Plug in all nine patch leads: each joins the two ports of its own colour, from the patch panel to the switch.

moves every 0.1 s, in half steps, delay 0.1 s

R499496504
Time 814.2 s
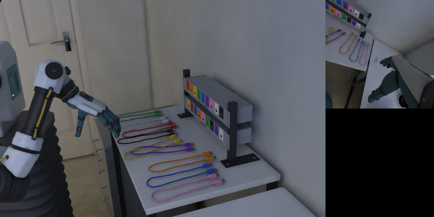C524 R445618482500600500600500504096t515488623i521606624m504606625r487607622l472604602e394624431

Rm500498500
Ri498500500m500481499r500489501l500498501
Ri496500500m500456485r500458494l502476507
Ri495500500m502444462r502436467l506446496
Rm502457456r503447447l507438468
Ri498500500m502481467r502475452l504460454
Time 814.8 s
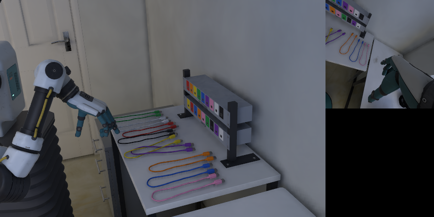C524 R445618482500600500600500504074t515488623i516605624m505548592r489544593l477552599e394624431

Rm501495486
Rm500498493l501500485
Rm500500495r500500498l501500497
R499490502l501500498
R499476502e494476493
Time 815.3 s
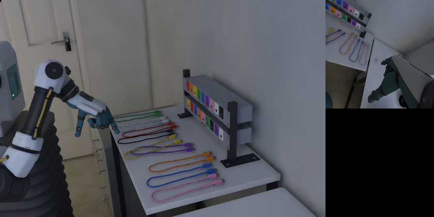C524 R445617481500600500600500504072t515488623i516605624m506544574r490540567l479539562e394624431

R497458503l501500498e491460496
R497448503l500500498e490452498
R499456504e488458497
R499468504e484464496
Re485480494
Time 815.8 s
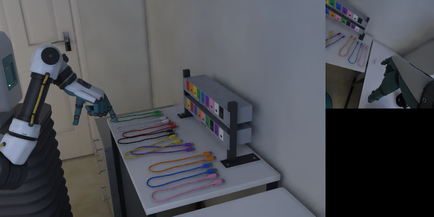C524 R445606482500600500600500504072t515488623i516605624m506544574r490540567l478539560e394614432

hold
hold
hold
hold
hold
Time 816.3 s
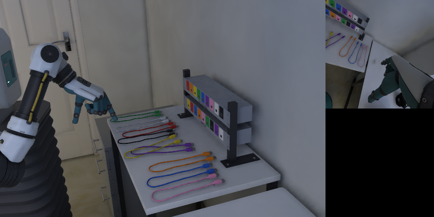C524 R445607481500600500600500504072t515488623i516605624m506544574r490540567l478539560e393614432

B501504505
B503511515
R501496507 B504520527
B506528538
B507535548
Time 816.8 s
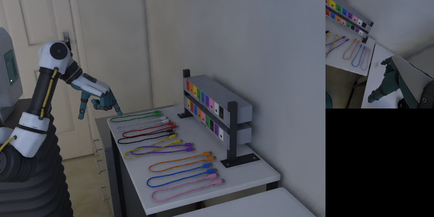C524 R450606501500600500599500513072t515488623i516605624m506544574r490540567l478539560e402614445

B508542556
B509547563
B509552570
B509555575
B509557577
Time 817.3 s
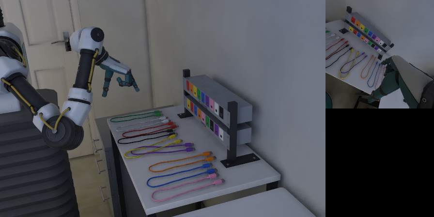C524 R458607557500600500592500538072t515488623i516605624m506544574r490540567l478539560e424614488

B510557577
B510557577
B509554573
B509551570
B508545563
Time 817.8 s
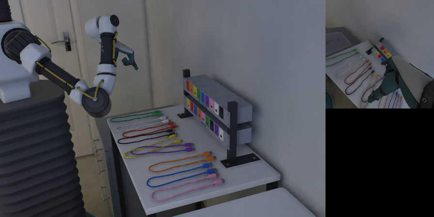C524 R450606612500600500580500560072t515488623i516605624m506544574r490540567l478539560e435613541

B507541556
B506533545
B506526536
B504518525
B502510514
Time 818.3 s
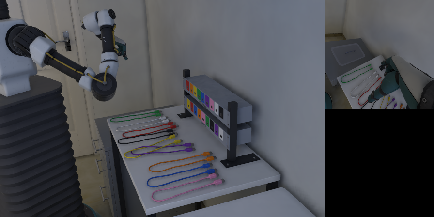C524 R437606646500600500568500573072t515488623i516605624m506544574r490540567l478539560e435613573

hold
hold
hold
hold
hold
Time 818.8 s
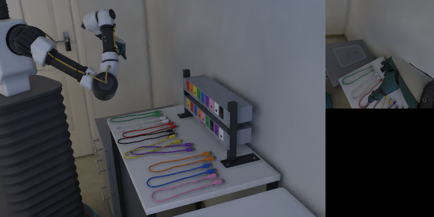C524 R437607646500600500568500573072t515488623i516605624m506544574r490540567l478539560e435613575

hold
hold
hold
hold
E494501
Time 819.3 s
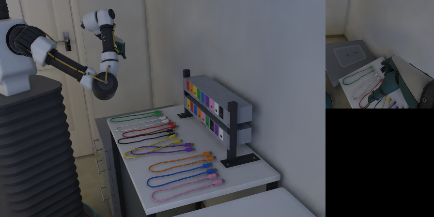C524 R437606646500600500568500573072t515488623i516605624m506544574r490540567l478539560e435613575

E475504
E444509
E411515
R497496502 E383519
E365523
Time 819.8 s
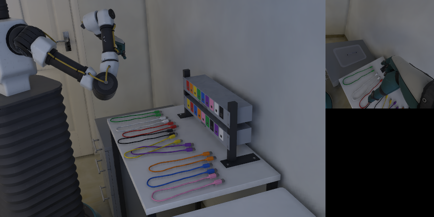C524 R437606646500600500568500573072t515488623i516605624m506544574r490540567l478539560e435614575

E358524
E364523
E383519
E413514
E448508
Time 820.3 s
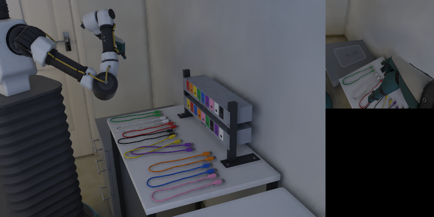C524 R437606646500600500568500573072t515488623i516605624m506544574r490540567l478539560e435614575

hold
hold
hold
hold
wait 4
R496498504502500502500
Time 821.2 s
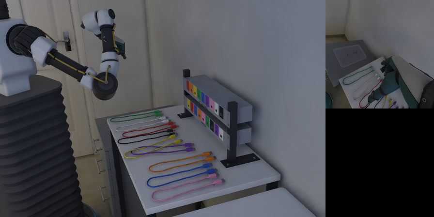C524 R437606646500600500568500573072t515488623i516605624m506544574r490540567l478539560e435614575

R494498506504502502500
R492498508506504504500
R489498509508504506500
R489498511507504510500
R487498513509506513500
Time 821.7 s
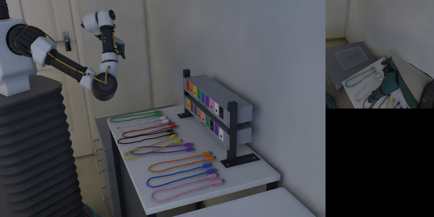C524 R435607648494600506570500571072t515488623i516605624m506544574r490540567l478539560e434614574

R487500515513508513500
R483500517515508515500
R481498517515508519500
R481496519517510521500
R481496521517512523500
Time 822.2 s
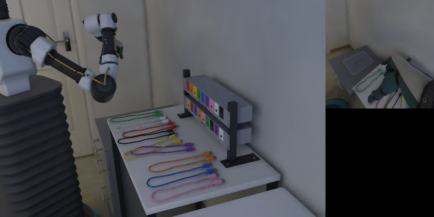C524 R430607654478595522576503565072t515488623i516605624m506544574r490540567l478539560e433615572

R477496521519514527500
R475492523520514531500
R475490523520514533500
R475488523520516537500
R475486523522518541500
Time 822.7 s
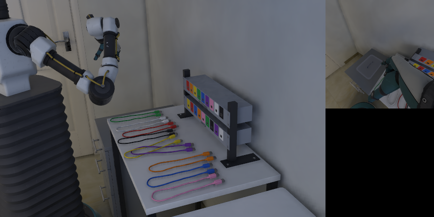C524 R423604660455578543582517555072t515488623i516605624m506544574r490540567l478539560e431616569

R475484523522520543500
R475480521519520547500
R477478521519522551500
R481474521519522555500
R483472519519524561500
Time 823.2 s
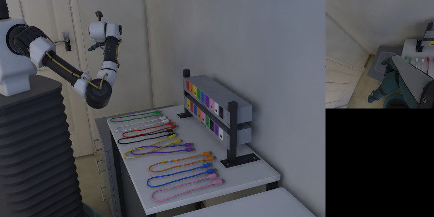C524 R418599666438547563578542545072t515488623i516605624m506544574r490540567l478539560e429618564

R487470517518524565500
R491468516516524567500
R497466512514526571500
R503466510514526575500
R512466509514526579500
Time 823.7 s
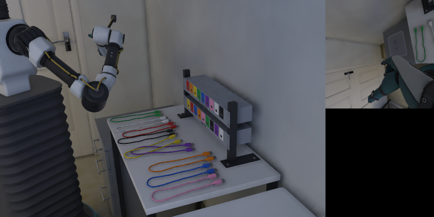C524 R417588670444490582543582539072t515488623i516605624m506544574r490540567l478539560e426618558

R518468507511526581500
R524470505511524583500
R532474504511524587500
R538478500509524589500
R544484496509524593500
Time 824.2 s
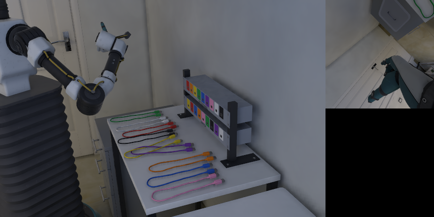C524 R426580670483456588488590543072t515488623i516605624m506544574r490540567l478539560e424618552

R548490495509522593500
R552496493511522593500
R555500491511522595500
R559508487511522595500
R561516485513522597500
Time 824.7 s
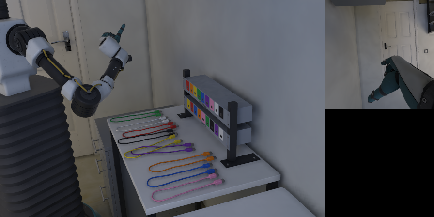C524 R446581666547462580431541560072t515488623i516605624m506544574r490540567l478539560e421616546

R561522483517522597500
R561526479519522595500
R561532477519522593500
R559536475521524591500
R560542473523526591500
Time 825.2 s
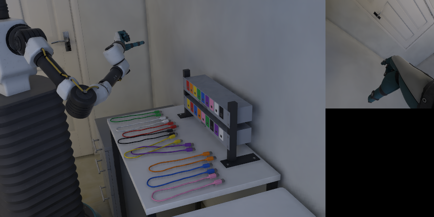C524 R463590660576503565438474574072t515488623i516605624m506544574r490540567l478539560e418615540

R556544471525526588500
R554548467527528586500
R552552465527530582500e489492483
R548552463530532578500e491492485
R546552461530534574500e491490485
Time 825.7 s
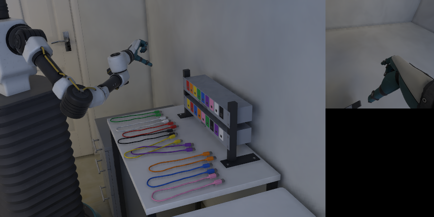C524 R479608648568551552505426567072t515488623i516605624m506544574r490540567l478539560e415612535

R545556456530536570500
R541554454532536566500
R537556452533538562500
R535554450531540556500
R531554446531542552500
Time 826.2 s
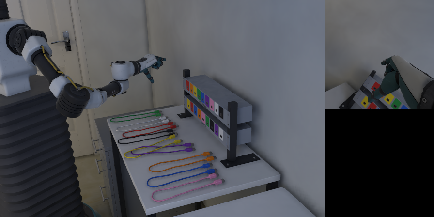C524 R488622636551570550561430536072t515488623i516605624m506544574r490540567l478539560e414610531

R527554443529544548500
R525552443528542544500
R521550445528542540500
R517546443524542535500
R513544443522542531500
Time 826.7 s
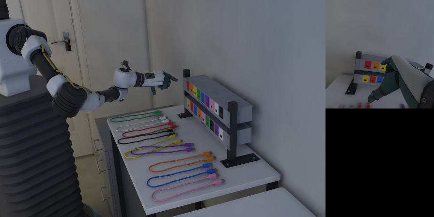C524 R494637620542575552590457489072t515488623i516605624m506544574r490540567l478539560e412607528

R513540443521542527500
R509538444519540523500
R507536446517538521500
R503534448515536517500
R503530452515534515500
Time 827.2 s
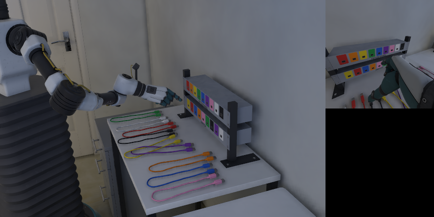C524 R497648604544575550586482452072t515488623i516605624m506544574r490540567l478539560e412605526

R501526454513532513500
R498522458509530511500
R496520462508528508500
R496516468508524506500
R498514472506520506500
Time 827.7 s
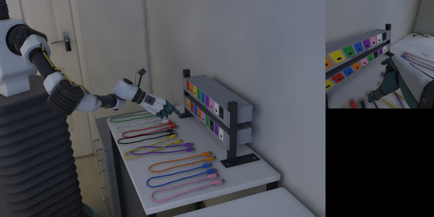C524 R497655592551574544569496428072t515488623i516605624m506544574r490540567l478539560e411604525

R497510474504518504500
R497508480504514504500
R497506486502510502500
R499504490502508502500
R498500494
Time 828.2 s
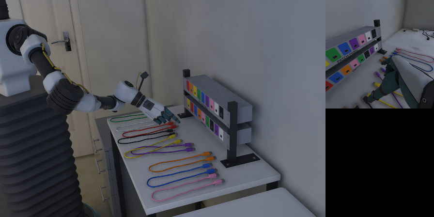C524 R497658587553574541561500421072t515488623i516605624m506544574r490540567l478539560e411603524

hold
hold
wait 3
R498494506
hold
hold
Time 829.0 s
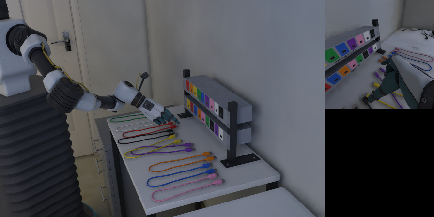C524 R497657587553574541561500421072t515488623i516605624m506544574r490540567l478539560e411602524

hold
Rt500509501i499491501
Rt500512501i499489501
Rt500513501i500487501
Rt500512500i500487500
Rt500513500i500487500
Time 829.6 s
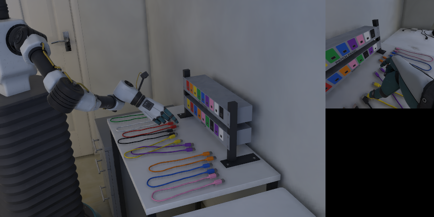C524 R497657587553574541561500421053t515500624i515593625m506544574r490540567l478539560e411602524

Rt500513500i500488500
Rt500512500i500487500
Rt500511500i500488500
Rt500509500i500488500
Rt500509500i500495500
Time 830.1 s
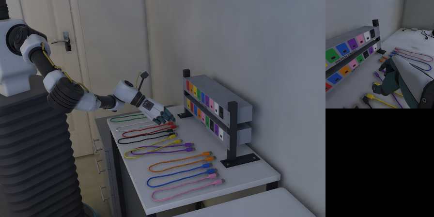C524 R497657587553574541561500421023t515520624i515571625m506544574r490540567l478539560e411602524

Rt500507500i500495500
Rt500503499i500494499r500501499l501500499
Rt500501500i500498500
Rt500506499i500494499r500500499
Rt500500501i500501500
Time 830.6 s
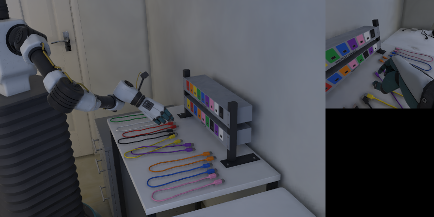C524 R497657587553574541561500421014t515525624i515566625m506544574r490540566l479539559e411602524

Rt501506499i501494499
Rt500498501i500503501r500500501
Rt500499500
R500504500
R502518498
R502538494500502500500
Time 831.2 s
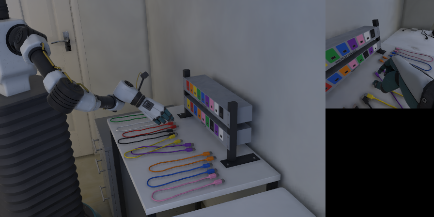C524 R497659587553574541561500421013t515527624i516566626m506544574r490540566l479539559e409606525

R502558492
R502566492
R502562492500502498500
R500552494
R500536496
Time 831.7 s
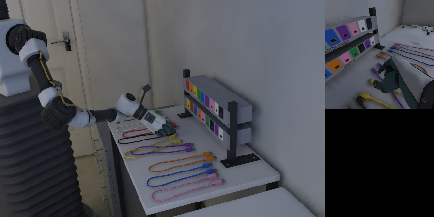C524 R498674584554574540560500420013t515527624i516566626m506544574r490540566l479539559e397625534

R500520498
R500512498
R500506498
hold
hold
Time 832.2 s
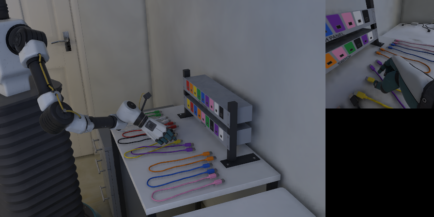C524 R498679583554574540560500420013t515527624i516566626m506544574r490540566l479539559e396627535

R496496506500504500500
R494498508500506502500
R494498506498506502500
R496498506498506500500
hold
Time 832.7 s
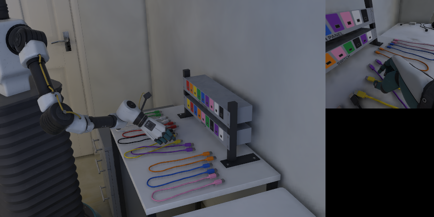C524 R497679584555575538557500418013t515527624i516566626m506544574r490540566l479539559e395630538

R498498502500502500500
R498498502
hold
hold
hold
R512506509
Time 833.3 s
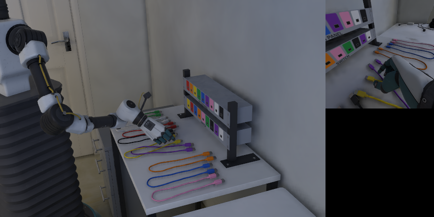C524 R497680584556575537555500417013t515527624i516566626m506544574r490540566l479539559e395630538

R523516515500498500500
R527522520500496500500
R523526515
R515524511
R508520506
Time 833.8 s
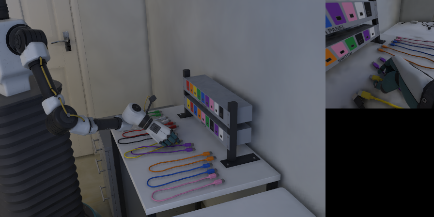C524 R503686588555575538557500418013t516527624i516566626m506544574r490540566l479539559e396636548

R504514504
R500514502500500500500i499501500
Rt498499500
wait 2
R498508502t498504500i499496500
R498504502
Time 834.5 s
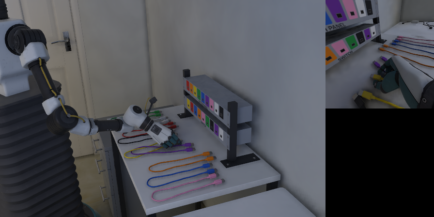C524 R503686588556574538557499418013t517527624i516566626m506544574r490540566l479539559e396636549

R496502502i500495500
R496502502t499504500i500493500
Rt499504500i500493499
R496498502i500492499
R494480500t499504500i501492499
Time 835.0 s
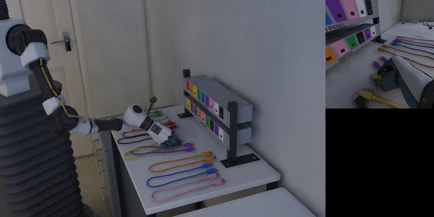C524 R503686588555574538557499418005t516532624i515561626m506544574r490540566l479539559e396636549

R494464496500504502500t500503499i501495499
R499462488500512502500t501512496i502489496m500500498r500500497l500501498
R503470478500522502500m500500497l500500497
R505482474498528504500m500500497r500500497l501500497
R508490472498530504500t502512497i502488496m500500497r500500497l501500498
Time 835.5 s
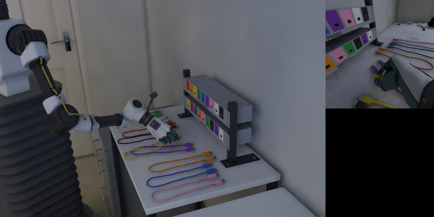C524 R503680584558575531547501412002t515534624i516558626m506544572r490540564l479539557e399634547

R510496472498532504500m500500497r500500497l501501498
R510498472498530504500m500500497l500500498
R509510478498526502500t501512496m500500497r500500497l500500498
R507524484498520502500
R504528492m500500497r500501497l500501498
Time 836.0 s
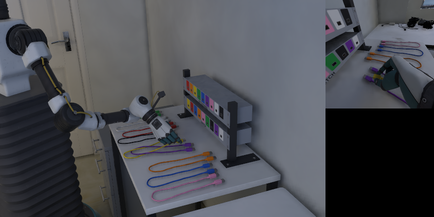C524 R506682576562578514522500402002t516534624i516558626m506544567r490540560l479540554e402636555

R502524494500506500500
R502514492500506500500
R503502486500508500500m500500497r500501498l500501498
R503498484500508500500
R503496484500508500500
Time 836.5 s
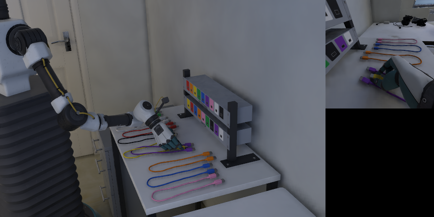C524 R508686573562578510516500401002t516534624i516558626m506544564r490541557l478541552e403637558

R501496488500506500500m500501499r499502499l500501500
R500496494500504500500
hold
hold
R498496500
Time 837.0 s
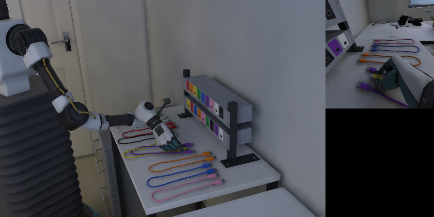C524 R508686571562578508512500401002t516534624i516558626m506545562r490543556l478542551e404637558

hold
hold
Rt500507498i501492497m500500502r500499502l501499501
Rt500499500i500502499m500498507r500499504l501497503
Rt500493500i499508499m500497508r501497507l501498505
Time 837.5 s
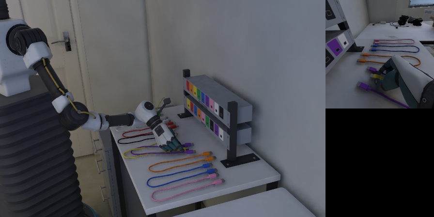C524 R508686571562578508512500401003t515534624i516559625m506545565r490542558l478541552e404636558

Rt500493500i499509500m500499508r500498508
Rt499493500m500500505l500499503
Rt499497500m500501503r500501503l500500502
Ri499500500m500500502r500501501l500500502
hold
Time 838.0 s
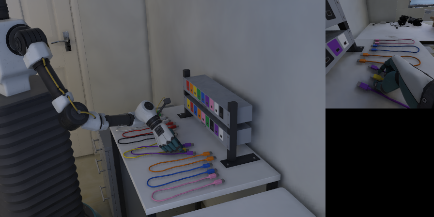C524 R508686571562578508512500401014t515526624i515567625m506543573r490540566l478539557e404636558

R498496496t500501500i500499500l500500502
R498490492
R492470496
R484454505500496498500
R470458530500486498500
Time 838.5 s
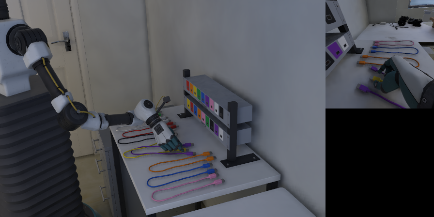C524 R506680571563577509514500401013t515527624i515567625m506543574r490541566l478539559e403634553

R459476558500474496500
R454488576500468496500
R451494581500464496500
R458496574502468494500
R464500564502472496500
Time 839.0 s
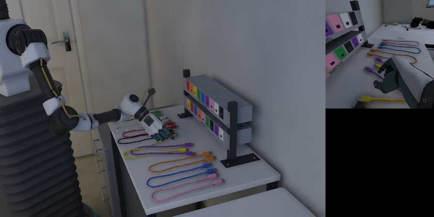C524 R495678589561575526540500408013t515527624i515567625m506543574r490541566l478539559e393638551

R475504547500482498500
R484506533500490498500
R493506522
R495504512
hold
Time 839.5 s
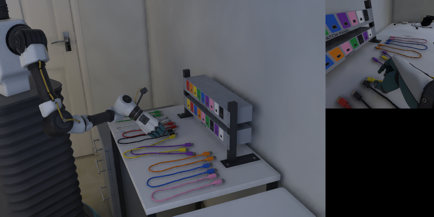C524 R491680597559574532548500412013t515527624i515567625m506543574r490541566l478539559e388642555

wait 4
R498498500
hold
hold
hold
R506512502498500504500t500502500i500498500
R510526503496498508500t501510498i501490498m500500499r500500499l501500499
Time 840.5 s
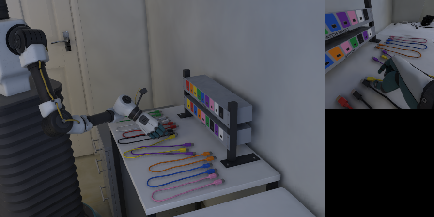C524 R492682597557576531548500412012t515528624i515566625m506543574r490541566l478539559e388642555

R508528500496500508500t500502500i500497500m500501500r500499500l501500500
R504522496498502504500t501511497i501489497m500500498r500500499l501500499
R507512486500508502500t499499501i499502501m500500501r500500501l500500501
R511502477500512500500t501506499i501494498m500500499r500500499l500500499
R512496473500514500500t499494501i499505501m500500502r500500501l500500501
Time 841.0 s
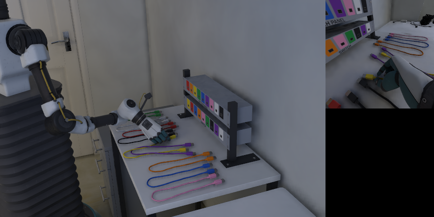C524 R494686593557578527543500410000t516535623i516558624m507543573r490540565l479539559e391642558

R512496471500514500500t500497501
R514496473500514500500i499505502
R511494475500514500500t500498501
R507476484500510500500t499499501
R504460492498508500500
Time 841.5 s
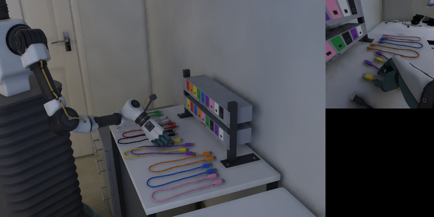C524 R497685587559578521533501406007t515531625i515563626m507543575r490540566l479539560e394640556

R512460493500514498500t500501500
R523472487500522496500
R529484484500526494500
R529492484500526494500
R521496487500520496500
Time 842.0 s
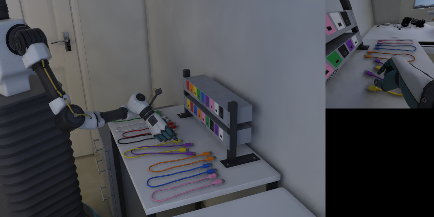C524 R504679583565575510515500401006t515532625i515563626m507543575r490540566l479539560e401639561

R513496491500514498500
R508496494500510498500
R504496498
hold
hold
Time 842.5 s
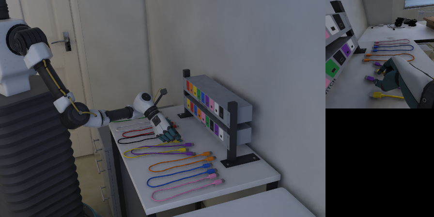C524 R506679581566575505507500400006t515532625i515563626m507543575r490540566l479539560e403639565

R512506501500502500500t500495500i500504500
R524514503
R530520506500502498500
R528522506
R520520503
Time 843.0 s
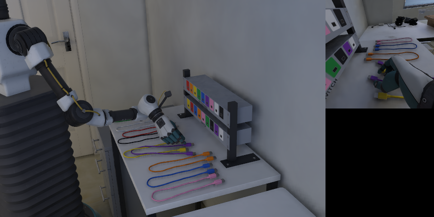C524 R512683581567574504505500400013t515527625i515566626m507543575r490540566l479539560e407639571

R512514501
R504510500
R502506500
hold
hold
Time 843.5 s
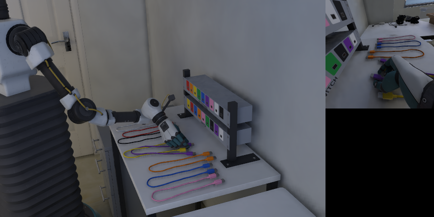C524 R514686582567574504505500400013t516527625i515566626m507543575r490540566l479539560e408639574

Rt499507500i500494500
hold
Ri500493500
Rt499506500i501493500
Rt499506500i501493500
Rt499502499i500495499
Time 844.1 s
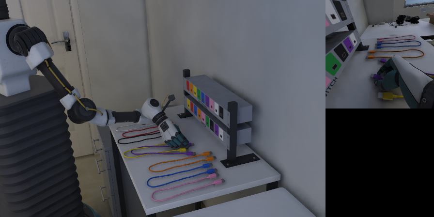C524 R514686581567574504505500400003t516533625i516559627m507543575r490540566l479539560e408639574

Rt500510496i502488496m500500498r500500499l500500499
Rt501520492i504480491m500500497r500500497l500500497
Rt502528489i505474488l501500497
Rt502527489i504476488m500500497r500500497
Rt502527489i502475488m500500497r500500497l501501498
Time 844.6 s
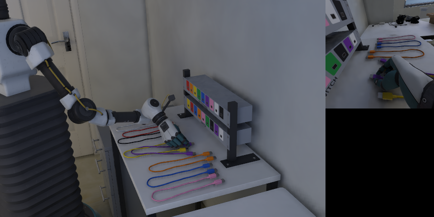C524 R514686582567574504505500400001t516534625i516557626m507544572r490540563l479539557e408639574

Rm500500497l500500498
R496494500i505476489m500500497r500500497l500500498
R494478500m500500497r500500497l500500498
R492458498t502523491i504478490m500500497l500501498
R488442497t501515495i502486495m500500497r500501497l500501498
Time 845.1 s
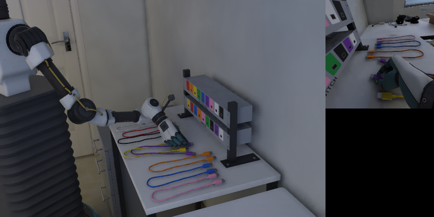C524 R514684581567574504505500400001t516534624i516557626m507544567r490540560l479540554e408638572

R486436501t501513496i502489496m500500497l500501498
R485446515500490502500m500500497l500501498
R484460531498480504500i502488496m500501498r500501499
R485480545498472504500m500501498
R487490551498470504500
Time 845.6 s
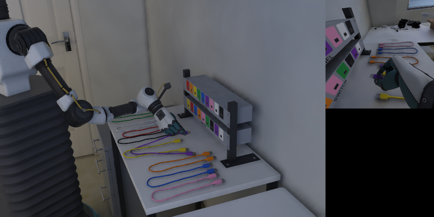C524 R510671587565576511518500402002t516534624i516558626m507545563r490542557l478542551e406638565

R487496555500468504500r499501499
R489500553500468504500
R493514546500474502500
R498530536500480502500
R505542522
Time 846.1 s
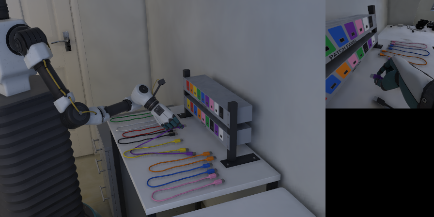C524 R508675600557578526542500409002t516534624i516558626m507545562r490542556l478542551e402640567

R507546510500496500500
R508540504
R506532502
R502520500
R498510500
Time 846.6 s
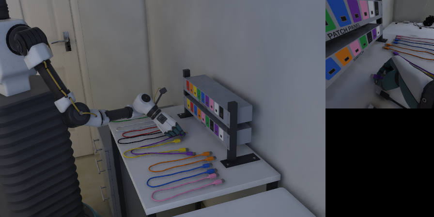C524 R510685602557578527543500410002t516534624i516558626m507545562r490542556l478542551e402642572

R498502500
hold
hold
Rt501506498i501493498
Rt500499500i500499500
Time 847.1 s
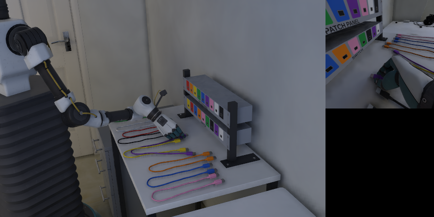C524 R510686602557578527543500410003t516534624i516558626m507545562r490542556l478542551e402642572

Rt500498500i500502500
Rt500496500i500504500
Rt500492500i499510499m500500502r500499502l500499501
Rt499492500i499510499m500497504r501497503l501497503
Rt499492500i499509499m500500506r500499506l501498505
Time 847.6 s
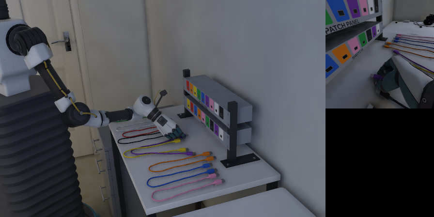C524 R510686602557578527543500410013t516527624i515566625m507544564r490541558l478540552e402642572

Rm500498506r500499504l500499503
R496486500t499496500i500499500m499500506r500500503l500500502
R494468500t499498500i500497501m499500506r500500502l500500502
R493458486500506500500t499503500m500501504r500500502
R492458460500516498500t500504500r500500502
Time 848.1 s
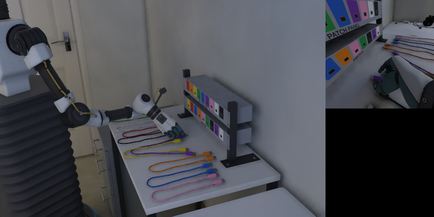C524 R509680599558578525540500408017t515524624i515568626m506543573r490540563l478539557e402641570

R492468435500526496500t500504500i500498500r500500502l501500502
R492482421500532496500r500500502
R493492415500536496500r500500502
R493494413500538496500l500500501
R493498417500536498500l500500501
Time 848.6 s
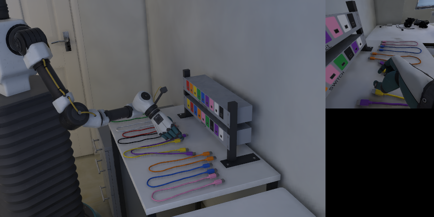C524 R508677579565575509514500401014t515526624i515567626m507544574r490540566l479539559e404637560

R494500426500532498500
R495502440500526498500
R496502460500518498500
R495502476500512498500
R497502488
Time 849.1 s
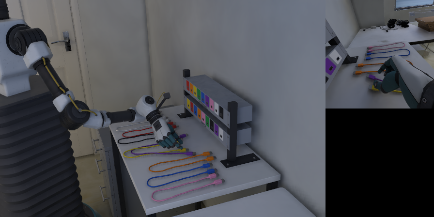C524 R507678564567574496493501400014t515526624i515567626m507544574r490540566l479539559e406634556

R498500494498504500500
hold
R498498502500500500500
hold
hold
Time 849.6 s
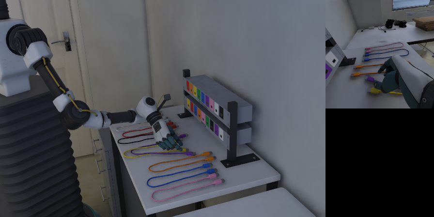C524 R507679563567574494491500400014t515526624i515567626m507544574r490540566l479539559e406635556

R510504501
R524512501
R528518502500502500500
R526522501
R520520501
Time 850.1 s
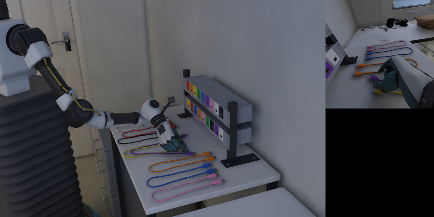C524 R513684563567574494491500400014t515526624i515567626m507544574r490540566l479539559e409635563

R510516501
R504510500500500500500
R500506500
hold
R498500500
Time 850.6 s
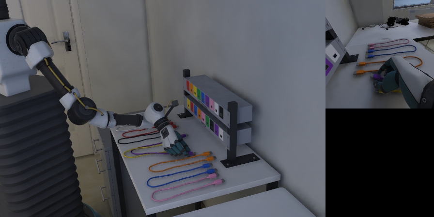C524 R514686563567574494491500400013t516527624i515567625m507544574r490540566l479539560e411635566

Ri500500499
hold
Rt499502500i500497499
Rt499504500i500497500
hold
Rt499505500i500497501
Rt499505500i500497501
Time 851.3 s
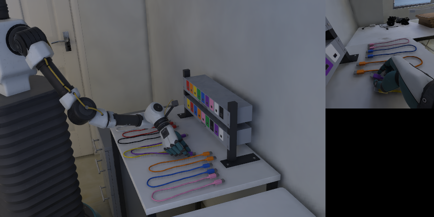C524 R514686563567574494491500400009t516530625i515564625m507544574r490540566l479539559e411635566

Rt499505500i500496500
R498498500t499505500i501494500
Rt499505500i501493500
Rt499502499i500497499
Rt500511496i501489496m500500499r500500499l500500499
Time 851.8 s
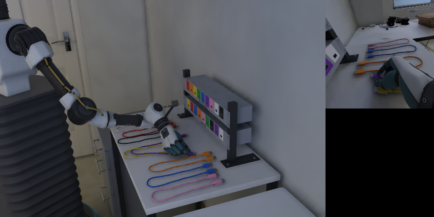C524 R514686563567574494491500400003t516534625i516560627m507544574r490540566l479539559e411635566

Rt501521492i503480491m500500497r500500497l501500497
Rt502526489i505477489
Rt501524490i504478490m500500497r500500497
Rt502524490i505478490m500500497r500500497l501500497
Rt501516494i503484494m500500497
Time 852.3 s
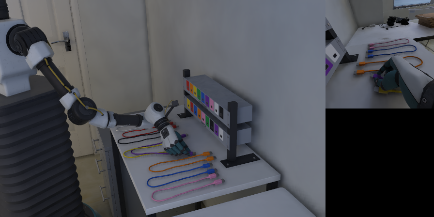C524 R514686563567574494491500400001t516536624i516558625m507544570r490540562l479539556e411635566

Rt500510497i501489496m500500497r500500497
Rt500511496m500500497r500500497l500500498
R496484500m500500497l500500498
R492464500t500513496i502488496m500500497r500501497
R490446497t501511496i502489496m500500497l500501499
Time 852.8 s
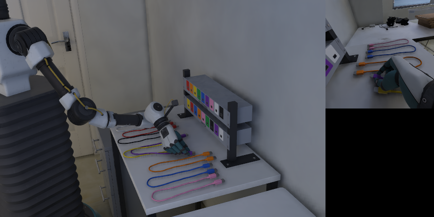C524 R514683563567574494490500400001t516535624i516559625m507544566r491540558l479539553e410635564

R488438497t501511497l500501499
R488438507500494500500m500501498r499501499
R487446525500488502500r499501499l500501499
R490466541500480504500
R493482556500472504500
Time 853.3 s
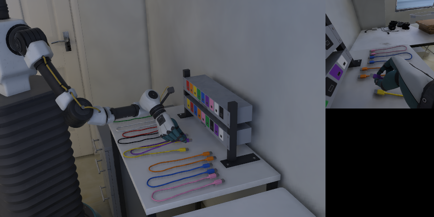C524 R511670569566576501502500400002t516535624i516559625m507545563r490541556l478541551e409632555

R493494562500468504500r500502499l500501500
R493498562500470504500
R495514550500476504500
R502534536500484502500
R507548520500490502500
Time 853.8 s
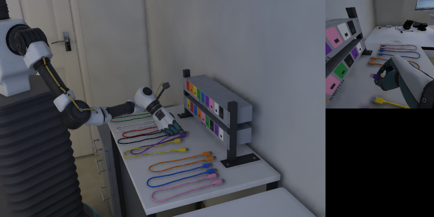C524 R510674582561578514522500402002t516535624i516559625m507545563r490543556l478542551e406636558

R509548511t502512496
R508544504
R504534502
R502522502
R500514502t501511497
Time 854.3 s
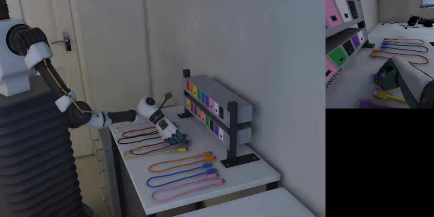C524 R512686583561578515524500403002t516535624i516559625m507545563r490543556l478542551e405638565

R498504500
hold
R498496500
hold
Rt501510497i501490497
Rt501505499i501496499
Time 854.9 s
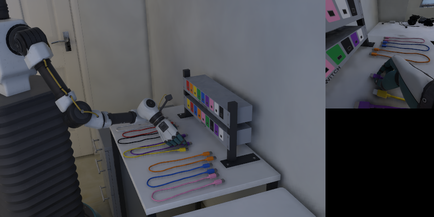C524 R512686583561578515524500403002t516535624i516559625m507545563r490543556l478542551e405638566

Rt500499500i500501500
Rt500497500i500502500
Rt500495500i500504500
Rt499493500i499507500m500500502r500499502l500499501
Ri499505500m500498506r500498506l500500503
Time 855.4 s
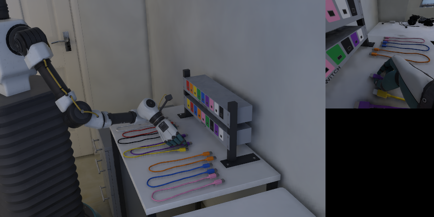C524 R512686583561578515524500403011t516529624i516565626m507545564r490542557l478541552e405638566

Rm500499505r500499504l500499504
Rt499498500m499499507r500497505l501497504
Rr500498504l501498505
Rm499500505
R496484500m500500502r500500502
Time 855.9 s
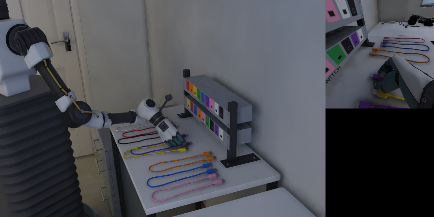C524 R512686583561578515524500403013t515527624i515567626m506543572r490539564l479539558e405638566

R496468500m500500502r500500502l500500502
R503456482500500498500m500500502
R514458459500498498500r500501501
R528468435500496496500r500501501
R538482422500494496500
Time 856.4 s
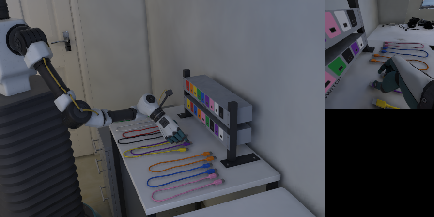C524 R516677573562576517526500403014t515526624i515567626m506543574r490540566l478539560e408633556

R539492420502494496500
R534496430502494496500
R523500451500496496500
R512502469
R505502480500498498500
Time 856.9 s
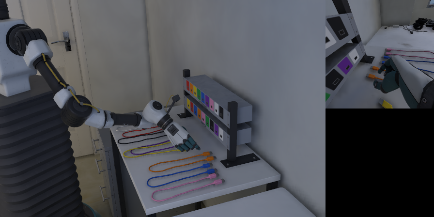C524 R524678559563575520530500405014t515526624i515567626m506543574r490540566l478539560e411626547

R505502488
R502500494
hold
hold
R510504505
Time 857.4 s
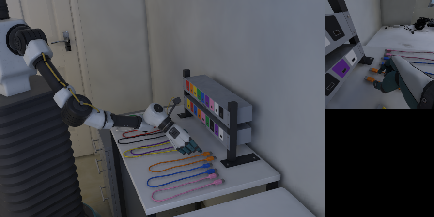C524 R524679557564574521530500405014t515526624i515567626m506543574r490540566l478539560e411626546

R522512509
R527520514
R525522511
R518520509
R510516507
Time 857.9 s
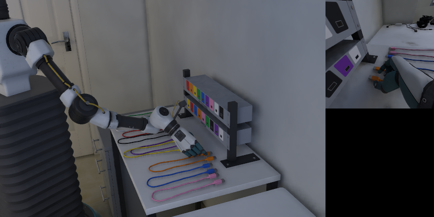C524 R531684559563574521530500405014t515526624i515567626m506543574r490540566l478539560e416629559

R504510504
R500506502
hold
Rt500501500
hold
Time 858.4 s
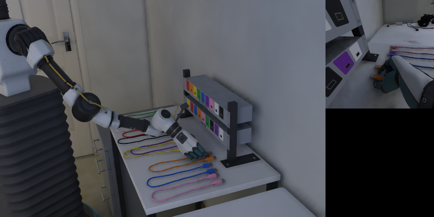C524 R532686560564574521530500405013t516527625i515567626m506543574r490540566l478539560e417629562

Rt499501500
Rt499505500i500494500
R498498500498502500500
Rt499506500
R496498502500502500500t499505500i501493500
Rt499505500i501494500
Rt499506500i501494500
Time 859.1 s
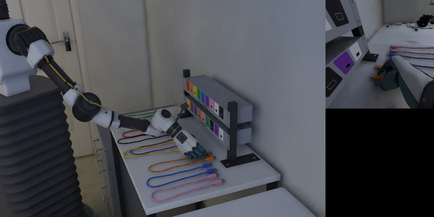C524 R532686560564574520529500404004t516532625i516559626m506543574r490540566l478539560e417630562

R498494500t499506498i501494498
R498480500t500515494i502485494m500500497r500500498l501500498
R498460500t501523490i504477489r500500497
R496436500t501516494i502485494m500500497l501501497
R492418504t501512496i502489496m500500497r500500497l501500497
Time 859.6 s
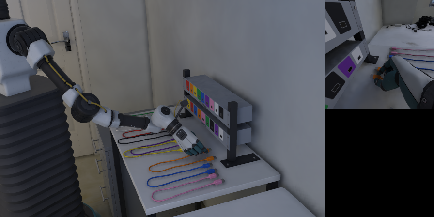C524 R531679560564574519529500404001t515534624i516557625m506543572r490540564l479539558e416628557

R483414521t502513496i502488495m500500497r500500497
R474420541t502516495i503485494m500500497r500500497l500500498
R464446566t502518494i503482493m500500497r500500497l500500498
R457474584500498500500t502521493i503480492m500500497l500500498
R455492594t503523491i504478490m500500497r500501497l500501498
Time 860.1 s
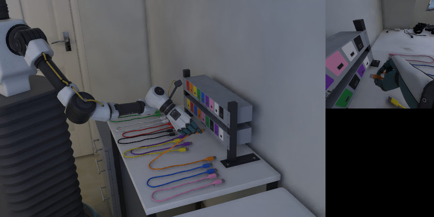C524 R524663572564574520530500404001t515534624i516557625m506544567r490540560l479539554e414626550

R457496596500498500500t504525490i505475489m500500497l500501498
R457496596t503522492i504478491m500500497l500501498
R455498594500498500500t502514496i503486495m500500497r499501498l500501498
R459498592t502511497i502489496m500501498
R467500586500500502500l500501499
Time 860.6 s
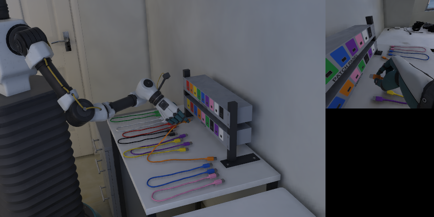C524 R512663597564574520531500405002t516534624i517557626m506544563r490541557l478541551e407638568

R500506564500502504500t502512496r500502499
R532512540500504504500
R541510520500504502500
R531506510t502513496i502487495
R518502505t502512497i502488496
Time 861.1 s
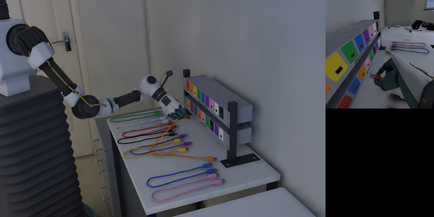C524 R518666608562576518528500404002t516534624i516558626m506545563r490543556l478542551e411638584

R508498504
Rt502512496i501488496
hold
R498496500
hold
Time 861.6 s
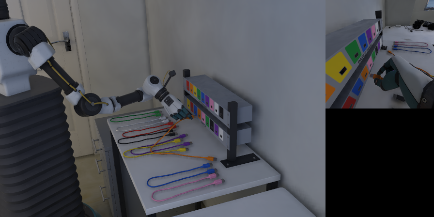C524 R520667608562576518528500404002t517534624i516558626m506545563r490543556l478542551e412637586

hold
hold
hold
R496496498
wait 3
R506494504496500500500
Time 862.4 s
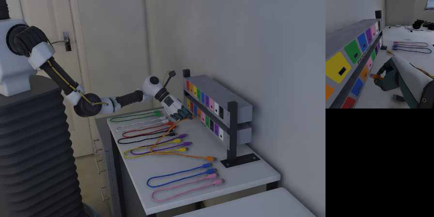C524 R520667608562576518528500404002t517534624i516558626m506545563r490543556l478542551e412637585

R514494509494498500500
R516496509494498500500
R514498507
R512496505
R510494505
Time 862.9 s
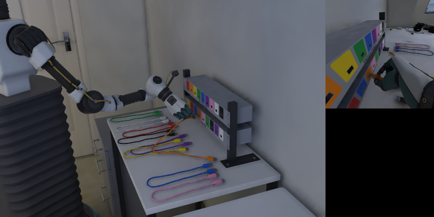C524 R524667610562577516529496404002t516534624i516558626m506545563r490543556l478542551e415635590

hold
hold
R500496500t502513496i503485494
Rt502511497i502487495
R500496500500502500500t502514496i503484494
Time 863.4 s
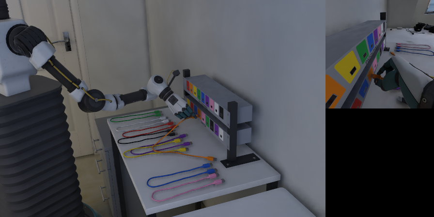C524 R524667610562577516529497404002t516534624i516558626m506545563r490543556l478542551e415635591

R500494504500512500500t503522492i504477490r500500501
R502494508500522500500t504528488i506473486
R503494510500528500500t505531486i506469484
R503496510500526500500t506534483i507467481r500500499
R506496508500518500500t506536482i507465480
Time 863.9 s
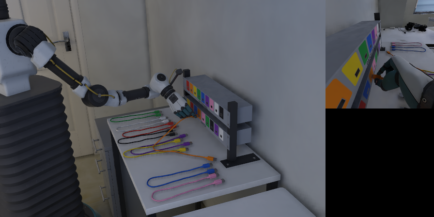C524 R525666611564577505512497401001t515535624i516557625m506545563r490543556l478542551e419630600

R510496507i508465480
R512496507t507534483
R514496507
R514496509500498498500
R514494509500496498500
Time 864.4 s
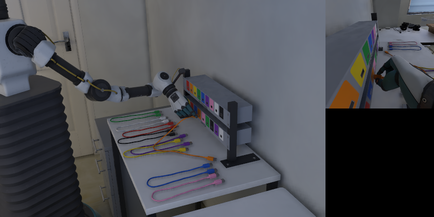C524 R526666612564577503508496400000t513537623i516558626m506545563r490543556l478542551e421627604

R514496509500494498500
R514496509500494498500
R512496507500494498500t510532484
R510498503500492498500
R502498498502488498500
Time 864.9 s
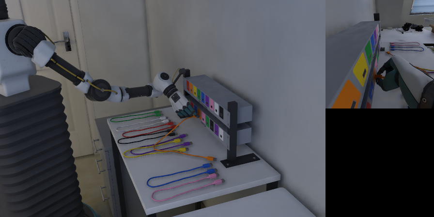C524 R527666612564577505513496401000t512537623i516559626m506545563r490543556l478542551e421628602

R494496496502488498500
R494496498500492500500
hold
hold
Rt508525489i506471486
Rt503509497i502489496
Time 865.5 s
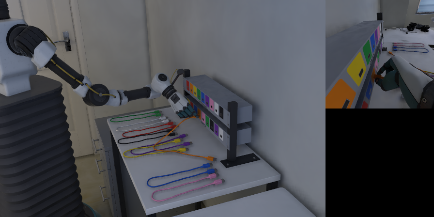C524 R527666611563577509519496402001t515536624i516559626m506545563r490543556l478542551e419631598

Rt500499500i500501500
Rt500497500i500503500
Rt500495500i499505500
Rt500494500i499506499m500498503r500498504l500499504
Rt500495500i499504499m500499507r500499504l500499503
Rt501498501i500502500m500499505r500498507l501498506
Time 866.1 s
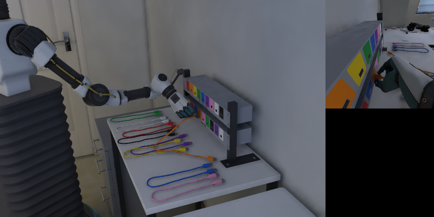C524 R527666611563577509519497402010t514529624i515565625m506543566r490541559l478541553e419631598

R494494498m500500504l500500503
R484482495i500499500m500500502r500500504l500500503
R470470490m500500502r500500502l500500502
R451466481m500500502r500500502
R442470467500502500500i500499500m500500502
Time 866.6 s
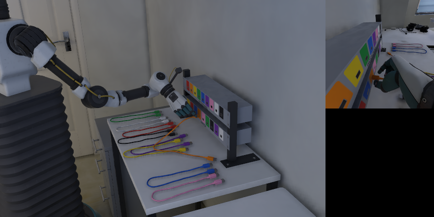C524 R523663610563577509518497402010t515529625i515565625m506543570r490541564l478540558e415635592

R461472442500510500500m500500502r500500502l501500501
R491472417500516498500m500500502
R511470406502520498500m500500502
R519470405502520498500m500500502l500499501
R521466407500520498500m500501502
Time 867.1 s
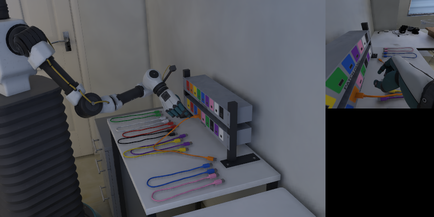C524 R518656591565576503507498400010t515529625i515565626m507543573r490541566l479540559e416633575

R519464407500520498500
R519464407502522498500
R519466407502522498500
R519466407500520498500
R519468413500518498500
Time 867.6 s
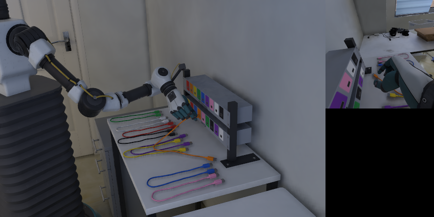C524 R525647562566575490486499401010t515529625i515565626m507544574r490541566l479539560e424623561

R514472431500514498500
R509480454500510498500
R503488478
R498494494500502500500
hold
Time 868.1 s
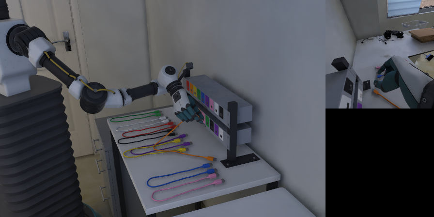C524 R527643551565574485478500402010t515529625i515565626m507544574r490541566l479539560e426618557

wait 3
R498496502
hold
R498496502
hold
hold
R498502500
R498514500e502516502
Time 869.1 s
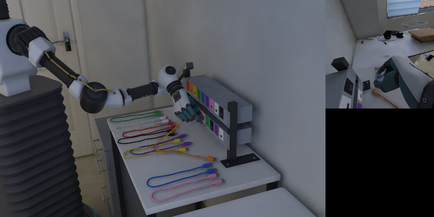C524 R528644551565574485478499402010t515529625i515565626m507544574r490541566l479539560e426618557

R498532502e502534500
R496548502e502546500
R498548500e502544500
R498536500e504538498
R498532500e504536496
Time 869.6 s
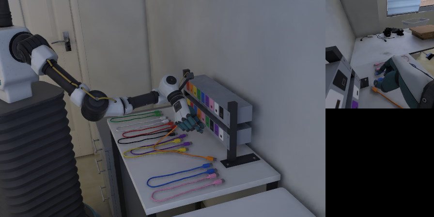C524 R528657551565574485478499402010t515529625i515565626m507544574r490541566l479539560e426628557

R496530502e504534494
R496522500e507530490
R498506500e507518490
hold
hold
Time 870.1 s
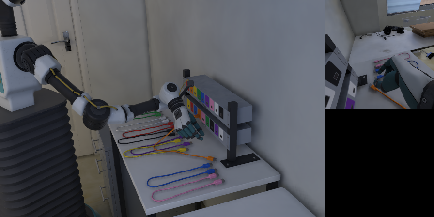C524 R528661551565574485478500402010t515529625i515565626m507544574r490541566l479539560e427634554

hold
hold
R498516508t500498500i500502500
R497534516502500500500
R497556514
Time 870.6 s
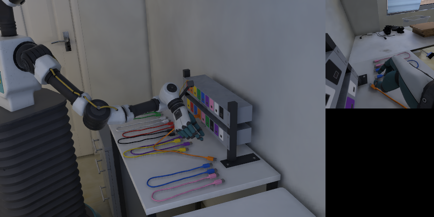C524 R528665553565575486478500402012t515528625i515566625m507544574r490541566l479539560e427637557

R496566506
R496556502
R498534500
R498518500
R496512500
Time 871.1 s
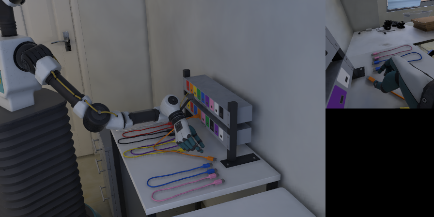C524 R528678554565575486478500402013t515527625i515567626m507544574r490541566l479539560e425642563

hold
hold
hold
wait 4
R508502496
R522512493
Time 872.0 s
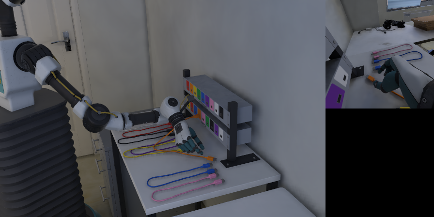C524 R528679553565575486478500402013t515527625i515567626m507544574r490541566l479539560e425642564

R530518494
R528520496
R518518495
R508516496
R502512498
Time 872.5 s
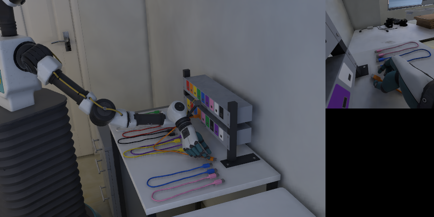C524 R535684552565575486478500402013t515527625i515567626m507544574r490541566l479539560e430640574

R498506500
hold
hold
hold
R498496500t499506500i500495500
hold
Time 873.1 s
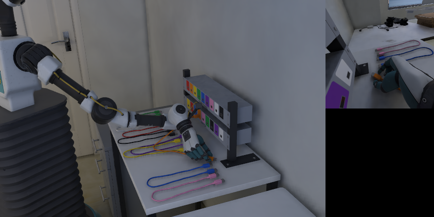C524 R535686552565575486478500402010t516529625i515565626m507544574r490541566l479539560e430640575

Ri500495500
Rt499506500i500494500
Rt499505500i500494500
R496496498t499506500i501494500
Rt500514495i502486495m500500498r500500499l500500499
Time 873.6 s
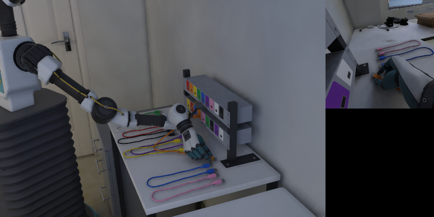C524 R535686552565574486478500402004t516533626i515560626m507544574r490541566l479539560e430640575

Rt502528487i505474487m500500497r500500497l501500497
Rt504538479i508465479m500500497
Rt503534483i506469483m500500497r500500497
Rt502525489i504476488m500500497r500500497l501501497
Rt501516494i503483493m500500497
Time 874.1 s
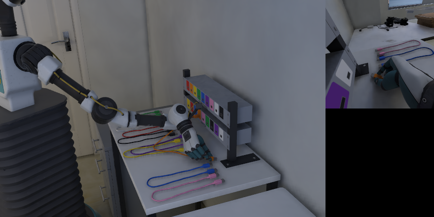C524 R536686551565575486478500402000t516536624i517559626m507544570r490541562l479539556e430640575

Rt501515495i502483493m500500497r500500497
Rt502515495m500500497r500500497l500500498
R496486500500498500500m500500497l500500498
R496468500m500500497r500501497l500500498
R494444498500494498500
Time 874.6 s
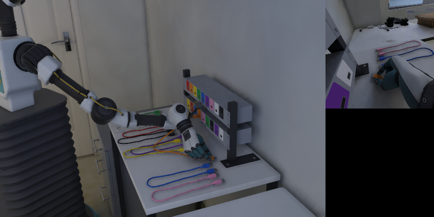C524 R535684552565575486479500402001t515535624i516559625m507544566r491541559l479540553e430640573

R492424494500484498500m500500497l500501499
R486414499500474500500m500501498r499501498
R479410513500468500500t503520492i504480491
R470422536500470500500t504526489i505475488r499501499l500501499
R464436566500476502500t504529487i505472486r500501499
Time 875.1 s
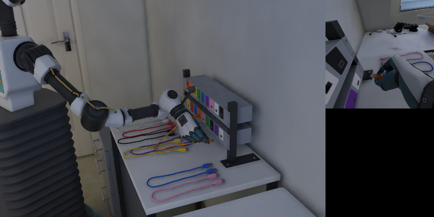C524 R530662557567574502503500400001t515536624i517558625m507545563r490542556l478541551e425632548

R461450586500482502500t505532485i504469483
R461458592500486500500t506535482i507466481
R459464594500488500500
R458462596500490500500
R461464594500490500500
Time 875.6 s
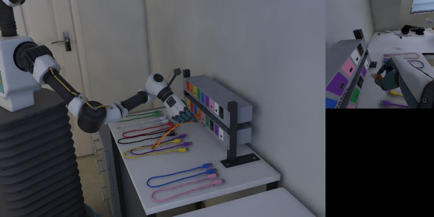C524 R520652582566574510515500401001t515536624i516558625m507545563r490543556l478541551e423637552

R460462596500488500500
R459464594500488500500
R459464594500490500500t506528487i506471486m500500499
R459464594500490500500i506472486
R459462594500490498500t505521491i504478490r500501499l500501500
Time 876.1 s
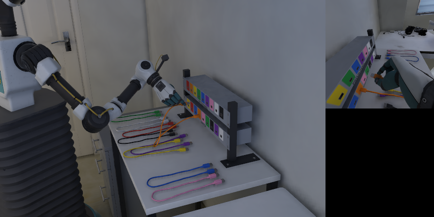C524 R509643607564575516525500403001t516536624i516559625m507545562r490543556l478542551e420650578

R461464594500490498500t503515495i503484494
R463468592500490500500t503517494i503482493
R479484579500494502500
R513508555500500504500t503516494i502483493
R536522532500504504500
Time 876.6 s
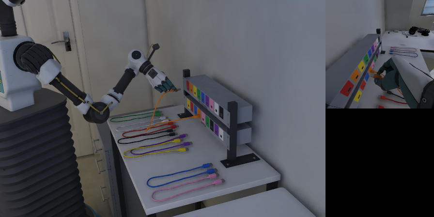C524 R505639626563576519529500404002t516535624i517559625m507545562r490543555l478542551e416652604

R537518516t503518494i502482493
R526506507t503522492i503478491m500500501r500500501
R514500505t503521492i503479491
R506496502t503516494i502483493
R502496502
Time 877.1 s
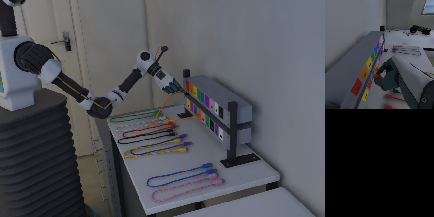C524 R512643629562576518528500404001t517535624i516559625m507545563r490543556l478543551e418649607

hold
Ri503484494
hold
R496496500
hold
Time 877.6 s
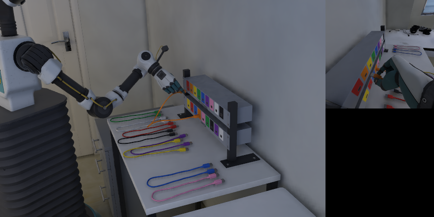C524 R512643629562576518528500404002t517535624i516559625m507545563r490543556l478543551e419649607

hold
hold
R498496500498496500500
R500498500498492500500
R500498500496490500500
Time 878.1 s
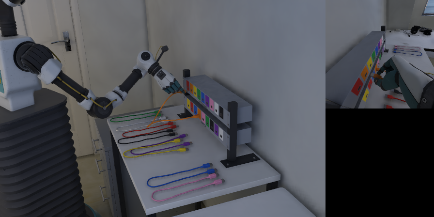C524 R513643629561576520532499405002t517535624i516559625m507545563r490543556l478543551e418649606

R500496500496488502500
R502496500496488502500
R502496502496490500500
R500498502498492500500
R500498502498492502500
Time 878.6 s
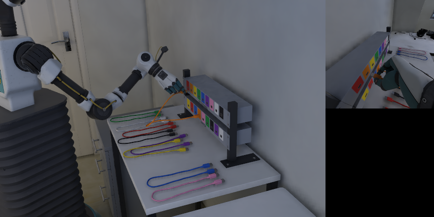C524 R513643630559578523540496409002t517535624i516559625m507545563r490543556l478543551e419650604

R504496502
R506496502
hold
hold
hold
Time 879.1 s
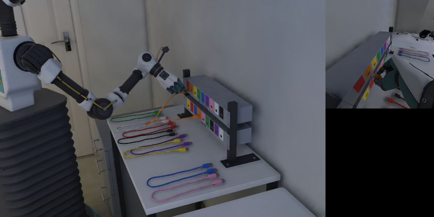C524 R515643630558578523542496409002t517535624i516559625m507545563r490543556l478543551e419649603

R506496502498500500500
R514498505498500502500
R514498507
R512496505t501516494i502483493l500499500
R506496502
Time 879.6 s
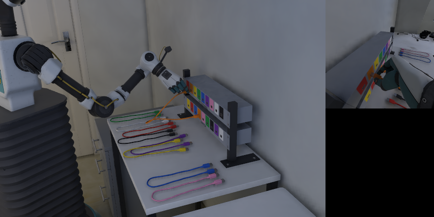C524 R518643631557579522542496409002t516535624i516558625m507545563r490543556l478542551e421647605

Rt503520493i504480492
Rt504524491i505477490
Rt504527488i505474487
Rt504530486i505470484
R500496504500504500500t506533484i507467482
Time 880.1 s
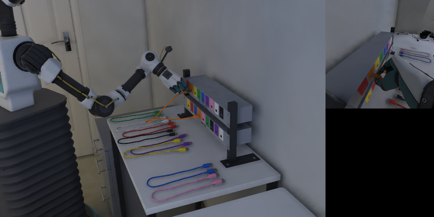C524 R518643631557579522541495409001t516536624i516558625m507545563r490543556l478542551e421647605

R500494506500514500500t506534483i507466481
R502494508500524500500
R503496510500528500500
R503494510500524500500
R506496508500514500500
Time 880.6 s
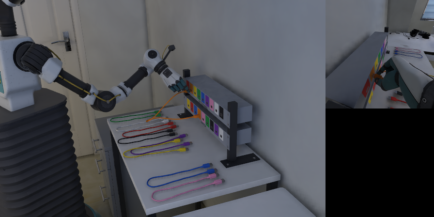C524 R519643632560579511524496403000t515536624i516558625m507545563r490543556l478542551e423642614

R510496507
R512498507
R514498509
R516498509500496498500
R513498511500494498500
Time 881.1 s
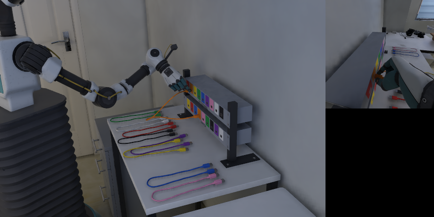C524 R520643633560579510523495403000t513537623i516559625m507545563r490543556l478542551e424640616

R512498509500494498500t510532484i508465480
R512500509502494498500
R512500507502494498500t507533483
R510500503500492498500
R502500498500488500500
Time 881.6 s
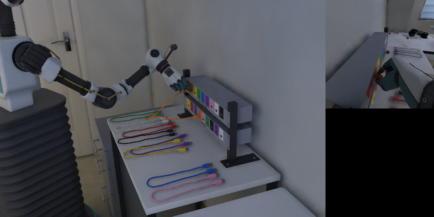C524 R521643633559579513528495404000t512537623i516559625m507545563r490543556l478542551e424641614

R496500496500488500500
R496500498500492498500
hold
R498498500500498500500
hold
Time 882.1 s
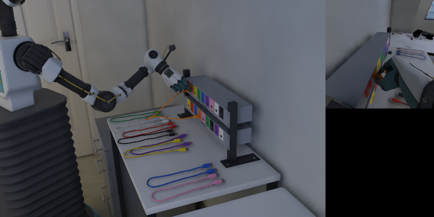C524 R520643632559579516532496405000t514537623i516559625m507545563r490543556l478542551e423643611

hold
Rt503522491i504478490
Rt501504499i501496499
Rt500498500i499502500
Rt499496500i498503500
Rt499494500i498505500m500500502r500499501l500499501
Rt500494500i499505499m500501504r500500503
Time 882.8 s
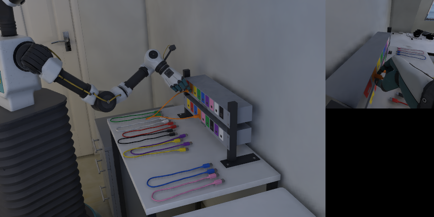C524 R520643632559579517532496405006t514532624i516562626m507545563r490543556l478541551e423643611

R496496500i499502500m500499506r500499504l501498505
Rt501499501m500497506r500497505l501499504
R490490499m499498506r500498506l501498504
R478478495m499500505r500500503l501500505
R463466488r500500503
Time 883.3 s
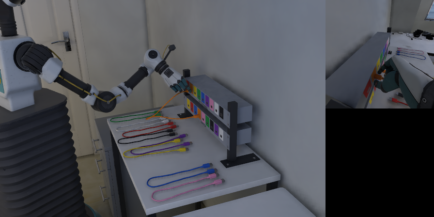C524 R519641632559579517532496406010t514529625i515565626m506543572r490541563l479539557e422644611

R441462479500500498500r500500502
R428470464502502492500m500500501l500500501
R427488440509504482500
R436498422513506477500
R449500417511508479500
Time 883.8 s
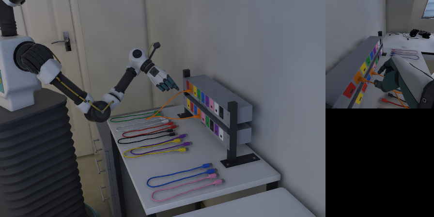C524 R501636617569569520529498404010t515529625i515565626m506543574r490541565l479539560e415654595

R460498428509508484500
R473498448507504490500
R484496469504502496500
R489496483502502500500
R492496492500502500500
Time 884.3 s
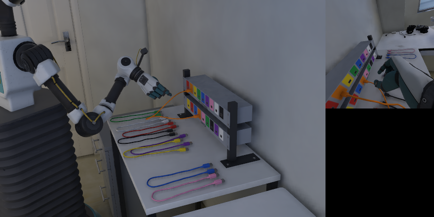C524 R496636606574564520526501403010t515529625i515565626m506543574r490541565l479539560e413655575

hold
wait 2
Rt501506500i501494500
hold
Rt500506500i500494500
Rt500506500i501494500
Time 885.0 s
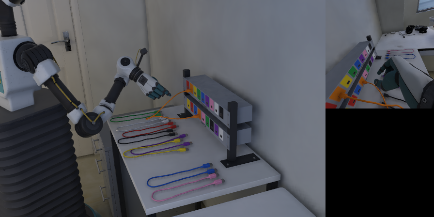C524 R496636606574564520526501403002t515535625i516559626m506543574r490541565l479539560e413655574

Rt500505500i501494500
Rt500506500i501494500
R498500500i500495499
R496510500500502500500t500506498i501493498l500500499
R492528498t501511496i502489496m500500497r500500498l500500498
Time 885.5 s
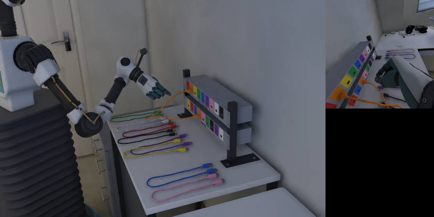C524 R496637606574564520525501403000t515540625i516553626m506543574r490541565l479539560e412655574

R486556497500502502500t500506498i501494498r500500497l501500497
R484578497500500506500m500500497
R488584497497500512500m500500497r500500497l501500498
R492584498495500516500t501504498i501496498m500500497l500501498
R496586502495500516500i501496499r499501498
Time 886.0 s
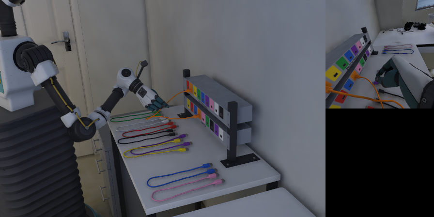C524 R494655605570569518524501403000t515541625i517552626m506544570r491541562l479539556e403659571

R498584502495500512500
R498580502t500504499
R498570500t500504499
R498554500
R498532500
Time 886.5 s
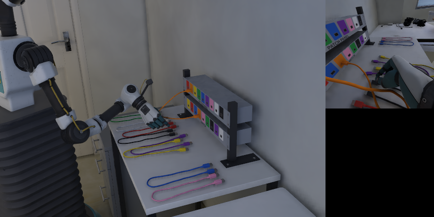C524 R493677605565574516524500403000t515541624i517552626m506543568r490541560l479540555e396662573

R498518500
R498508500
R498502502
hold
hold
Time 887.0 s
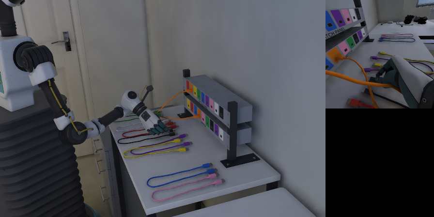C524 R493682605565574516524500403000t515541624i517552626m506543568r490541560l479540555e395663573

Rt501508497i501493497
R500496500
R504496502t501501499i500500499m500500502r500500502l500500501
R508498504t500490500i499511500m500500505r500500503l501499503
R508498506500502500500t500485500i498516500m500500506r500501503
R508498506r500500502l500499503
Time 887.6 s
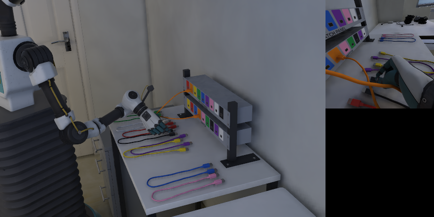C524 R495682606565574516524500403002t515534624i516560625m506543573r490541563l479539557e396663575

R508498506i499508500r500500502
R508500504
R508504504500502500500i499500500
R506508504r500499501
R502512504i500499500
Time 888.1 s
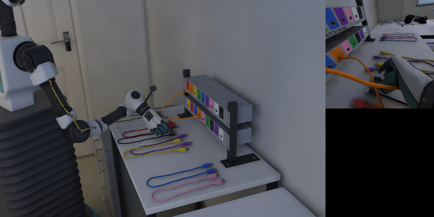C524 R497683607565574515522500403014t515526624i515567625m506543574r490541565l478539559e398663577

R500514502t500501501
R500512500
R500506500
R498500500
hold
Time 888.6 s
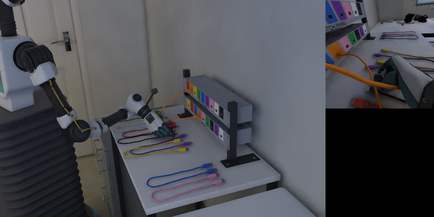C524 R498686607565574515522500403013t516527625i515567625m506543574r490540566l478539559e397663578

hold
R498498500500498500500t499504499i500497500
R496498500t499506499i500496500
R496498500498498500500t499506500i500496500
R496498500498498500500i500495500
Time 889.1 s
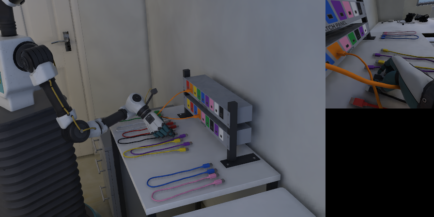C524 R498686607565574516524500403007t516531624i516564625m506543574r490540566l478539559e397663577

R498498500500498500500t499503500i500495500
R498494500t498505500i500495500
R498478500t498505500i500495500
R498458500t499503499i500496499
R500432502t502511496i502488496m500500498r500500498l501500499
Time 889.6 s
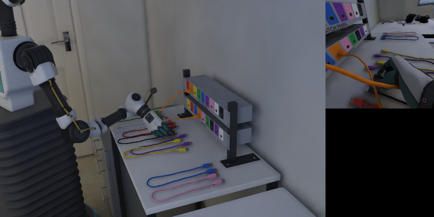C524 R497682607565574516525500403003t515534625i515560626m506543574r490540566l478539559e398662576

R498414500t503519492i504480491m500500497r500500497l501500497
R498398500t502525491i504476490
R498392502t502524491m500500497r500500497
R500388502500500496500m500500497r500500497l501501498
R500388500502500492500m500500497l501501498
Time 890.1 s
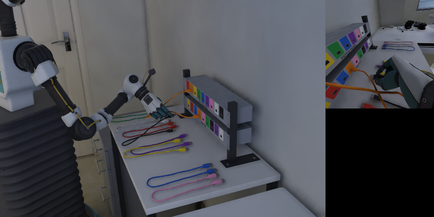C524 R497657607565574517525500403000t512536624i520558626m506544570r490540562l479539556e407658576

R500392494505500486500t505523491i500476489m500500497r500500497l501501498
R505402484505500480500t506526490i501474488m500500497l500500498
R522442459503498488500m500500497r500501497l500500498
R540486436500496498500m500500497l500500498
R548522427497494510500t507526489m500500497r500501498l500501498
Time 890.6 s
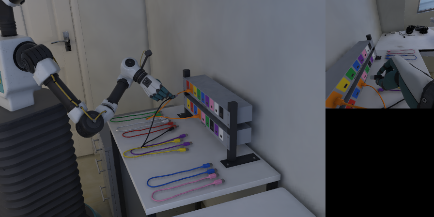C524 R504639597571567520527500404000t511536624i516558626m506544565r490541558l479540552e418647560

R548548433495496518500
R550560439495496516500
R553564443496496508500t506526489m500501499r499501499l500501499
R551564441498496504500
R548566439500496502500
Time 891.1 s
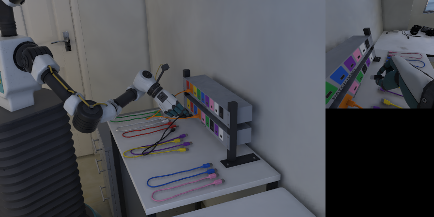C524 R518657580563575520530500405001t511536624i516558626m506545563r490542556l478542551e422629540

R545554454500500502500
R543542478498506504500
R538528500t505526489i505473487r500501499
R531514512
R521504511
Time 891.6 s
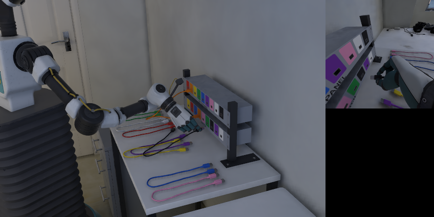C524 R529666576562576518528500404000t510536624i517558626m506545563r490543556l478542551e422637550

R512500509
hold
hold
R498496502
hold
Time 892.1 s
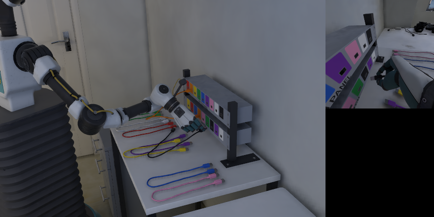C524 R530667577562576518528500404000t508537623i517557626m506545563r490543556l478542550e422639554

hold
R498496500502504502500
R498496502504508502500
R498494502504510502500
R500494502504512502500
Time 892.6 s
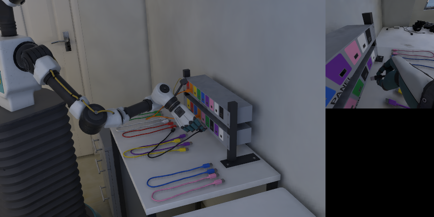C524 R530666577562576517524502403000t508537623i517557626m506545563r490543556l478542550e423640556

R500496500504512504500
R500496502506510504500
R498496502506512502500
R498494502504512502500
R500494502504512504500
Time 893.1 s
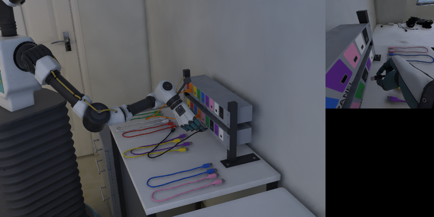C524 R531666577561578514513507401000t508537623i517557626m506545563r490543556l478542550e425641562

R500494502506510504500
R498496502506510502500
R498496500504512502500
R500494500504512502500
R500494502506512502500
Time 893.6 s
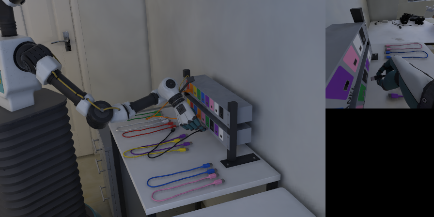C524 R531666578560579511502512401000t508537623i517557626m506545563r490543556l478542550e428640568

R498496502506512504500
R498496502506512504500
R500494502504510502500
R500494500504510502500t510525490
R498494500504510502500
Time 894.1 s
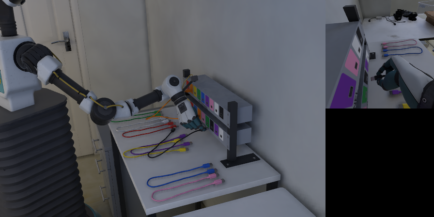C524 R532666578559580509492517402000t508537623i517557626m506545563r490543556l478542550e430639573

R498496502504510502500
R502496502504508502500
R506496502
R504494502
hold
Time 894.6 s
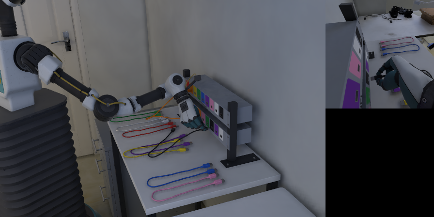C524 R533666578558581507486519403000t508537624i517557626m506545563r490543556l478542550e432638577

hold
R482484493
R467474488500498498500
R459472486496490496500
R463476486490480493500
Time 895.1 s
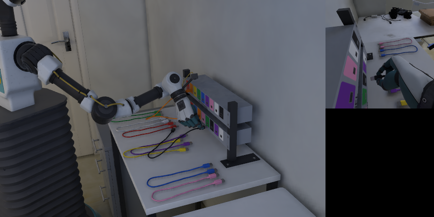C524 R527662576559580509491517402000t508537624i517557626m506545563r490543556l478542550e429638567

R473486490486472493500
R484494495486468491500
R490498495486468491500
R492498496486468491500
R504506502486472493500
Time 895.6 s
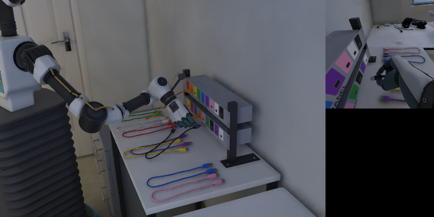C524 R524661575562577515517505402000t508537624i517557626m506545563r490543556l478542550e423634548

R516514507490478493500
R524518509494488496500
R524516509
R518510509
R508504504
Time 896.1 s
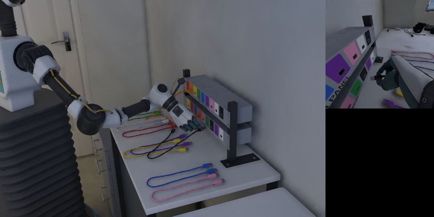C524 R529666577562576518528500404000t508537624i517557626m506545563r490543556l478542550e422639553

R502498502
hold
hold
hold
R498496500502504500500
R498496502504508502500
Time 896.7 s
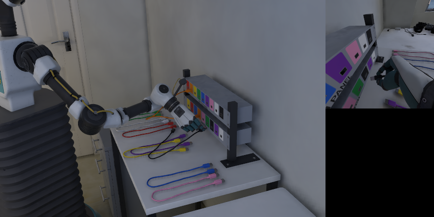C524 R530666577563576517526500403000t508537624i517557626m506545563r490543556l478542550e423639555

R500496502506510502500
R500496502504510502500
R500496500504512504500
R500494502504512504500
R498496502504512502500
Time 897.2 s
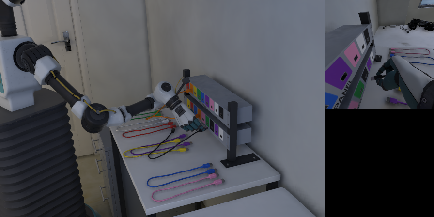C524 R531666577562577514517505402000t508537624i517557626m506545563r490543556l478542550e425640560

R498496502504510502500
R500494502504510502500
R500496502504512502500
R498496502506512502500
R498494500506512502500
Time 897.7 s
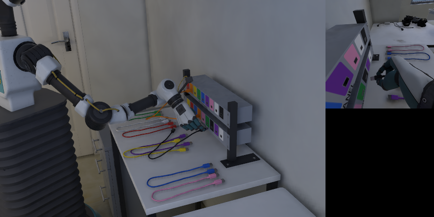C524 R531666578561578511505510401000t508537624i517557626m506545563r490543556l478542550e427641566

R498494500504512502500
R500496502504510502500
R500496502504510504500
R500494502504512504500
R498494502504512502500
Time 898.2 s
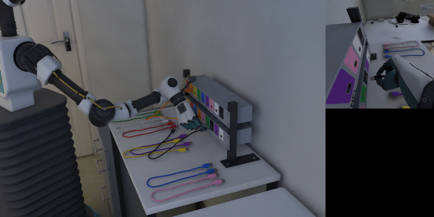C524 R532666578560580508496513401000t508537624i517557626m506545563r490543556l478542550e429640572

R498496500504512502500
R498496500504510502500
R498496502504510502500
R500494502504510502500
R500494500504510502500
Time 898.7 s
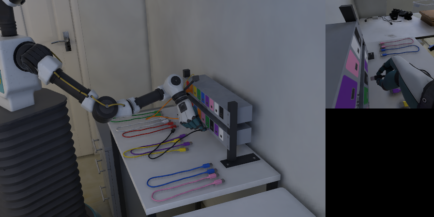C524 R532666578559581505484517403000t508537624i517557626m506545563r490543556l478542550e432638577

R502494502
R504496502502502500500
R504496502
hold
hold
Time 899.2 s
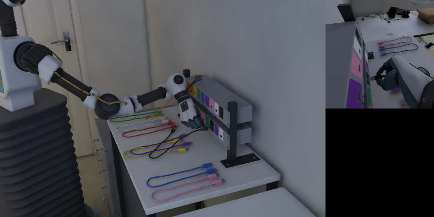C524 R533666579558581505482518403000t508537624i517557626m506545563r490543556l478542550e433637579

R496496500
hold
R500496500498502500500t511525490
R504496502498504502500
R508496504498502502500
R508496504
R506496502
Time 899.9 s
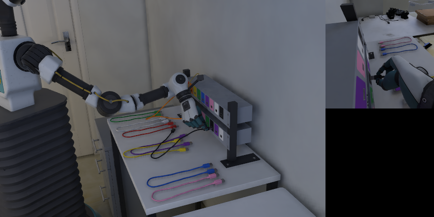C524 R535666579557582503481517403000t510536624i517558626m506545563r490543556l478542550e435636584

R508494502
R508496502t508525490
hold
hold
R498498502
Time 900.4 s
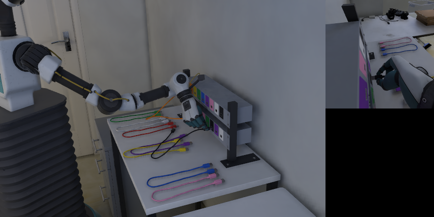C524 R535666579557582502480516403000t508537623i517558626m506545563r490543556l478542550e435635585

R490498499
R484498497
R482496495
R484492495
hold
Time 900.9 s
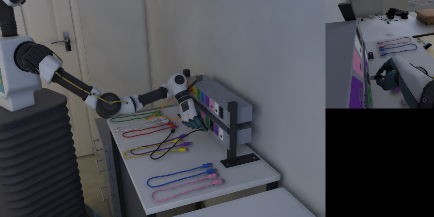C524 R533666578558582503481517403000t509536624i517557626m506545563r490543556l478542550e433637581

R494496498
hold
R496496500
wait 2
R498496500500498500500
R500496500500494498500
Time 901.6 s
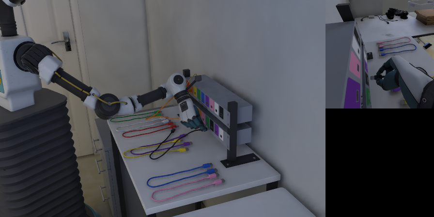C524 R532666578557582503481517403000t509536624i517557626m506545563r490543556l478542550e433637580

R500496500500492498500
R500496500500492498500
R500496500500492498500
R502496500500492498500
R506496500500494498500
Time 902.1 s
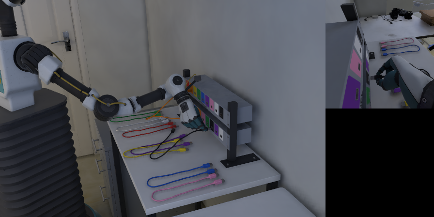C524 R534667578558581507489517402000t509536624i517557626m506545563r490543556l478542550e432638577

R508496502500496498500
R510496505
R510496505
hold
R502498502
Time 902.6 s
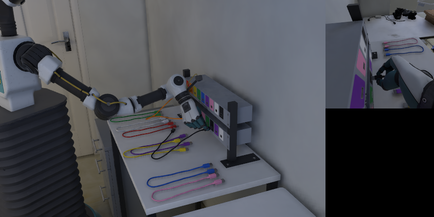C524 R536666579559580508491517402000t508537623i517557626m506545563r490543556l478542550e433637579

hold
hold
R502498504500502500500t511528488i505469484
R502496506500504500500t511534483i506464479
R504496508500506500500t512535483i507463478
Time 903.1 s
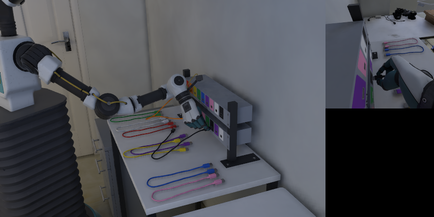C524 R536666579559581508489517402000t508537623i517557626m506545563r490543556l478542550e434637580

R505498510500506500500i507463478
R507498510500504500500
R509498511
R511500513500500498500
R511500513
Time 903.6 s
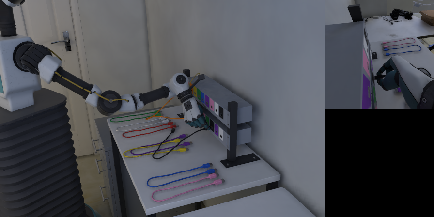C524 R538666580559581505485516402000t505539622i517558626m506545563r490543556l478542550e435635585

R513500513
R513500515t516531485
R513500515
R513502513502496498500
R512502509t518529486
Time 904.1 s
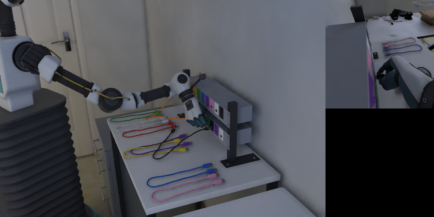C524 R539666581559581505485516402000t504542621i517559626m506545563r490543556l478542550e436633587

R508502504
R500502500500496498500
R492502498t519529486
R492502500500496500500
hold
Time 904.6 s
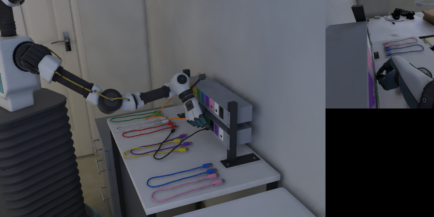C524 R539666580559580507488517402000t505540622i517558626m506545563r490543556l478542550e435635584

hold
Rt514524490i504470485
Rt505509498i501489497
Rt500499500i500501500
Rt500497500i499503500
Rt500495500i499505500
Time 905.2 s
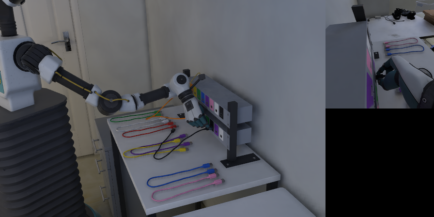C524 R539666580559580507489517402000t505538623i517560626m506545563r490543556l478542550e435635584

Rt505491501i498507499m500499505r500499504l500499504
Rt508491502i498506499m500499507l500499503
Rt508495501i499502499m500500505r500498507l501498506
R494492500t507497501i499499500m500500502r500499503l500499503
R486478495t508497501m500500502
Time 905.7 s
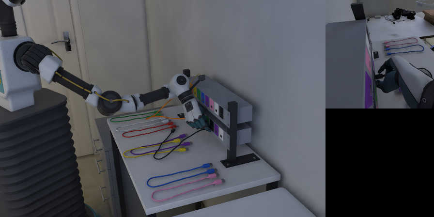C524 R538667580559581507489517402009t510531623i515566625m507544569r490541562l478540556e435636583

R473466490r500500502l500500502
R451464483t505497501m500500502
R435470482500498498500t500500501m500500502
R438466500498486496500t498501500m500500502r500500502l501500502
R448460525496474496500m500500502r500500502
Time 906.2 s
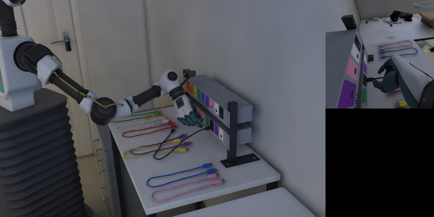C524 R525658579560579510496516401011t516529625i515565626m507543572r490541564l478540559e429638565

R461456544496466496500m500500502
R473452551496464496500
R479448549496464494500
R479448549496464494500m499500501
R481448551496464494500
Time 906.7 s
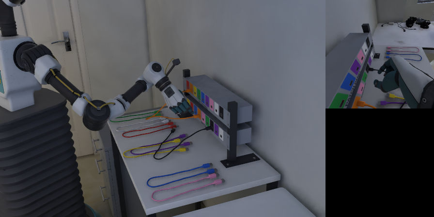C524 R519647591559577525525512404010t515529624i515565626m507543574r490541566l479540559e426635554

R485448551496464494500
R491454554496464494500
R493460556494464494500
R489474555496464494500
R483486551496464494500
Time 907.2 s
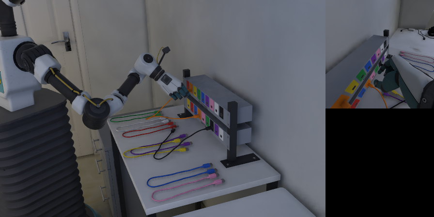C524 R515636607551575542558505419010t515529624i515565626m506543574r490541566l479540559e427633552

R481494549496464494500
R481496547496468494500
R484496537498474494500
R488496527498480496500
R493496514
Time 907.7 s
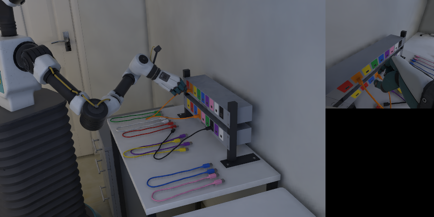C524 R512636616544574550576500435010t515529624i515565626m506543574r490541566l479540559e426632549

hold
hold
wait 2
R498498502
R500498504
hold
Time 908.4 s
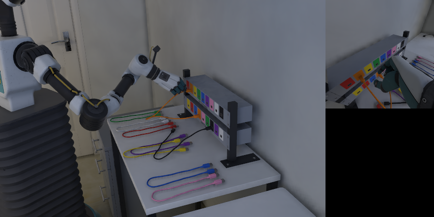C524 R511636617543574551576500435010t515529624i515565626m506543574r490541566l479540559e426633550

hold
hold
B499500499
B493503489
B484508474
B478512463
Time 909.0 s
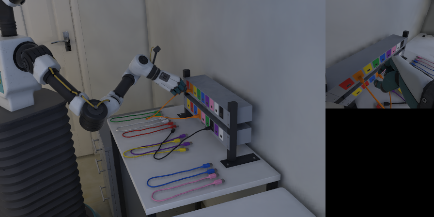C524 R510637610545575549574500432010t515529624i515565626m506543574r490541566l479540559e420633545

B478512463
B485507476
hold
hold
hold
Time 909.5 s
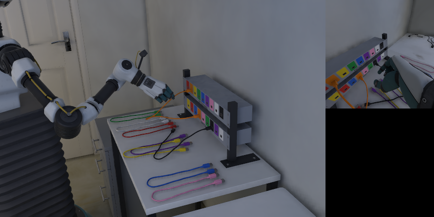C524 R499635593549574546569500427010t515529624i515565626m506543574r490541566l479540559e408634537

hold
hold
hold
hold
hold
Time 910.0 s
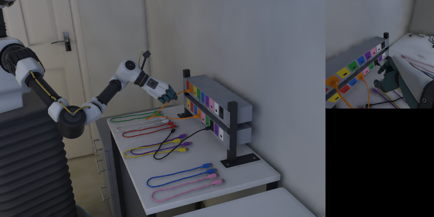C524 R501636594549574546569500427010t515529624i515565626m506543574r490541566l479540559e408633537

hold
R490518503t500498500i501502500
R480540505500502500500
R470566506500500500500t500498500
R466584506500496500500i499501500
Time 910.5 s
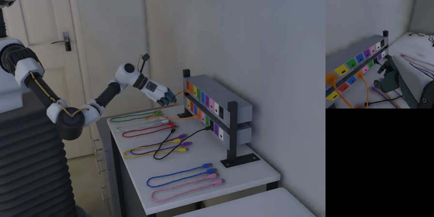C524 R498645594548575546568500427012t515528624i516567626m506543574r490541566l479540559e403638537

R464596508500486498500i499500500
R468596510500476498500
R481588519500470500500
R495578528500470500500
R508566540500474500500
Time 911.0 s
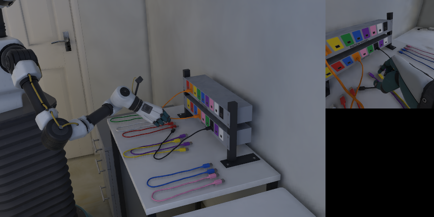C524 R491667598540574554580500441013t515527624i515567626m506543574r490541566l479540559e391646535

R514554545500482500500
R514536541500490500500
R510520532
R505508520
R503504512
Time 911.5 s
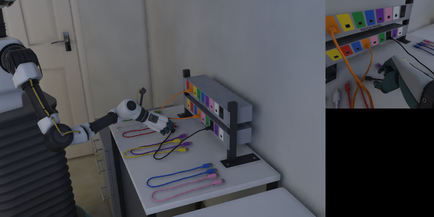C524 R494679607533574558587500450013t515527624i515567626m506543574r490541566l479540559e389655549

hold
R498498502
hold
hold
R507502512
R513508521
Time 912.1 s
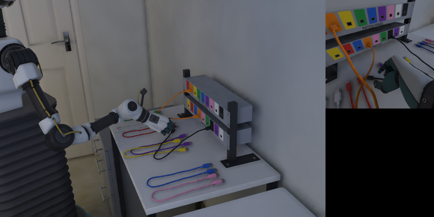C524 R495680609533574558587500450013t515527624i515567626m506543574r490541566l479540559e389656552

R518514529
R517518527
R511516519
R505514512
R500510506
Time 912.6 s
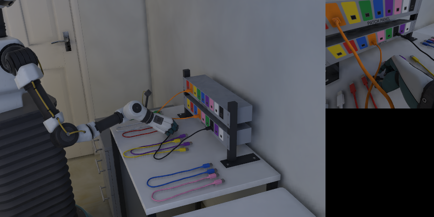C524 R499685615533574558587500450013t515527624i515567626m506543574r490541566l479540559e390659562

R500506502
hold
hold
Rt499505500i500494500
R498498500
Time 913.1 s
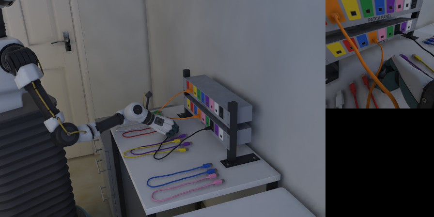C524 R500686615533574558587500450012t516527624i515566626m506543574r490541566l479540559e390659562

Ri500494500
Rt499505500i500493500
hold
Rt499505500i501493500
Rt500507498i502491497
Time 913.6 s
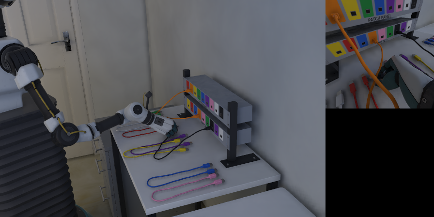C524 R500686615534574558587500450004t516532625i516558627m506543574r490541566l479540559e390659562

Rt501521492i504478490m500500497r500500498l500500498
Rt503534483i507467481r500500497
Rt503535483m501500497l501500497
Rt504537481i505465478m501500497r500500497
Ri507465479m500500497r500500497l501501498
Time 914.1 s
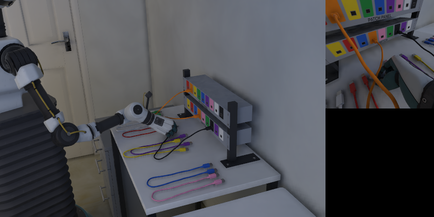C524 R500686615533574558587500450001t516534624i516556625m507543570r490541562l479540556e390659562

Rm500500497l500500498
Rm500500497r500500497l500500498
R496496498t503534484i507467482m500500497l500500498
R491486488t502526489i505474487m500500497r500501497l500501498
R485472477t501518494i503481492m500500497r500501497l500501498
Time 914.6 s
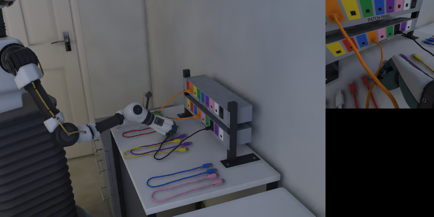C524 R499685613533574558587500450001t515534624i516556626m506544566r490541558l478541553e390659561

R480460469t501517494i503482492m500500497l500501498
R476458465m500501498r500501498l500501498
R476458465t502518494m500501498
R476460467
R472458465500506500500
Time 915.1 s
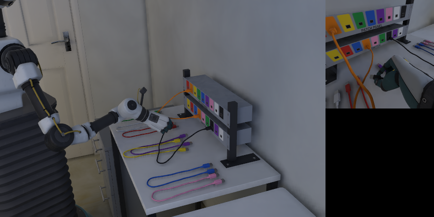C524 R494676605534574558587500450002t515533624i516556625m507545563r490542556l478542551e390652544

R470458466500514500500
R470466472500522500500t502521493i503481492r499501500
R473472477500528500500t503524491i505477490
R473476479500532500500t503528489i505474488
R473476479500532500500t504531487i506470485
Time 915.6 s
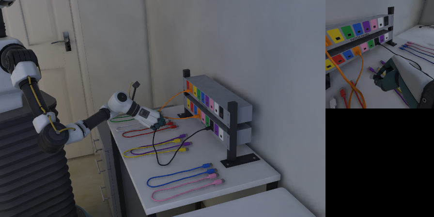C524 R486667596547574548572500431002t515534624i516556626m507545562r489543556l478542551e388648536

R473478481500532500500t504534484i507467482
R473478481500532500500t505537482i508464479
R473478481500534500500
R475476481500534500500
R481478477500532500500
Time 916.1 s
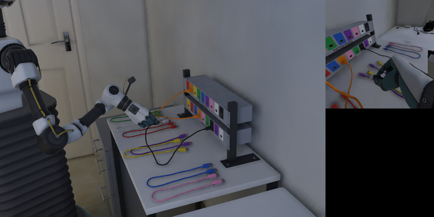C524 R480662591558574534551500414001t515534624i516556626m507545562r489543556l478542551e385654544

R488478467500532500500
R507482450498530500500t505534484i507467482
R527484435498528500500t503526489i505474487m500501499r500501499
R536486424500526502500t502518493i503482492l500501499
R540484422500526502500t502518494i503482493
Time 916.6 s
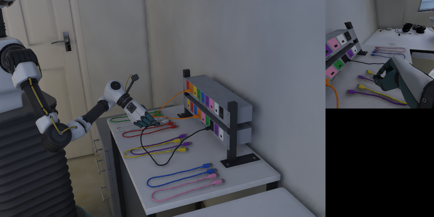C524 R485658573565574516524501403003t515533624i516556626m507546562r490543555l478542550e392647538

R542482424500526500500t503520493i504480492
R544480428500524500500t503519494i504482493m500500501l501499500
R555470443498518500500t502518494l501499501
R566458460498514500500t502522492i503478490r500500501
R571452472500512500500t503525490i501474487
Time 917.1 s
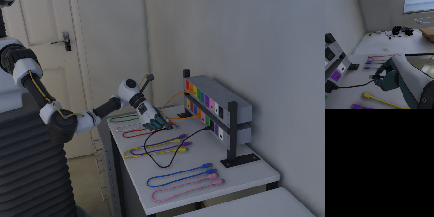C524 R499652557567574505507500400002t515534624i522556626m507546562r490543555l478542551e403633532

R573450476t505528488i500471484
R573450476500496500500t507532485i502468482m500499500
R573452478498484500500t508535483i507466480
R573464488498474500500t507537481i508465479
R574480500498470500500
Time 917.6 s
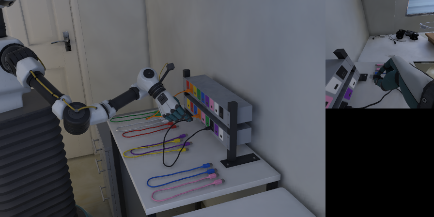C524 R519641552565575510514501401001t517534624i516556626m507545563r490543556l478542551e414630540

R573496512498474500500
R567506523498482502500
R553508523t502536482
R537504520500496498500
R521502513500498498500
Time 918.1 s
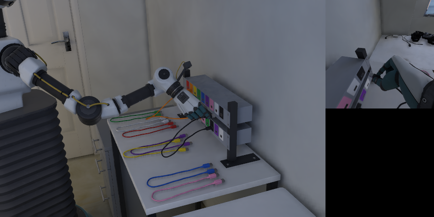C524 R536643556562576518527501404001t520534624i516556626m507545563r490543556l478542551e422630557

R510500507t500533484i507467481
Rt498525489i505474487m500501499r500500499l500500499
Rt497517494i503481492l500501499
Ri503482492
Ri503482493
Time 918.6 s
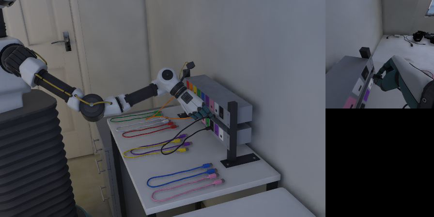C524 R537643556562576518528500404003t517533624i516556626m507546562r490543555l478542550e423630560

Rm500499501l501500501
hold
hold
R494494498
hold
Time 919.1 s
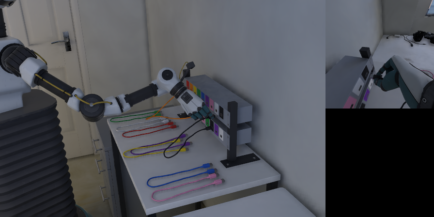C524 R537643557562576518528500404002t516533624i516557626m507545563r490543555l478542551e423630560

hold
hold
hold
R504494502496500498500
R510494503494500498500
R514494505494500498500
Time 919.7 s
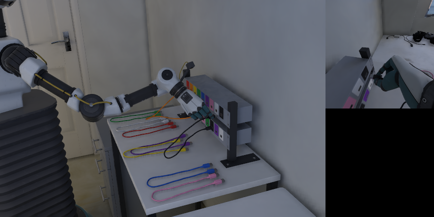C524 R538643556563576517528498404002t516533624i516557626m507545563r490543555l478542551e424630562

R514496505494500498500
R512496505
R508496508
R504494504
Rt502519493i504479491l500499500
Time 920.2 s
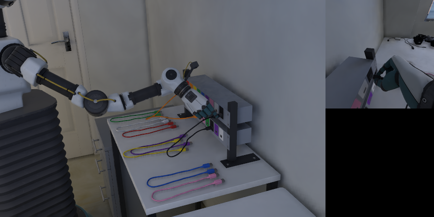C524 R542643558563576514528495404002t515534624i516557626m507545563r490543555l478542551e426628568

Rt503523492i505476489
Rt503527489i505472486
Rt504530487i506469484
R498494504500508498500t504533485i507466481
R500494506500518498500t505536482i507463478
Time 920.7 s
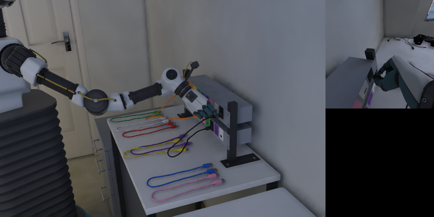C524 R542643557564576513525495403001t515534624i516556626m507545563r490543555l478542551e426627569

R501494510502526500500
R503494512502528500500
R507496512500522500500t508535483i508463478
R509496512
R511496509
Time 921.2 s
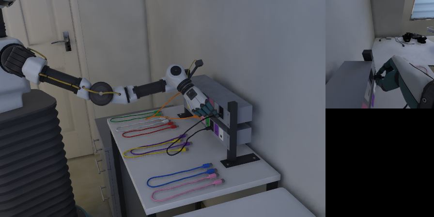C524 R543642558564576501507496400000t512536623i516557626m507545563r490543555l478542551e431620580

R511496509
R513496511500498498500
R513496511500496498500t511533483i508463478
R513496511500494498500
R513498511500494498500t510533484
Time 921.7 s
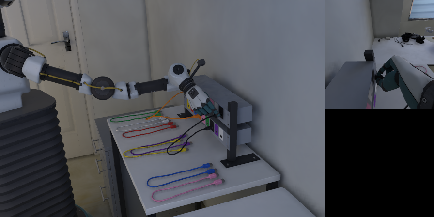C524 R544642559564577501508495400000t509537623i516558626m507545563r490543555l478542551e432618582

R513500509500494496500
R512500505502494496500
R504500500502492498500
R496500496500486498500
R494500496500488498500
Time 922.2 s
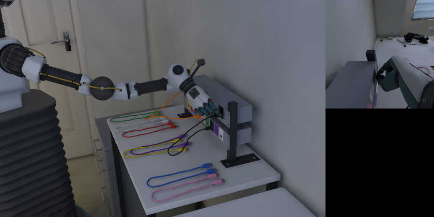C524 R545642559565576506514496401000t508538622i516558626m507545563r490543555l478542551e430621578

R494500498
R496498500500498500500
R496498502498498500500
hold
Rt508531485i507464479
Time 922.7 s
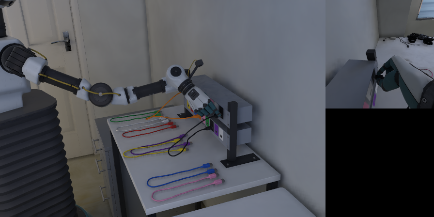C524 R544642559565576508517495402000t509537623i516558626m507545563r490543555l478542551e429623576

R498498500t504516495i503481493
Rt500499500i500501500
Rt500498500i499502500
Rt500496500i499504500
Rt502493500i499507499m500499503r500498502l501499502
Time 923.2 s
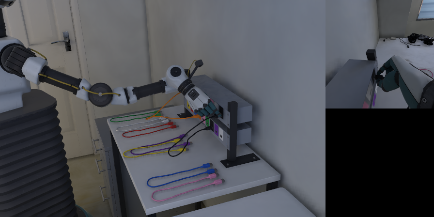C524 R545643559565576508517495402004t509534623i516561626m507545563r490543555l478542551e429623576

Rt505492501m500500504r500499503l500499503
Rt505496501i499503499m500499508r500498507l501498506
Rt504499501r500498506l501498505
R492496496502498500500t502501501m499501504r500499503l500500502
R486496495504496500500i500499500m499500502r500500502l500500502
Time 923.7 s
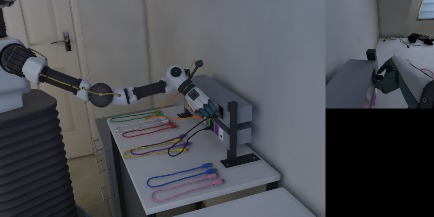C524 R544643559565576508518496402012t514528624i515566625m507544571r490540562l478539557e429624575

R482496493504494498500m500500502r500500502
R480496493504494498500m500499503l501499503
R482498495504494498500i500499500m500500502r500500502l501500502
R482496495504494500500m500500502r500500502
R484496497502494500500
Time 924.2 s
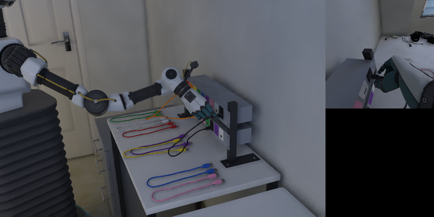C524 R540643557565575515523499403011t514529624i515565625m506543573r490540565l479539559e425629566

R486496497502496500500
R490496499502498500500
hold
hold
Rt501502500i500498500
Rt501505500i501495500
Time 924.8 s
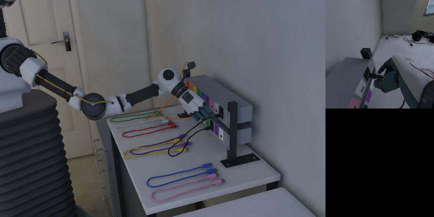C524 R539643557565575517525500403009t515529624i515564626m506543574r490540566l479539559e424630563

Ri501495500
Rt500505500i500494500
R498496500t500505500i500495500
Ri500495500
Rt500505500i501494500
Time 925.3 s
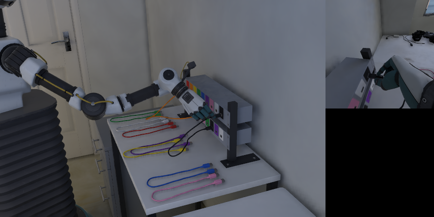C524 R539643557565575517525500403000t515536625i516558626m506543574r490540566l479539559e424630563

R498496500t500503499i501496499
R500496502t501508497i502491496m500500498r500500498l500500499
R502496506t501512495i502488494m500500497r500500497l500500497
R502496508t502515494i502485493l501500497
R505494510t503517494i503482493m500500497r500500497
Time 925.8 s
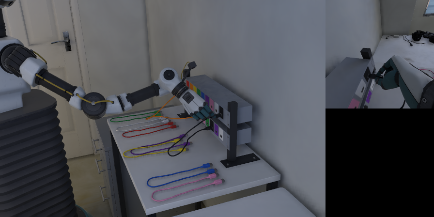C524 R539643557564575516525500403000t514539623i516555625m506544572r490540563l479539557e424629564

R509494512t503518493i503481492m500500497r500500497l501501498
R511496509t503512496i503486495m500500497l500500498
R513500509t502505498i500491497m500500497r500500497l500500498
R519498513t498505498i495495498r500501499l500501499
R517498515
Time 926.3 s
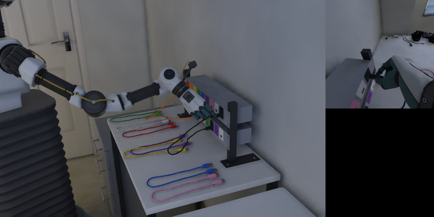C524 R540642557564575516524500403000t513539623i517553625m507544567r490541560l479540554e425628567

R513498515t502505499m500500501r500501501l500500501
R511500515
R513502513
R515504509
R514502507
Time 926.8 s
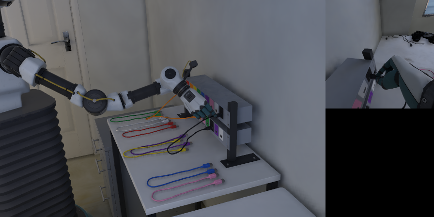C524 R540642557564575516524500403000t513539624i517553625m507544568r490541561l478540555e426628568

R514500505
R508500504
R502502504
R502502504t503507498i501494498
Rt503506499i501496499
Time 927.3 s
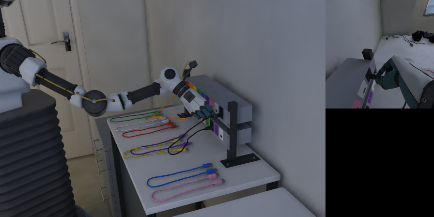C524 R540642557565575516525500403000t513539624i517552624m507544568r490541561l478540555e425628566

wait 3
Ri501495499m500500501r500500501
Rt502504498i500497499m500500502l500500501
Rt502498499i499504500m500500503r500500502l500500502
Rt502492500i499511500m500500505r499500503l501499503
Rt502491501i498513501r500500502l501499503
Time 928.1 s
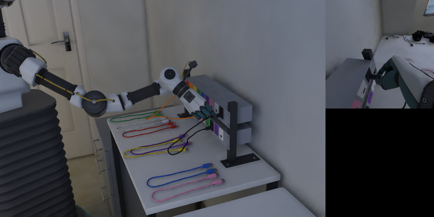C524 R540642557565575516525500403000t513537623i517553624m507544572r490541563l478540557e425628566

Rt502490501i498514502r500500502
Ri499511501r500500502l500500502
Rt500498500i500503500l500500501
Rt500501500i500499500r500499501
R484482495
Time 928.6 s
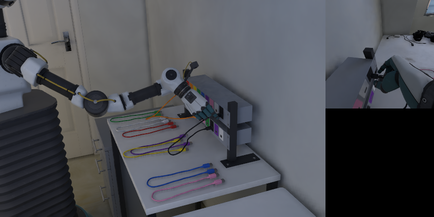C524 R541643558565575517525500403012t515528624i515567625m507544574r490541566l479539560e425628566

R471470489
R454464492
R440466505
R434476536
R436488571
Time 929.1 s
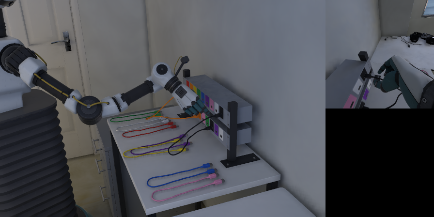C524 R528636561565574516525500403010t515529624i515565626m507544574r490540566l479539560e420631554

R441496595500502500500
R443498601
R443498599
R441498597
R441496595
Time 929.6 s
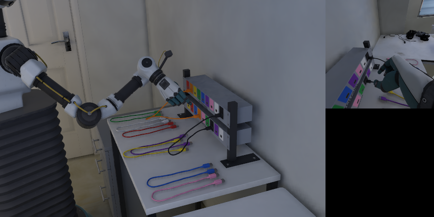C524 R514636584565574516524499403010t515529624i515565626m507544574r490540566l479539560e415643571

R443496595
R452496581
R463496560
R478498533
R491498513
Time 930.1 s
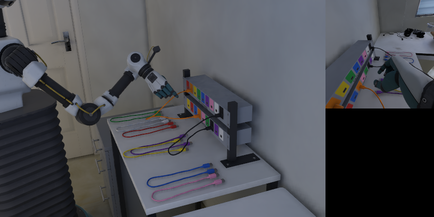C524 R503636603565574516524499403010t515529624i515565626m507544574r490540566l479539560e409648589

hold
hold
hold
hold
R496496500500502500500 B500500502
B500499514
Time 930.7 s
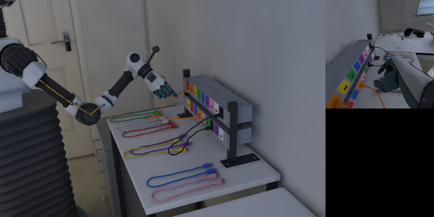C524 R503636603565574516524500403010t515529624i515565626m507544574r490540566l479539560e409648589

B500498530
B501498541
B501498539
R498496502 B500499525
hold
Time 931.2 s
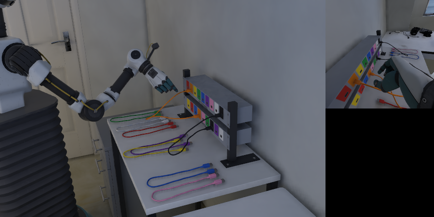C524 R504636624563575523534500406010t515529624i515565626m507544574r490540566l479539560e412648600

hold
hold
hold
hold
hold
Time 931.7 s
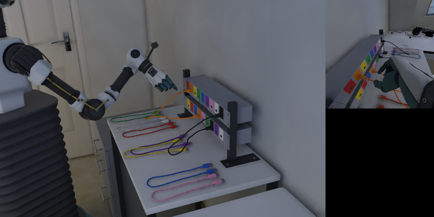C524 R504636625563574523535500406010t515529624i515565626m507544574r490540566l479539560e412648600

hold
hold
R481496511t500498500i500502500
R466498524
R447510538
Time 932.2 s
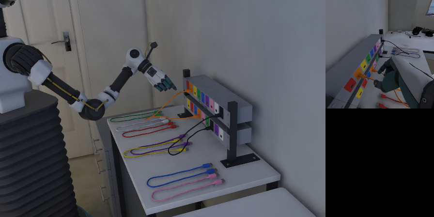C524 R500636627563574523535500406012t515528624i515566625m507544574r490540566l479539560e409649602

R439526548
R441550544
R451568537
R460582529
R466586524
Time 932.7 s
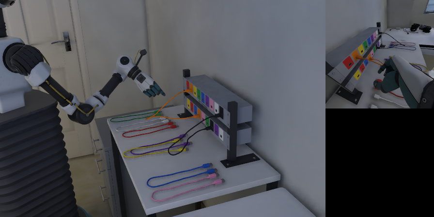C524 R487651638563574523535500406013t515527625i515567626m507544574r490540566l479539560e393657609

R473586518
R481582513
R487574507
R494564504
R496544500
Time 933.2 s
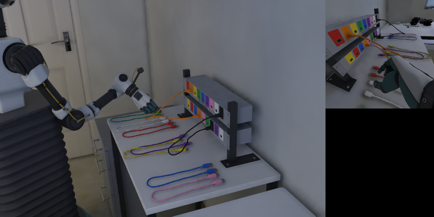C524 R483673641563574523535500406013t515527625i515567626m507544574r490540566l479539560e384662607

R496528500
R498516500
R498508500
hold
R498498500
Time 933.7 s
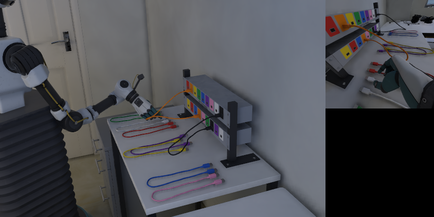C524 R483678641563574523535500406013t515527625i515567626m507544574r490540566l479539560e383662606

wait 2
R508504505
R520512507
R525520510500498500500
R525520510
R518518507
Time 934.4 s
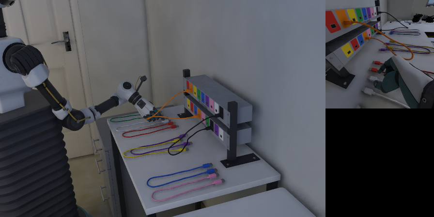C524 R487682643562575523535500407013t515527625i515567626m507544574r490540566l479539560e387660607

R508516503
R502510502
R500504502
R500500502
hold
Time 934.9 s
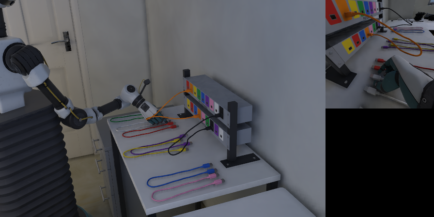C524 R490686644562574524536500407013t515527624i515567626m507544574r490540566l479539560e388660608

hold
hold
Rt499499500
hold
R498500500
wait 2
Rt499504500i500495500
R498498500500502500500
Rt499505500i500494500
Rt499505500i500494500
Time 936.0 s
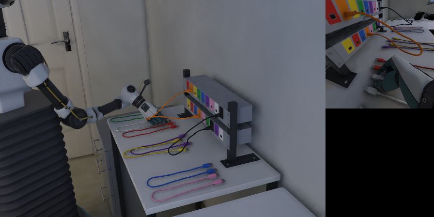C524 R490686644563574523535500406008t516530625i515562626m507544574r490540566l479539560e388660608

Rt499505500i500494500
R496496500t499505500i501494500
R490482499t499501500
R482464497t500510497i502489496m500500499r500500499l500500499
R466444494500492504500t502518493i503482492m500500497r500500497l501500497
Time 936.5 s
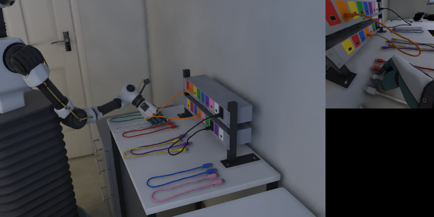C524 R488683643563574523535500406003t515532625i516558626m507544574r490540566l479539559e387660607

R451434491497486508500t502513495i502489495
R439428480495484508500m500500497r500500497
R434426465496488506500t501514495i502487495m500500497r500500497l501500497
R437428449t502516495i503483494m500500497
R446434434500504500500t502519494i503481493m500500497r500500497
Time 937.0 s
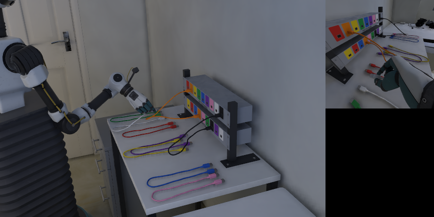C524 R472664634556578528544500410002t515534624i516557626m507544569r490540561l480539555e379664602

R468454420502512494500t503521492i504479491m500500497r500500497l500500498
R485472405505520488500t503524491i504477489m500500497
R507486400503520488500t503525490i505476488m500500497r500501498l500501498
R525490402503518492500t502518494i503483493m500500497r500501498
R543492405502516494500t502516495i503486495m500500497
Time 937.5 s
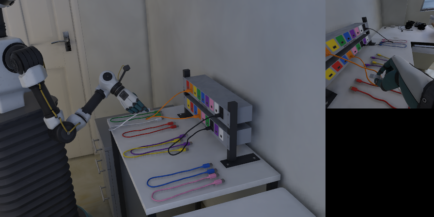C524 R473658609565573521530501405002t516534624i516557625m507544565r491541557l479540552e383665578

R554490412500514496500t502513496i502489496m500501498r499501499l500501499
R565486426498512500500i502488496
R577482437498510502500t502515495i502485494r499501499
R586480442500510504500t502518494i503482493r500502499l500501499
R586480446500510504500t502520493i503480492
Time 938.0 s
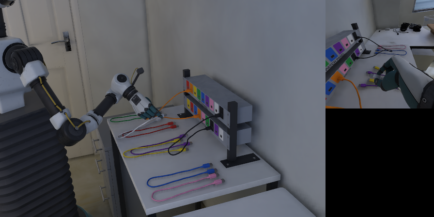C524 R491656591567573515522500402002t516534624i517557626m507545563r490542556l479541551e403649554

R586476446t502522491i503478490
R584474446500504502500t503525490i504475488
R584468444
R582466446t503524490
R582466444
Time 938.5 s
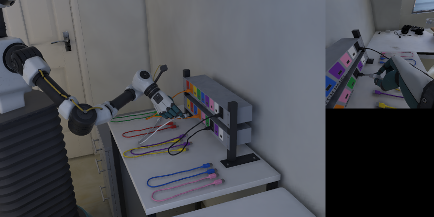C524 R515649576566574512518501402002t516534624i517557625m507545563r490543556l478542551e417633547

R578474441
R564498438498498500500
R547526437498494500500
R519556453498490500500
R500574474498486502500
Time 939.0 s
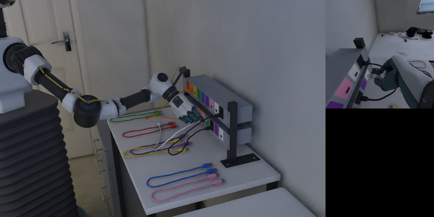C524 R530653561565575514521500402001t516535624i517557625m507545563r490543556l478542551e420627545

R505570484498488502500t501525490i504474488
R521552485500492502500t501518494i503481493m500500499
R527532488t500511497i501488496
R525516490t501514495i501484494
R517506491t501513496i500486495
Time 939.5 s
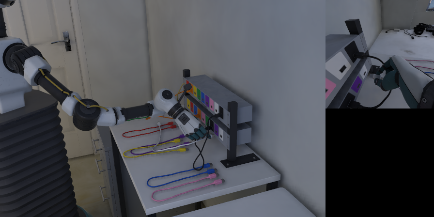C524 R536666556562576518527501404002t515534624i516557626m507545562r490543556l478542551e420632551

R508500495i502487495
R502498498
hold
hold
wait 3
R496494498
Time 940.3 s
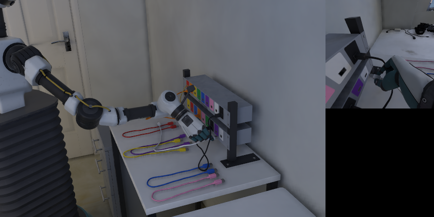C524 R537667556563576518527500404003t515533624i516557626m507545562r490543556l478542551e421633553

hold
hold
hold
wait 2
R504496502498502502500
R512498507498504506500
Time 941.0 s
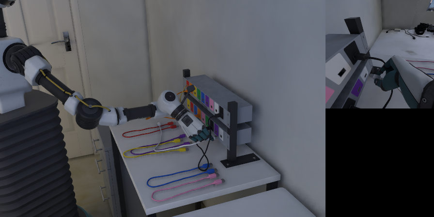C524 R537666556562576517527500404003t515533624i516557626m507545562r490543556l478542551e421633554

R515498509500504506500
R515498511500502504500
R511498509
R510496505
hold
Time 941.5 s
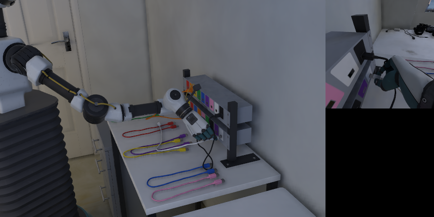C524 R542667558560579516525500403003t515533624i516557626m507545562r490543556l478542551e425632565

R500494502500500500500t501515496i502486495m500500501
Rt502517495i503483494
Rt502520493i503481492
Rt503522492i504478491
R500496502500504500500t504528488i506471486
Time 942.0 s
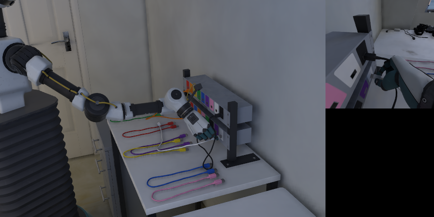C524 R542667558560579515525500403002t514534624i516557626m507545563r490543556l478542551e426632565

R500494504500514500500t506537482i508464479
R501492508500524498500i508463479
R503494510500528498500
R505496510500524500500t507537481
R507496511500514500500
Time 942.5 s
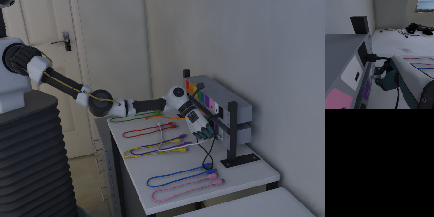C524 R543666558561579504506500400000t510537623i516558626m507545563r490543556l478542551e431628578

R507496511
R509496511t510534483i509460478
R509496513
R509496513500496498500
R511496513500494498500
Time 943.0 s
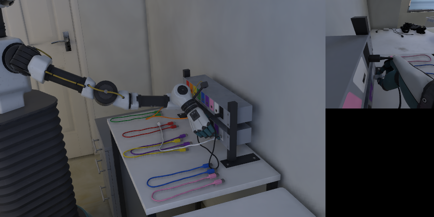C524 R544666559561579502503501400000t507540622i515560627m507545563r490543556l478542551e433623583

R511498513500494498500i509458476
R509498511500494500500
R509500509500492500500
R508500503498492498500
R498498496498488498500
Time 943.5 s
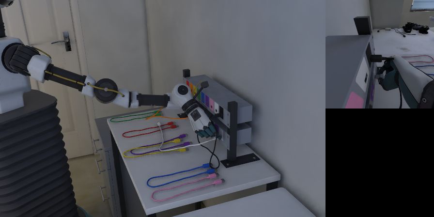C524 R545666559561579506507501400000t504541621i515560627m507545563r490543556l478542551e433623583

R492498497498486500500
R494500500
R496498502500496500500
hold
hold
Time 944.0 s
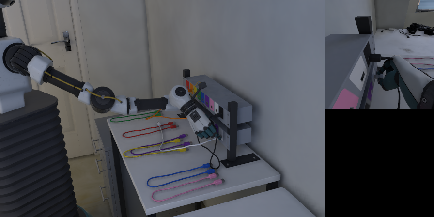C524 R544666559561578509514501401000t507540622i516560627m507545563r490543556l478542551e430629576

R500498504500506496500t513536480i509455472
R501496508502512494500t513538478i510452469
R505496508502512494500t514539477i510452468
R507498511500508498500i510451468
R509496513500504498500
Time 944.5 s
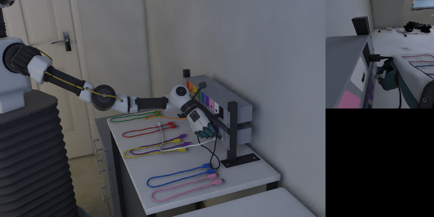C524 R545666560564577505505502400000t505543621i516561627m507545563r490543556l478542551e432625582

R511496513
R511498513500496498500
R511498513498494500500
R511498511498492500500
R511496511500490498500
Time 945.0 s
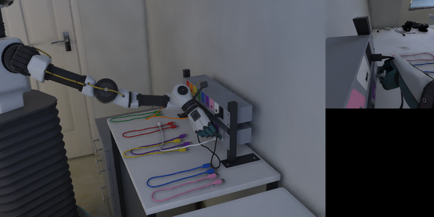C524 R546666560564577505505502400000t503546619i516563627m507545563r490543556l478542551e434622585

R512496507t517533480i511448467
R510498501498492498500
R504498496498490498500
R496498496498488500500
R496498496498490500500
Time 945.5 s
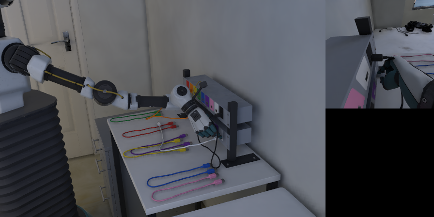C524 R545666560564576509511503401000t503545619i516563627m507545563r490543556l478542551e431627579

hold
hold
R500498500
Rt517533481i510451470
Rt515523489i508459478m500500502r500499502l500499501
Rt511502500i502482493m499499507r500499503l501499503
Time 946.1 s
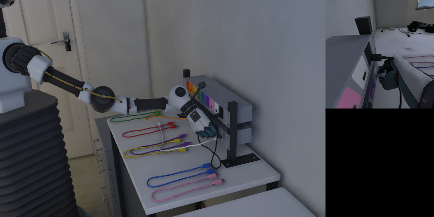C524 R545666560564576510513502401000t504543620i516562627m507545564r490542557l478541551e430628577

Rt510487504i499500498m500499506r500498508l501498507
Rt510486504i499504499m500499508r500499505l500499505
Rt511488503i499505499m500500505l500499503
Rt507491501i499505499m500499504r500500502l500500502
R496492502t508492501m499500502l501499502
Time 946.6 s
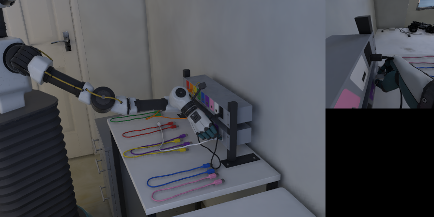C524 R545667559564576510513501401009t513530624i515565625m507543574r490541563l478539557e430629576

Rt508492501r500500502l500500502
R492494497500496498500r500500502l500500502
R486494495500494498500i500500501
R482496493500494498500r500499501
R482496493500494498500t503498501
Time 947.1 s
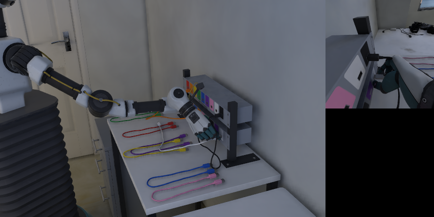C524 R544666559564576512517501401016t520524625i515567625m506544574r490541566l478539560e427632570

R480496493500492498500t498503500i500499500
R480494493500492498500t496505500i500498500
R481496491500494498500t495505499
R482496493498494498500
R484496495498494498500
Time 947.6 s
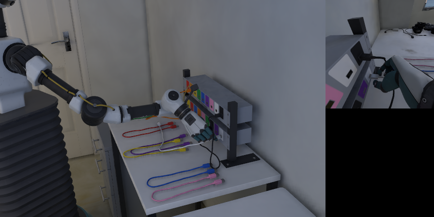C524 R539667557565575516524500403010t515529624i515565626m506543574r490540566l478539560e422634559

R488496497500496498500
R492496499
R494496500
hold
hold
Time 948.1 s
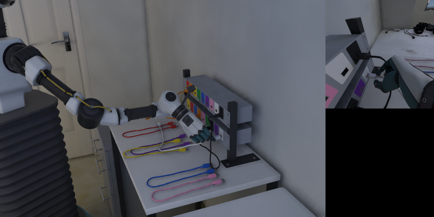C524 R538667557565574517525500403010t515529624i515565626m506543574r490540566l478539560e421634556

Rt500503500i500495500
R498494498
Rt500503500i501494500
Rt500504500i501494500
Ri501494500
R498496502t500504500i501494500
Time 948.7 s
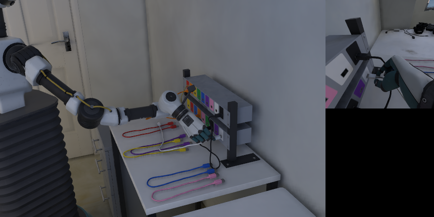C524 R538667556565574517525500403001t515534624i516556626m506544574r490540566l478539560e421633556

Rt500504500i501494499
R500496504t500504500i501494499
R502494506t500499500i500494499
R503494508t500501500i500498500
R505496510t501509498i501491497m501500499r500500499l501500499
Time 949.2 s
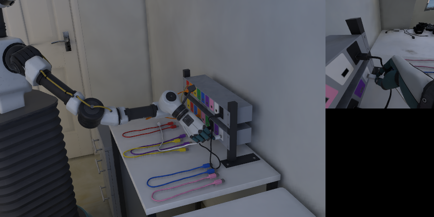C524 R539666557565574516524500403000t514535624i516552626m506543574r490540566l478539560e422634557

R509498513m501500497r500501498l501500498
R513498511r500500497l501500497
R517500509i502491497m500500497
R517498511i502490497r500501498l500501498
R513496513t502507498
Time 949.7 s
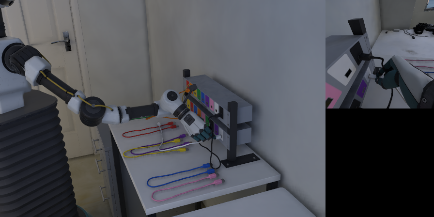C524 R540666557564575516524500403000t513538624i516553626m506544571r490540563l479539557e423633561

R513498517
R513500517
R513502513
R515502509502496498500
R516500507
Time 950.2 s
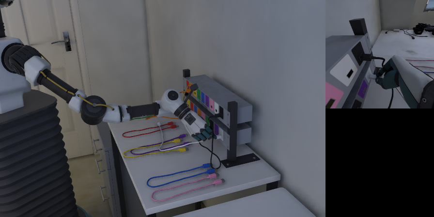C524 R540666557564575515524500403000t513538624i516553626m506544570r490541562l479540556e424633563

R516498505
R510500505
R504500506
R502500506
R504500506
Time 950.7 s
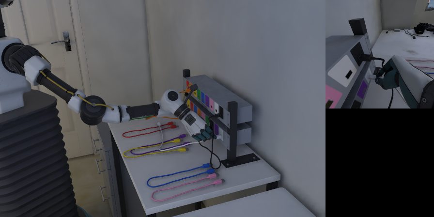C524 R540666557564575517525500403000t514537625i517551626m506544570r490541562l479540556e423633560

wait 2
Rt502507498i501493498
Rt502501499i500501500m500500501r500499502l500499501
Rt501494500i498512501m500500503r500499503l500500502
Rt501492500i498514500m500500504l500500502
Rt501492500i498517499r499500502l500500502
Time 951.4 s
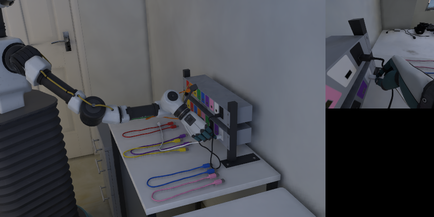C524 R541666557565574517525500403005t514531624i515560627m506543573r491540565l479540558e423633560

Rt502493500i499514497
Rt501498500i500510497r500500501
Ri500505498
R488488497
R480480493i499499500
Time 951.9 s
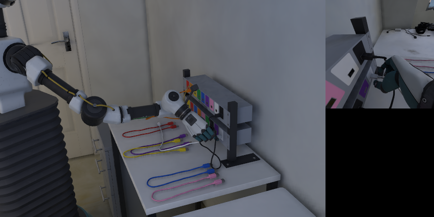C524 R540666558565574517525500403014t516528624i515571623m506544574r490540566l479539559e423633560

R475472488i500496502
R471468488i500495502
R473470490t499501500i500495502
R478476494i500496501
R484484497
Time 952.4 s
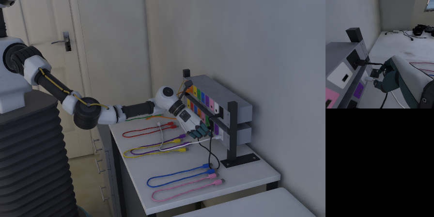C524 R535660555565574517525500403011t515529624i515566626m506544574r490540566l479539559e420629546

R488488497i500499500
hold
hold
hold
R494474502500504500500t500498500i500502500
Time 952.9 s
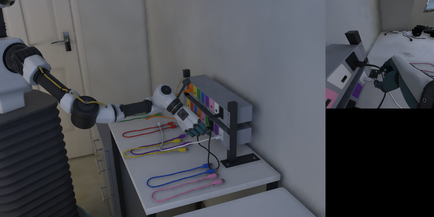C524 R534659555565574517525500403010t515529624i515564626m506544574r490540566l479539559e419627544

R492448505500508500500
R483424517500510500500
R470418532500510500500
R450446555498508500500
R437488574500502500500
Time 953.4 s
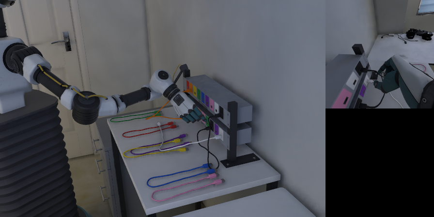C524 R526644564566574511517500402013t515527624i515566626m506544574r490540566l479539559e421622542

R428518581500496500500
R426530577500492500500
R423542569500486500500
R422550559500480500500
R422554553500478502500
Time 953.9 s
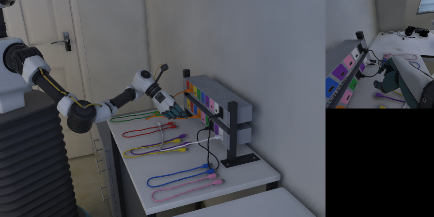C524 R508653581565574518527499404013t515527624i515566626m506544574r490540566l479539559e414632541

R420556551502476502500
R422560549502470500500
R427562545500466500500
R433560541500464500500
R441556540500464500500
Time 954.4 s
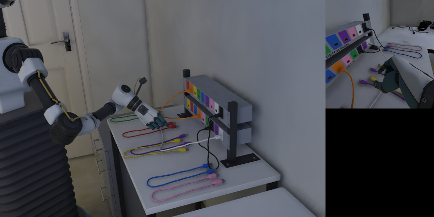C524 R487671594556574537555500416013t515527624i515566626m506544574r490540566l479539559e399640535

R455546537500466500500
R468534532500470500500
R480522525500478500500
R489514517500484500500
R495508512500490500500
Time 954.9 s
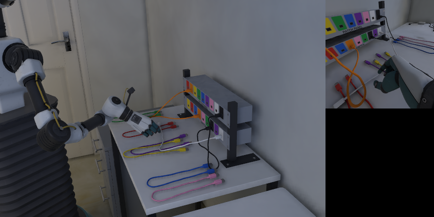C524 R480678601547574548572499430013t515527624i515566626m506544574r490540566l479539559e390644533

R497504508500494502500
hold
hold
R498496502
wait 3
R500498502
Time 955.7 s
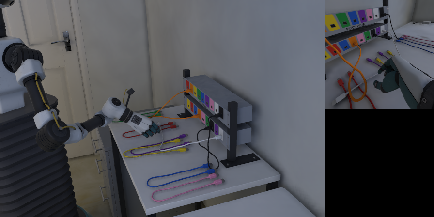C524 R480679602546575548573500431013t515527624i515566626m506544574r490540566l479539559e390644533

R502498504
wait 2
R498498502
hold
R500498506500496498500
R501500516500490498500
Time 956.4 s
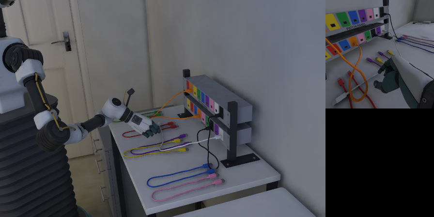C524 R480679603545574549573500432013t515527624i515566626m506544574r490540566l479539559e390644534

R500504528500482500500
R501508538500476500500
R501508540500472500500
R501506540502472500500
R504502534500472500500
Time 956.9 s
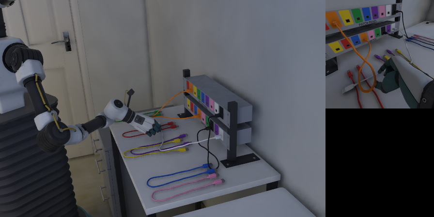C524 R480681612534574558586500449013t515527624i515566626m506544574r490540566l479539559e389647536

R504500530500474500500
R504498526500476500500
R506498525500476500500
R506498525500476500500
R504498526500476500500
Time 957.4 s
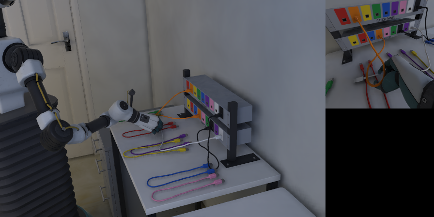C524 R481682619520574564596500471013t515527624i515566626m506544574r490540566l479539559e393645537

R504498526500476500500
R506498528500478500500
R508498531500480500500t501500500
R508498533500480500500
R508498533500482500500
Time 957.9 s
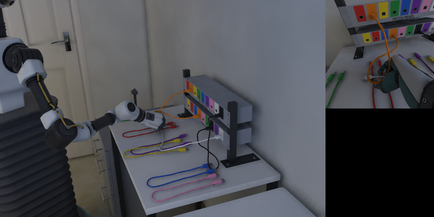C524 R483682626508574567599500489013t515527624i515566626m506544574r490540566l479539559e396646541

R506500532500482500500
R504506528500486500500
R502512522500490500500
R501514514
R499510508
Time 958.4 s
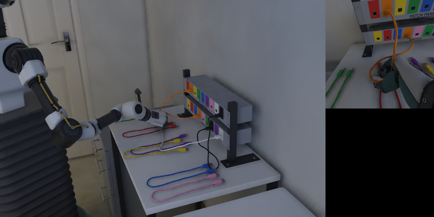C524 R484685634499574567600500502013t515527624i515566626m506544574r490540566l479539559e398650549

R498506502
hold
hold
Rt499500500i500501500
Rt499505500i500495500
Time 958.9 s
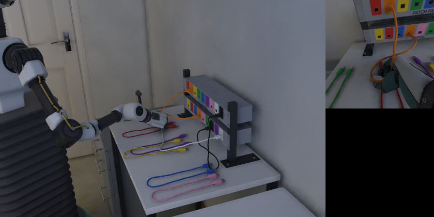C524 R484686634499574567600500502013t516527624i515566626m506544574r490540566l479539559e397651549

hold
Rt499505500i500495500
Rt499505500i500494500
Rt499505500i501494500
Rt499506500i501494500
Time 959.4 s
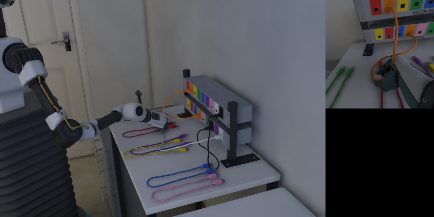C524 R484686634499574567600500502005t516532625i516560626m506544574r490540566l479539559e397651549

Rt500509497i502490497
Rt501525491i504476490m500500497r500500498l500500498
Rt503537482i507464480r500500497
Rt502532486i505469484m500500497l501500497
Rt501523491i503477490m500500497r500500497
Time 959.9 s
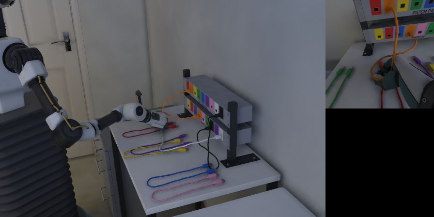C524 R484686634499574567600500502001t516535624i516558626m506544571r490540563l479540557e397651549

Rt501519493i503480492m500500497r500500497l501501498
Rm500500497l501501498
Rm500500497r500500497l500500498
R498496500m500500497l500500498
R495486486500504500500m500500497r500500497l500500498
R492476467500510500500
R489476457500518500500m500500497r499501498l500501498
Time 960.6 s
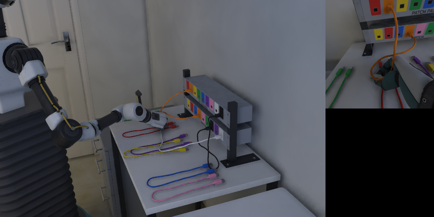C524 R484685632500574567600500499001t516535624i517558626m507544566r491540558l479540553e397648545

R487480457500524500500
R485486461500528500500t501521493i503477491m500501498
R486490465500530498500r500502499l500501499
R490492469500530498500t501525490i503474488
R492494471500528500500t502528488i502470485
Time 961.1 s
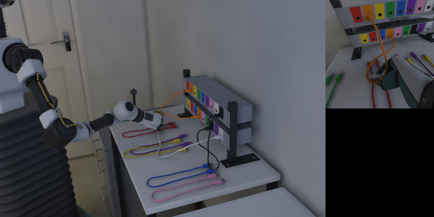C524 R481681620518574565596499473001t515535625i519558627m507545563r490542556l478542551e394644536

R492494471500528500500t503527489i501471486r500501499
R492494471500528500500t503519493i501479491m500501499
R494492470500532500500
R496488466500534500500
R499484462500536500500t503522492i504477491
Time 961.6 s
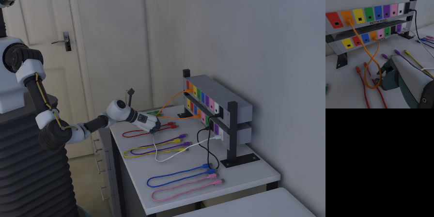C524 R481680611536574557585500447002t514534625i516558626m507546562r490543556l478542551e390645535

R503480458500536500500t503520493i504479492m500499501
R507476458500538500500t503522492i503477490
R513470459500538502500t503520493i500479491
R525458460500540502500t505523491i498476489
R541446459498540500500t507526490i500473487
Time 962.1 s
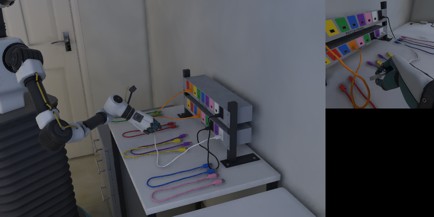C524 R484674600551574544564501423001t511535624i519557627m507545563r490543556l478542551e395643535

R549442461498538500500t508530487i505469484
R553438462500538500500t508534484i506466481
R551440461500540500500t507537482i507463479
R547444463498540500500t507539480i508462477
R547446463498540500500
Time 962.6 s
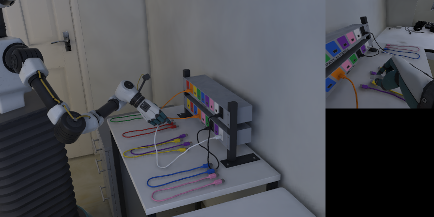C524 R497659588563574523533501406001t513535625i516557626m507545563r490543556l478542551e408640544

R549444459500538500500t507538480
R553440454500532500500
R560438446498524500500t505531486i506468483m500501499
R564448440t503523491i504475489r499501499l500500499
R564462442500498502500t503521493i504478491
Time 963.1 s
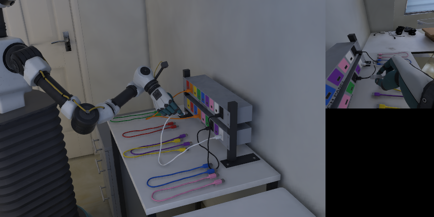C524 R513645575566575504505500400001t513535624i516557626m507545562r490543556l478542551e419634552

R564474448500488502500t503525490i504474488
R561486460500482502500t504529488i506470486l500500501
R549496481500480500500t505533485i507467483r500500501
R538500501498480500500t506535483i507464480m500499501
R528502508498482500500t506538481i508461477
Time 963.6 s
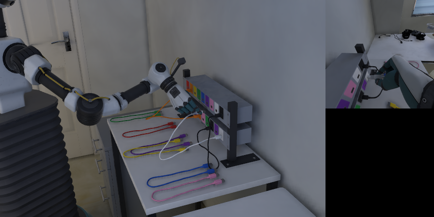C524 R529642565564576512518501402001t512535624i516557626m507546562r489543555l478542551e423626550

R519502509500484498500
R510500505500490498500t505532486i506467483r500500499
R504498502500494500500t504523491i504475488m500501499l500500499
Rt504519494i503479492
Rt505519494i503480492l501500500
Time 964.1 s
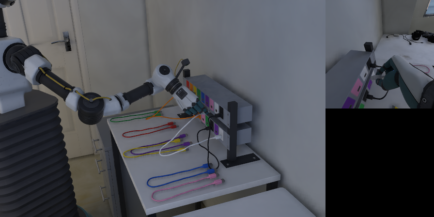C524 R533643567562576518528500404001t510535624i518557626m507546562r490543555l477542550e424626550

R498496500
R498496500
Rt509516494i493485493m500499501
hold
Rt511514496i495484493
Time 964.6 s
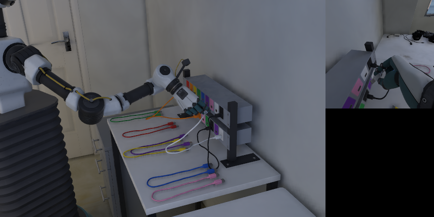C524 R533643567562576518528500404000t505537623i517556626m507545563r490543555l478542550e424626550

R496494500t511518495i502480492
R494494500
Rt507518494i496483493
hold
Rt510515495i494483492
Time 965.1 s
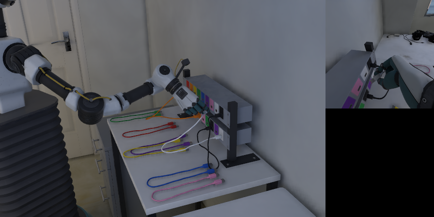C524 R533643567562576518528500404000t505540622i524554626m507545563r490543555l478542550e424626550

hold
Rt513515495i500480491
hold
Rt513520494
Rt510522493i504481492
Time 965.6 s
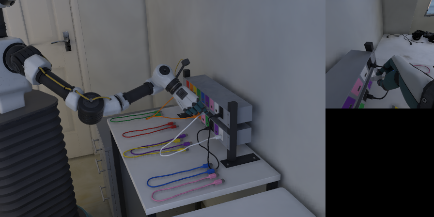C524 R533643566562576518528500404000t506535624i516555626m507545563r490543555l478542550e424626550

hold
Rt508522493
hold
Rt507522493
hold
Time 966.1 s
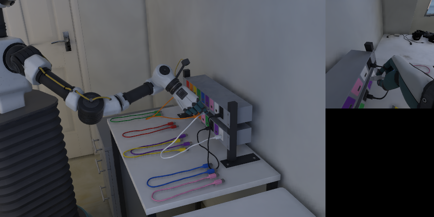C524 R533643566562576518528500404000t505535624i517555626m507545563r490543555l478542550e424626550

hold
Rt508520494i503480492
hold
hold
hold
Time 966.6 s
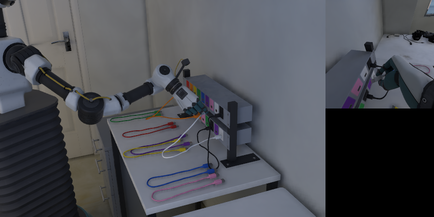C524 R533643566562576518528500404000t501537622i518552626m507545563r490543555l478542550e424626550

Ri501484493
Rt516518496i501484493
hold
hold
hold
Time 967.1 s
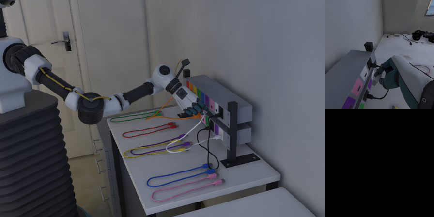C524 R533643566562576518528500404000t503544622i526549625m507545563r490543555l478542550e424626550

hold
hold
hold
hold
hold
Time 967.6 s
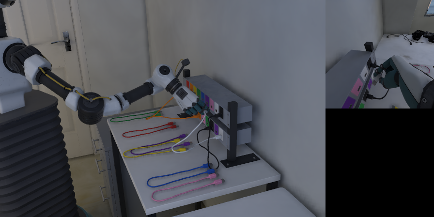C524 R533643566562576518528500404000t503544622i527549625m507545563r490543555l478542550e424626550

hold
hold
hold
hold
hold
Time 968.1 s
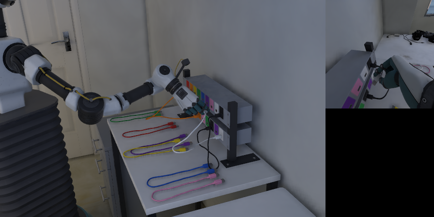C524 R533643566562576518528500404000t504544621i527549625m507545563r490543555l478542550e424626550

hold
hold
hold
hold
hold
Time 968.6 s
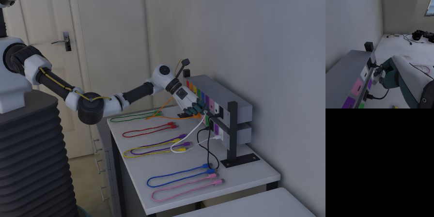C524 R533643566562576518528500404000t504544621i527549625m507545563r490543555l478542550e424626550

hold
hold
hold
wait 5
R496496500t513511497i493489495
R494496500t512508498i492492496
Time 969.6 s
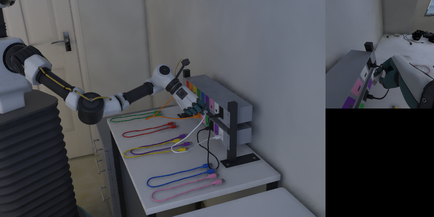C524 R533643566562576518528500404000t503543622i524551626m507545563r490543555l478542550e424626550

Rt512506499i492492497
R494494498t513507499i496490496
R494494500t513509499i500488496r500500501
R494496500t509510498i502487496
Rt506511497i502488496m500500501l501499501
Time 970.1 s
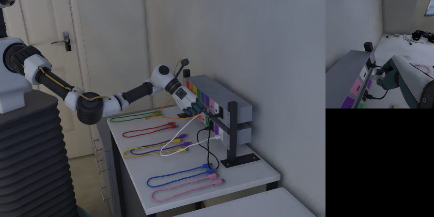C524 R532643566562576518528500404001t508534625i516557627m507545563r490543556l478542551e423625548

R496496500t505511497m500500502r500499501l501499502
Ri502489497r500499502
Rm500500502
Rl500500501
Rt505511498i501490497
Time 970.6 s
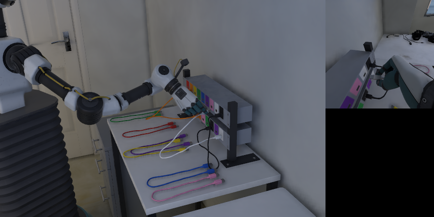C524 R532643566562576518528500404001t507534625i517556627m507545565r490542558l478541553e423625548

hold
Rm500499501r500500501
Rl501499501
hold
hold
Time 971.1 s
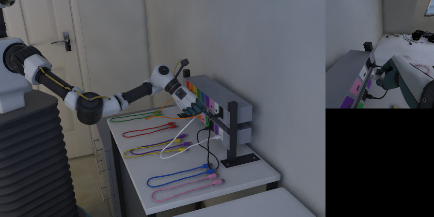C524 R532643566562576518528500404001t507534625i517556627m507544566r490542559l479540554e423625548

hold
hold
hold
hold
hold
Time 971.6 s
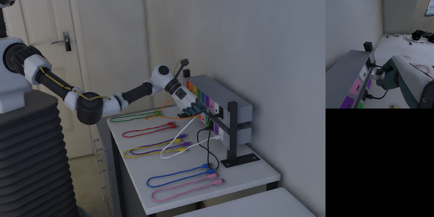C524 R532643566562576518528500404001t507534625i517556627m507544566r490542559l479540554e423625548

hold
hold
hold
hold
R498494500502502500500
R500494500506506502500
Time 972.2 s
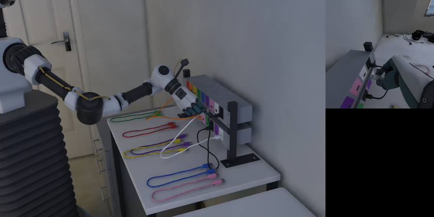C524 R532642566562576518527501404001t507534625i517556627m507544566r490542559l479540554e423625548

R502496502508508505500
R502496504508506505500
R502494502508506505500
R502494500508508505500
R502496500508508505500
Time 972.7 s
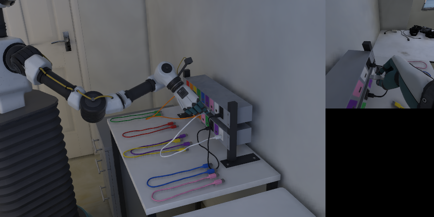C524 R534642567560578520520510402001t507534625i517556627m507544566r490542559l479540554e426626554

R502496502506508504500
R502494502506506504500
R502494502506506504500
R504494502
R504496502
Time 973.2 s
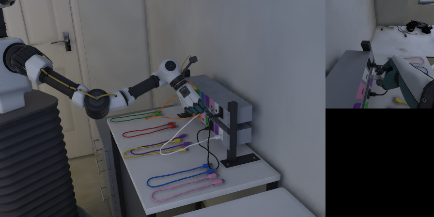C524 R535642567558579520515514402001t507534625i517556627m507544566r490542559l479540554e428626561

R502496502
hold
hold
hold
R504496502
R510496503500498498500
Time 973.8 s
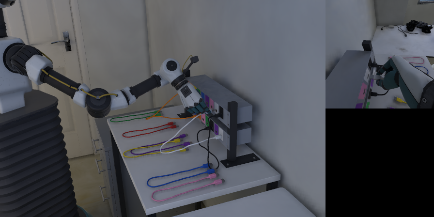C524 R536642567558579520515514402001t507534625i517556627m507544566r490542559l479540554e429626563

R512496505
R510494505
R506494504
hold
hold
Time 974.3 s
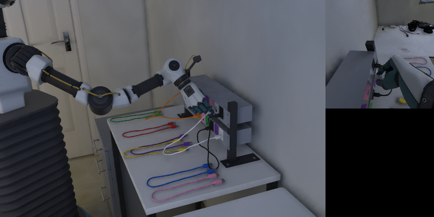C524 R539642568558578521516514402001t508534625i516556627m507544566r490542559l479540554e430625567

hold
hold
hold
hold
hold
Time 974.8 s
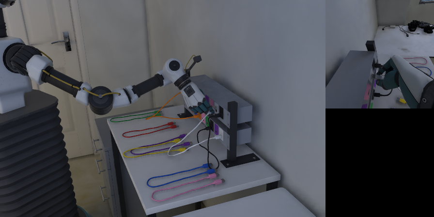C524 R539642568559578521516514402001t508534625i516556627m507544566r490542559l479540554e430625567

hold
hold
R488496497
R480496495
R479496490
R478494492
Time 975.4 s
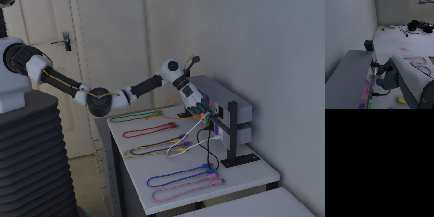C524 R536642567559578521516514402001t508534625i516556627m507544566r490542559l479540554e429626562

R482496495
R486496497
R492496499
hold
hold
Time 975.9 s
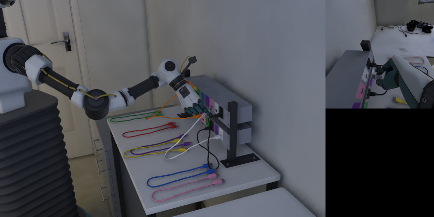C524 R534642567559578521516514402001t508534625i516556627m507544566r490542559l479540554e428625558

hold
hold
hold
hold
hold
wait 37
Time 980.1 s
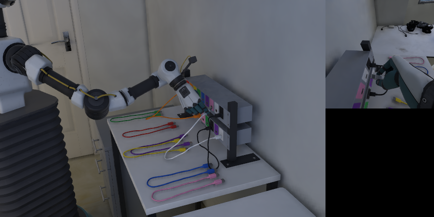C524 R534642567559578521516514402001t508534625i516557627m507544566r490542559l479540554e428625558

hold
hold
R490506497498498498500t503516496i502486496
R486516497494494496500t502518494i502484494m500501499r500500498l500501499
R492528499492490493500i502483494m500501498l500501498
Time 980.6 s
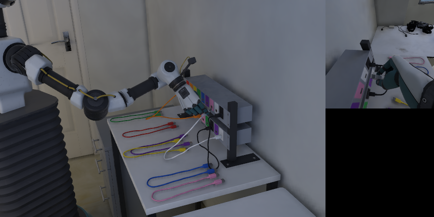C524 R533644566559578520518512402000t507535625i517556627m507544566r490542559l479540554e426626555

R502536502493488491500m500501497r500501497
R506540504491486491500
R506538504491486491500
R512532505491488491500
R518524507493492491500
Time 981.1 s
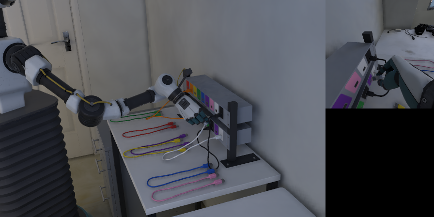C524 R536656568563575521530502405000t504536624i516555627m507545563r490543556l478541552e422631554

R525510512
R527500512
R517488509
R504482502
R496478498
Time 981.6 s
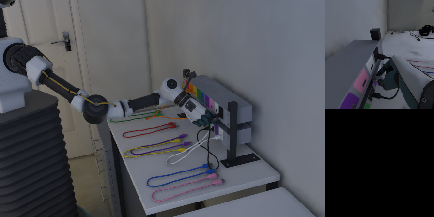C524 R542655570564574521531500405000t504536624i516555627m507545563r490543556l478541552e425632563

R494476498
R494478500
R494476500
R494480500t507517496i503483494m500500499l500501499
R492486497t509515496i503485494
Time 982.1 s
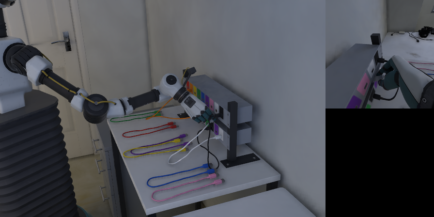C524 R541651569564574521531500405000t501537623i516554626m507545563r490543556l478542551e425631561

R480492495
R469492490
R465482488500500502500t511515497i501488496
R469470490500502504500
R480464495498504504500t510517496i501486495
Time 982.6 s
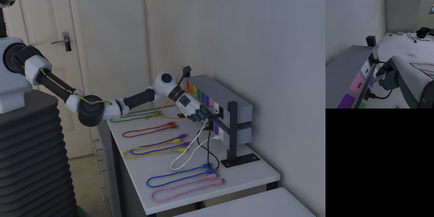C524 R535648567563575520530500405000t501538623i518554626m507545562r490543556l478542551e423628551

R488466497498504502500t510514497i501487495
R494472500500504502500
R496482500
R496488500
hold
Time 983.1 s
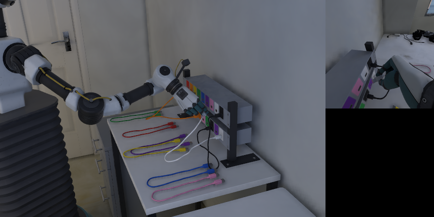C524 R533643567563576518528500404000t501538623i518553626m507545562r490543556l478542551e424626550

R496496500
hold
hold
hold
hold
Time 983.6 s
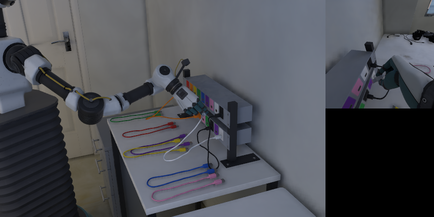C524 R533643567562576518528500404000t501538623i518553626m507545562r490543556l478542551e424626550

hold
hold
hold
hold
hold
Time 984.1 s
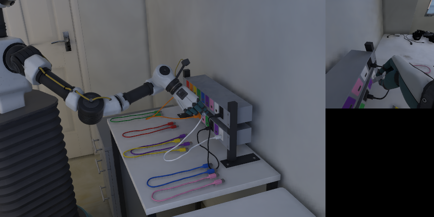C524 R533643567562576518528500404000t501538623i518553626m507545562r490543556l478542551e424626550

hold
hold
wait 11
R486502499500506500500t511512498i501489496
R472510496500514498500t511511498i500491496
R455526491500522496500t511510499i500491497
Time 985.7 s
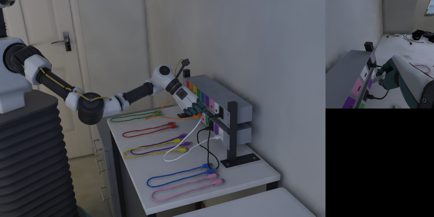C524 R531644566564576515523500403000t501537623i518554626m507545562r490543556l478542551e423627549

R443538488500526496500i500491497m500500501
R437550484500522498500t510510498l501499501
R437558482500514500500t508512497i502488496
R439564480500508500500t508511498i502490497
R443564480500504500500m500500501r500499501
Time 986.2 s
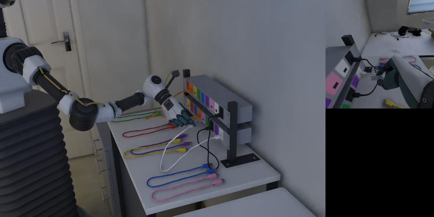C524 R516659561567574504507500400001t505535624i517555627m507545563r490543556l479541551e415628539

R453566483500500500500l500500501
R465566484500494500500m500500502r500499501
R481564489500486502500r500500501
R493560491500482502500
R500550496500486500500
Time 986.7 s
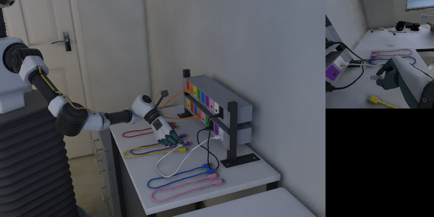C524 R508677558566574510515500401001t507534625i517556627m507545565r490542558l478541552e408630533

R504540500500492500500
R506528504
R506520502
R504512502
R502508502
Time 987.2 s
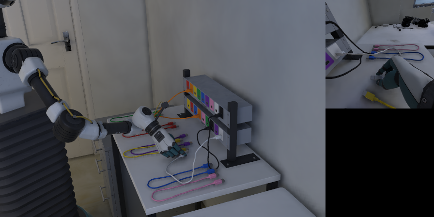C524 R510685558566574512518500402001t507534625i517556627m507545565r490542558l478541552e405637537

Rm500499500l501500501
Rt505512497i501487496l501500500
Rt503514496i501486495m500500499r500500499
Rt503515495i501484494m500501498l500501499
Rt502512497i501487496
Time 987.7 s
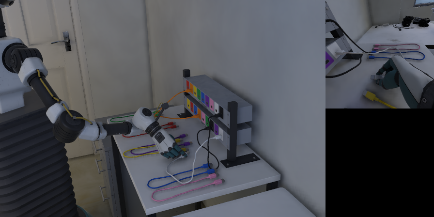C524 R510685558566574512518500402001t507535625i516557627m507545565r490542558l479541552e405638538

Rt501504499i501496499m500499500l500500501
Rt501499500i501501500m500499501r500500501l500499501
Rt501496500i501503500m500499502
Rt500494500i500504500m500500501
Rt503489500i499510498m500500504r500498503l501499502
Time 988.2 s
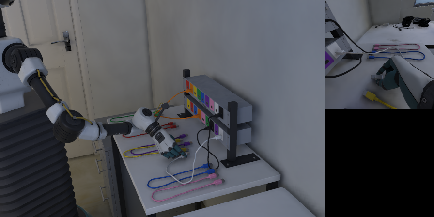C524 R510685558566574512518500402004t509533624i517560627m507544565r490542558l478541553e405638538

R500502502t505489500i498508498m500500503r500499505l501498503
Rt506490500i499504499r500500504l501498503
Rt504494500i499499500m500498504r500500504l500498503
Rt503497500m500499504l500500502
Rt500504500m500499504l500500502
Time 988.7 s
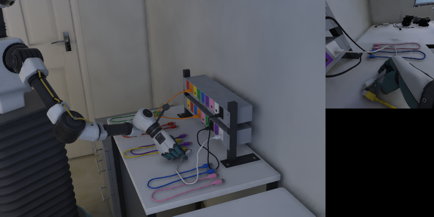C524 R510686558566575512518500402017t516523624i515566626m507543570r490541563l479538557e405638538

Rt499506500r500500502
Rm499501502l500500501
Rr500499501l500500501
Rl500501501
R498496500500494500500
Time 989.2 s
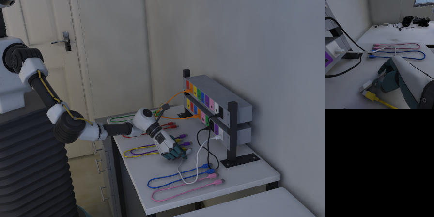C524 R510686558566574512518500402011t515528624i515566626m506543574r490540566l478538559e405638538

R496496498500488500500
R496496496500486500500
R496498498500484500500
R498496498500484498500
R496496498500484500500
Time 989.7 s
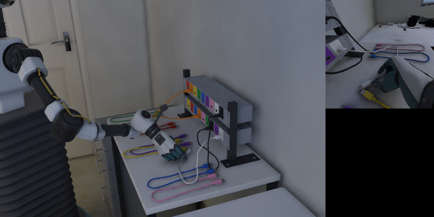C524 R510686557564574520530500405011t515528624i515566626m506543574r490540566l478539559e404632531

R496496498500484500500
R496496498500484500500
R496496498500484500500
R496498500500484500500
R498498500500486500500
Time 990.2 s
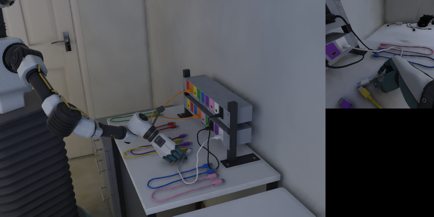C524 R509686557560574530544500410011t515529624i515566626m506543574r490540566l478539559e406622525

R498496500500488500500
R498496500500490500500i500499499
R498498500500494500500
Ri500499500
hold
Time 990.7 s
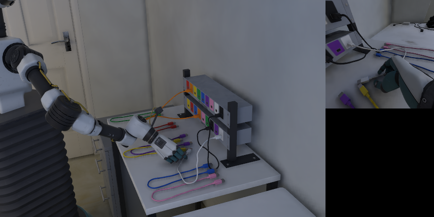C524 R509686557558574534551500414010t516529624i515565625m506543574r490540566l478539559e407617523

R498496500t499500500
hold
hold
R502496506500494500500t498499501i499502500
R507496511500490500500
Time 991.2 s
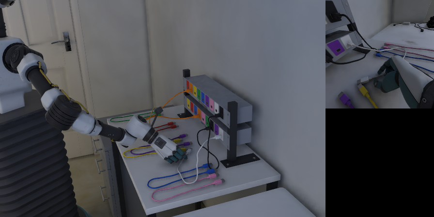C524 R509686557557574535552500414010t515529624i515565626m506543574r490540566l478539559e407617523

R511496513500488500500
R511496513500486500500t499498500
R511496513500486500500
R511496513498486500500
R507496511498490500500
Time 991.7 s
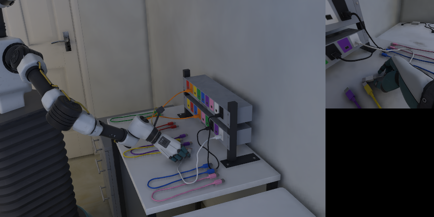C524 R512686561552574541562500421012t515528625i515566626m506544574r490540566l478539559e407618524

R505496510500490500500
R505498510500492498500
R505498508500492498500
R503498508500492500500
R503498508500492500500t499499500
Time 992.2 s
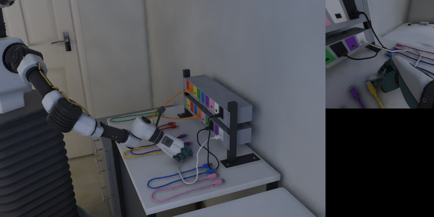C524 R514686563549574546568500427012t515528625i515566626m506544574r490540566l478539559e407620525

R503498508500494500500
R503498508500494500500
R503498508500494500500t499498500
R502498506
R500498504500498500500
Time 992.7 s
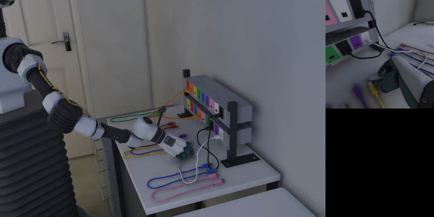C524 R515686565546574549572500431012t515528624i515566626m506544574r490540566l478539559e407622526

Ri501500500
hold
hold
Ri499500500
Ri499500500
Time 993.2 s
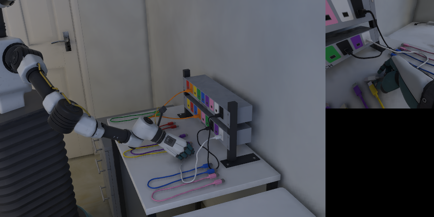C524 R515686565546574549572501431012t515528624i515566626m506544574r490540566l478539559e407622526

hold
hold
R500498502498500500500
R502496506498498500500
R503498510498496502500
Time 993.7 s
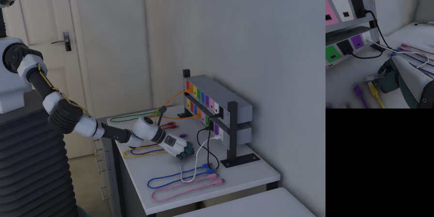C524 R516686566545575549573500432012t515528624i515566626m506544574r490540566l478539559e407622527

R503498512496496502500
R503496514496494504500
R503496514496494504500
R505496514496494502500
R503498510
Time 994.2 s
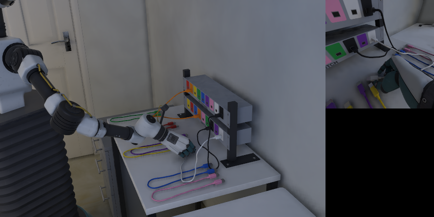C524 R517686569541577549576500436012t515528624i515566626m506544574r490540566l478539559e408625529

R501498508498498502500
hold
hold
Rt499499501
hold
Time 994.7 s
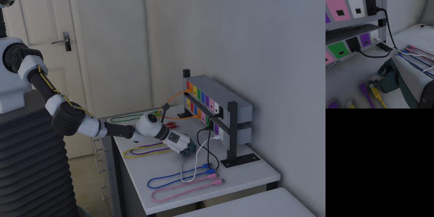C524 R517686570540578549577500436012t515528624i515566626m506544574r490540566l478539559e408626530

hold
R500498502500494498500
R500498502500488498500
R500498502502484498500
R500498502502484500500
R500498502500486500500t499498500
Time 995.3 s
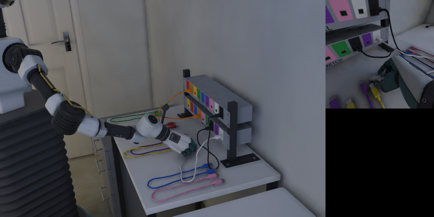C524 R518686570535577553583501445011t515528625i515566626m506544574r490540566l478539559e409624529

R498498502500488498500
R498498502500492498500
R498498502500494500500
hold
hold
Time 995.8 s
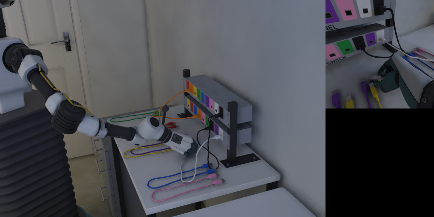C524 R518686571531577556587500451011t516528625i515565626m506544574r490540566l478539559e409624529

Rt498497500
hold
Rt498504500i500495500
Rt499504500
Rt500505500i501494500
Rt500506500i501494500
Ri501494500
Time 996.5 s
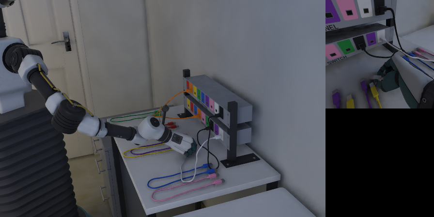C524 R518686571531577556587500451006t516531625i516560626m506544574r490540566l478539559e409624529

Rt499503500i500494500
Rt500510497i501491497m500500499
Rt501519493i503482492m500500497r500500497l501500497
Rt502527488i505475487
Ri505476488m500500497
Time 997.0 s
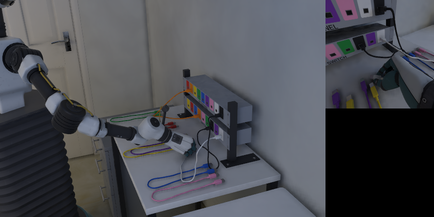C524 R518686571531577556587500451002t517533625i516556625m506544572r491540564l479539557e409624529

Rt501524491i504478491m500500497r500500497l501500498
Rt500516495i503486495m500500497l500500498
R496494500500502498500t499513496i502489496m500500497r500500497l500500498
R494490500500508498500i502488495m500500497r500500497l500500498
R492486499500512498500t500513496m500500497l500501498
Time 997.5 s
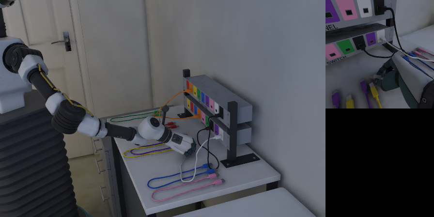C524 R518686570533576555586500449002t515533624i517557626m506544568r491540560l479539554e409623529

R492480499502516498500m500500497r499501497l500501498
R490478497502518498500m500500497l500501498
R490478497502518498500
R490480497502520498500m500501498r500501499l500501499
R490476497502522498500
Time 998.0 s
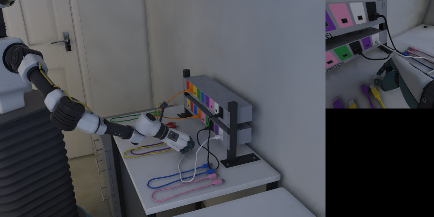C524 R516682570542575551578500437002t515533624i517557625m506544564r490540557l478541552e410618526

R488474499502524500500
R488472499500528500500t502513496r500502499
R488470499500532500500
R490468501500532500500t502514496i502486495
R490468501500532500500t501513496i501488496
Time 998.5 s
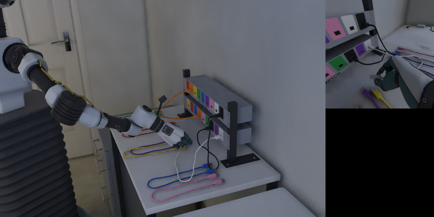C524 R515675569555574538557500418003t516533624i517557625m506545563r490543556l478541551e412614526

R490468501500532500500
R494468502500532500500
R496470504500532500500t502514496i503486495
R496470506500532500500
R498466504498534500500t502513497i502487496
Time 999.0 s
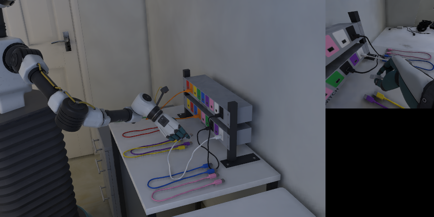C524 R514668569564574520530501405002t516534624i517558626m506545563r490543556l478541551e411627534

R502460502498532500500t502515495i502484494
R510444497500530500500t501514496i501485495
R521426491500528500500t501512496i502487495
R533416488
R539418487500504502500
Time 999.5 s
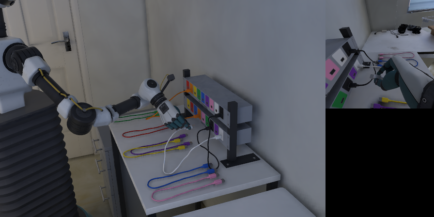C524 R518652567566575504506500400003t516533625i517557626m506545563r490543556l478541551e418633548

R543430485500492502500t501513496
R543446489498482502500
R538470499498478502500t501514495i501486495
R534490506500478500500t501513496i501487496
R526500508500482498500t502515495i502485494
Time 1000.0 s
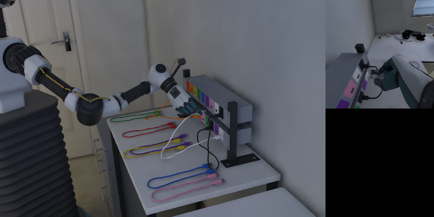C524 R530642565563576513520500402002t516534624i516558626m506545563r490543556l478541551e423626550

R520500505500486498500t501514496i502486495
R512500503500492500500t501512496i502487495
R506498502500494500500
hold
hold
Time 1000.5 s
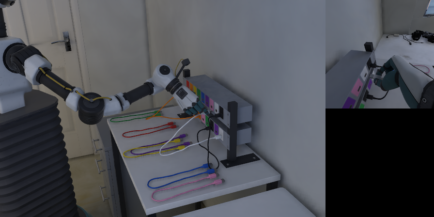C524 R533643567562576518528500404003t517533624i516557626m506545563r490543556l478541551e424626550

hold
hold
hold
hold
hold
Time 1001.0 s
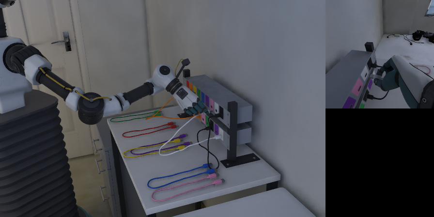C524 R533643567562576518528500404003t517533624i516557626m506545563r490543556l478541551e424626550

hold
hold
hold
hold
hold
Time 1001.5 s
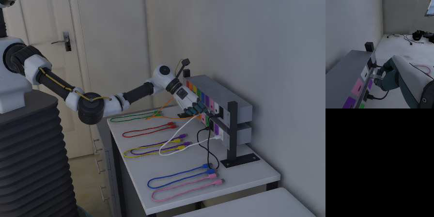C524 R533643567562576518528500404003t517533624i516557626m506545563r490543556l478541551e424626550

hold
hold
hold
R502498502500502502500
R508498505500506502500t499513496
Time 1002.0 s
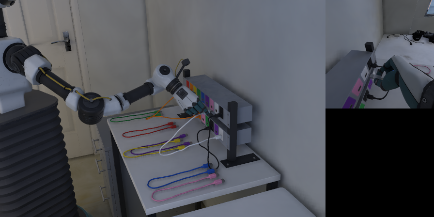C524 R534643567562577517527500404003t517533624i516557626m506545563r490543556l478541551e424626552

R512498507500506504500
R512498507498506504500
R512498507
R510498507
R508496505
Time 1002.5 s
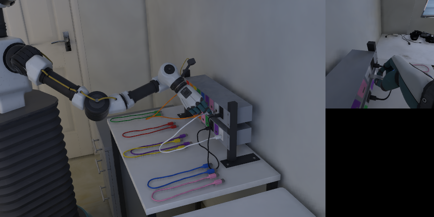C524 R538643568561578514523500403003t515533624i516557626m506545563r490543556l478541551e427629563

R508494503
Rt502514496i502486495
Rt504516495i503483494
Rt506518494i504480492
Rt506521493i504478491
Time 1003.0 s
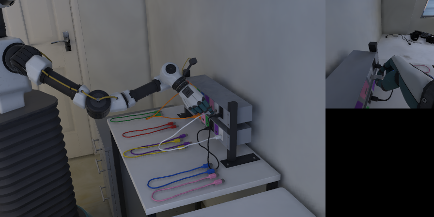C524 R538643568561578514523499403001t513535624i520557626m506545563r490543556l478541551e428628565

Rt506523491i503476489
Rt507524491i501474487
Rt508525490
Rt509525490
Ri505475488
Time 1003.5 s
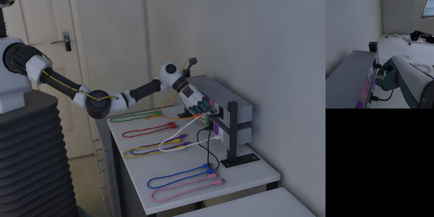C524 R539643568561578514523499403001t512535624i516557626m506545563r490543556l478541551e428628565

R500498502
hold
hold
hold
Rt510525490
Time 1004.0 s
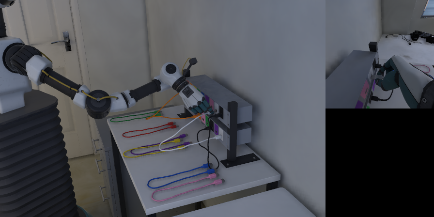C524 R539643568561578514523499403001t513535624i516557626m506545563r490543556l478541551e428628565

hold
hold
hold
R492498499
R484498497
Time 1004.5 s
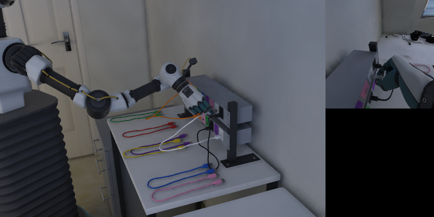C524 R538643568561578514524500403002t515534624i516557626m506545563r490543556l478541551e428629564

R482496495500502500500
R482494493t501519493i503482493l500500499
R486494495t498512496i502489496
R488496497
R492496499t497512497i502488496
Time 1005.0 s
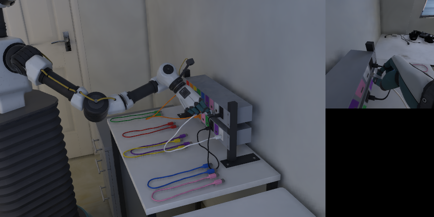C524 R535643567561578514523499403002t520534624i516558626m506545563r490543556l478541550e426629559

Rt498511497
hold
hold
hold
hold
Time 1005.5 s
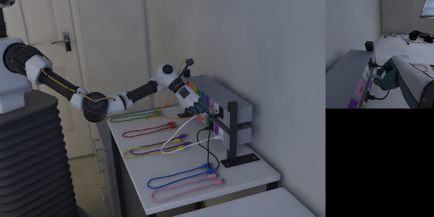C524 R535643567561578514523500403002t519534625i516558626m506545563r490543556l478541550e426629559

hold
hold
hold
Rt498512496i502486495
hold
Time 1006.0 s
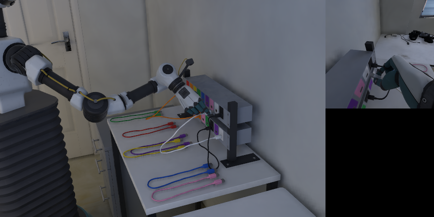C524 R535643567561578514523500403002t518534625i516558626m506545563r490543556l478541550e426629559

hold
hold
hold
hold
hold
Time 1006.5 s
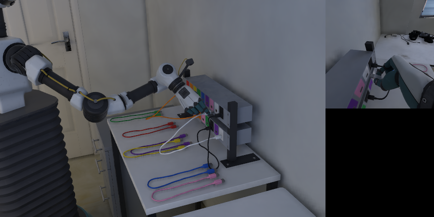C524 R535643567561578514523500403002t516534625i516558626m506545563r490543556l478541550e426629559

hold
hold
hold
hold
hold
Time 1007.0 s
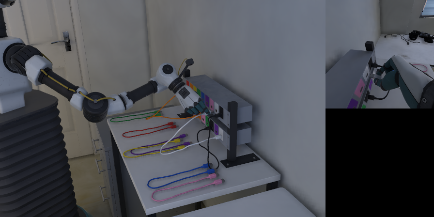C524 R535643567561578514523500403002t516534625i516558626m506545563r490543556l478541550e426629559

hold
R498494500498496498500
R498494500498494498500
R498496500498494498500
R498496500496494498500
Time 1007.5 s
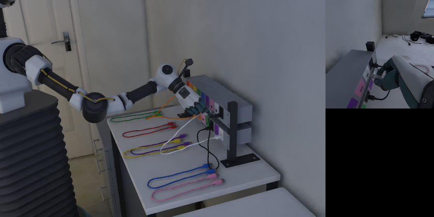C524 R535643567561577515526498404002t516534625i516558626m506545563r490543556l478541550e425628557

R500496500496492498500
R500494500496492496500
R498494500496492496500
R498494500496494498500
R504494500498496498500
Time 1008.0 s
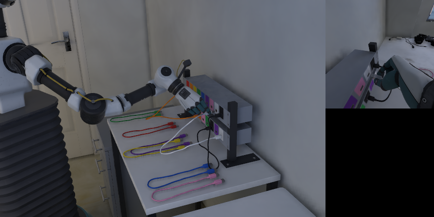C524 R536643567562576516532494406002t516534625i516558626m506545563r490543556l478541550e424628554

R508496503
R506498504498498500500
hold
hold
hold
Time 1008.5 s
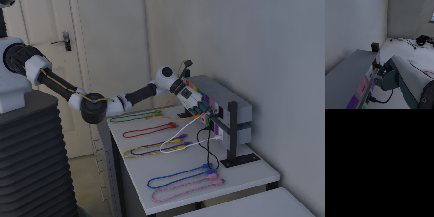C524 R538643568562577516534493406002t516534625i516558626m506545563r490543556l478541550e425629556

hold
R500494500
R504494502
R506496504
R506496502
R502496502
Rt501514496i503483494
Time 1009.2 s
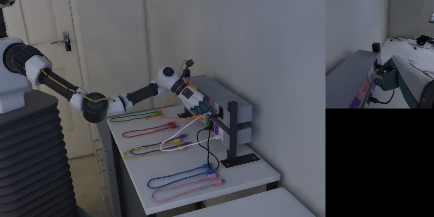C524 R539643568562577516533493406002t515534624i516558626m506545563r490543556l478541550e426629559

Rt501516494i503481492
Rt502519494i504478491
Rt502521492i505476489
Rt502523491i505475488
Rt502525490i505473487
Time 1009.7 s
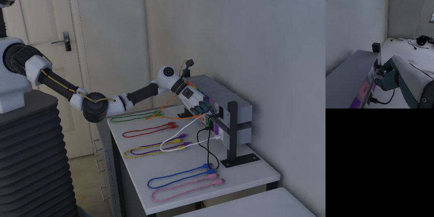C524 R539643568562577516533493406002t515534624i516557626m506545563r490543556l478541550e426629559

Rt503525490
R500496504500508498500t504533484i507466480
R500494506500518498500t505535483i508464479
R501496510500526500500i507463478
R503496512500528500500t506535483
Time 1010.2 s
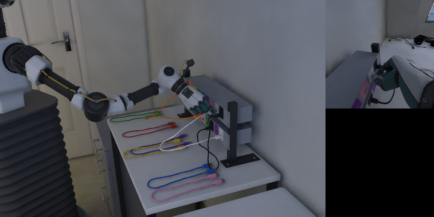C524 R539643568564576511525493403001t514535624i516557626m506545563r490543556l478541550e428630567

R507496513500520500500
R509498511500510500500
R511498511
R515500513
R517500513500498498500t510532484
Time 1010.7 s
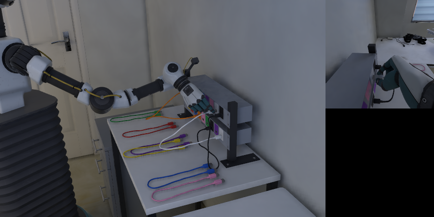C524 R540642569564577503512493401000t511537623i516558626m506545563r490543556l478541550e430628577

R515498513500496498500
R513500513500494498500t509533483i508462478
R515502511502492498500
R513502509502492498500
R512502505500494498500
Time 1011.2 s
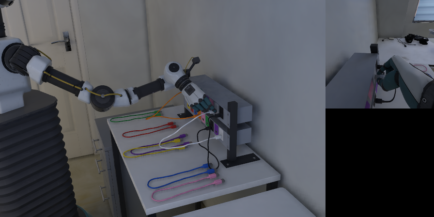C524 R542642570564577505516493401000t508539622i515560626m506545563r490543556l478541550e431628577

R506502500500492498500
R498502496500486498500
R496502496500488498500
hold
R498500502
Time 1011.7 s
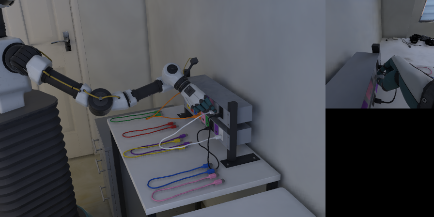C524 R541642570564576510523494403000t509538622i516559626m506545563r490543556l478541550e429629570

hold
Rt508530486i507463480
Rt504515495i503481493
Rt500499500i500501500
Rt500498500i499503500
Rt500496500i499504500
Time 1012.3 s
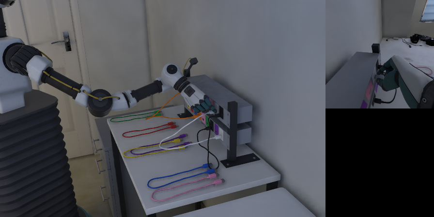C524 R541643570564576510523493403002t509536623i516561627m506545563r490543556l478541550e429629570

Rt502493500i499506499m500499503r500499502l500499502
Rt505492501i500504499m500498504r500499504l501498505
Rt505495501i500502499m500499508r500497505l500499504
Ri500499500r500499506l501499506
R492496497502498500500
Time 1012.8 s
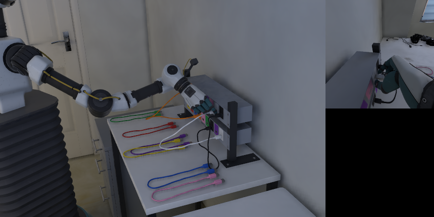C524 R541643570564576510523493403011t514528624i515566625m506543570r490540561l478540555e429629570

R486496495504498498500t501501501m500500502r500500504l501499504
R481494491504498498500m500500502l500500502
R478494492506498498500m500500502r500500502
R478496492506498498500m500500502
R480496495506500498500m500500502r500500501
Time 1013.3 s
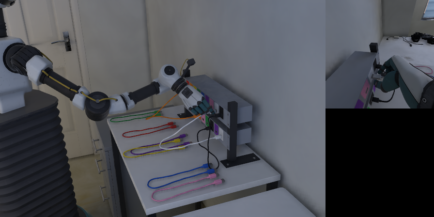C524 R538643568565575514525497403010t515529625i515565626m506543573r490541565l478539559e426630560

R482496495504500500500
R486496497504498500500
hold
R494496500
hold
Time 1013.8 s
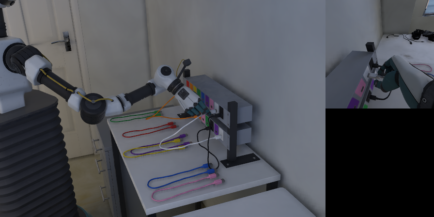C524 R535643568565574517525500403010t515529625i515565626m506543574r490540566l478539559e424628555

hold
Rt500502500i500498500
Rt500506500i500494500
hold
Rt500505500i501493500
Rt500505500i501493500
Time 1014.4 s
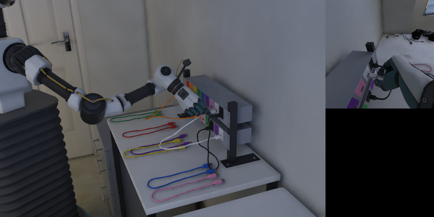C524 R535643568565574517525500403001t515535625i516559626m506543574r490540566l478539559e424628554

Rt500505500i501493500
R498494500t500505500i500497500
R500496502t501504499i501493498
R502496504t502511495i503486494m500500498r500500498l501500498
R501496508t502513496i503485495m500500497r500500497
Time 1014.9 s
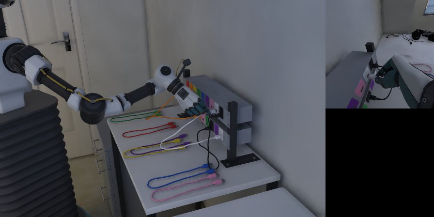C524 R535643567565574517525500403000t514538625i516554626m506543574r490540566l478539559e425628555

R503496514t502511497i502489496m500500497l501500497
R507496517t501510498m500500497r500500497
R511496515i501488496r500501498
R513500511
R518502507
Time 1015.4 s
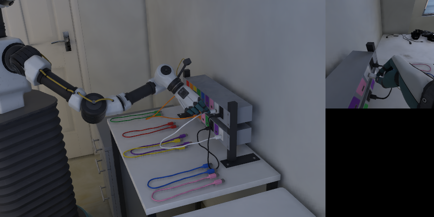C524 R536642568564575516525500403000t514540625i516555627m506543570r491541562l479539556e425629559

R517500511
R513496515
R513498519
R513500519
R513502513
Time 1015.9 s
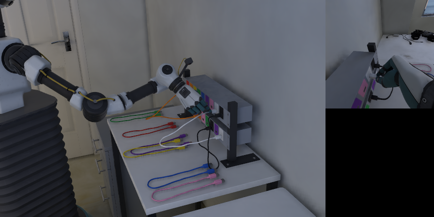C524 R537642569564575515524500403000t513542624i516557627m506543570r491541562l479539556e426630562

R516504507
R516500503502498498500
R516498501
R510500503
R504502502
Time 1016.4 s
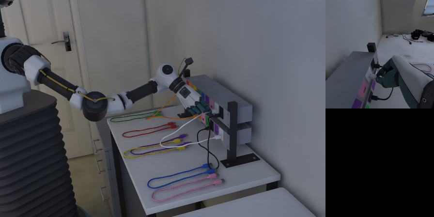C524 R537642568564575516524500403000t513540625i516554626m506543570r491541562l479539556e426629560

R504502504
hold
hold
hold
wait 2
Rt502505498i501493498m500500501r499500501
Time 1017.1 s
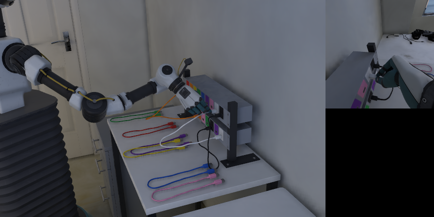C524 R537642568565575517525500403000t513539625i516554626m506543570r490541562l479539556e426629559

Rt502497499i500502499m500500503r499500502l500500502
Rt502491500i499511500m500500504
R504500504t501490500i498515500m500500504r500500502
Rt501490500i498516499r500500502l500500502
Rt501495500i500506498
Rt500499500i500499499
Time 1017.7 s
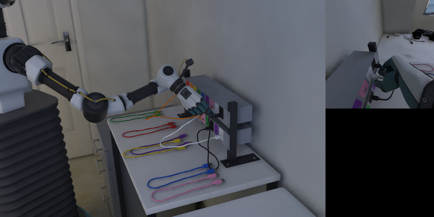C524 R538643569565574517525500403013t515528624i515568625m506543575r490541565l479539559e426629559

R492492499t500501500r500499501
R484482495
R473470490
R458464497500502500500i500499500
R445466508
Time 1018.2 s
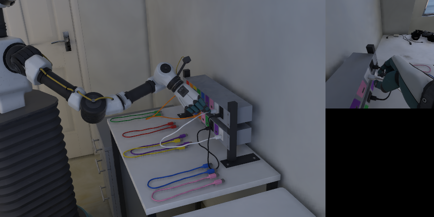C524 R531638568565574516524500403011t515529624i515565625m506543575r490540566l479539559e424626551

R432486529500502500500
R423508547500504500500
R422534553
R427552547500504502500
R431564545500504502500
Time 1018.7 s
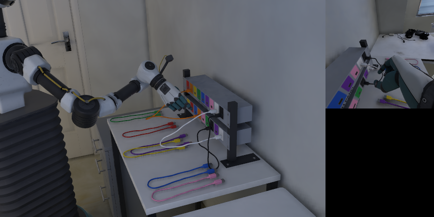C524 R512645579565574514521500402010t515529624i515565625m506543575r490540566l479539559e418629545

R437564546500504500500
R445560544
R455550539500502500500
R466536530500502500500
R477524520
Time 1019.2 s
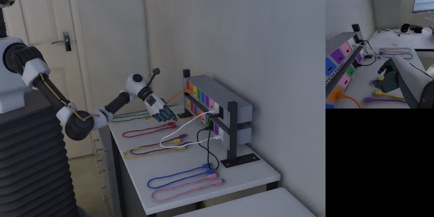C524 R500659589566574512518500402010t515529624i515565625m506543575r490540566l479539559e407648556

R485514511
R491508507
hold
hold
hold
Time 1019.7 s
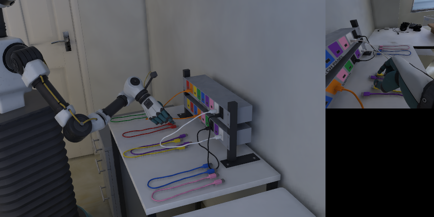C524 R499661590566574512518500402010t515529624i515565625m506543575r490540566l479539559e405650558

R496496500
Rt500505500i500496500
hold
Rt500505500i500495500
Rt500505500i501495500
Rt500504500i501495500
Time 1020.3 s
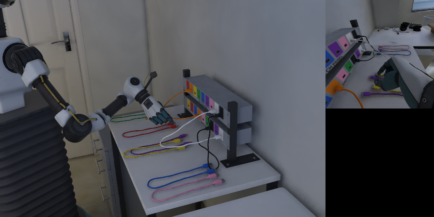C524 R499661590566574512519500402002t515534624i516560625m506543575r490540566l479539559e405650558

Rt500504500i501495500
Rt500505500i500495500
Ri500495500
R498500502t500505500i501495500
R498518502t500503499i501496499m500500499
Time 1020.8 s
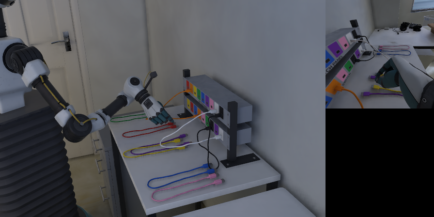C524 R499662590566574512519500402000t515540625i517553626m506543575r490540566l479539559e405650558

R498540500t501509497i502491497m500500498r500500498l500500499
R498562500500502500500t500510497i501490497m500500497r500500497l501500497
R498572500t500505499i500495499m500500497
R498564502t500505499m500500497r500500497
R498544502m500500497l500501498
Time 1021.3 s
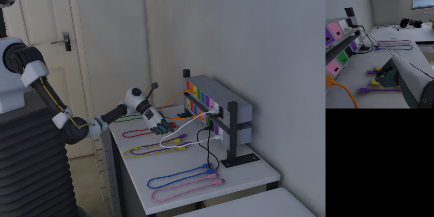C524 R499677590566574512518500402000t514541625i517551626m506543571r490540563l479539557e399655562

R498524500t501505498i501496499r500501498
R496514500i501497499m500500499r500501499
Rm500500501r500501501l500500501
R498498500m500500501r500500501
Rt500504499i500499500
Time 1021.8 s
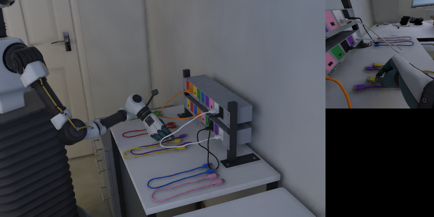C524 R499681590566574512518500402000t515540625i517551626m506543570r490541562l478540556e398656563

Rt500504499i500501500m500500502r500500501l501499501
Ri500500499r500500502l501499502
R500496502t500505498i500498499
R508498503500496500500t500499499i499504501m500500502l500500501
R514498503500494500500t500490500i498516502m500500502r500500502l500500501
R516496501500492500500t500486500i498521502m500500502l500500501
R516496503500492500500t500488500
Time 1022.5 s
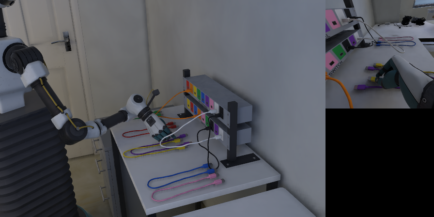C524 R501682590565574514522500402005t515532625i516561628m506543573r490540565l479539559e399655563

R516498503500492500500i499508498l500500501
R516500503500492500500i500501498
R514506503500494498500
R510512503500496498500t501500500
R502516500t500501500
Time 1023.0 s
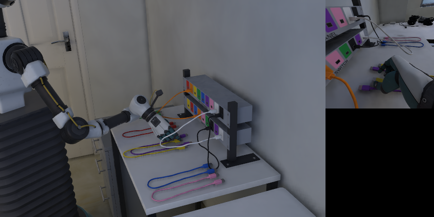C524 R505683591565574518527500404015t515526624i515568626m506543574r490540566l479539560e401655563

R496516500
R486510497
R482502497
R482498495
R488498497i499500500
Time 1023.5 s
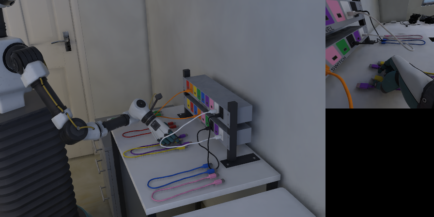C524 R504686591565574518528500404014t516527624i515568626m506543574r490540566l479539560e398655561

R492498497
R496498500i500499500
hold
hold
R500498504500498500500t499505500i500494500
R500498506500496500500
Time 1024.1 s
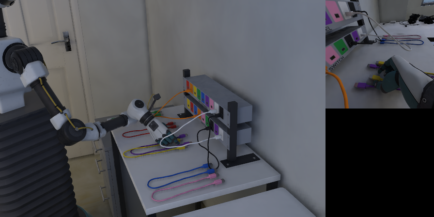C524 R503686590565574519528500404012t516527624i515567626m506543574r490540566l479539560e398655561

R500498506i500494500
Rt499504500i500493500
Rt499504500i500493500
R500494502t499505500i501493500
R498478502t500501500i501496499
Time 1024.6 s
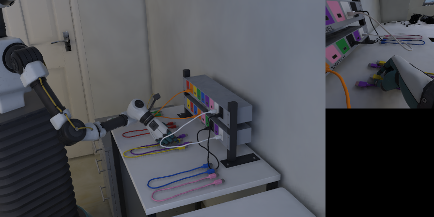C524 R503686591564574519529500404004t516532625i516558627m506543574r490540566l479539560e398655561

R494458502500498500500t500510497i502488496m500500499r500500499l500500499
R476438502t502516494i503483493m500500497r500500497l501500497
R454426505500498500500t502514495i502488495
R435420511500496500500t502515495i503485495m500500497r500500497
R430420523t502518495i503483494m500500497r500500497l501500497
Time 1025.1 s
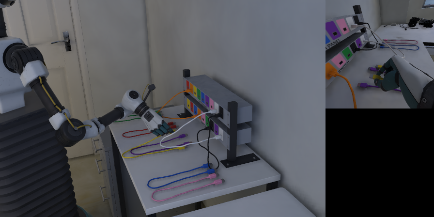C524 R494671592564574521531500405002t515533624i517557626m506543571r490540563l479539557e398652553

R433420537t502519493i503480492m500500497
R440422552t503522492i503477490m500500497r500500497
R447434570t503524491i503474488m500500497r500500497l500500498
R454452587t504526490i504472487m500500497l500500498
R463474598t504526489i505473487m500500497r500501497
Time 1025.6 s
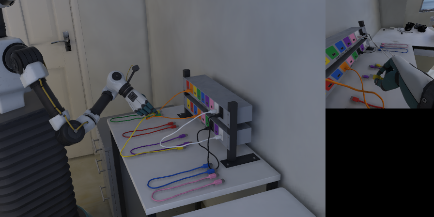C524 R479654607564574521532500405001t515534624i516556626m506544566r491540559l479539553e393661573

R475490604m500500497l500501498
R499508604t504523491i504476489m500501498
R525522594t503515495i502483493m500501498r499501499
R553530578t503512496i502486495m500501499l500501499
R570534555500502500500t503514496i502485495r499501499
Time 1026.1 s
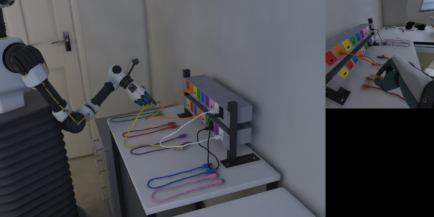C524 R482657633564574521531500405002t516533624i516557626m507545563r490541557l479540551e389661604

R578532532500504502500t503517494i503483493r500502499
R581526514500504504500t503520494i503480492l500501500
R576518505502504502500t503522492i504478490
R566514505t503525490i505476489
R550510505500502500500t503527489i505473487
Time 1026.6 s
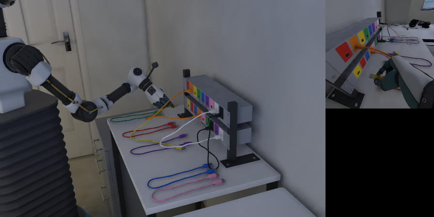C524 R503665638562576519528500404002t516534624i517556626m507545563r490543556l478542551e402652610

R536504507
R522500506
R512498503t503523491i505477490
Rt502516495i503484494
R498496500t501513496i502487495
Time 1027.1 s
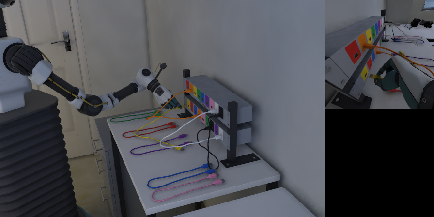C524 R509666640562576518528500404002t516534624i516557626m507545563r490543556l478542551e406648613

hold
hold
R506496504498500500500t502513496
R512496507494500500500
R514496507
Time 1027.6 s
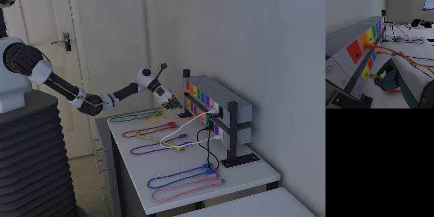C524 R511666640562577516528497404002t516533624i516557626m507545563r490543556l478542551e407646614

R514498505496500500500
R514494503
R510494503
R504494502
Rt502515495i503483494
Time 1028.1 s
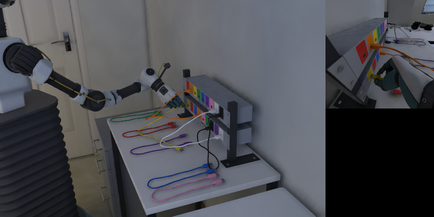C524 R514666641562577515528496404002t516534624i516557626m507545563r490543556l478542551e410643616

Rt503518494i504481493
Rt503520493i504478491
R500496502502502498500t504526490i504472487
R502496506502512498500t505535483i505462478
R501496508500522500500t506536482
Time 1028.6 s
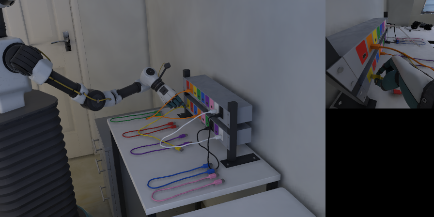C524 R514666641563576511522497402001t514535624i516557626m507545563r490543556l478542551e410642618

R503494510500528500500
R505494510500526498500i508462478
R507496509500516498500
R510496507
R512496507
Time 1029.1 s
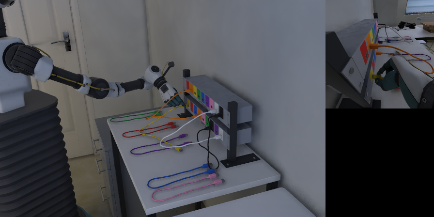C524 R515666643564576501507496400000t513536623i516558626m507545563r490543556l478542551e414631626

R514496507
R515496509
R515496509502496500500t511533483
R516498507502494500500t508533484i509459477
R516498507500492498500
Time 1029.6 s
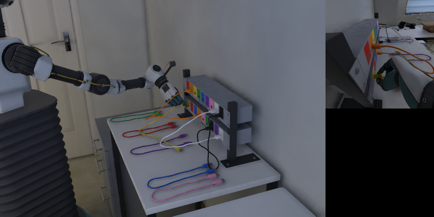C524 R517666643564577503508496400000t510539622i515560627m507545563r490543556l478542551e416628627

R514498503
R506498500502492498500
R500500496502490498500
R492500493500488498500
R492498493500490500500
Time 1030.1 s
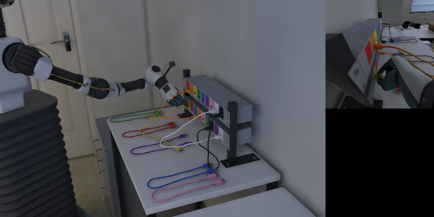C524 R516666643564576508516497401000t511539623i516560627m507545563r490543556l478542551e414634623

R494498496
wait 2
Rt504518493i504477491
Rt499500500i500501500
Rt499498500i499503500
Rt499497500i498505500
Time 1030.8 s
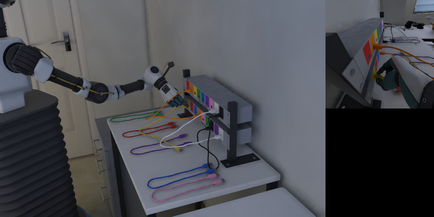C524 R516666643564577509517497402002t511536624i516561627m507545563r490543556l478542551e413636622

Rt501492500i499508499m500500502r500499502l500499501
Rt503491500i499505498m500497504r500496503l501497503
Rt504494501i500502499m500499507r500499505l500499504
Rt503499501i500499500m500500504r500499503l500499503
R490486499i500498500m500500503r500501505l500501504
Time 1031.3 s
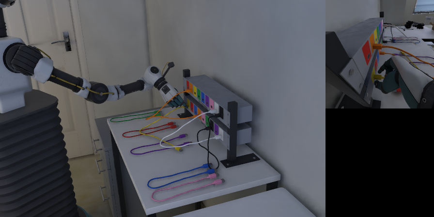C524 R516666642564577509517497402013t514527624i515567626m507543568r490541560l478540554e413636622

R476470494m500500502r500499505l501499505
R465450491l501499504
R459430489m500500502r500500502
R461410487m500500502r500500501
R465398489m500500502r500500501
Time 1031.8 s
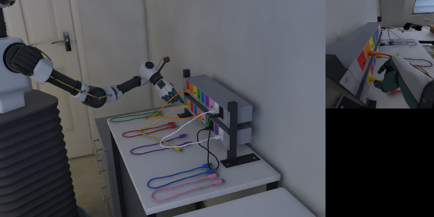C524 R509655640564576509517497402010t515529625i515565626m507543571r490540565l479539559e410642619

R474404474500506500500m500500502
R486424449502518500500m499500502
R503452422502522498500
R519478403500518498500m500501502
R529494396500516498500m500501501
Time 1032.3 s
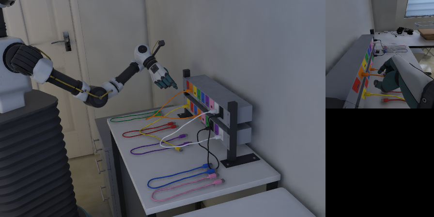C524 R506636627565576503506498400010t515529625i515565626m506543573r490540566l479539559e415640612

R537496396500518498500
R535506402502524498500
R526524410502530498500
R514546417500530498500
R501566424500528498500
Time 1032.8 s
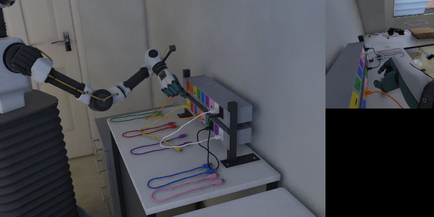C524 R515642598565575488482499402011t515529625i515565626m506543574r490540566l479539559e422638597

R495572431500524498500
R495570435500522498500
R494556449500518498500
R495538464500514500500
R495522480500508500500
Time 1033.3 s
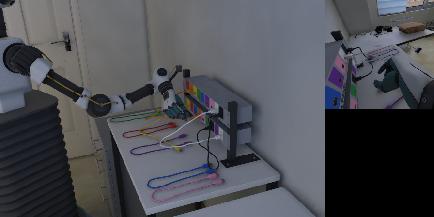C524 R515659583563574476465500406011t515529625i515565626m506543574r490540566l479539559e421641589

R497512488
R496504494502502500500
hold
hold
Rt500505500i500494500
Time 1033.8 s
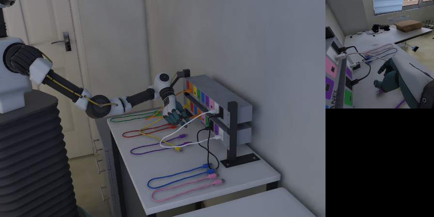C524 R515661581562575475463501407011t515529625i515565626m506543574r490540566l479539559e421641589

hold
Rt500505500i501494500
Rt500505500i501494500
Rt500505500i501494500
Rt500505500i501494500
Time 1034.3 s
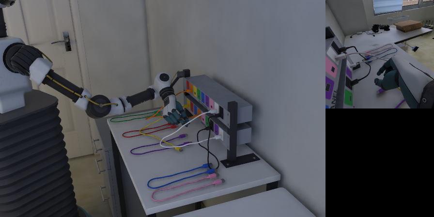C524 R515661581562575475463501407000t515537625i516556626m506544574r490540566l479539559e421641589

Rt500505500i501494500
Rt500505500
R498496500t500503499i500496499
R506496502500506500500t501509497i501491497m500500498r500500499l500500499
R508496505498514500500t500506498i500494498m500500497r500500497l500500498
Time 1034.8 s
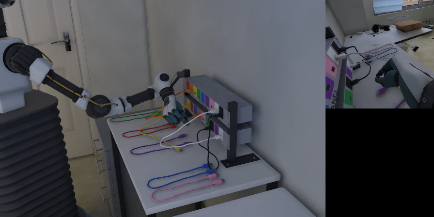C524 R515661581562575474461501408000t515540625i517551626m506544574r490540566l479539559e422640590

R490504503498522500500i501495498m500500497l501500497
R468516496500526498500i501497499m500500497r500500497l501501498
R449534484500518498500t500505499i500499500m500500499r500501499l500501499
R439548480t501503499i500501500m500500501r500500501l500500501
R441556480t501504499m500500503r500500502l500500502
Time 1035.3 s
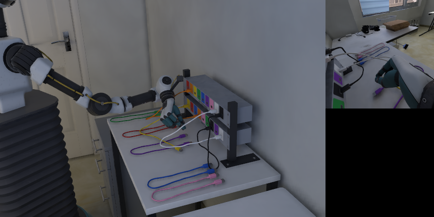C524 R507669579557574465447500415000t515539625i517551625m506544571r490541563l479540557e419643590

R453554485t501506498i501498499m500500502
R472546492t500504499i500501500l500500501
R488534497t500503499m500500501r500500501
R496520500l500500501
R496510500r500500501
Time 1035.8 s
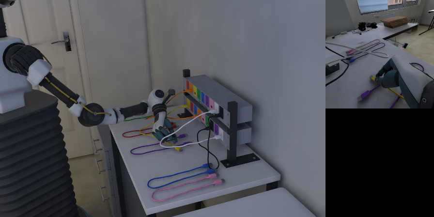C524 R501681577557574465447500415000t515539625i517550625m506544573r490540565l479539558e413649586

Rm500500501
hold
hold
hold
R502496496500498500500t500503499i500502500
R504498494500494500500t500498499i499507501
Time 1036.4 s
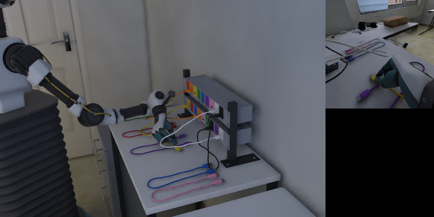C524 R501681576557574465448500415000t515538625i517550625m506543574r490540565l479540559e413649586

R502498494500492500500t500491500i498516502
R502498494500492500500t500487499i497520501r500500501
R504498494500492500500t500489500i498518501
R505500492500492500500i499508498
R502504494500494500500i500501498
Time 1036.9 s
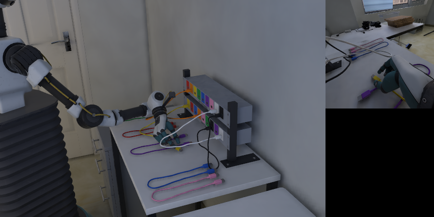C524 R503682575559574469454500411015t514526624i515569627m506544574r490540566l479540559e412649583

R502506496500494500500i500499499
R500510496t500501500
R500514496
R498512498
R498506500
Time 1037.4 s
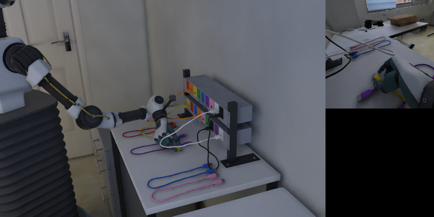C524 R504686574560574471456500410014t515527624i515568626m506544574r490540566l479540559e412650582

hold
hold
hold
R498498504500504500500t500504500i500495500
R498498506500506500500i500494500
R498498506t499504500i500494500
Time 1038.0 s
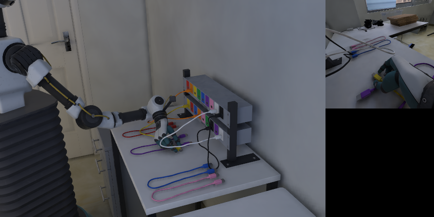C524 R504686574560574470455500411012t515528624i515566626m506544574r490540566l479540559e412649584

R498498504500502500500t499504500i500493499
Rt500504500i501493499
Rt500504500i501493500
Rt499504499i500496499
R496494500t500513496i502487495m500500498r500500498l500500499
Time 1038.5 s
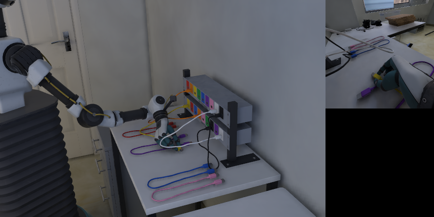C524 R504686575559574469454500411004t516532625i516559626m506544574r490540566l479540559e413649585

R492480501t501522491i504479490m500500497r500500497l501500497
R486462505
R483440511500492500500t502513495i501488495m500500497r500500497
R483428517500482500500t504508497i497490496m500500497r500500497l500500498
R484432521500472500500t506508498m500500497l500500498
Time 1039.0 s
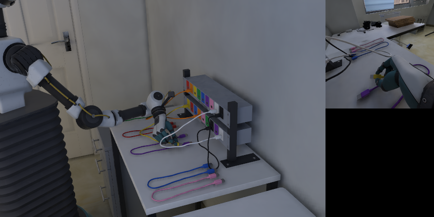C524 R501678577561574471457500410001t513535623i519558625m506544570r490540563l479540556e411650580

R490444521500466500500t506511497i501487495m500500497r500500497l500500498
R492454522500464500500t503510497i501490496m500500497r500500497l500501498
R494456522500464500500t502510497i502491497m500500497l500501498
R494454526500464500500t501510497m500500497r499501497l500501498
R494446532500464500500m500500497l500501498
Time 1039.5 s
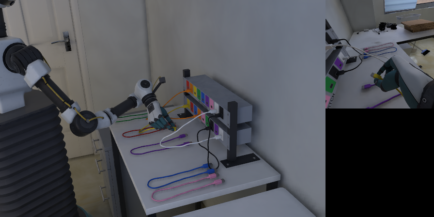C524 R499663584566575494491500400002t517534624i516558625m506544566r490540558l479541553e408651569

R497436544500468500500
R504430558500472498500
R515436575500480498500m500501499r500502499
R524444584500486500500
R530450586500482502500
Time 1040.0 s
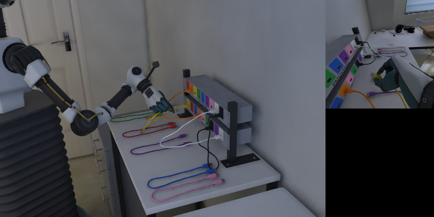C524 R501649599566574508513500401003t517534624i517558625m506544563r490542556l478541551e411650580

R532456580500474502500
R538472565500478502500t501512496i501487495
R541486545500488502500t502515495i502485494
R538496529t502517494i502483493
R529500516t502515495i502485494
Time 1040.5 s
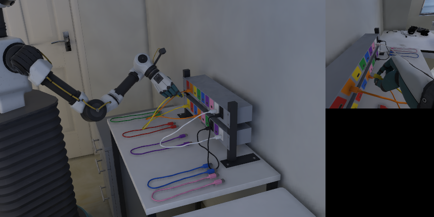C524 R513642617562576518528500404002t516534624i516558625m506545563r490543556l478541551e416645596

R518500507t502512497i502488496r500501499
R510498503t502509498i502491497
hold
hold
hold
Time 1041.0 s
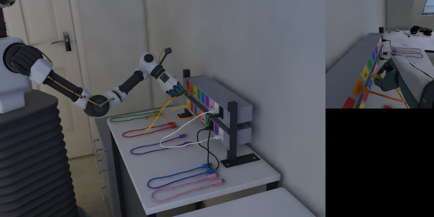C524 R516643619562576518528500404003t517534624i517558625m506545563r490543556l478541551e417643598

hold
hold
R498496500500494500500
R500496500500490502500
R500496500500488502500
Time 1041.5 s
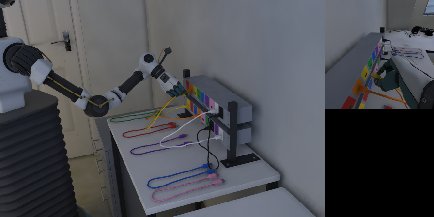C524 R516643619561576520531500405003t517534624i517558625m506545563r490543556l478541551e417644597

R500496500498488502500
R500498500498488502500
R500496502500486502500
R500496502500486502500
R502496500500490500500
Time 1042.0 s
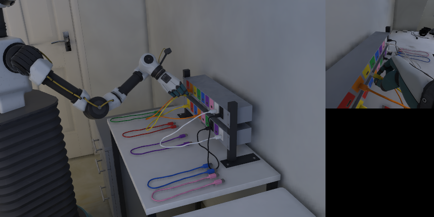C524 R517643619557578527543500410003t517534624i517558625m506545563r490543556l478541551e418644592

R504496500500494500500
R506496502
R504496502
hold
hold
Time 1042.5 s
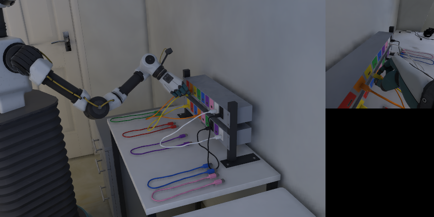C524 R518643620556578528545500411003t517534624i517558625m506545563r490543556l478541551e418643592

hold
R498496502500504500500
R500496504500506498500
R504494506500506498500
R508494505500504498500
R510494505
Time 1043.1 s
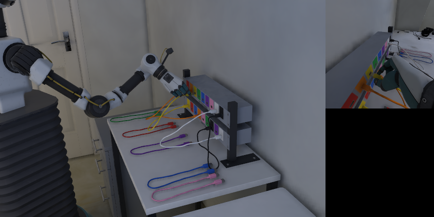C524 R520643620558577526542500409003t517534624i517558625m506545563r490543556l478541551e419643595

R510496505
hold
Rt502511496i501489496
Rt503514495i502486495
Rt503516494i502484494
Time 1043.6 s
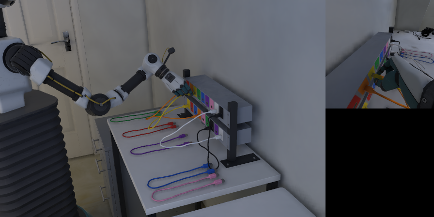C524 R521643621558577526541500409002t517534624i516558625m506545563r490543556l478541551e419642596

R498496500500502500500t503519493i503481492
R500496502500510500500t504529487i505472486
R500496506500520500500t505533484i507467482
R499494510500526500500
R501494510500528498500t506533483i507467481
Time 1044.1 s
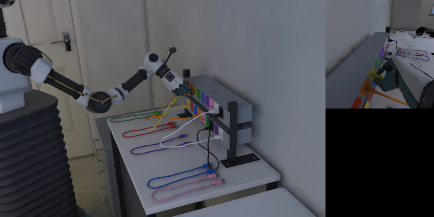C524 R522643621560578518529500404001t516535623i516558625m506545563r490543556l478541551e420639603

R505496508500520498500
R507496509
R511496509
R513496509
R513496509t509531485
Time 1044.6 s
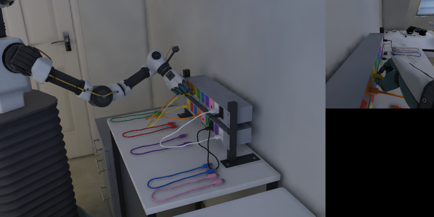C524 R523643622562578512520499402000t513537622i516559625m506545563r490543556l478541551e421635608

R515496511502496498500
R515496511502494498500
R515498511502492498500t506531485i507464481
R511498509500492498500
R510498507500492498500
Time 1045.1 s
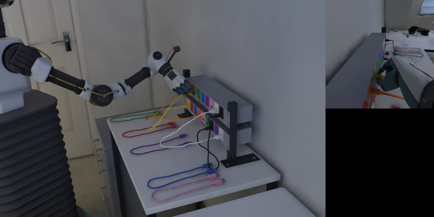C524 R524643623562577515524499403000t511539622i515561626m506545563r490543556l478541551e421635607

R504498500502490500500
R496498498502488500500
R494498498500490498500
hold
R496496502500496500500
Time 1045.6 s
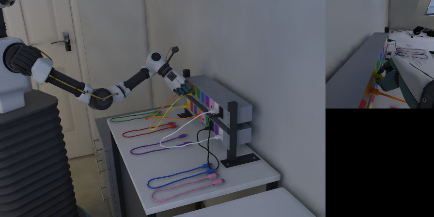C524 R524643622561577519530500405000t513538623i516560626m506545563r490543556l478541551e421638603

hold
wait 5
Rt504526488i505470486
Rt501510497i501488496
Rt500499500i500501500
Rt500497500i500503500
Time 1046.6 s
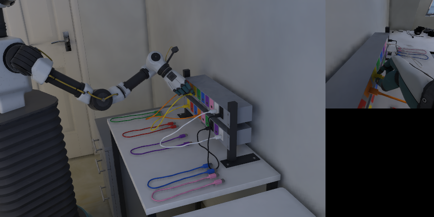C524 R524643622561577520531500405001t513536623i516561626m506545563r490543556l478541551e421638603

Rt500495500i500504500
hold
Ri500502500
Rm500500501r500499501l500500501
R496494498t502498501m500499505r500498504
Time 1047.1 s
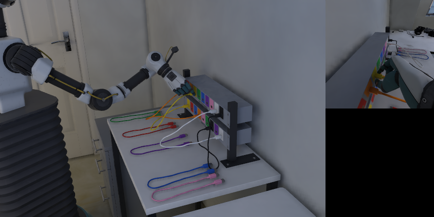C524 R524643622560577520531500405008t513532623i516565626m506545563r490543556l478541552e421638603

R484482495t502498501m500500506l500498505
R471470490t502498501i499499499m500499508r500498506l500499503
R449464478r500500504l501497504
R434466467m500499504r500500503l501498503
R444478438500502498500m500500502r500500502
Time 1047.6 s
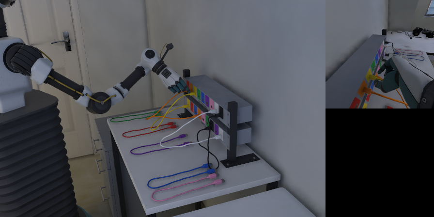C524 R513636617561577520531500405010t515529624i515565625m507543572r490541563l479538557e418642597

R466494409m500500502r500500502
R485514397500502498500r500500502l500501501
R491530401500502496500r500500502
R492550417l500501501
R493568431502502498500r500499501l500500501
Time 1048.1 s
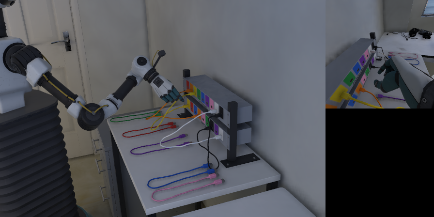C524 R510643594563575519530499405010t515529624i515565625m507543574r490541565l479539558e416642562

R496572446
R495568454
R497552464
R498532478500500498500
R497516488
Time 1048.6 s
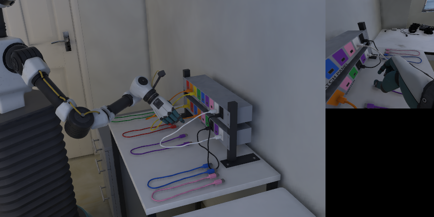C524 R509660582564574520529500404010t515529624i515565625m507543574r490540566l478539559e411638546

R497508492
R498502496
hold
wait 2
Rt500505500i500496500
hold
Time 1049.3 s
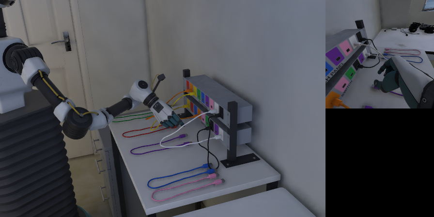C524 R509661581564574520529500404009t515530624i515564625m507543574r490540566l478539559e411638544

hold
Rt500504500i500496500
Rt500504500i500496500
Rt500504500i500496500
Rt500504500i501495500
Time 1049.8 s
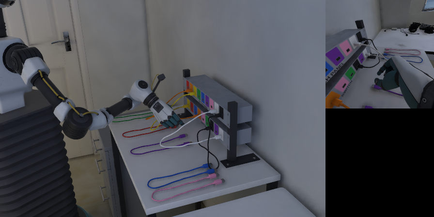C524 R509661581564574520529500404000t515537624i516558625m507543574r490540566l478539559e411638544

Rt500504500i501496500
Rt500504500i501495500
Rt500504500i500495500
R498504502t500504499i500495499
R498520502t501510496i502490496m500500498r500501498l501501498
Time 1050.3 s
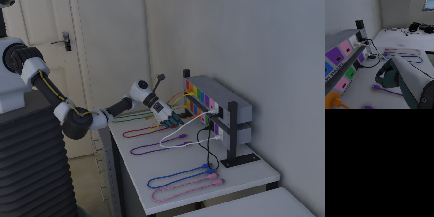C524 R509661581564574520529500404000t515541625i516553626m507543574r490540566l478539559e410638545

R498538500t501511496i502489496m500500497r500500497l501501497
R498554500t501505499i501495499m500500497
R496560502m500500497r500500497l500500498
R496556502t500504499i500496499m500500497r500500497l500501498
R498544500r500501498
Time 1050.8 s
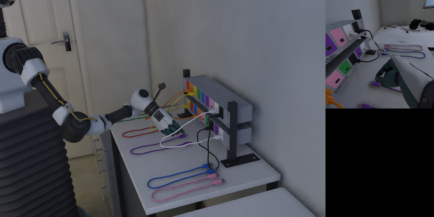C524 R509674581564574519529500404000t515541625i517552626m507543570r490540562l479540556e405646550

R498528500
R498518500
R498510500l500500501
R498504502i501496499m500500501
hold
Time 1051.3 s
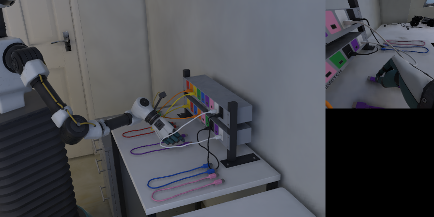C524 R509681581564574520529500404000t515541625i516552626m507543568r490541561l479541555e403649552

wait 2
Ri501497499
R502496502t500502498i500499499r500500501l500499500
R506498502t500494499i499507500m500500502r500500502l500500501
R508500505t500487499i498516501m500500504r500499504l500500502
R508498505t500486500i498517500m500500505r500499504l500500503
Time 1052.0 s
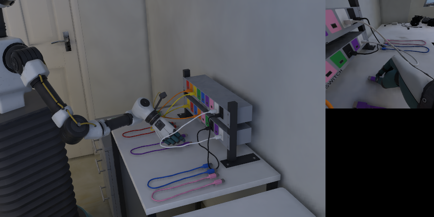C524 R510682582564574519529500404000t515536624i516557626m507543571r491541563l478540556e404649554

R508498505i499512499l500500502
R508500505t500495500i499505499
R506504504l501499501
R506508504t501500500
R504510502
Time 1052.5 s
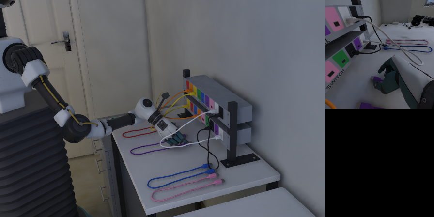C524 R513683583564574519529500404015t515526624i515568625m507543574r491540566l479540559e405650558

R502512502
R498510500t500501500
R498508500
hold
hold
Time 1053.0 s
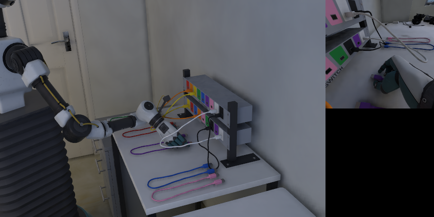C524 R513686583564574520529500404014t515526624i515568625m507543574r491540566l479539559e404651559

Rt500502500i501498500m500500499
Rt500507499i501493499m500500497r499501498l500500498
Rt501512497i502488497r500500497
Rt501519494i502481494m500500497r500500497l500500497
R496496502498502500500t502521492i503480492m500500497r500500497
R494494502t500511497i501489497m500500497r500500497l501501498
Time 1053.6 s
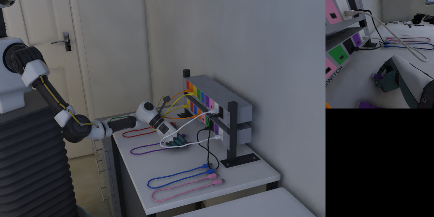C524 R513687583564574519528500404001t516535622i516559623m507543570r490540563l479539556e404651560

Rt500504499i501496499m500500497r500500497l501501498
Rm500500497r500500497l501501498
R496492500t501507498i501493498m500500497l500500498
R490478499m500500497r500501497l500500498
R484460495m500500497l500500498
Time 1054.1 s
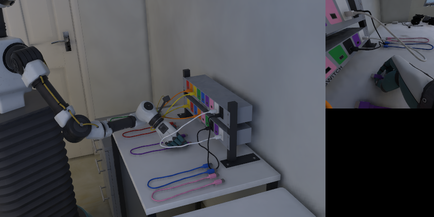C524 R512685583564574518528499404002t516535623i516560624m507544566r490540559l479540553e404651559

R483438487500498500500t501507499l500501498
R487422483502494500500m500501498r499501499
R508412478500494500500t500508498i501492498
R532418472t501511496i502489496r499501499l500501499
R553440460500502504500t500507498i501493498r500501499
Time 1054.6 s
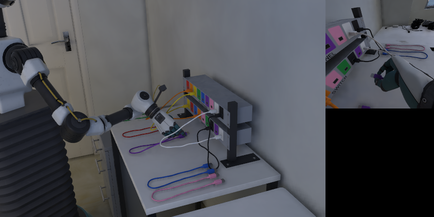C524 R513666578564574520531499405002t516535623i516559624m507544563r490542557l478541551e410638544

R565470452500504504500t501508498i502491498
R569492455498504504500i501492498r500501499
R561506466498504502500t501511497i502489497
R546512479t501514495i502486495
R533512488t502517494i503483494
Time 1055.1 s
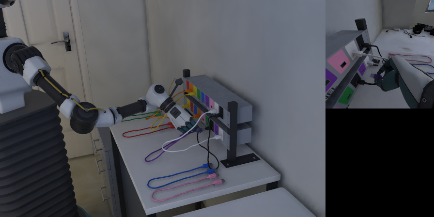C524 R530665567562576518528500404002t516535623i516559625m507544563r490543556l478542551e418635552

R518508495t502519493i503481492
R510504499t501512496i501488495m500501499r500501500
Rt500509498i500491497
Rt501509497
hold
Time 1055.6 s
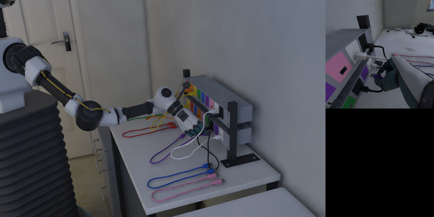C524 R533666567562576518528499404002t515535624i516559625m507545562r490543556l478542551e419636557

Rt501510497i502490497
hold
hold
hold
hold
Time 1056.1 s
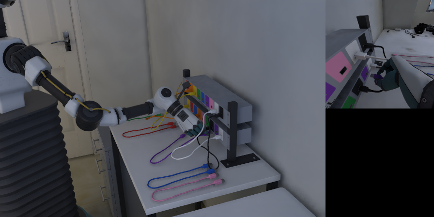C524 R533666567562576518528499404002t515535624i516559625m507545562r490543556l478542551e419636557

R508496503502498502500
R518496505
R520496507502498502500
R515496509
R514494507
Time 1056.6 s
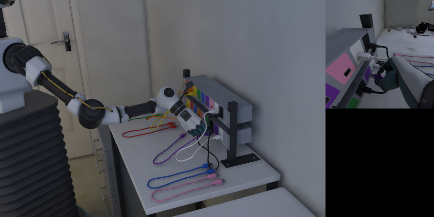C524 R537667568561577519529501404002t515535624i516559625m507545562r490543556l478542551e422636563

R510494507
hold
R500496502t502513496i502487496m500500501
Rt502515495i502485494
Rt503517494i503482493
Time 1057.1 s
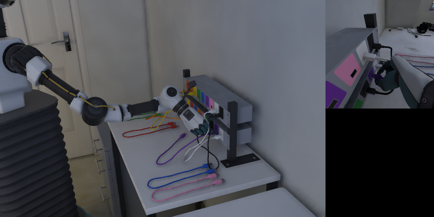C524 R539667569561577519529501404002t514536624i516559625m507545563r490543556l478542551e423636565

Rt503520493i503480492
R500494502500506500500t504530486i505470485
R502494506500518500500t505533483i506467482
R501494510500526500500t506534483i507466482
R503496512500528500500i506466481
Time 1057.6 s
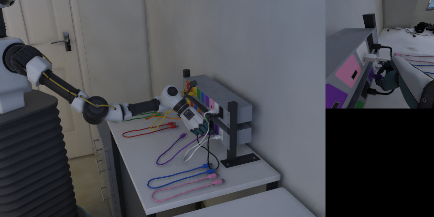C524 R539666569562577512518501402000t512537623i516559625m507545563r490543556l478542551e425635572

R505496512500522500500t507533483
R507496511
R509496511
R511496511
R513496513498498498500
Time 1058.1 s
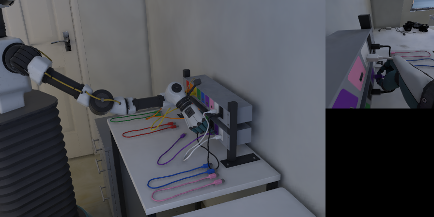C524 R540666570563577506508501400000t510539622i516560625m507545563r490543556l478542551e428632581

R513496513498496498500
R513498513500494500500
R513498513500492500500
R513498511498492500500
R513500509498492498500
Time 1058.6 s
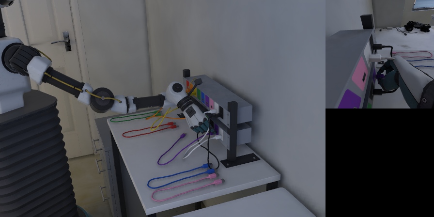C524 R542666570563577508511501401000t507541621i516561625m507545563r490543556l478542551e429631581

R508500503498490498500
R498498498498488500500
R496498500498488500500
R498498502
R498498504
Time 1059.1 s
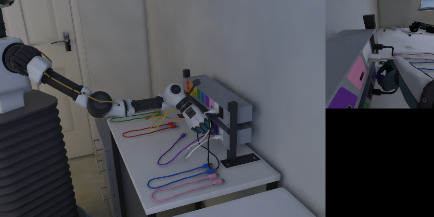C524 R541666570563577513518501402000t508540622i516560625m507545563r490543556l478542551e426634575

hold
Ri507463480
Rt510526488i506467484m500499501r500499501l500500501
Rt508511496i502482493m499500502r500500503l501498503
Rt507494502i500499499m499498508r500497508l501498507
Rt507489503i500504500m499499507r500498506l501498507
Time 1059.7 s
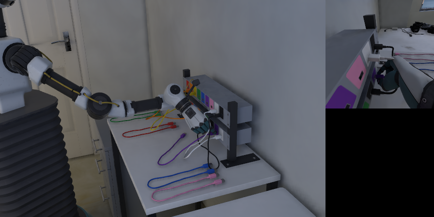C524 R541666570563577513519501402001t511536623i516561625m506544568r490541561l479540555e426634575

Rt507489503i499505500
Ri499505500m500500502r500500502l500499502
Rt500498500m500500502r500500502l500500502
Rm500500502
R494494496m500500502r500500502
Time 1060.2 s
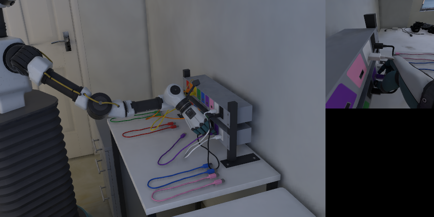C524 R541666570563577513519501402011t515528624i515566625m506544572r490541565l479539560e426634575

R486496493500498500500m500500502
R481496491500496498500
R479496490500494496500
R478498492500494496500i500499500
R480498493500496498500
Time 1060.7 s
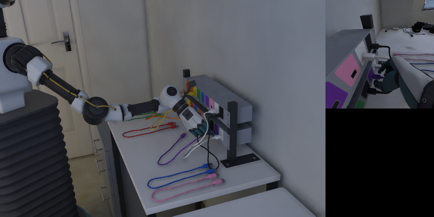C524 R537666568564575515523500403011t515529624i515566625m506543574r490541566l479539560e422637566

R484498495500496498500
R486496495i500499500
hold
R494496498502498500500
Ri499499500
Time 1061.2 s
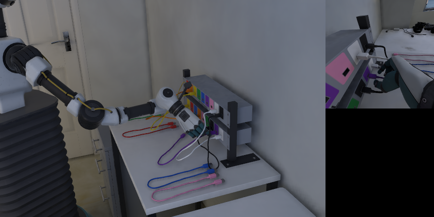C524 R535667567565574517525500403010t515529624i515565625m506543574r490541566l479539560e420637560

hold
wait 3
R498496498
hold
hold
Rt500501500i500498500
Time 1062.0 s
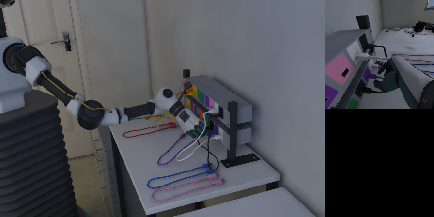C524 R535667567564575517525500403010t515529624i515564625m506543574r490541566l479539560e420637560

Rt500505500i501495500
R496496502i501495500
Rt500505500i501495500
Rt500505500i501495500
R498496500t500504500i500495500
Rt500504500i500495500
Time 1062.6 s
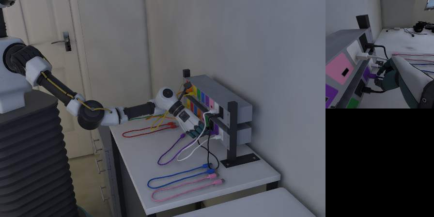C524 R535667567565575517525500403000t515536625i516557626m506544574r490541566l479539560e420637560

R500496502t500501500i500495500
R500496504t500508498i501492497l500500499
R501496508t501511497i502489496m500500498r500500498l500500498
R503496510t501512497i502489496m500500497r500500497l500500497
R505494512t502508498i502491497m500500497
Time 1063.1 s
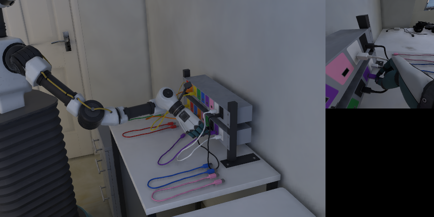C524 R535667568564575517525500403000t514539624i516555626m506544572r490541564l478539558e420637562

R509496513t502507498m500500497r500500498l501500498
R513498511
R515498509
R515496511
R515494513500498498500
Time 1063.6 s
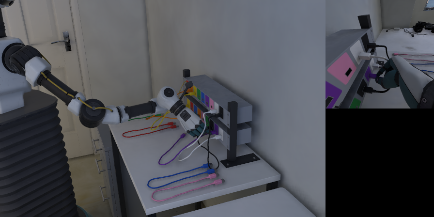C524 R537667568564575516524500403000t514540624i516555626m506544569r490540562l479539556e422637565

R513496515
R513498517
R513500513
R516502507
R516500505
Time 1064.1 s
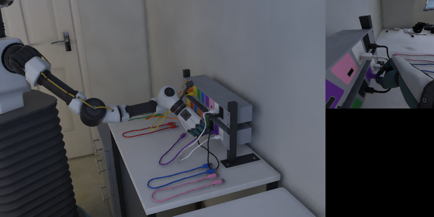C524 R537666568564575516524500403000t513540624i516556626m506544569r490540562l479539556e422637566

R516496503
R510498503
R504500502
R504500502
R504498504
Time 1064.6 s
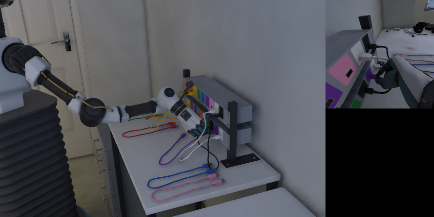C524 R537666568564575516525500403000t514538624i516554626m506544569r490540562l479539556e422637564

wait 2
Ri501491497
Rt502506498i501494498m500500501
Rt501499499i499502499m500500503r500500502l500500502
Rt501492500i499509500m500499503
Rt501491500i499510500m500499503
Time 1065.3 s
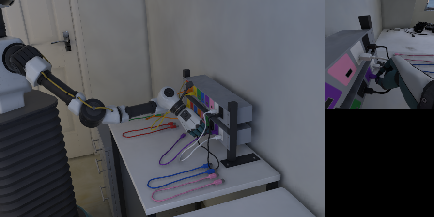C524 R537667568564575517525500403000t514537624i516556625m506543572r490540564l479539558e421637564

Rt502490501i499511500m500500502r500500502l500500502
Ri499508499m500501502
Rt500499500
Ri499503500
R486486495
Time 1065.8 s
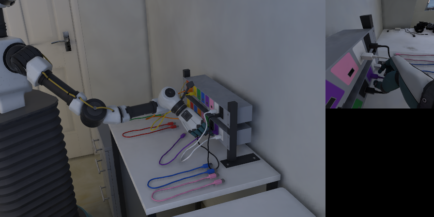C524 R538667568565574517525500403013t515528624i515568625m506544574r490540566l479539559e422637564

R475472490
R465452486500500500500i500499501
R461434485i500498501
R470416492
R484400499i500497500
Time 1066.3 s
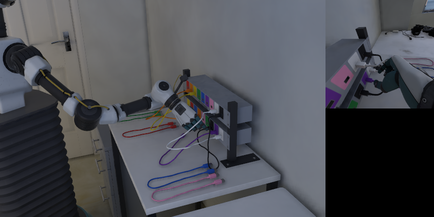C524 R530651565565574516525500403012t515529624i515567626m506544574r490540566l479539559e420630548

R489400515
R488412533i500498499
R481454545
R476506550i500498499
R481540539
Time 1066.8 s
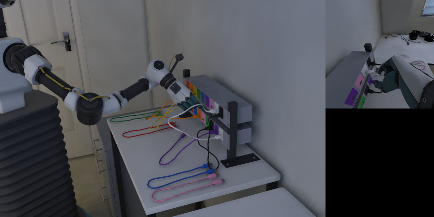C524 R527640573564575516525500403012t515528624i515567626m506544575r490540566l479539559e423628550

R495556520i500496499
R506562504i500499500
R508564501i500501500
R504550502
R500536502
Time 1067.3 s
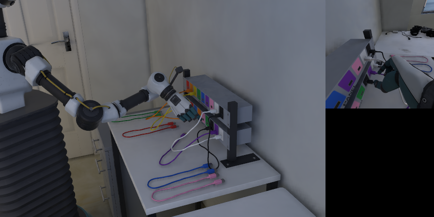C524 R527655576564575517525500403011t515529624i515565625m506544574r490540566l479539559e419637557

R500522502
R500514500
hold
hold
R496496500
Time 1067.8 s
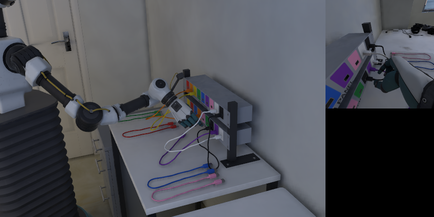C524 R528660577565575517525500403011t515529624i515565625m506544575r490540566l479539559e418639559

hold
hold
R508508503
R518518507
R519524509
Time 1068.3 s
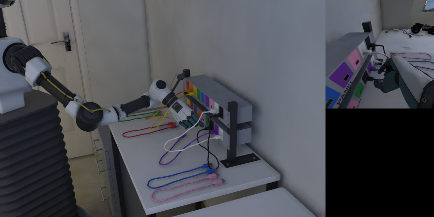C524 R531663577564575517525500403011t515529624i515565625m506544575r490540566l479539560e419640563

R514522507
R508516503
R502508502500500498500
hold
R496498500
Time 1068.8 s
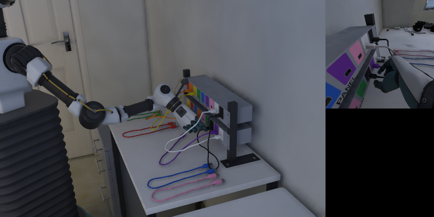C524 R533667578565574517525500403011t515529624i515565625m506544575r490540566l479539560e419641567

hold
hold
Rt500505500i500497500
hold
Rt500505500i500497500
Rt500504500i500496500
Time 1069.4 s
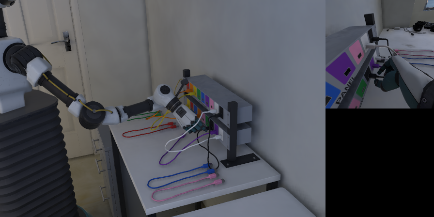C524 R533667578565574517525500403005t515533624i515562625m506544574r490540566l479539559e419641567

Rt500504500
R498494500t500504500i500496500
R500494500t500504500i500496500
R500496502t500504500i500496500
R502496504t500499500i500496500
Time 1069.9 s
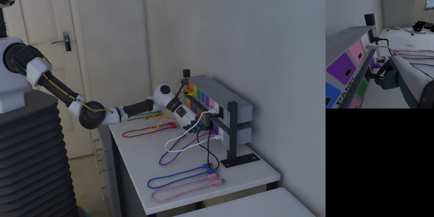C524 R533667578565574516525500403000t514537625i516558626m506544574r490540566l479539560e419641568

R502496506t501504499i501496499
R504496506t501508497i501492497m500500498r500500499l500500499
R505496508t502509497m500500497r500500498l500500498
R506496506t502508498i501492497r500500497l500500497
R508498507t502508498i501491497m500500497
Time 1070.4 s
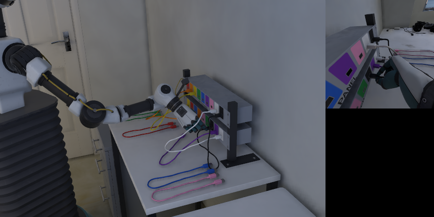C524 R533666579565575516524500403000t513540624i516557625m506544572r490540564l479539558e420641569

R512496507t503508498i502490497m500500497r499501498l500500498
R511494509t503510497i502489496m500500497r499501498l500501498
R513494513
R513498513t503512496i502487495m500500498r500501498l501501498
Rt504512496i503485495m500500498r500501498
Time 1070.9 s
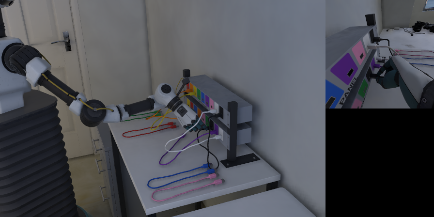C524 R533666579565575515524499403000t513541624i516557625m506544568r490542560l479541555e420640571

R514500505t504513495i503484494m500500498
R514498503
R514496503t504515494i503483493m500500498r500500498l500500499
R508496503t504517494i503482493m500500498l500500498
R502498502t504518493i503481493m500500498r500501498
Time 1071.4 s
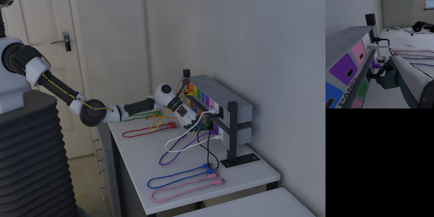C524 R533666578564575516524500403000t513540624i516556625m506544566r490542558l478541553e420640570

R500498502t505519492i504481492m500500498r500501498l500501499
R502498504t505520492i504480491l500501499
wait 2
Rt504518493i503483493
Rt503506497i501494497m500499503r500499502l501498502
Rt502493500i499506500m500499505r500498507l501498506
Rt502489500i499510500m500499509r500498505l501498507
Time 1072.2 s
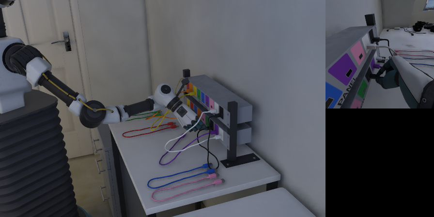C524 R533667578565574516525500403000t513539623i516556625m507544567r490541559l479540553e420640569

Rt502488501i499510501
Rt502490501i499509501m500500505r500500502l500500503
Rt500497500i499503500r500500502
Ri499500500r500500502l500500501
R488488497t500502500i500498500r500500502
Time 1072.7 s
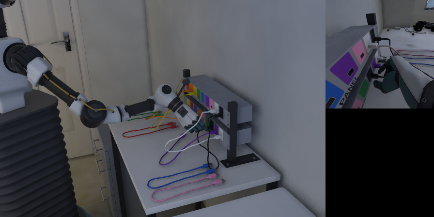C524 R534667579565574517525500403012t515528624i515566625m507543574r490541564l479539559e420640569

R479476490r500500502
R465468491500498500500
R452464499500492500500
R447476514500482500500
R452494531500472500500
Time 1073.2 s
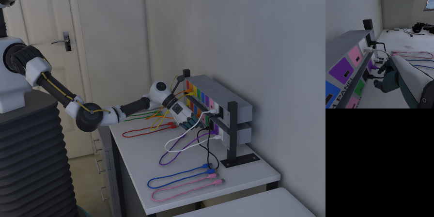C524 R526661578564574519529500404010t515529624i515565626m507543574r490540566l479539559e416639554

R453514543500468502500
R450528549500472502500
R449538545502478500500
R451544541502484500500
R455542535500488500500
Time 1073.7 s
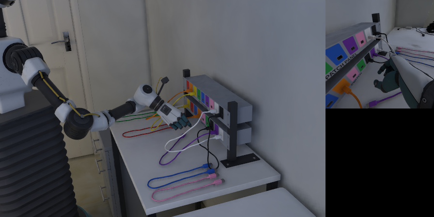C524 R512669591557574535551500414010t515529624i515565626m507543574r490540566l479539559e408642546

R458540531500492500500
R464534526500494500500
R475524520500494500500
R483512513
R489506507
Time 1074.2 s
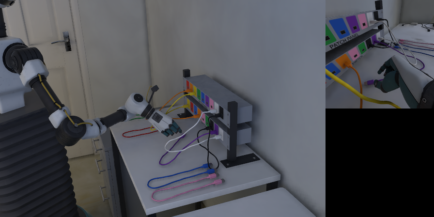C524 R504677597555574537556500417010t515529624i515565626m507543574r490540566l479539559e401649549

R494502504
hold
R498498502
hold
hold
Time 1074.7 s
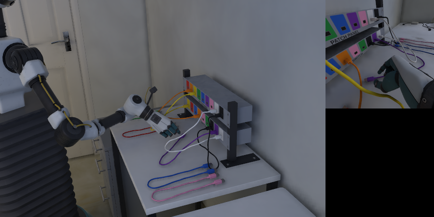C524 R503678597555574538556500417010t515529624i515565626m507543574r490540566l479539559e400649549

hold
hold
R500496502
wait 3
R500496498500492500500t500498500i500502500
R502496496500486500500
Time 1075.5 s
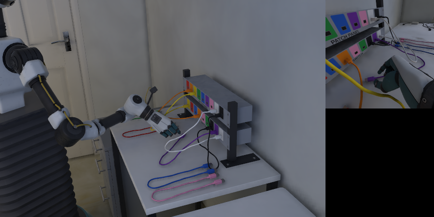C524 R504678598554574539558500419010t515529624i515565626m507543574r490540566l479539559e400649549

R502496494500480500500
R502496494500478500500
R505496492500478500500
R505496492500480500500
R504496494500484500500
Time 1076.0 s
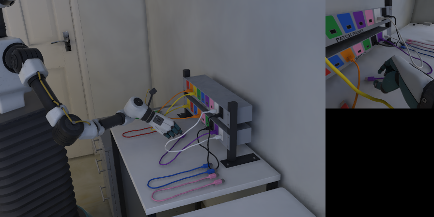C524 R505678596547575547571500430013t515527624i515566626m507543574r490540566l479539559e403640538

R502498496500488500500
R500498498500492498500
R500496498500494498500
hold
hold
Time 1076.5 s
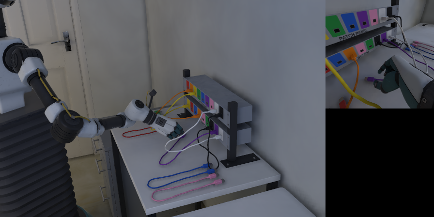C524 R505678595543574552577499436013t515527624i515566626m507543574r490540566l479539559e404635534

hold
R505506510
R515514519
R518520525500502502500
R516520525
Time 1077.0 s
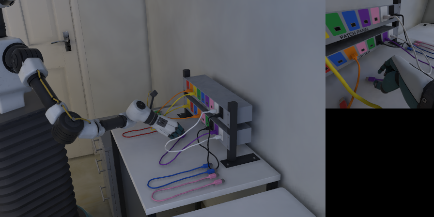C524 R508681598543574552577500436013t515527624i515566626m507543574r490540566l479539559e403642542

R511520521
R505516512
R502512506
R500508502
hold
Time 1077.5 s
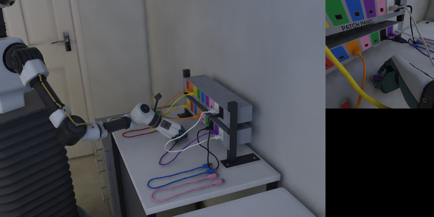C524 R510686601543575551577500436013t515527624i515566626m507543574r490540566l479539559e402648549

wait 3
Rt499505500i500495500
hold
Ri500494500
Rt499504500i500494500
Rt499504500i500494500
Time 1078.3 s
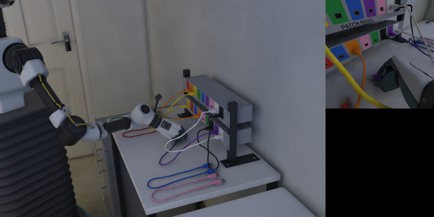C524 R510686601543575551577500436006t516532624i515561626m507543574r490540566l479539559e402648549

Ri501493500
Rt500501500i501496499
Rt500510497i502488496m500500499r500500499l500500499
Rt501520492i503480491m500500497r500500497l501500497
Rt502526489i505475488
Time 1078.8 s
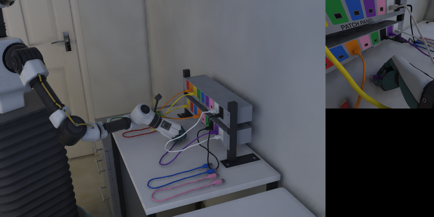C524 R510686601543575551577500436003t516533625i516557626m507543574r490540565l478539559e402648549

Rt501522491i504479490m500500497r500500497
Rt501524491i504478490m500500497r500500497l501500498
Rt502525490i505477489m500500497l500500498
Rt501522491i503479490m500500497r500500497l500500498
R496488494t501519493i502480492m500500497r500500497l500500498
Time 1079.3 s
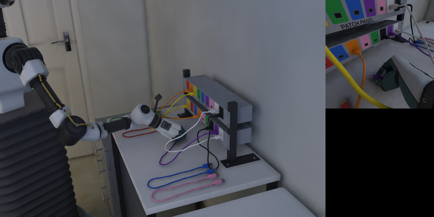C524 R510686601543575551577500436001t516534624i516557625m507544569r490540561l479539555e402648549

R489476483500504500500t500512496i502488496m500500497l500501498
R486454473500510498500t500511497i502489497m500500497r500501497l500501498
R486434465500518500500i502489496m500500497l500501498
R491420461500528500500i502487495
R495414462500534500500t501515495i502485494m500501498r499501499l500501499
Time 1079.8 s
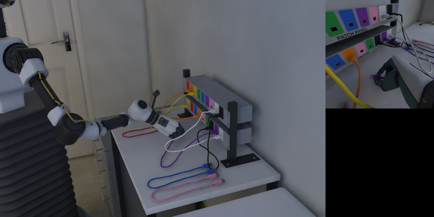C524 R508674593549574545567500426002t515533624i516557626m507544564r490541557l479541552e406637538

R503410464500538500500t502518493i503483493
R510404469500540500500t502521492i503481492r499501499
R520398475498540500500t502523491i504479490r500502499
R531396484498538500500t503525490i505476489
R542414495500532502500
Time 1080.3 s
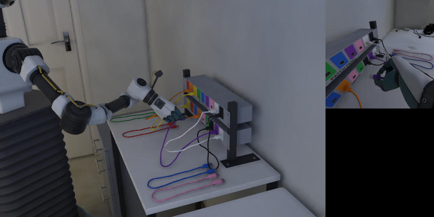C524 R512652585561574527541500409002t515534624i516557625m507545563r490543556l478541551e416630542

R554442508500522504500
R555470516498512504500
R543492517
R527500512
R516500505t503521492i504480491
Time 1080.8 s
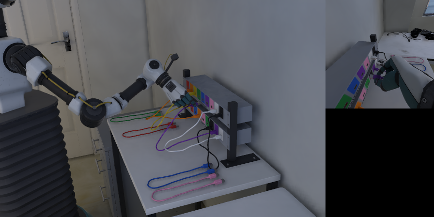C524 R525643587562576518528500404002t516534624i516557625m507545563r490543556l478541551e422637566

R508498503t501514495i502487495m500500499l500501499
Rt501511497i502490497
hold
Ri502489496
hold
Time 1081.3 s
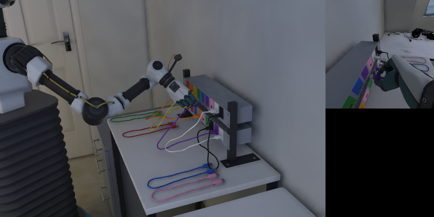C524 R526643588562576518528500404003t516534624i516558626m507545562r490543556l478542550e423637568

hold
hold
R496494498
hold
hold
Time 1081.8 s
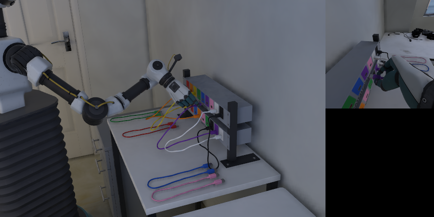C524 R526643587563576518528500404003t516533624i516557625m507545562r490543556l478542550e423637567

hold
hold
R500496500498504502500
R502496502498506502500
R504496504498508502500
R504498504496508502500
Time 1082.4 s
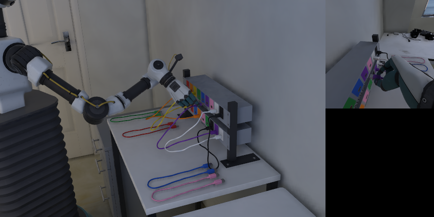C524 R527643587562577516525499403003t516533624i516557625m507545562r490543556l478542550e424637572

R506496504496508502500
R506496504498506502500
R508496505498506502500
R510496505
R510496505
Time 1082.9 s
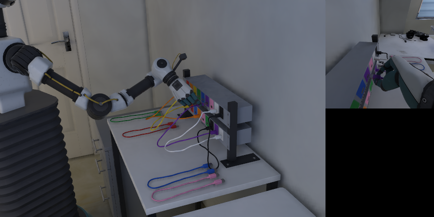C524 R530643589561578509519497402003t516533624i516557625m507545562r490543556l478542550e426636580

R508494503
R504494502
Rt503513496i502488496
Rt503515495i502485495
Rt504518493i503483493
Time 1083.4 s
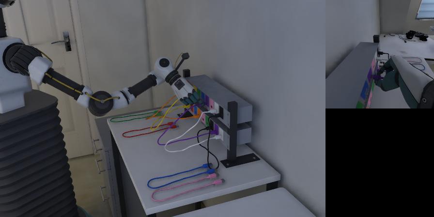C524 R531643589561578509519497402002t515534624i516558626m507545562r490543556l478542550e426635582

Rt504520493i504480492
R498496502500504500500t504526489i505474488m500500501l501499501
R500494504500516498500t505534483i505466480
R503494508500524498500i502465479
R503494508500528500500t506531485i505467482
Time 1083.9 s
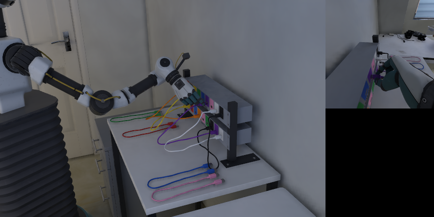C524 R532643589562578505512497401001t514536623i517558626m507545563r490543556l478542551e428633588

R503496508500524500500t509534483i507464480
R505496508500514500500
R508496505
R510498505
R512498507500498498500
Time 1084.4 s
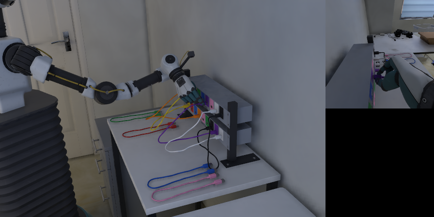C524 R533642591561579496498497400000t513537623i516559626m507545563r490543556l478541551e430628596

R514498507500496498500
R514498507500494498500
R514498507500494498500
R512498505500494498500t512531484
R510498503500494498500
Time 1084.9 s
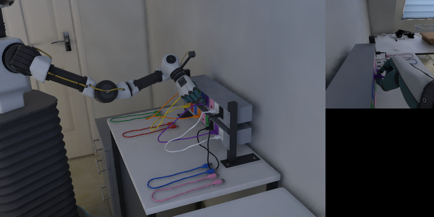C524 R534642591562579497500496400000t511538622i515560626m507545563r490543556l478541551e430627596

R506498498502492498500
R498498494502490498500
R492498493500488498500
hold
hold
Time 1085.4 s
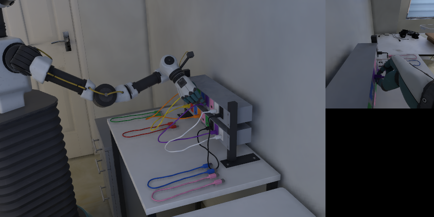C524 R534643591562578502508496400000t514537623i516559626m507545563r490543556l478541551e429631591

hold
Rt507521492i504476490
Rt501504499i501496499
R498496498500500500500t500498500i499502500
R498496498t500496500i499504500
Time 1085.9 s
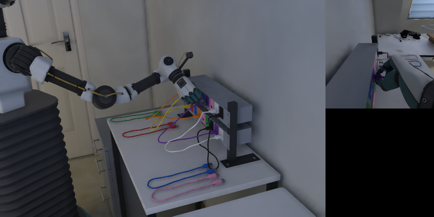C524 R534643590562578503508496400003t513535623i516561626m507545563r490543556l478541551e428631590

Rt500494500i498507499m500500502r500499501l500499501
Rt501493500m500501504r500500503l501498503
Rt501495501i499503499m500500505r500499504l500498505
Rt501499501m499498507r500497505l500499503
R492490499i500498500m499499506r500498506l500500502
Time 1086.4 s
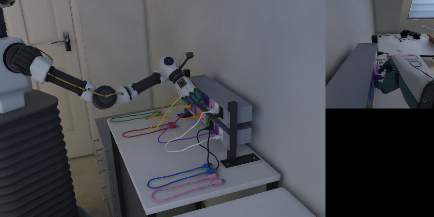C524 R534643590562578502508496400013t514528624i515566625m507544568r490542560l478539555e428631590

R480480495r500500504l501500502
R467470490m500500502r500501503
R451464485m500500502r500500502
R440468476500498500500l500500502
R441482460502490498500
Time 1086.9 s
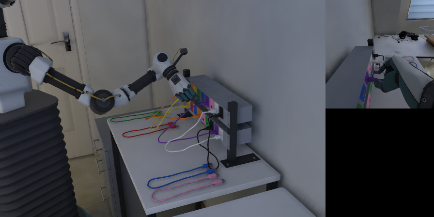C524 R523636586563578504510497401010t515529624i515565626m506544574r490541565l479539558e426635580

R447494450504482496500m500500501r500499501l500500502
R461496455504482496500
R474496472502484500500
R485496491
hold
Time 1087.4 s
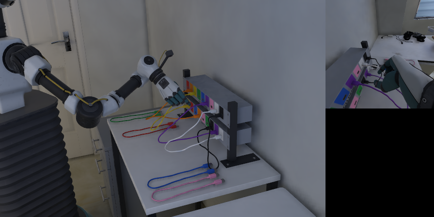C524 R516636578563577513522498402010t515529624i515565626m506543574r490540566l479539559e421629549

R498496504500500500500
hold
hold
B499494497
R498496500 B498484491
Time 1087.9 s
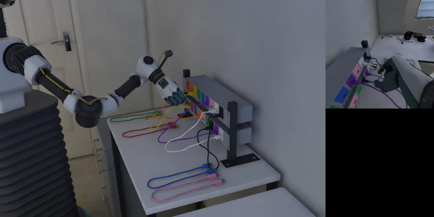C524 R516635577563576512521498402010t515529624i515565626m506543574r490540566l479539559e422629548

B496474485
B495467481
B495463480
B495465481
B495470483
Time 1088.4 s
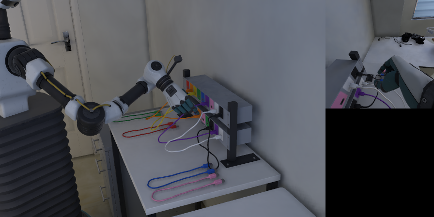C524 R526637547564577508514499401010t515529624i515565626m506543574r490540566l479539559e428629528

B497479488
B499490494
hold
hold
hold
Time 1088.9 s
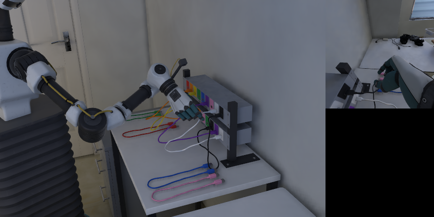C524 R526635542564576507513498401010t515529624i515565626m506543574r490540566l479539559e430629521

hold
hold
hold
hold
hold
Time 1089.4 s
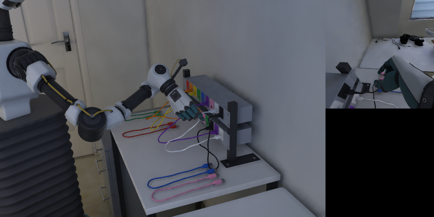C524 R527636541564577507513499401010t515529624i515565626m506543574r490540566l479539559e430629521

R508498492502502496500t500498500i500502500
R518506480504504494500
R503536474
R481566478
R474580485500494498500
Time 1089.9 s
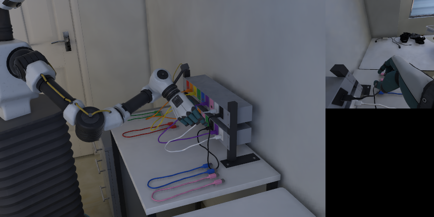C524 R527647536566575507511500401013t514527624i515566626m506544574r490540566l479539559e427627516

R478582491500486498500
R486584494500480498500
R490586496500478500500
R490582496500484500500
R488574496500492500500
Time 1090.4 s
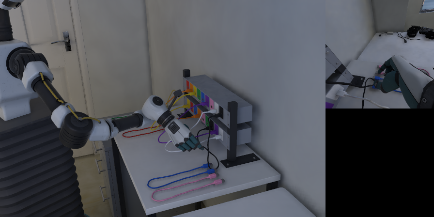C524 R524668535565574517526499403013t514527624i515566626m506544574r490540566l479539559e418629508

R488556498
R490536500
R492520500
R496510500
R498504500
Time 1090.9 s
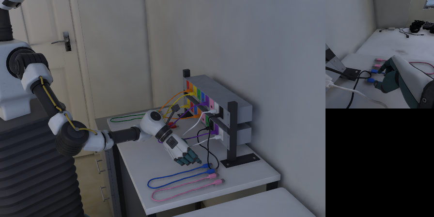C524 R522678535565574518527499404013t514527624i515566626m506544574r490540566l479539559e414637511

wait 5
R498496502
hold
hold
hold
R504500504500492500500
R510506506502486500500
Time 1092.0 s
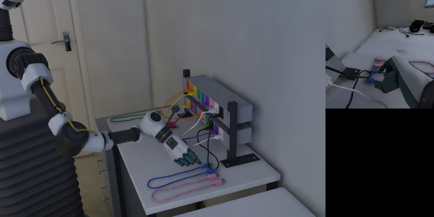C524 R522678535564574519529500404013t514527624i515566626m506544574r490540566l479539559e414637511

R520516508500488500500
R528522511500494500500
R526524513
R516520510500498500500
R506514504
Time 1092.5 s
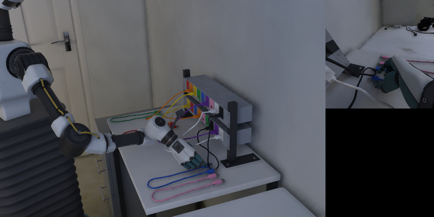C524 R528684538563574523534500406013t514527624i515566626m506544574r490540566l479539559e415643520

R502508502
hold
hold
R498498502t500506500i500494500
R498498504500502500500
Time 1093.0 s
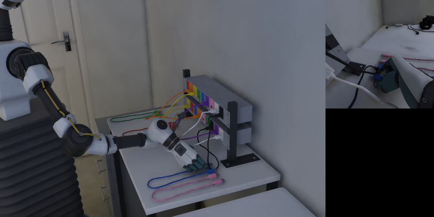C524 R529686538563574524535500406010t515529625i515564626m506544574r490540566l479539559e415644521

hold
Rt500505500i501493500
R496498500t500505500i501494500
R494496500500502500500i501493500
R482490494500506500500t500507498i501491497
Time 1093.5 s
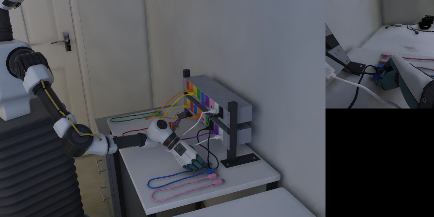C524 R528686538563574522533500406003t516533625i516559627m506544574r490540566l479539559e415644521

R470480489500510500500t501517494i503481493m500500497r500500497l500500498
R460464487500518500500t501518494i503481493l501500497
R458448489500526500500t501517495i503484494m500500497r500500497
R462434495500532500500t501519494i503481493m500500497r500500497l501501497
R466426503500534500500t502521492i504479491m500500497r500500497
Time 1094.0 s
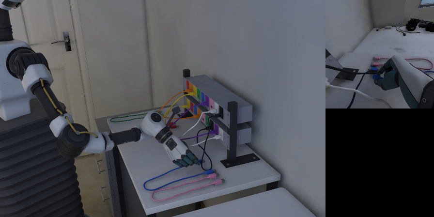C524 R519675535566574509512501401001t515534625i516557626m506544570r490540562l479540556e414640515

R464420515498530500500t502524491i504477490m500500497r500500497l500500498
R457416527498526500500t502526490i505474489m500500497r500500497l500500498
R449422543500512500500t502528489i505472487m500500497l500500498
R443432559500496500500t503528488m500500497r500501497l500501498
R444446571500486500500m500500497l500501498
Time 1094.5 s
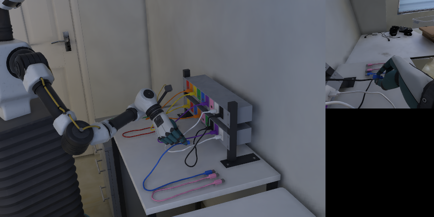C524 R506656545567574501502500400001t514535625i516557626m506544566r490540558l479540553e417639517

R444460579500482500500m500500497
R448476589500480500500
R454490593500478500500m500501498r499501499l500501499
R460500597500482500500
R466504599500486500500
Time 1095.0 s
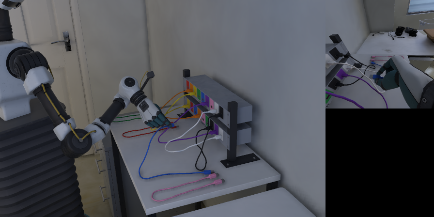C524 R494653569566574513519500402001t514535625i516557626m506545563r490541556l478542551e408657538

R476508603500490500500t503525490i504474488r500502499
R490512600500492500500t502518494i503481492
R516520594500492498500t502514496i502485495
R542524585500494498500
R558524575500494500500t502516495i502483494
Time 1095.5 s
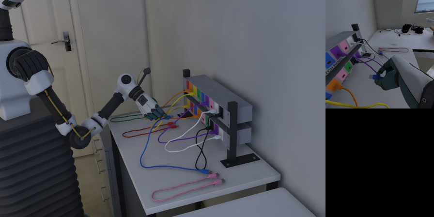C524 R498658594565574517525499403002t514534625i517558627m506545563r490543556l478542551e401663571

R562520569t503518494i503481493
R560518565500496502500t503521492i503478491
R553516563t503523491i503476489
R545516557502498502500t504525490i501474488
R537514547t505527489i501471486
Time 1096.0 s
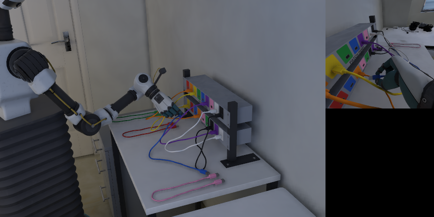C524 R512663610563576518528500404001t511535624i518557626m506545562r490543556l478542551e410655586

R527512535
R517508526500500500500t506524491i503475489
R510504516t506517495i503482493
R504500510t506514496i502485495
R500500504t505514496
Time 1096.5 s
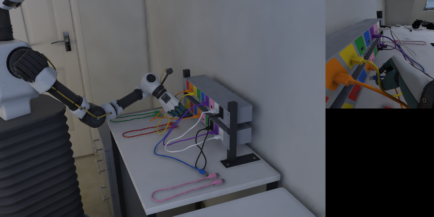C524 R517666616562576518528500404001t511535625i519557627m506545562r490543556l478542551e413651591

hold
R498496500i501484494
hold
hold
hold
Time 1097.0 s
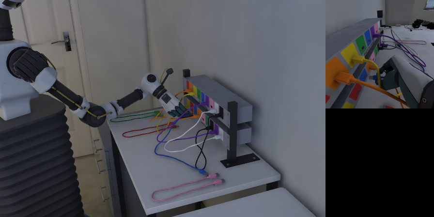C524 R517666616562576518528500404002t512534625i517557627m506545562r490543556l478542551e413651592

hold
hold
hold
hold
hold
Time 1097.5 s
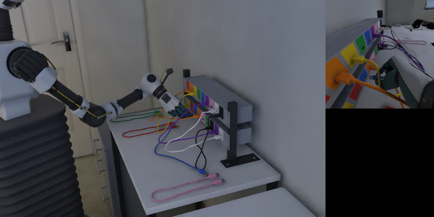C524 R517666616562576518528500404002t512534625i517557627m506545562r490543556l478542551e413651591

hold
hold
hold
hold
hold
R498496502500504500500
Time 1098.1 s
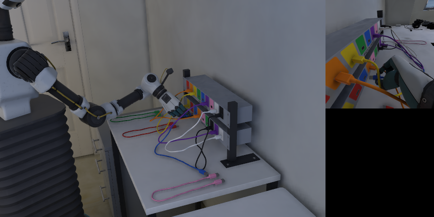C524 R517666616562576518528500404002t512534625i517557627m506545562r490543556l478542551e413651591

R496496504500510502500
R496496508500512502500
R496496508502512502500
R498496506502512502500
R498496504502512502500
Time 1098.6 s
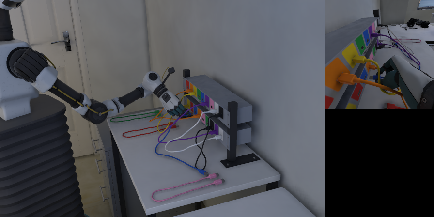C524 R517666618563577513517502402002t512534625i517557627m506545562r490543556l478542551e415647595

R496496506502512500500
R496496506500512500500
R496496506500512502500
R498496506502512502500
R498496506502512502500
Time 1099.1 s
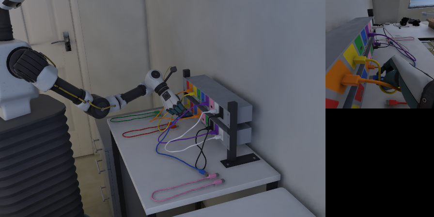C524 R517666619563578507506504400002t512534625i517557627m506545562r490543556l478542551e418643599

R498496506500510502500
R502498506
R506498504500502500500
R504496502
hold
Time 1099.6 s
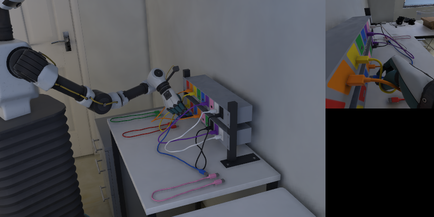C524 R518666620562578505503504400002t512534625i517557627m506545562r490543556l478542551e420640601

hold
hold
R504496502498502500500
R510496504498502498500
R512496506498502498500
R510498504
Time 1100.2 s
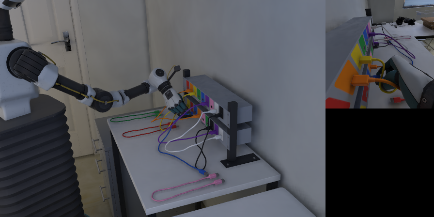C524 R520666620563577504502503400002t512534625i517557627m506545562r490543556l478542551e421637603

R508496504504502502500t504517495i502483494
R506496502508500504500t505519494i502480493
R506498500510500504500t506521493i503477491
R504498500510500504500t507523491i505474489
R502496500508500502500t507525490i505471487
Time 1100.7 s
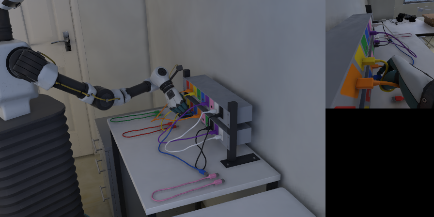C524 R521666620561579509501511401000t510537624i517558627m506545562r490543556l478542551e423636602

Rt507527489i503469485
hold
hold
R500496504490506498500t508531486i505465482
R500496508482512494500t509536481i507460477
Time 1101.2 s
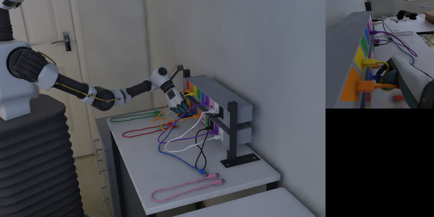C524 R521666620561579507500509400000t510537624i517558627m506545562r490543556l478542551e423635603

R502496512486514496500t510537481i507459476
R504498510494514498500
R506498510
R508498510
R512498510500500500500
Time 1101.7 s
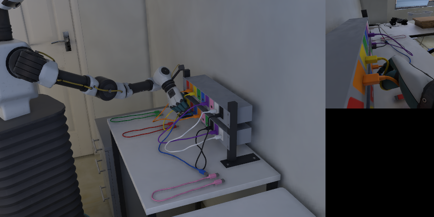C524 R522666621563577497491503400000t507541622i516560627m506545562r490543556l478542551e427626608

R512498510
R512498510
R514496510500498500500
R514498510
R510500508498496500500
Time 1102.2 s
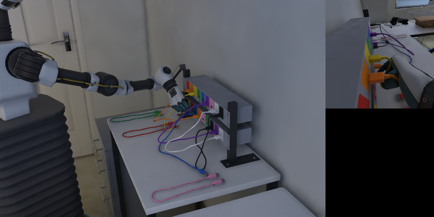C524 R524666623564577498492504400000t504545620i516562628m506545562r490543556l478542551e429622609

R508498504
R504496498498496502500
R496498496488496498500
R490498496480494494500
R488498496484496496500
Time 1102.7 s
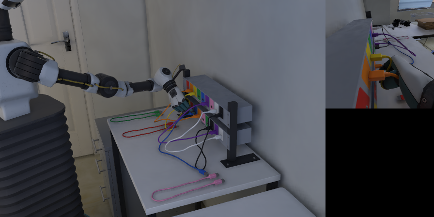C524 R524666623565576495496497400000t504544621i516562628m506545562r490543556l478542551e427625609

hold
hold
Rt514530484
Rt512520491i505465483m500500502r500499502l500499501
Rt510501500i501486494m500499507r500498506l501498505
Rt509488503i499502498m500500507l500499506
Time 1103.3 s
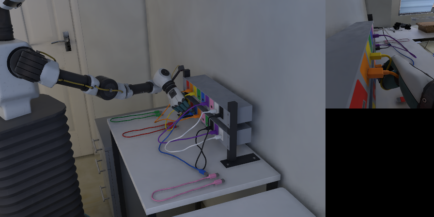C524 R524666622565576494496496400000t505541622i517560627m506544565r490542558l478541552e426627608

Rt510487503i498505498m500499509r500498508l501498507
Rt510488502i498506499r500499505
R494496502496500498500t507491501r500499503
Ri500501500m500500502r500500501l500500501
Rt505493501
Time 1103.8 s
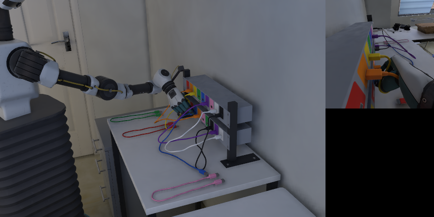C524 R523666621565576493496494400009t514530624i515566625m506544574r490540565l479539559e426627608

R494496502500496496500
R492498500502494496500t505493501
R492498498504492498500
R490496500504492498500
R490496498504492496500
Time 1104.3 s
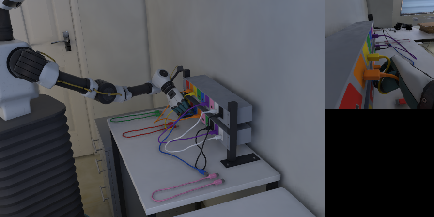C524 R523666621564576498501497400012t517527624i515565625m507544575r490540566l479539559e424633605

R488498498504490496500t502496501
R488498496504490498500t500498501
R490496496504492498500t499500500
R492496494504492498500t498502500
R492496494504490498500t498503500
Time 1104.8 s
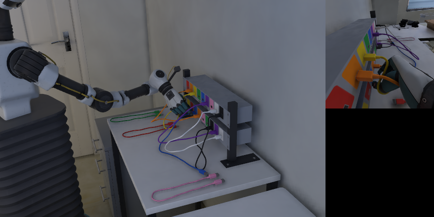C524 R521666621565576507509501400015t518524625i515565625m507544575r490540566l479539559e420640601

R492496496506492500500t498503500
R492496496506492500500t498503499
R492496496504492500500
R492498496504492500500t499502499
R492496496504492500500t499501500
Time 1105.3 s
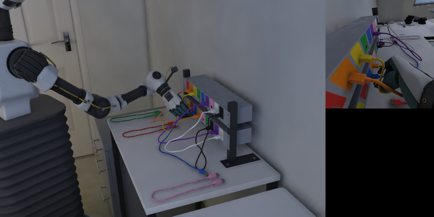C524 R519666620564575516517506402011t515529624i515565625m507544575r490540566l479539559e417645597

R492496496506492500500
R492496496506492500500
R492496496504492500500
R494496498502494500500
R496498498502496500500t501500500
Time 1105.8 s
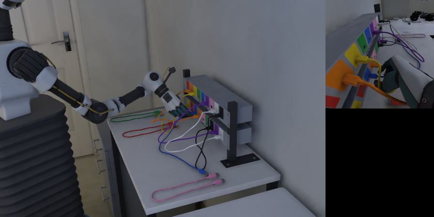C524 R518666620563575523524510403010t514529624i515565625m507544575r490540566l479539559e415649594

hold
hold
hold
Rt500504500i500496500
R496494500498500498500
Rt500504500i500496500
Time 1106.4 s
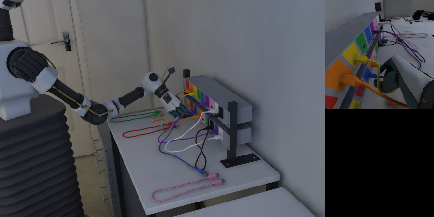C524 R518667619563574524525510404006t515532624i515563625m507544575r490540566l479539559e415649593

R496496500498500500500t500504500i500495500
R498496500t500504500
Rt500504500i501495500
R500496502t500504500i501495500
R500496504t500504500i500500499
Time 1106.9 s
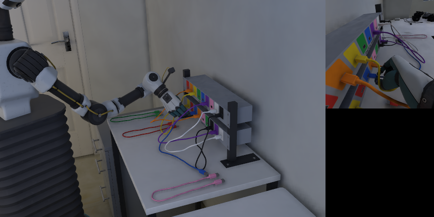C524 R518667619562575523525509404000t515537624i516558626m507544575r490540566l479539559e415649593

R502496506t500501499i500498499
R504496508t501507498i501490497m500500498r500500499l500500499
R504494510m500500497r500501498l500500498
R508496510
R512498508t502506498m500500497r500501498l501501498
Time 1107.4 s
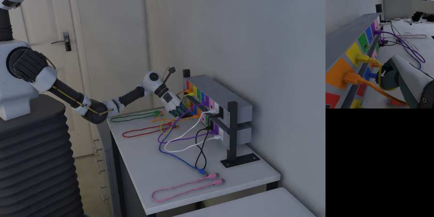C524 R518666620562575522524509403000t514540624i516557626m507544572r490540564l478539558e416647595

R516500508t502505498r500500498
R516498510
R514494512
R512494514t503506498i502489496m500500499l500500499
R512498514t503507498i502488496m500500498r500501499
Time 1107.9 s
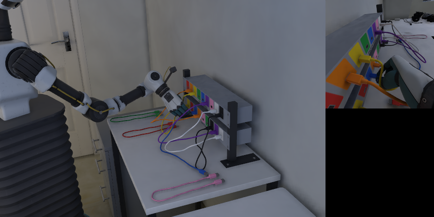C524 R519666621562575522524508403000t513541623i516557626m507544570r490541562l479540556e417646595

R514500510t503508498i503487496r500501498l500500498
R516500506t503509497i503485495m500500498
R516498504
R516498502t503508497i502487495m500500498r500500499l500501499
R510498502t502505499i501491497m500500499
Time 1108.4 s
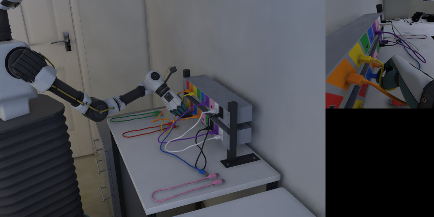C524 R519666620562575522524509403000t513541623i516556626m507544568r490542560l479540555e417646595

R504500502m500500501r499500500l500500501
R502500502
hold
Rt502506498m500500501r500500501
hold
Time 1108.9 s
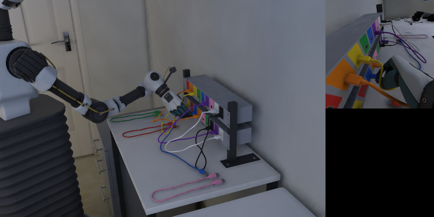C524 R519666620562575523525509403000t514539624i516555625m507544569r490541561l478540555e416647594

hold
Rt502502499i501496498m500500502r500500502l501500501
Rt502495500i500504499m500499503r500499503l500500502
Rt501490501i499509500m500499504r500498504
Rt501489501i499509501r500499503l500500502
Rt502490501i499508501m499500502r500500502
Rt501494500i499503500
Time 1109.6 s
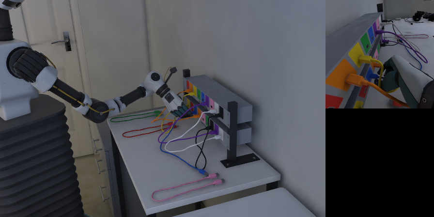C524 R520667620562575523525509404010t515529625i515564626m507543573r490540565l478540558e417647594

Rt501496500l500499501
R494492500t500498500i500499500m500500501
R482482496
R470468487t499500500l501500501
R461460467496498498500
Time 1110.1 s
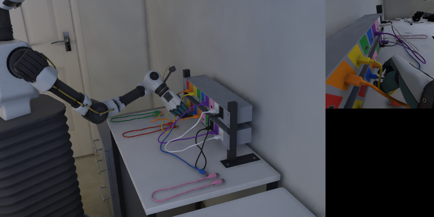C524 R516662618563575523525509404013t515526624i515565626m506543574r490540566l479539559e415649593

R461458445494494498500t500501500
R470460421490494496500t500502500
R482458408488496494500t500502500
R484442416492504496500t500502500
R480426424496512500500
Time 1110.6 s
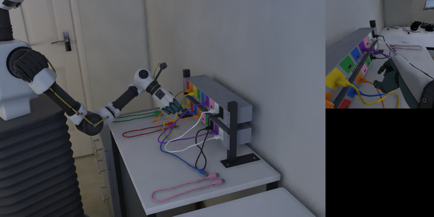C524 R510650597565574518527501404011t515528624i515565626m506543574r490540566l479539560e413656578

R488432422498516500500
R502448412498518500500
R516470402500520500500
R524486397500520500500
R528494395500520500500
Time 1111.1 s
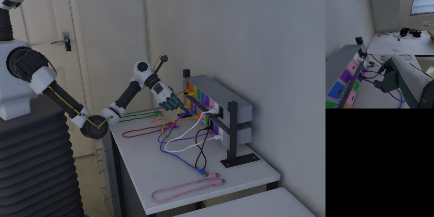C524 R512641575566574508512501401010t515529624i515565626m506543574r490540566l479539560e422651560

R528496395500520500500
R526502397500522500500
R522512399498526500500
R518528404498530500500
R512542410500534500500
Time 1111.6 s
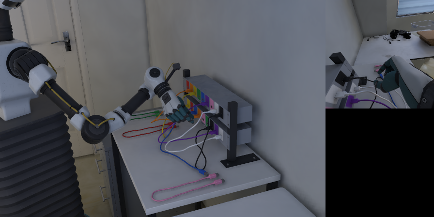C524 R519645547566574493490500401010t515529624i515565626m506543574r490540566l479539560e427643538

R508554416500534500500
R504562428500532500500
R497572454500524500500
R490578484500514500500
R484576502498506500500
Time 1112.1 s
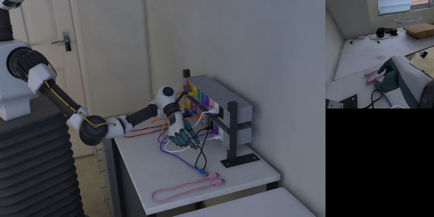C524 R520664531563575478466501406010t515529624i515565626m506543574r490540566l479539560e426644537

R484570510498504498500
R486554510
R488538508500502500500
R492520504
R496510502
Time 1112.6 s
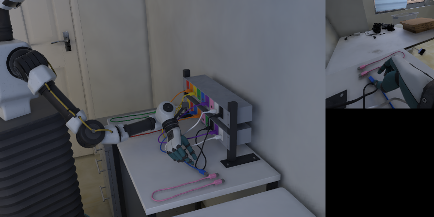C524 R518678532562574476464500407010t515529624i515565626m506543574r490540566l479539560e422649542

R496502500
R496498500
hold
hold
R502498502500506500500t500498500i500502500
R508500502500512500500
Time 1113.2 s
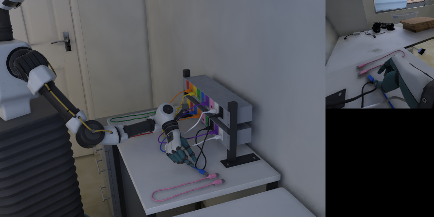C524 R517679532562574475463500407010t515529624i515565626m506543574r490540566l479539560e422649543

R514504500500514500500
R520510498500514500500
R522516493500510500500
R524518489
R516518490
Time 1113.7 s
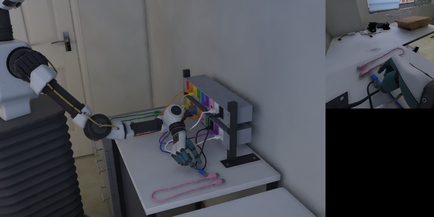C524 R524683531559575469453500412013t515527624i515566626m506543575r490540566l479539560e429645553

R508516494
R502510498
R500506498
hold
hold
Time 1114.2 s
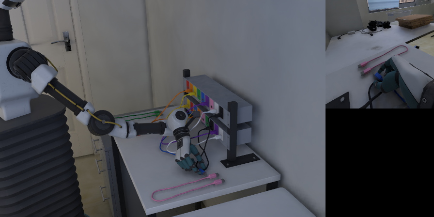C524 R525686530559574469453500412013t515527624i515567626m506543575r490540566l479539560e430644555

hold
R500490494t499500500
R504482488
R508486484
R508498484
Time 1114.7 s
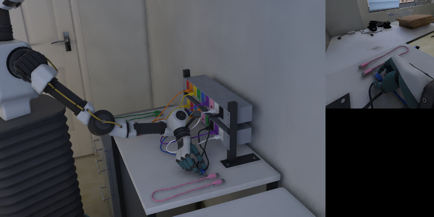C524 R526685528559575469453500411014t515526624i515567626m506543575r490540566l479539560e431643554

R502504490t500501500
R496504500
R490502508
R486500512t500503500
R488498512
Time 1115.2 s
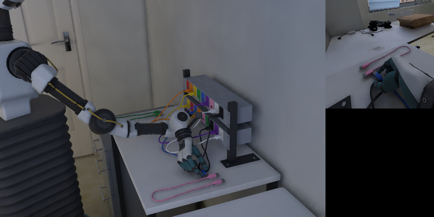C524 R526686528559574469453500412013t516526625i515567626m506543575r490540566l479539560e431644555

R490498510t499502499
Rt498501499
hold
Rt498500500
Rt498499500i499500500
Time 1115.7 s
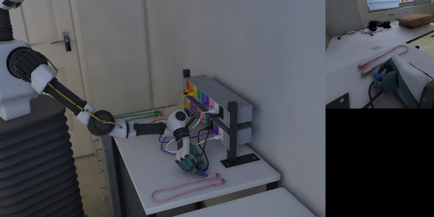C524 R525686529559574469453500412012t516528624i516567626m506543575r490540566l479539560e430644555

R496494502
R496484504
R494472504t498499500
R498464500t500499500
R500464494
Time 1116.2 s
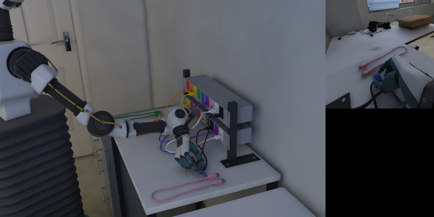C524 R525681530559574469453500411013t514527624i515567626m506543575r490540566l479539560e430644553

R506474488
R508488484
R508494488
R504494490
hold
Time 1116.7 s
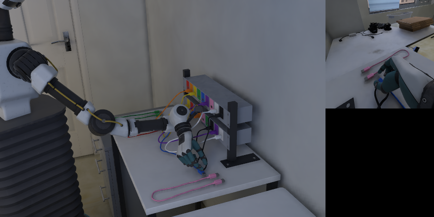C524 R527679527559575469453500412013t514527624i515567626m506543575r490540566l479539560e432642552

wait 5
R496496500
hold
hold
hold
R500504494
R504512490500504500500
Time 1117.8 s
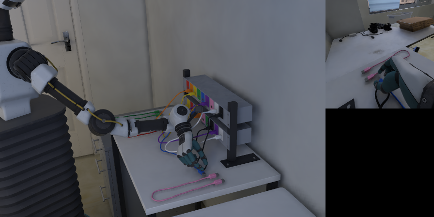C524 R527680526559574469453500411013t514527624i515567626m506543575r490540566l479539560e432642552

R504518492500508500500
R500520500500508498500
R494520506500508498500
R492514508500506500500
R490504510
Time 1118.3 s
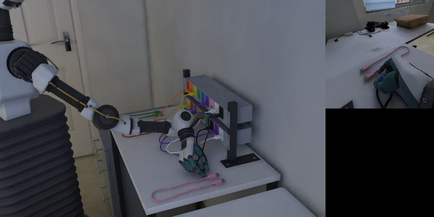C524 R528686526557574465447500415013t514527624i515567626m506543575r490540566l479539560e435639559

R486498514
R484498514t500500501
R486498514
R488498512
R490498510
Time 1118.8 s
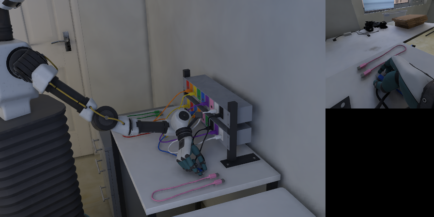C524 R525686530557574465447500415012t516528625i515567626m506543575r490540566l479539560e433642559

Rt499499500
hold
Ri500500499
Rt498499499
R496496502
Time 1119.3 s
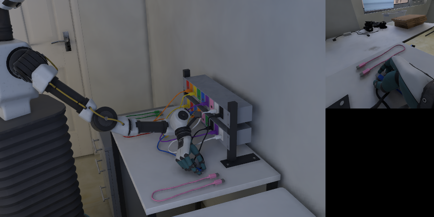C524 R525686530557574465447500415012t516528624i515566625m506543575r490540566l479539560e432642559

R490496506i500501500
R482496510t498500500
R478496511t500509498i501493498m500500498r500500499l500500499
R480496508t501518495i502484495m500500497r500500497l500500497
R486496506t502523492i503478492m500500497
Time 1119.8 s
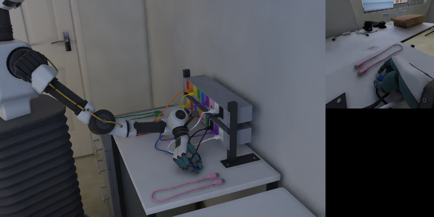C524 R521686532557574465447500415003t516534622i516561623m506543573r490540565l479539559e429645557

R490496504t499492502i499506502m500500501r500500501l500500501
Rt499489503i499509503l500500502
Rt499488503i499510503
Rt498490502i499505501
Rt498493501
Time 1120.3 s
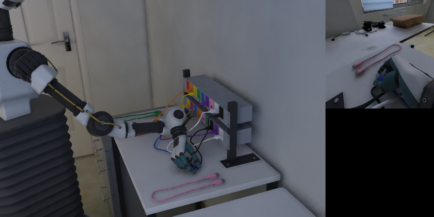C524 R520686533557574465447500415015t516526625i515568626m506543574r490540566l478539559e429646556

hold
hold
R498496500504502504500i500499500
R500496500508502510500t498497500
R502494500510502516500i500498500
R502494498512502520500t498499500
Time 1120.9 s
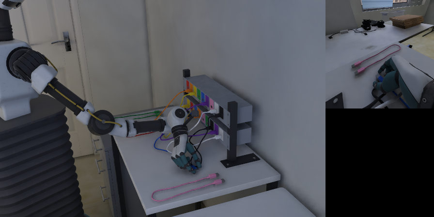C524 R521686533551579468446501416016t516524625i515568626m506543574r490540566l478539559e431643557

R502492498515502524500
R502492498517502524500t498500500
R502492498515504522500t498501500
R502492496515504522500
R500492498513502522500t498501500
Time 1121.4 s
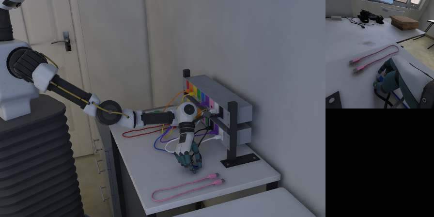C524 R521686532531593480444501417015t514525625i515567626m506543574r490540566l478539559e440633562

R494494502510502518500t499502499
R488494508506500510500
R482496514504500504500
R480496512
R484496510
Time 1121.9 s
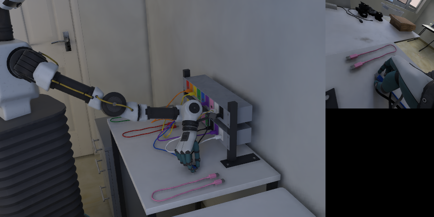C524 R519686535524596484443500418013t514527624i515567626m506543574r490540566l478539559e442630563

R490496506
Rt501500500
hold
hold
hold
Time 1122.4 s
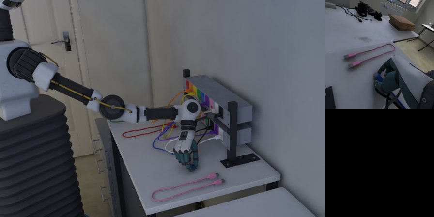C524 R518686535524596484443500418013t515527624i515567626m506543574r490540566l478539559e441631563

hold
R494496502498504498500t500499501
R494496504496508494500i500500499
R492496504494510492500
R492496504494512492500
R492496504494512492500i500501500
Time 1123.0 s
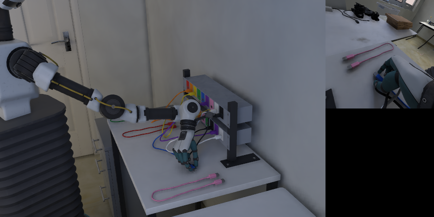C524 R518686536527594479438500422012t515527625i515566625m506543574r490540566l478539559e441631565

R492496504494512492500
R492496504496510494500
R494496502496506496500t500499500
R496496502498504498500
hold
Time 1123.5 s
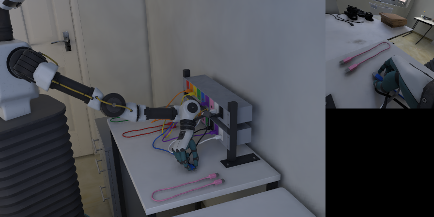C524 R517686537529592473432500427013t515527625i515567625m506543574r490540566l478539559e441630567

R496496500500502498500
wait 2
Rt500498500
hold
R494496498t499498500
hold
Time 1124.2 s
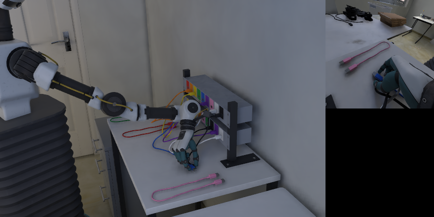C524 R517686537530591473431501427014t515526624i515567625m506543574r490540566l478539559e441630567

hold
R494496500
hold
hold
R494496502t500505500i500497501
hold
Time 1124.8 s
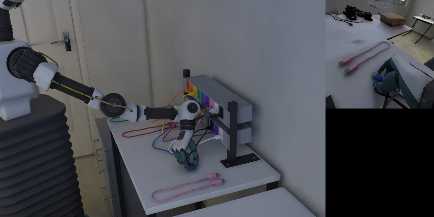C524 R517686537530591473431501428012t516527625i515566626m506543574r490540566l478539559e441631567

R494496502t500505500i500496500
R494498502t499505500i500493500
Rt499504500
Rt499505500i500494500
Rt500503500i501492500
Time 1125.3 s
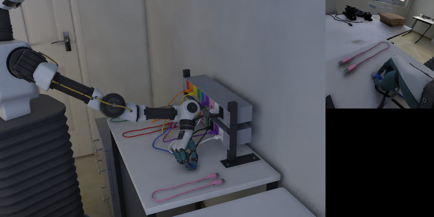C524 R517686537530591472431500428004t515533625i515561626m506543574r490540566l478539559e441631567

Rt500506499i501492498
Rt500513496i502485495m500500497r500500497l501500498
Rt501519494i503480492
R496498502494498494500m500500497r500500497l501500497
R492498502490496488500m500500497r500500497
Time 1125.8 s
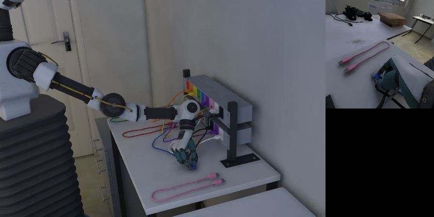C524 R517686537531590471431500427001t515534625i516558626m506543571r490540563l479540557e440632567

R492500502486492482500m500500497r500500497l500500498
R492500502481492478500m500500497r500500497l500500498
R490500502479490476500
R492500502479490474500m500500497r500501497l500501498
R494500500481492478500
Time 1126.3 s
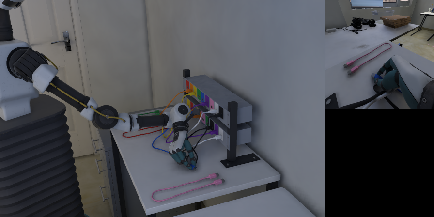C524 R516686537551576460438501422002t515534625i516558626m506544567r490540559l479540554e431644562

R494500500488494484500
R496500500494496492500m500500497r500501498l500501498
hold
R498498500498500498500
Rm500501499r499501499l500501499
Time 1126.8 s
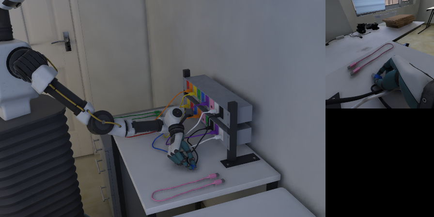C524 R516686537556571457439500420002t516534625i516558626m506544564r490541557l478541552e428646561

hold
hold
Rt502525490i505475489r500501500
Rt502528488i505472487
R494496492502498502500
R490496480502494504500t502528488i505471487
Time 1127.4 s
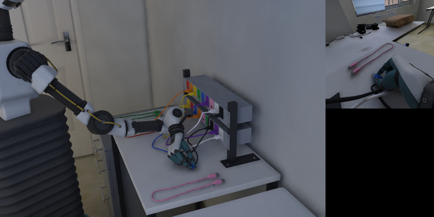C524 R516686537556572459440500420001t516535625i517558626m507545563r490543556l478542551e428647560

R481492472502490504500
R469490473504484506500
R456486481504480504500t502524491i503474489m500500499
R442480491500476500500t502516495i502482493r500501499
R438474507500472500500t503513496i501484494
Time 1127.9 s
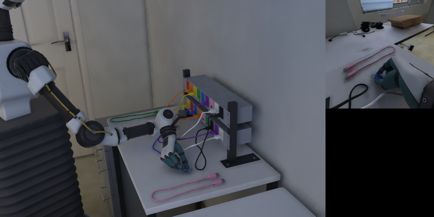C524 R507684532559574469453500412001t513536624i518558627m507545562r490543556l478542551e417652541

R444470521500472500500t503516495i501482493
R453466529500472500500t504519494i503479492
R461466531500474500500t504522492i504477490
R471472527500480500500t504525491i503475489
R478482519500486500500t505521492i496478490
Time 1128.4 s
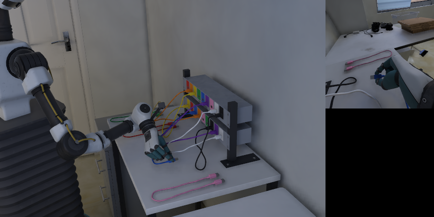C524 R495676539565574484476500403000t509536624i517557626m507545562r490544556l478542551e406653527

R486488512500490500500t508513496i499486494
R492490508500494500500t509514496
hold
R498494502t505515495i501485495
R498496502
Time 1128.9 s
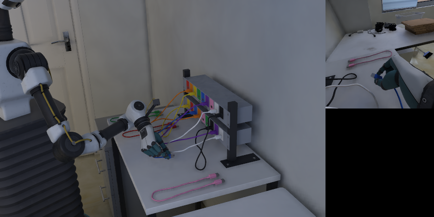C524 R494675541565574487480500402002t516534625i516558626m507545562r490544556l478542551e405653525

Rt501516495
hold
Rt500514495
hold
R502498502
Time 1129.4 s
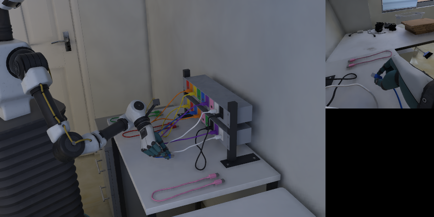C524 R494675541565574487480500402002t515535625i516558627m507545562r490544556l478542551e405653525

hold
hold
R498496502t500515496i503484494
hold
R498492504500498500500
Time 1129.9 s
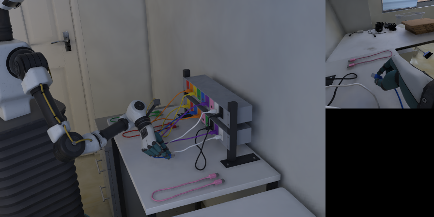C524 R494675541565574487480500402002t513534625i516558626m507545562r490544556l478542551e405653526

R494476512500490498500
R493458522500484494500
R491442530502478486500
R489434540504474480500
R487436560504472484500
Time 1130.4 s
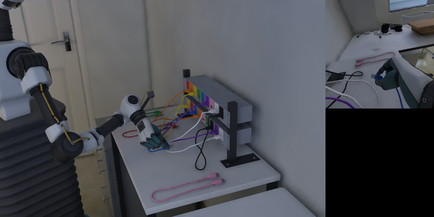C524 R492662549574567501498503400002t512534625i517557626m507545562r490544556l478542551e404651521

R488442580502472490500
R492446594498474496500
R502448598496476504500t503517494
R524450595492478514500
R542452593492482518500t504516495i502486495
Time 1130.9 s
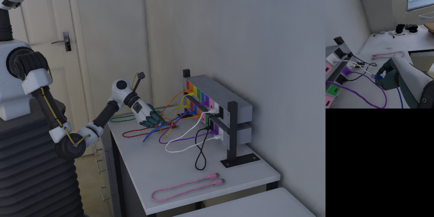C524 R495649574569571515520501402001t511535625i517558626m507545562r490544556l478542551e404660546

R552456589494484514500
R556462583496486508500t504516495i502484494
R562468569498492504500t504519494i502481493
R567476554500496502500t505521493i503479492
R569486542500498502500t505524491i503477490
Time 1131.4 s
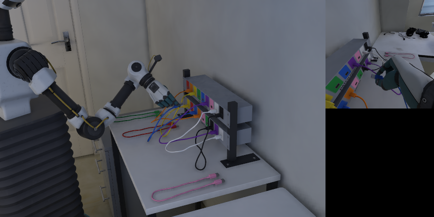C524 R512642593563576518528500404000t511536624i524556626m507545562r490544556l478542551e418654574

R563494533t506526490i502474488
R547500521500500500500t509525489i495475487
R534502513t514524490
R520502506t517524490
R510500504t518518494i501482492
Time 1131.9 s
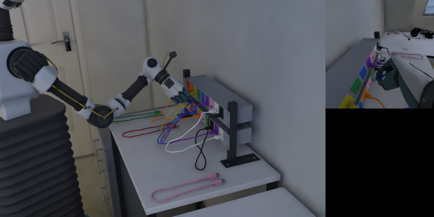C524 R522642598562576518528500404000t504538623i518555626m507545562r490544556l478542551e424647581

Rt517512497i500488495
Ri501488496
hold
Rt502516495
Rt499515496
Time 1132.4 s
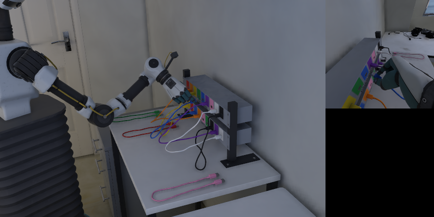C524 R523643598562576518528500404002t519535625i516559627m507545562r490544556l478542551e424647581

hold
hold
R496494498t500514495i503484494
hold
hold
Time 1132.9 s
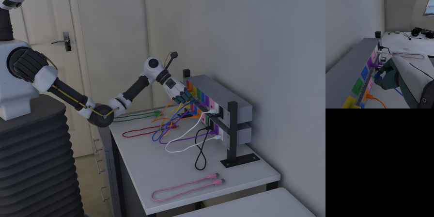C524 R523643598562576518528500404002t515534625i517558626m507545562r490544556l478542551e424647581

hold
hold
hold
hold
hold
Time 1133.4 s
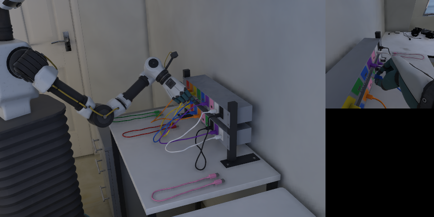C524 R523643598562576518528500404002t514534625i517558626m507545562r490544556l478542551e424647580

R500496500500496502500
R502496500500492504500
R504496500502490504500
R504496500502490504500
R504496500500490504500
R504496500500490504500
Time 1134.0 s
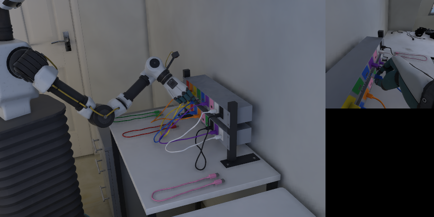C524 R524643598558578523535502406002t514534625i517558626m507545562r490544556l478542551e426646578

R504496500502492504500t502516495
R504496500502494502500
R504496502500496502500
R504496504
R502496504
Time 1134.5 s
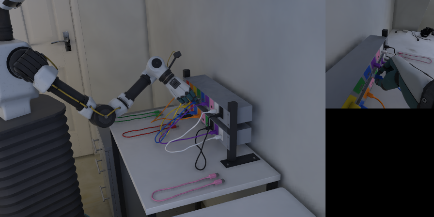C524 R526643598554579527541503409002t513534625i517558626m507545562r490544556l478542551e427645577

hold
hold
R498496500502502498500
R502496502504506498500
R506496504504506498500
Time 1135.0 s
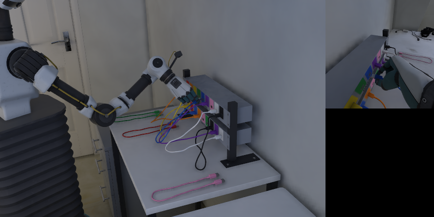C524 R527643599555579527539504408002t512534625i517558626m507545562r490544556l478542551e428645578

R508496506502506500500
R510496506
R510494506
R506494504500500498500t505517495i502484495
Rt506519494i502482493
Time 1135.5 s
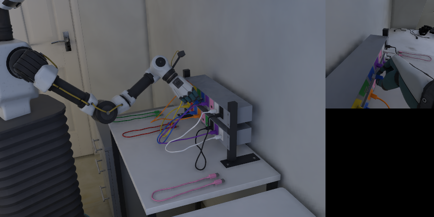C524 R529643600556579526536505407001t510536624i517558627m507545562r490544556l478542551e429643580

Rt508521493i503479492
Rt509523492i504476490
Rt509525490i504474488
R498494502t510525489i501471486
R490494498t512526489i505472487
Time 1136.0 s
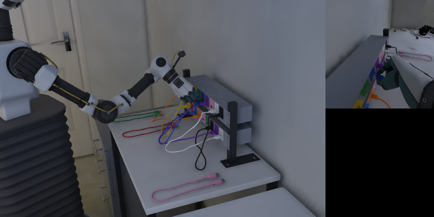C524 R529643600556578526536505407000t508537624i517557626m507545562r490544556l478542551e429643580

R482494496t513527489
R480496492t512522492i503477490
R484496494t511515496i501484494
R488496496t511513496i501486495
R492496498t509514496i502485495
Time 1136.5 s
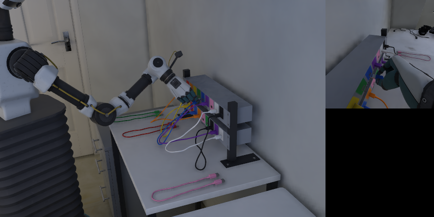C524 R526643599556578526536505407002t514535625i516558626m507545562r490544556l478542551e427645578

Rt505515495
R496496500t502516495
hold
hold
hold
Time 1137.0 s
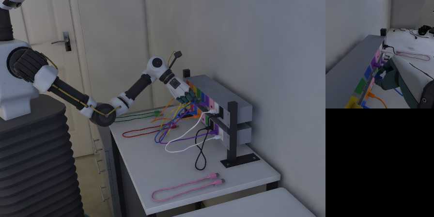C524 R526643599556578526536505407002t515535625i516559627m507545562r490544556l478542551e427645578

R498496500500496500500
R498496498500490500500t502515495
R496496498498488500500
R496496498498488500500
R498496498500488500500
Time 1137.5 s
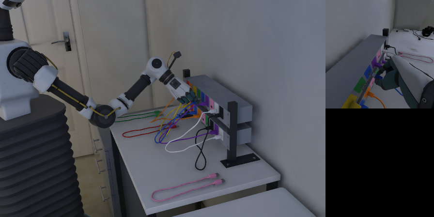C524 R525643599554579530543504410002t514535625i516559627m507545562r490544556l478542551e427646575

R498496498500486500500
R498496498498486500500
R496496498498488500500
R496496498500488500500t501514495
R498496498500488500500
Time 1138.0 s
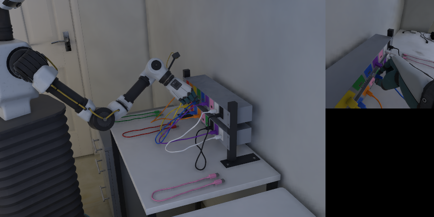C524 R525643598550579535554504416002t513535625i516559627m507545562r490544556l478542551e427647570

R498496498498488500500
R498496500498490500500
R502496500
R506496502500498500500t504514496
hold
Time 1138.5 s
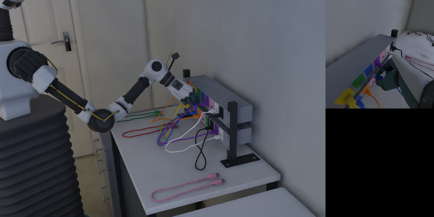C524 R527643598547580538560503420001t511535624i516558627m507545562r490544556l478542551e427647568

hold
hold
R496496500502504500500
R496496502504508500500
R496494502504510500500
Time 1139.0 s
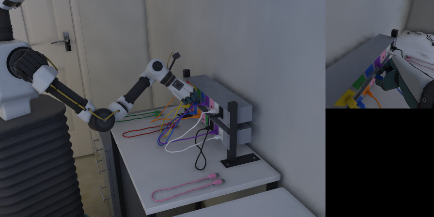C524 R526643598548579538557505418002t511535624i516558627m507545562r490544556l478542551e427647568

R496494502504512502500
R494494500504512502500
R494494500504512500500
R496496500504512500500
R496496502504512502500
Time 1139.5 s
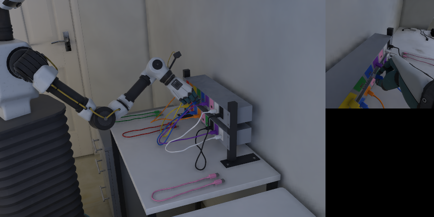C524 R526643598551578536548508413002t511535624i516558627m507545562r490544556l478542551e428646572

R496496502504512502500
R496494502504512502500
R496494500504512502500t505515496
R496494500504510500500
R500496502
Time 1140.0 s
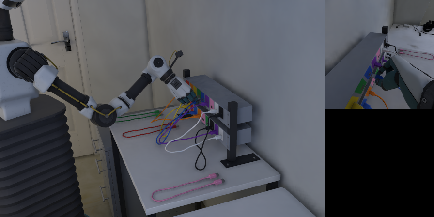C524 R526643599554577533538513408002t512535625i516558627m507545562r490544556l478542551e428644575

R504496504500502500500
hold
R500496500
hold
hold
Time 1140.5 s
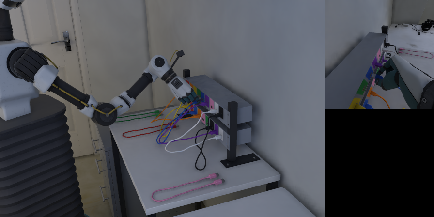C524 R527643599554578533537513408002t512535625i516558627m507545562r490544556l478542551e429644576

R498496500498498500500
R500496500496496500500
R500496502494496500500
R500498502494496498500
R504498502496496498500
R508498502496498500500
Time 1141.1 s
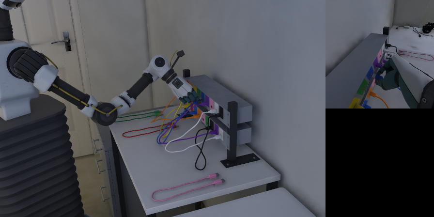C524 R528643599553579531540509409002t512535625i516558627m507545562r490544556l478542551e429644577

R510494504
R508496506
R506494504t506517494i503482493
Rt507520493i504479492
Rt508522492i504477490
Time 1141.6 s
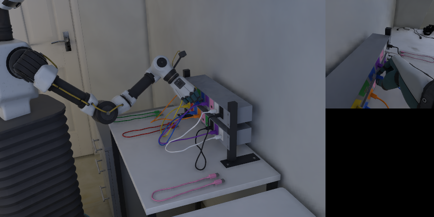C524 R530644599553580530541508409001t510536624i517558627m507545562r490544556l478542551e430642578

Rt508523491i502474488
Rt510523491i499472486
R494494500t513525490
R486494498
R480496494t514524491i504474489
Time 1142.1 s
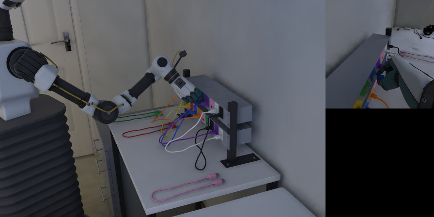C524 R530643600553579530541508409000t507537623i517557626m507545562r490544556l478542551e430643578

R480496494t513517495i502482493
R486496494t513513497i502486495
R490496496t510513496
Rt505515495
Rt502516495
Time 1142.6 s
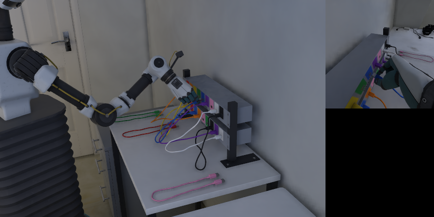C524 R527643599553579530541508409002t517534625i517558627m507545562r490544556l478542551e428644576

R496496500
hold
hold
hold
R498496500500498500500t502515495i501484494
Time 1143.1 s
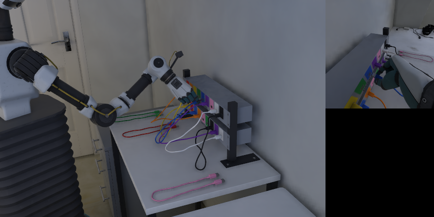C524 R526643598553579530541508409002t515534625i517558627m507545562r490544556l478542551e428645576

R496496500500494498500
R496494500500490498500
R496494500502488498500
R496492498502488498500
R494494498500488498500
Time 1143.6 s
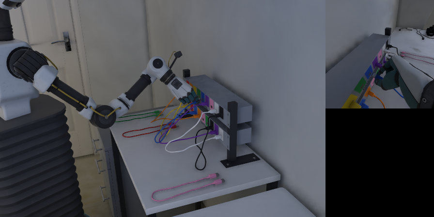C524 R526643598551578535548508413002t514534625i516558626m507545562r490544556l478542551e428646572

R494494500500488496500
R496496500500488496500t502516495
R496494498502488498500
R496494498502488498500
R496496500500488498500
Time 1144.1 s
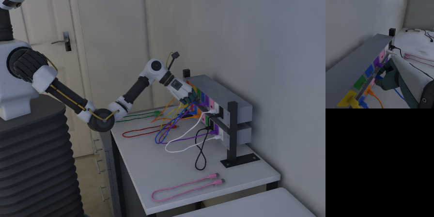C524 R525642598549577541558507419002t513534625i516558626m507545562r490544556l478542551e427647566

R502494502
R506494502500498498500
hold
hold
hold
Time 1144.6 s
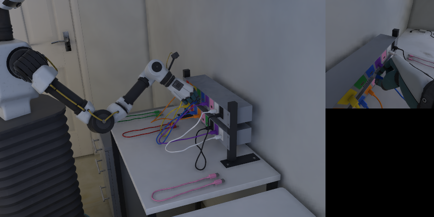C524 R527642599548576543560506421002t513534625i516558626m507545562r490544556l478542551e427647565

R490502498500504500500t502516495
R484510496500508498500
R486518500498514496500
R492522502498518496500
R496524504498518496500
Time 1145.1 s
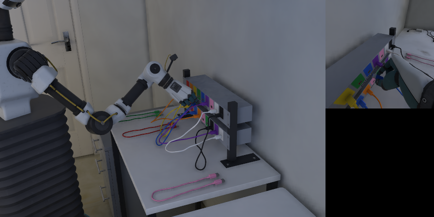C524 R525646598553576539554505416002t511534625i516558626m507545562r490544556l478542551e424650568

R496526504498520496500
R496526502496520496500
R498524502496520496500
R498524504498518498500
R502522506498518498500
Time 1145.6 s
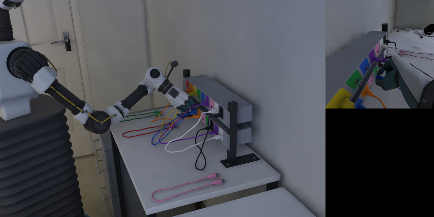C524 R525653599561575526539501408002t511535625i516558626m507545562r490544556l478542551e421651575

R514514508500512498500
R524504509500506498500
R524492507
R516486506
R506480504
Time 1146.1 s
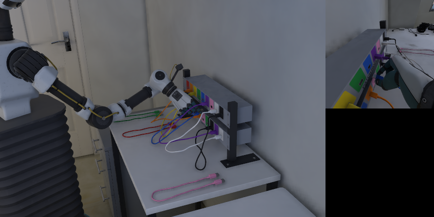C524 R531656601563574521532500405002t511535625i516558626m507545562r490544556l478542551e424647580

R498478500
R496476500
R496478500
R496480500
R492482498
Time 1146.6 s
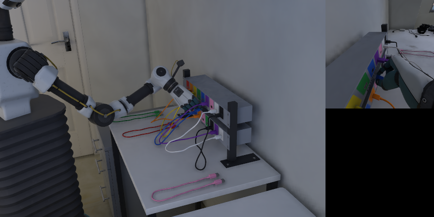C524 R531652601563575521532500405002t511535625i516558626m507545562r490544556l478542551e425646581

R482488494t505518495i503482494
R470494491t506520493i504480492
R466484489500502500500t505515496i502485495
R468474491
R480466494498504502500
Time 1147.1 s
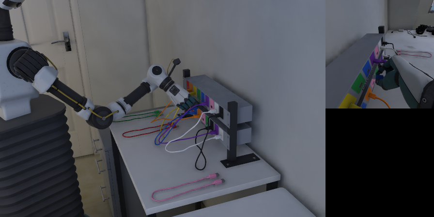C524 R524648598564574521531500405002t511535625i516558626m507545562r490544556l478542551e423649579

R488466496498504504500t505516495
R494472498500504504500
R496480500
R496488500498502500500
hold
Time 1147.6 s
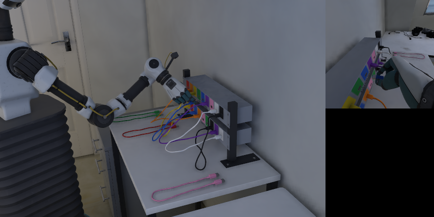C524 R523643598562576519528500404002t511535625i516558626m507545562r490544556l478542551e424647580

R498496500500500500500
hold
hold
hold
R502496502504500500500
R506494504506500502500
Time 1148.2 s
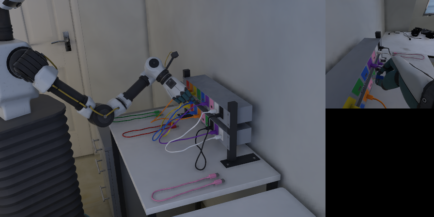C524 R523643598562576519528501404002t511535625i516558626m507545562r490544556l478542551e425646580

R510494504508500502500
R510494504508500502500
R510494504508498502500
R510494504508498502500
R512494504506500502500
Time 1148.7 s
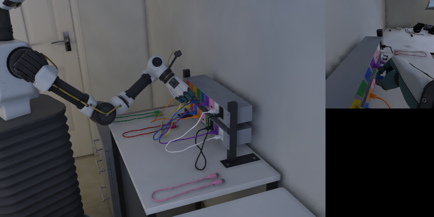C524 R527642599560576525529509405002t511535625i516558626m507545562r490544556l478542551e428644580

R512494504504500502500
R512494506
R510496504
R506496504t506517494i503484494
Rt507519493i503482493
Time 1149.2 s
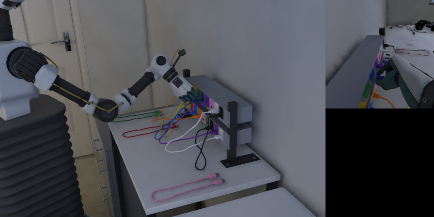C524 R529642600560576526528511405001t510535624i516558626m507545562r490544556l478542551e430641582

Rt508522492i504479491
Rt508524491i504477490
Rt509526490i505474489
R500496502t510528488i504472487
R492496502t510527489
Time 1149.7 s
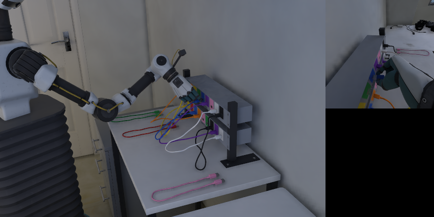C524 R529642600560576526528511405000t509536624i516558626m507545562r490544556l478542551e430641581

R484496498
R482496496t510526490i504474489
R482494494t509519494i503481493
Rt509514496i502486495
R492496498
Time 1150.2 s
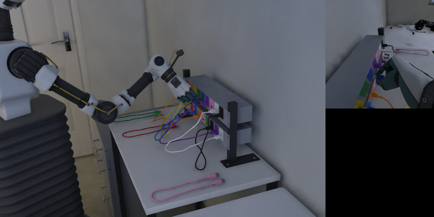C524 R527642599560576527529511405001t512535624i517558627m507545562r490544556l478542551e428644580

hold
Rt504515495
hold
hold
R496498500
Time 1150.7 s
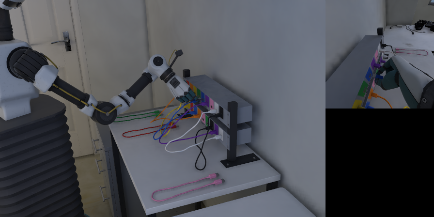C524 R526642599560576526529511405002t514535625i517558627m507545562r490544556l478542551e428644580

R490508498498500498500
R484520496496498496500
R486534498492496494500
R494542500490496494500
R504542504490498494500
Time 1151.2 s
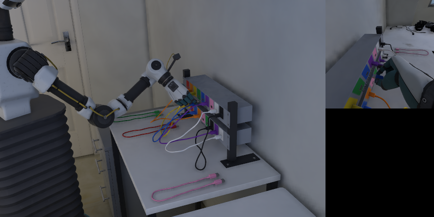C524 R524648598561575524531506405002t514535625i517558627m507545562r490544556l478542551e423648578

R512534508492498494500
R520518510
R524500509
R520488508t502515495
R512482504
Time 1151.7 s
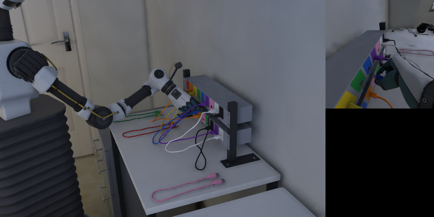C524 R530654601563574522532501405002t514535625i517558627m507545562r490544556l478542551e424647580

R504480500
R498478500
R496484500
R492490498
R478494495
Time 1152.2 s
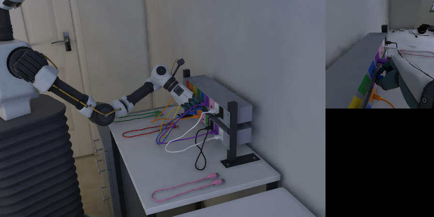C524 R531651601563574522532501405001t513535624i517559627m507545562r490544556l478542551e425646581

R466492489
R464480489498502500500
R472468491498504502500
R482464496498504502500
R488466498500504502500
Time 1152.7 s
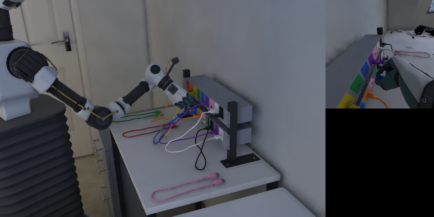C524 R524647598563575520530500405001t513535624i517558627m507545562r490544556l478542551e423648579

R492474498500504502500
R494482498
hold
hold
hold
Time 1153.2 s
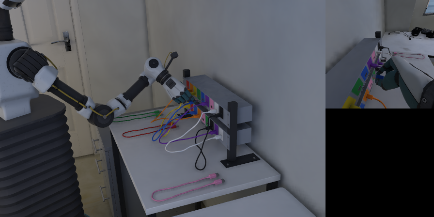C524 R523643598563576519528500404001t513535624i517558627m507545562r490544556l478542551e424647580

R502494502502500502500
R508494502506498502500
R510494502506496502500
R510494502506494502500
R510492504508496502500
R510494504508496500500
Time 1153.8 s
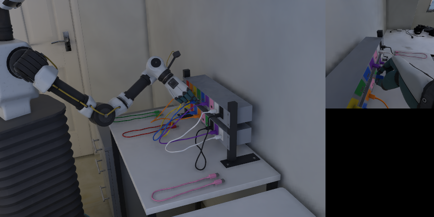C524 R526642599560576524531505405001t513535624i517558627m507545562r490544556l478542551e427645579

R510496504506496500500
R512496504
R512494504
R510494504
hold
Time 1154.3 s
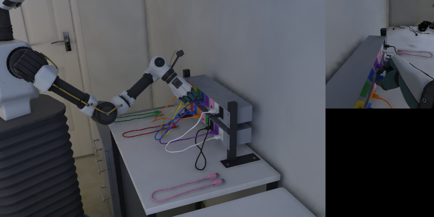C524 R529642600560575528533509406001t512535624i517558627m507545562r490544556l478542551e429643580

R502496504t506517495i502482494
Rt507519494i503479492
Rt507522492i503477490
Rt507524491i503474489
R500496502t508526489i501472486
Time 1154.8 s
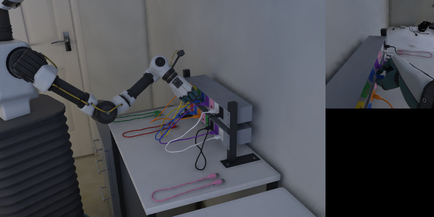C524 R530642600560575528533509406000t508538623i521556626m507545562r490544556l478542551e429643580

R492496500t512526490
R482496496t515525490i502474488
R478496495t515518494i501482493
R482494494t515514496i501487495
R488494496t513514496
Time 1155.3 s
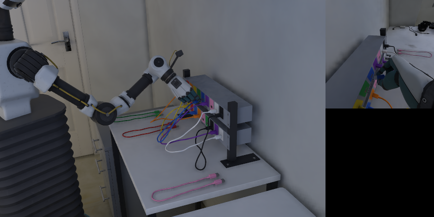C524 R527642599560575528533509406001t513535625i516558627m507545562r490544556l478542551e427645578

R492498498t507515495
Rt502515495
R496496500
hold
hold
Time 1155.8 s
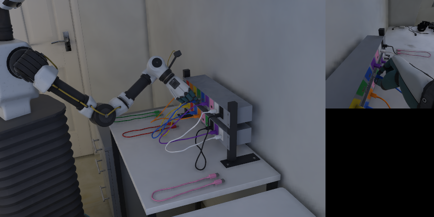C524 R526642599560575528533509406002t516535625i516559627m507545562r490544556l478542551e427645578

hold
Rt501515495
hold
hold
hold
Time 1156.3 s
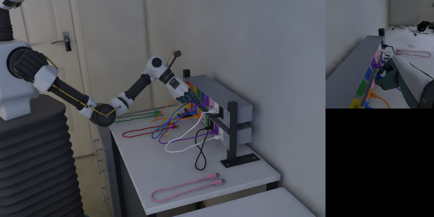C524 R526642599560575528533509406002t515535625i516559627m507545562r490544556l478542551e427645578

Rt501514496
hold
R498496500498496500500
R500496500496494502500
R500496500494492502500
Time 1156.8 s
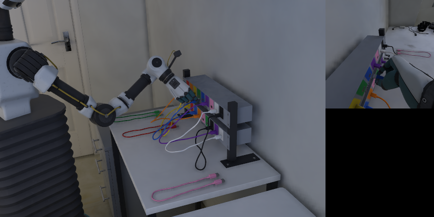C524 R526642599559576528535508407002t512535625i516558626m507545562r490544556l478542551e427645578

R500496500494492500500
R498498500494492500500
R500498502492490500500
R500498502492490500500
R500498500494492502500
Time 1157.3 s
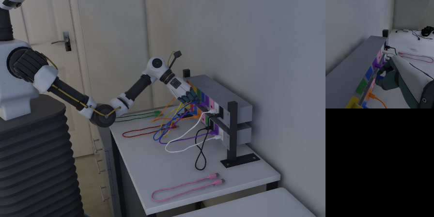C524 R527642599556578528542502409002t512535625i516558626m507545562r490544556l478542551e427645577

R500496500494492502500
R500496502494492500500
R504496504496492500500
R508496504498496500500
R506496502498498500500
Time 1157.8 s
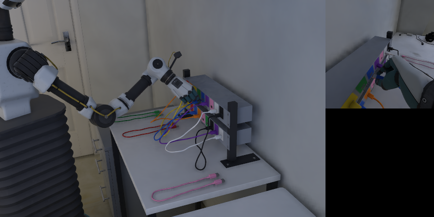C524 R528643599553580528548499412002t512535625i516558626m507545562r490544556l478542551e428645576

hold
R498496500
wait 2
R496494500500504500500
R496494502500510500500
R498496504502512500500
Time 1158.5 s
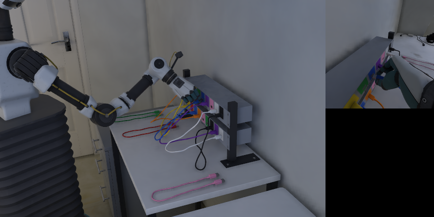C524 R529643600554580526546499411002t512535625i516558626m507545562r490544556l478542551e428644578

R498496502502512500500
R496496502502514500500
R496496502502514500500
R498496502500512500500
R498494502500510500500
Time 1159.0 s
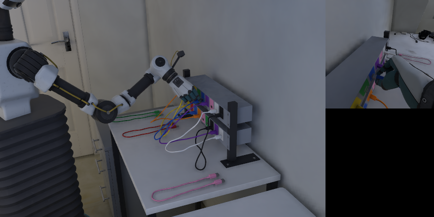C524 R529643600556580521535500406002t512535625i516558626m507545562r490544556l478542551e429642582

R496496502502506500500
R496496500
R498496498500502500500
Rt502515495
hold
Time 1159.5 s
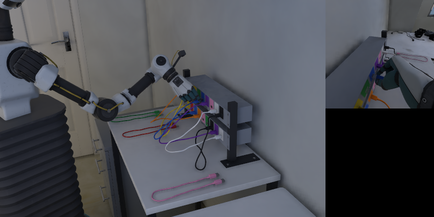C524 R529643600557580519531501405002t512535625i516558626m507545562r490544556l478542551e429641583

hold
hold
hold
R500494502
R502494504t505515496
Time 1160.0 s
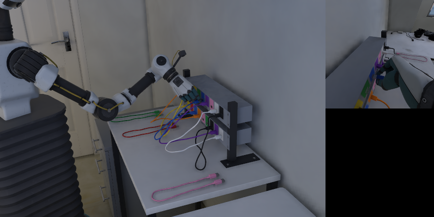C524 R529643600557580519531501405001t511535624i516558626m507545562r490544556l478542551e429641584

R504496504
R504496502
R502496502t506517495i503482494
Rt507519493i503479492
Rt508521492i503477491
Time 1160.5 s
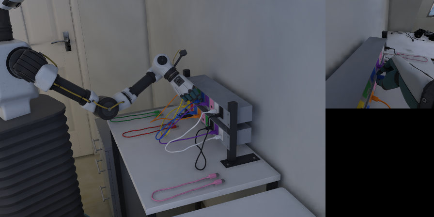C524 R530642600557580519531501405000t509536624i517558627m507545562r490544556l478542551e430640584

Rt509524491i504474489
Rt510526490i505472487
Rt510525490i501471486
Rt511525490
Rt512525490i504472487
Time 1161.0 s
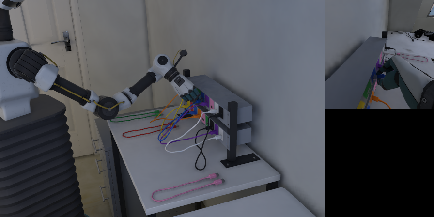C524 R530642600557580519531500405000t508538623i517558627m507545562r490544556l478542551e430640584

hold
hold
Rt513526489
hold
R498498502500506500500
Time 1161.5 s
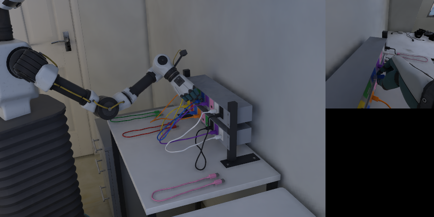C524 R530642600557580519531500405000t508537624i516558627m507545562r490544556l478542551e430640584

R496496502500512500500
R496496502500516500500
R498496502500518500500t514526489
R498498502500518500500
R498496502500518500500
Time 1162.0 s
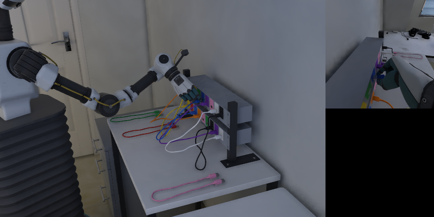C524 R530642600559580512519500402000t509537624i516558627m507545562r490544556l478542551e431637589

R498496502500518500500
R498496504500516500500
R498496502500514498500t512524490i504475489
R498496502500512498500t513527489i505473488
R498496500500508500500i505472487
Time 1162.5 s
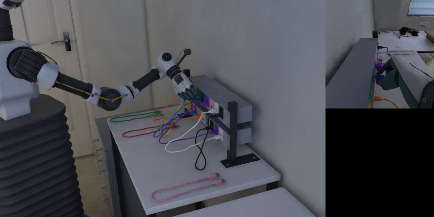C524 R530642601560580503504500400000t511536624i516558627m507545562r490544556l478542551e432632593

hold
hold
hold
hold
hold
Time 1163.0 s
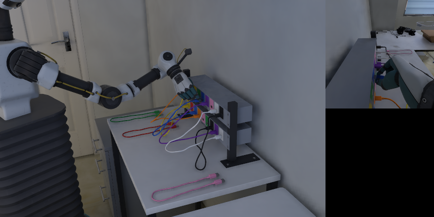C524 R530642601560580502503501400001t512535625i516558626m507545562r490544556l478542551e432632594

R500496498500498498500
R502496498500496498500
R504496498500494500500
R504496498500494500500
R506496500
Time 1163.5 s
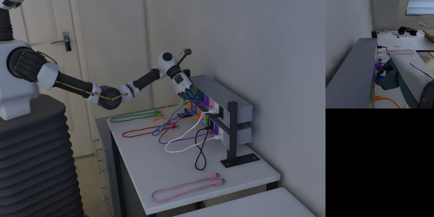C524 R530642601560580504506501400001t513535625i516558626m507545562r490544556l478542551e432633593

R506496500t509528488
R506494502500502498500
R506496502
R506496502500502500500
hold
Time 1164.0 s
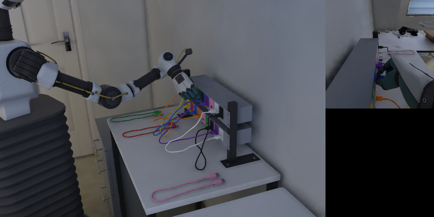C524 R531642601560580504506501400000t511536624i516558626m507545562r490544556l478542551e433631594

R502496500500498498500
R502498500500494498500
hold
hold
Rt509521492i504478491
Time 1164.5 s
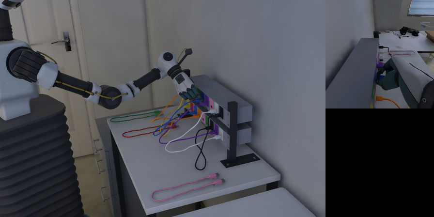C524 R531642602560580505508500400000t511536624i516558627m507545562r490544556l478542551e433632593

Rt503507498i501492498
Rt500499500i500501500
Rt500497500i499503500
Rt501495500i500504499
Rt504491500i499507498m500499505r500498504l501498503
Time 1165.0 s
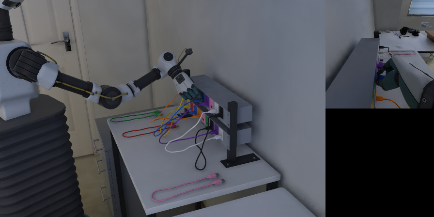C524 R532642602560580505508500400004t509535624i515561627m507545562r490544556l478542551e433632593

Rt506490501i499506499m500499504l501497504
Rt507490501i499503500m500499508r500498507l500498504
Rt508491501i500499500m500500504r500499503l501498503
Rt509492502l501498503
R498496502t510492502m500500502r500500502l501499503
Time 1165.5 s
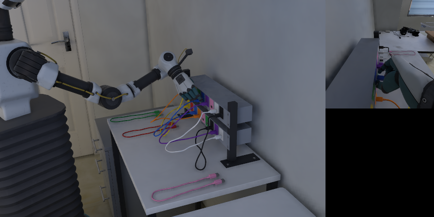C524 R532643601560580505508500400010t511529623i515566626m507543569r490541562l479539556e433632593

R496496500500496498500t511492502
R492496500502494496500t511492502m500500502r500500502
R490494498502492494500t510493502m500500502r500500502l500501501
R488496498502492494500t509494502m499500502
R488496496502492496500m499500502l500501501
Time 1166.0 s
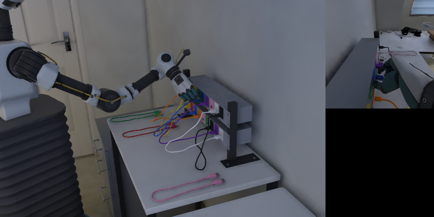C524 R530642601561579508512500401014t517525625i515565625m507543572r490541564l479539559e430637590

R486496496500492496500t505498500m500500502r500499501l500500501
R486496494500492496500t502500500
R486498494500494496500t496504499
R486496494500494496500t493506499
R484496496500492496500
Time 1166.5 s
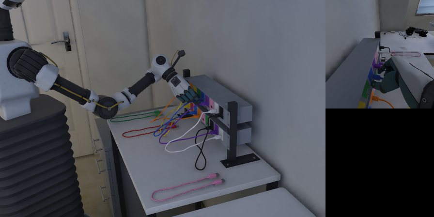C524 R527643600563576513520500402014t519525625i515565625m507543574r490540566l478539560e427642586

R486496496502492496500
R488498496502494496500t498502500
R490496496500496496500t499501500
R492498498500496498500
hold
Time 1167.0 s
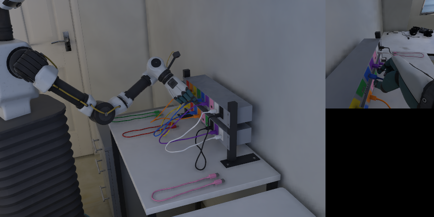C524 R525643599565574517525500403010t515529624i515565625m507543574r490540566l478539560e425646582

R496496500
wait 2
Rt500505500i500495500
R496496500
Ri501495500
Rt500504500i501495500
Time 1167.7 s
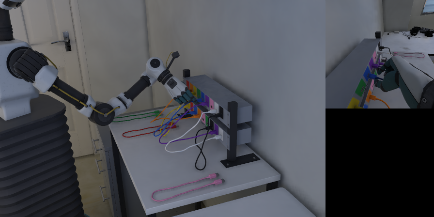C524 R525643599565574517525500403004t515533624i515561626m507543574r490540566l478539560e425646582

Rt500504500i501495500
Rt500504500i500495500
R500496500t500505500i500495500
Rt500505500i501495500
R502496502t500501499i500498499
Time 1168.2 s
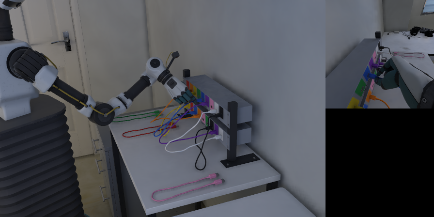C524 R525643599565574517525500403000t514537625i516556626m507543574r490540566l478539560e425646582

R504496506t502508497i502490496m500500499r500500499l500500499
R508496508t502516493i503483492m500500497r500500497l501500497
R510496510t503521492i504478491
R512498510t503514495i503485494m500500497r500500497
R514500508t502507498i502491497m500500497r500500497l501500497
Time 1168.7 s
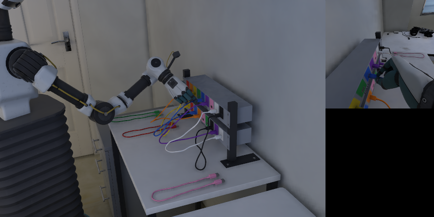C524 R525642599565575516524500403000t514541623i516555626m507543571r490540563l479539557e426644584

R516500508t501504499i501492497m500500497r500501498l500501498
R516496510t501504499m500501498
R512496514
R512500516
R514502512
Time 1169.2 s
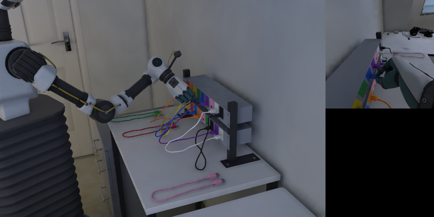C524 R526642600564575516524500403000t513541623i516556626m507544568r490541561l479540555e426643584

R516502508
R516500504m500500501r500500501l500500501
R514498504
R508498504
R502500504
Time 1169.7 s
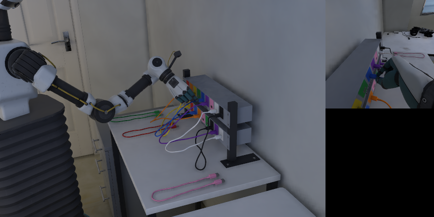C524 R526642599564575516524500403000t513540624i516555626m507544569r490541562l479540556e426644584

R502500504
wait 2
Rt502504499i501493498m500500501
Rt501498500i500500499m500500502r500500502l500500502
Rt501491501i499507500m500499504l501499503
Rt501489501i499509500m499500504
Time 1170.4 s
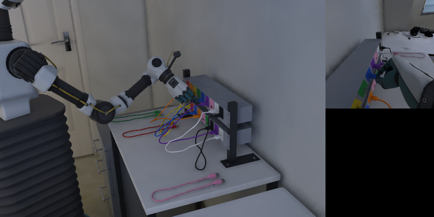C524 R526642599565575517525500403000t514538624i516556625m507544571r490541563l479540557e426644583

Rt502489501i499510500r500500502l500500502
Rt501494500i499507500l500500501
Rt500498500i499503500r500500502l500500501
R494494498i499500500
R488488496t500501500i500499500
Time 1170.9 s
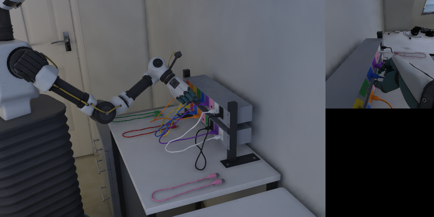C524 R527643600565574517525500403012t515528625i515566625m506544574r490541566l479539559e426644583

R480478492
R468470483
R455466469
R463472447
R482482422500498500500
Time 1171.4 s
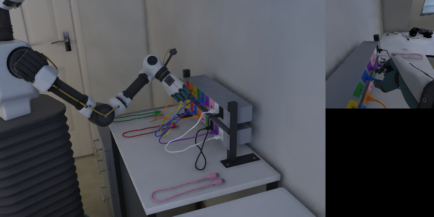C524 R520637595565574517525500403011t515529624i515565625m506544574r490541566l479539560e425648577

R500492404500496502500
R508496396500494500500
R510496400
R508494410498496500500
R504494432498496500500
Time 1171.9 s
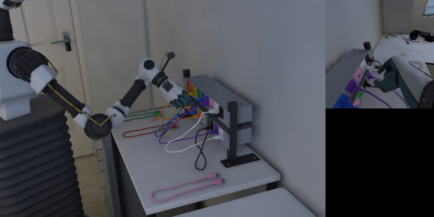C524 R521636567564574520529500404011t515529624i515565625m506544574r490541566l479539560e428644542

R501494456
R499496474500498500500
R500496484
R500496490
hold
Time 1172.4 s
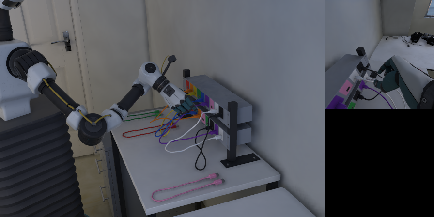C524 R522636559564574521531500405011t515529624i515565625m506544574r490541566l479539560e428637528

hold
hold
R498496504 B500500499
R498496512500498500500 B500500496
R499496522 B500499492
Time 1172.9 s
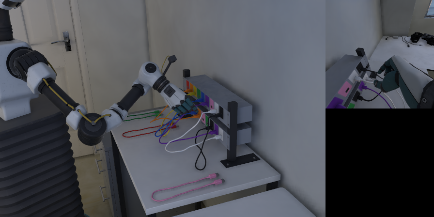C524 R522636559564574521531500405011t515529624i515565625m506544574r490541566l479539560e427638529

R499496532500496500500 B501499489
R501498540500494500500 B501499486
R502498548500492500500 B501498482
R501496552500492500500 B501498480
R500496552500492500500 B502498479
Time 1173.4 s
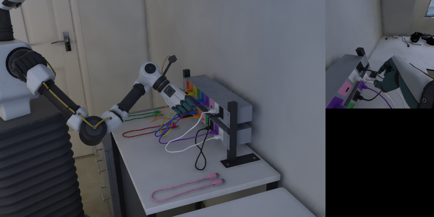C524 R522636559563575520531500405011t515529624i515565625m506544574r490541566l479539560e426644538

R499496554500492500500 B502498480
R502496554500492498500 B501498481
R502496550500492498500 B501498481
R498496543500492500500 B501498483
R499496535500494500500 B501499486
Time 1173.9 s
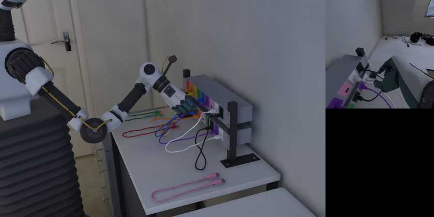C524 R522636559563575520530500405011t515529624i515565625m506544574r490541566l479539560e424648546

R500496526 B501499490
R497496519502498500500 B500499493
R497496509
hold
hold
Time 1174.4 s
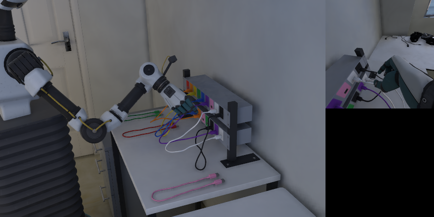C524 R522636558563575521530501405011t515529624i515565625m506544574r490541566l479539560e423648548

hold
R501496482500498500500
R503496459
R506498432500496498500
R508502413500494498500
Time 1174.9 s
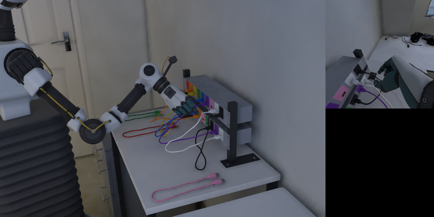C524 R523636550563574521532500405011t515529624i515565625m506544574r490541566l479539560e423646537

R509510405500494500500
R507522407500496500500
R507540417500496500500
R505556428500496500500
R505570440
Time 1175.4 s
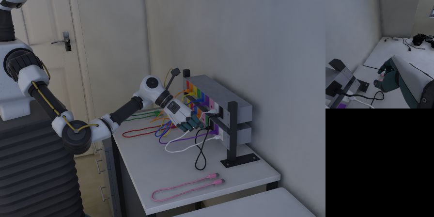C524 R526646527562574524536500407011t515529624i515565625m506544574r490541566l479539560e416631504

R503580451500498500500
R503586461
R500588469
R499582482
R498570490498498498500
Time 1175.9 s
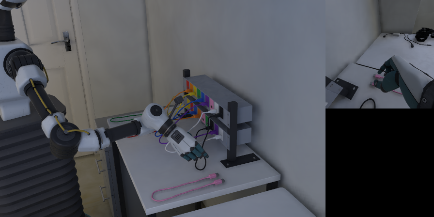C524 R527667517562574525537501407011t515529624i515565625m506544574r490541566l479539560e410637504

R497550496
R498530500500500500500
R498516502
R498508502
hold
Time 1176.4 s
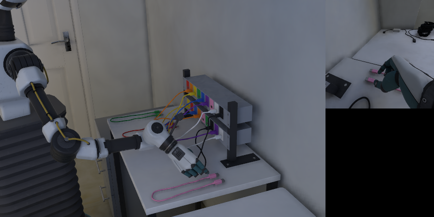C524 R527678517562574525538500407011t515529624i515565625m506544574r490541566l479539560e409642508

hold
hold
R507506507t500498500i500502500
R517514513
R521520516
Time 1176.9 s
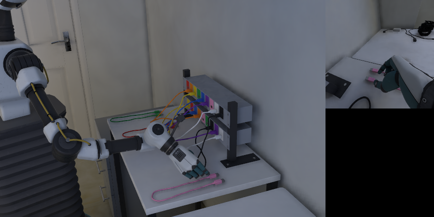C524 R529681518562574525538500407013t515527624i515566625m506544574r490541566l479539560e410644512

R519522515
R514520512500502498500
R507516507
R503510504
R500504502500500500500
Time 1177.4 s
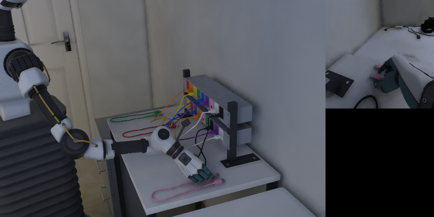C524 R533686520562574525537500407013t515527625i515566625m506544574r490541566l479539560e413647521

R498500502
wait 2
Rt500505500i500495500
hold
Rt499505500i500495500
Rt499505500i500495500
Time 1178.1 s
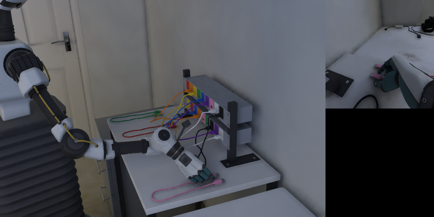C524 R533686520562574525537500407007t516531625i516563626m506544574r490541566l479539560e413647521

Rt499505500i500495500
Rt499505500i501495500
Rt499505499i501495499
Rt500514495i502486495m500499498r500500498l500500498
Rt501523490i503478490m501500497r500500497
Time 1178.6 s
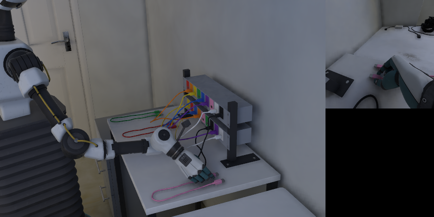C524 R533686520562574525537500407002t516534625i516558626m506544574r490541566l479539559e413647521

Rt500515494i502486494l501500497
Rt500511496i502490496m500500497r500500497l501501497
Rm500500497r499500497
Rm500500497l500500498
Rm500500497r500500497l500500498
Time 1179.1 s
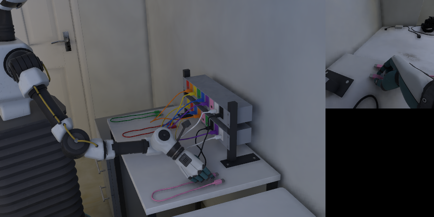C524 R533686520562574525537500407002t516534624i516558625m506544569r490540561l479540555e413647521

R494484501
R486466501500504500500m500500497r500501497l500501498
R477442508500508500500
R468422522500512500500
R461408534500514500500t501512496i502488496m500500497r500501498l500501498
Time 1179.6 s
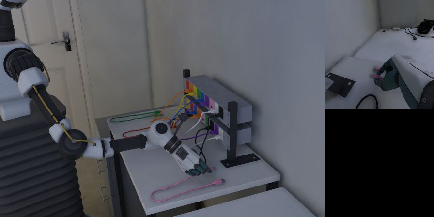C524 R528676522564574521532500405002t516534624i516558625m507544565r490541558l478541553e411646516

R461402540500516500500t501515495i502485494
R460406548500518500500t502517494i503483493m500501498
R462412558500516500500t502520493i503480492r499501499
R462422572500512500500t503522492i504479491
R467436587500508500500t503525490i504476489
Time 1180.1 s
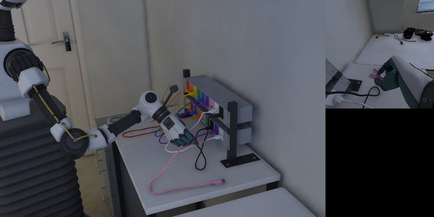C524 R517651538566574512518500402001t516535624i516558625m507545563r490542556l478541551e414647523

R471450599t503524490r500501500
R474456602500502500500
R481460605t502520492i503479491
R491466607500498500500t503522491i503477490
R504474607500494500500t503520492i503479491
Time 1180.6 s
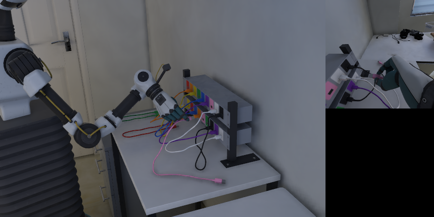C524 R513643562566574511517500401001t516535624i517558625m507545563r490543556l478541551e417653556

R512480608500490500500t502513496i501486495m500500499r500500499
R515486605500490500500t501510497i500489496
R517492601500488500500
R517514578500486500500t502510497
R515542546500486498500
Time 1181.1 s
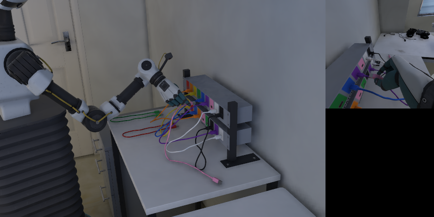C524 R518641589564575517526500404002t516535624i516559625m507545562r490543555l478541551e417649580

R508568519500490500500t502513495i502486495m500500501
R497582505500498502500t500517494i503483494
R495580505500502502500t499511496i502488496
R503570516498504502500t499511497
R511548524
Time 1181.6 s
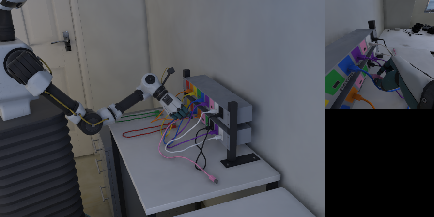C524 R519661593563576518528500404002t516535624i516559625m507545563r490543555l478541551e412652579

R515530528
R514512522
R509504517
hold
R499498504
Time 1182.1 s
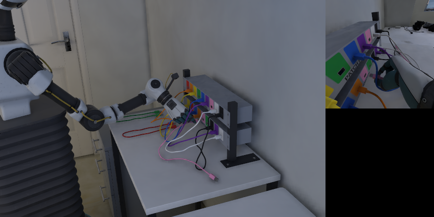C524 R523666598563576518528500404002t516535624i516559625m507545563r490543555l478541551e414650582

hold
hold
R498496500
R503496504
R509496506498500500500
R514498510
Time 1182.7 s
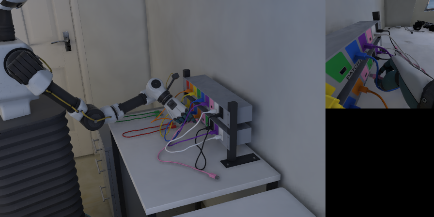C524 R524666599562576518528499404002t515535624i516559625m507545563r490543555l478541551e415649583

R516498509498502498500
R514496508
R511496506
R507496503
Rt501514496i502485495
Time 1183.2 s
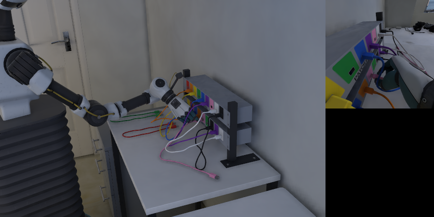C524 R527666599563576516527498404002t515535624i516559625m507545563r490543555l478541551e418646585

R501498504t502517494i503483493
Rt502519493i503480492
Rt503521492i504477491
R501496504500502500500t504528487i506470486r500500501
R501496506500510500500t505535482i507464480
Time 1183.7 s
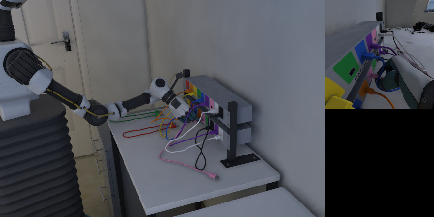C524 R527667599563576516527498404000t515537624i517559626m507545563r490543556l478541551e418645585

R502496510500516500500i506463479
R504496511500520500500
R506496511500518500500t506534482r500500499
R508496511500510500500
R508498511
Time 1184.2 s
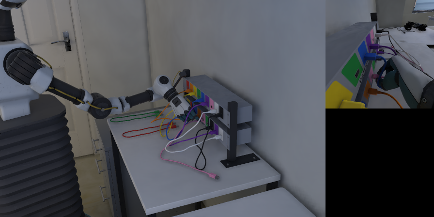C524 R528666601564576507512498401000t512538623i516560626m507545563r490543556l478541551e422639590

R510498510
R512498512
R515498514
R515498514500496498500
R514500512
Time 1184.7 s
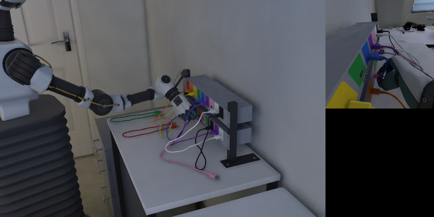C524 R530666601564577506513498401000t508541621i515562626m507545563r490543556l478541551e424636591

R514500510502494498500
R514500508
R511502504500492500500
R502502500500490500500
R495502497500490498500
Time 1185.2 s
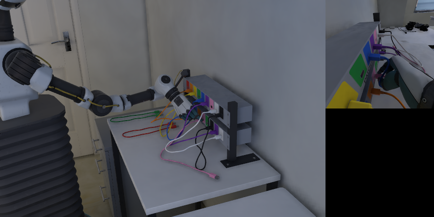C524 R530666601564576511518499402000t509542621i515562626m507545563r490543556l478541551e423639589

hold
R498500500
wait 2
Rt510529485
Rt508518493i505472488m500499503r500499502l500499501
Rt506499500i501491496m500497506r500498506l501498506
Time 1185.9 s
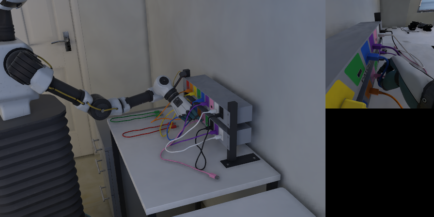C524 R530666601564576511519498402000t509541622i516562626m507545563r490543556l478541551e422641588

Rt506489502i500502499m500499509r500498509l501498505
Rt506488502i500503499
Rt505489502i500504500m499501505l500500502
Rt502491501r500500502l500500502
Rt501494501m500500502
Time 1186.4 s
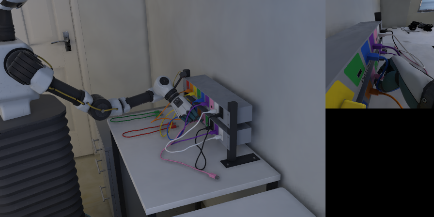C524 R530666601564576512520498402010t516529624i516565625m506544573r490540565l478539557e421641588

R496498501500498500500i499500500r500500501l500500502
R489498498500496498500t499497501m500500501
R480498493502496498500
R476498492502496498500t498499500i500499500l501500501
R478498492502494498500t498500500
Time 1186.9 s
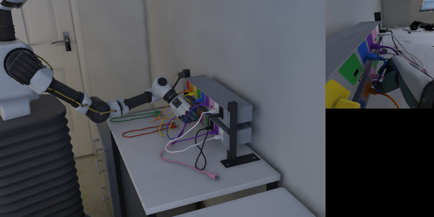C524 R527666600564575514522500403014t517525625i515565625m506544574r490540566l478539559e418645586

R484498493502496498500t498501500
R489498496t499502500
R494496499t499502500
hold
Rt499501500
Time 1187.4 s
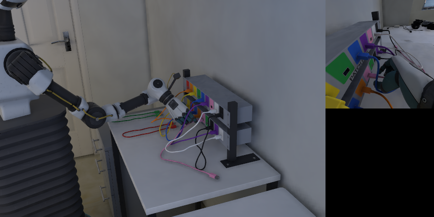C524 R525667599565575516525500403011t514529625i515565625m506544574r490540566l479539559e416648584

hold
Rt500506500i500495500
R498496500500498498500t501506500
R496496501t501506500i501495500
Rt501506500i501495500
Rt500506500i500495500
R498496500t500506500i500495500
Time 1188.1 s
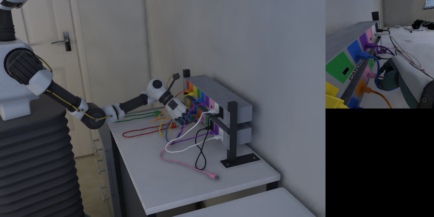C524 R524667599565574517525500403000t515536625i516559626m506544574r490540566l479539559e415649584

R500496500t500506500i500500499
R500496502i501496499
R501496504t502512496i502488496m500500498r500500499l500500499
R501496508t503519492i503480493m500500497r500500497l500500497
R504496509t504523490i504476490m500500497
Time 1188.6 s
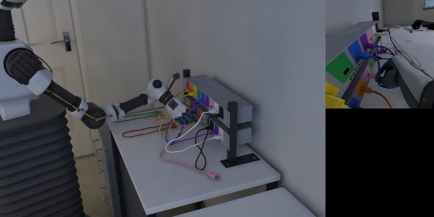C524 R525667599565574517525500403000t514542625i516556626m506544573r490540565l479539558e415648584

R506496511t504518492i504480492m500500497r500500497
R510498510t503512496i503486495m500500497r500500497l501501498
R516500509t502505498i501492497m500500497l501501498
R520500509i500491497r500501498l500501498
R521498512
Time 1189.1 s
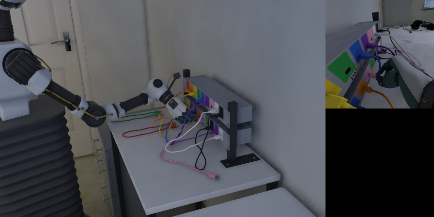C524 R525666599565574516524500403000t513545623i516557626m506544569r490540561l479540555e417646585

R519498515
R517500517m500500501r500500501l500500501
hold
R516502509
R517504505
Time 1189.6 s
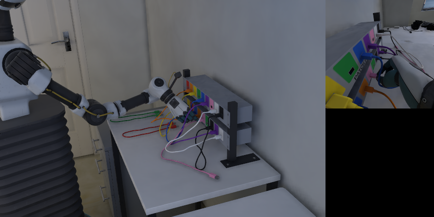C524 R526666600565575516524499403000t513545623i516557626m506544569r490541561l478540555e418645586

R519502503
R516500501
R510502500
R504502501
R504502501
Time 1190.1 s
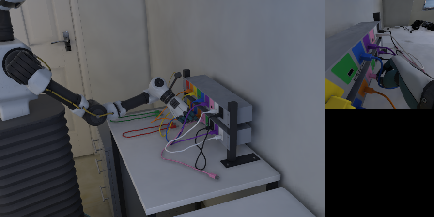C524 R526666600565574517525500403000t514543624i516555626m506544569r490541561l478540555e417647585

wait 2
Rt502506499i501493498
Rt502500500i501498499m500500502r500500502l500500501
Rt501491500i499506499m500499503r500499503l500500502
Rt501487500i499510500m500499504r500499504
Rt501486500i499510500m500500502r500500502l500500502
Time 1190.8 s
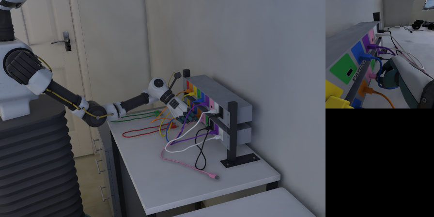C524 R526666599565574517525500403000t514540623i516556625m506543572r490540564l478540557e417647584

Rt502488501i499509501m500500502r500500502
Rt501492500i499503500
R494496501m500500501l501499502
R492494499500498500500i500499500
R483484497500492500500
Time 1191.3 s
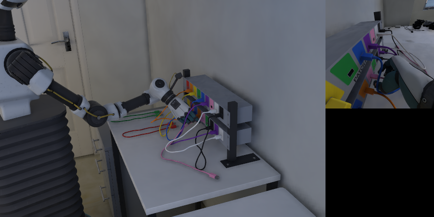C524 R527667600565574517526500403014t516526624i515566625m506543574r490540566l479540559e417647584

R474472491500486500500
R465460484500480500500t500501501
R457450475500484500500
R450440460500500500500t500503501
R452430452500516500500
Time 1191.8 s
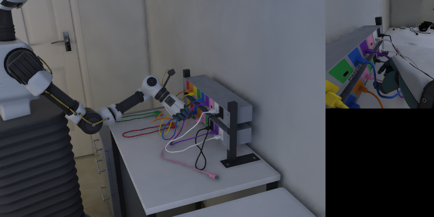C524 R518658595562574525537500407013t515526625i515565625m506543574r491540566l479539560e410654578

R463416452498518500500t500503500
R476416447498516500500
R499442427500520500500
R516472410500524500500
R524488400500524500500
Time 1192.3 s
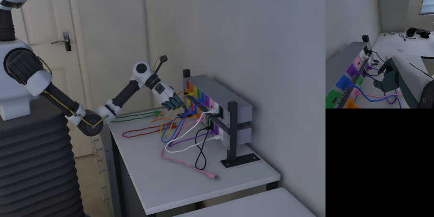C524 R513641578566574514521500402010t516529625i515565625m506543574r491540566l479539560e417652570

R526492400500524500500
R528496399500526500500
R527502402498526500500
R527516405498526500500
R526532410500526498500
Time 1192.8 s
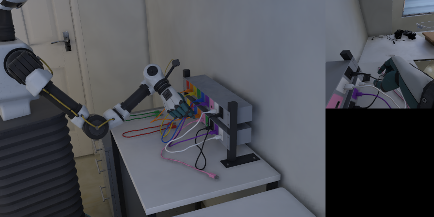C524 R522642548567575497496500400010t516529625i515565625m506543574r491540566l479539560e425647553

R527542414500526498500
R527548416500526500500
R526552420500526500500
R520558431500524500500
R505566460500518500500
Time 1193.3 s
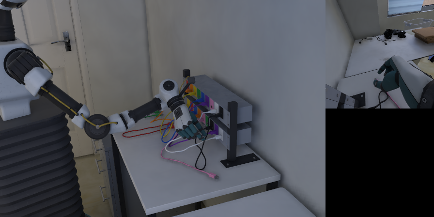C524 R529655527565574483475500403010t516529625i515565625m506543574r491540566l479539560e429642546

R492572489500512500500
R485574505498508500500
R485566509498508498500
R489550508
R491530506500502500500
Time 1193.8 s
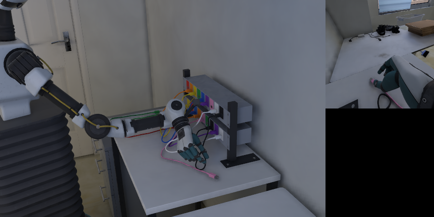C524 R528674525563574476465500406010t516529625i515565625m506543574r491540566l479539560e427645550

R492518503
R494508503502502500500
hold
hold
R508504497t500498500i500502500
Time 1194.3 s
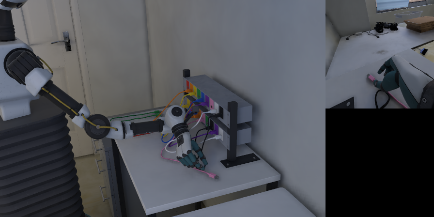C524 R527678525563574476464500407010t516529625i515565625m506543574r491540566l479539560e427645551

R519514494
R525518493498498500500
R525520493
R517518495
R508514497
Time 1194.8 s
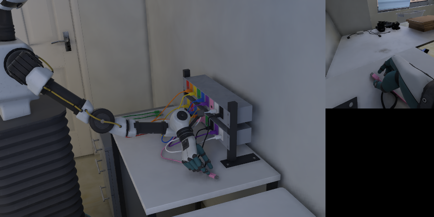C524 R533684524562574476464499407013t515527625i515567625m506543574r491540566l479539560e433638556

R500508498
R498504498
hold
hold
R498498498t499506499i500496500
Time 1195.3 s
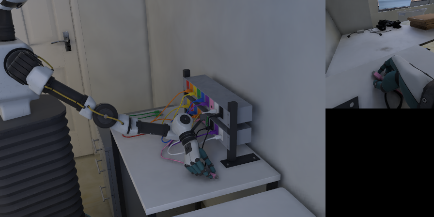C524 R534686523563574476464500407013t516527625i515567625m506543574r491540566l479539560e434637557

R499498496500502500500t499506500
R499496496i500495500
Rt498505500i500495500
R498496498t498505500i500495500
Rt499506500i501495500
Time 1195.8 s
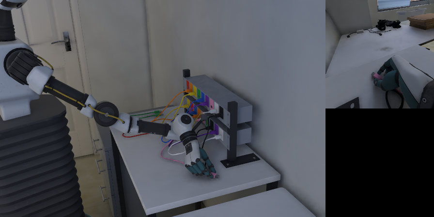C524 R535686523562574476464500407005t516533625i515561626m506543574r491540566l479539560e436635558

Rt500506498i501495498
R493496497500502500500t500515494i502486494m500500497r500500498l500500498
R482490493t501524490i504478490r500500497
R468478490t501522491m500500497l501500497
R454468492t501513495i501487495m500500497r500500497l501500497
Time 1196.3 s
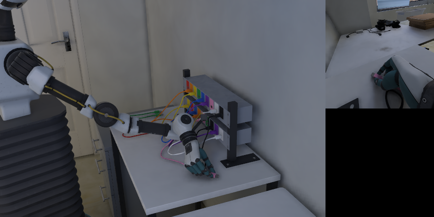C524 R533686522562574475463500407000t515536624i519559625m506544572r491540564l479539558e432640554

R447460498500498500500t504511496m500500497r500500497
R442454507500494500500t506513496i498484494m500500497l500500498
R438448518500490500500t506518494i502482493m500500497r499500497l500500498
R436442528500488500500t505521492i504480492m500500497l500500498
R437434536500486500500t504523491i504478491m500500497r500500497l500500498
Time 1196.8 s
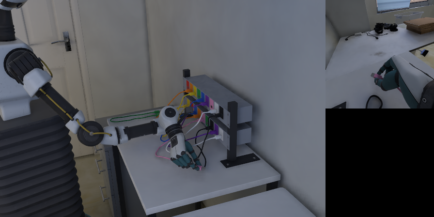C524 R518675524563574479468500405001t516535624i516559625m506544568r490540560l479540554e417651540

R442426547500482500500t503524490i504477490m500500497l500501498
R457426563500478500500m500500497r500501498l500501498
R471428573500476500500m500501498
R480428579500474500500
R489432581500472500500t504524490m500501499r500501499l500501499
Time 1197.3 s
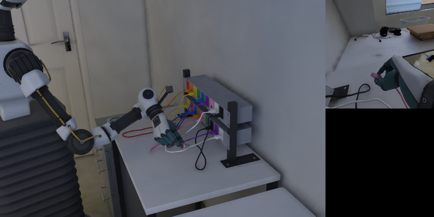C524 R506657540566575491486500401001t516536624i516559625m507544563r490540557l479541552e412655542

R503440583500470498500t504522491i504479491
R518448586500468498500t503520492i503481492r500501499
R530458588500468500500t502512496i501488496r499501499l500501499
R542466584500468500500t502510497i501490497
R552474574500472502500r499502499
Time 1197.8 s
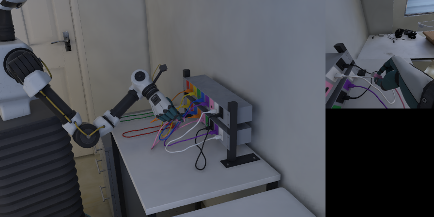C524 R511644563566575510515500401001t517536624i516559625m507545563r490542556l478542551e416654559

R558482559498480502500t502512496i502487495
R561492544498488502500t501511497i502488496
R554500529500494502500t501514496i502486495
R540504517t502517494i503483494
R524502510t502519492i503481492
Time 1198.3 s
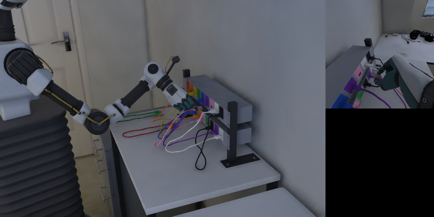C524 R526642576562576518528500404002t517535624i516559625m507545563r489543555l478542550e424646569

R515500505t501513495i502486495
R509498502t501509497i502489496
hold
Rt501510497
R496496501
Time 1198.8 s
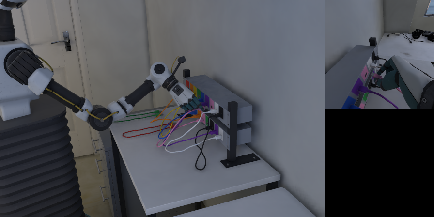C524 R530643577562576518528500404002t517535624i516559625m507545563r489543555l478542550e425645570

hold
R496496501500498500500
R498496502498494500500
R500496502494490499500
R500496502494488499500
R500496500494490499500
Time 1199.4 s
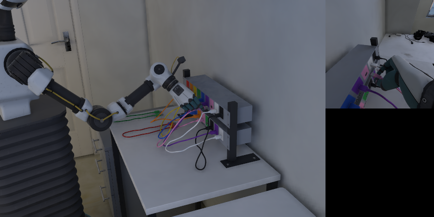C524 R530643577561577519533497406002t517535624i516559625m507545563r489543555l478542550e425645569

R500496500494490501500
R500498502496488501500
R500498502496488501500
R500496502496492499500
R505494505498496498500
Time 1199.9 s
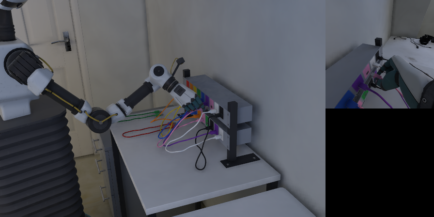C524 R531643578559578522543493410002t517535624i516559625m507545563r489543555l478542550e425646567

R505496505
hold
hold
hold
R500496500500496500500
R500496500502494500500
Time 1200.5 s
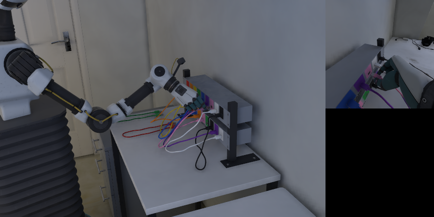C524 R532643578559578523544493410002t517535624i516559625m507545563r489543555l478542550e425646567

R502496500502492500500
R502496500502492500500
R504494501502494500500
R509494502502496500500
R511496504
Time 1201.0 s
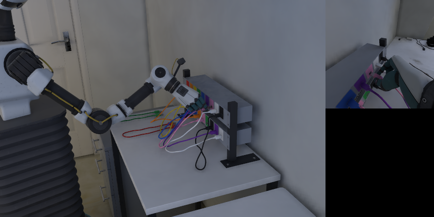C524 R533643578557577527549494413002t517535624i516559625m507545563r489543555l478542550e426645565

R509496504
hold
R501496504t501512496i502488496
Rt501514495i502486495
Rt502517494i503483493
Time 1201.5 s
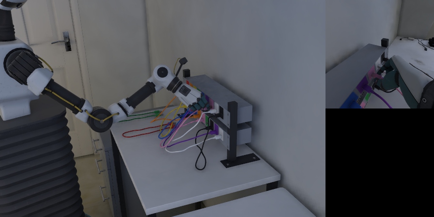C524 R535643579557577528549495413002t516535624i516559625m507545563r489543555l478542550e427644566

Rt502519493i503481492
Rt503522492i504478491l500499501
R499494504500508500500t504532484i506469483r500500501
R499494506500522500500t504534483i507467482
R498496509502532500500t505534483i507466481l501500500
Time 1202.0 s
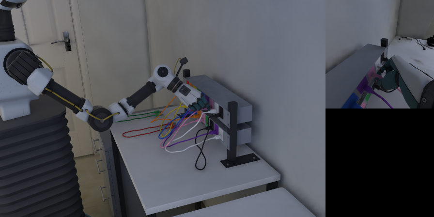C524 R535643579559577523543495410000t516537624i516559625m507545563r490543556l478541551e427643569

R498496511502534500500
R502496510500532498500r500500499
R504494509500530498500
R505496507500520500500
R507496507500508500500
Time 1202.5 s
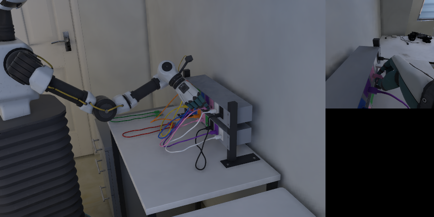C524 R536643580563577507517495402000t514537623i516559625m507545563r490543556l478542551e430637578

R509496506
R514496508
R514496510
R514496512500496498500t510532484
R512498512500494498500
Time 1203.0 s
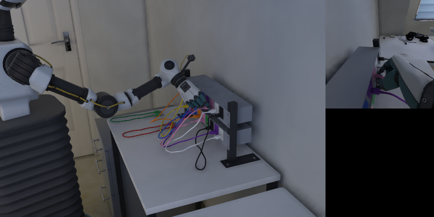C524 R538643581563577507518495402000t512539623i516560625m507545563r490543556l478542551e431635579

R512498510500494498500
R512500508502494498500
R511500506502494498500
R504498501500490500500t507532484
R497498496500486500500
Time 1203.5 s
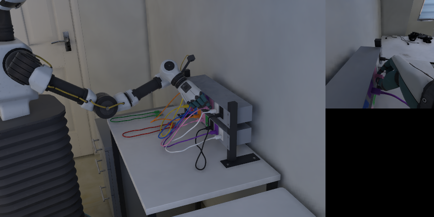C524 R538643581562577511524495403000t513538623i516560625m507545563r490543556l478542551e431636578

R495498497
hold
R496498501500498500500
hold
Rt505530485i506468483
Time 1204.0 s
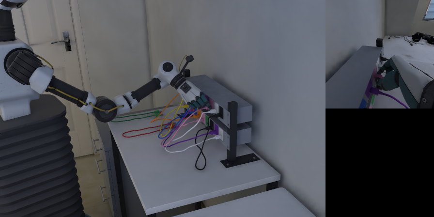C524 R538643580562577514527495404000t514538623i516560625m507545563r490543556l478542551e430638576

Rt502514495i503485495
Rt500499500i500501500
Rt500497500i499503500
Rt500496500i499504500
Rt499496500i499503500
hold
Rt501496501i499500500m500500502r500499502l500499501
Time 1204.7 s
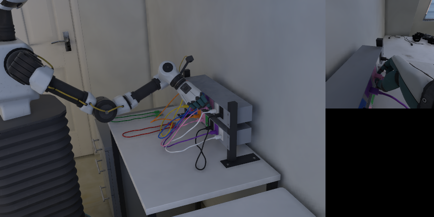C524 R538643580562577514527495404007t513533623i515565626m507545563r490543556l478542551e430638575

Rm500499507r500498506l501498505
R487484498m500499505r500499505l500499504
R474470493m500499508r500499503l500499503
R452464484t501499500r500498504l501498503
R432466476500504500500m500500505l501498503
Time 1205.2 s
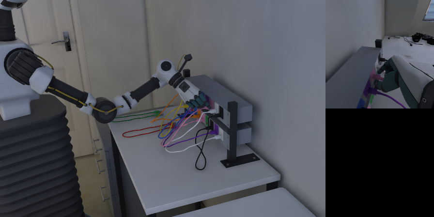C524 R534639579562577514527495404009t514530624i515565626m507543570r490541561l478540555e428641574

R434476461502514498500
R447488447504528497500r500500502
R463498442506536497500m499500501l500501501
R471498442505536495500r500501501
R479496451503530495500r500501501
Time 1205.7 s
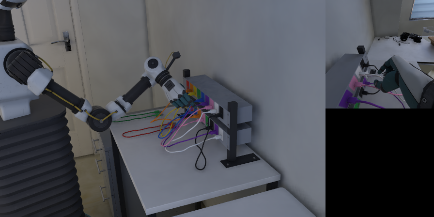C524 R521636566566575503507498400010t515529624i515565626m506543574r490539565l479538558e425646567

R484496466504524497500l500500501
R488496482502514500500
R495496493
hold
hold
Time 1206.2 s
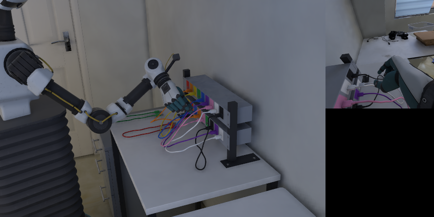C524 R518636559567574495492500400010t515529624i515564626m506543574r490540566l478539559e426645565

hold
B500505504
B501517514
B501532527
B501545537
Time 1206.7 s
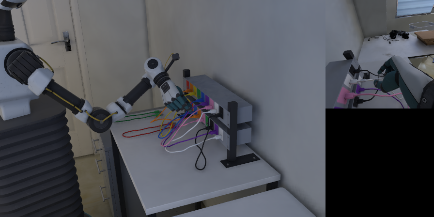C524 R516637572566575498497501400010t515529624i515565626m506543574r490540566l478539559e423646575

B501554544
B501558548
B501556547
B501550542
B500541535
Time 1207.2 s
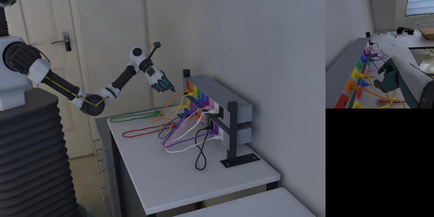C524 R498636629566574509514500401010t515529624i515564626m506543574r490540566l478539559e407646614

B500527524
B500513511
hold
hold
hold
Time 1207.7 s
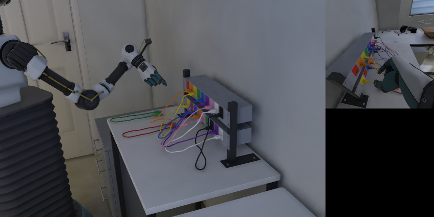C524 R494637640566575512518500402010t515529624i515564626m506543574r490540566l478539559e402645622

hold
hold
hold
hold
hold
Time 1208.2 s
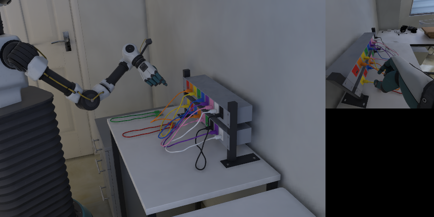C524 R493636641566574512518500402010t515529624i515564626m506543574r490540566l478539559e402645623

hold
hold
R496516506t500498500i500502500
R495540510
R495566514500502500500
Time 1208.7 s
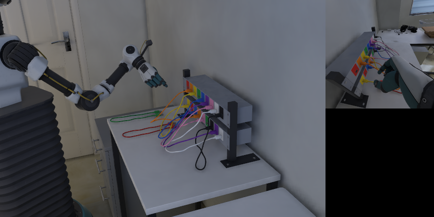C524 R493641642566575512518500402012t515528624i515566626m506543574r490540566l478539559e400647623

R497584518
R497596518500502500500
R497598512500502498500
R498594506500502498500
R498590498500502500500
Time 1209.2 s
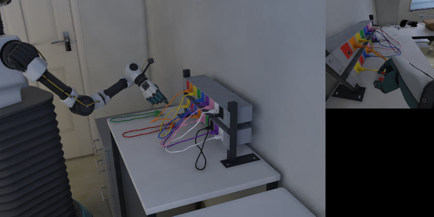C524 R493669646566574510516500401013t515527624i515566626m506543574r490540566l478539559e393652622

R501582486
R504568474
R509540461500498500500
R512512451500496500500
R514498447502494500500
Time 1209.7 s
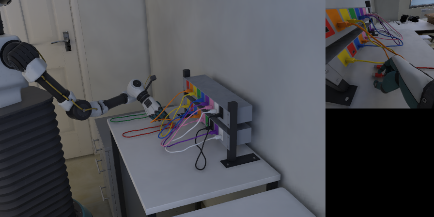C524 R495681638566574511516500401013t515527624i515566626m506543574r490540566l478539559e392655615

R512498447
R509498455500496500500
R506498468
R503498480
R503496486
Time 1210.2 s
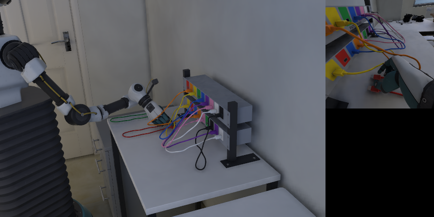C524 R498682627565574513520500402013t515527624i515566626m506543574r490540566l478539559e393656605

Ri500501499
hold
Ri499502500
hold
R494496500
R484490495500498498500
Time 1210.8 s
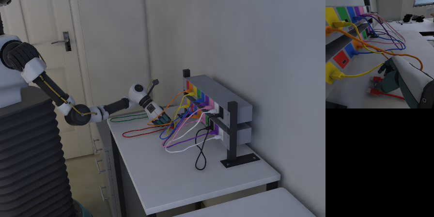C524 R498682627565574513519500402013t515527624i515567625m506543574r490540566l478539559e393656604

R475486492500496498500
R490496495
R510514501500498500500
R518522505
R512518505i500499500
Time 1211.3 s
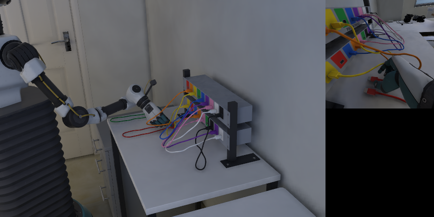C524 R497683626566574515522500402013t515527624i515567625m506543574r490540566l478539559e393657603

R504512502
R500506500
hold
hold
R500498500500498500500t499504500i500495500
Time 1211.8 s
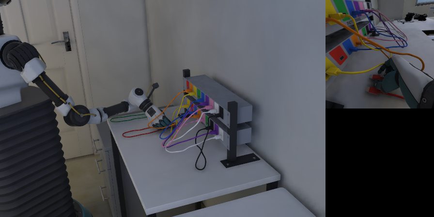C524 R499686626566574515522500402013t516527624i515566625m506543574r490540566l478539559e393656604

hold
R498498500500498500500t499504500i500495500
Rt500504500i501494500
R498498500t500504500i501494500
R498494502500498500500t499505500i500494500
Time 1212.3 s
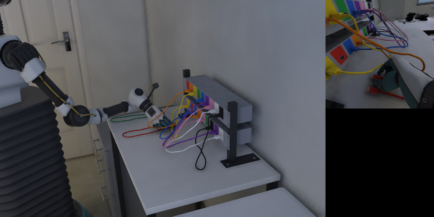C524 R499686626566574516523500403005t516531624i516560626m506543574r490540566l478539559e393656603

R496480502t499503500i500497500
R494464504500498500500t500510497i502489496m500500499r500500499l501501499
R492446505500496500500t501517494i503481493m501500497r500500497l501501497
R491432507t501514496i503485495
R493422508500496500500m500500497r500500497
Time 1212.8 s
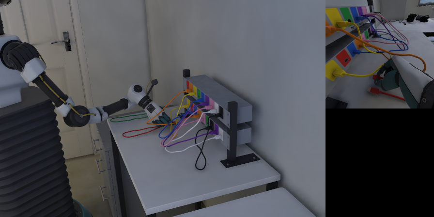C524 R498676628565574517525500403002t515534624i516557626m507543572r490540564l479540557e393656602

R502420506498496500500m500500497r500500497l501500498
R520434503498496502500t501515495i502484494m500500497l501501498
R540454501t502517494i502482493m500500497r500500497l500500498
R550484500500500504500t502520493i503479492m500500497r500500497l500500498
R550506502t502522492i503477490m500500497l500500498
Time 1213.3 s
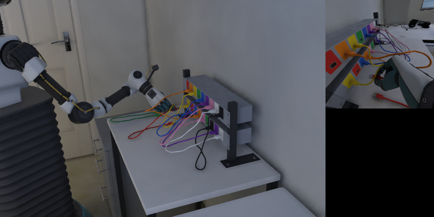C524 R503663628564575518528500404001t515534625i516557626m506544568r490540560l479540554e401650605

R538512503t503524491i505475489m500500497r500501497l500501498
R526510504t503527489i505472487m500500497l500501498
R516504505m500501498
R508502505m500501498r500501499l500501499
hold
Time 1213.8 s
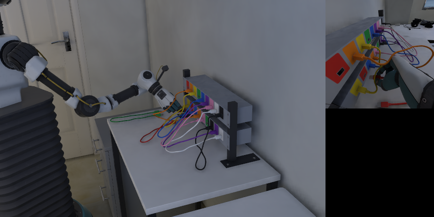C524 R512666629563576518527500404001t512535624i516557626m506544564r490541557l478541552e405647609

hold
R498496502r499501499
hold
hold
hold
R498496502500504502500
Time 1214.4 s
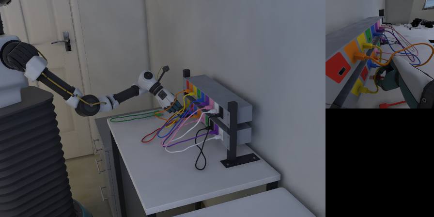C524 R512667629563576518528500404001t512535624i516557626m506545563r490542556l478542551e405647609

R498496504500508502500
R498494504500512502500
R500494504500512500500
R500494502500512500500
R498496502500512502500
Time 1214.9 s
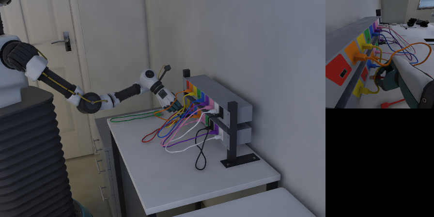C524 R513666629563576513520501402001t512535624i516557626m506545563r489542556l478542551e406645613

R498494504502512502500
R498496504502512502500
R500496502500512502500
R500494502500512500500
R500494504500512500500
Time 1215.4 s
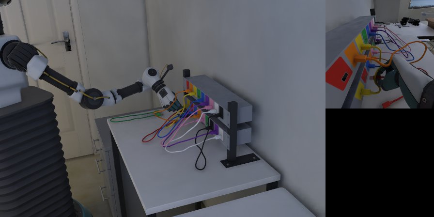C524 R513666630563577507509502400001t511535624i516557626m506545563r489542556l478542551e408641618

R500496504500510502500
R502496504502506502500
R504496504
R504494502
hold
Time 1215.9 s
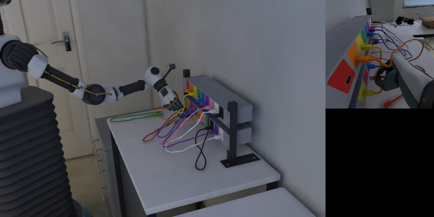C524 R514666630563578505503503400000t510535624i517557626m506545563r489542556l478542551e410638621

hold
hold
R496496502500504500500
R496496502502508500500
R496494500504512502500
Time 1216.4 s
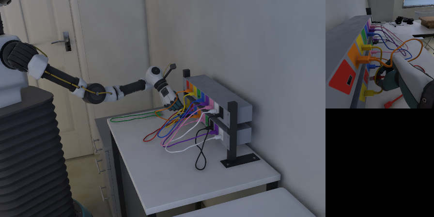C524 R514666630563578503500505400000t510535624i517557626m506545563r489542556l478542551e411637622

R496494500504512502500
R496496500504510502500
R496496500504510502500
R496494500502510502500
R498494500502510500500
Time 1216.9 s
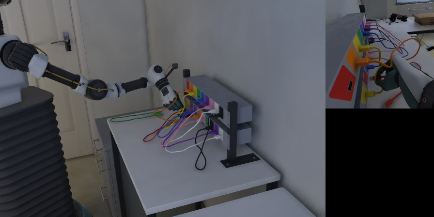C524 R514666630561579500490508401000t510535624i517557626m506545563r489542556l478542551e413633625

R502494502502506500500
R504496502
hold
hold
hold
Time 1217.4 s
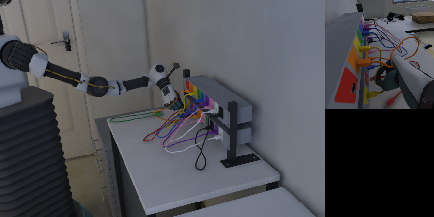C524 R515667630561579500489509401000t509535624i517557626m506545563r489542556l478542551e414631627

R500494502500504502500
R504494502502506502500
R508494505504506500500
R510494505
R512492505
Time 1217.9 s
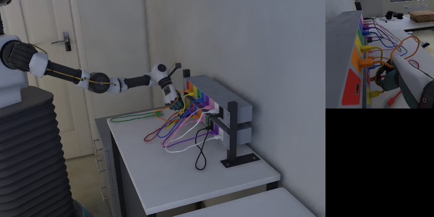C524 R517667631560580500485511402000t507536623i517556626m506545563r489542556l478542551e416626629

R512494505
hold
hold
hold
hold
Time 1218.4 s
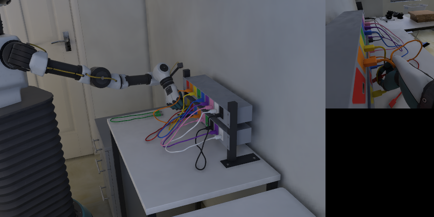C524 R518667631560580499485510402000t502539622i517555626m506545563r489542556l478542551e417621631

R488492497
R476492494
R463498489498492500500
R457502491496484498500
R455508491492480495500
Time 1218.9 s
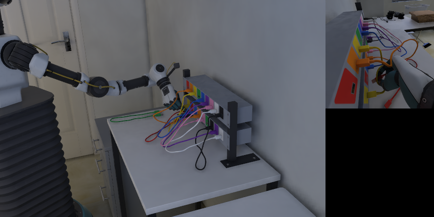C524 R511667630561579503493509401000t502538622i517554626m506545563r489542556l478542551e411636623

R458506493492476493500
R460508495493474491500
R462508495493474491500
R460510497492474493500t514521494i503477490r500501500
R460508501494474494500t514513497i502484494r500501499
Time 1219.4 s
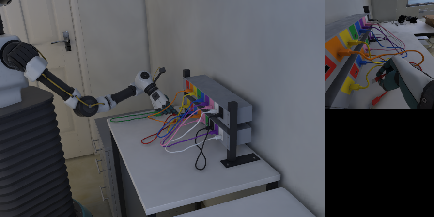C524 R502670629565576512515502401000t502538622i517554626m506545563r490542556l478542551e399651609

R461506517496474496500t514511498i501488495m500501500
R457506535496474498500
R458504547498474498500t511513497i500488495
R460504549500476500500t507514496
R469500542500482500500
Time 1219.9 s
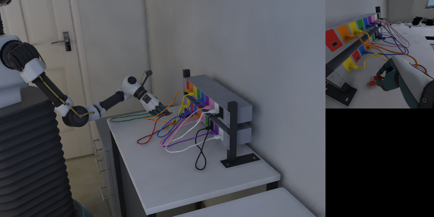C524 R492672638562574525538500407002t508534624i516556626m507546563r490543556l478542551e389658605

R478500528500488500500t504515496
R487498517500492500500
R491498509500494500500
Rt504515496
R496496502
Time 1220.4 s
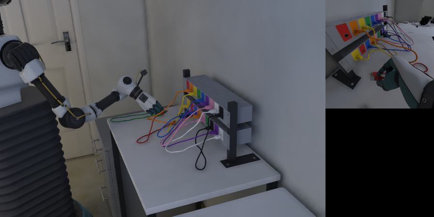C524 R488673643560575529544499410001t507534624i516556626m507546563r490543556l478542551e386660606

hold
hold
R500496498500494500500t505513496
R500496498500486500500t505512497i502487496
R498496498500480500500t506511497i502488496
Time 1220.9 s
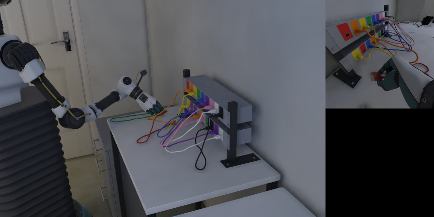C524 R488673643558575533550500414001t505534624i516555626m507546563r490543556l478542551e386660604

R498496498502480500500t506511498i502489497
R498496496500478498500t507510498i502490497r500500501
R498496498500478498500m500499501
R498496498500482500500i501491497
R498494500500488500500l501500501
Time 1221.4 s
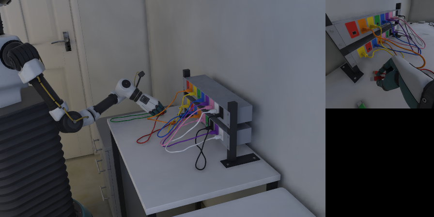C524 R488673643551574543564500423001t507534624i517555627m507545563r490543556l478542551e386660594

R498496500500492500500t505510498m500500501r500500501
R498496500
R498496500500498500500
R498496500
hold
hold
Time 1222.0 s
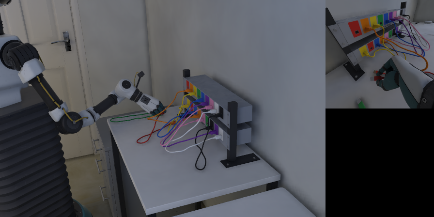C524 R488673643549574545567500426002t507533624i516556626m507545564r490543557l479542552e386660592

R494510506500506500500
R489526511500512500500
R487538515500516500500
R489540515500514498500m500500501r500499500l500499501
R491534509500510498500
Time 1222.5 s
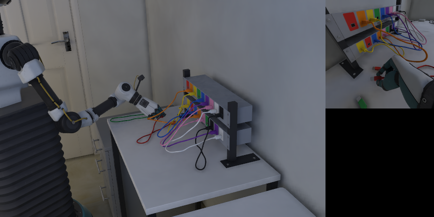C524 R487682646554574539559500419002t507533624i516556626m507545565r490542558l478541552e382662600

R494524504
R496514500
R498508500
R498502500
Rt504511497i501490496
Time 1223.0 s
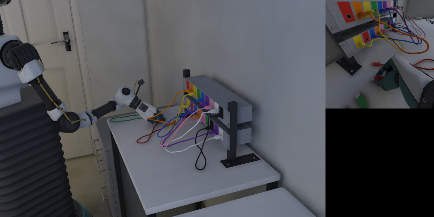C524 R486685646555574539558500419002t508534624i516556627m507545565r490542558l478541553e381662601

Rt504512497i502488496m500500499r500501499l500501499
Rt503514496i502486495m500500498
Rt502511497i502489496
Rt501504499i500496499m500500501l500499500
Rt500499500i499502500r500499501l500499501
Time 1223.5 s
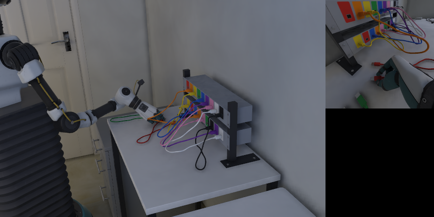C524 R486685646555574539558500419002t507534624i517557627m507545564r490543557l478541552e381662601

Rt500496500i499503500
Rt500494500i499505499
Rt504488500i499511498m500499503r500500502l501500502
R498500500t506488500i499512498m500499505
Rt507489500i499506499m500501504r500499506l501498503
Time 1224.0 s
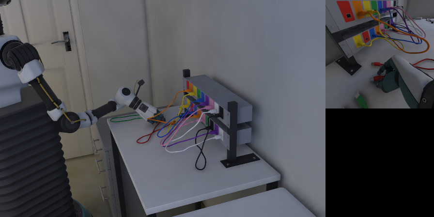C524 R486685646555574539558500419016t511525624i515567625m507544568r490542559l478541554e381662601

R498496500500500500500t505497500m500501504l501498503
Rt502504501i500498501m500500502l501499503
Rt499506501i500498501m500500502r500500502l500500502
R498496500500498500500t499505500m500500502r500500502l500500502
R498496498500494500500
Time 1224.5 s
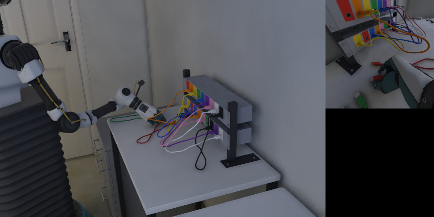C524 R486686646554574539559500419015t515526625i515567626m507545572r490541565l479539558e381662601

R496498498500492500500l500500502
R496496500500492500500m499499501
R498496500500492500500
R498496500500492500500m500499501
R498498498500492500500
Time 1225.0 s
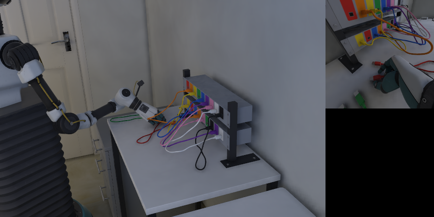C524 R486686646551575543564500423014t515527624i515567626m506544574r490541566l478539560e381662597

R498498498500492500500
R496498498500492500500
R496496500500492498500
R498496500500492498500
R498496498500492500500
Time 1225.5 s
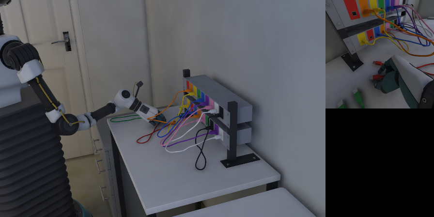C524 R486686646548574547570500429014t515527624i515567626m507543574r490541566l478539560e381662594

R498496498500492500500
R498496498500492500500
R498498500500492500500
R498498500500492500500
R498498500500492500500
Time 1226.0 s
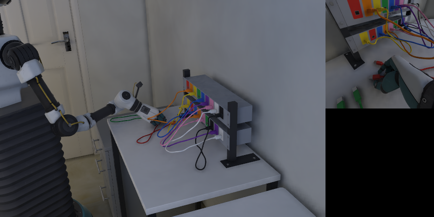C524 R486686645544574550575500434013t515527624i515567626m507543574r490541566l478539560e381662590

R498498498500492500500
R498498498500492500500
R498498500500492500500
R498498500500492500500
R498498500500494500500
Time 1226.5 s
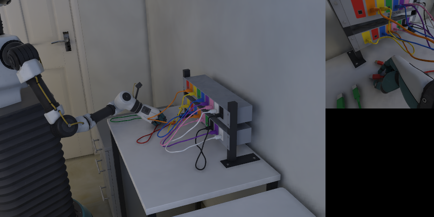C524 R486686645540574553580500440013t515527624i515567626m507543574r490541566l478539560e382661587

R498498500500494500500i500500499
hold
R498498500500498500500
R498498500t499501500i500499500
Rt500509498i501492498m500500499r500500499l501500499
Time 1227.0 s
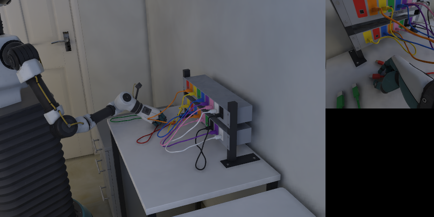C524 R486686645539574554582500442013t516527624i515567625m507543574r490541566l478539560e382661585

Rt501517495i503484495m500500497r500500497l501500497
R498498500500498500500t501518495i503483495
R502496500500486500500t501515495i502486495m500500497r500500497
R506496498500472500500t500507498i500493498m500500497r500500497l501501497
R506496498500468500500t500505499i500495499m500500497
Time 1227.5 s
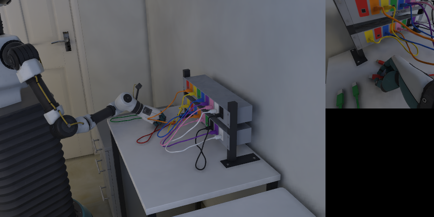C524 R486687645533575558587500451002t516535623i516559623m507543570r490541562l479539556e384659581

R504496498500472500500m500500497r500500497
R504496498500482498500t500506499i501494499m500500497r500500497l500500498
R502496500500490498500t500507498m500500497l500500498
Rt500508498i501493498m500500497r500501497l500500498
R498494502m500500497l500501498
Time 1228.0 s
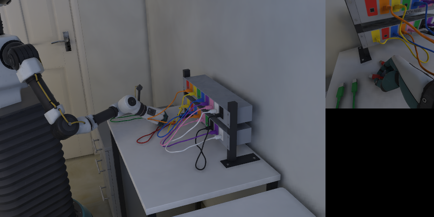C524 R487686645524574562593500464002t517534623i516559624m507544565r490541558l479540552e387656576

R496482500500506500500m500501498
R496464500500516500500t500508498i501492498m500501498r499501499
R496448500500526500500l500501499
R498442500500532500500
R504446500500534500500t500510497i502490497r500501499
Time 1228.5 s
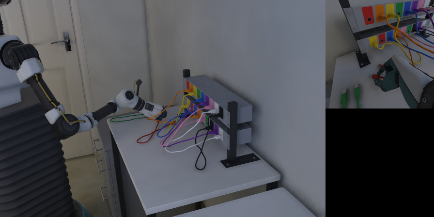C524 R487676644536574556584500446003t516534624i516559624m507545563r490542556l478541551e387657579

R508454501500534500500t500513496i502488496
R512458501500534500500t500515495i502486495
R514458499500536500500t500509497i501492497
R514458499500536500500
R516460499498534500500
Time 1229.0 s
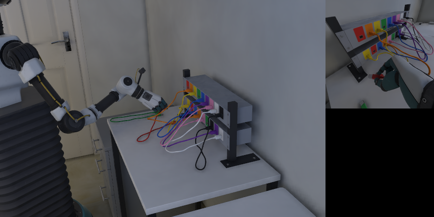C524 R492665644552574542563500422002t516535623i516559624m507545563r490543556l478542551e390658595

R526464498498534500500
R536470495500534500500
R551476488500534500500
R560482476500532498500
R555490462500524498500
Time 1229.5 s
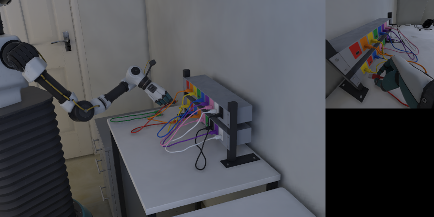C524 R505660639562574525537500407002t516535623i516559624m507545563r490543556l478542551e400651610

R544496449500516500500
R530504450500510500500
R521514459498508502500
R514522477498506502500
R508522495500504502500
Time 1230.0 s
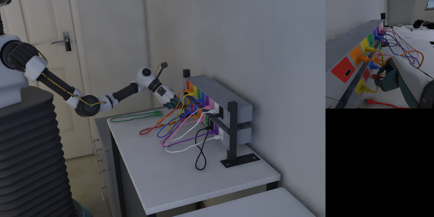C524 R513664629563575519529500404002t516535623i516559624m507545563r490543556l478542551e405647608

R502518502500504502500
R500510502
R498504500
hold
hold
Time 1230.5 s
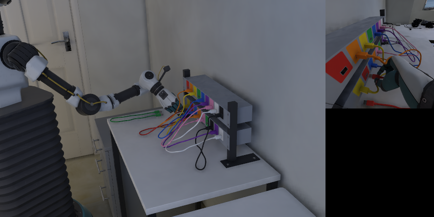C524 R513667629563576518528500404002t516535623i516559624m507545563r490543556l478542551e405646610

hold
R500496500500504500500
R500496502498506500500
R500496504498508500500
R500496504498508500500
R500496502500508500500
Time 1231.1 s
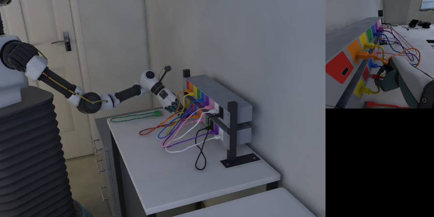C524 R514667630563576514522499403002t516535623i516559624m507545563r490543556l478542551e406645613

R502496502500508498500
R504496504500506498500
R508496505498504500500
R510494505
R510496505
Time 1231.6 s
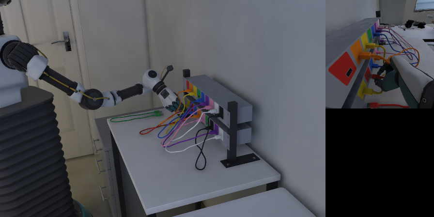C524 R516667631564576510518498402002t516535623i516559624m507545563r490543556l478542551e408642617

R506496502t500510497i501490497
Rt501512496i502487496
Rt502515495i503485495
Rt502517494i503482493
Rt503520492i504479491
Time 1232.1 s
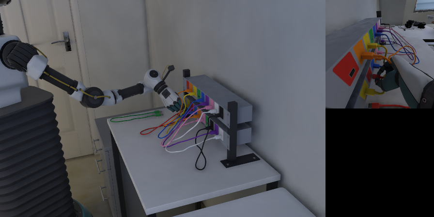C524 R517667631564576510518498402001t515536623i516560625m507545563r490543556l478542551e409641618

R502496504500508500500t504531485i506469484
R502494506500520500500t505532484i507468483
R503494510500526498500i505467482
R505496510500528498500t506532484
R505496508500520500500
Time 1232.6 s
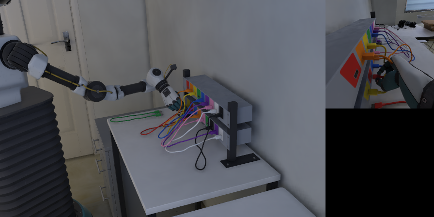C524 R517667632565576499501498400000t513538622i516560625m507545563r490543556l478542551e412633627

R508496507
R510498507500502500500
R512498507
R513496509500498500500
R512498507500496500500t509530485i507465481
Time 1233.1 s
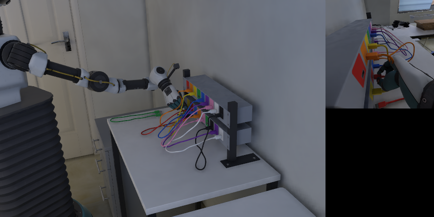C524 R519666633565576496496498400000t510541621i516561625m507545563r490543556l478542551e415625632

R510498507500494500500
R512500505500494500500
R512500503500494500500
R510500501502492500500
R502502496502490500500
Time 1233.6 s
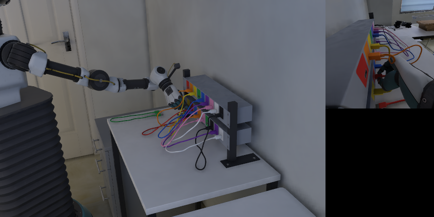C524 R520666633565576499501498400000t508541621i515562625m507545563r490543556l478542551e415626630

R494502494500488500500
R492500493500488500500
R492500495
hold
hold
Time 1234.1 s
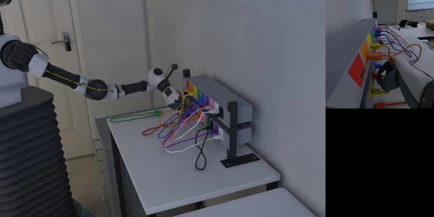C524 R519666632566575504507499400000t511540622i516561625m507545563r490543556l478542551e412634625

hold
Ri507464481
Rt507521491i505472487m500500502r500499502l500499501
Rt505504499i501489496m499499507r500498506l501499503
Rt504491502i499502500m500497508l501498507
Rt504489502i499504500m499499508l500499505
Rt504490502i499505500m500500505r500500502l500499503
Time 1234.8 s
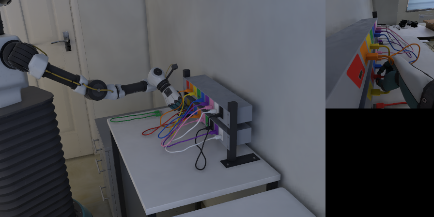C524 R519667632565576504507499400007t515531624i515563625m506542571r490541562l478540557e412634625

Rm500501504r500500502l500500502
Rt500499500i499502500r500500502
Rr500500502
R496496498500498500500r500500502l500500502
R494496498500494500500r500500502
R492496495500492500500
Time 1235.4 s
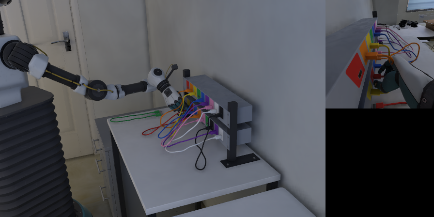C524 R519667632565576505509499400011t515528624i515566625m507543574r490541565l478539559e411636624

R490494495500492498500i500499500
R490496495500492498500
R492496497502492498500
R492496497502492500500i500499500
R490496495500492500500i500499500
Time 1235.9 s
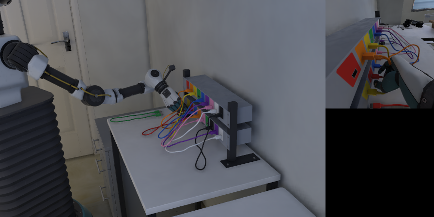C524 R517667631565575510516499401011t515528624i515565625m507543574r490541566l478539560e409641618

R490496495500492500500
R492498495500494498500i500499500
R492496495502494498500
R492496495502492500500
R494496498500494500500
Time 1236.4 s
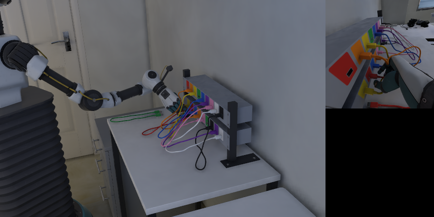C524 R516667630565575515522500403010t515528624i515564625m507543574r490541566l478539560e407644613

R494498498500496500500
hold
hold
hold
Rt500504500i501495500
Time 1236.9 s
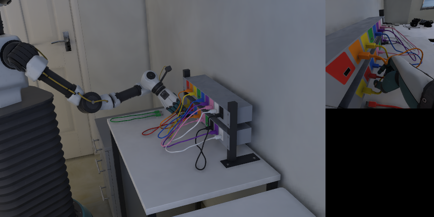C524 R515667630564575516525500403010t515528624i515564625m507543574r490541566l478539560e406645612

R496494500500500498500
Rt500504500i501495500
Rt499504500i500495500
R498496502i500495500
Rt500504500i500495500
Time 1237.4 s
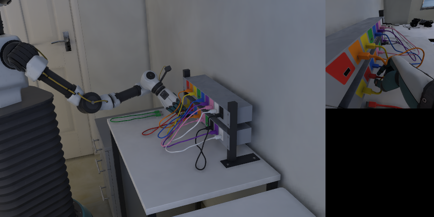C524 R515667630565574516525500403001t515534624i516557626m507543574r490541566l478539560e406645612

R500496502t500504500i500498500
Rt500504500i500500499
R502496504t500501500i500497499
R504496506t501508497i502488496m500500499r500500499l501500499
R506494506t502511496i503484495m500500497r500500497l501500497
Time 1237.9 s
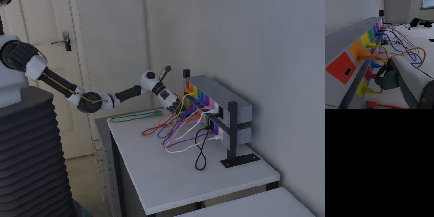C524 R515667631565574516525500403000t514537624i516557626m507543574r490541566l478539560e407644613

R507496509t502506498i502489497
R508498507t502507498i502489497m500500497r500500497
R510498507t502508498i502488496m500500497r500500497l500500498
R512496507t502509497i502486495m500500497
R513494511t503511496i503485494r500501498l500501498
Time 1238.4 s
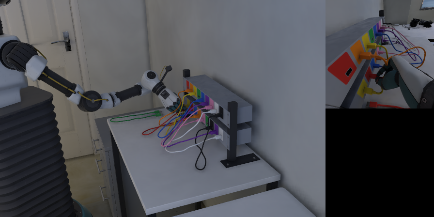C524 R516667631565575516524499403000t514538624i516555626m507543570r490541561l479539556e407644614

R513496513t503512496i503484494m500501498r500501498l500501498
R513498515t503513495i503483493m500501498
R515498511t503514495i503481493m500501498r500501498l500501498
R515500509502496498500
R516498505t503516494i504479491m500500498
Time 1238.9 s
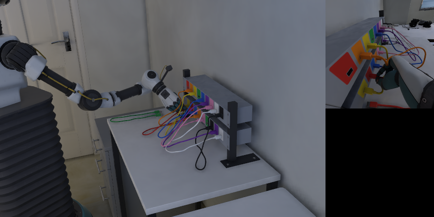C524 R516667631565575515524499403000t513539623i516555626m507544566r490542558l478541553e407643615

R516496505
R510496505t503518493i504477490m500500498r499501498l500500499
R504498504t504520493m500501498
R504498504
hold
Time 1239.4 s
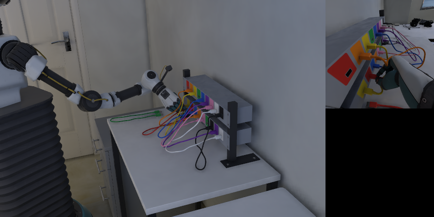C524 R516667630565575516525500403000t514538624i517554626m507545564r490543557l478541552e407644613

Rt503520492i504476490m500500499l500501499
hold
hold
Rt503521491r500500499
hold
Rt503518493i504480491m500500501r500500501l501499501
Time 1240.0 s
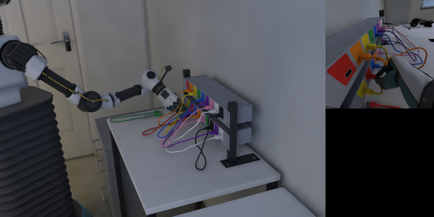C524 R516666630565574517525500403000t514538624i516553626m507545563r490543556l478542551e407644613

Rt502506498i501494497m500499505r500500503l501498503
Rt501493500i499509499m500497508r500498508l501498505
Rt501489500i499514499m500498508r500498508l501498507
R504498504t501487500i499514499m499500507
Rt501490500i499511499r500499503l500499504
Rt500497501i499507500
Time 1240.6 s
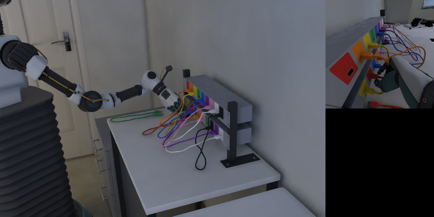C524 R517667631565574517525500403014t515526624i515568625m506543573r490541565l479539559e407644614

hold
R486486495t500502500
R475474490i500500501
R458464495i500499500
R444460504500498500500i500498500
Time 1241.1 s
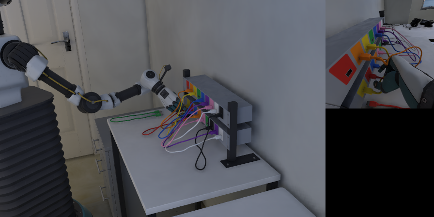C524 R512663630565574517525500403016t515527624i515571625m506543574r490540566l478539560e405647610

R432470527500492500500i500497500
R428490553500488500500i500497500
R441524562500486500500i500497500
R464556553500488500500
R496570530500492500500i500498500
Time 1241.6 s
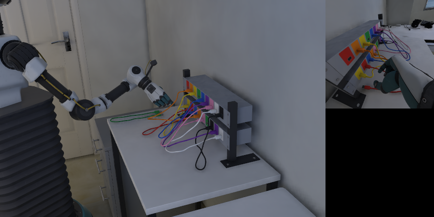C524 R497666642563574523534500406014t515527624i515568625m506543574r490540566l478539560e394654612

R523566510500494500500
R534548497
R530528496
R520512498
R510502499
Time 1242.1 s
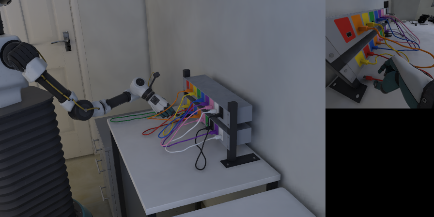C524 R504678643562574525537500407013t515527624i515567625m506543574r490540566l478539560e396653614

R504498500
hold
hold
R500498500
R510506505
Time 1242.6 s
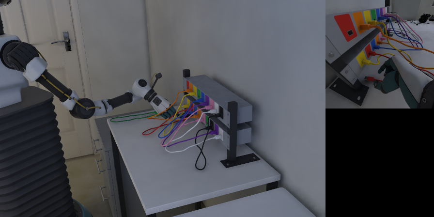C524 R505679643562574525537500407013t515527624i515567625m506543574r490540566l478539560e397652614

R519512507
R525518512500502500500
R525520512
R517518509
R510514505
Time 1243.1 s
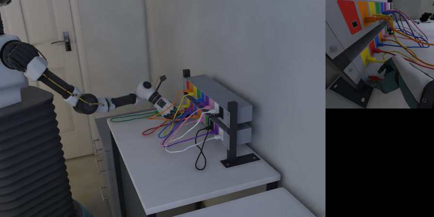C524 R511684645562575524536500407013t515527624i515567625m506543574r490540566l478539560e401647621

R504510500
R500506500
hold
hold
Rt499503500i500495500
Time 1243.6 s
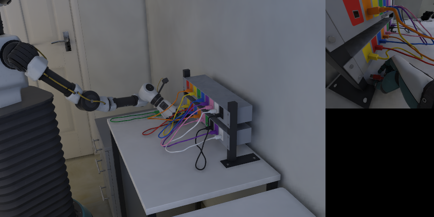C524 R513686646562574524536500407013t516527624i515567625m506543574r490540566l478539560e402646622

hold
Ri500495500
Rt499504500i500494500
Ri500494500
Rt499504500i500494500
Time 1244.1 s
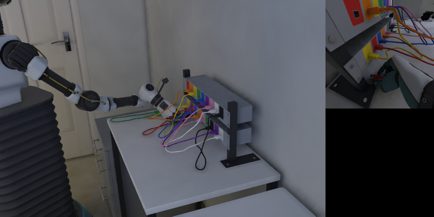C524 R513686646562574524536500407005t516531624i516559626m506543574r490540566l478539560e402646622

Rt500504500i501493500
Rt499502500i500498499
Rt501513496i503485494m500500499r500500499l501501499
Rt502526489i505473486m500500497r500500497l501500497
Rt504537482i508465479
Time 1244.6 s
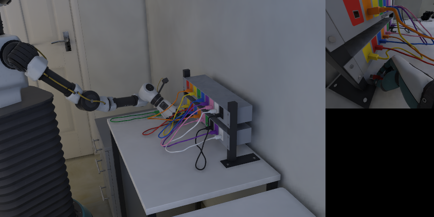C524 R513686646562574524536500407002t516533624i517556625m506544572r490540564l479539558e402646622

Ri507466480m500500497r500500497l501500497
Rm500500497r500500497l501501497
Ri507466480m500500497
R496496498m500500497r500500497l500500498
R482488497m500500497r500501497l500500498
R466478495t503532485i507468482m500500497l500500498
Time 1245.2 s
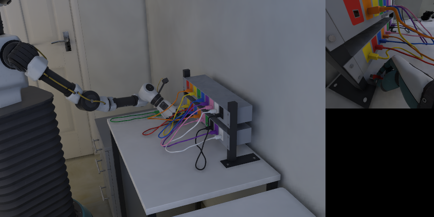C524 R512686646562575524536500407001t516534624i516556625m506544568r490540560l479540554e401647621

R456472495t502525490i505475488m500500497r500501497l500501498
R452466492t501517494i503483493m500500497l500501498
R450456492500498500500t501520492i504480491r500501498
R450442494t501518493i503481492m500501498l500501499
R458422497t502522492i504477490r500502499l500501499
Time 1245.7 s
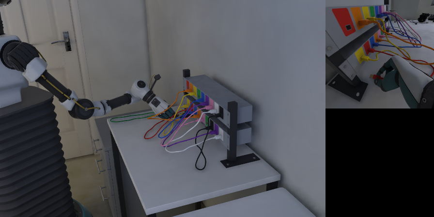C524 R501678644562574525537500407002t516533624i516556625m506544564r490541556l478541551e393655613

R470408498t502526490i505474488
R482400495500504500500t503529487i506471485
R495398490t504533485i506468482
R507400482500506500500t505535482i507465479
R520408477498510502500t504532485i506468482
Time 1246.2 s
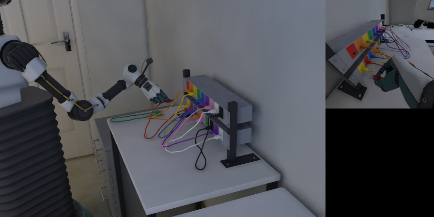C524 R496651641563574523534500406002t515534624i516556625m506545563r490543556l478542551e398652613

R536432481498510502500t503525490i504475488m500500499r499501499
R549458488500510504500t502516495i503482493l500501499
R546482497500506502500i502483493
R534496505l501500500
R519502507t503521493i503479491r500500501
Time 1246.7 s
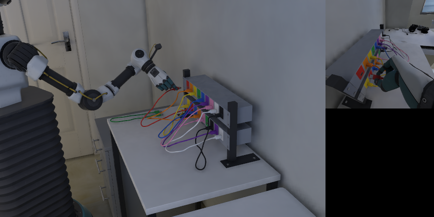C524 R506642639562576518528500404003t515533624i516556626m506545562r490544555l478543550e408642618

R510498505t503517494i503483493
R504496502l500500501
hold
hold
R496496500
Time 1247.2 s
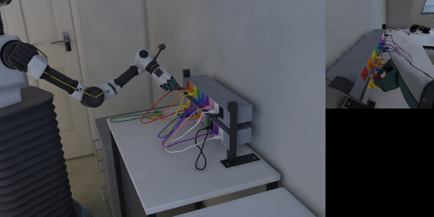C524 R509643639562576518528500404003t516533624i516556626m506545562r490544556l478542551e408641619

hold
R500496502500504500500
R502496504498506502500
R504496504498506502500
R506496502498508502500
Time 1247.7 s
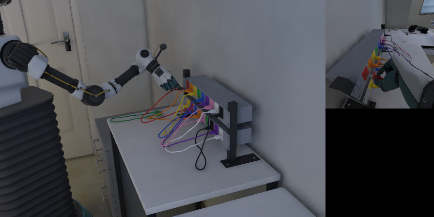C524 R510643640562577515524499403003t516533624i516556626m506545562r490544556l478542551e409639622

R506496502498508502500
R504496504498506502500
R506496504500506502500
R510496505
R512496505
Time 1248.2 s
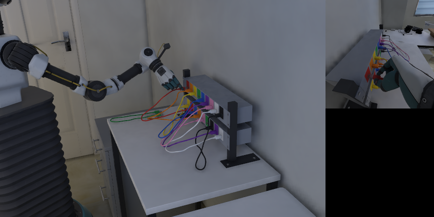C524 R513643641562578511519499402003t516533624i516556626m506545562r490544556l478542551e411635626

R510496503
hold
Rt503521492i504480491
Rt504524491i505476489
Rt504528488i505473486
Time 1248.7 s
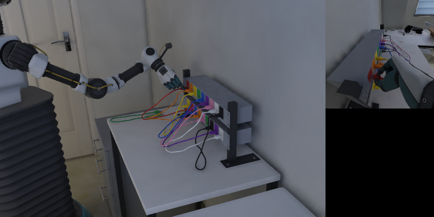C524 R514643641561578511519499402002t515533624i516556625m506545562r490544556l478542551e412633627

Rt505531486i506470484
R500496502500504500500t506535483i508466480
R502496504500514500500i507465480
R503496508500524500500
R503496508498528500500
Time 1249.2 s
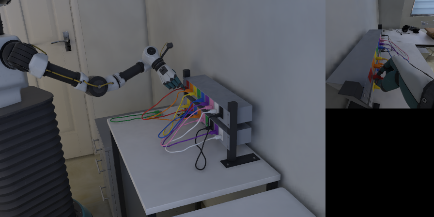C524 R514643642562578505510499400002t515534624i516556626m506545562r490544556l478542551e413629631

R504494506498524498500
R508496505500514498500
R510496505
R512498507
R514498507t510532484i508463478
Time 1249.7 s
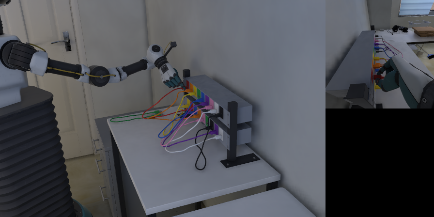C524 R516643643562578497498498400000t512536623i516558626m506545562r490544556l478542551e415620636

R513498509
R513498509500496500500
R511498509500492498500
R512498507502492498500
R510500503502494498500t512529486i508462478
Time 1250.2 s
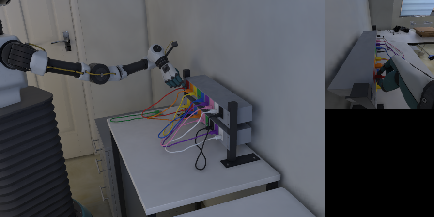C524 R517642643562578500501498400000t510538622i516559626m506545562r490544556l478542551e416619637

R508500501500492498500t508530486
R500500496500490498500
R494498494502488500500
R494498496500492500500
Rt508532484
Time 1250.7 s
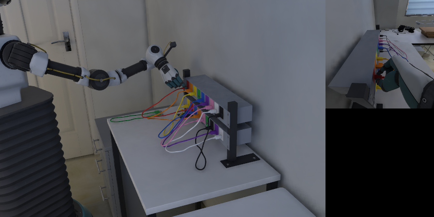C524 R517643643562578504508499400000t511536623i516558626m506545562r490544556l478542551e414626633

hold
R496498500
Rt505522491i505475489
Rt501505498i501494498
Rt500499500i500501500
Rt500497500i500503500
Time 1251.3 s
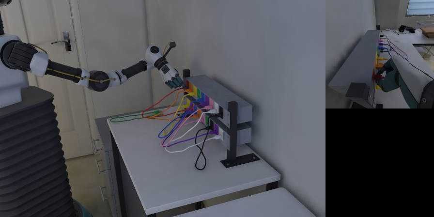C524 R517643642562578504509498400003t511534623i516559626m506545562r490544556l478542551e414626632

Rt500494500i499508499m500500501r500499501l500500501
Rt502491501i499510499m500499505r500498503l501498503
Rt503492501i499508499m500497506r500496505l501497504
Rt503497501i500502500m500500506r500499505l501499503
R492490499m500500503r500499503l500500502
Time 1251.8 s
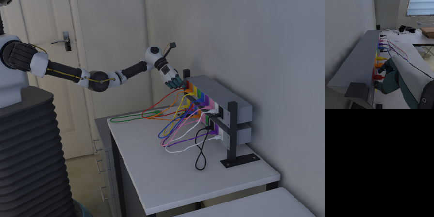C524 R516643642562578504509498400015t514526624i515568625m506543568r490541561l478540555e414626632

R482480495m500500502r500500502l500500502
R466470495500498500500m500500502r500500502
R445470506500494498500m500500502r500500502
R426478523502488496500m500500502r500500502l501500502
R417496538502484494500m500500502r500500502
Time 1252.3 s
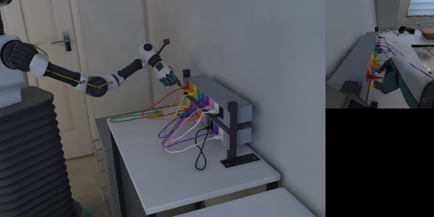C524 R506638644563577508514499401014t515526624i515567625m506543571r490540564l478540557e409635630

R414512550502480494500m500500502r500500502
R414530552502482496500m500500502r500500502l500500502
R422542546502488496500m500500502
R433552537
R448552526
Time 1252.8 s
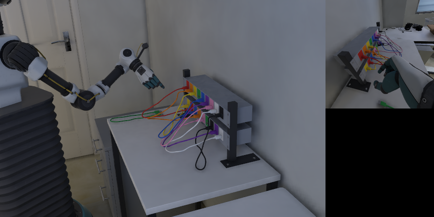C524 R484648657564575517526500403014t515526624i515567625m506543574r490540566l478539560e391650631

R463540515500502500500
R477526508
R486512505
R490508503
hold
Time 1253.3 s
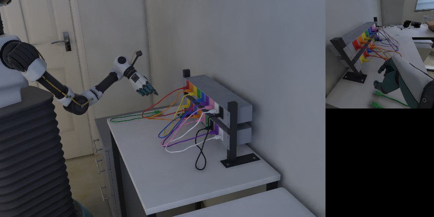C524 R479654659565575517525500403014t515526624i515567625m506543574r490540566l478539560e385653632

hold
hold
R498496496500502500500
R497496486 B502501503
R498496472500504498500 B504502508
R499496460500506500500 B506503512
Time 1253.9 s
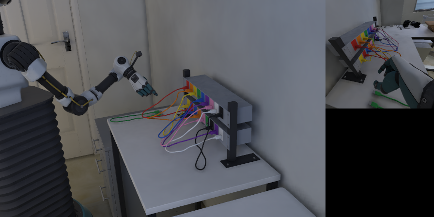C524 R479654659565574516524500403014t515526624i515567625m506543574r490540566l478539560e385654631

R500496448500506500500 B508504516
R500496436500508500500 B510505518
R499496434500508500500 B511505519
R498496435500508500500 B510504519
R498496439500508500500 B509504518
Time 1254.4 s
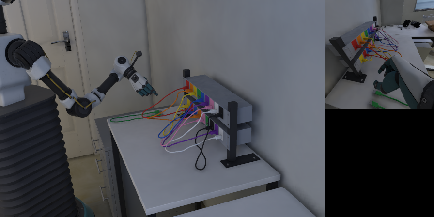C524 R479654659565574517525500403014t515526624i515567625m506543574r490540566l478539560e390657629

R498496447500506500500 B508504515
R498496461498504500500 B506503511
R498496477 B503501507
R498496489500502500500
R497496495
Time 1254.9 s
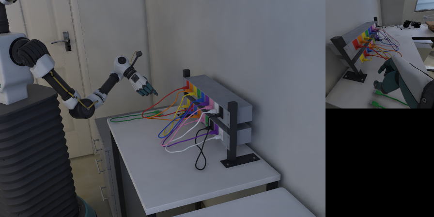C524 R479654659565575517525500403014t515526624i515567625m506543574r490540566l478539560e393658627

hold
hold
hold
R487512504500502500500
R477530506
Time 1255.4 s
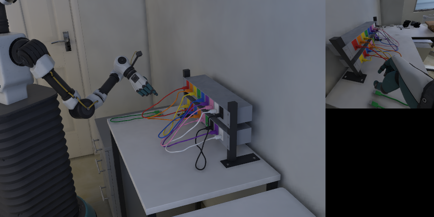C524 R479655659565575516524500403014t515526624i515567625m506543574r490540566l478539560e392658627

R468554510500504498500
R465570514500504498500
R473572511500504500500
R482566507500504500500
R491548502
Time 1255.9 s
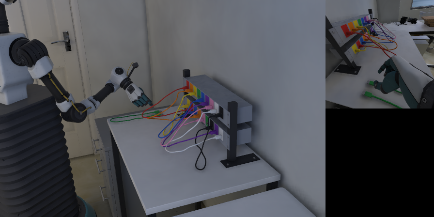C524 R472673662566574514520500402014t515526624i515567625m506543574r490540566l478539560e382663627

R496530501
R498516500
R498508500
hold
hold
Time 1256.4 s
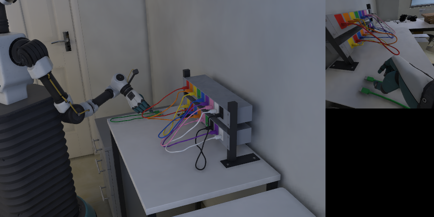C524 R472679662566574514520500402014t515526624i515567625m506543574r490540566l478539560e380663627

hold
R510504502
R522514504
R528520505500498500500
R528522505
R520518504
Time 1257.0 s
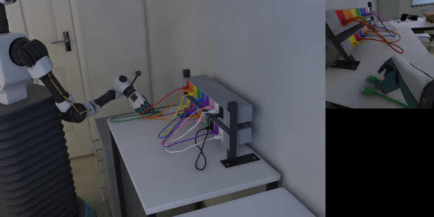C524 R477683663565574514521500402014t515526624i515567625m506543574r490540566l478539560e383662628

R510514502
R504510501
R500506500
R500502500
hold
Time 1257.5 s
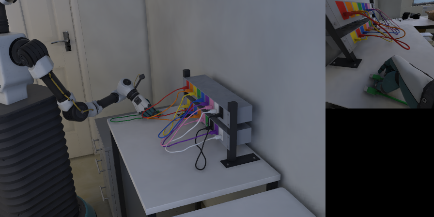C524 R480686664565574514521500402014t515527624i515567625m506543574r490540566l478539560e384661629

Rt500500501
Rt500505500i500494499r500500499l501500499
Rt501513497i502485496m500500498r500500497l501500498
R498498500498498500500t502525492i504475491m500500497l501500497
Rt502530487i505472487m500500497r500500497
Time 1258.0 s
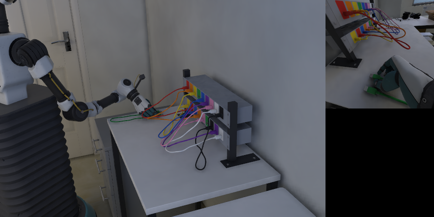C524 R480687664565574514522500402001t516534623i517558623m506543571r490540564l479540557e384661628

R496496501t501520493i502482493m500500497r500500497l501500498
Rt501511497i501490497m500500497r500500497l501500498
Rt501508497i502491497m500500497r500500497l500500498
R498496500500498500500m500500497r500500497l500500498
Rt500509497m500500497l500500498
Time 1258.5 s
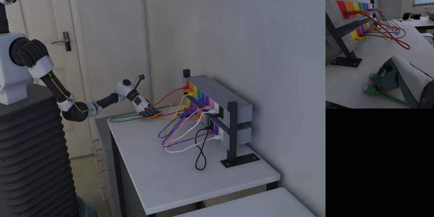C524 R479687664565574515523500403002t516534623i517558624m507543568r490540560l479540555e384662628

R498492500t500512497i501488496m500500497r500501497l500501498
R496476499
R494458499500502500500t501512497m500501498l500501498
R496434497
R503416494500498498500m500501498r500501499l500501499
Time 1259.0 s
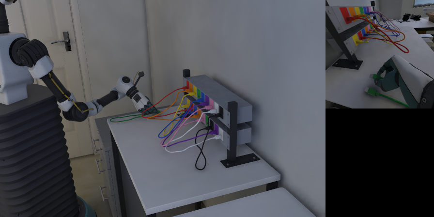C524 R479676663565574515522500403002t516534624i516558624m507544564r490541557l478541552e385661629

R510402492500494498500
R516396489500494500500
R521390488500492500500m500501500r499501499
R524394482500490500500
R537406468500488500500
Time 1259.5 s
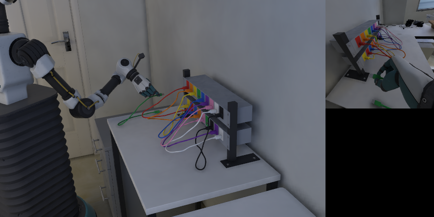C524 R484652660564574519529500404002t516534624i516558624m507545563r490542556l478542551e396656627

R550420453500488500500
R556438443500488500500
R553454445500488500500
R539470457500490500500
R524478472500492498500
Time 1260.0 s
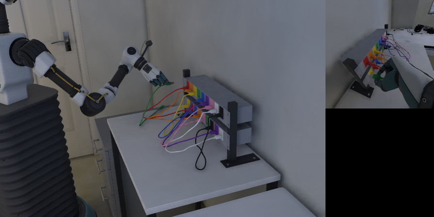C524 R498638648561575526539500408002t516534624i516558624m507545563r490542556l478542551e412646609

R513484486
R506490491
R501494496500500500500
hold
R498496500
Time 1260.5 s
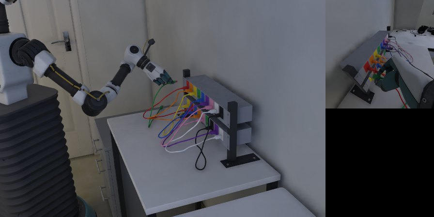C524 R500636645561574527541500409002t516534624i516558624m507545563r490542556l478542551e414643605

hold
B500500499
B499498489
B497495472
B495493456
B495492448
B495492448
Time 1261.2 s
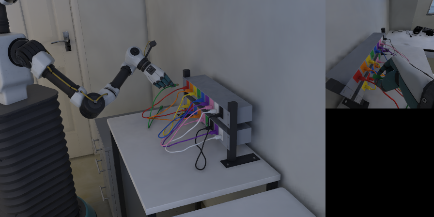C524 R502637625564574521532500405002t516534624i516558624m507545563r490542556l478542551e411643590

B496494459
B497497476
hold
hold
hold
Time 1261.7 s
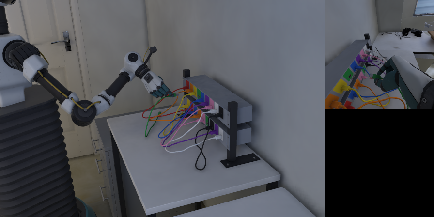C524 R500636603566574515522500402002t516534624i516558624m507545563r490542556l478542551e408643581

hold
hold
hold
Rt502512496
hold
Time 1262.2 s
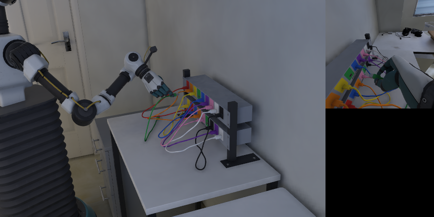C524 R500636603565574515522500402002t516534624i516558624m507545563r490542556l478542551e408643581

hold
hold
R500496498
R516496486500498500500
R534498472500496500500
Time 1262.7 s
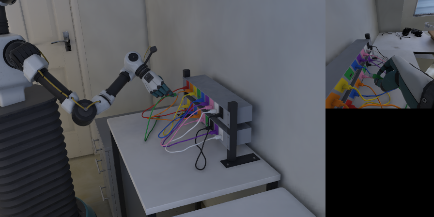C524 R502636602565574515523500403002t516534624i516558624m507545563r490542556l478542551e408642580

R552500457500494500500
R561504451500492500500
R558520457500490500500t502515495i503485495
R546538469500492500500t502519493i503482493r500501500
R530554482500494500500t502522491i504479491
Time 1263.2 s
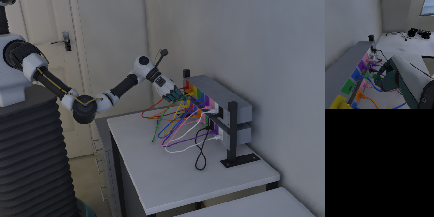C524 R516640592564575519529500404002t517534624i516558624m507545563r490542556l478542551e411636572

R516562488500494498500t502525490i504477489
R512564482t503527488i505474487
R514560472t502527488r500500499
R520556476500502502500t501520492i503481492m500500499l500500499
R522548486500504502500t500515495i502486495
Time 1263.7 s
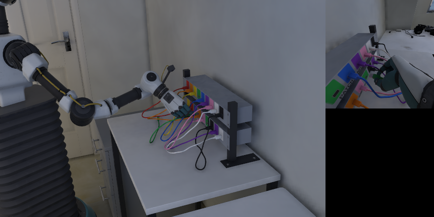C524 R521657587563574521532500405001t517535623i517558624m507545563r490543556l478542551e409639573

R522536496498504502500t500513496i502487496
R516526502498504502500
R510516504500504502500t501514495
R506508502
hold
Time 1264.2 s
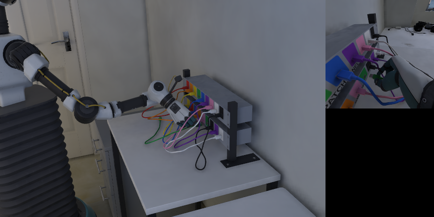C524 R527666586562576519528500404002t516534624i516558625m507545562r490543555l478542550e411640581

R498498500
hold
hold
R502496506496502500500
R506496510492502498500
R508496514492500498500
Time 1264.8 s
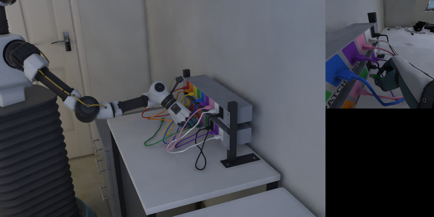C524 R528667587563576516527497404002t516534624i516558625m507545562r490543555l478542550e412640585

R510498512494500498500
R510496510
R510496508498500500500
R508496506496500500500
R504496504494500498500
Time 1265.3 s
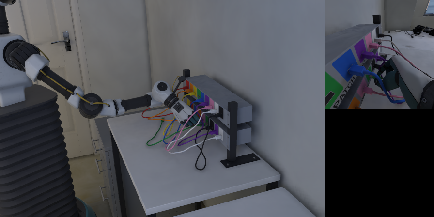C524 R531667589563577513527494404002t516534624i516558625m507545562r490543555l478542550e414639591

R502496502492500496500t501518494i503482493m500500501
R500498502490500494500t502521492i504479491
R500498502492500496500t503524490i505476489
Rt503527489i505473487
Rt504530487i506471485
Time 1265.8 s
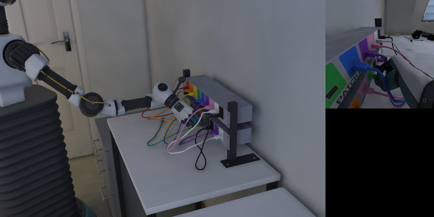C524 R531667589565576507527486405001t515535623i516558625m507545563r490543555l478542550e414639593

Rt504531486i506469484
R500496502502502500500t505533484i507467482
R502496504508510502500t505534483i507466481
R504496506514522504500
R504496508512528502500t505534483
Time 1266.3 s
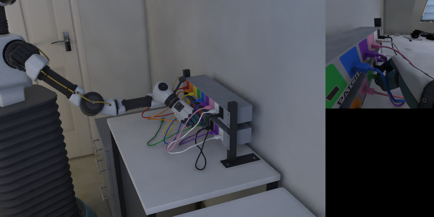C524 R531666589564576506519492402000t513536623i516558625m507545563r490543555l478542550e416637596

R506496510504526500500
R508498510500516500500t507534483i507465480
R510498512
R514498512
R516498512
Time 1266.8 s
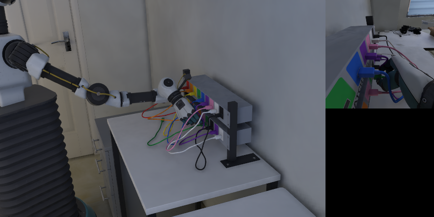C524 R532666590564577499506494400000t510539622i516560626m507545563r490543555l478542550e420631605

R516498512
R514498512500496500500
R514500512500494500500
R514500510502492498500
R514500508502492498500
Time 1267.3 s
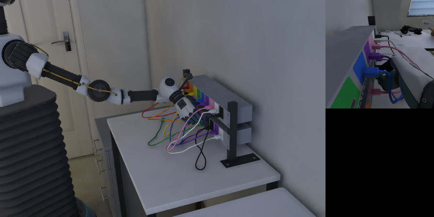C524 R534666591564577500508494401000t507541621i516561626m507545563r490543555l478542550e421630606

R512500504500492498500
R504500502494490498500
R496500500490488496500
R496502500492490496500
R498500502
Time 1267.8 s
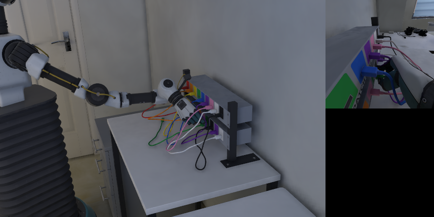C524 R533666590565576503516490402000t508541621i516561626m507545563r490543555l478542550e418635601

hold
R500498502
hold
Ri507461479
Rt510526488i506465482m500499501r500500501l500500501
Rt508510496i503481492m500498504r500499504l501499503
Rt507494502i500498498m500500506r500498509l501498507
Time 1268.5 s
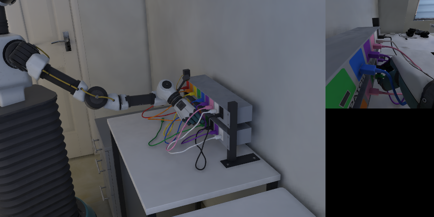C524 R533666590566575503517489402000t509540621i516561626m507545563r490543556l478542551e418635600

Rt506489503i498503499m500499506r500498506l501498507
Rt506488503i498504500
Rt504491501i498505500m499500502r500500502l501499503
Rt503494501m499500502r500500502l500500502
Rm500500502r500500502
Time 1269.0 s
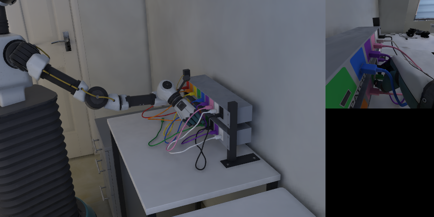C524 R534667591566575503517489402012t516527625i515565625m506544570r490541564l479539559e418635600

R494496496m500500502r500500502
R490496496504498500500t499500500m500500502
R488496494506496500500t499501500m500500502
R488496494506496500500t499502500m500500502
R488496496506496500500t499503500i500500501
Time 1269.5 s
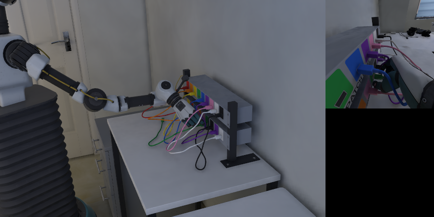C524 R532667590566575507519492402014t516526625i515566625m506543574r490541566l478539560e416638596

R486496496506496500500t499503499i500499500
R486496494504496500500i500499500
R488496494504496500500i500498500
R488496496506494500500t499500500
R488496496506494500500
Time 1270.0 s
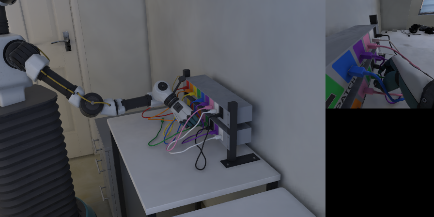C524 R529667589565575513523497403010t516529624i515565626m506543574r490541566l478539560e413640589

R488496496504496500500
R490496498504498500500
hold
hold
Rt500501500i500498500
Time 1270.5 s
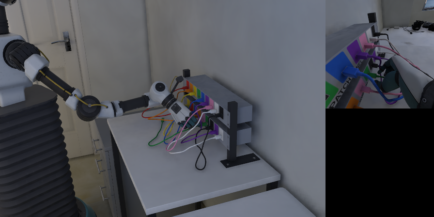C524 R528667588565574516525500403010t515529624i515564626m506543574r490541566l478539560e412641586

R496496498t500505500i501494500
hold
Rt500505500i501494500
Rt500505500i500494500
R498494500t500504500i500494500
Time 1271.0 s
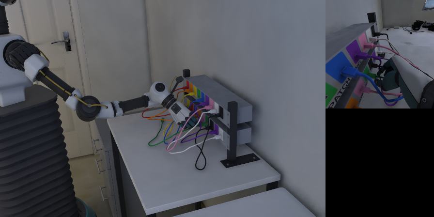C524 R528667588565574516525500403001t515534624i516557626m506544574r490541566l478539560e412641585

Rt500504500i501494499
R500496502t500505500
Rt500502499
R502496508t501509497i502489497m500500499r500500499l501500499
R502494510t502517493i503480492m500500497r500500497l501500497
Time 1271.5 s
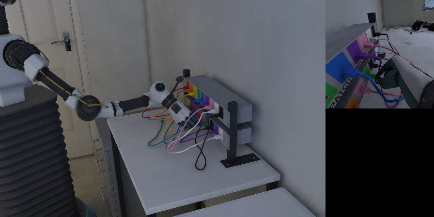C524 R528667588565574516525499403000t514537624i516554626m506544574r490541566l478539560e412641586

R504494512502498500500t503521492i504476490
R510496514502498500500t502514495i502482493m500500497r500500497
R516498514t500508498i499489496m500500497r500500497l500500498
R518500512t501506498i501491497m500500497l500500498
R518498514r500501498l500501498
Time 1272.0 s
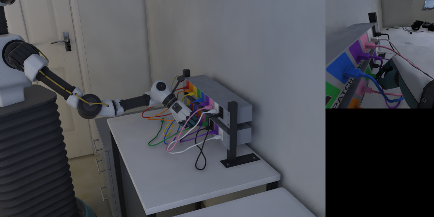C524 R529666589564575516524500403000t514539624i516554626m506544569r490540561l479539555e414639589

R514496514
R512496518
R512500520
R514502516i502489496m500500501r500500501l500500501
R516502510t502507498i502487496
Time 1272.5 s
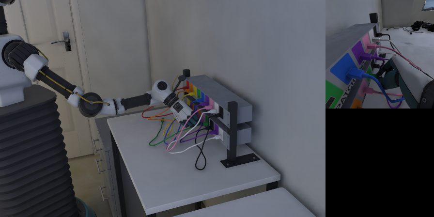C524 R530666589564575515524500403000t514539624i516554626m506544569r490541561l478540555e414639591

R516500508
R516498506t502506499i502489497
R510500506
R502502506
hold
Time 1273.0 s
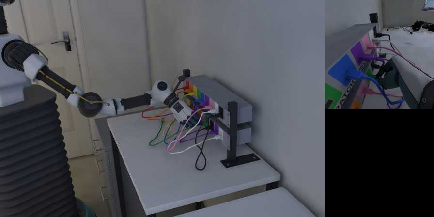C524 R530666588564575516525500403000t514538624i517552626m506544569r490541561l478540556e414639589

hold
hold
Rt502507498i501492498r500500501
R504500508t501501499i499500499m500500502r500500502l500500501
Rt501494500i498509500m500500504l500500502
Rt501491500i499511499m500500505r500500502
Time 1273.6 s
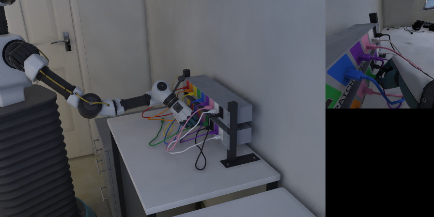C524 R530666589565575517525500403000t514538624i516554626m506544570r490541563l478540556e414639588

Rt501490500i499512499r500500502l500500502
Rt501493500i499510499r500500502
Rt500498500i499507500
R496496500i499505500r500499501l501499501
R490490498r500499501
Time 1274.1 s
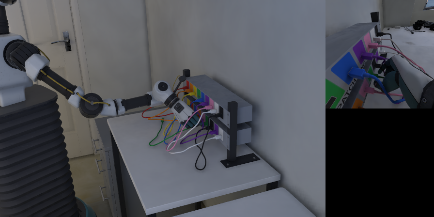C524 R530667590565574517525500403013t515528624i515568625m506544575r490541565l478540559e414639589

R482482494t500501500i499501500
R476474488i500500501
R472466486i500499501
R474468490i500498501
R480476494i500497500
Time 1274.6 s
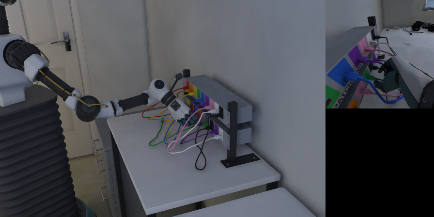C524 R525661587565574517525500403012t515529624i515568626m506544574r490540566l479539559e411640580

R486484496i500497500
R490488496i500497500
R492490498
Ri500498500
hold
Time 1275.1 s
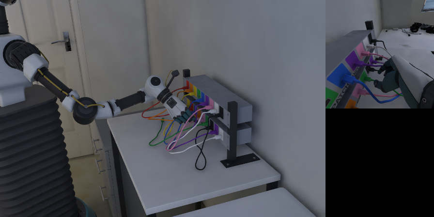C524 R523659586565574517525500403010t515529624i515565626m506544574r490540566l479539559e410640577

Ri500499499
hold
hold
Ri500501500
hold
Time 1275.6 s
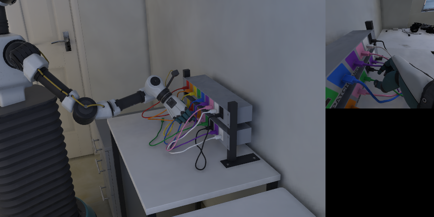C524 R523659586565574517525500403009t515529624i515563625m506544575r490540566l479539559e410640577

hold
Ri500502500
R496492500t500498500i500504500
R486478502i499504501
R474460504500498500500i499504501
R464442506500494500500
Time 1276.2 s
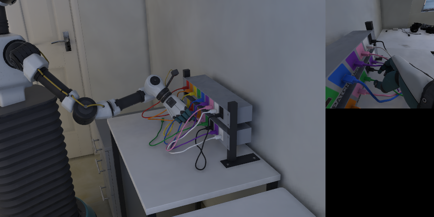C524 R521655587565574517526500403013t515527624i515568626m506544575r490540566l479539559e409639574

R462432510500492500500
R466422516498492500500
R470418526498492500500i500499500
R471438552500488500500
R465462578500484500500
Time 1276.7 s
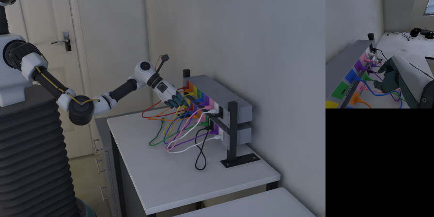C524 R513639592564574521532499405014t515527624i515568626m506544575r490540566l479539559e410634567

R461482596500480500500
R461490602500480500500
R461496602500480500500
R461498602500480500500
R463500602502480500500
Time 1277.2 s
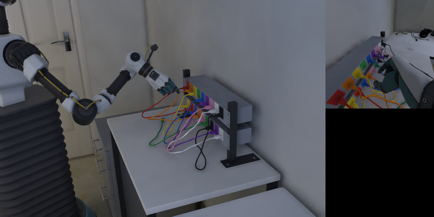C524 R503636618558575532548499412013t515527624i515567626m506544575r490540566l479539559e407646588

R463504602502478500500
R465506600500476500500
R465506600500476500500
R465508602500476500500
R463516598500476500500
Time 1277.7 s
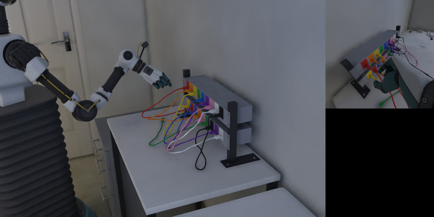C524 R493638648549575544567500426013t515527624i515567626m506544575r490540566l479539559e399653612

R461532590500478500500
R461550578502480500500
R465572562502480500500
R469586546502482500500
R476598524500484498500
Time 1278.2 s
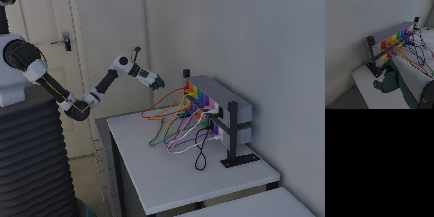C524 R484652667541575552579500438013t515527624i515567626m506544575r490540566l479539559e384659621

R484602506500484498500
R494592486500482500500
R500576470502478500500
R506550456502474500500
R509524446500472500500
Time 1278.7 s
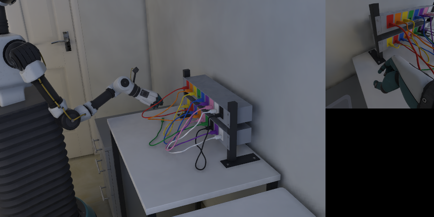C524 R482676666531575559588500453013t515527624i515567626m506544575r490540566l479539559e379664605

R511508442500472500500
R511506440500474500500
R513504438500476500500
R515502440500482500500
R513500450500486500500
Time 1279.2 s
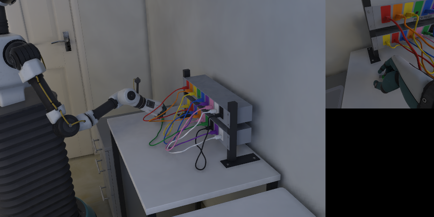C524 R486680648515574565597500477013t515527624i515567626m506544575r490540566l479539559e387657578

R510500462500490500500
R506498476500494500500
R502498486
R500498494500498500500
hold
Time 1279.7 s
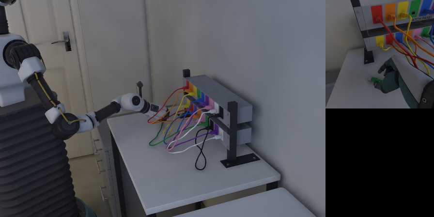C524 R487680642512574566598501482013t515527624i515567626m506544575r490540566l479539559e390653570

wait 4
R498496502
hold
hold
hold
R498508510
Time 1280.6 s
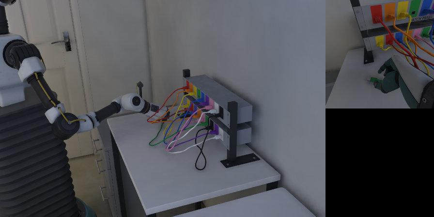C524 R488681642511574566598500482013t515527624i515567626m506544575r490540566l479539559e390653570

R498518518500498498500
R498520518
R498516512
R498514506
R498508504
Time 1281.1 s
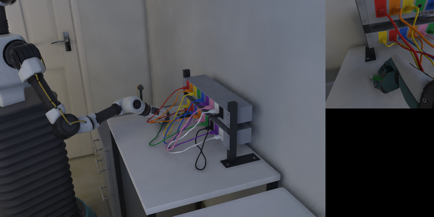C524 R488686646511574566599500483013t515527624i515567626m506544575r490540566l479539559e388656576

R498502502
hold
Ri500499499
hold
Rt500504500i501494500
R498498500i500496500
Rt499504500i500496500
Rt499504500i500495500
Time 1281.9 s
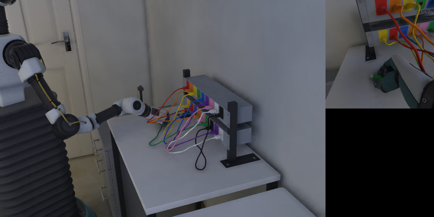C524 R487686646511574566599500483008t516530624i515563625m506544575r490540566l479539559e388656576

Rt499504500
Rt499505500i501495500
Rt499505500i501494500
Rt499506498i501493498
Rt501518493i503482492m500500497r500500498l500500498
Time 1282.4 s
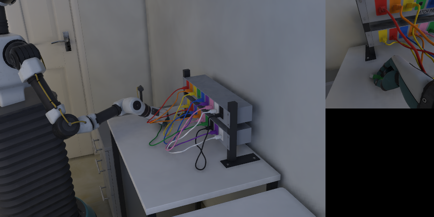C524 R487686646511574566599500483003t516533625i516558626m506544575r490540566l479539559e388656576

Rt502530486i505471485r500500497
Rt502531486m500500497l501500497
Rt501523491i504480491m500500497r500500497
Rt500514495i501487495m500500497r500500497l501501498
Rm500500497l500500498
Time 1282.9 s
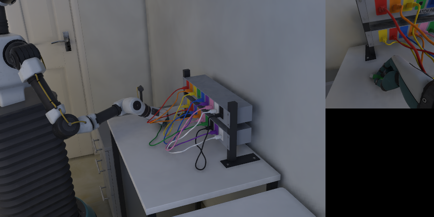C524 R488686646511574566599500483001t516534624i516557625m506544570r490540562l479539556e388656576

Rm500500497r500500497l500500498
Rm500500497l500500498
R496494502
R488482506500504500500m500500497r500501497l500501498
R476468512500510500500
R462464516500518500500
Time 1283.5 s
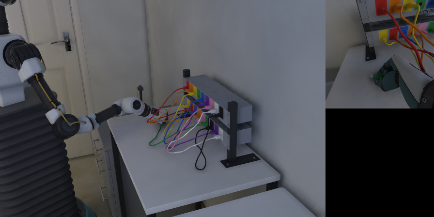C524 R485683647514574565598500480002t516534624i516557625m507544565r491541557l479541552e387657576

R450470515500526500500t501515495m500501498r499501499l500501499
R446476511500530500500t502516495i503484494
R444482509500532500500t502520493i504481492r499502499l500501499
R444486509500532500500t502523491i504478490
R446484509500532500500t503526489i504475488
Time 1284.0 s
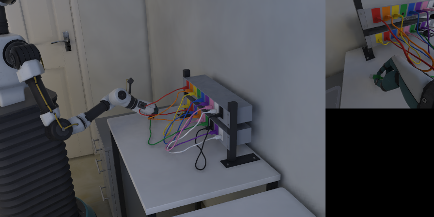C524 R474678649529575560590500457002t516534624i519557626m507545563r490542556l478542551e372665586

R452470507500532500500t505528487i502472485
R460452504500532500500t506531485i504469483
R476428500500528500500t506531486
R494410494500526500500t504532485
R514404480498528500500
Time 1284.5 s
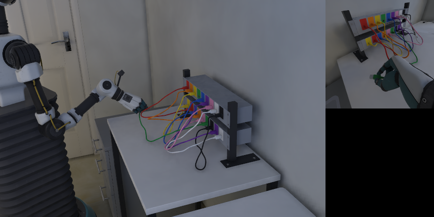C524 R465666649545574550574500433001t515535624i516557625m507545563r490543556l478542551e366667603

R526408466498530500500
R539422448500532500500
R549438431500534500500t505528487i505471485m500500499
R557452421500532500500t505521493i504479491r500501499
R561462421500526500500t504514495i502485494l500500499
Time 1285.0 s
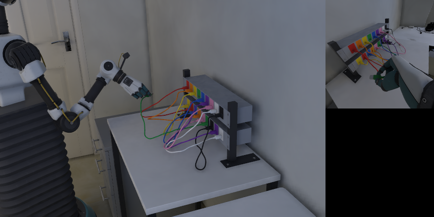C524 R475646635557574535552501414001t513535624i516557625m507545563r490543556l478542551e387661601

R565468419498522498500
R565474419498520500500
R567480425500518500500
R571482431500516500500t502519494i503482493l500500501
R577490447498514502500t503522492i504479491
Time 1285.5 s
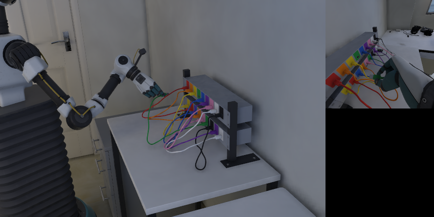C524 R494641614562575523534500406002t515534624i516557625m507545562r490543555l478542550e404648583

R580496465498510502500t503525490i505476489
R578504485498506502500t503528488i505473487l501500500
R570506499t504531486i506470484
R552506509498502500500t504532485i506469483
R534504512t505532485
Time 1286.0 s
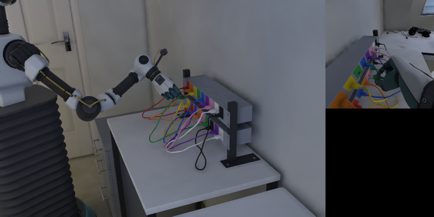C524 R515642607562576518528500404001t514535624i516557625m507545562r490543555l478542551e413641592

R520502510
R510500508t504525490i504475488
Rt503517494i502482493
R498496502t503514495i502485494
hold
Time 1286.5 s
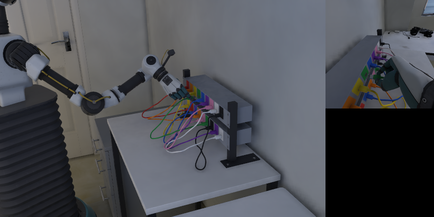C524 R519643609562576517527500404002t514535624i516558625m507545562r490543555l478542551e414640596

hold
hold
hold
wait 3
R500496500500504500500
R502496502500506500500
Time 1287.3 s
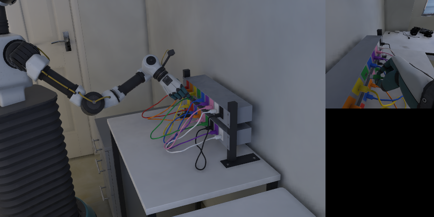C524 R519643608563576517526500404002t514534624i516557625m507545562r490543555l478542551e414640597

R504496504502508502500
R504494504502510502500
R504496504500510500500
R504496504500508500500
R506496504500506500500
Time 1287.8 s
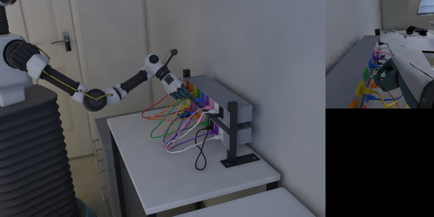C524 R521643609563577513519500402002t514534624i516557625m507545562r490543555l478542551e416637603

R508494506500506500500
R510496506
R510494504
R506496502
hold
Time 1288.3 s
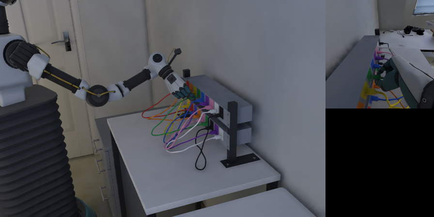C524 R524643610563577511516501401002t514534624i516558625m507545562r490543555l478542551e418635607

Rt502518494i503481493
Rt503522492i504478490
Rt504526490i505474488
R498496504500508500500t505531486i506469483
R500494506500520500500t506535483i507466480
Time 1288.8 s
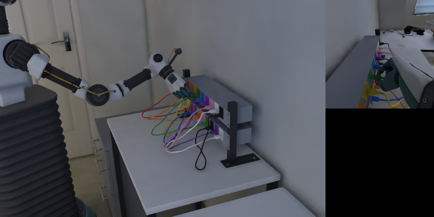C524 R524643610563577510515501401001t513535624i516557625m507545562r490543555l478542551e418634608

R502494510500526500500i507465480
R504496510500528500500
R506496510500520498500
R508496510i507464479
R510498510
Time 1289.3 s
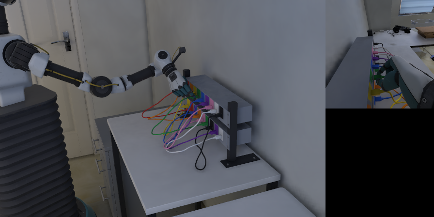C524 R525642611564577497495501400000t510537623i516558626m507545562r490543555l478542551e421627617

R512498510
R512496510500498500500t510532484
R512498510500496500500
R512498510500494498500t513530485
R512500510500492498500
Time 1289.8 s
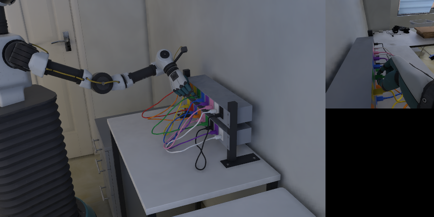C524 R527642612563577497496500400000t508539622i516559626m507545562r490543555l478542551e422624619

R512500508
R512500504502492498500t515529486i508463479
R504500500502490498500
R494498496500488498500
R492498496500490500500
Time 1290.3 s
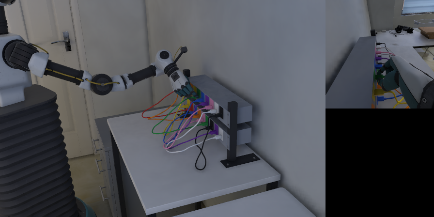C524 R527642612564577502502501400000t509538622i516559626m507545562r490543555l478542551e421628615

R494498498500494500500
hold
hold
Rt512529487i507467482
Rt505514495i502484494
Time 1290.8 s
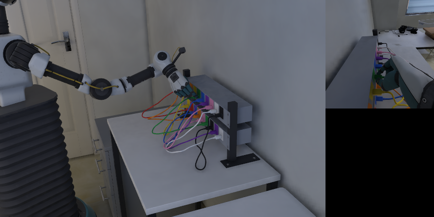C524 R527642612564577504506501400000t511537623i516559626m507545562r490543555l478542551e420630614

Rt499500500i500501500
Rt500498500i500503500
Rt500496500i499505500
Rt502494500i499505499m500500502r500499502l500499501
Rt504494501m500499507r500498506l501498505
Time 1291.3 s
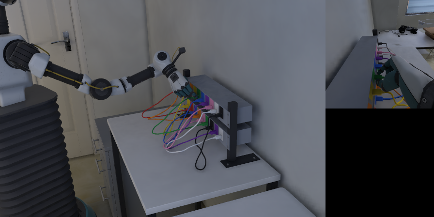C524 R527643611564577504506501400007t511532623i515563626m507545562r490543556l478542551e420630613

Ri500502500m500499505r500498504l500498504
Rt502499501m500499507r500498507l501498504
R494494500500498500500t501500500i500499500m499500505l501499504
R492496498500496500500m499500505r500499505
R490496496500494498500t501500500m500500503r500500502l500501503
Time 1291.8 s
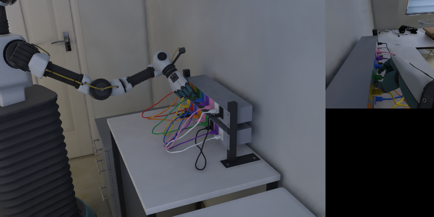C524 R526642611564577505507501400011t514529624i515565625m506544571r490540564l479539557e420631613

R490496496500492498500m500500502r500500502l500500502
R492496498500492498500m500500502
R492496498500492498500
R492496498500492498500
R490496496500494498500
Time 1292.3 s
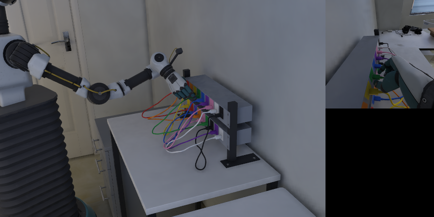C524 R525643611564576509514500401010t515529624i515565625m506543574r490540566l479539559e418635608

R490496496500494498500
R490496496500492498500
R492496496500492498500
R492498496500494500500
R492496498500494498500
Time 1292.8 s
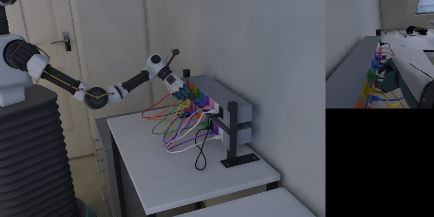C524 R523643610565575513520500402010t515529624i515565625m506543574r490540566l479539560e416637603

R490496498500492498500
R492496498
R494496498500496500500
hold
R496496498
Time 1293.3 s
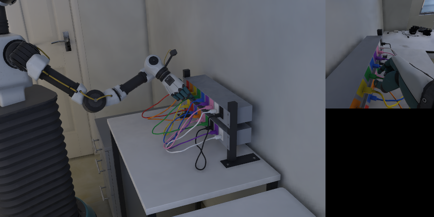C524 R522643610564575517525500403010t515529624i515565625m506543574r490540566l479539560e415639600

hold
hold
Rt500502500i500498500
R496496502500500498500t500504500i500496500
Rt500504500i500496500
Rt500504500i501495500
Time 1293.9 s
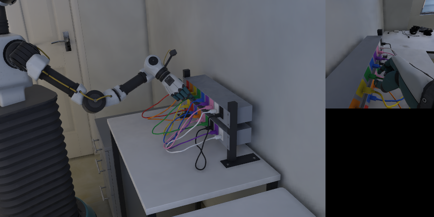C524 R522643610565574517525500403007t515531624i515563625m506543574r490540566l479539560e415639599

R498496500t500504500i501495500
Rt500504500i501495500
R500496500t500504500i500495500
R500494502t500504500i500495500
R502494504t500504500i500499500
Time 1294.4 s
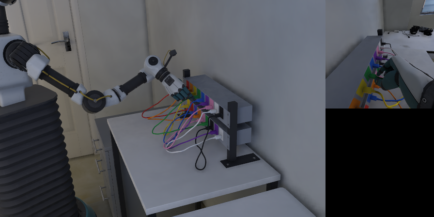C524 R522643610565574517525500403000t515536624i516556626m506543574r490540566l479539560e415639600

R504496506t500505500i500501500
R504496506
R506496506t502508497i502489497m500500499r500500499l500500499
R508498504m500500497r500500498l500501498
R508500504r500500497
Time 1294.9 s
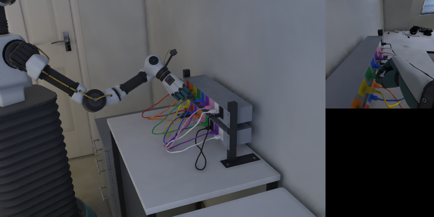C524 R523643610565574516524500403000t513540624i516557626m506544573r490540565l478539559e415638601

R510498508m500500497l501501498
R512496510
R510496512m500500498r500501498
R510498514
R512500512
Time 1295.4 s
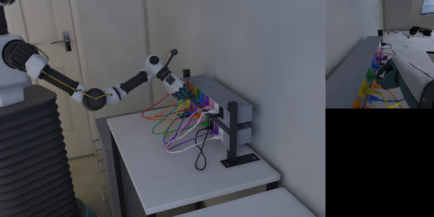C524 R523642610565575516524500403000t512539624i516558627m506544570r490541562l479540557e416638602

R512500508
R512498506
R512498504t504508498i502487496l500500499
R506498504t504510497i502486495m500500499r500500499
R498500504t505511497i503484495m500500498l500500498
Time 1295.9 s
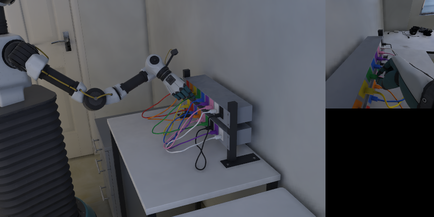C524 R524642610565574516524500403000t511538624i516558627m506544570r490541562l479540556e416638601

R496500504
R498500504500498500500t504513496i503482494m500500498r500501498
Rt504514495i503481493l500500499
Rt503508498i502487496
Rt503507498i502489496
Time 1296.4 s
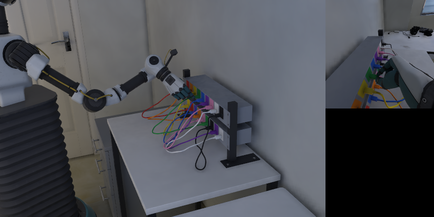C524 R523642610565574516525500403000t513538624i516557627m506544567r490542559l478540554e416638600

Rt502501499i500496498m500500502r500499502l501500501
Rt502489500i499509499m500500505r500498503l500500502
Rt502481500i499517499m500500505r500498504l501498503
Rt502480501i499518499m500500505r500498503l501498503
Rm500500502r500500502l501499503
Rt500495500i500505500m500500502r500500502l500500502
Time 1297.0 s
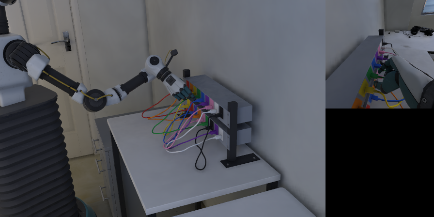C524 R523643610565574517525500403023t515521624i515575625m506544573r490539564l479538558e416638601

hold
Rt500497500r500501501
Ri500499500r500501501
R496494500
R484482496l500500501
R470468490t501497500
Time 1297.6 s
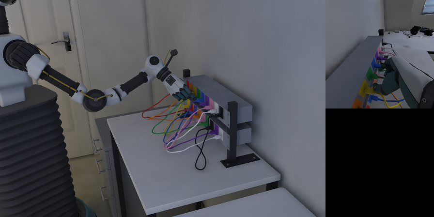C524 R522642610565574517525500403026t515519624i515575625m506544574r490540566l479539559e415639600

R452458489
R434458489500498500500t500501500
R416466495500496500500
R404474501500492500500
R408482505500492500500
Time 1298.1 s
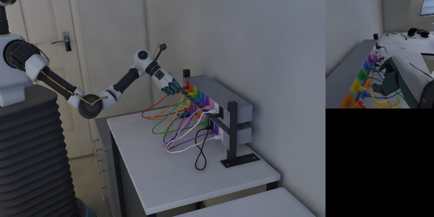C524 R504633608565574519528500404026t515518624i515575625m506544574r490540566l479539560e410643586

R418484505500494500500
R442488505500496502500
R462492502
R476494502
R484494502500498500500
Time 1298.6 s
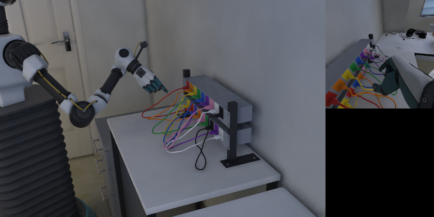C524 R491631609564574521531500405026t515518624i515575625m506544574r490540566l479539560e406645579

hold
hold
hold
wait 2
R498496502
hold
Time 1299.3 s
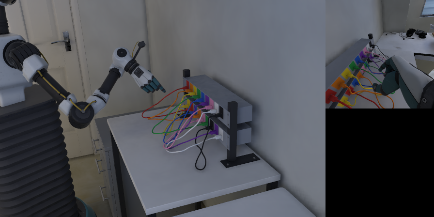C524 R490631609563574522532500405026t515519624i515575625m506544574r490540566l479539560e406645578

hold
hold
hold
hold
hold
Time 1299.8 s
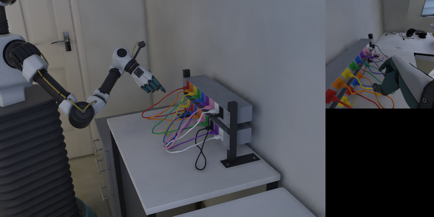C524 R490631609564574522532500405026t515519624i515575625m506544574r490540566l479539560e406645578

hold
hold
hold
hold
hold
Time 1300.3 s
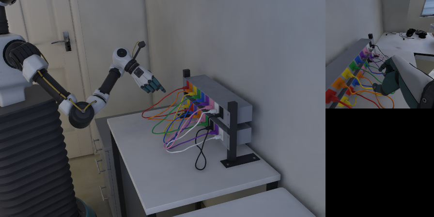C524 R490631609563574522532500405026t515518624i515575625m506544574r490540566l479539560e406645578

done
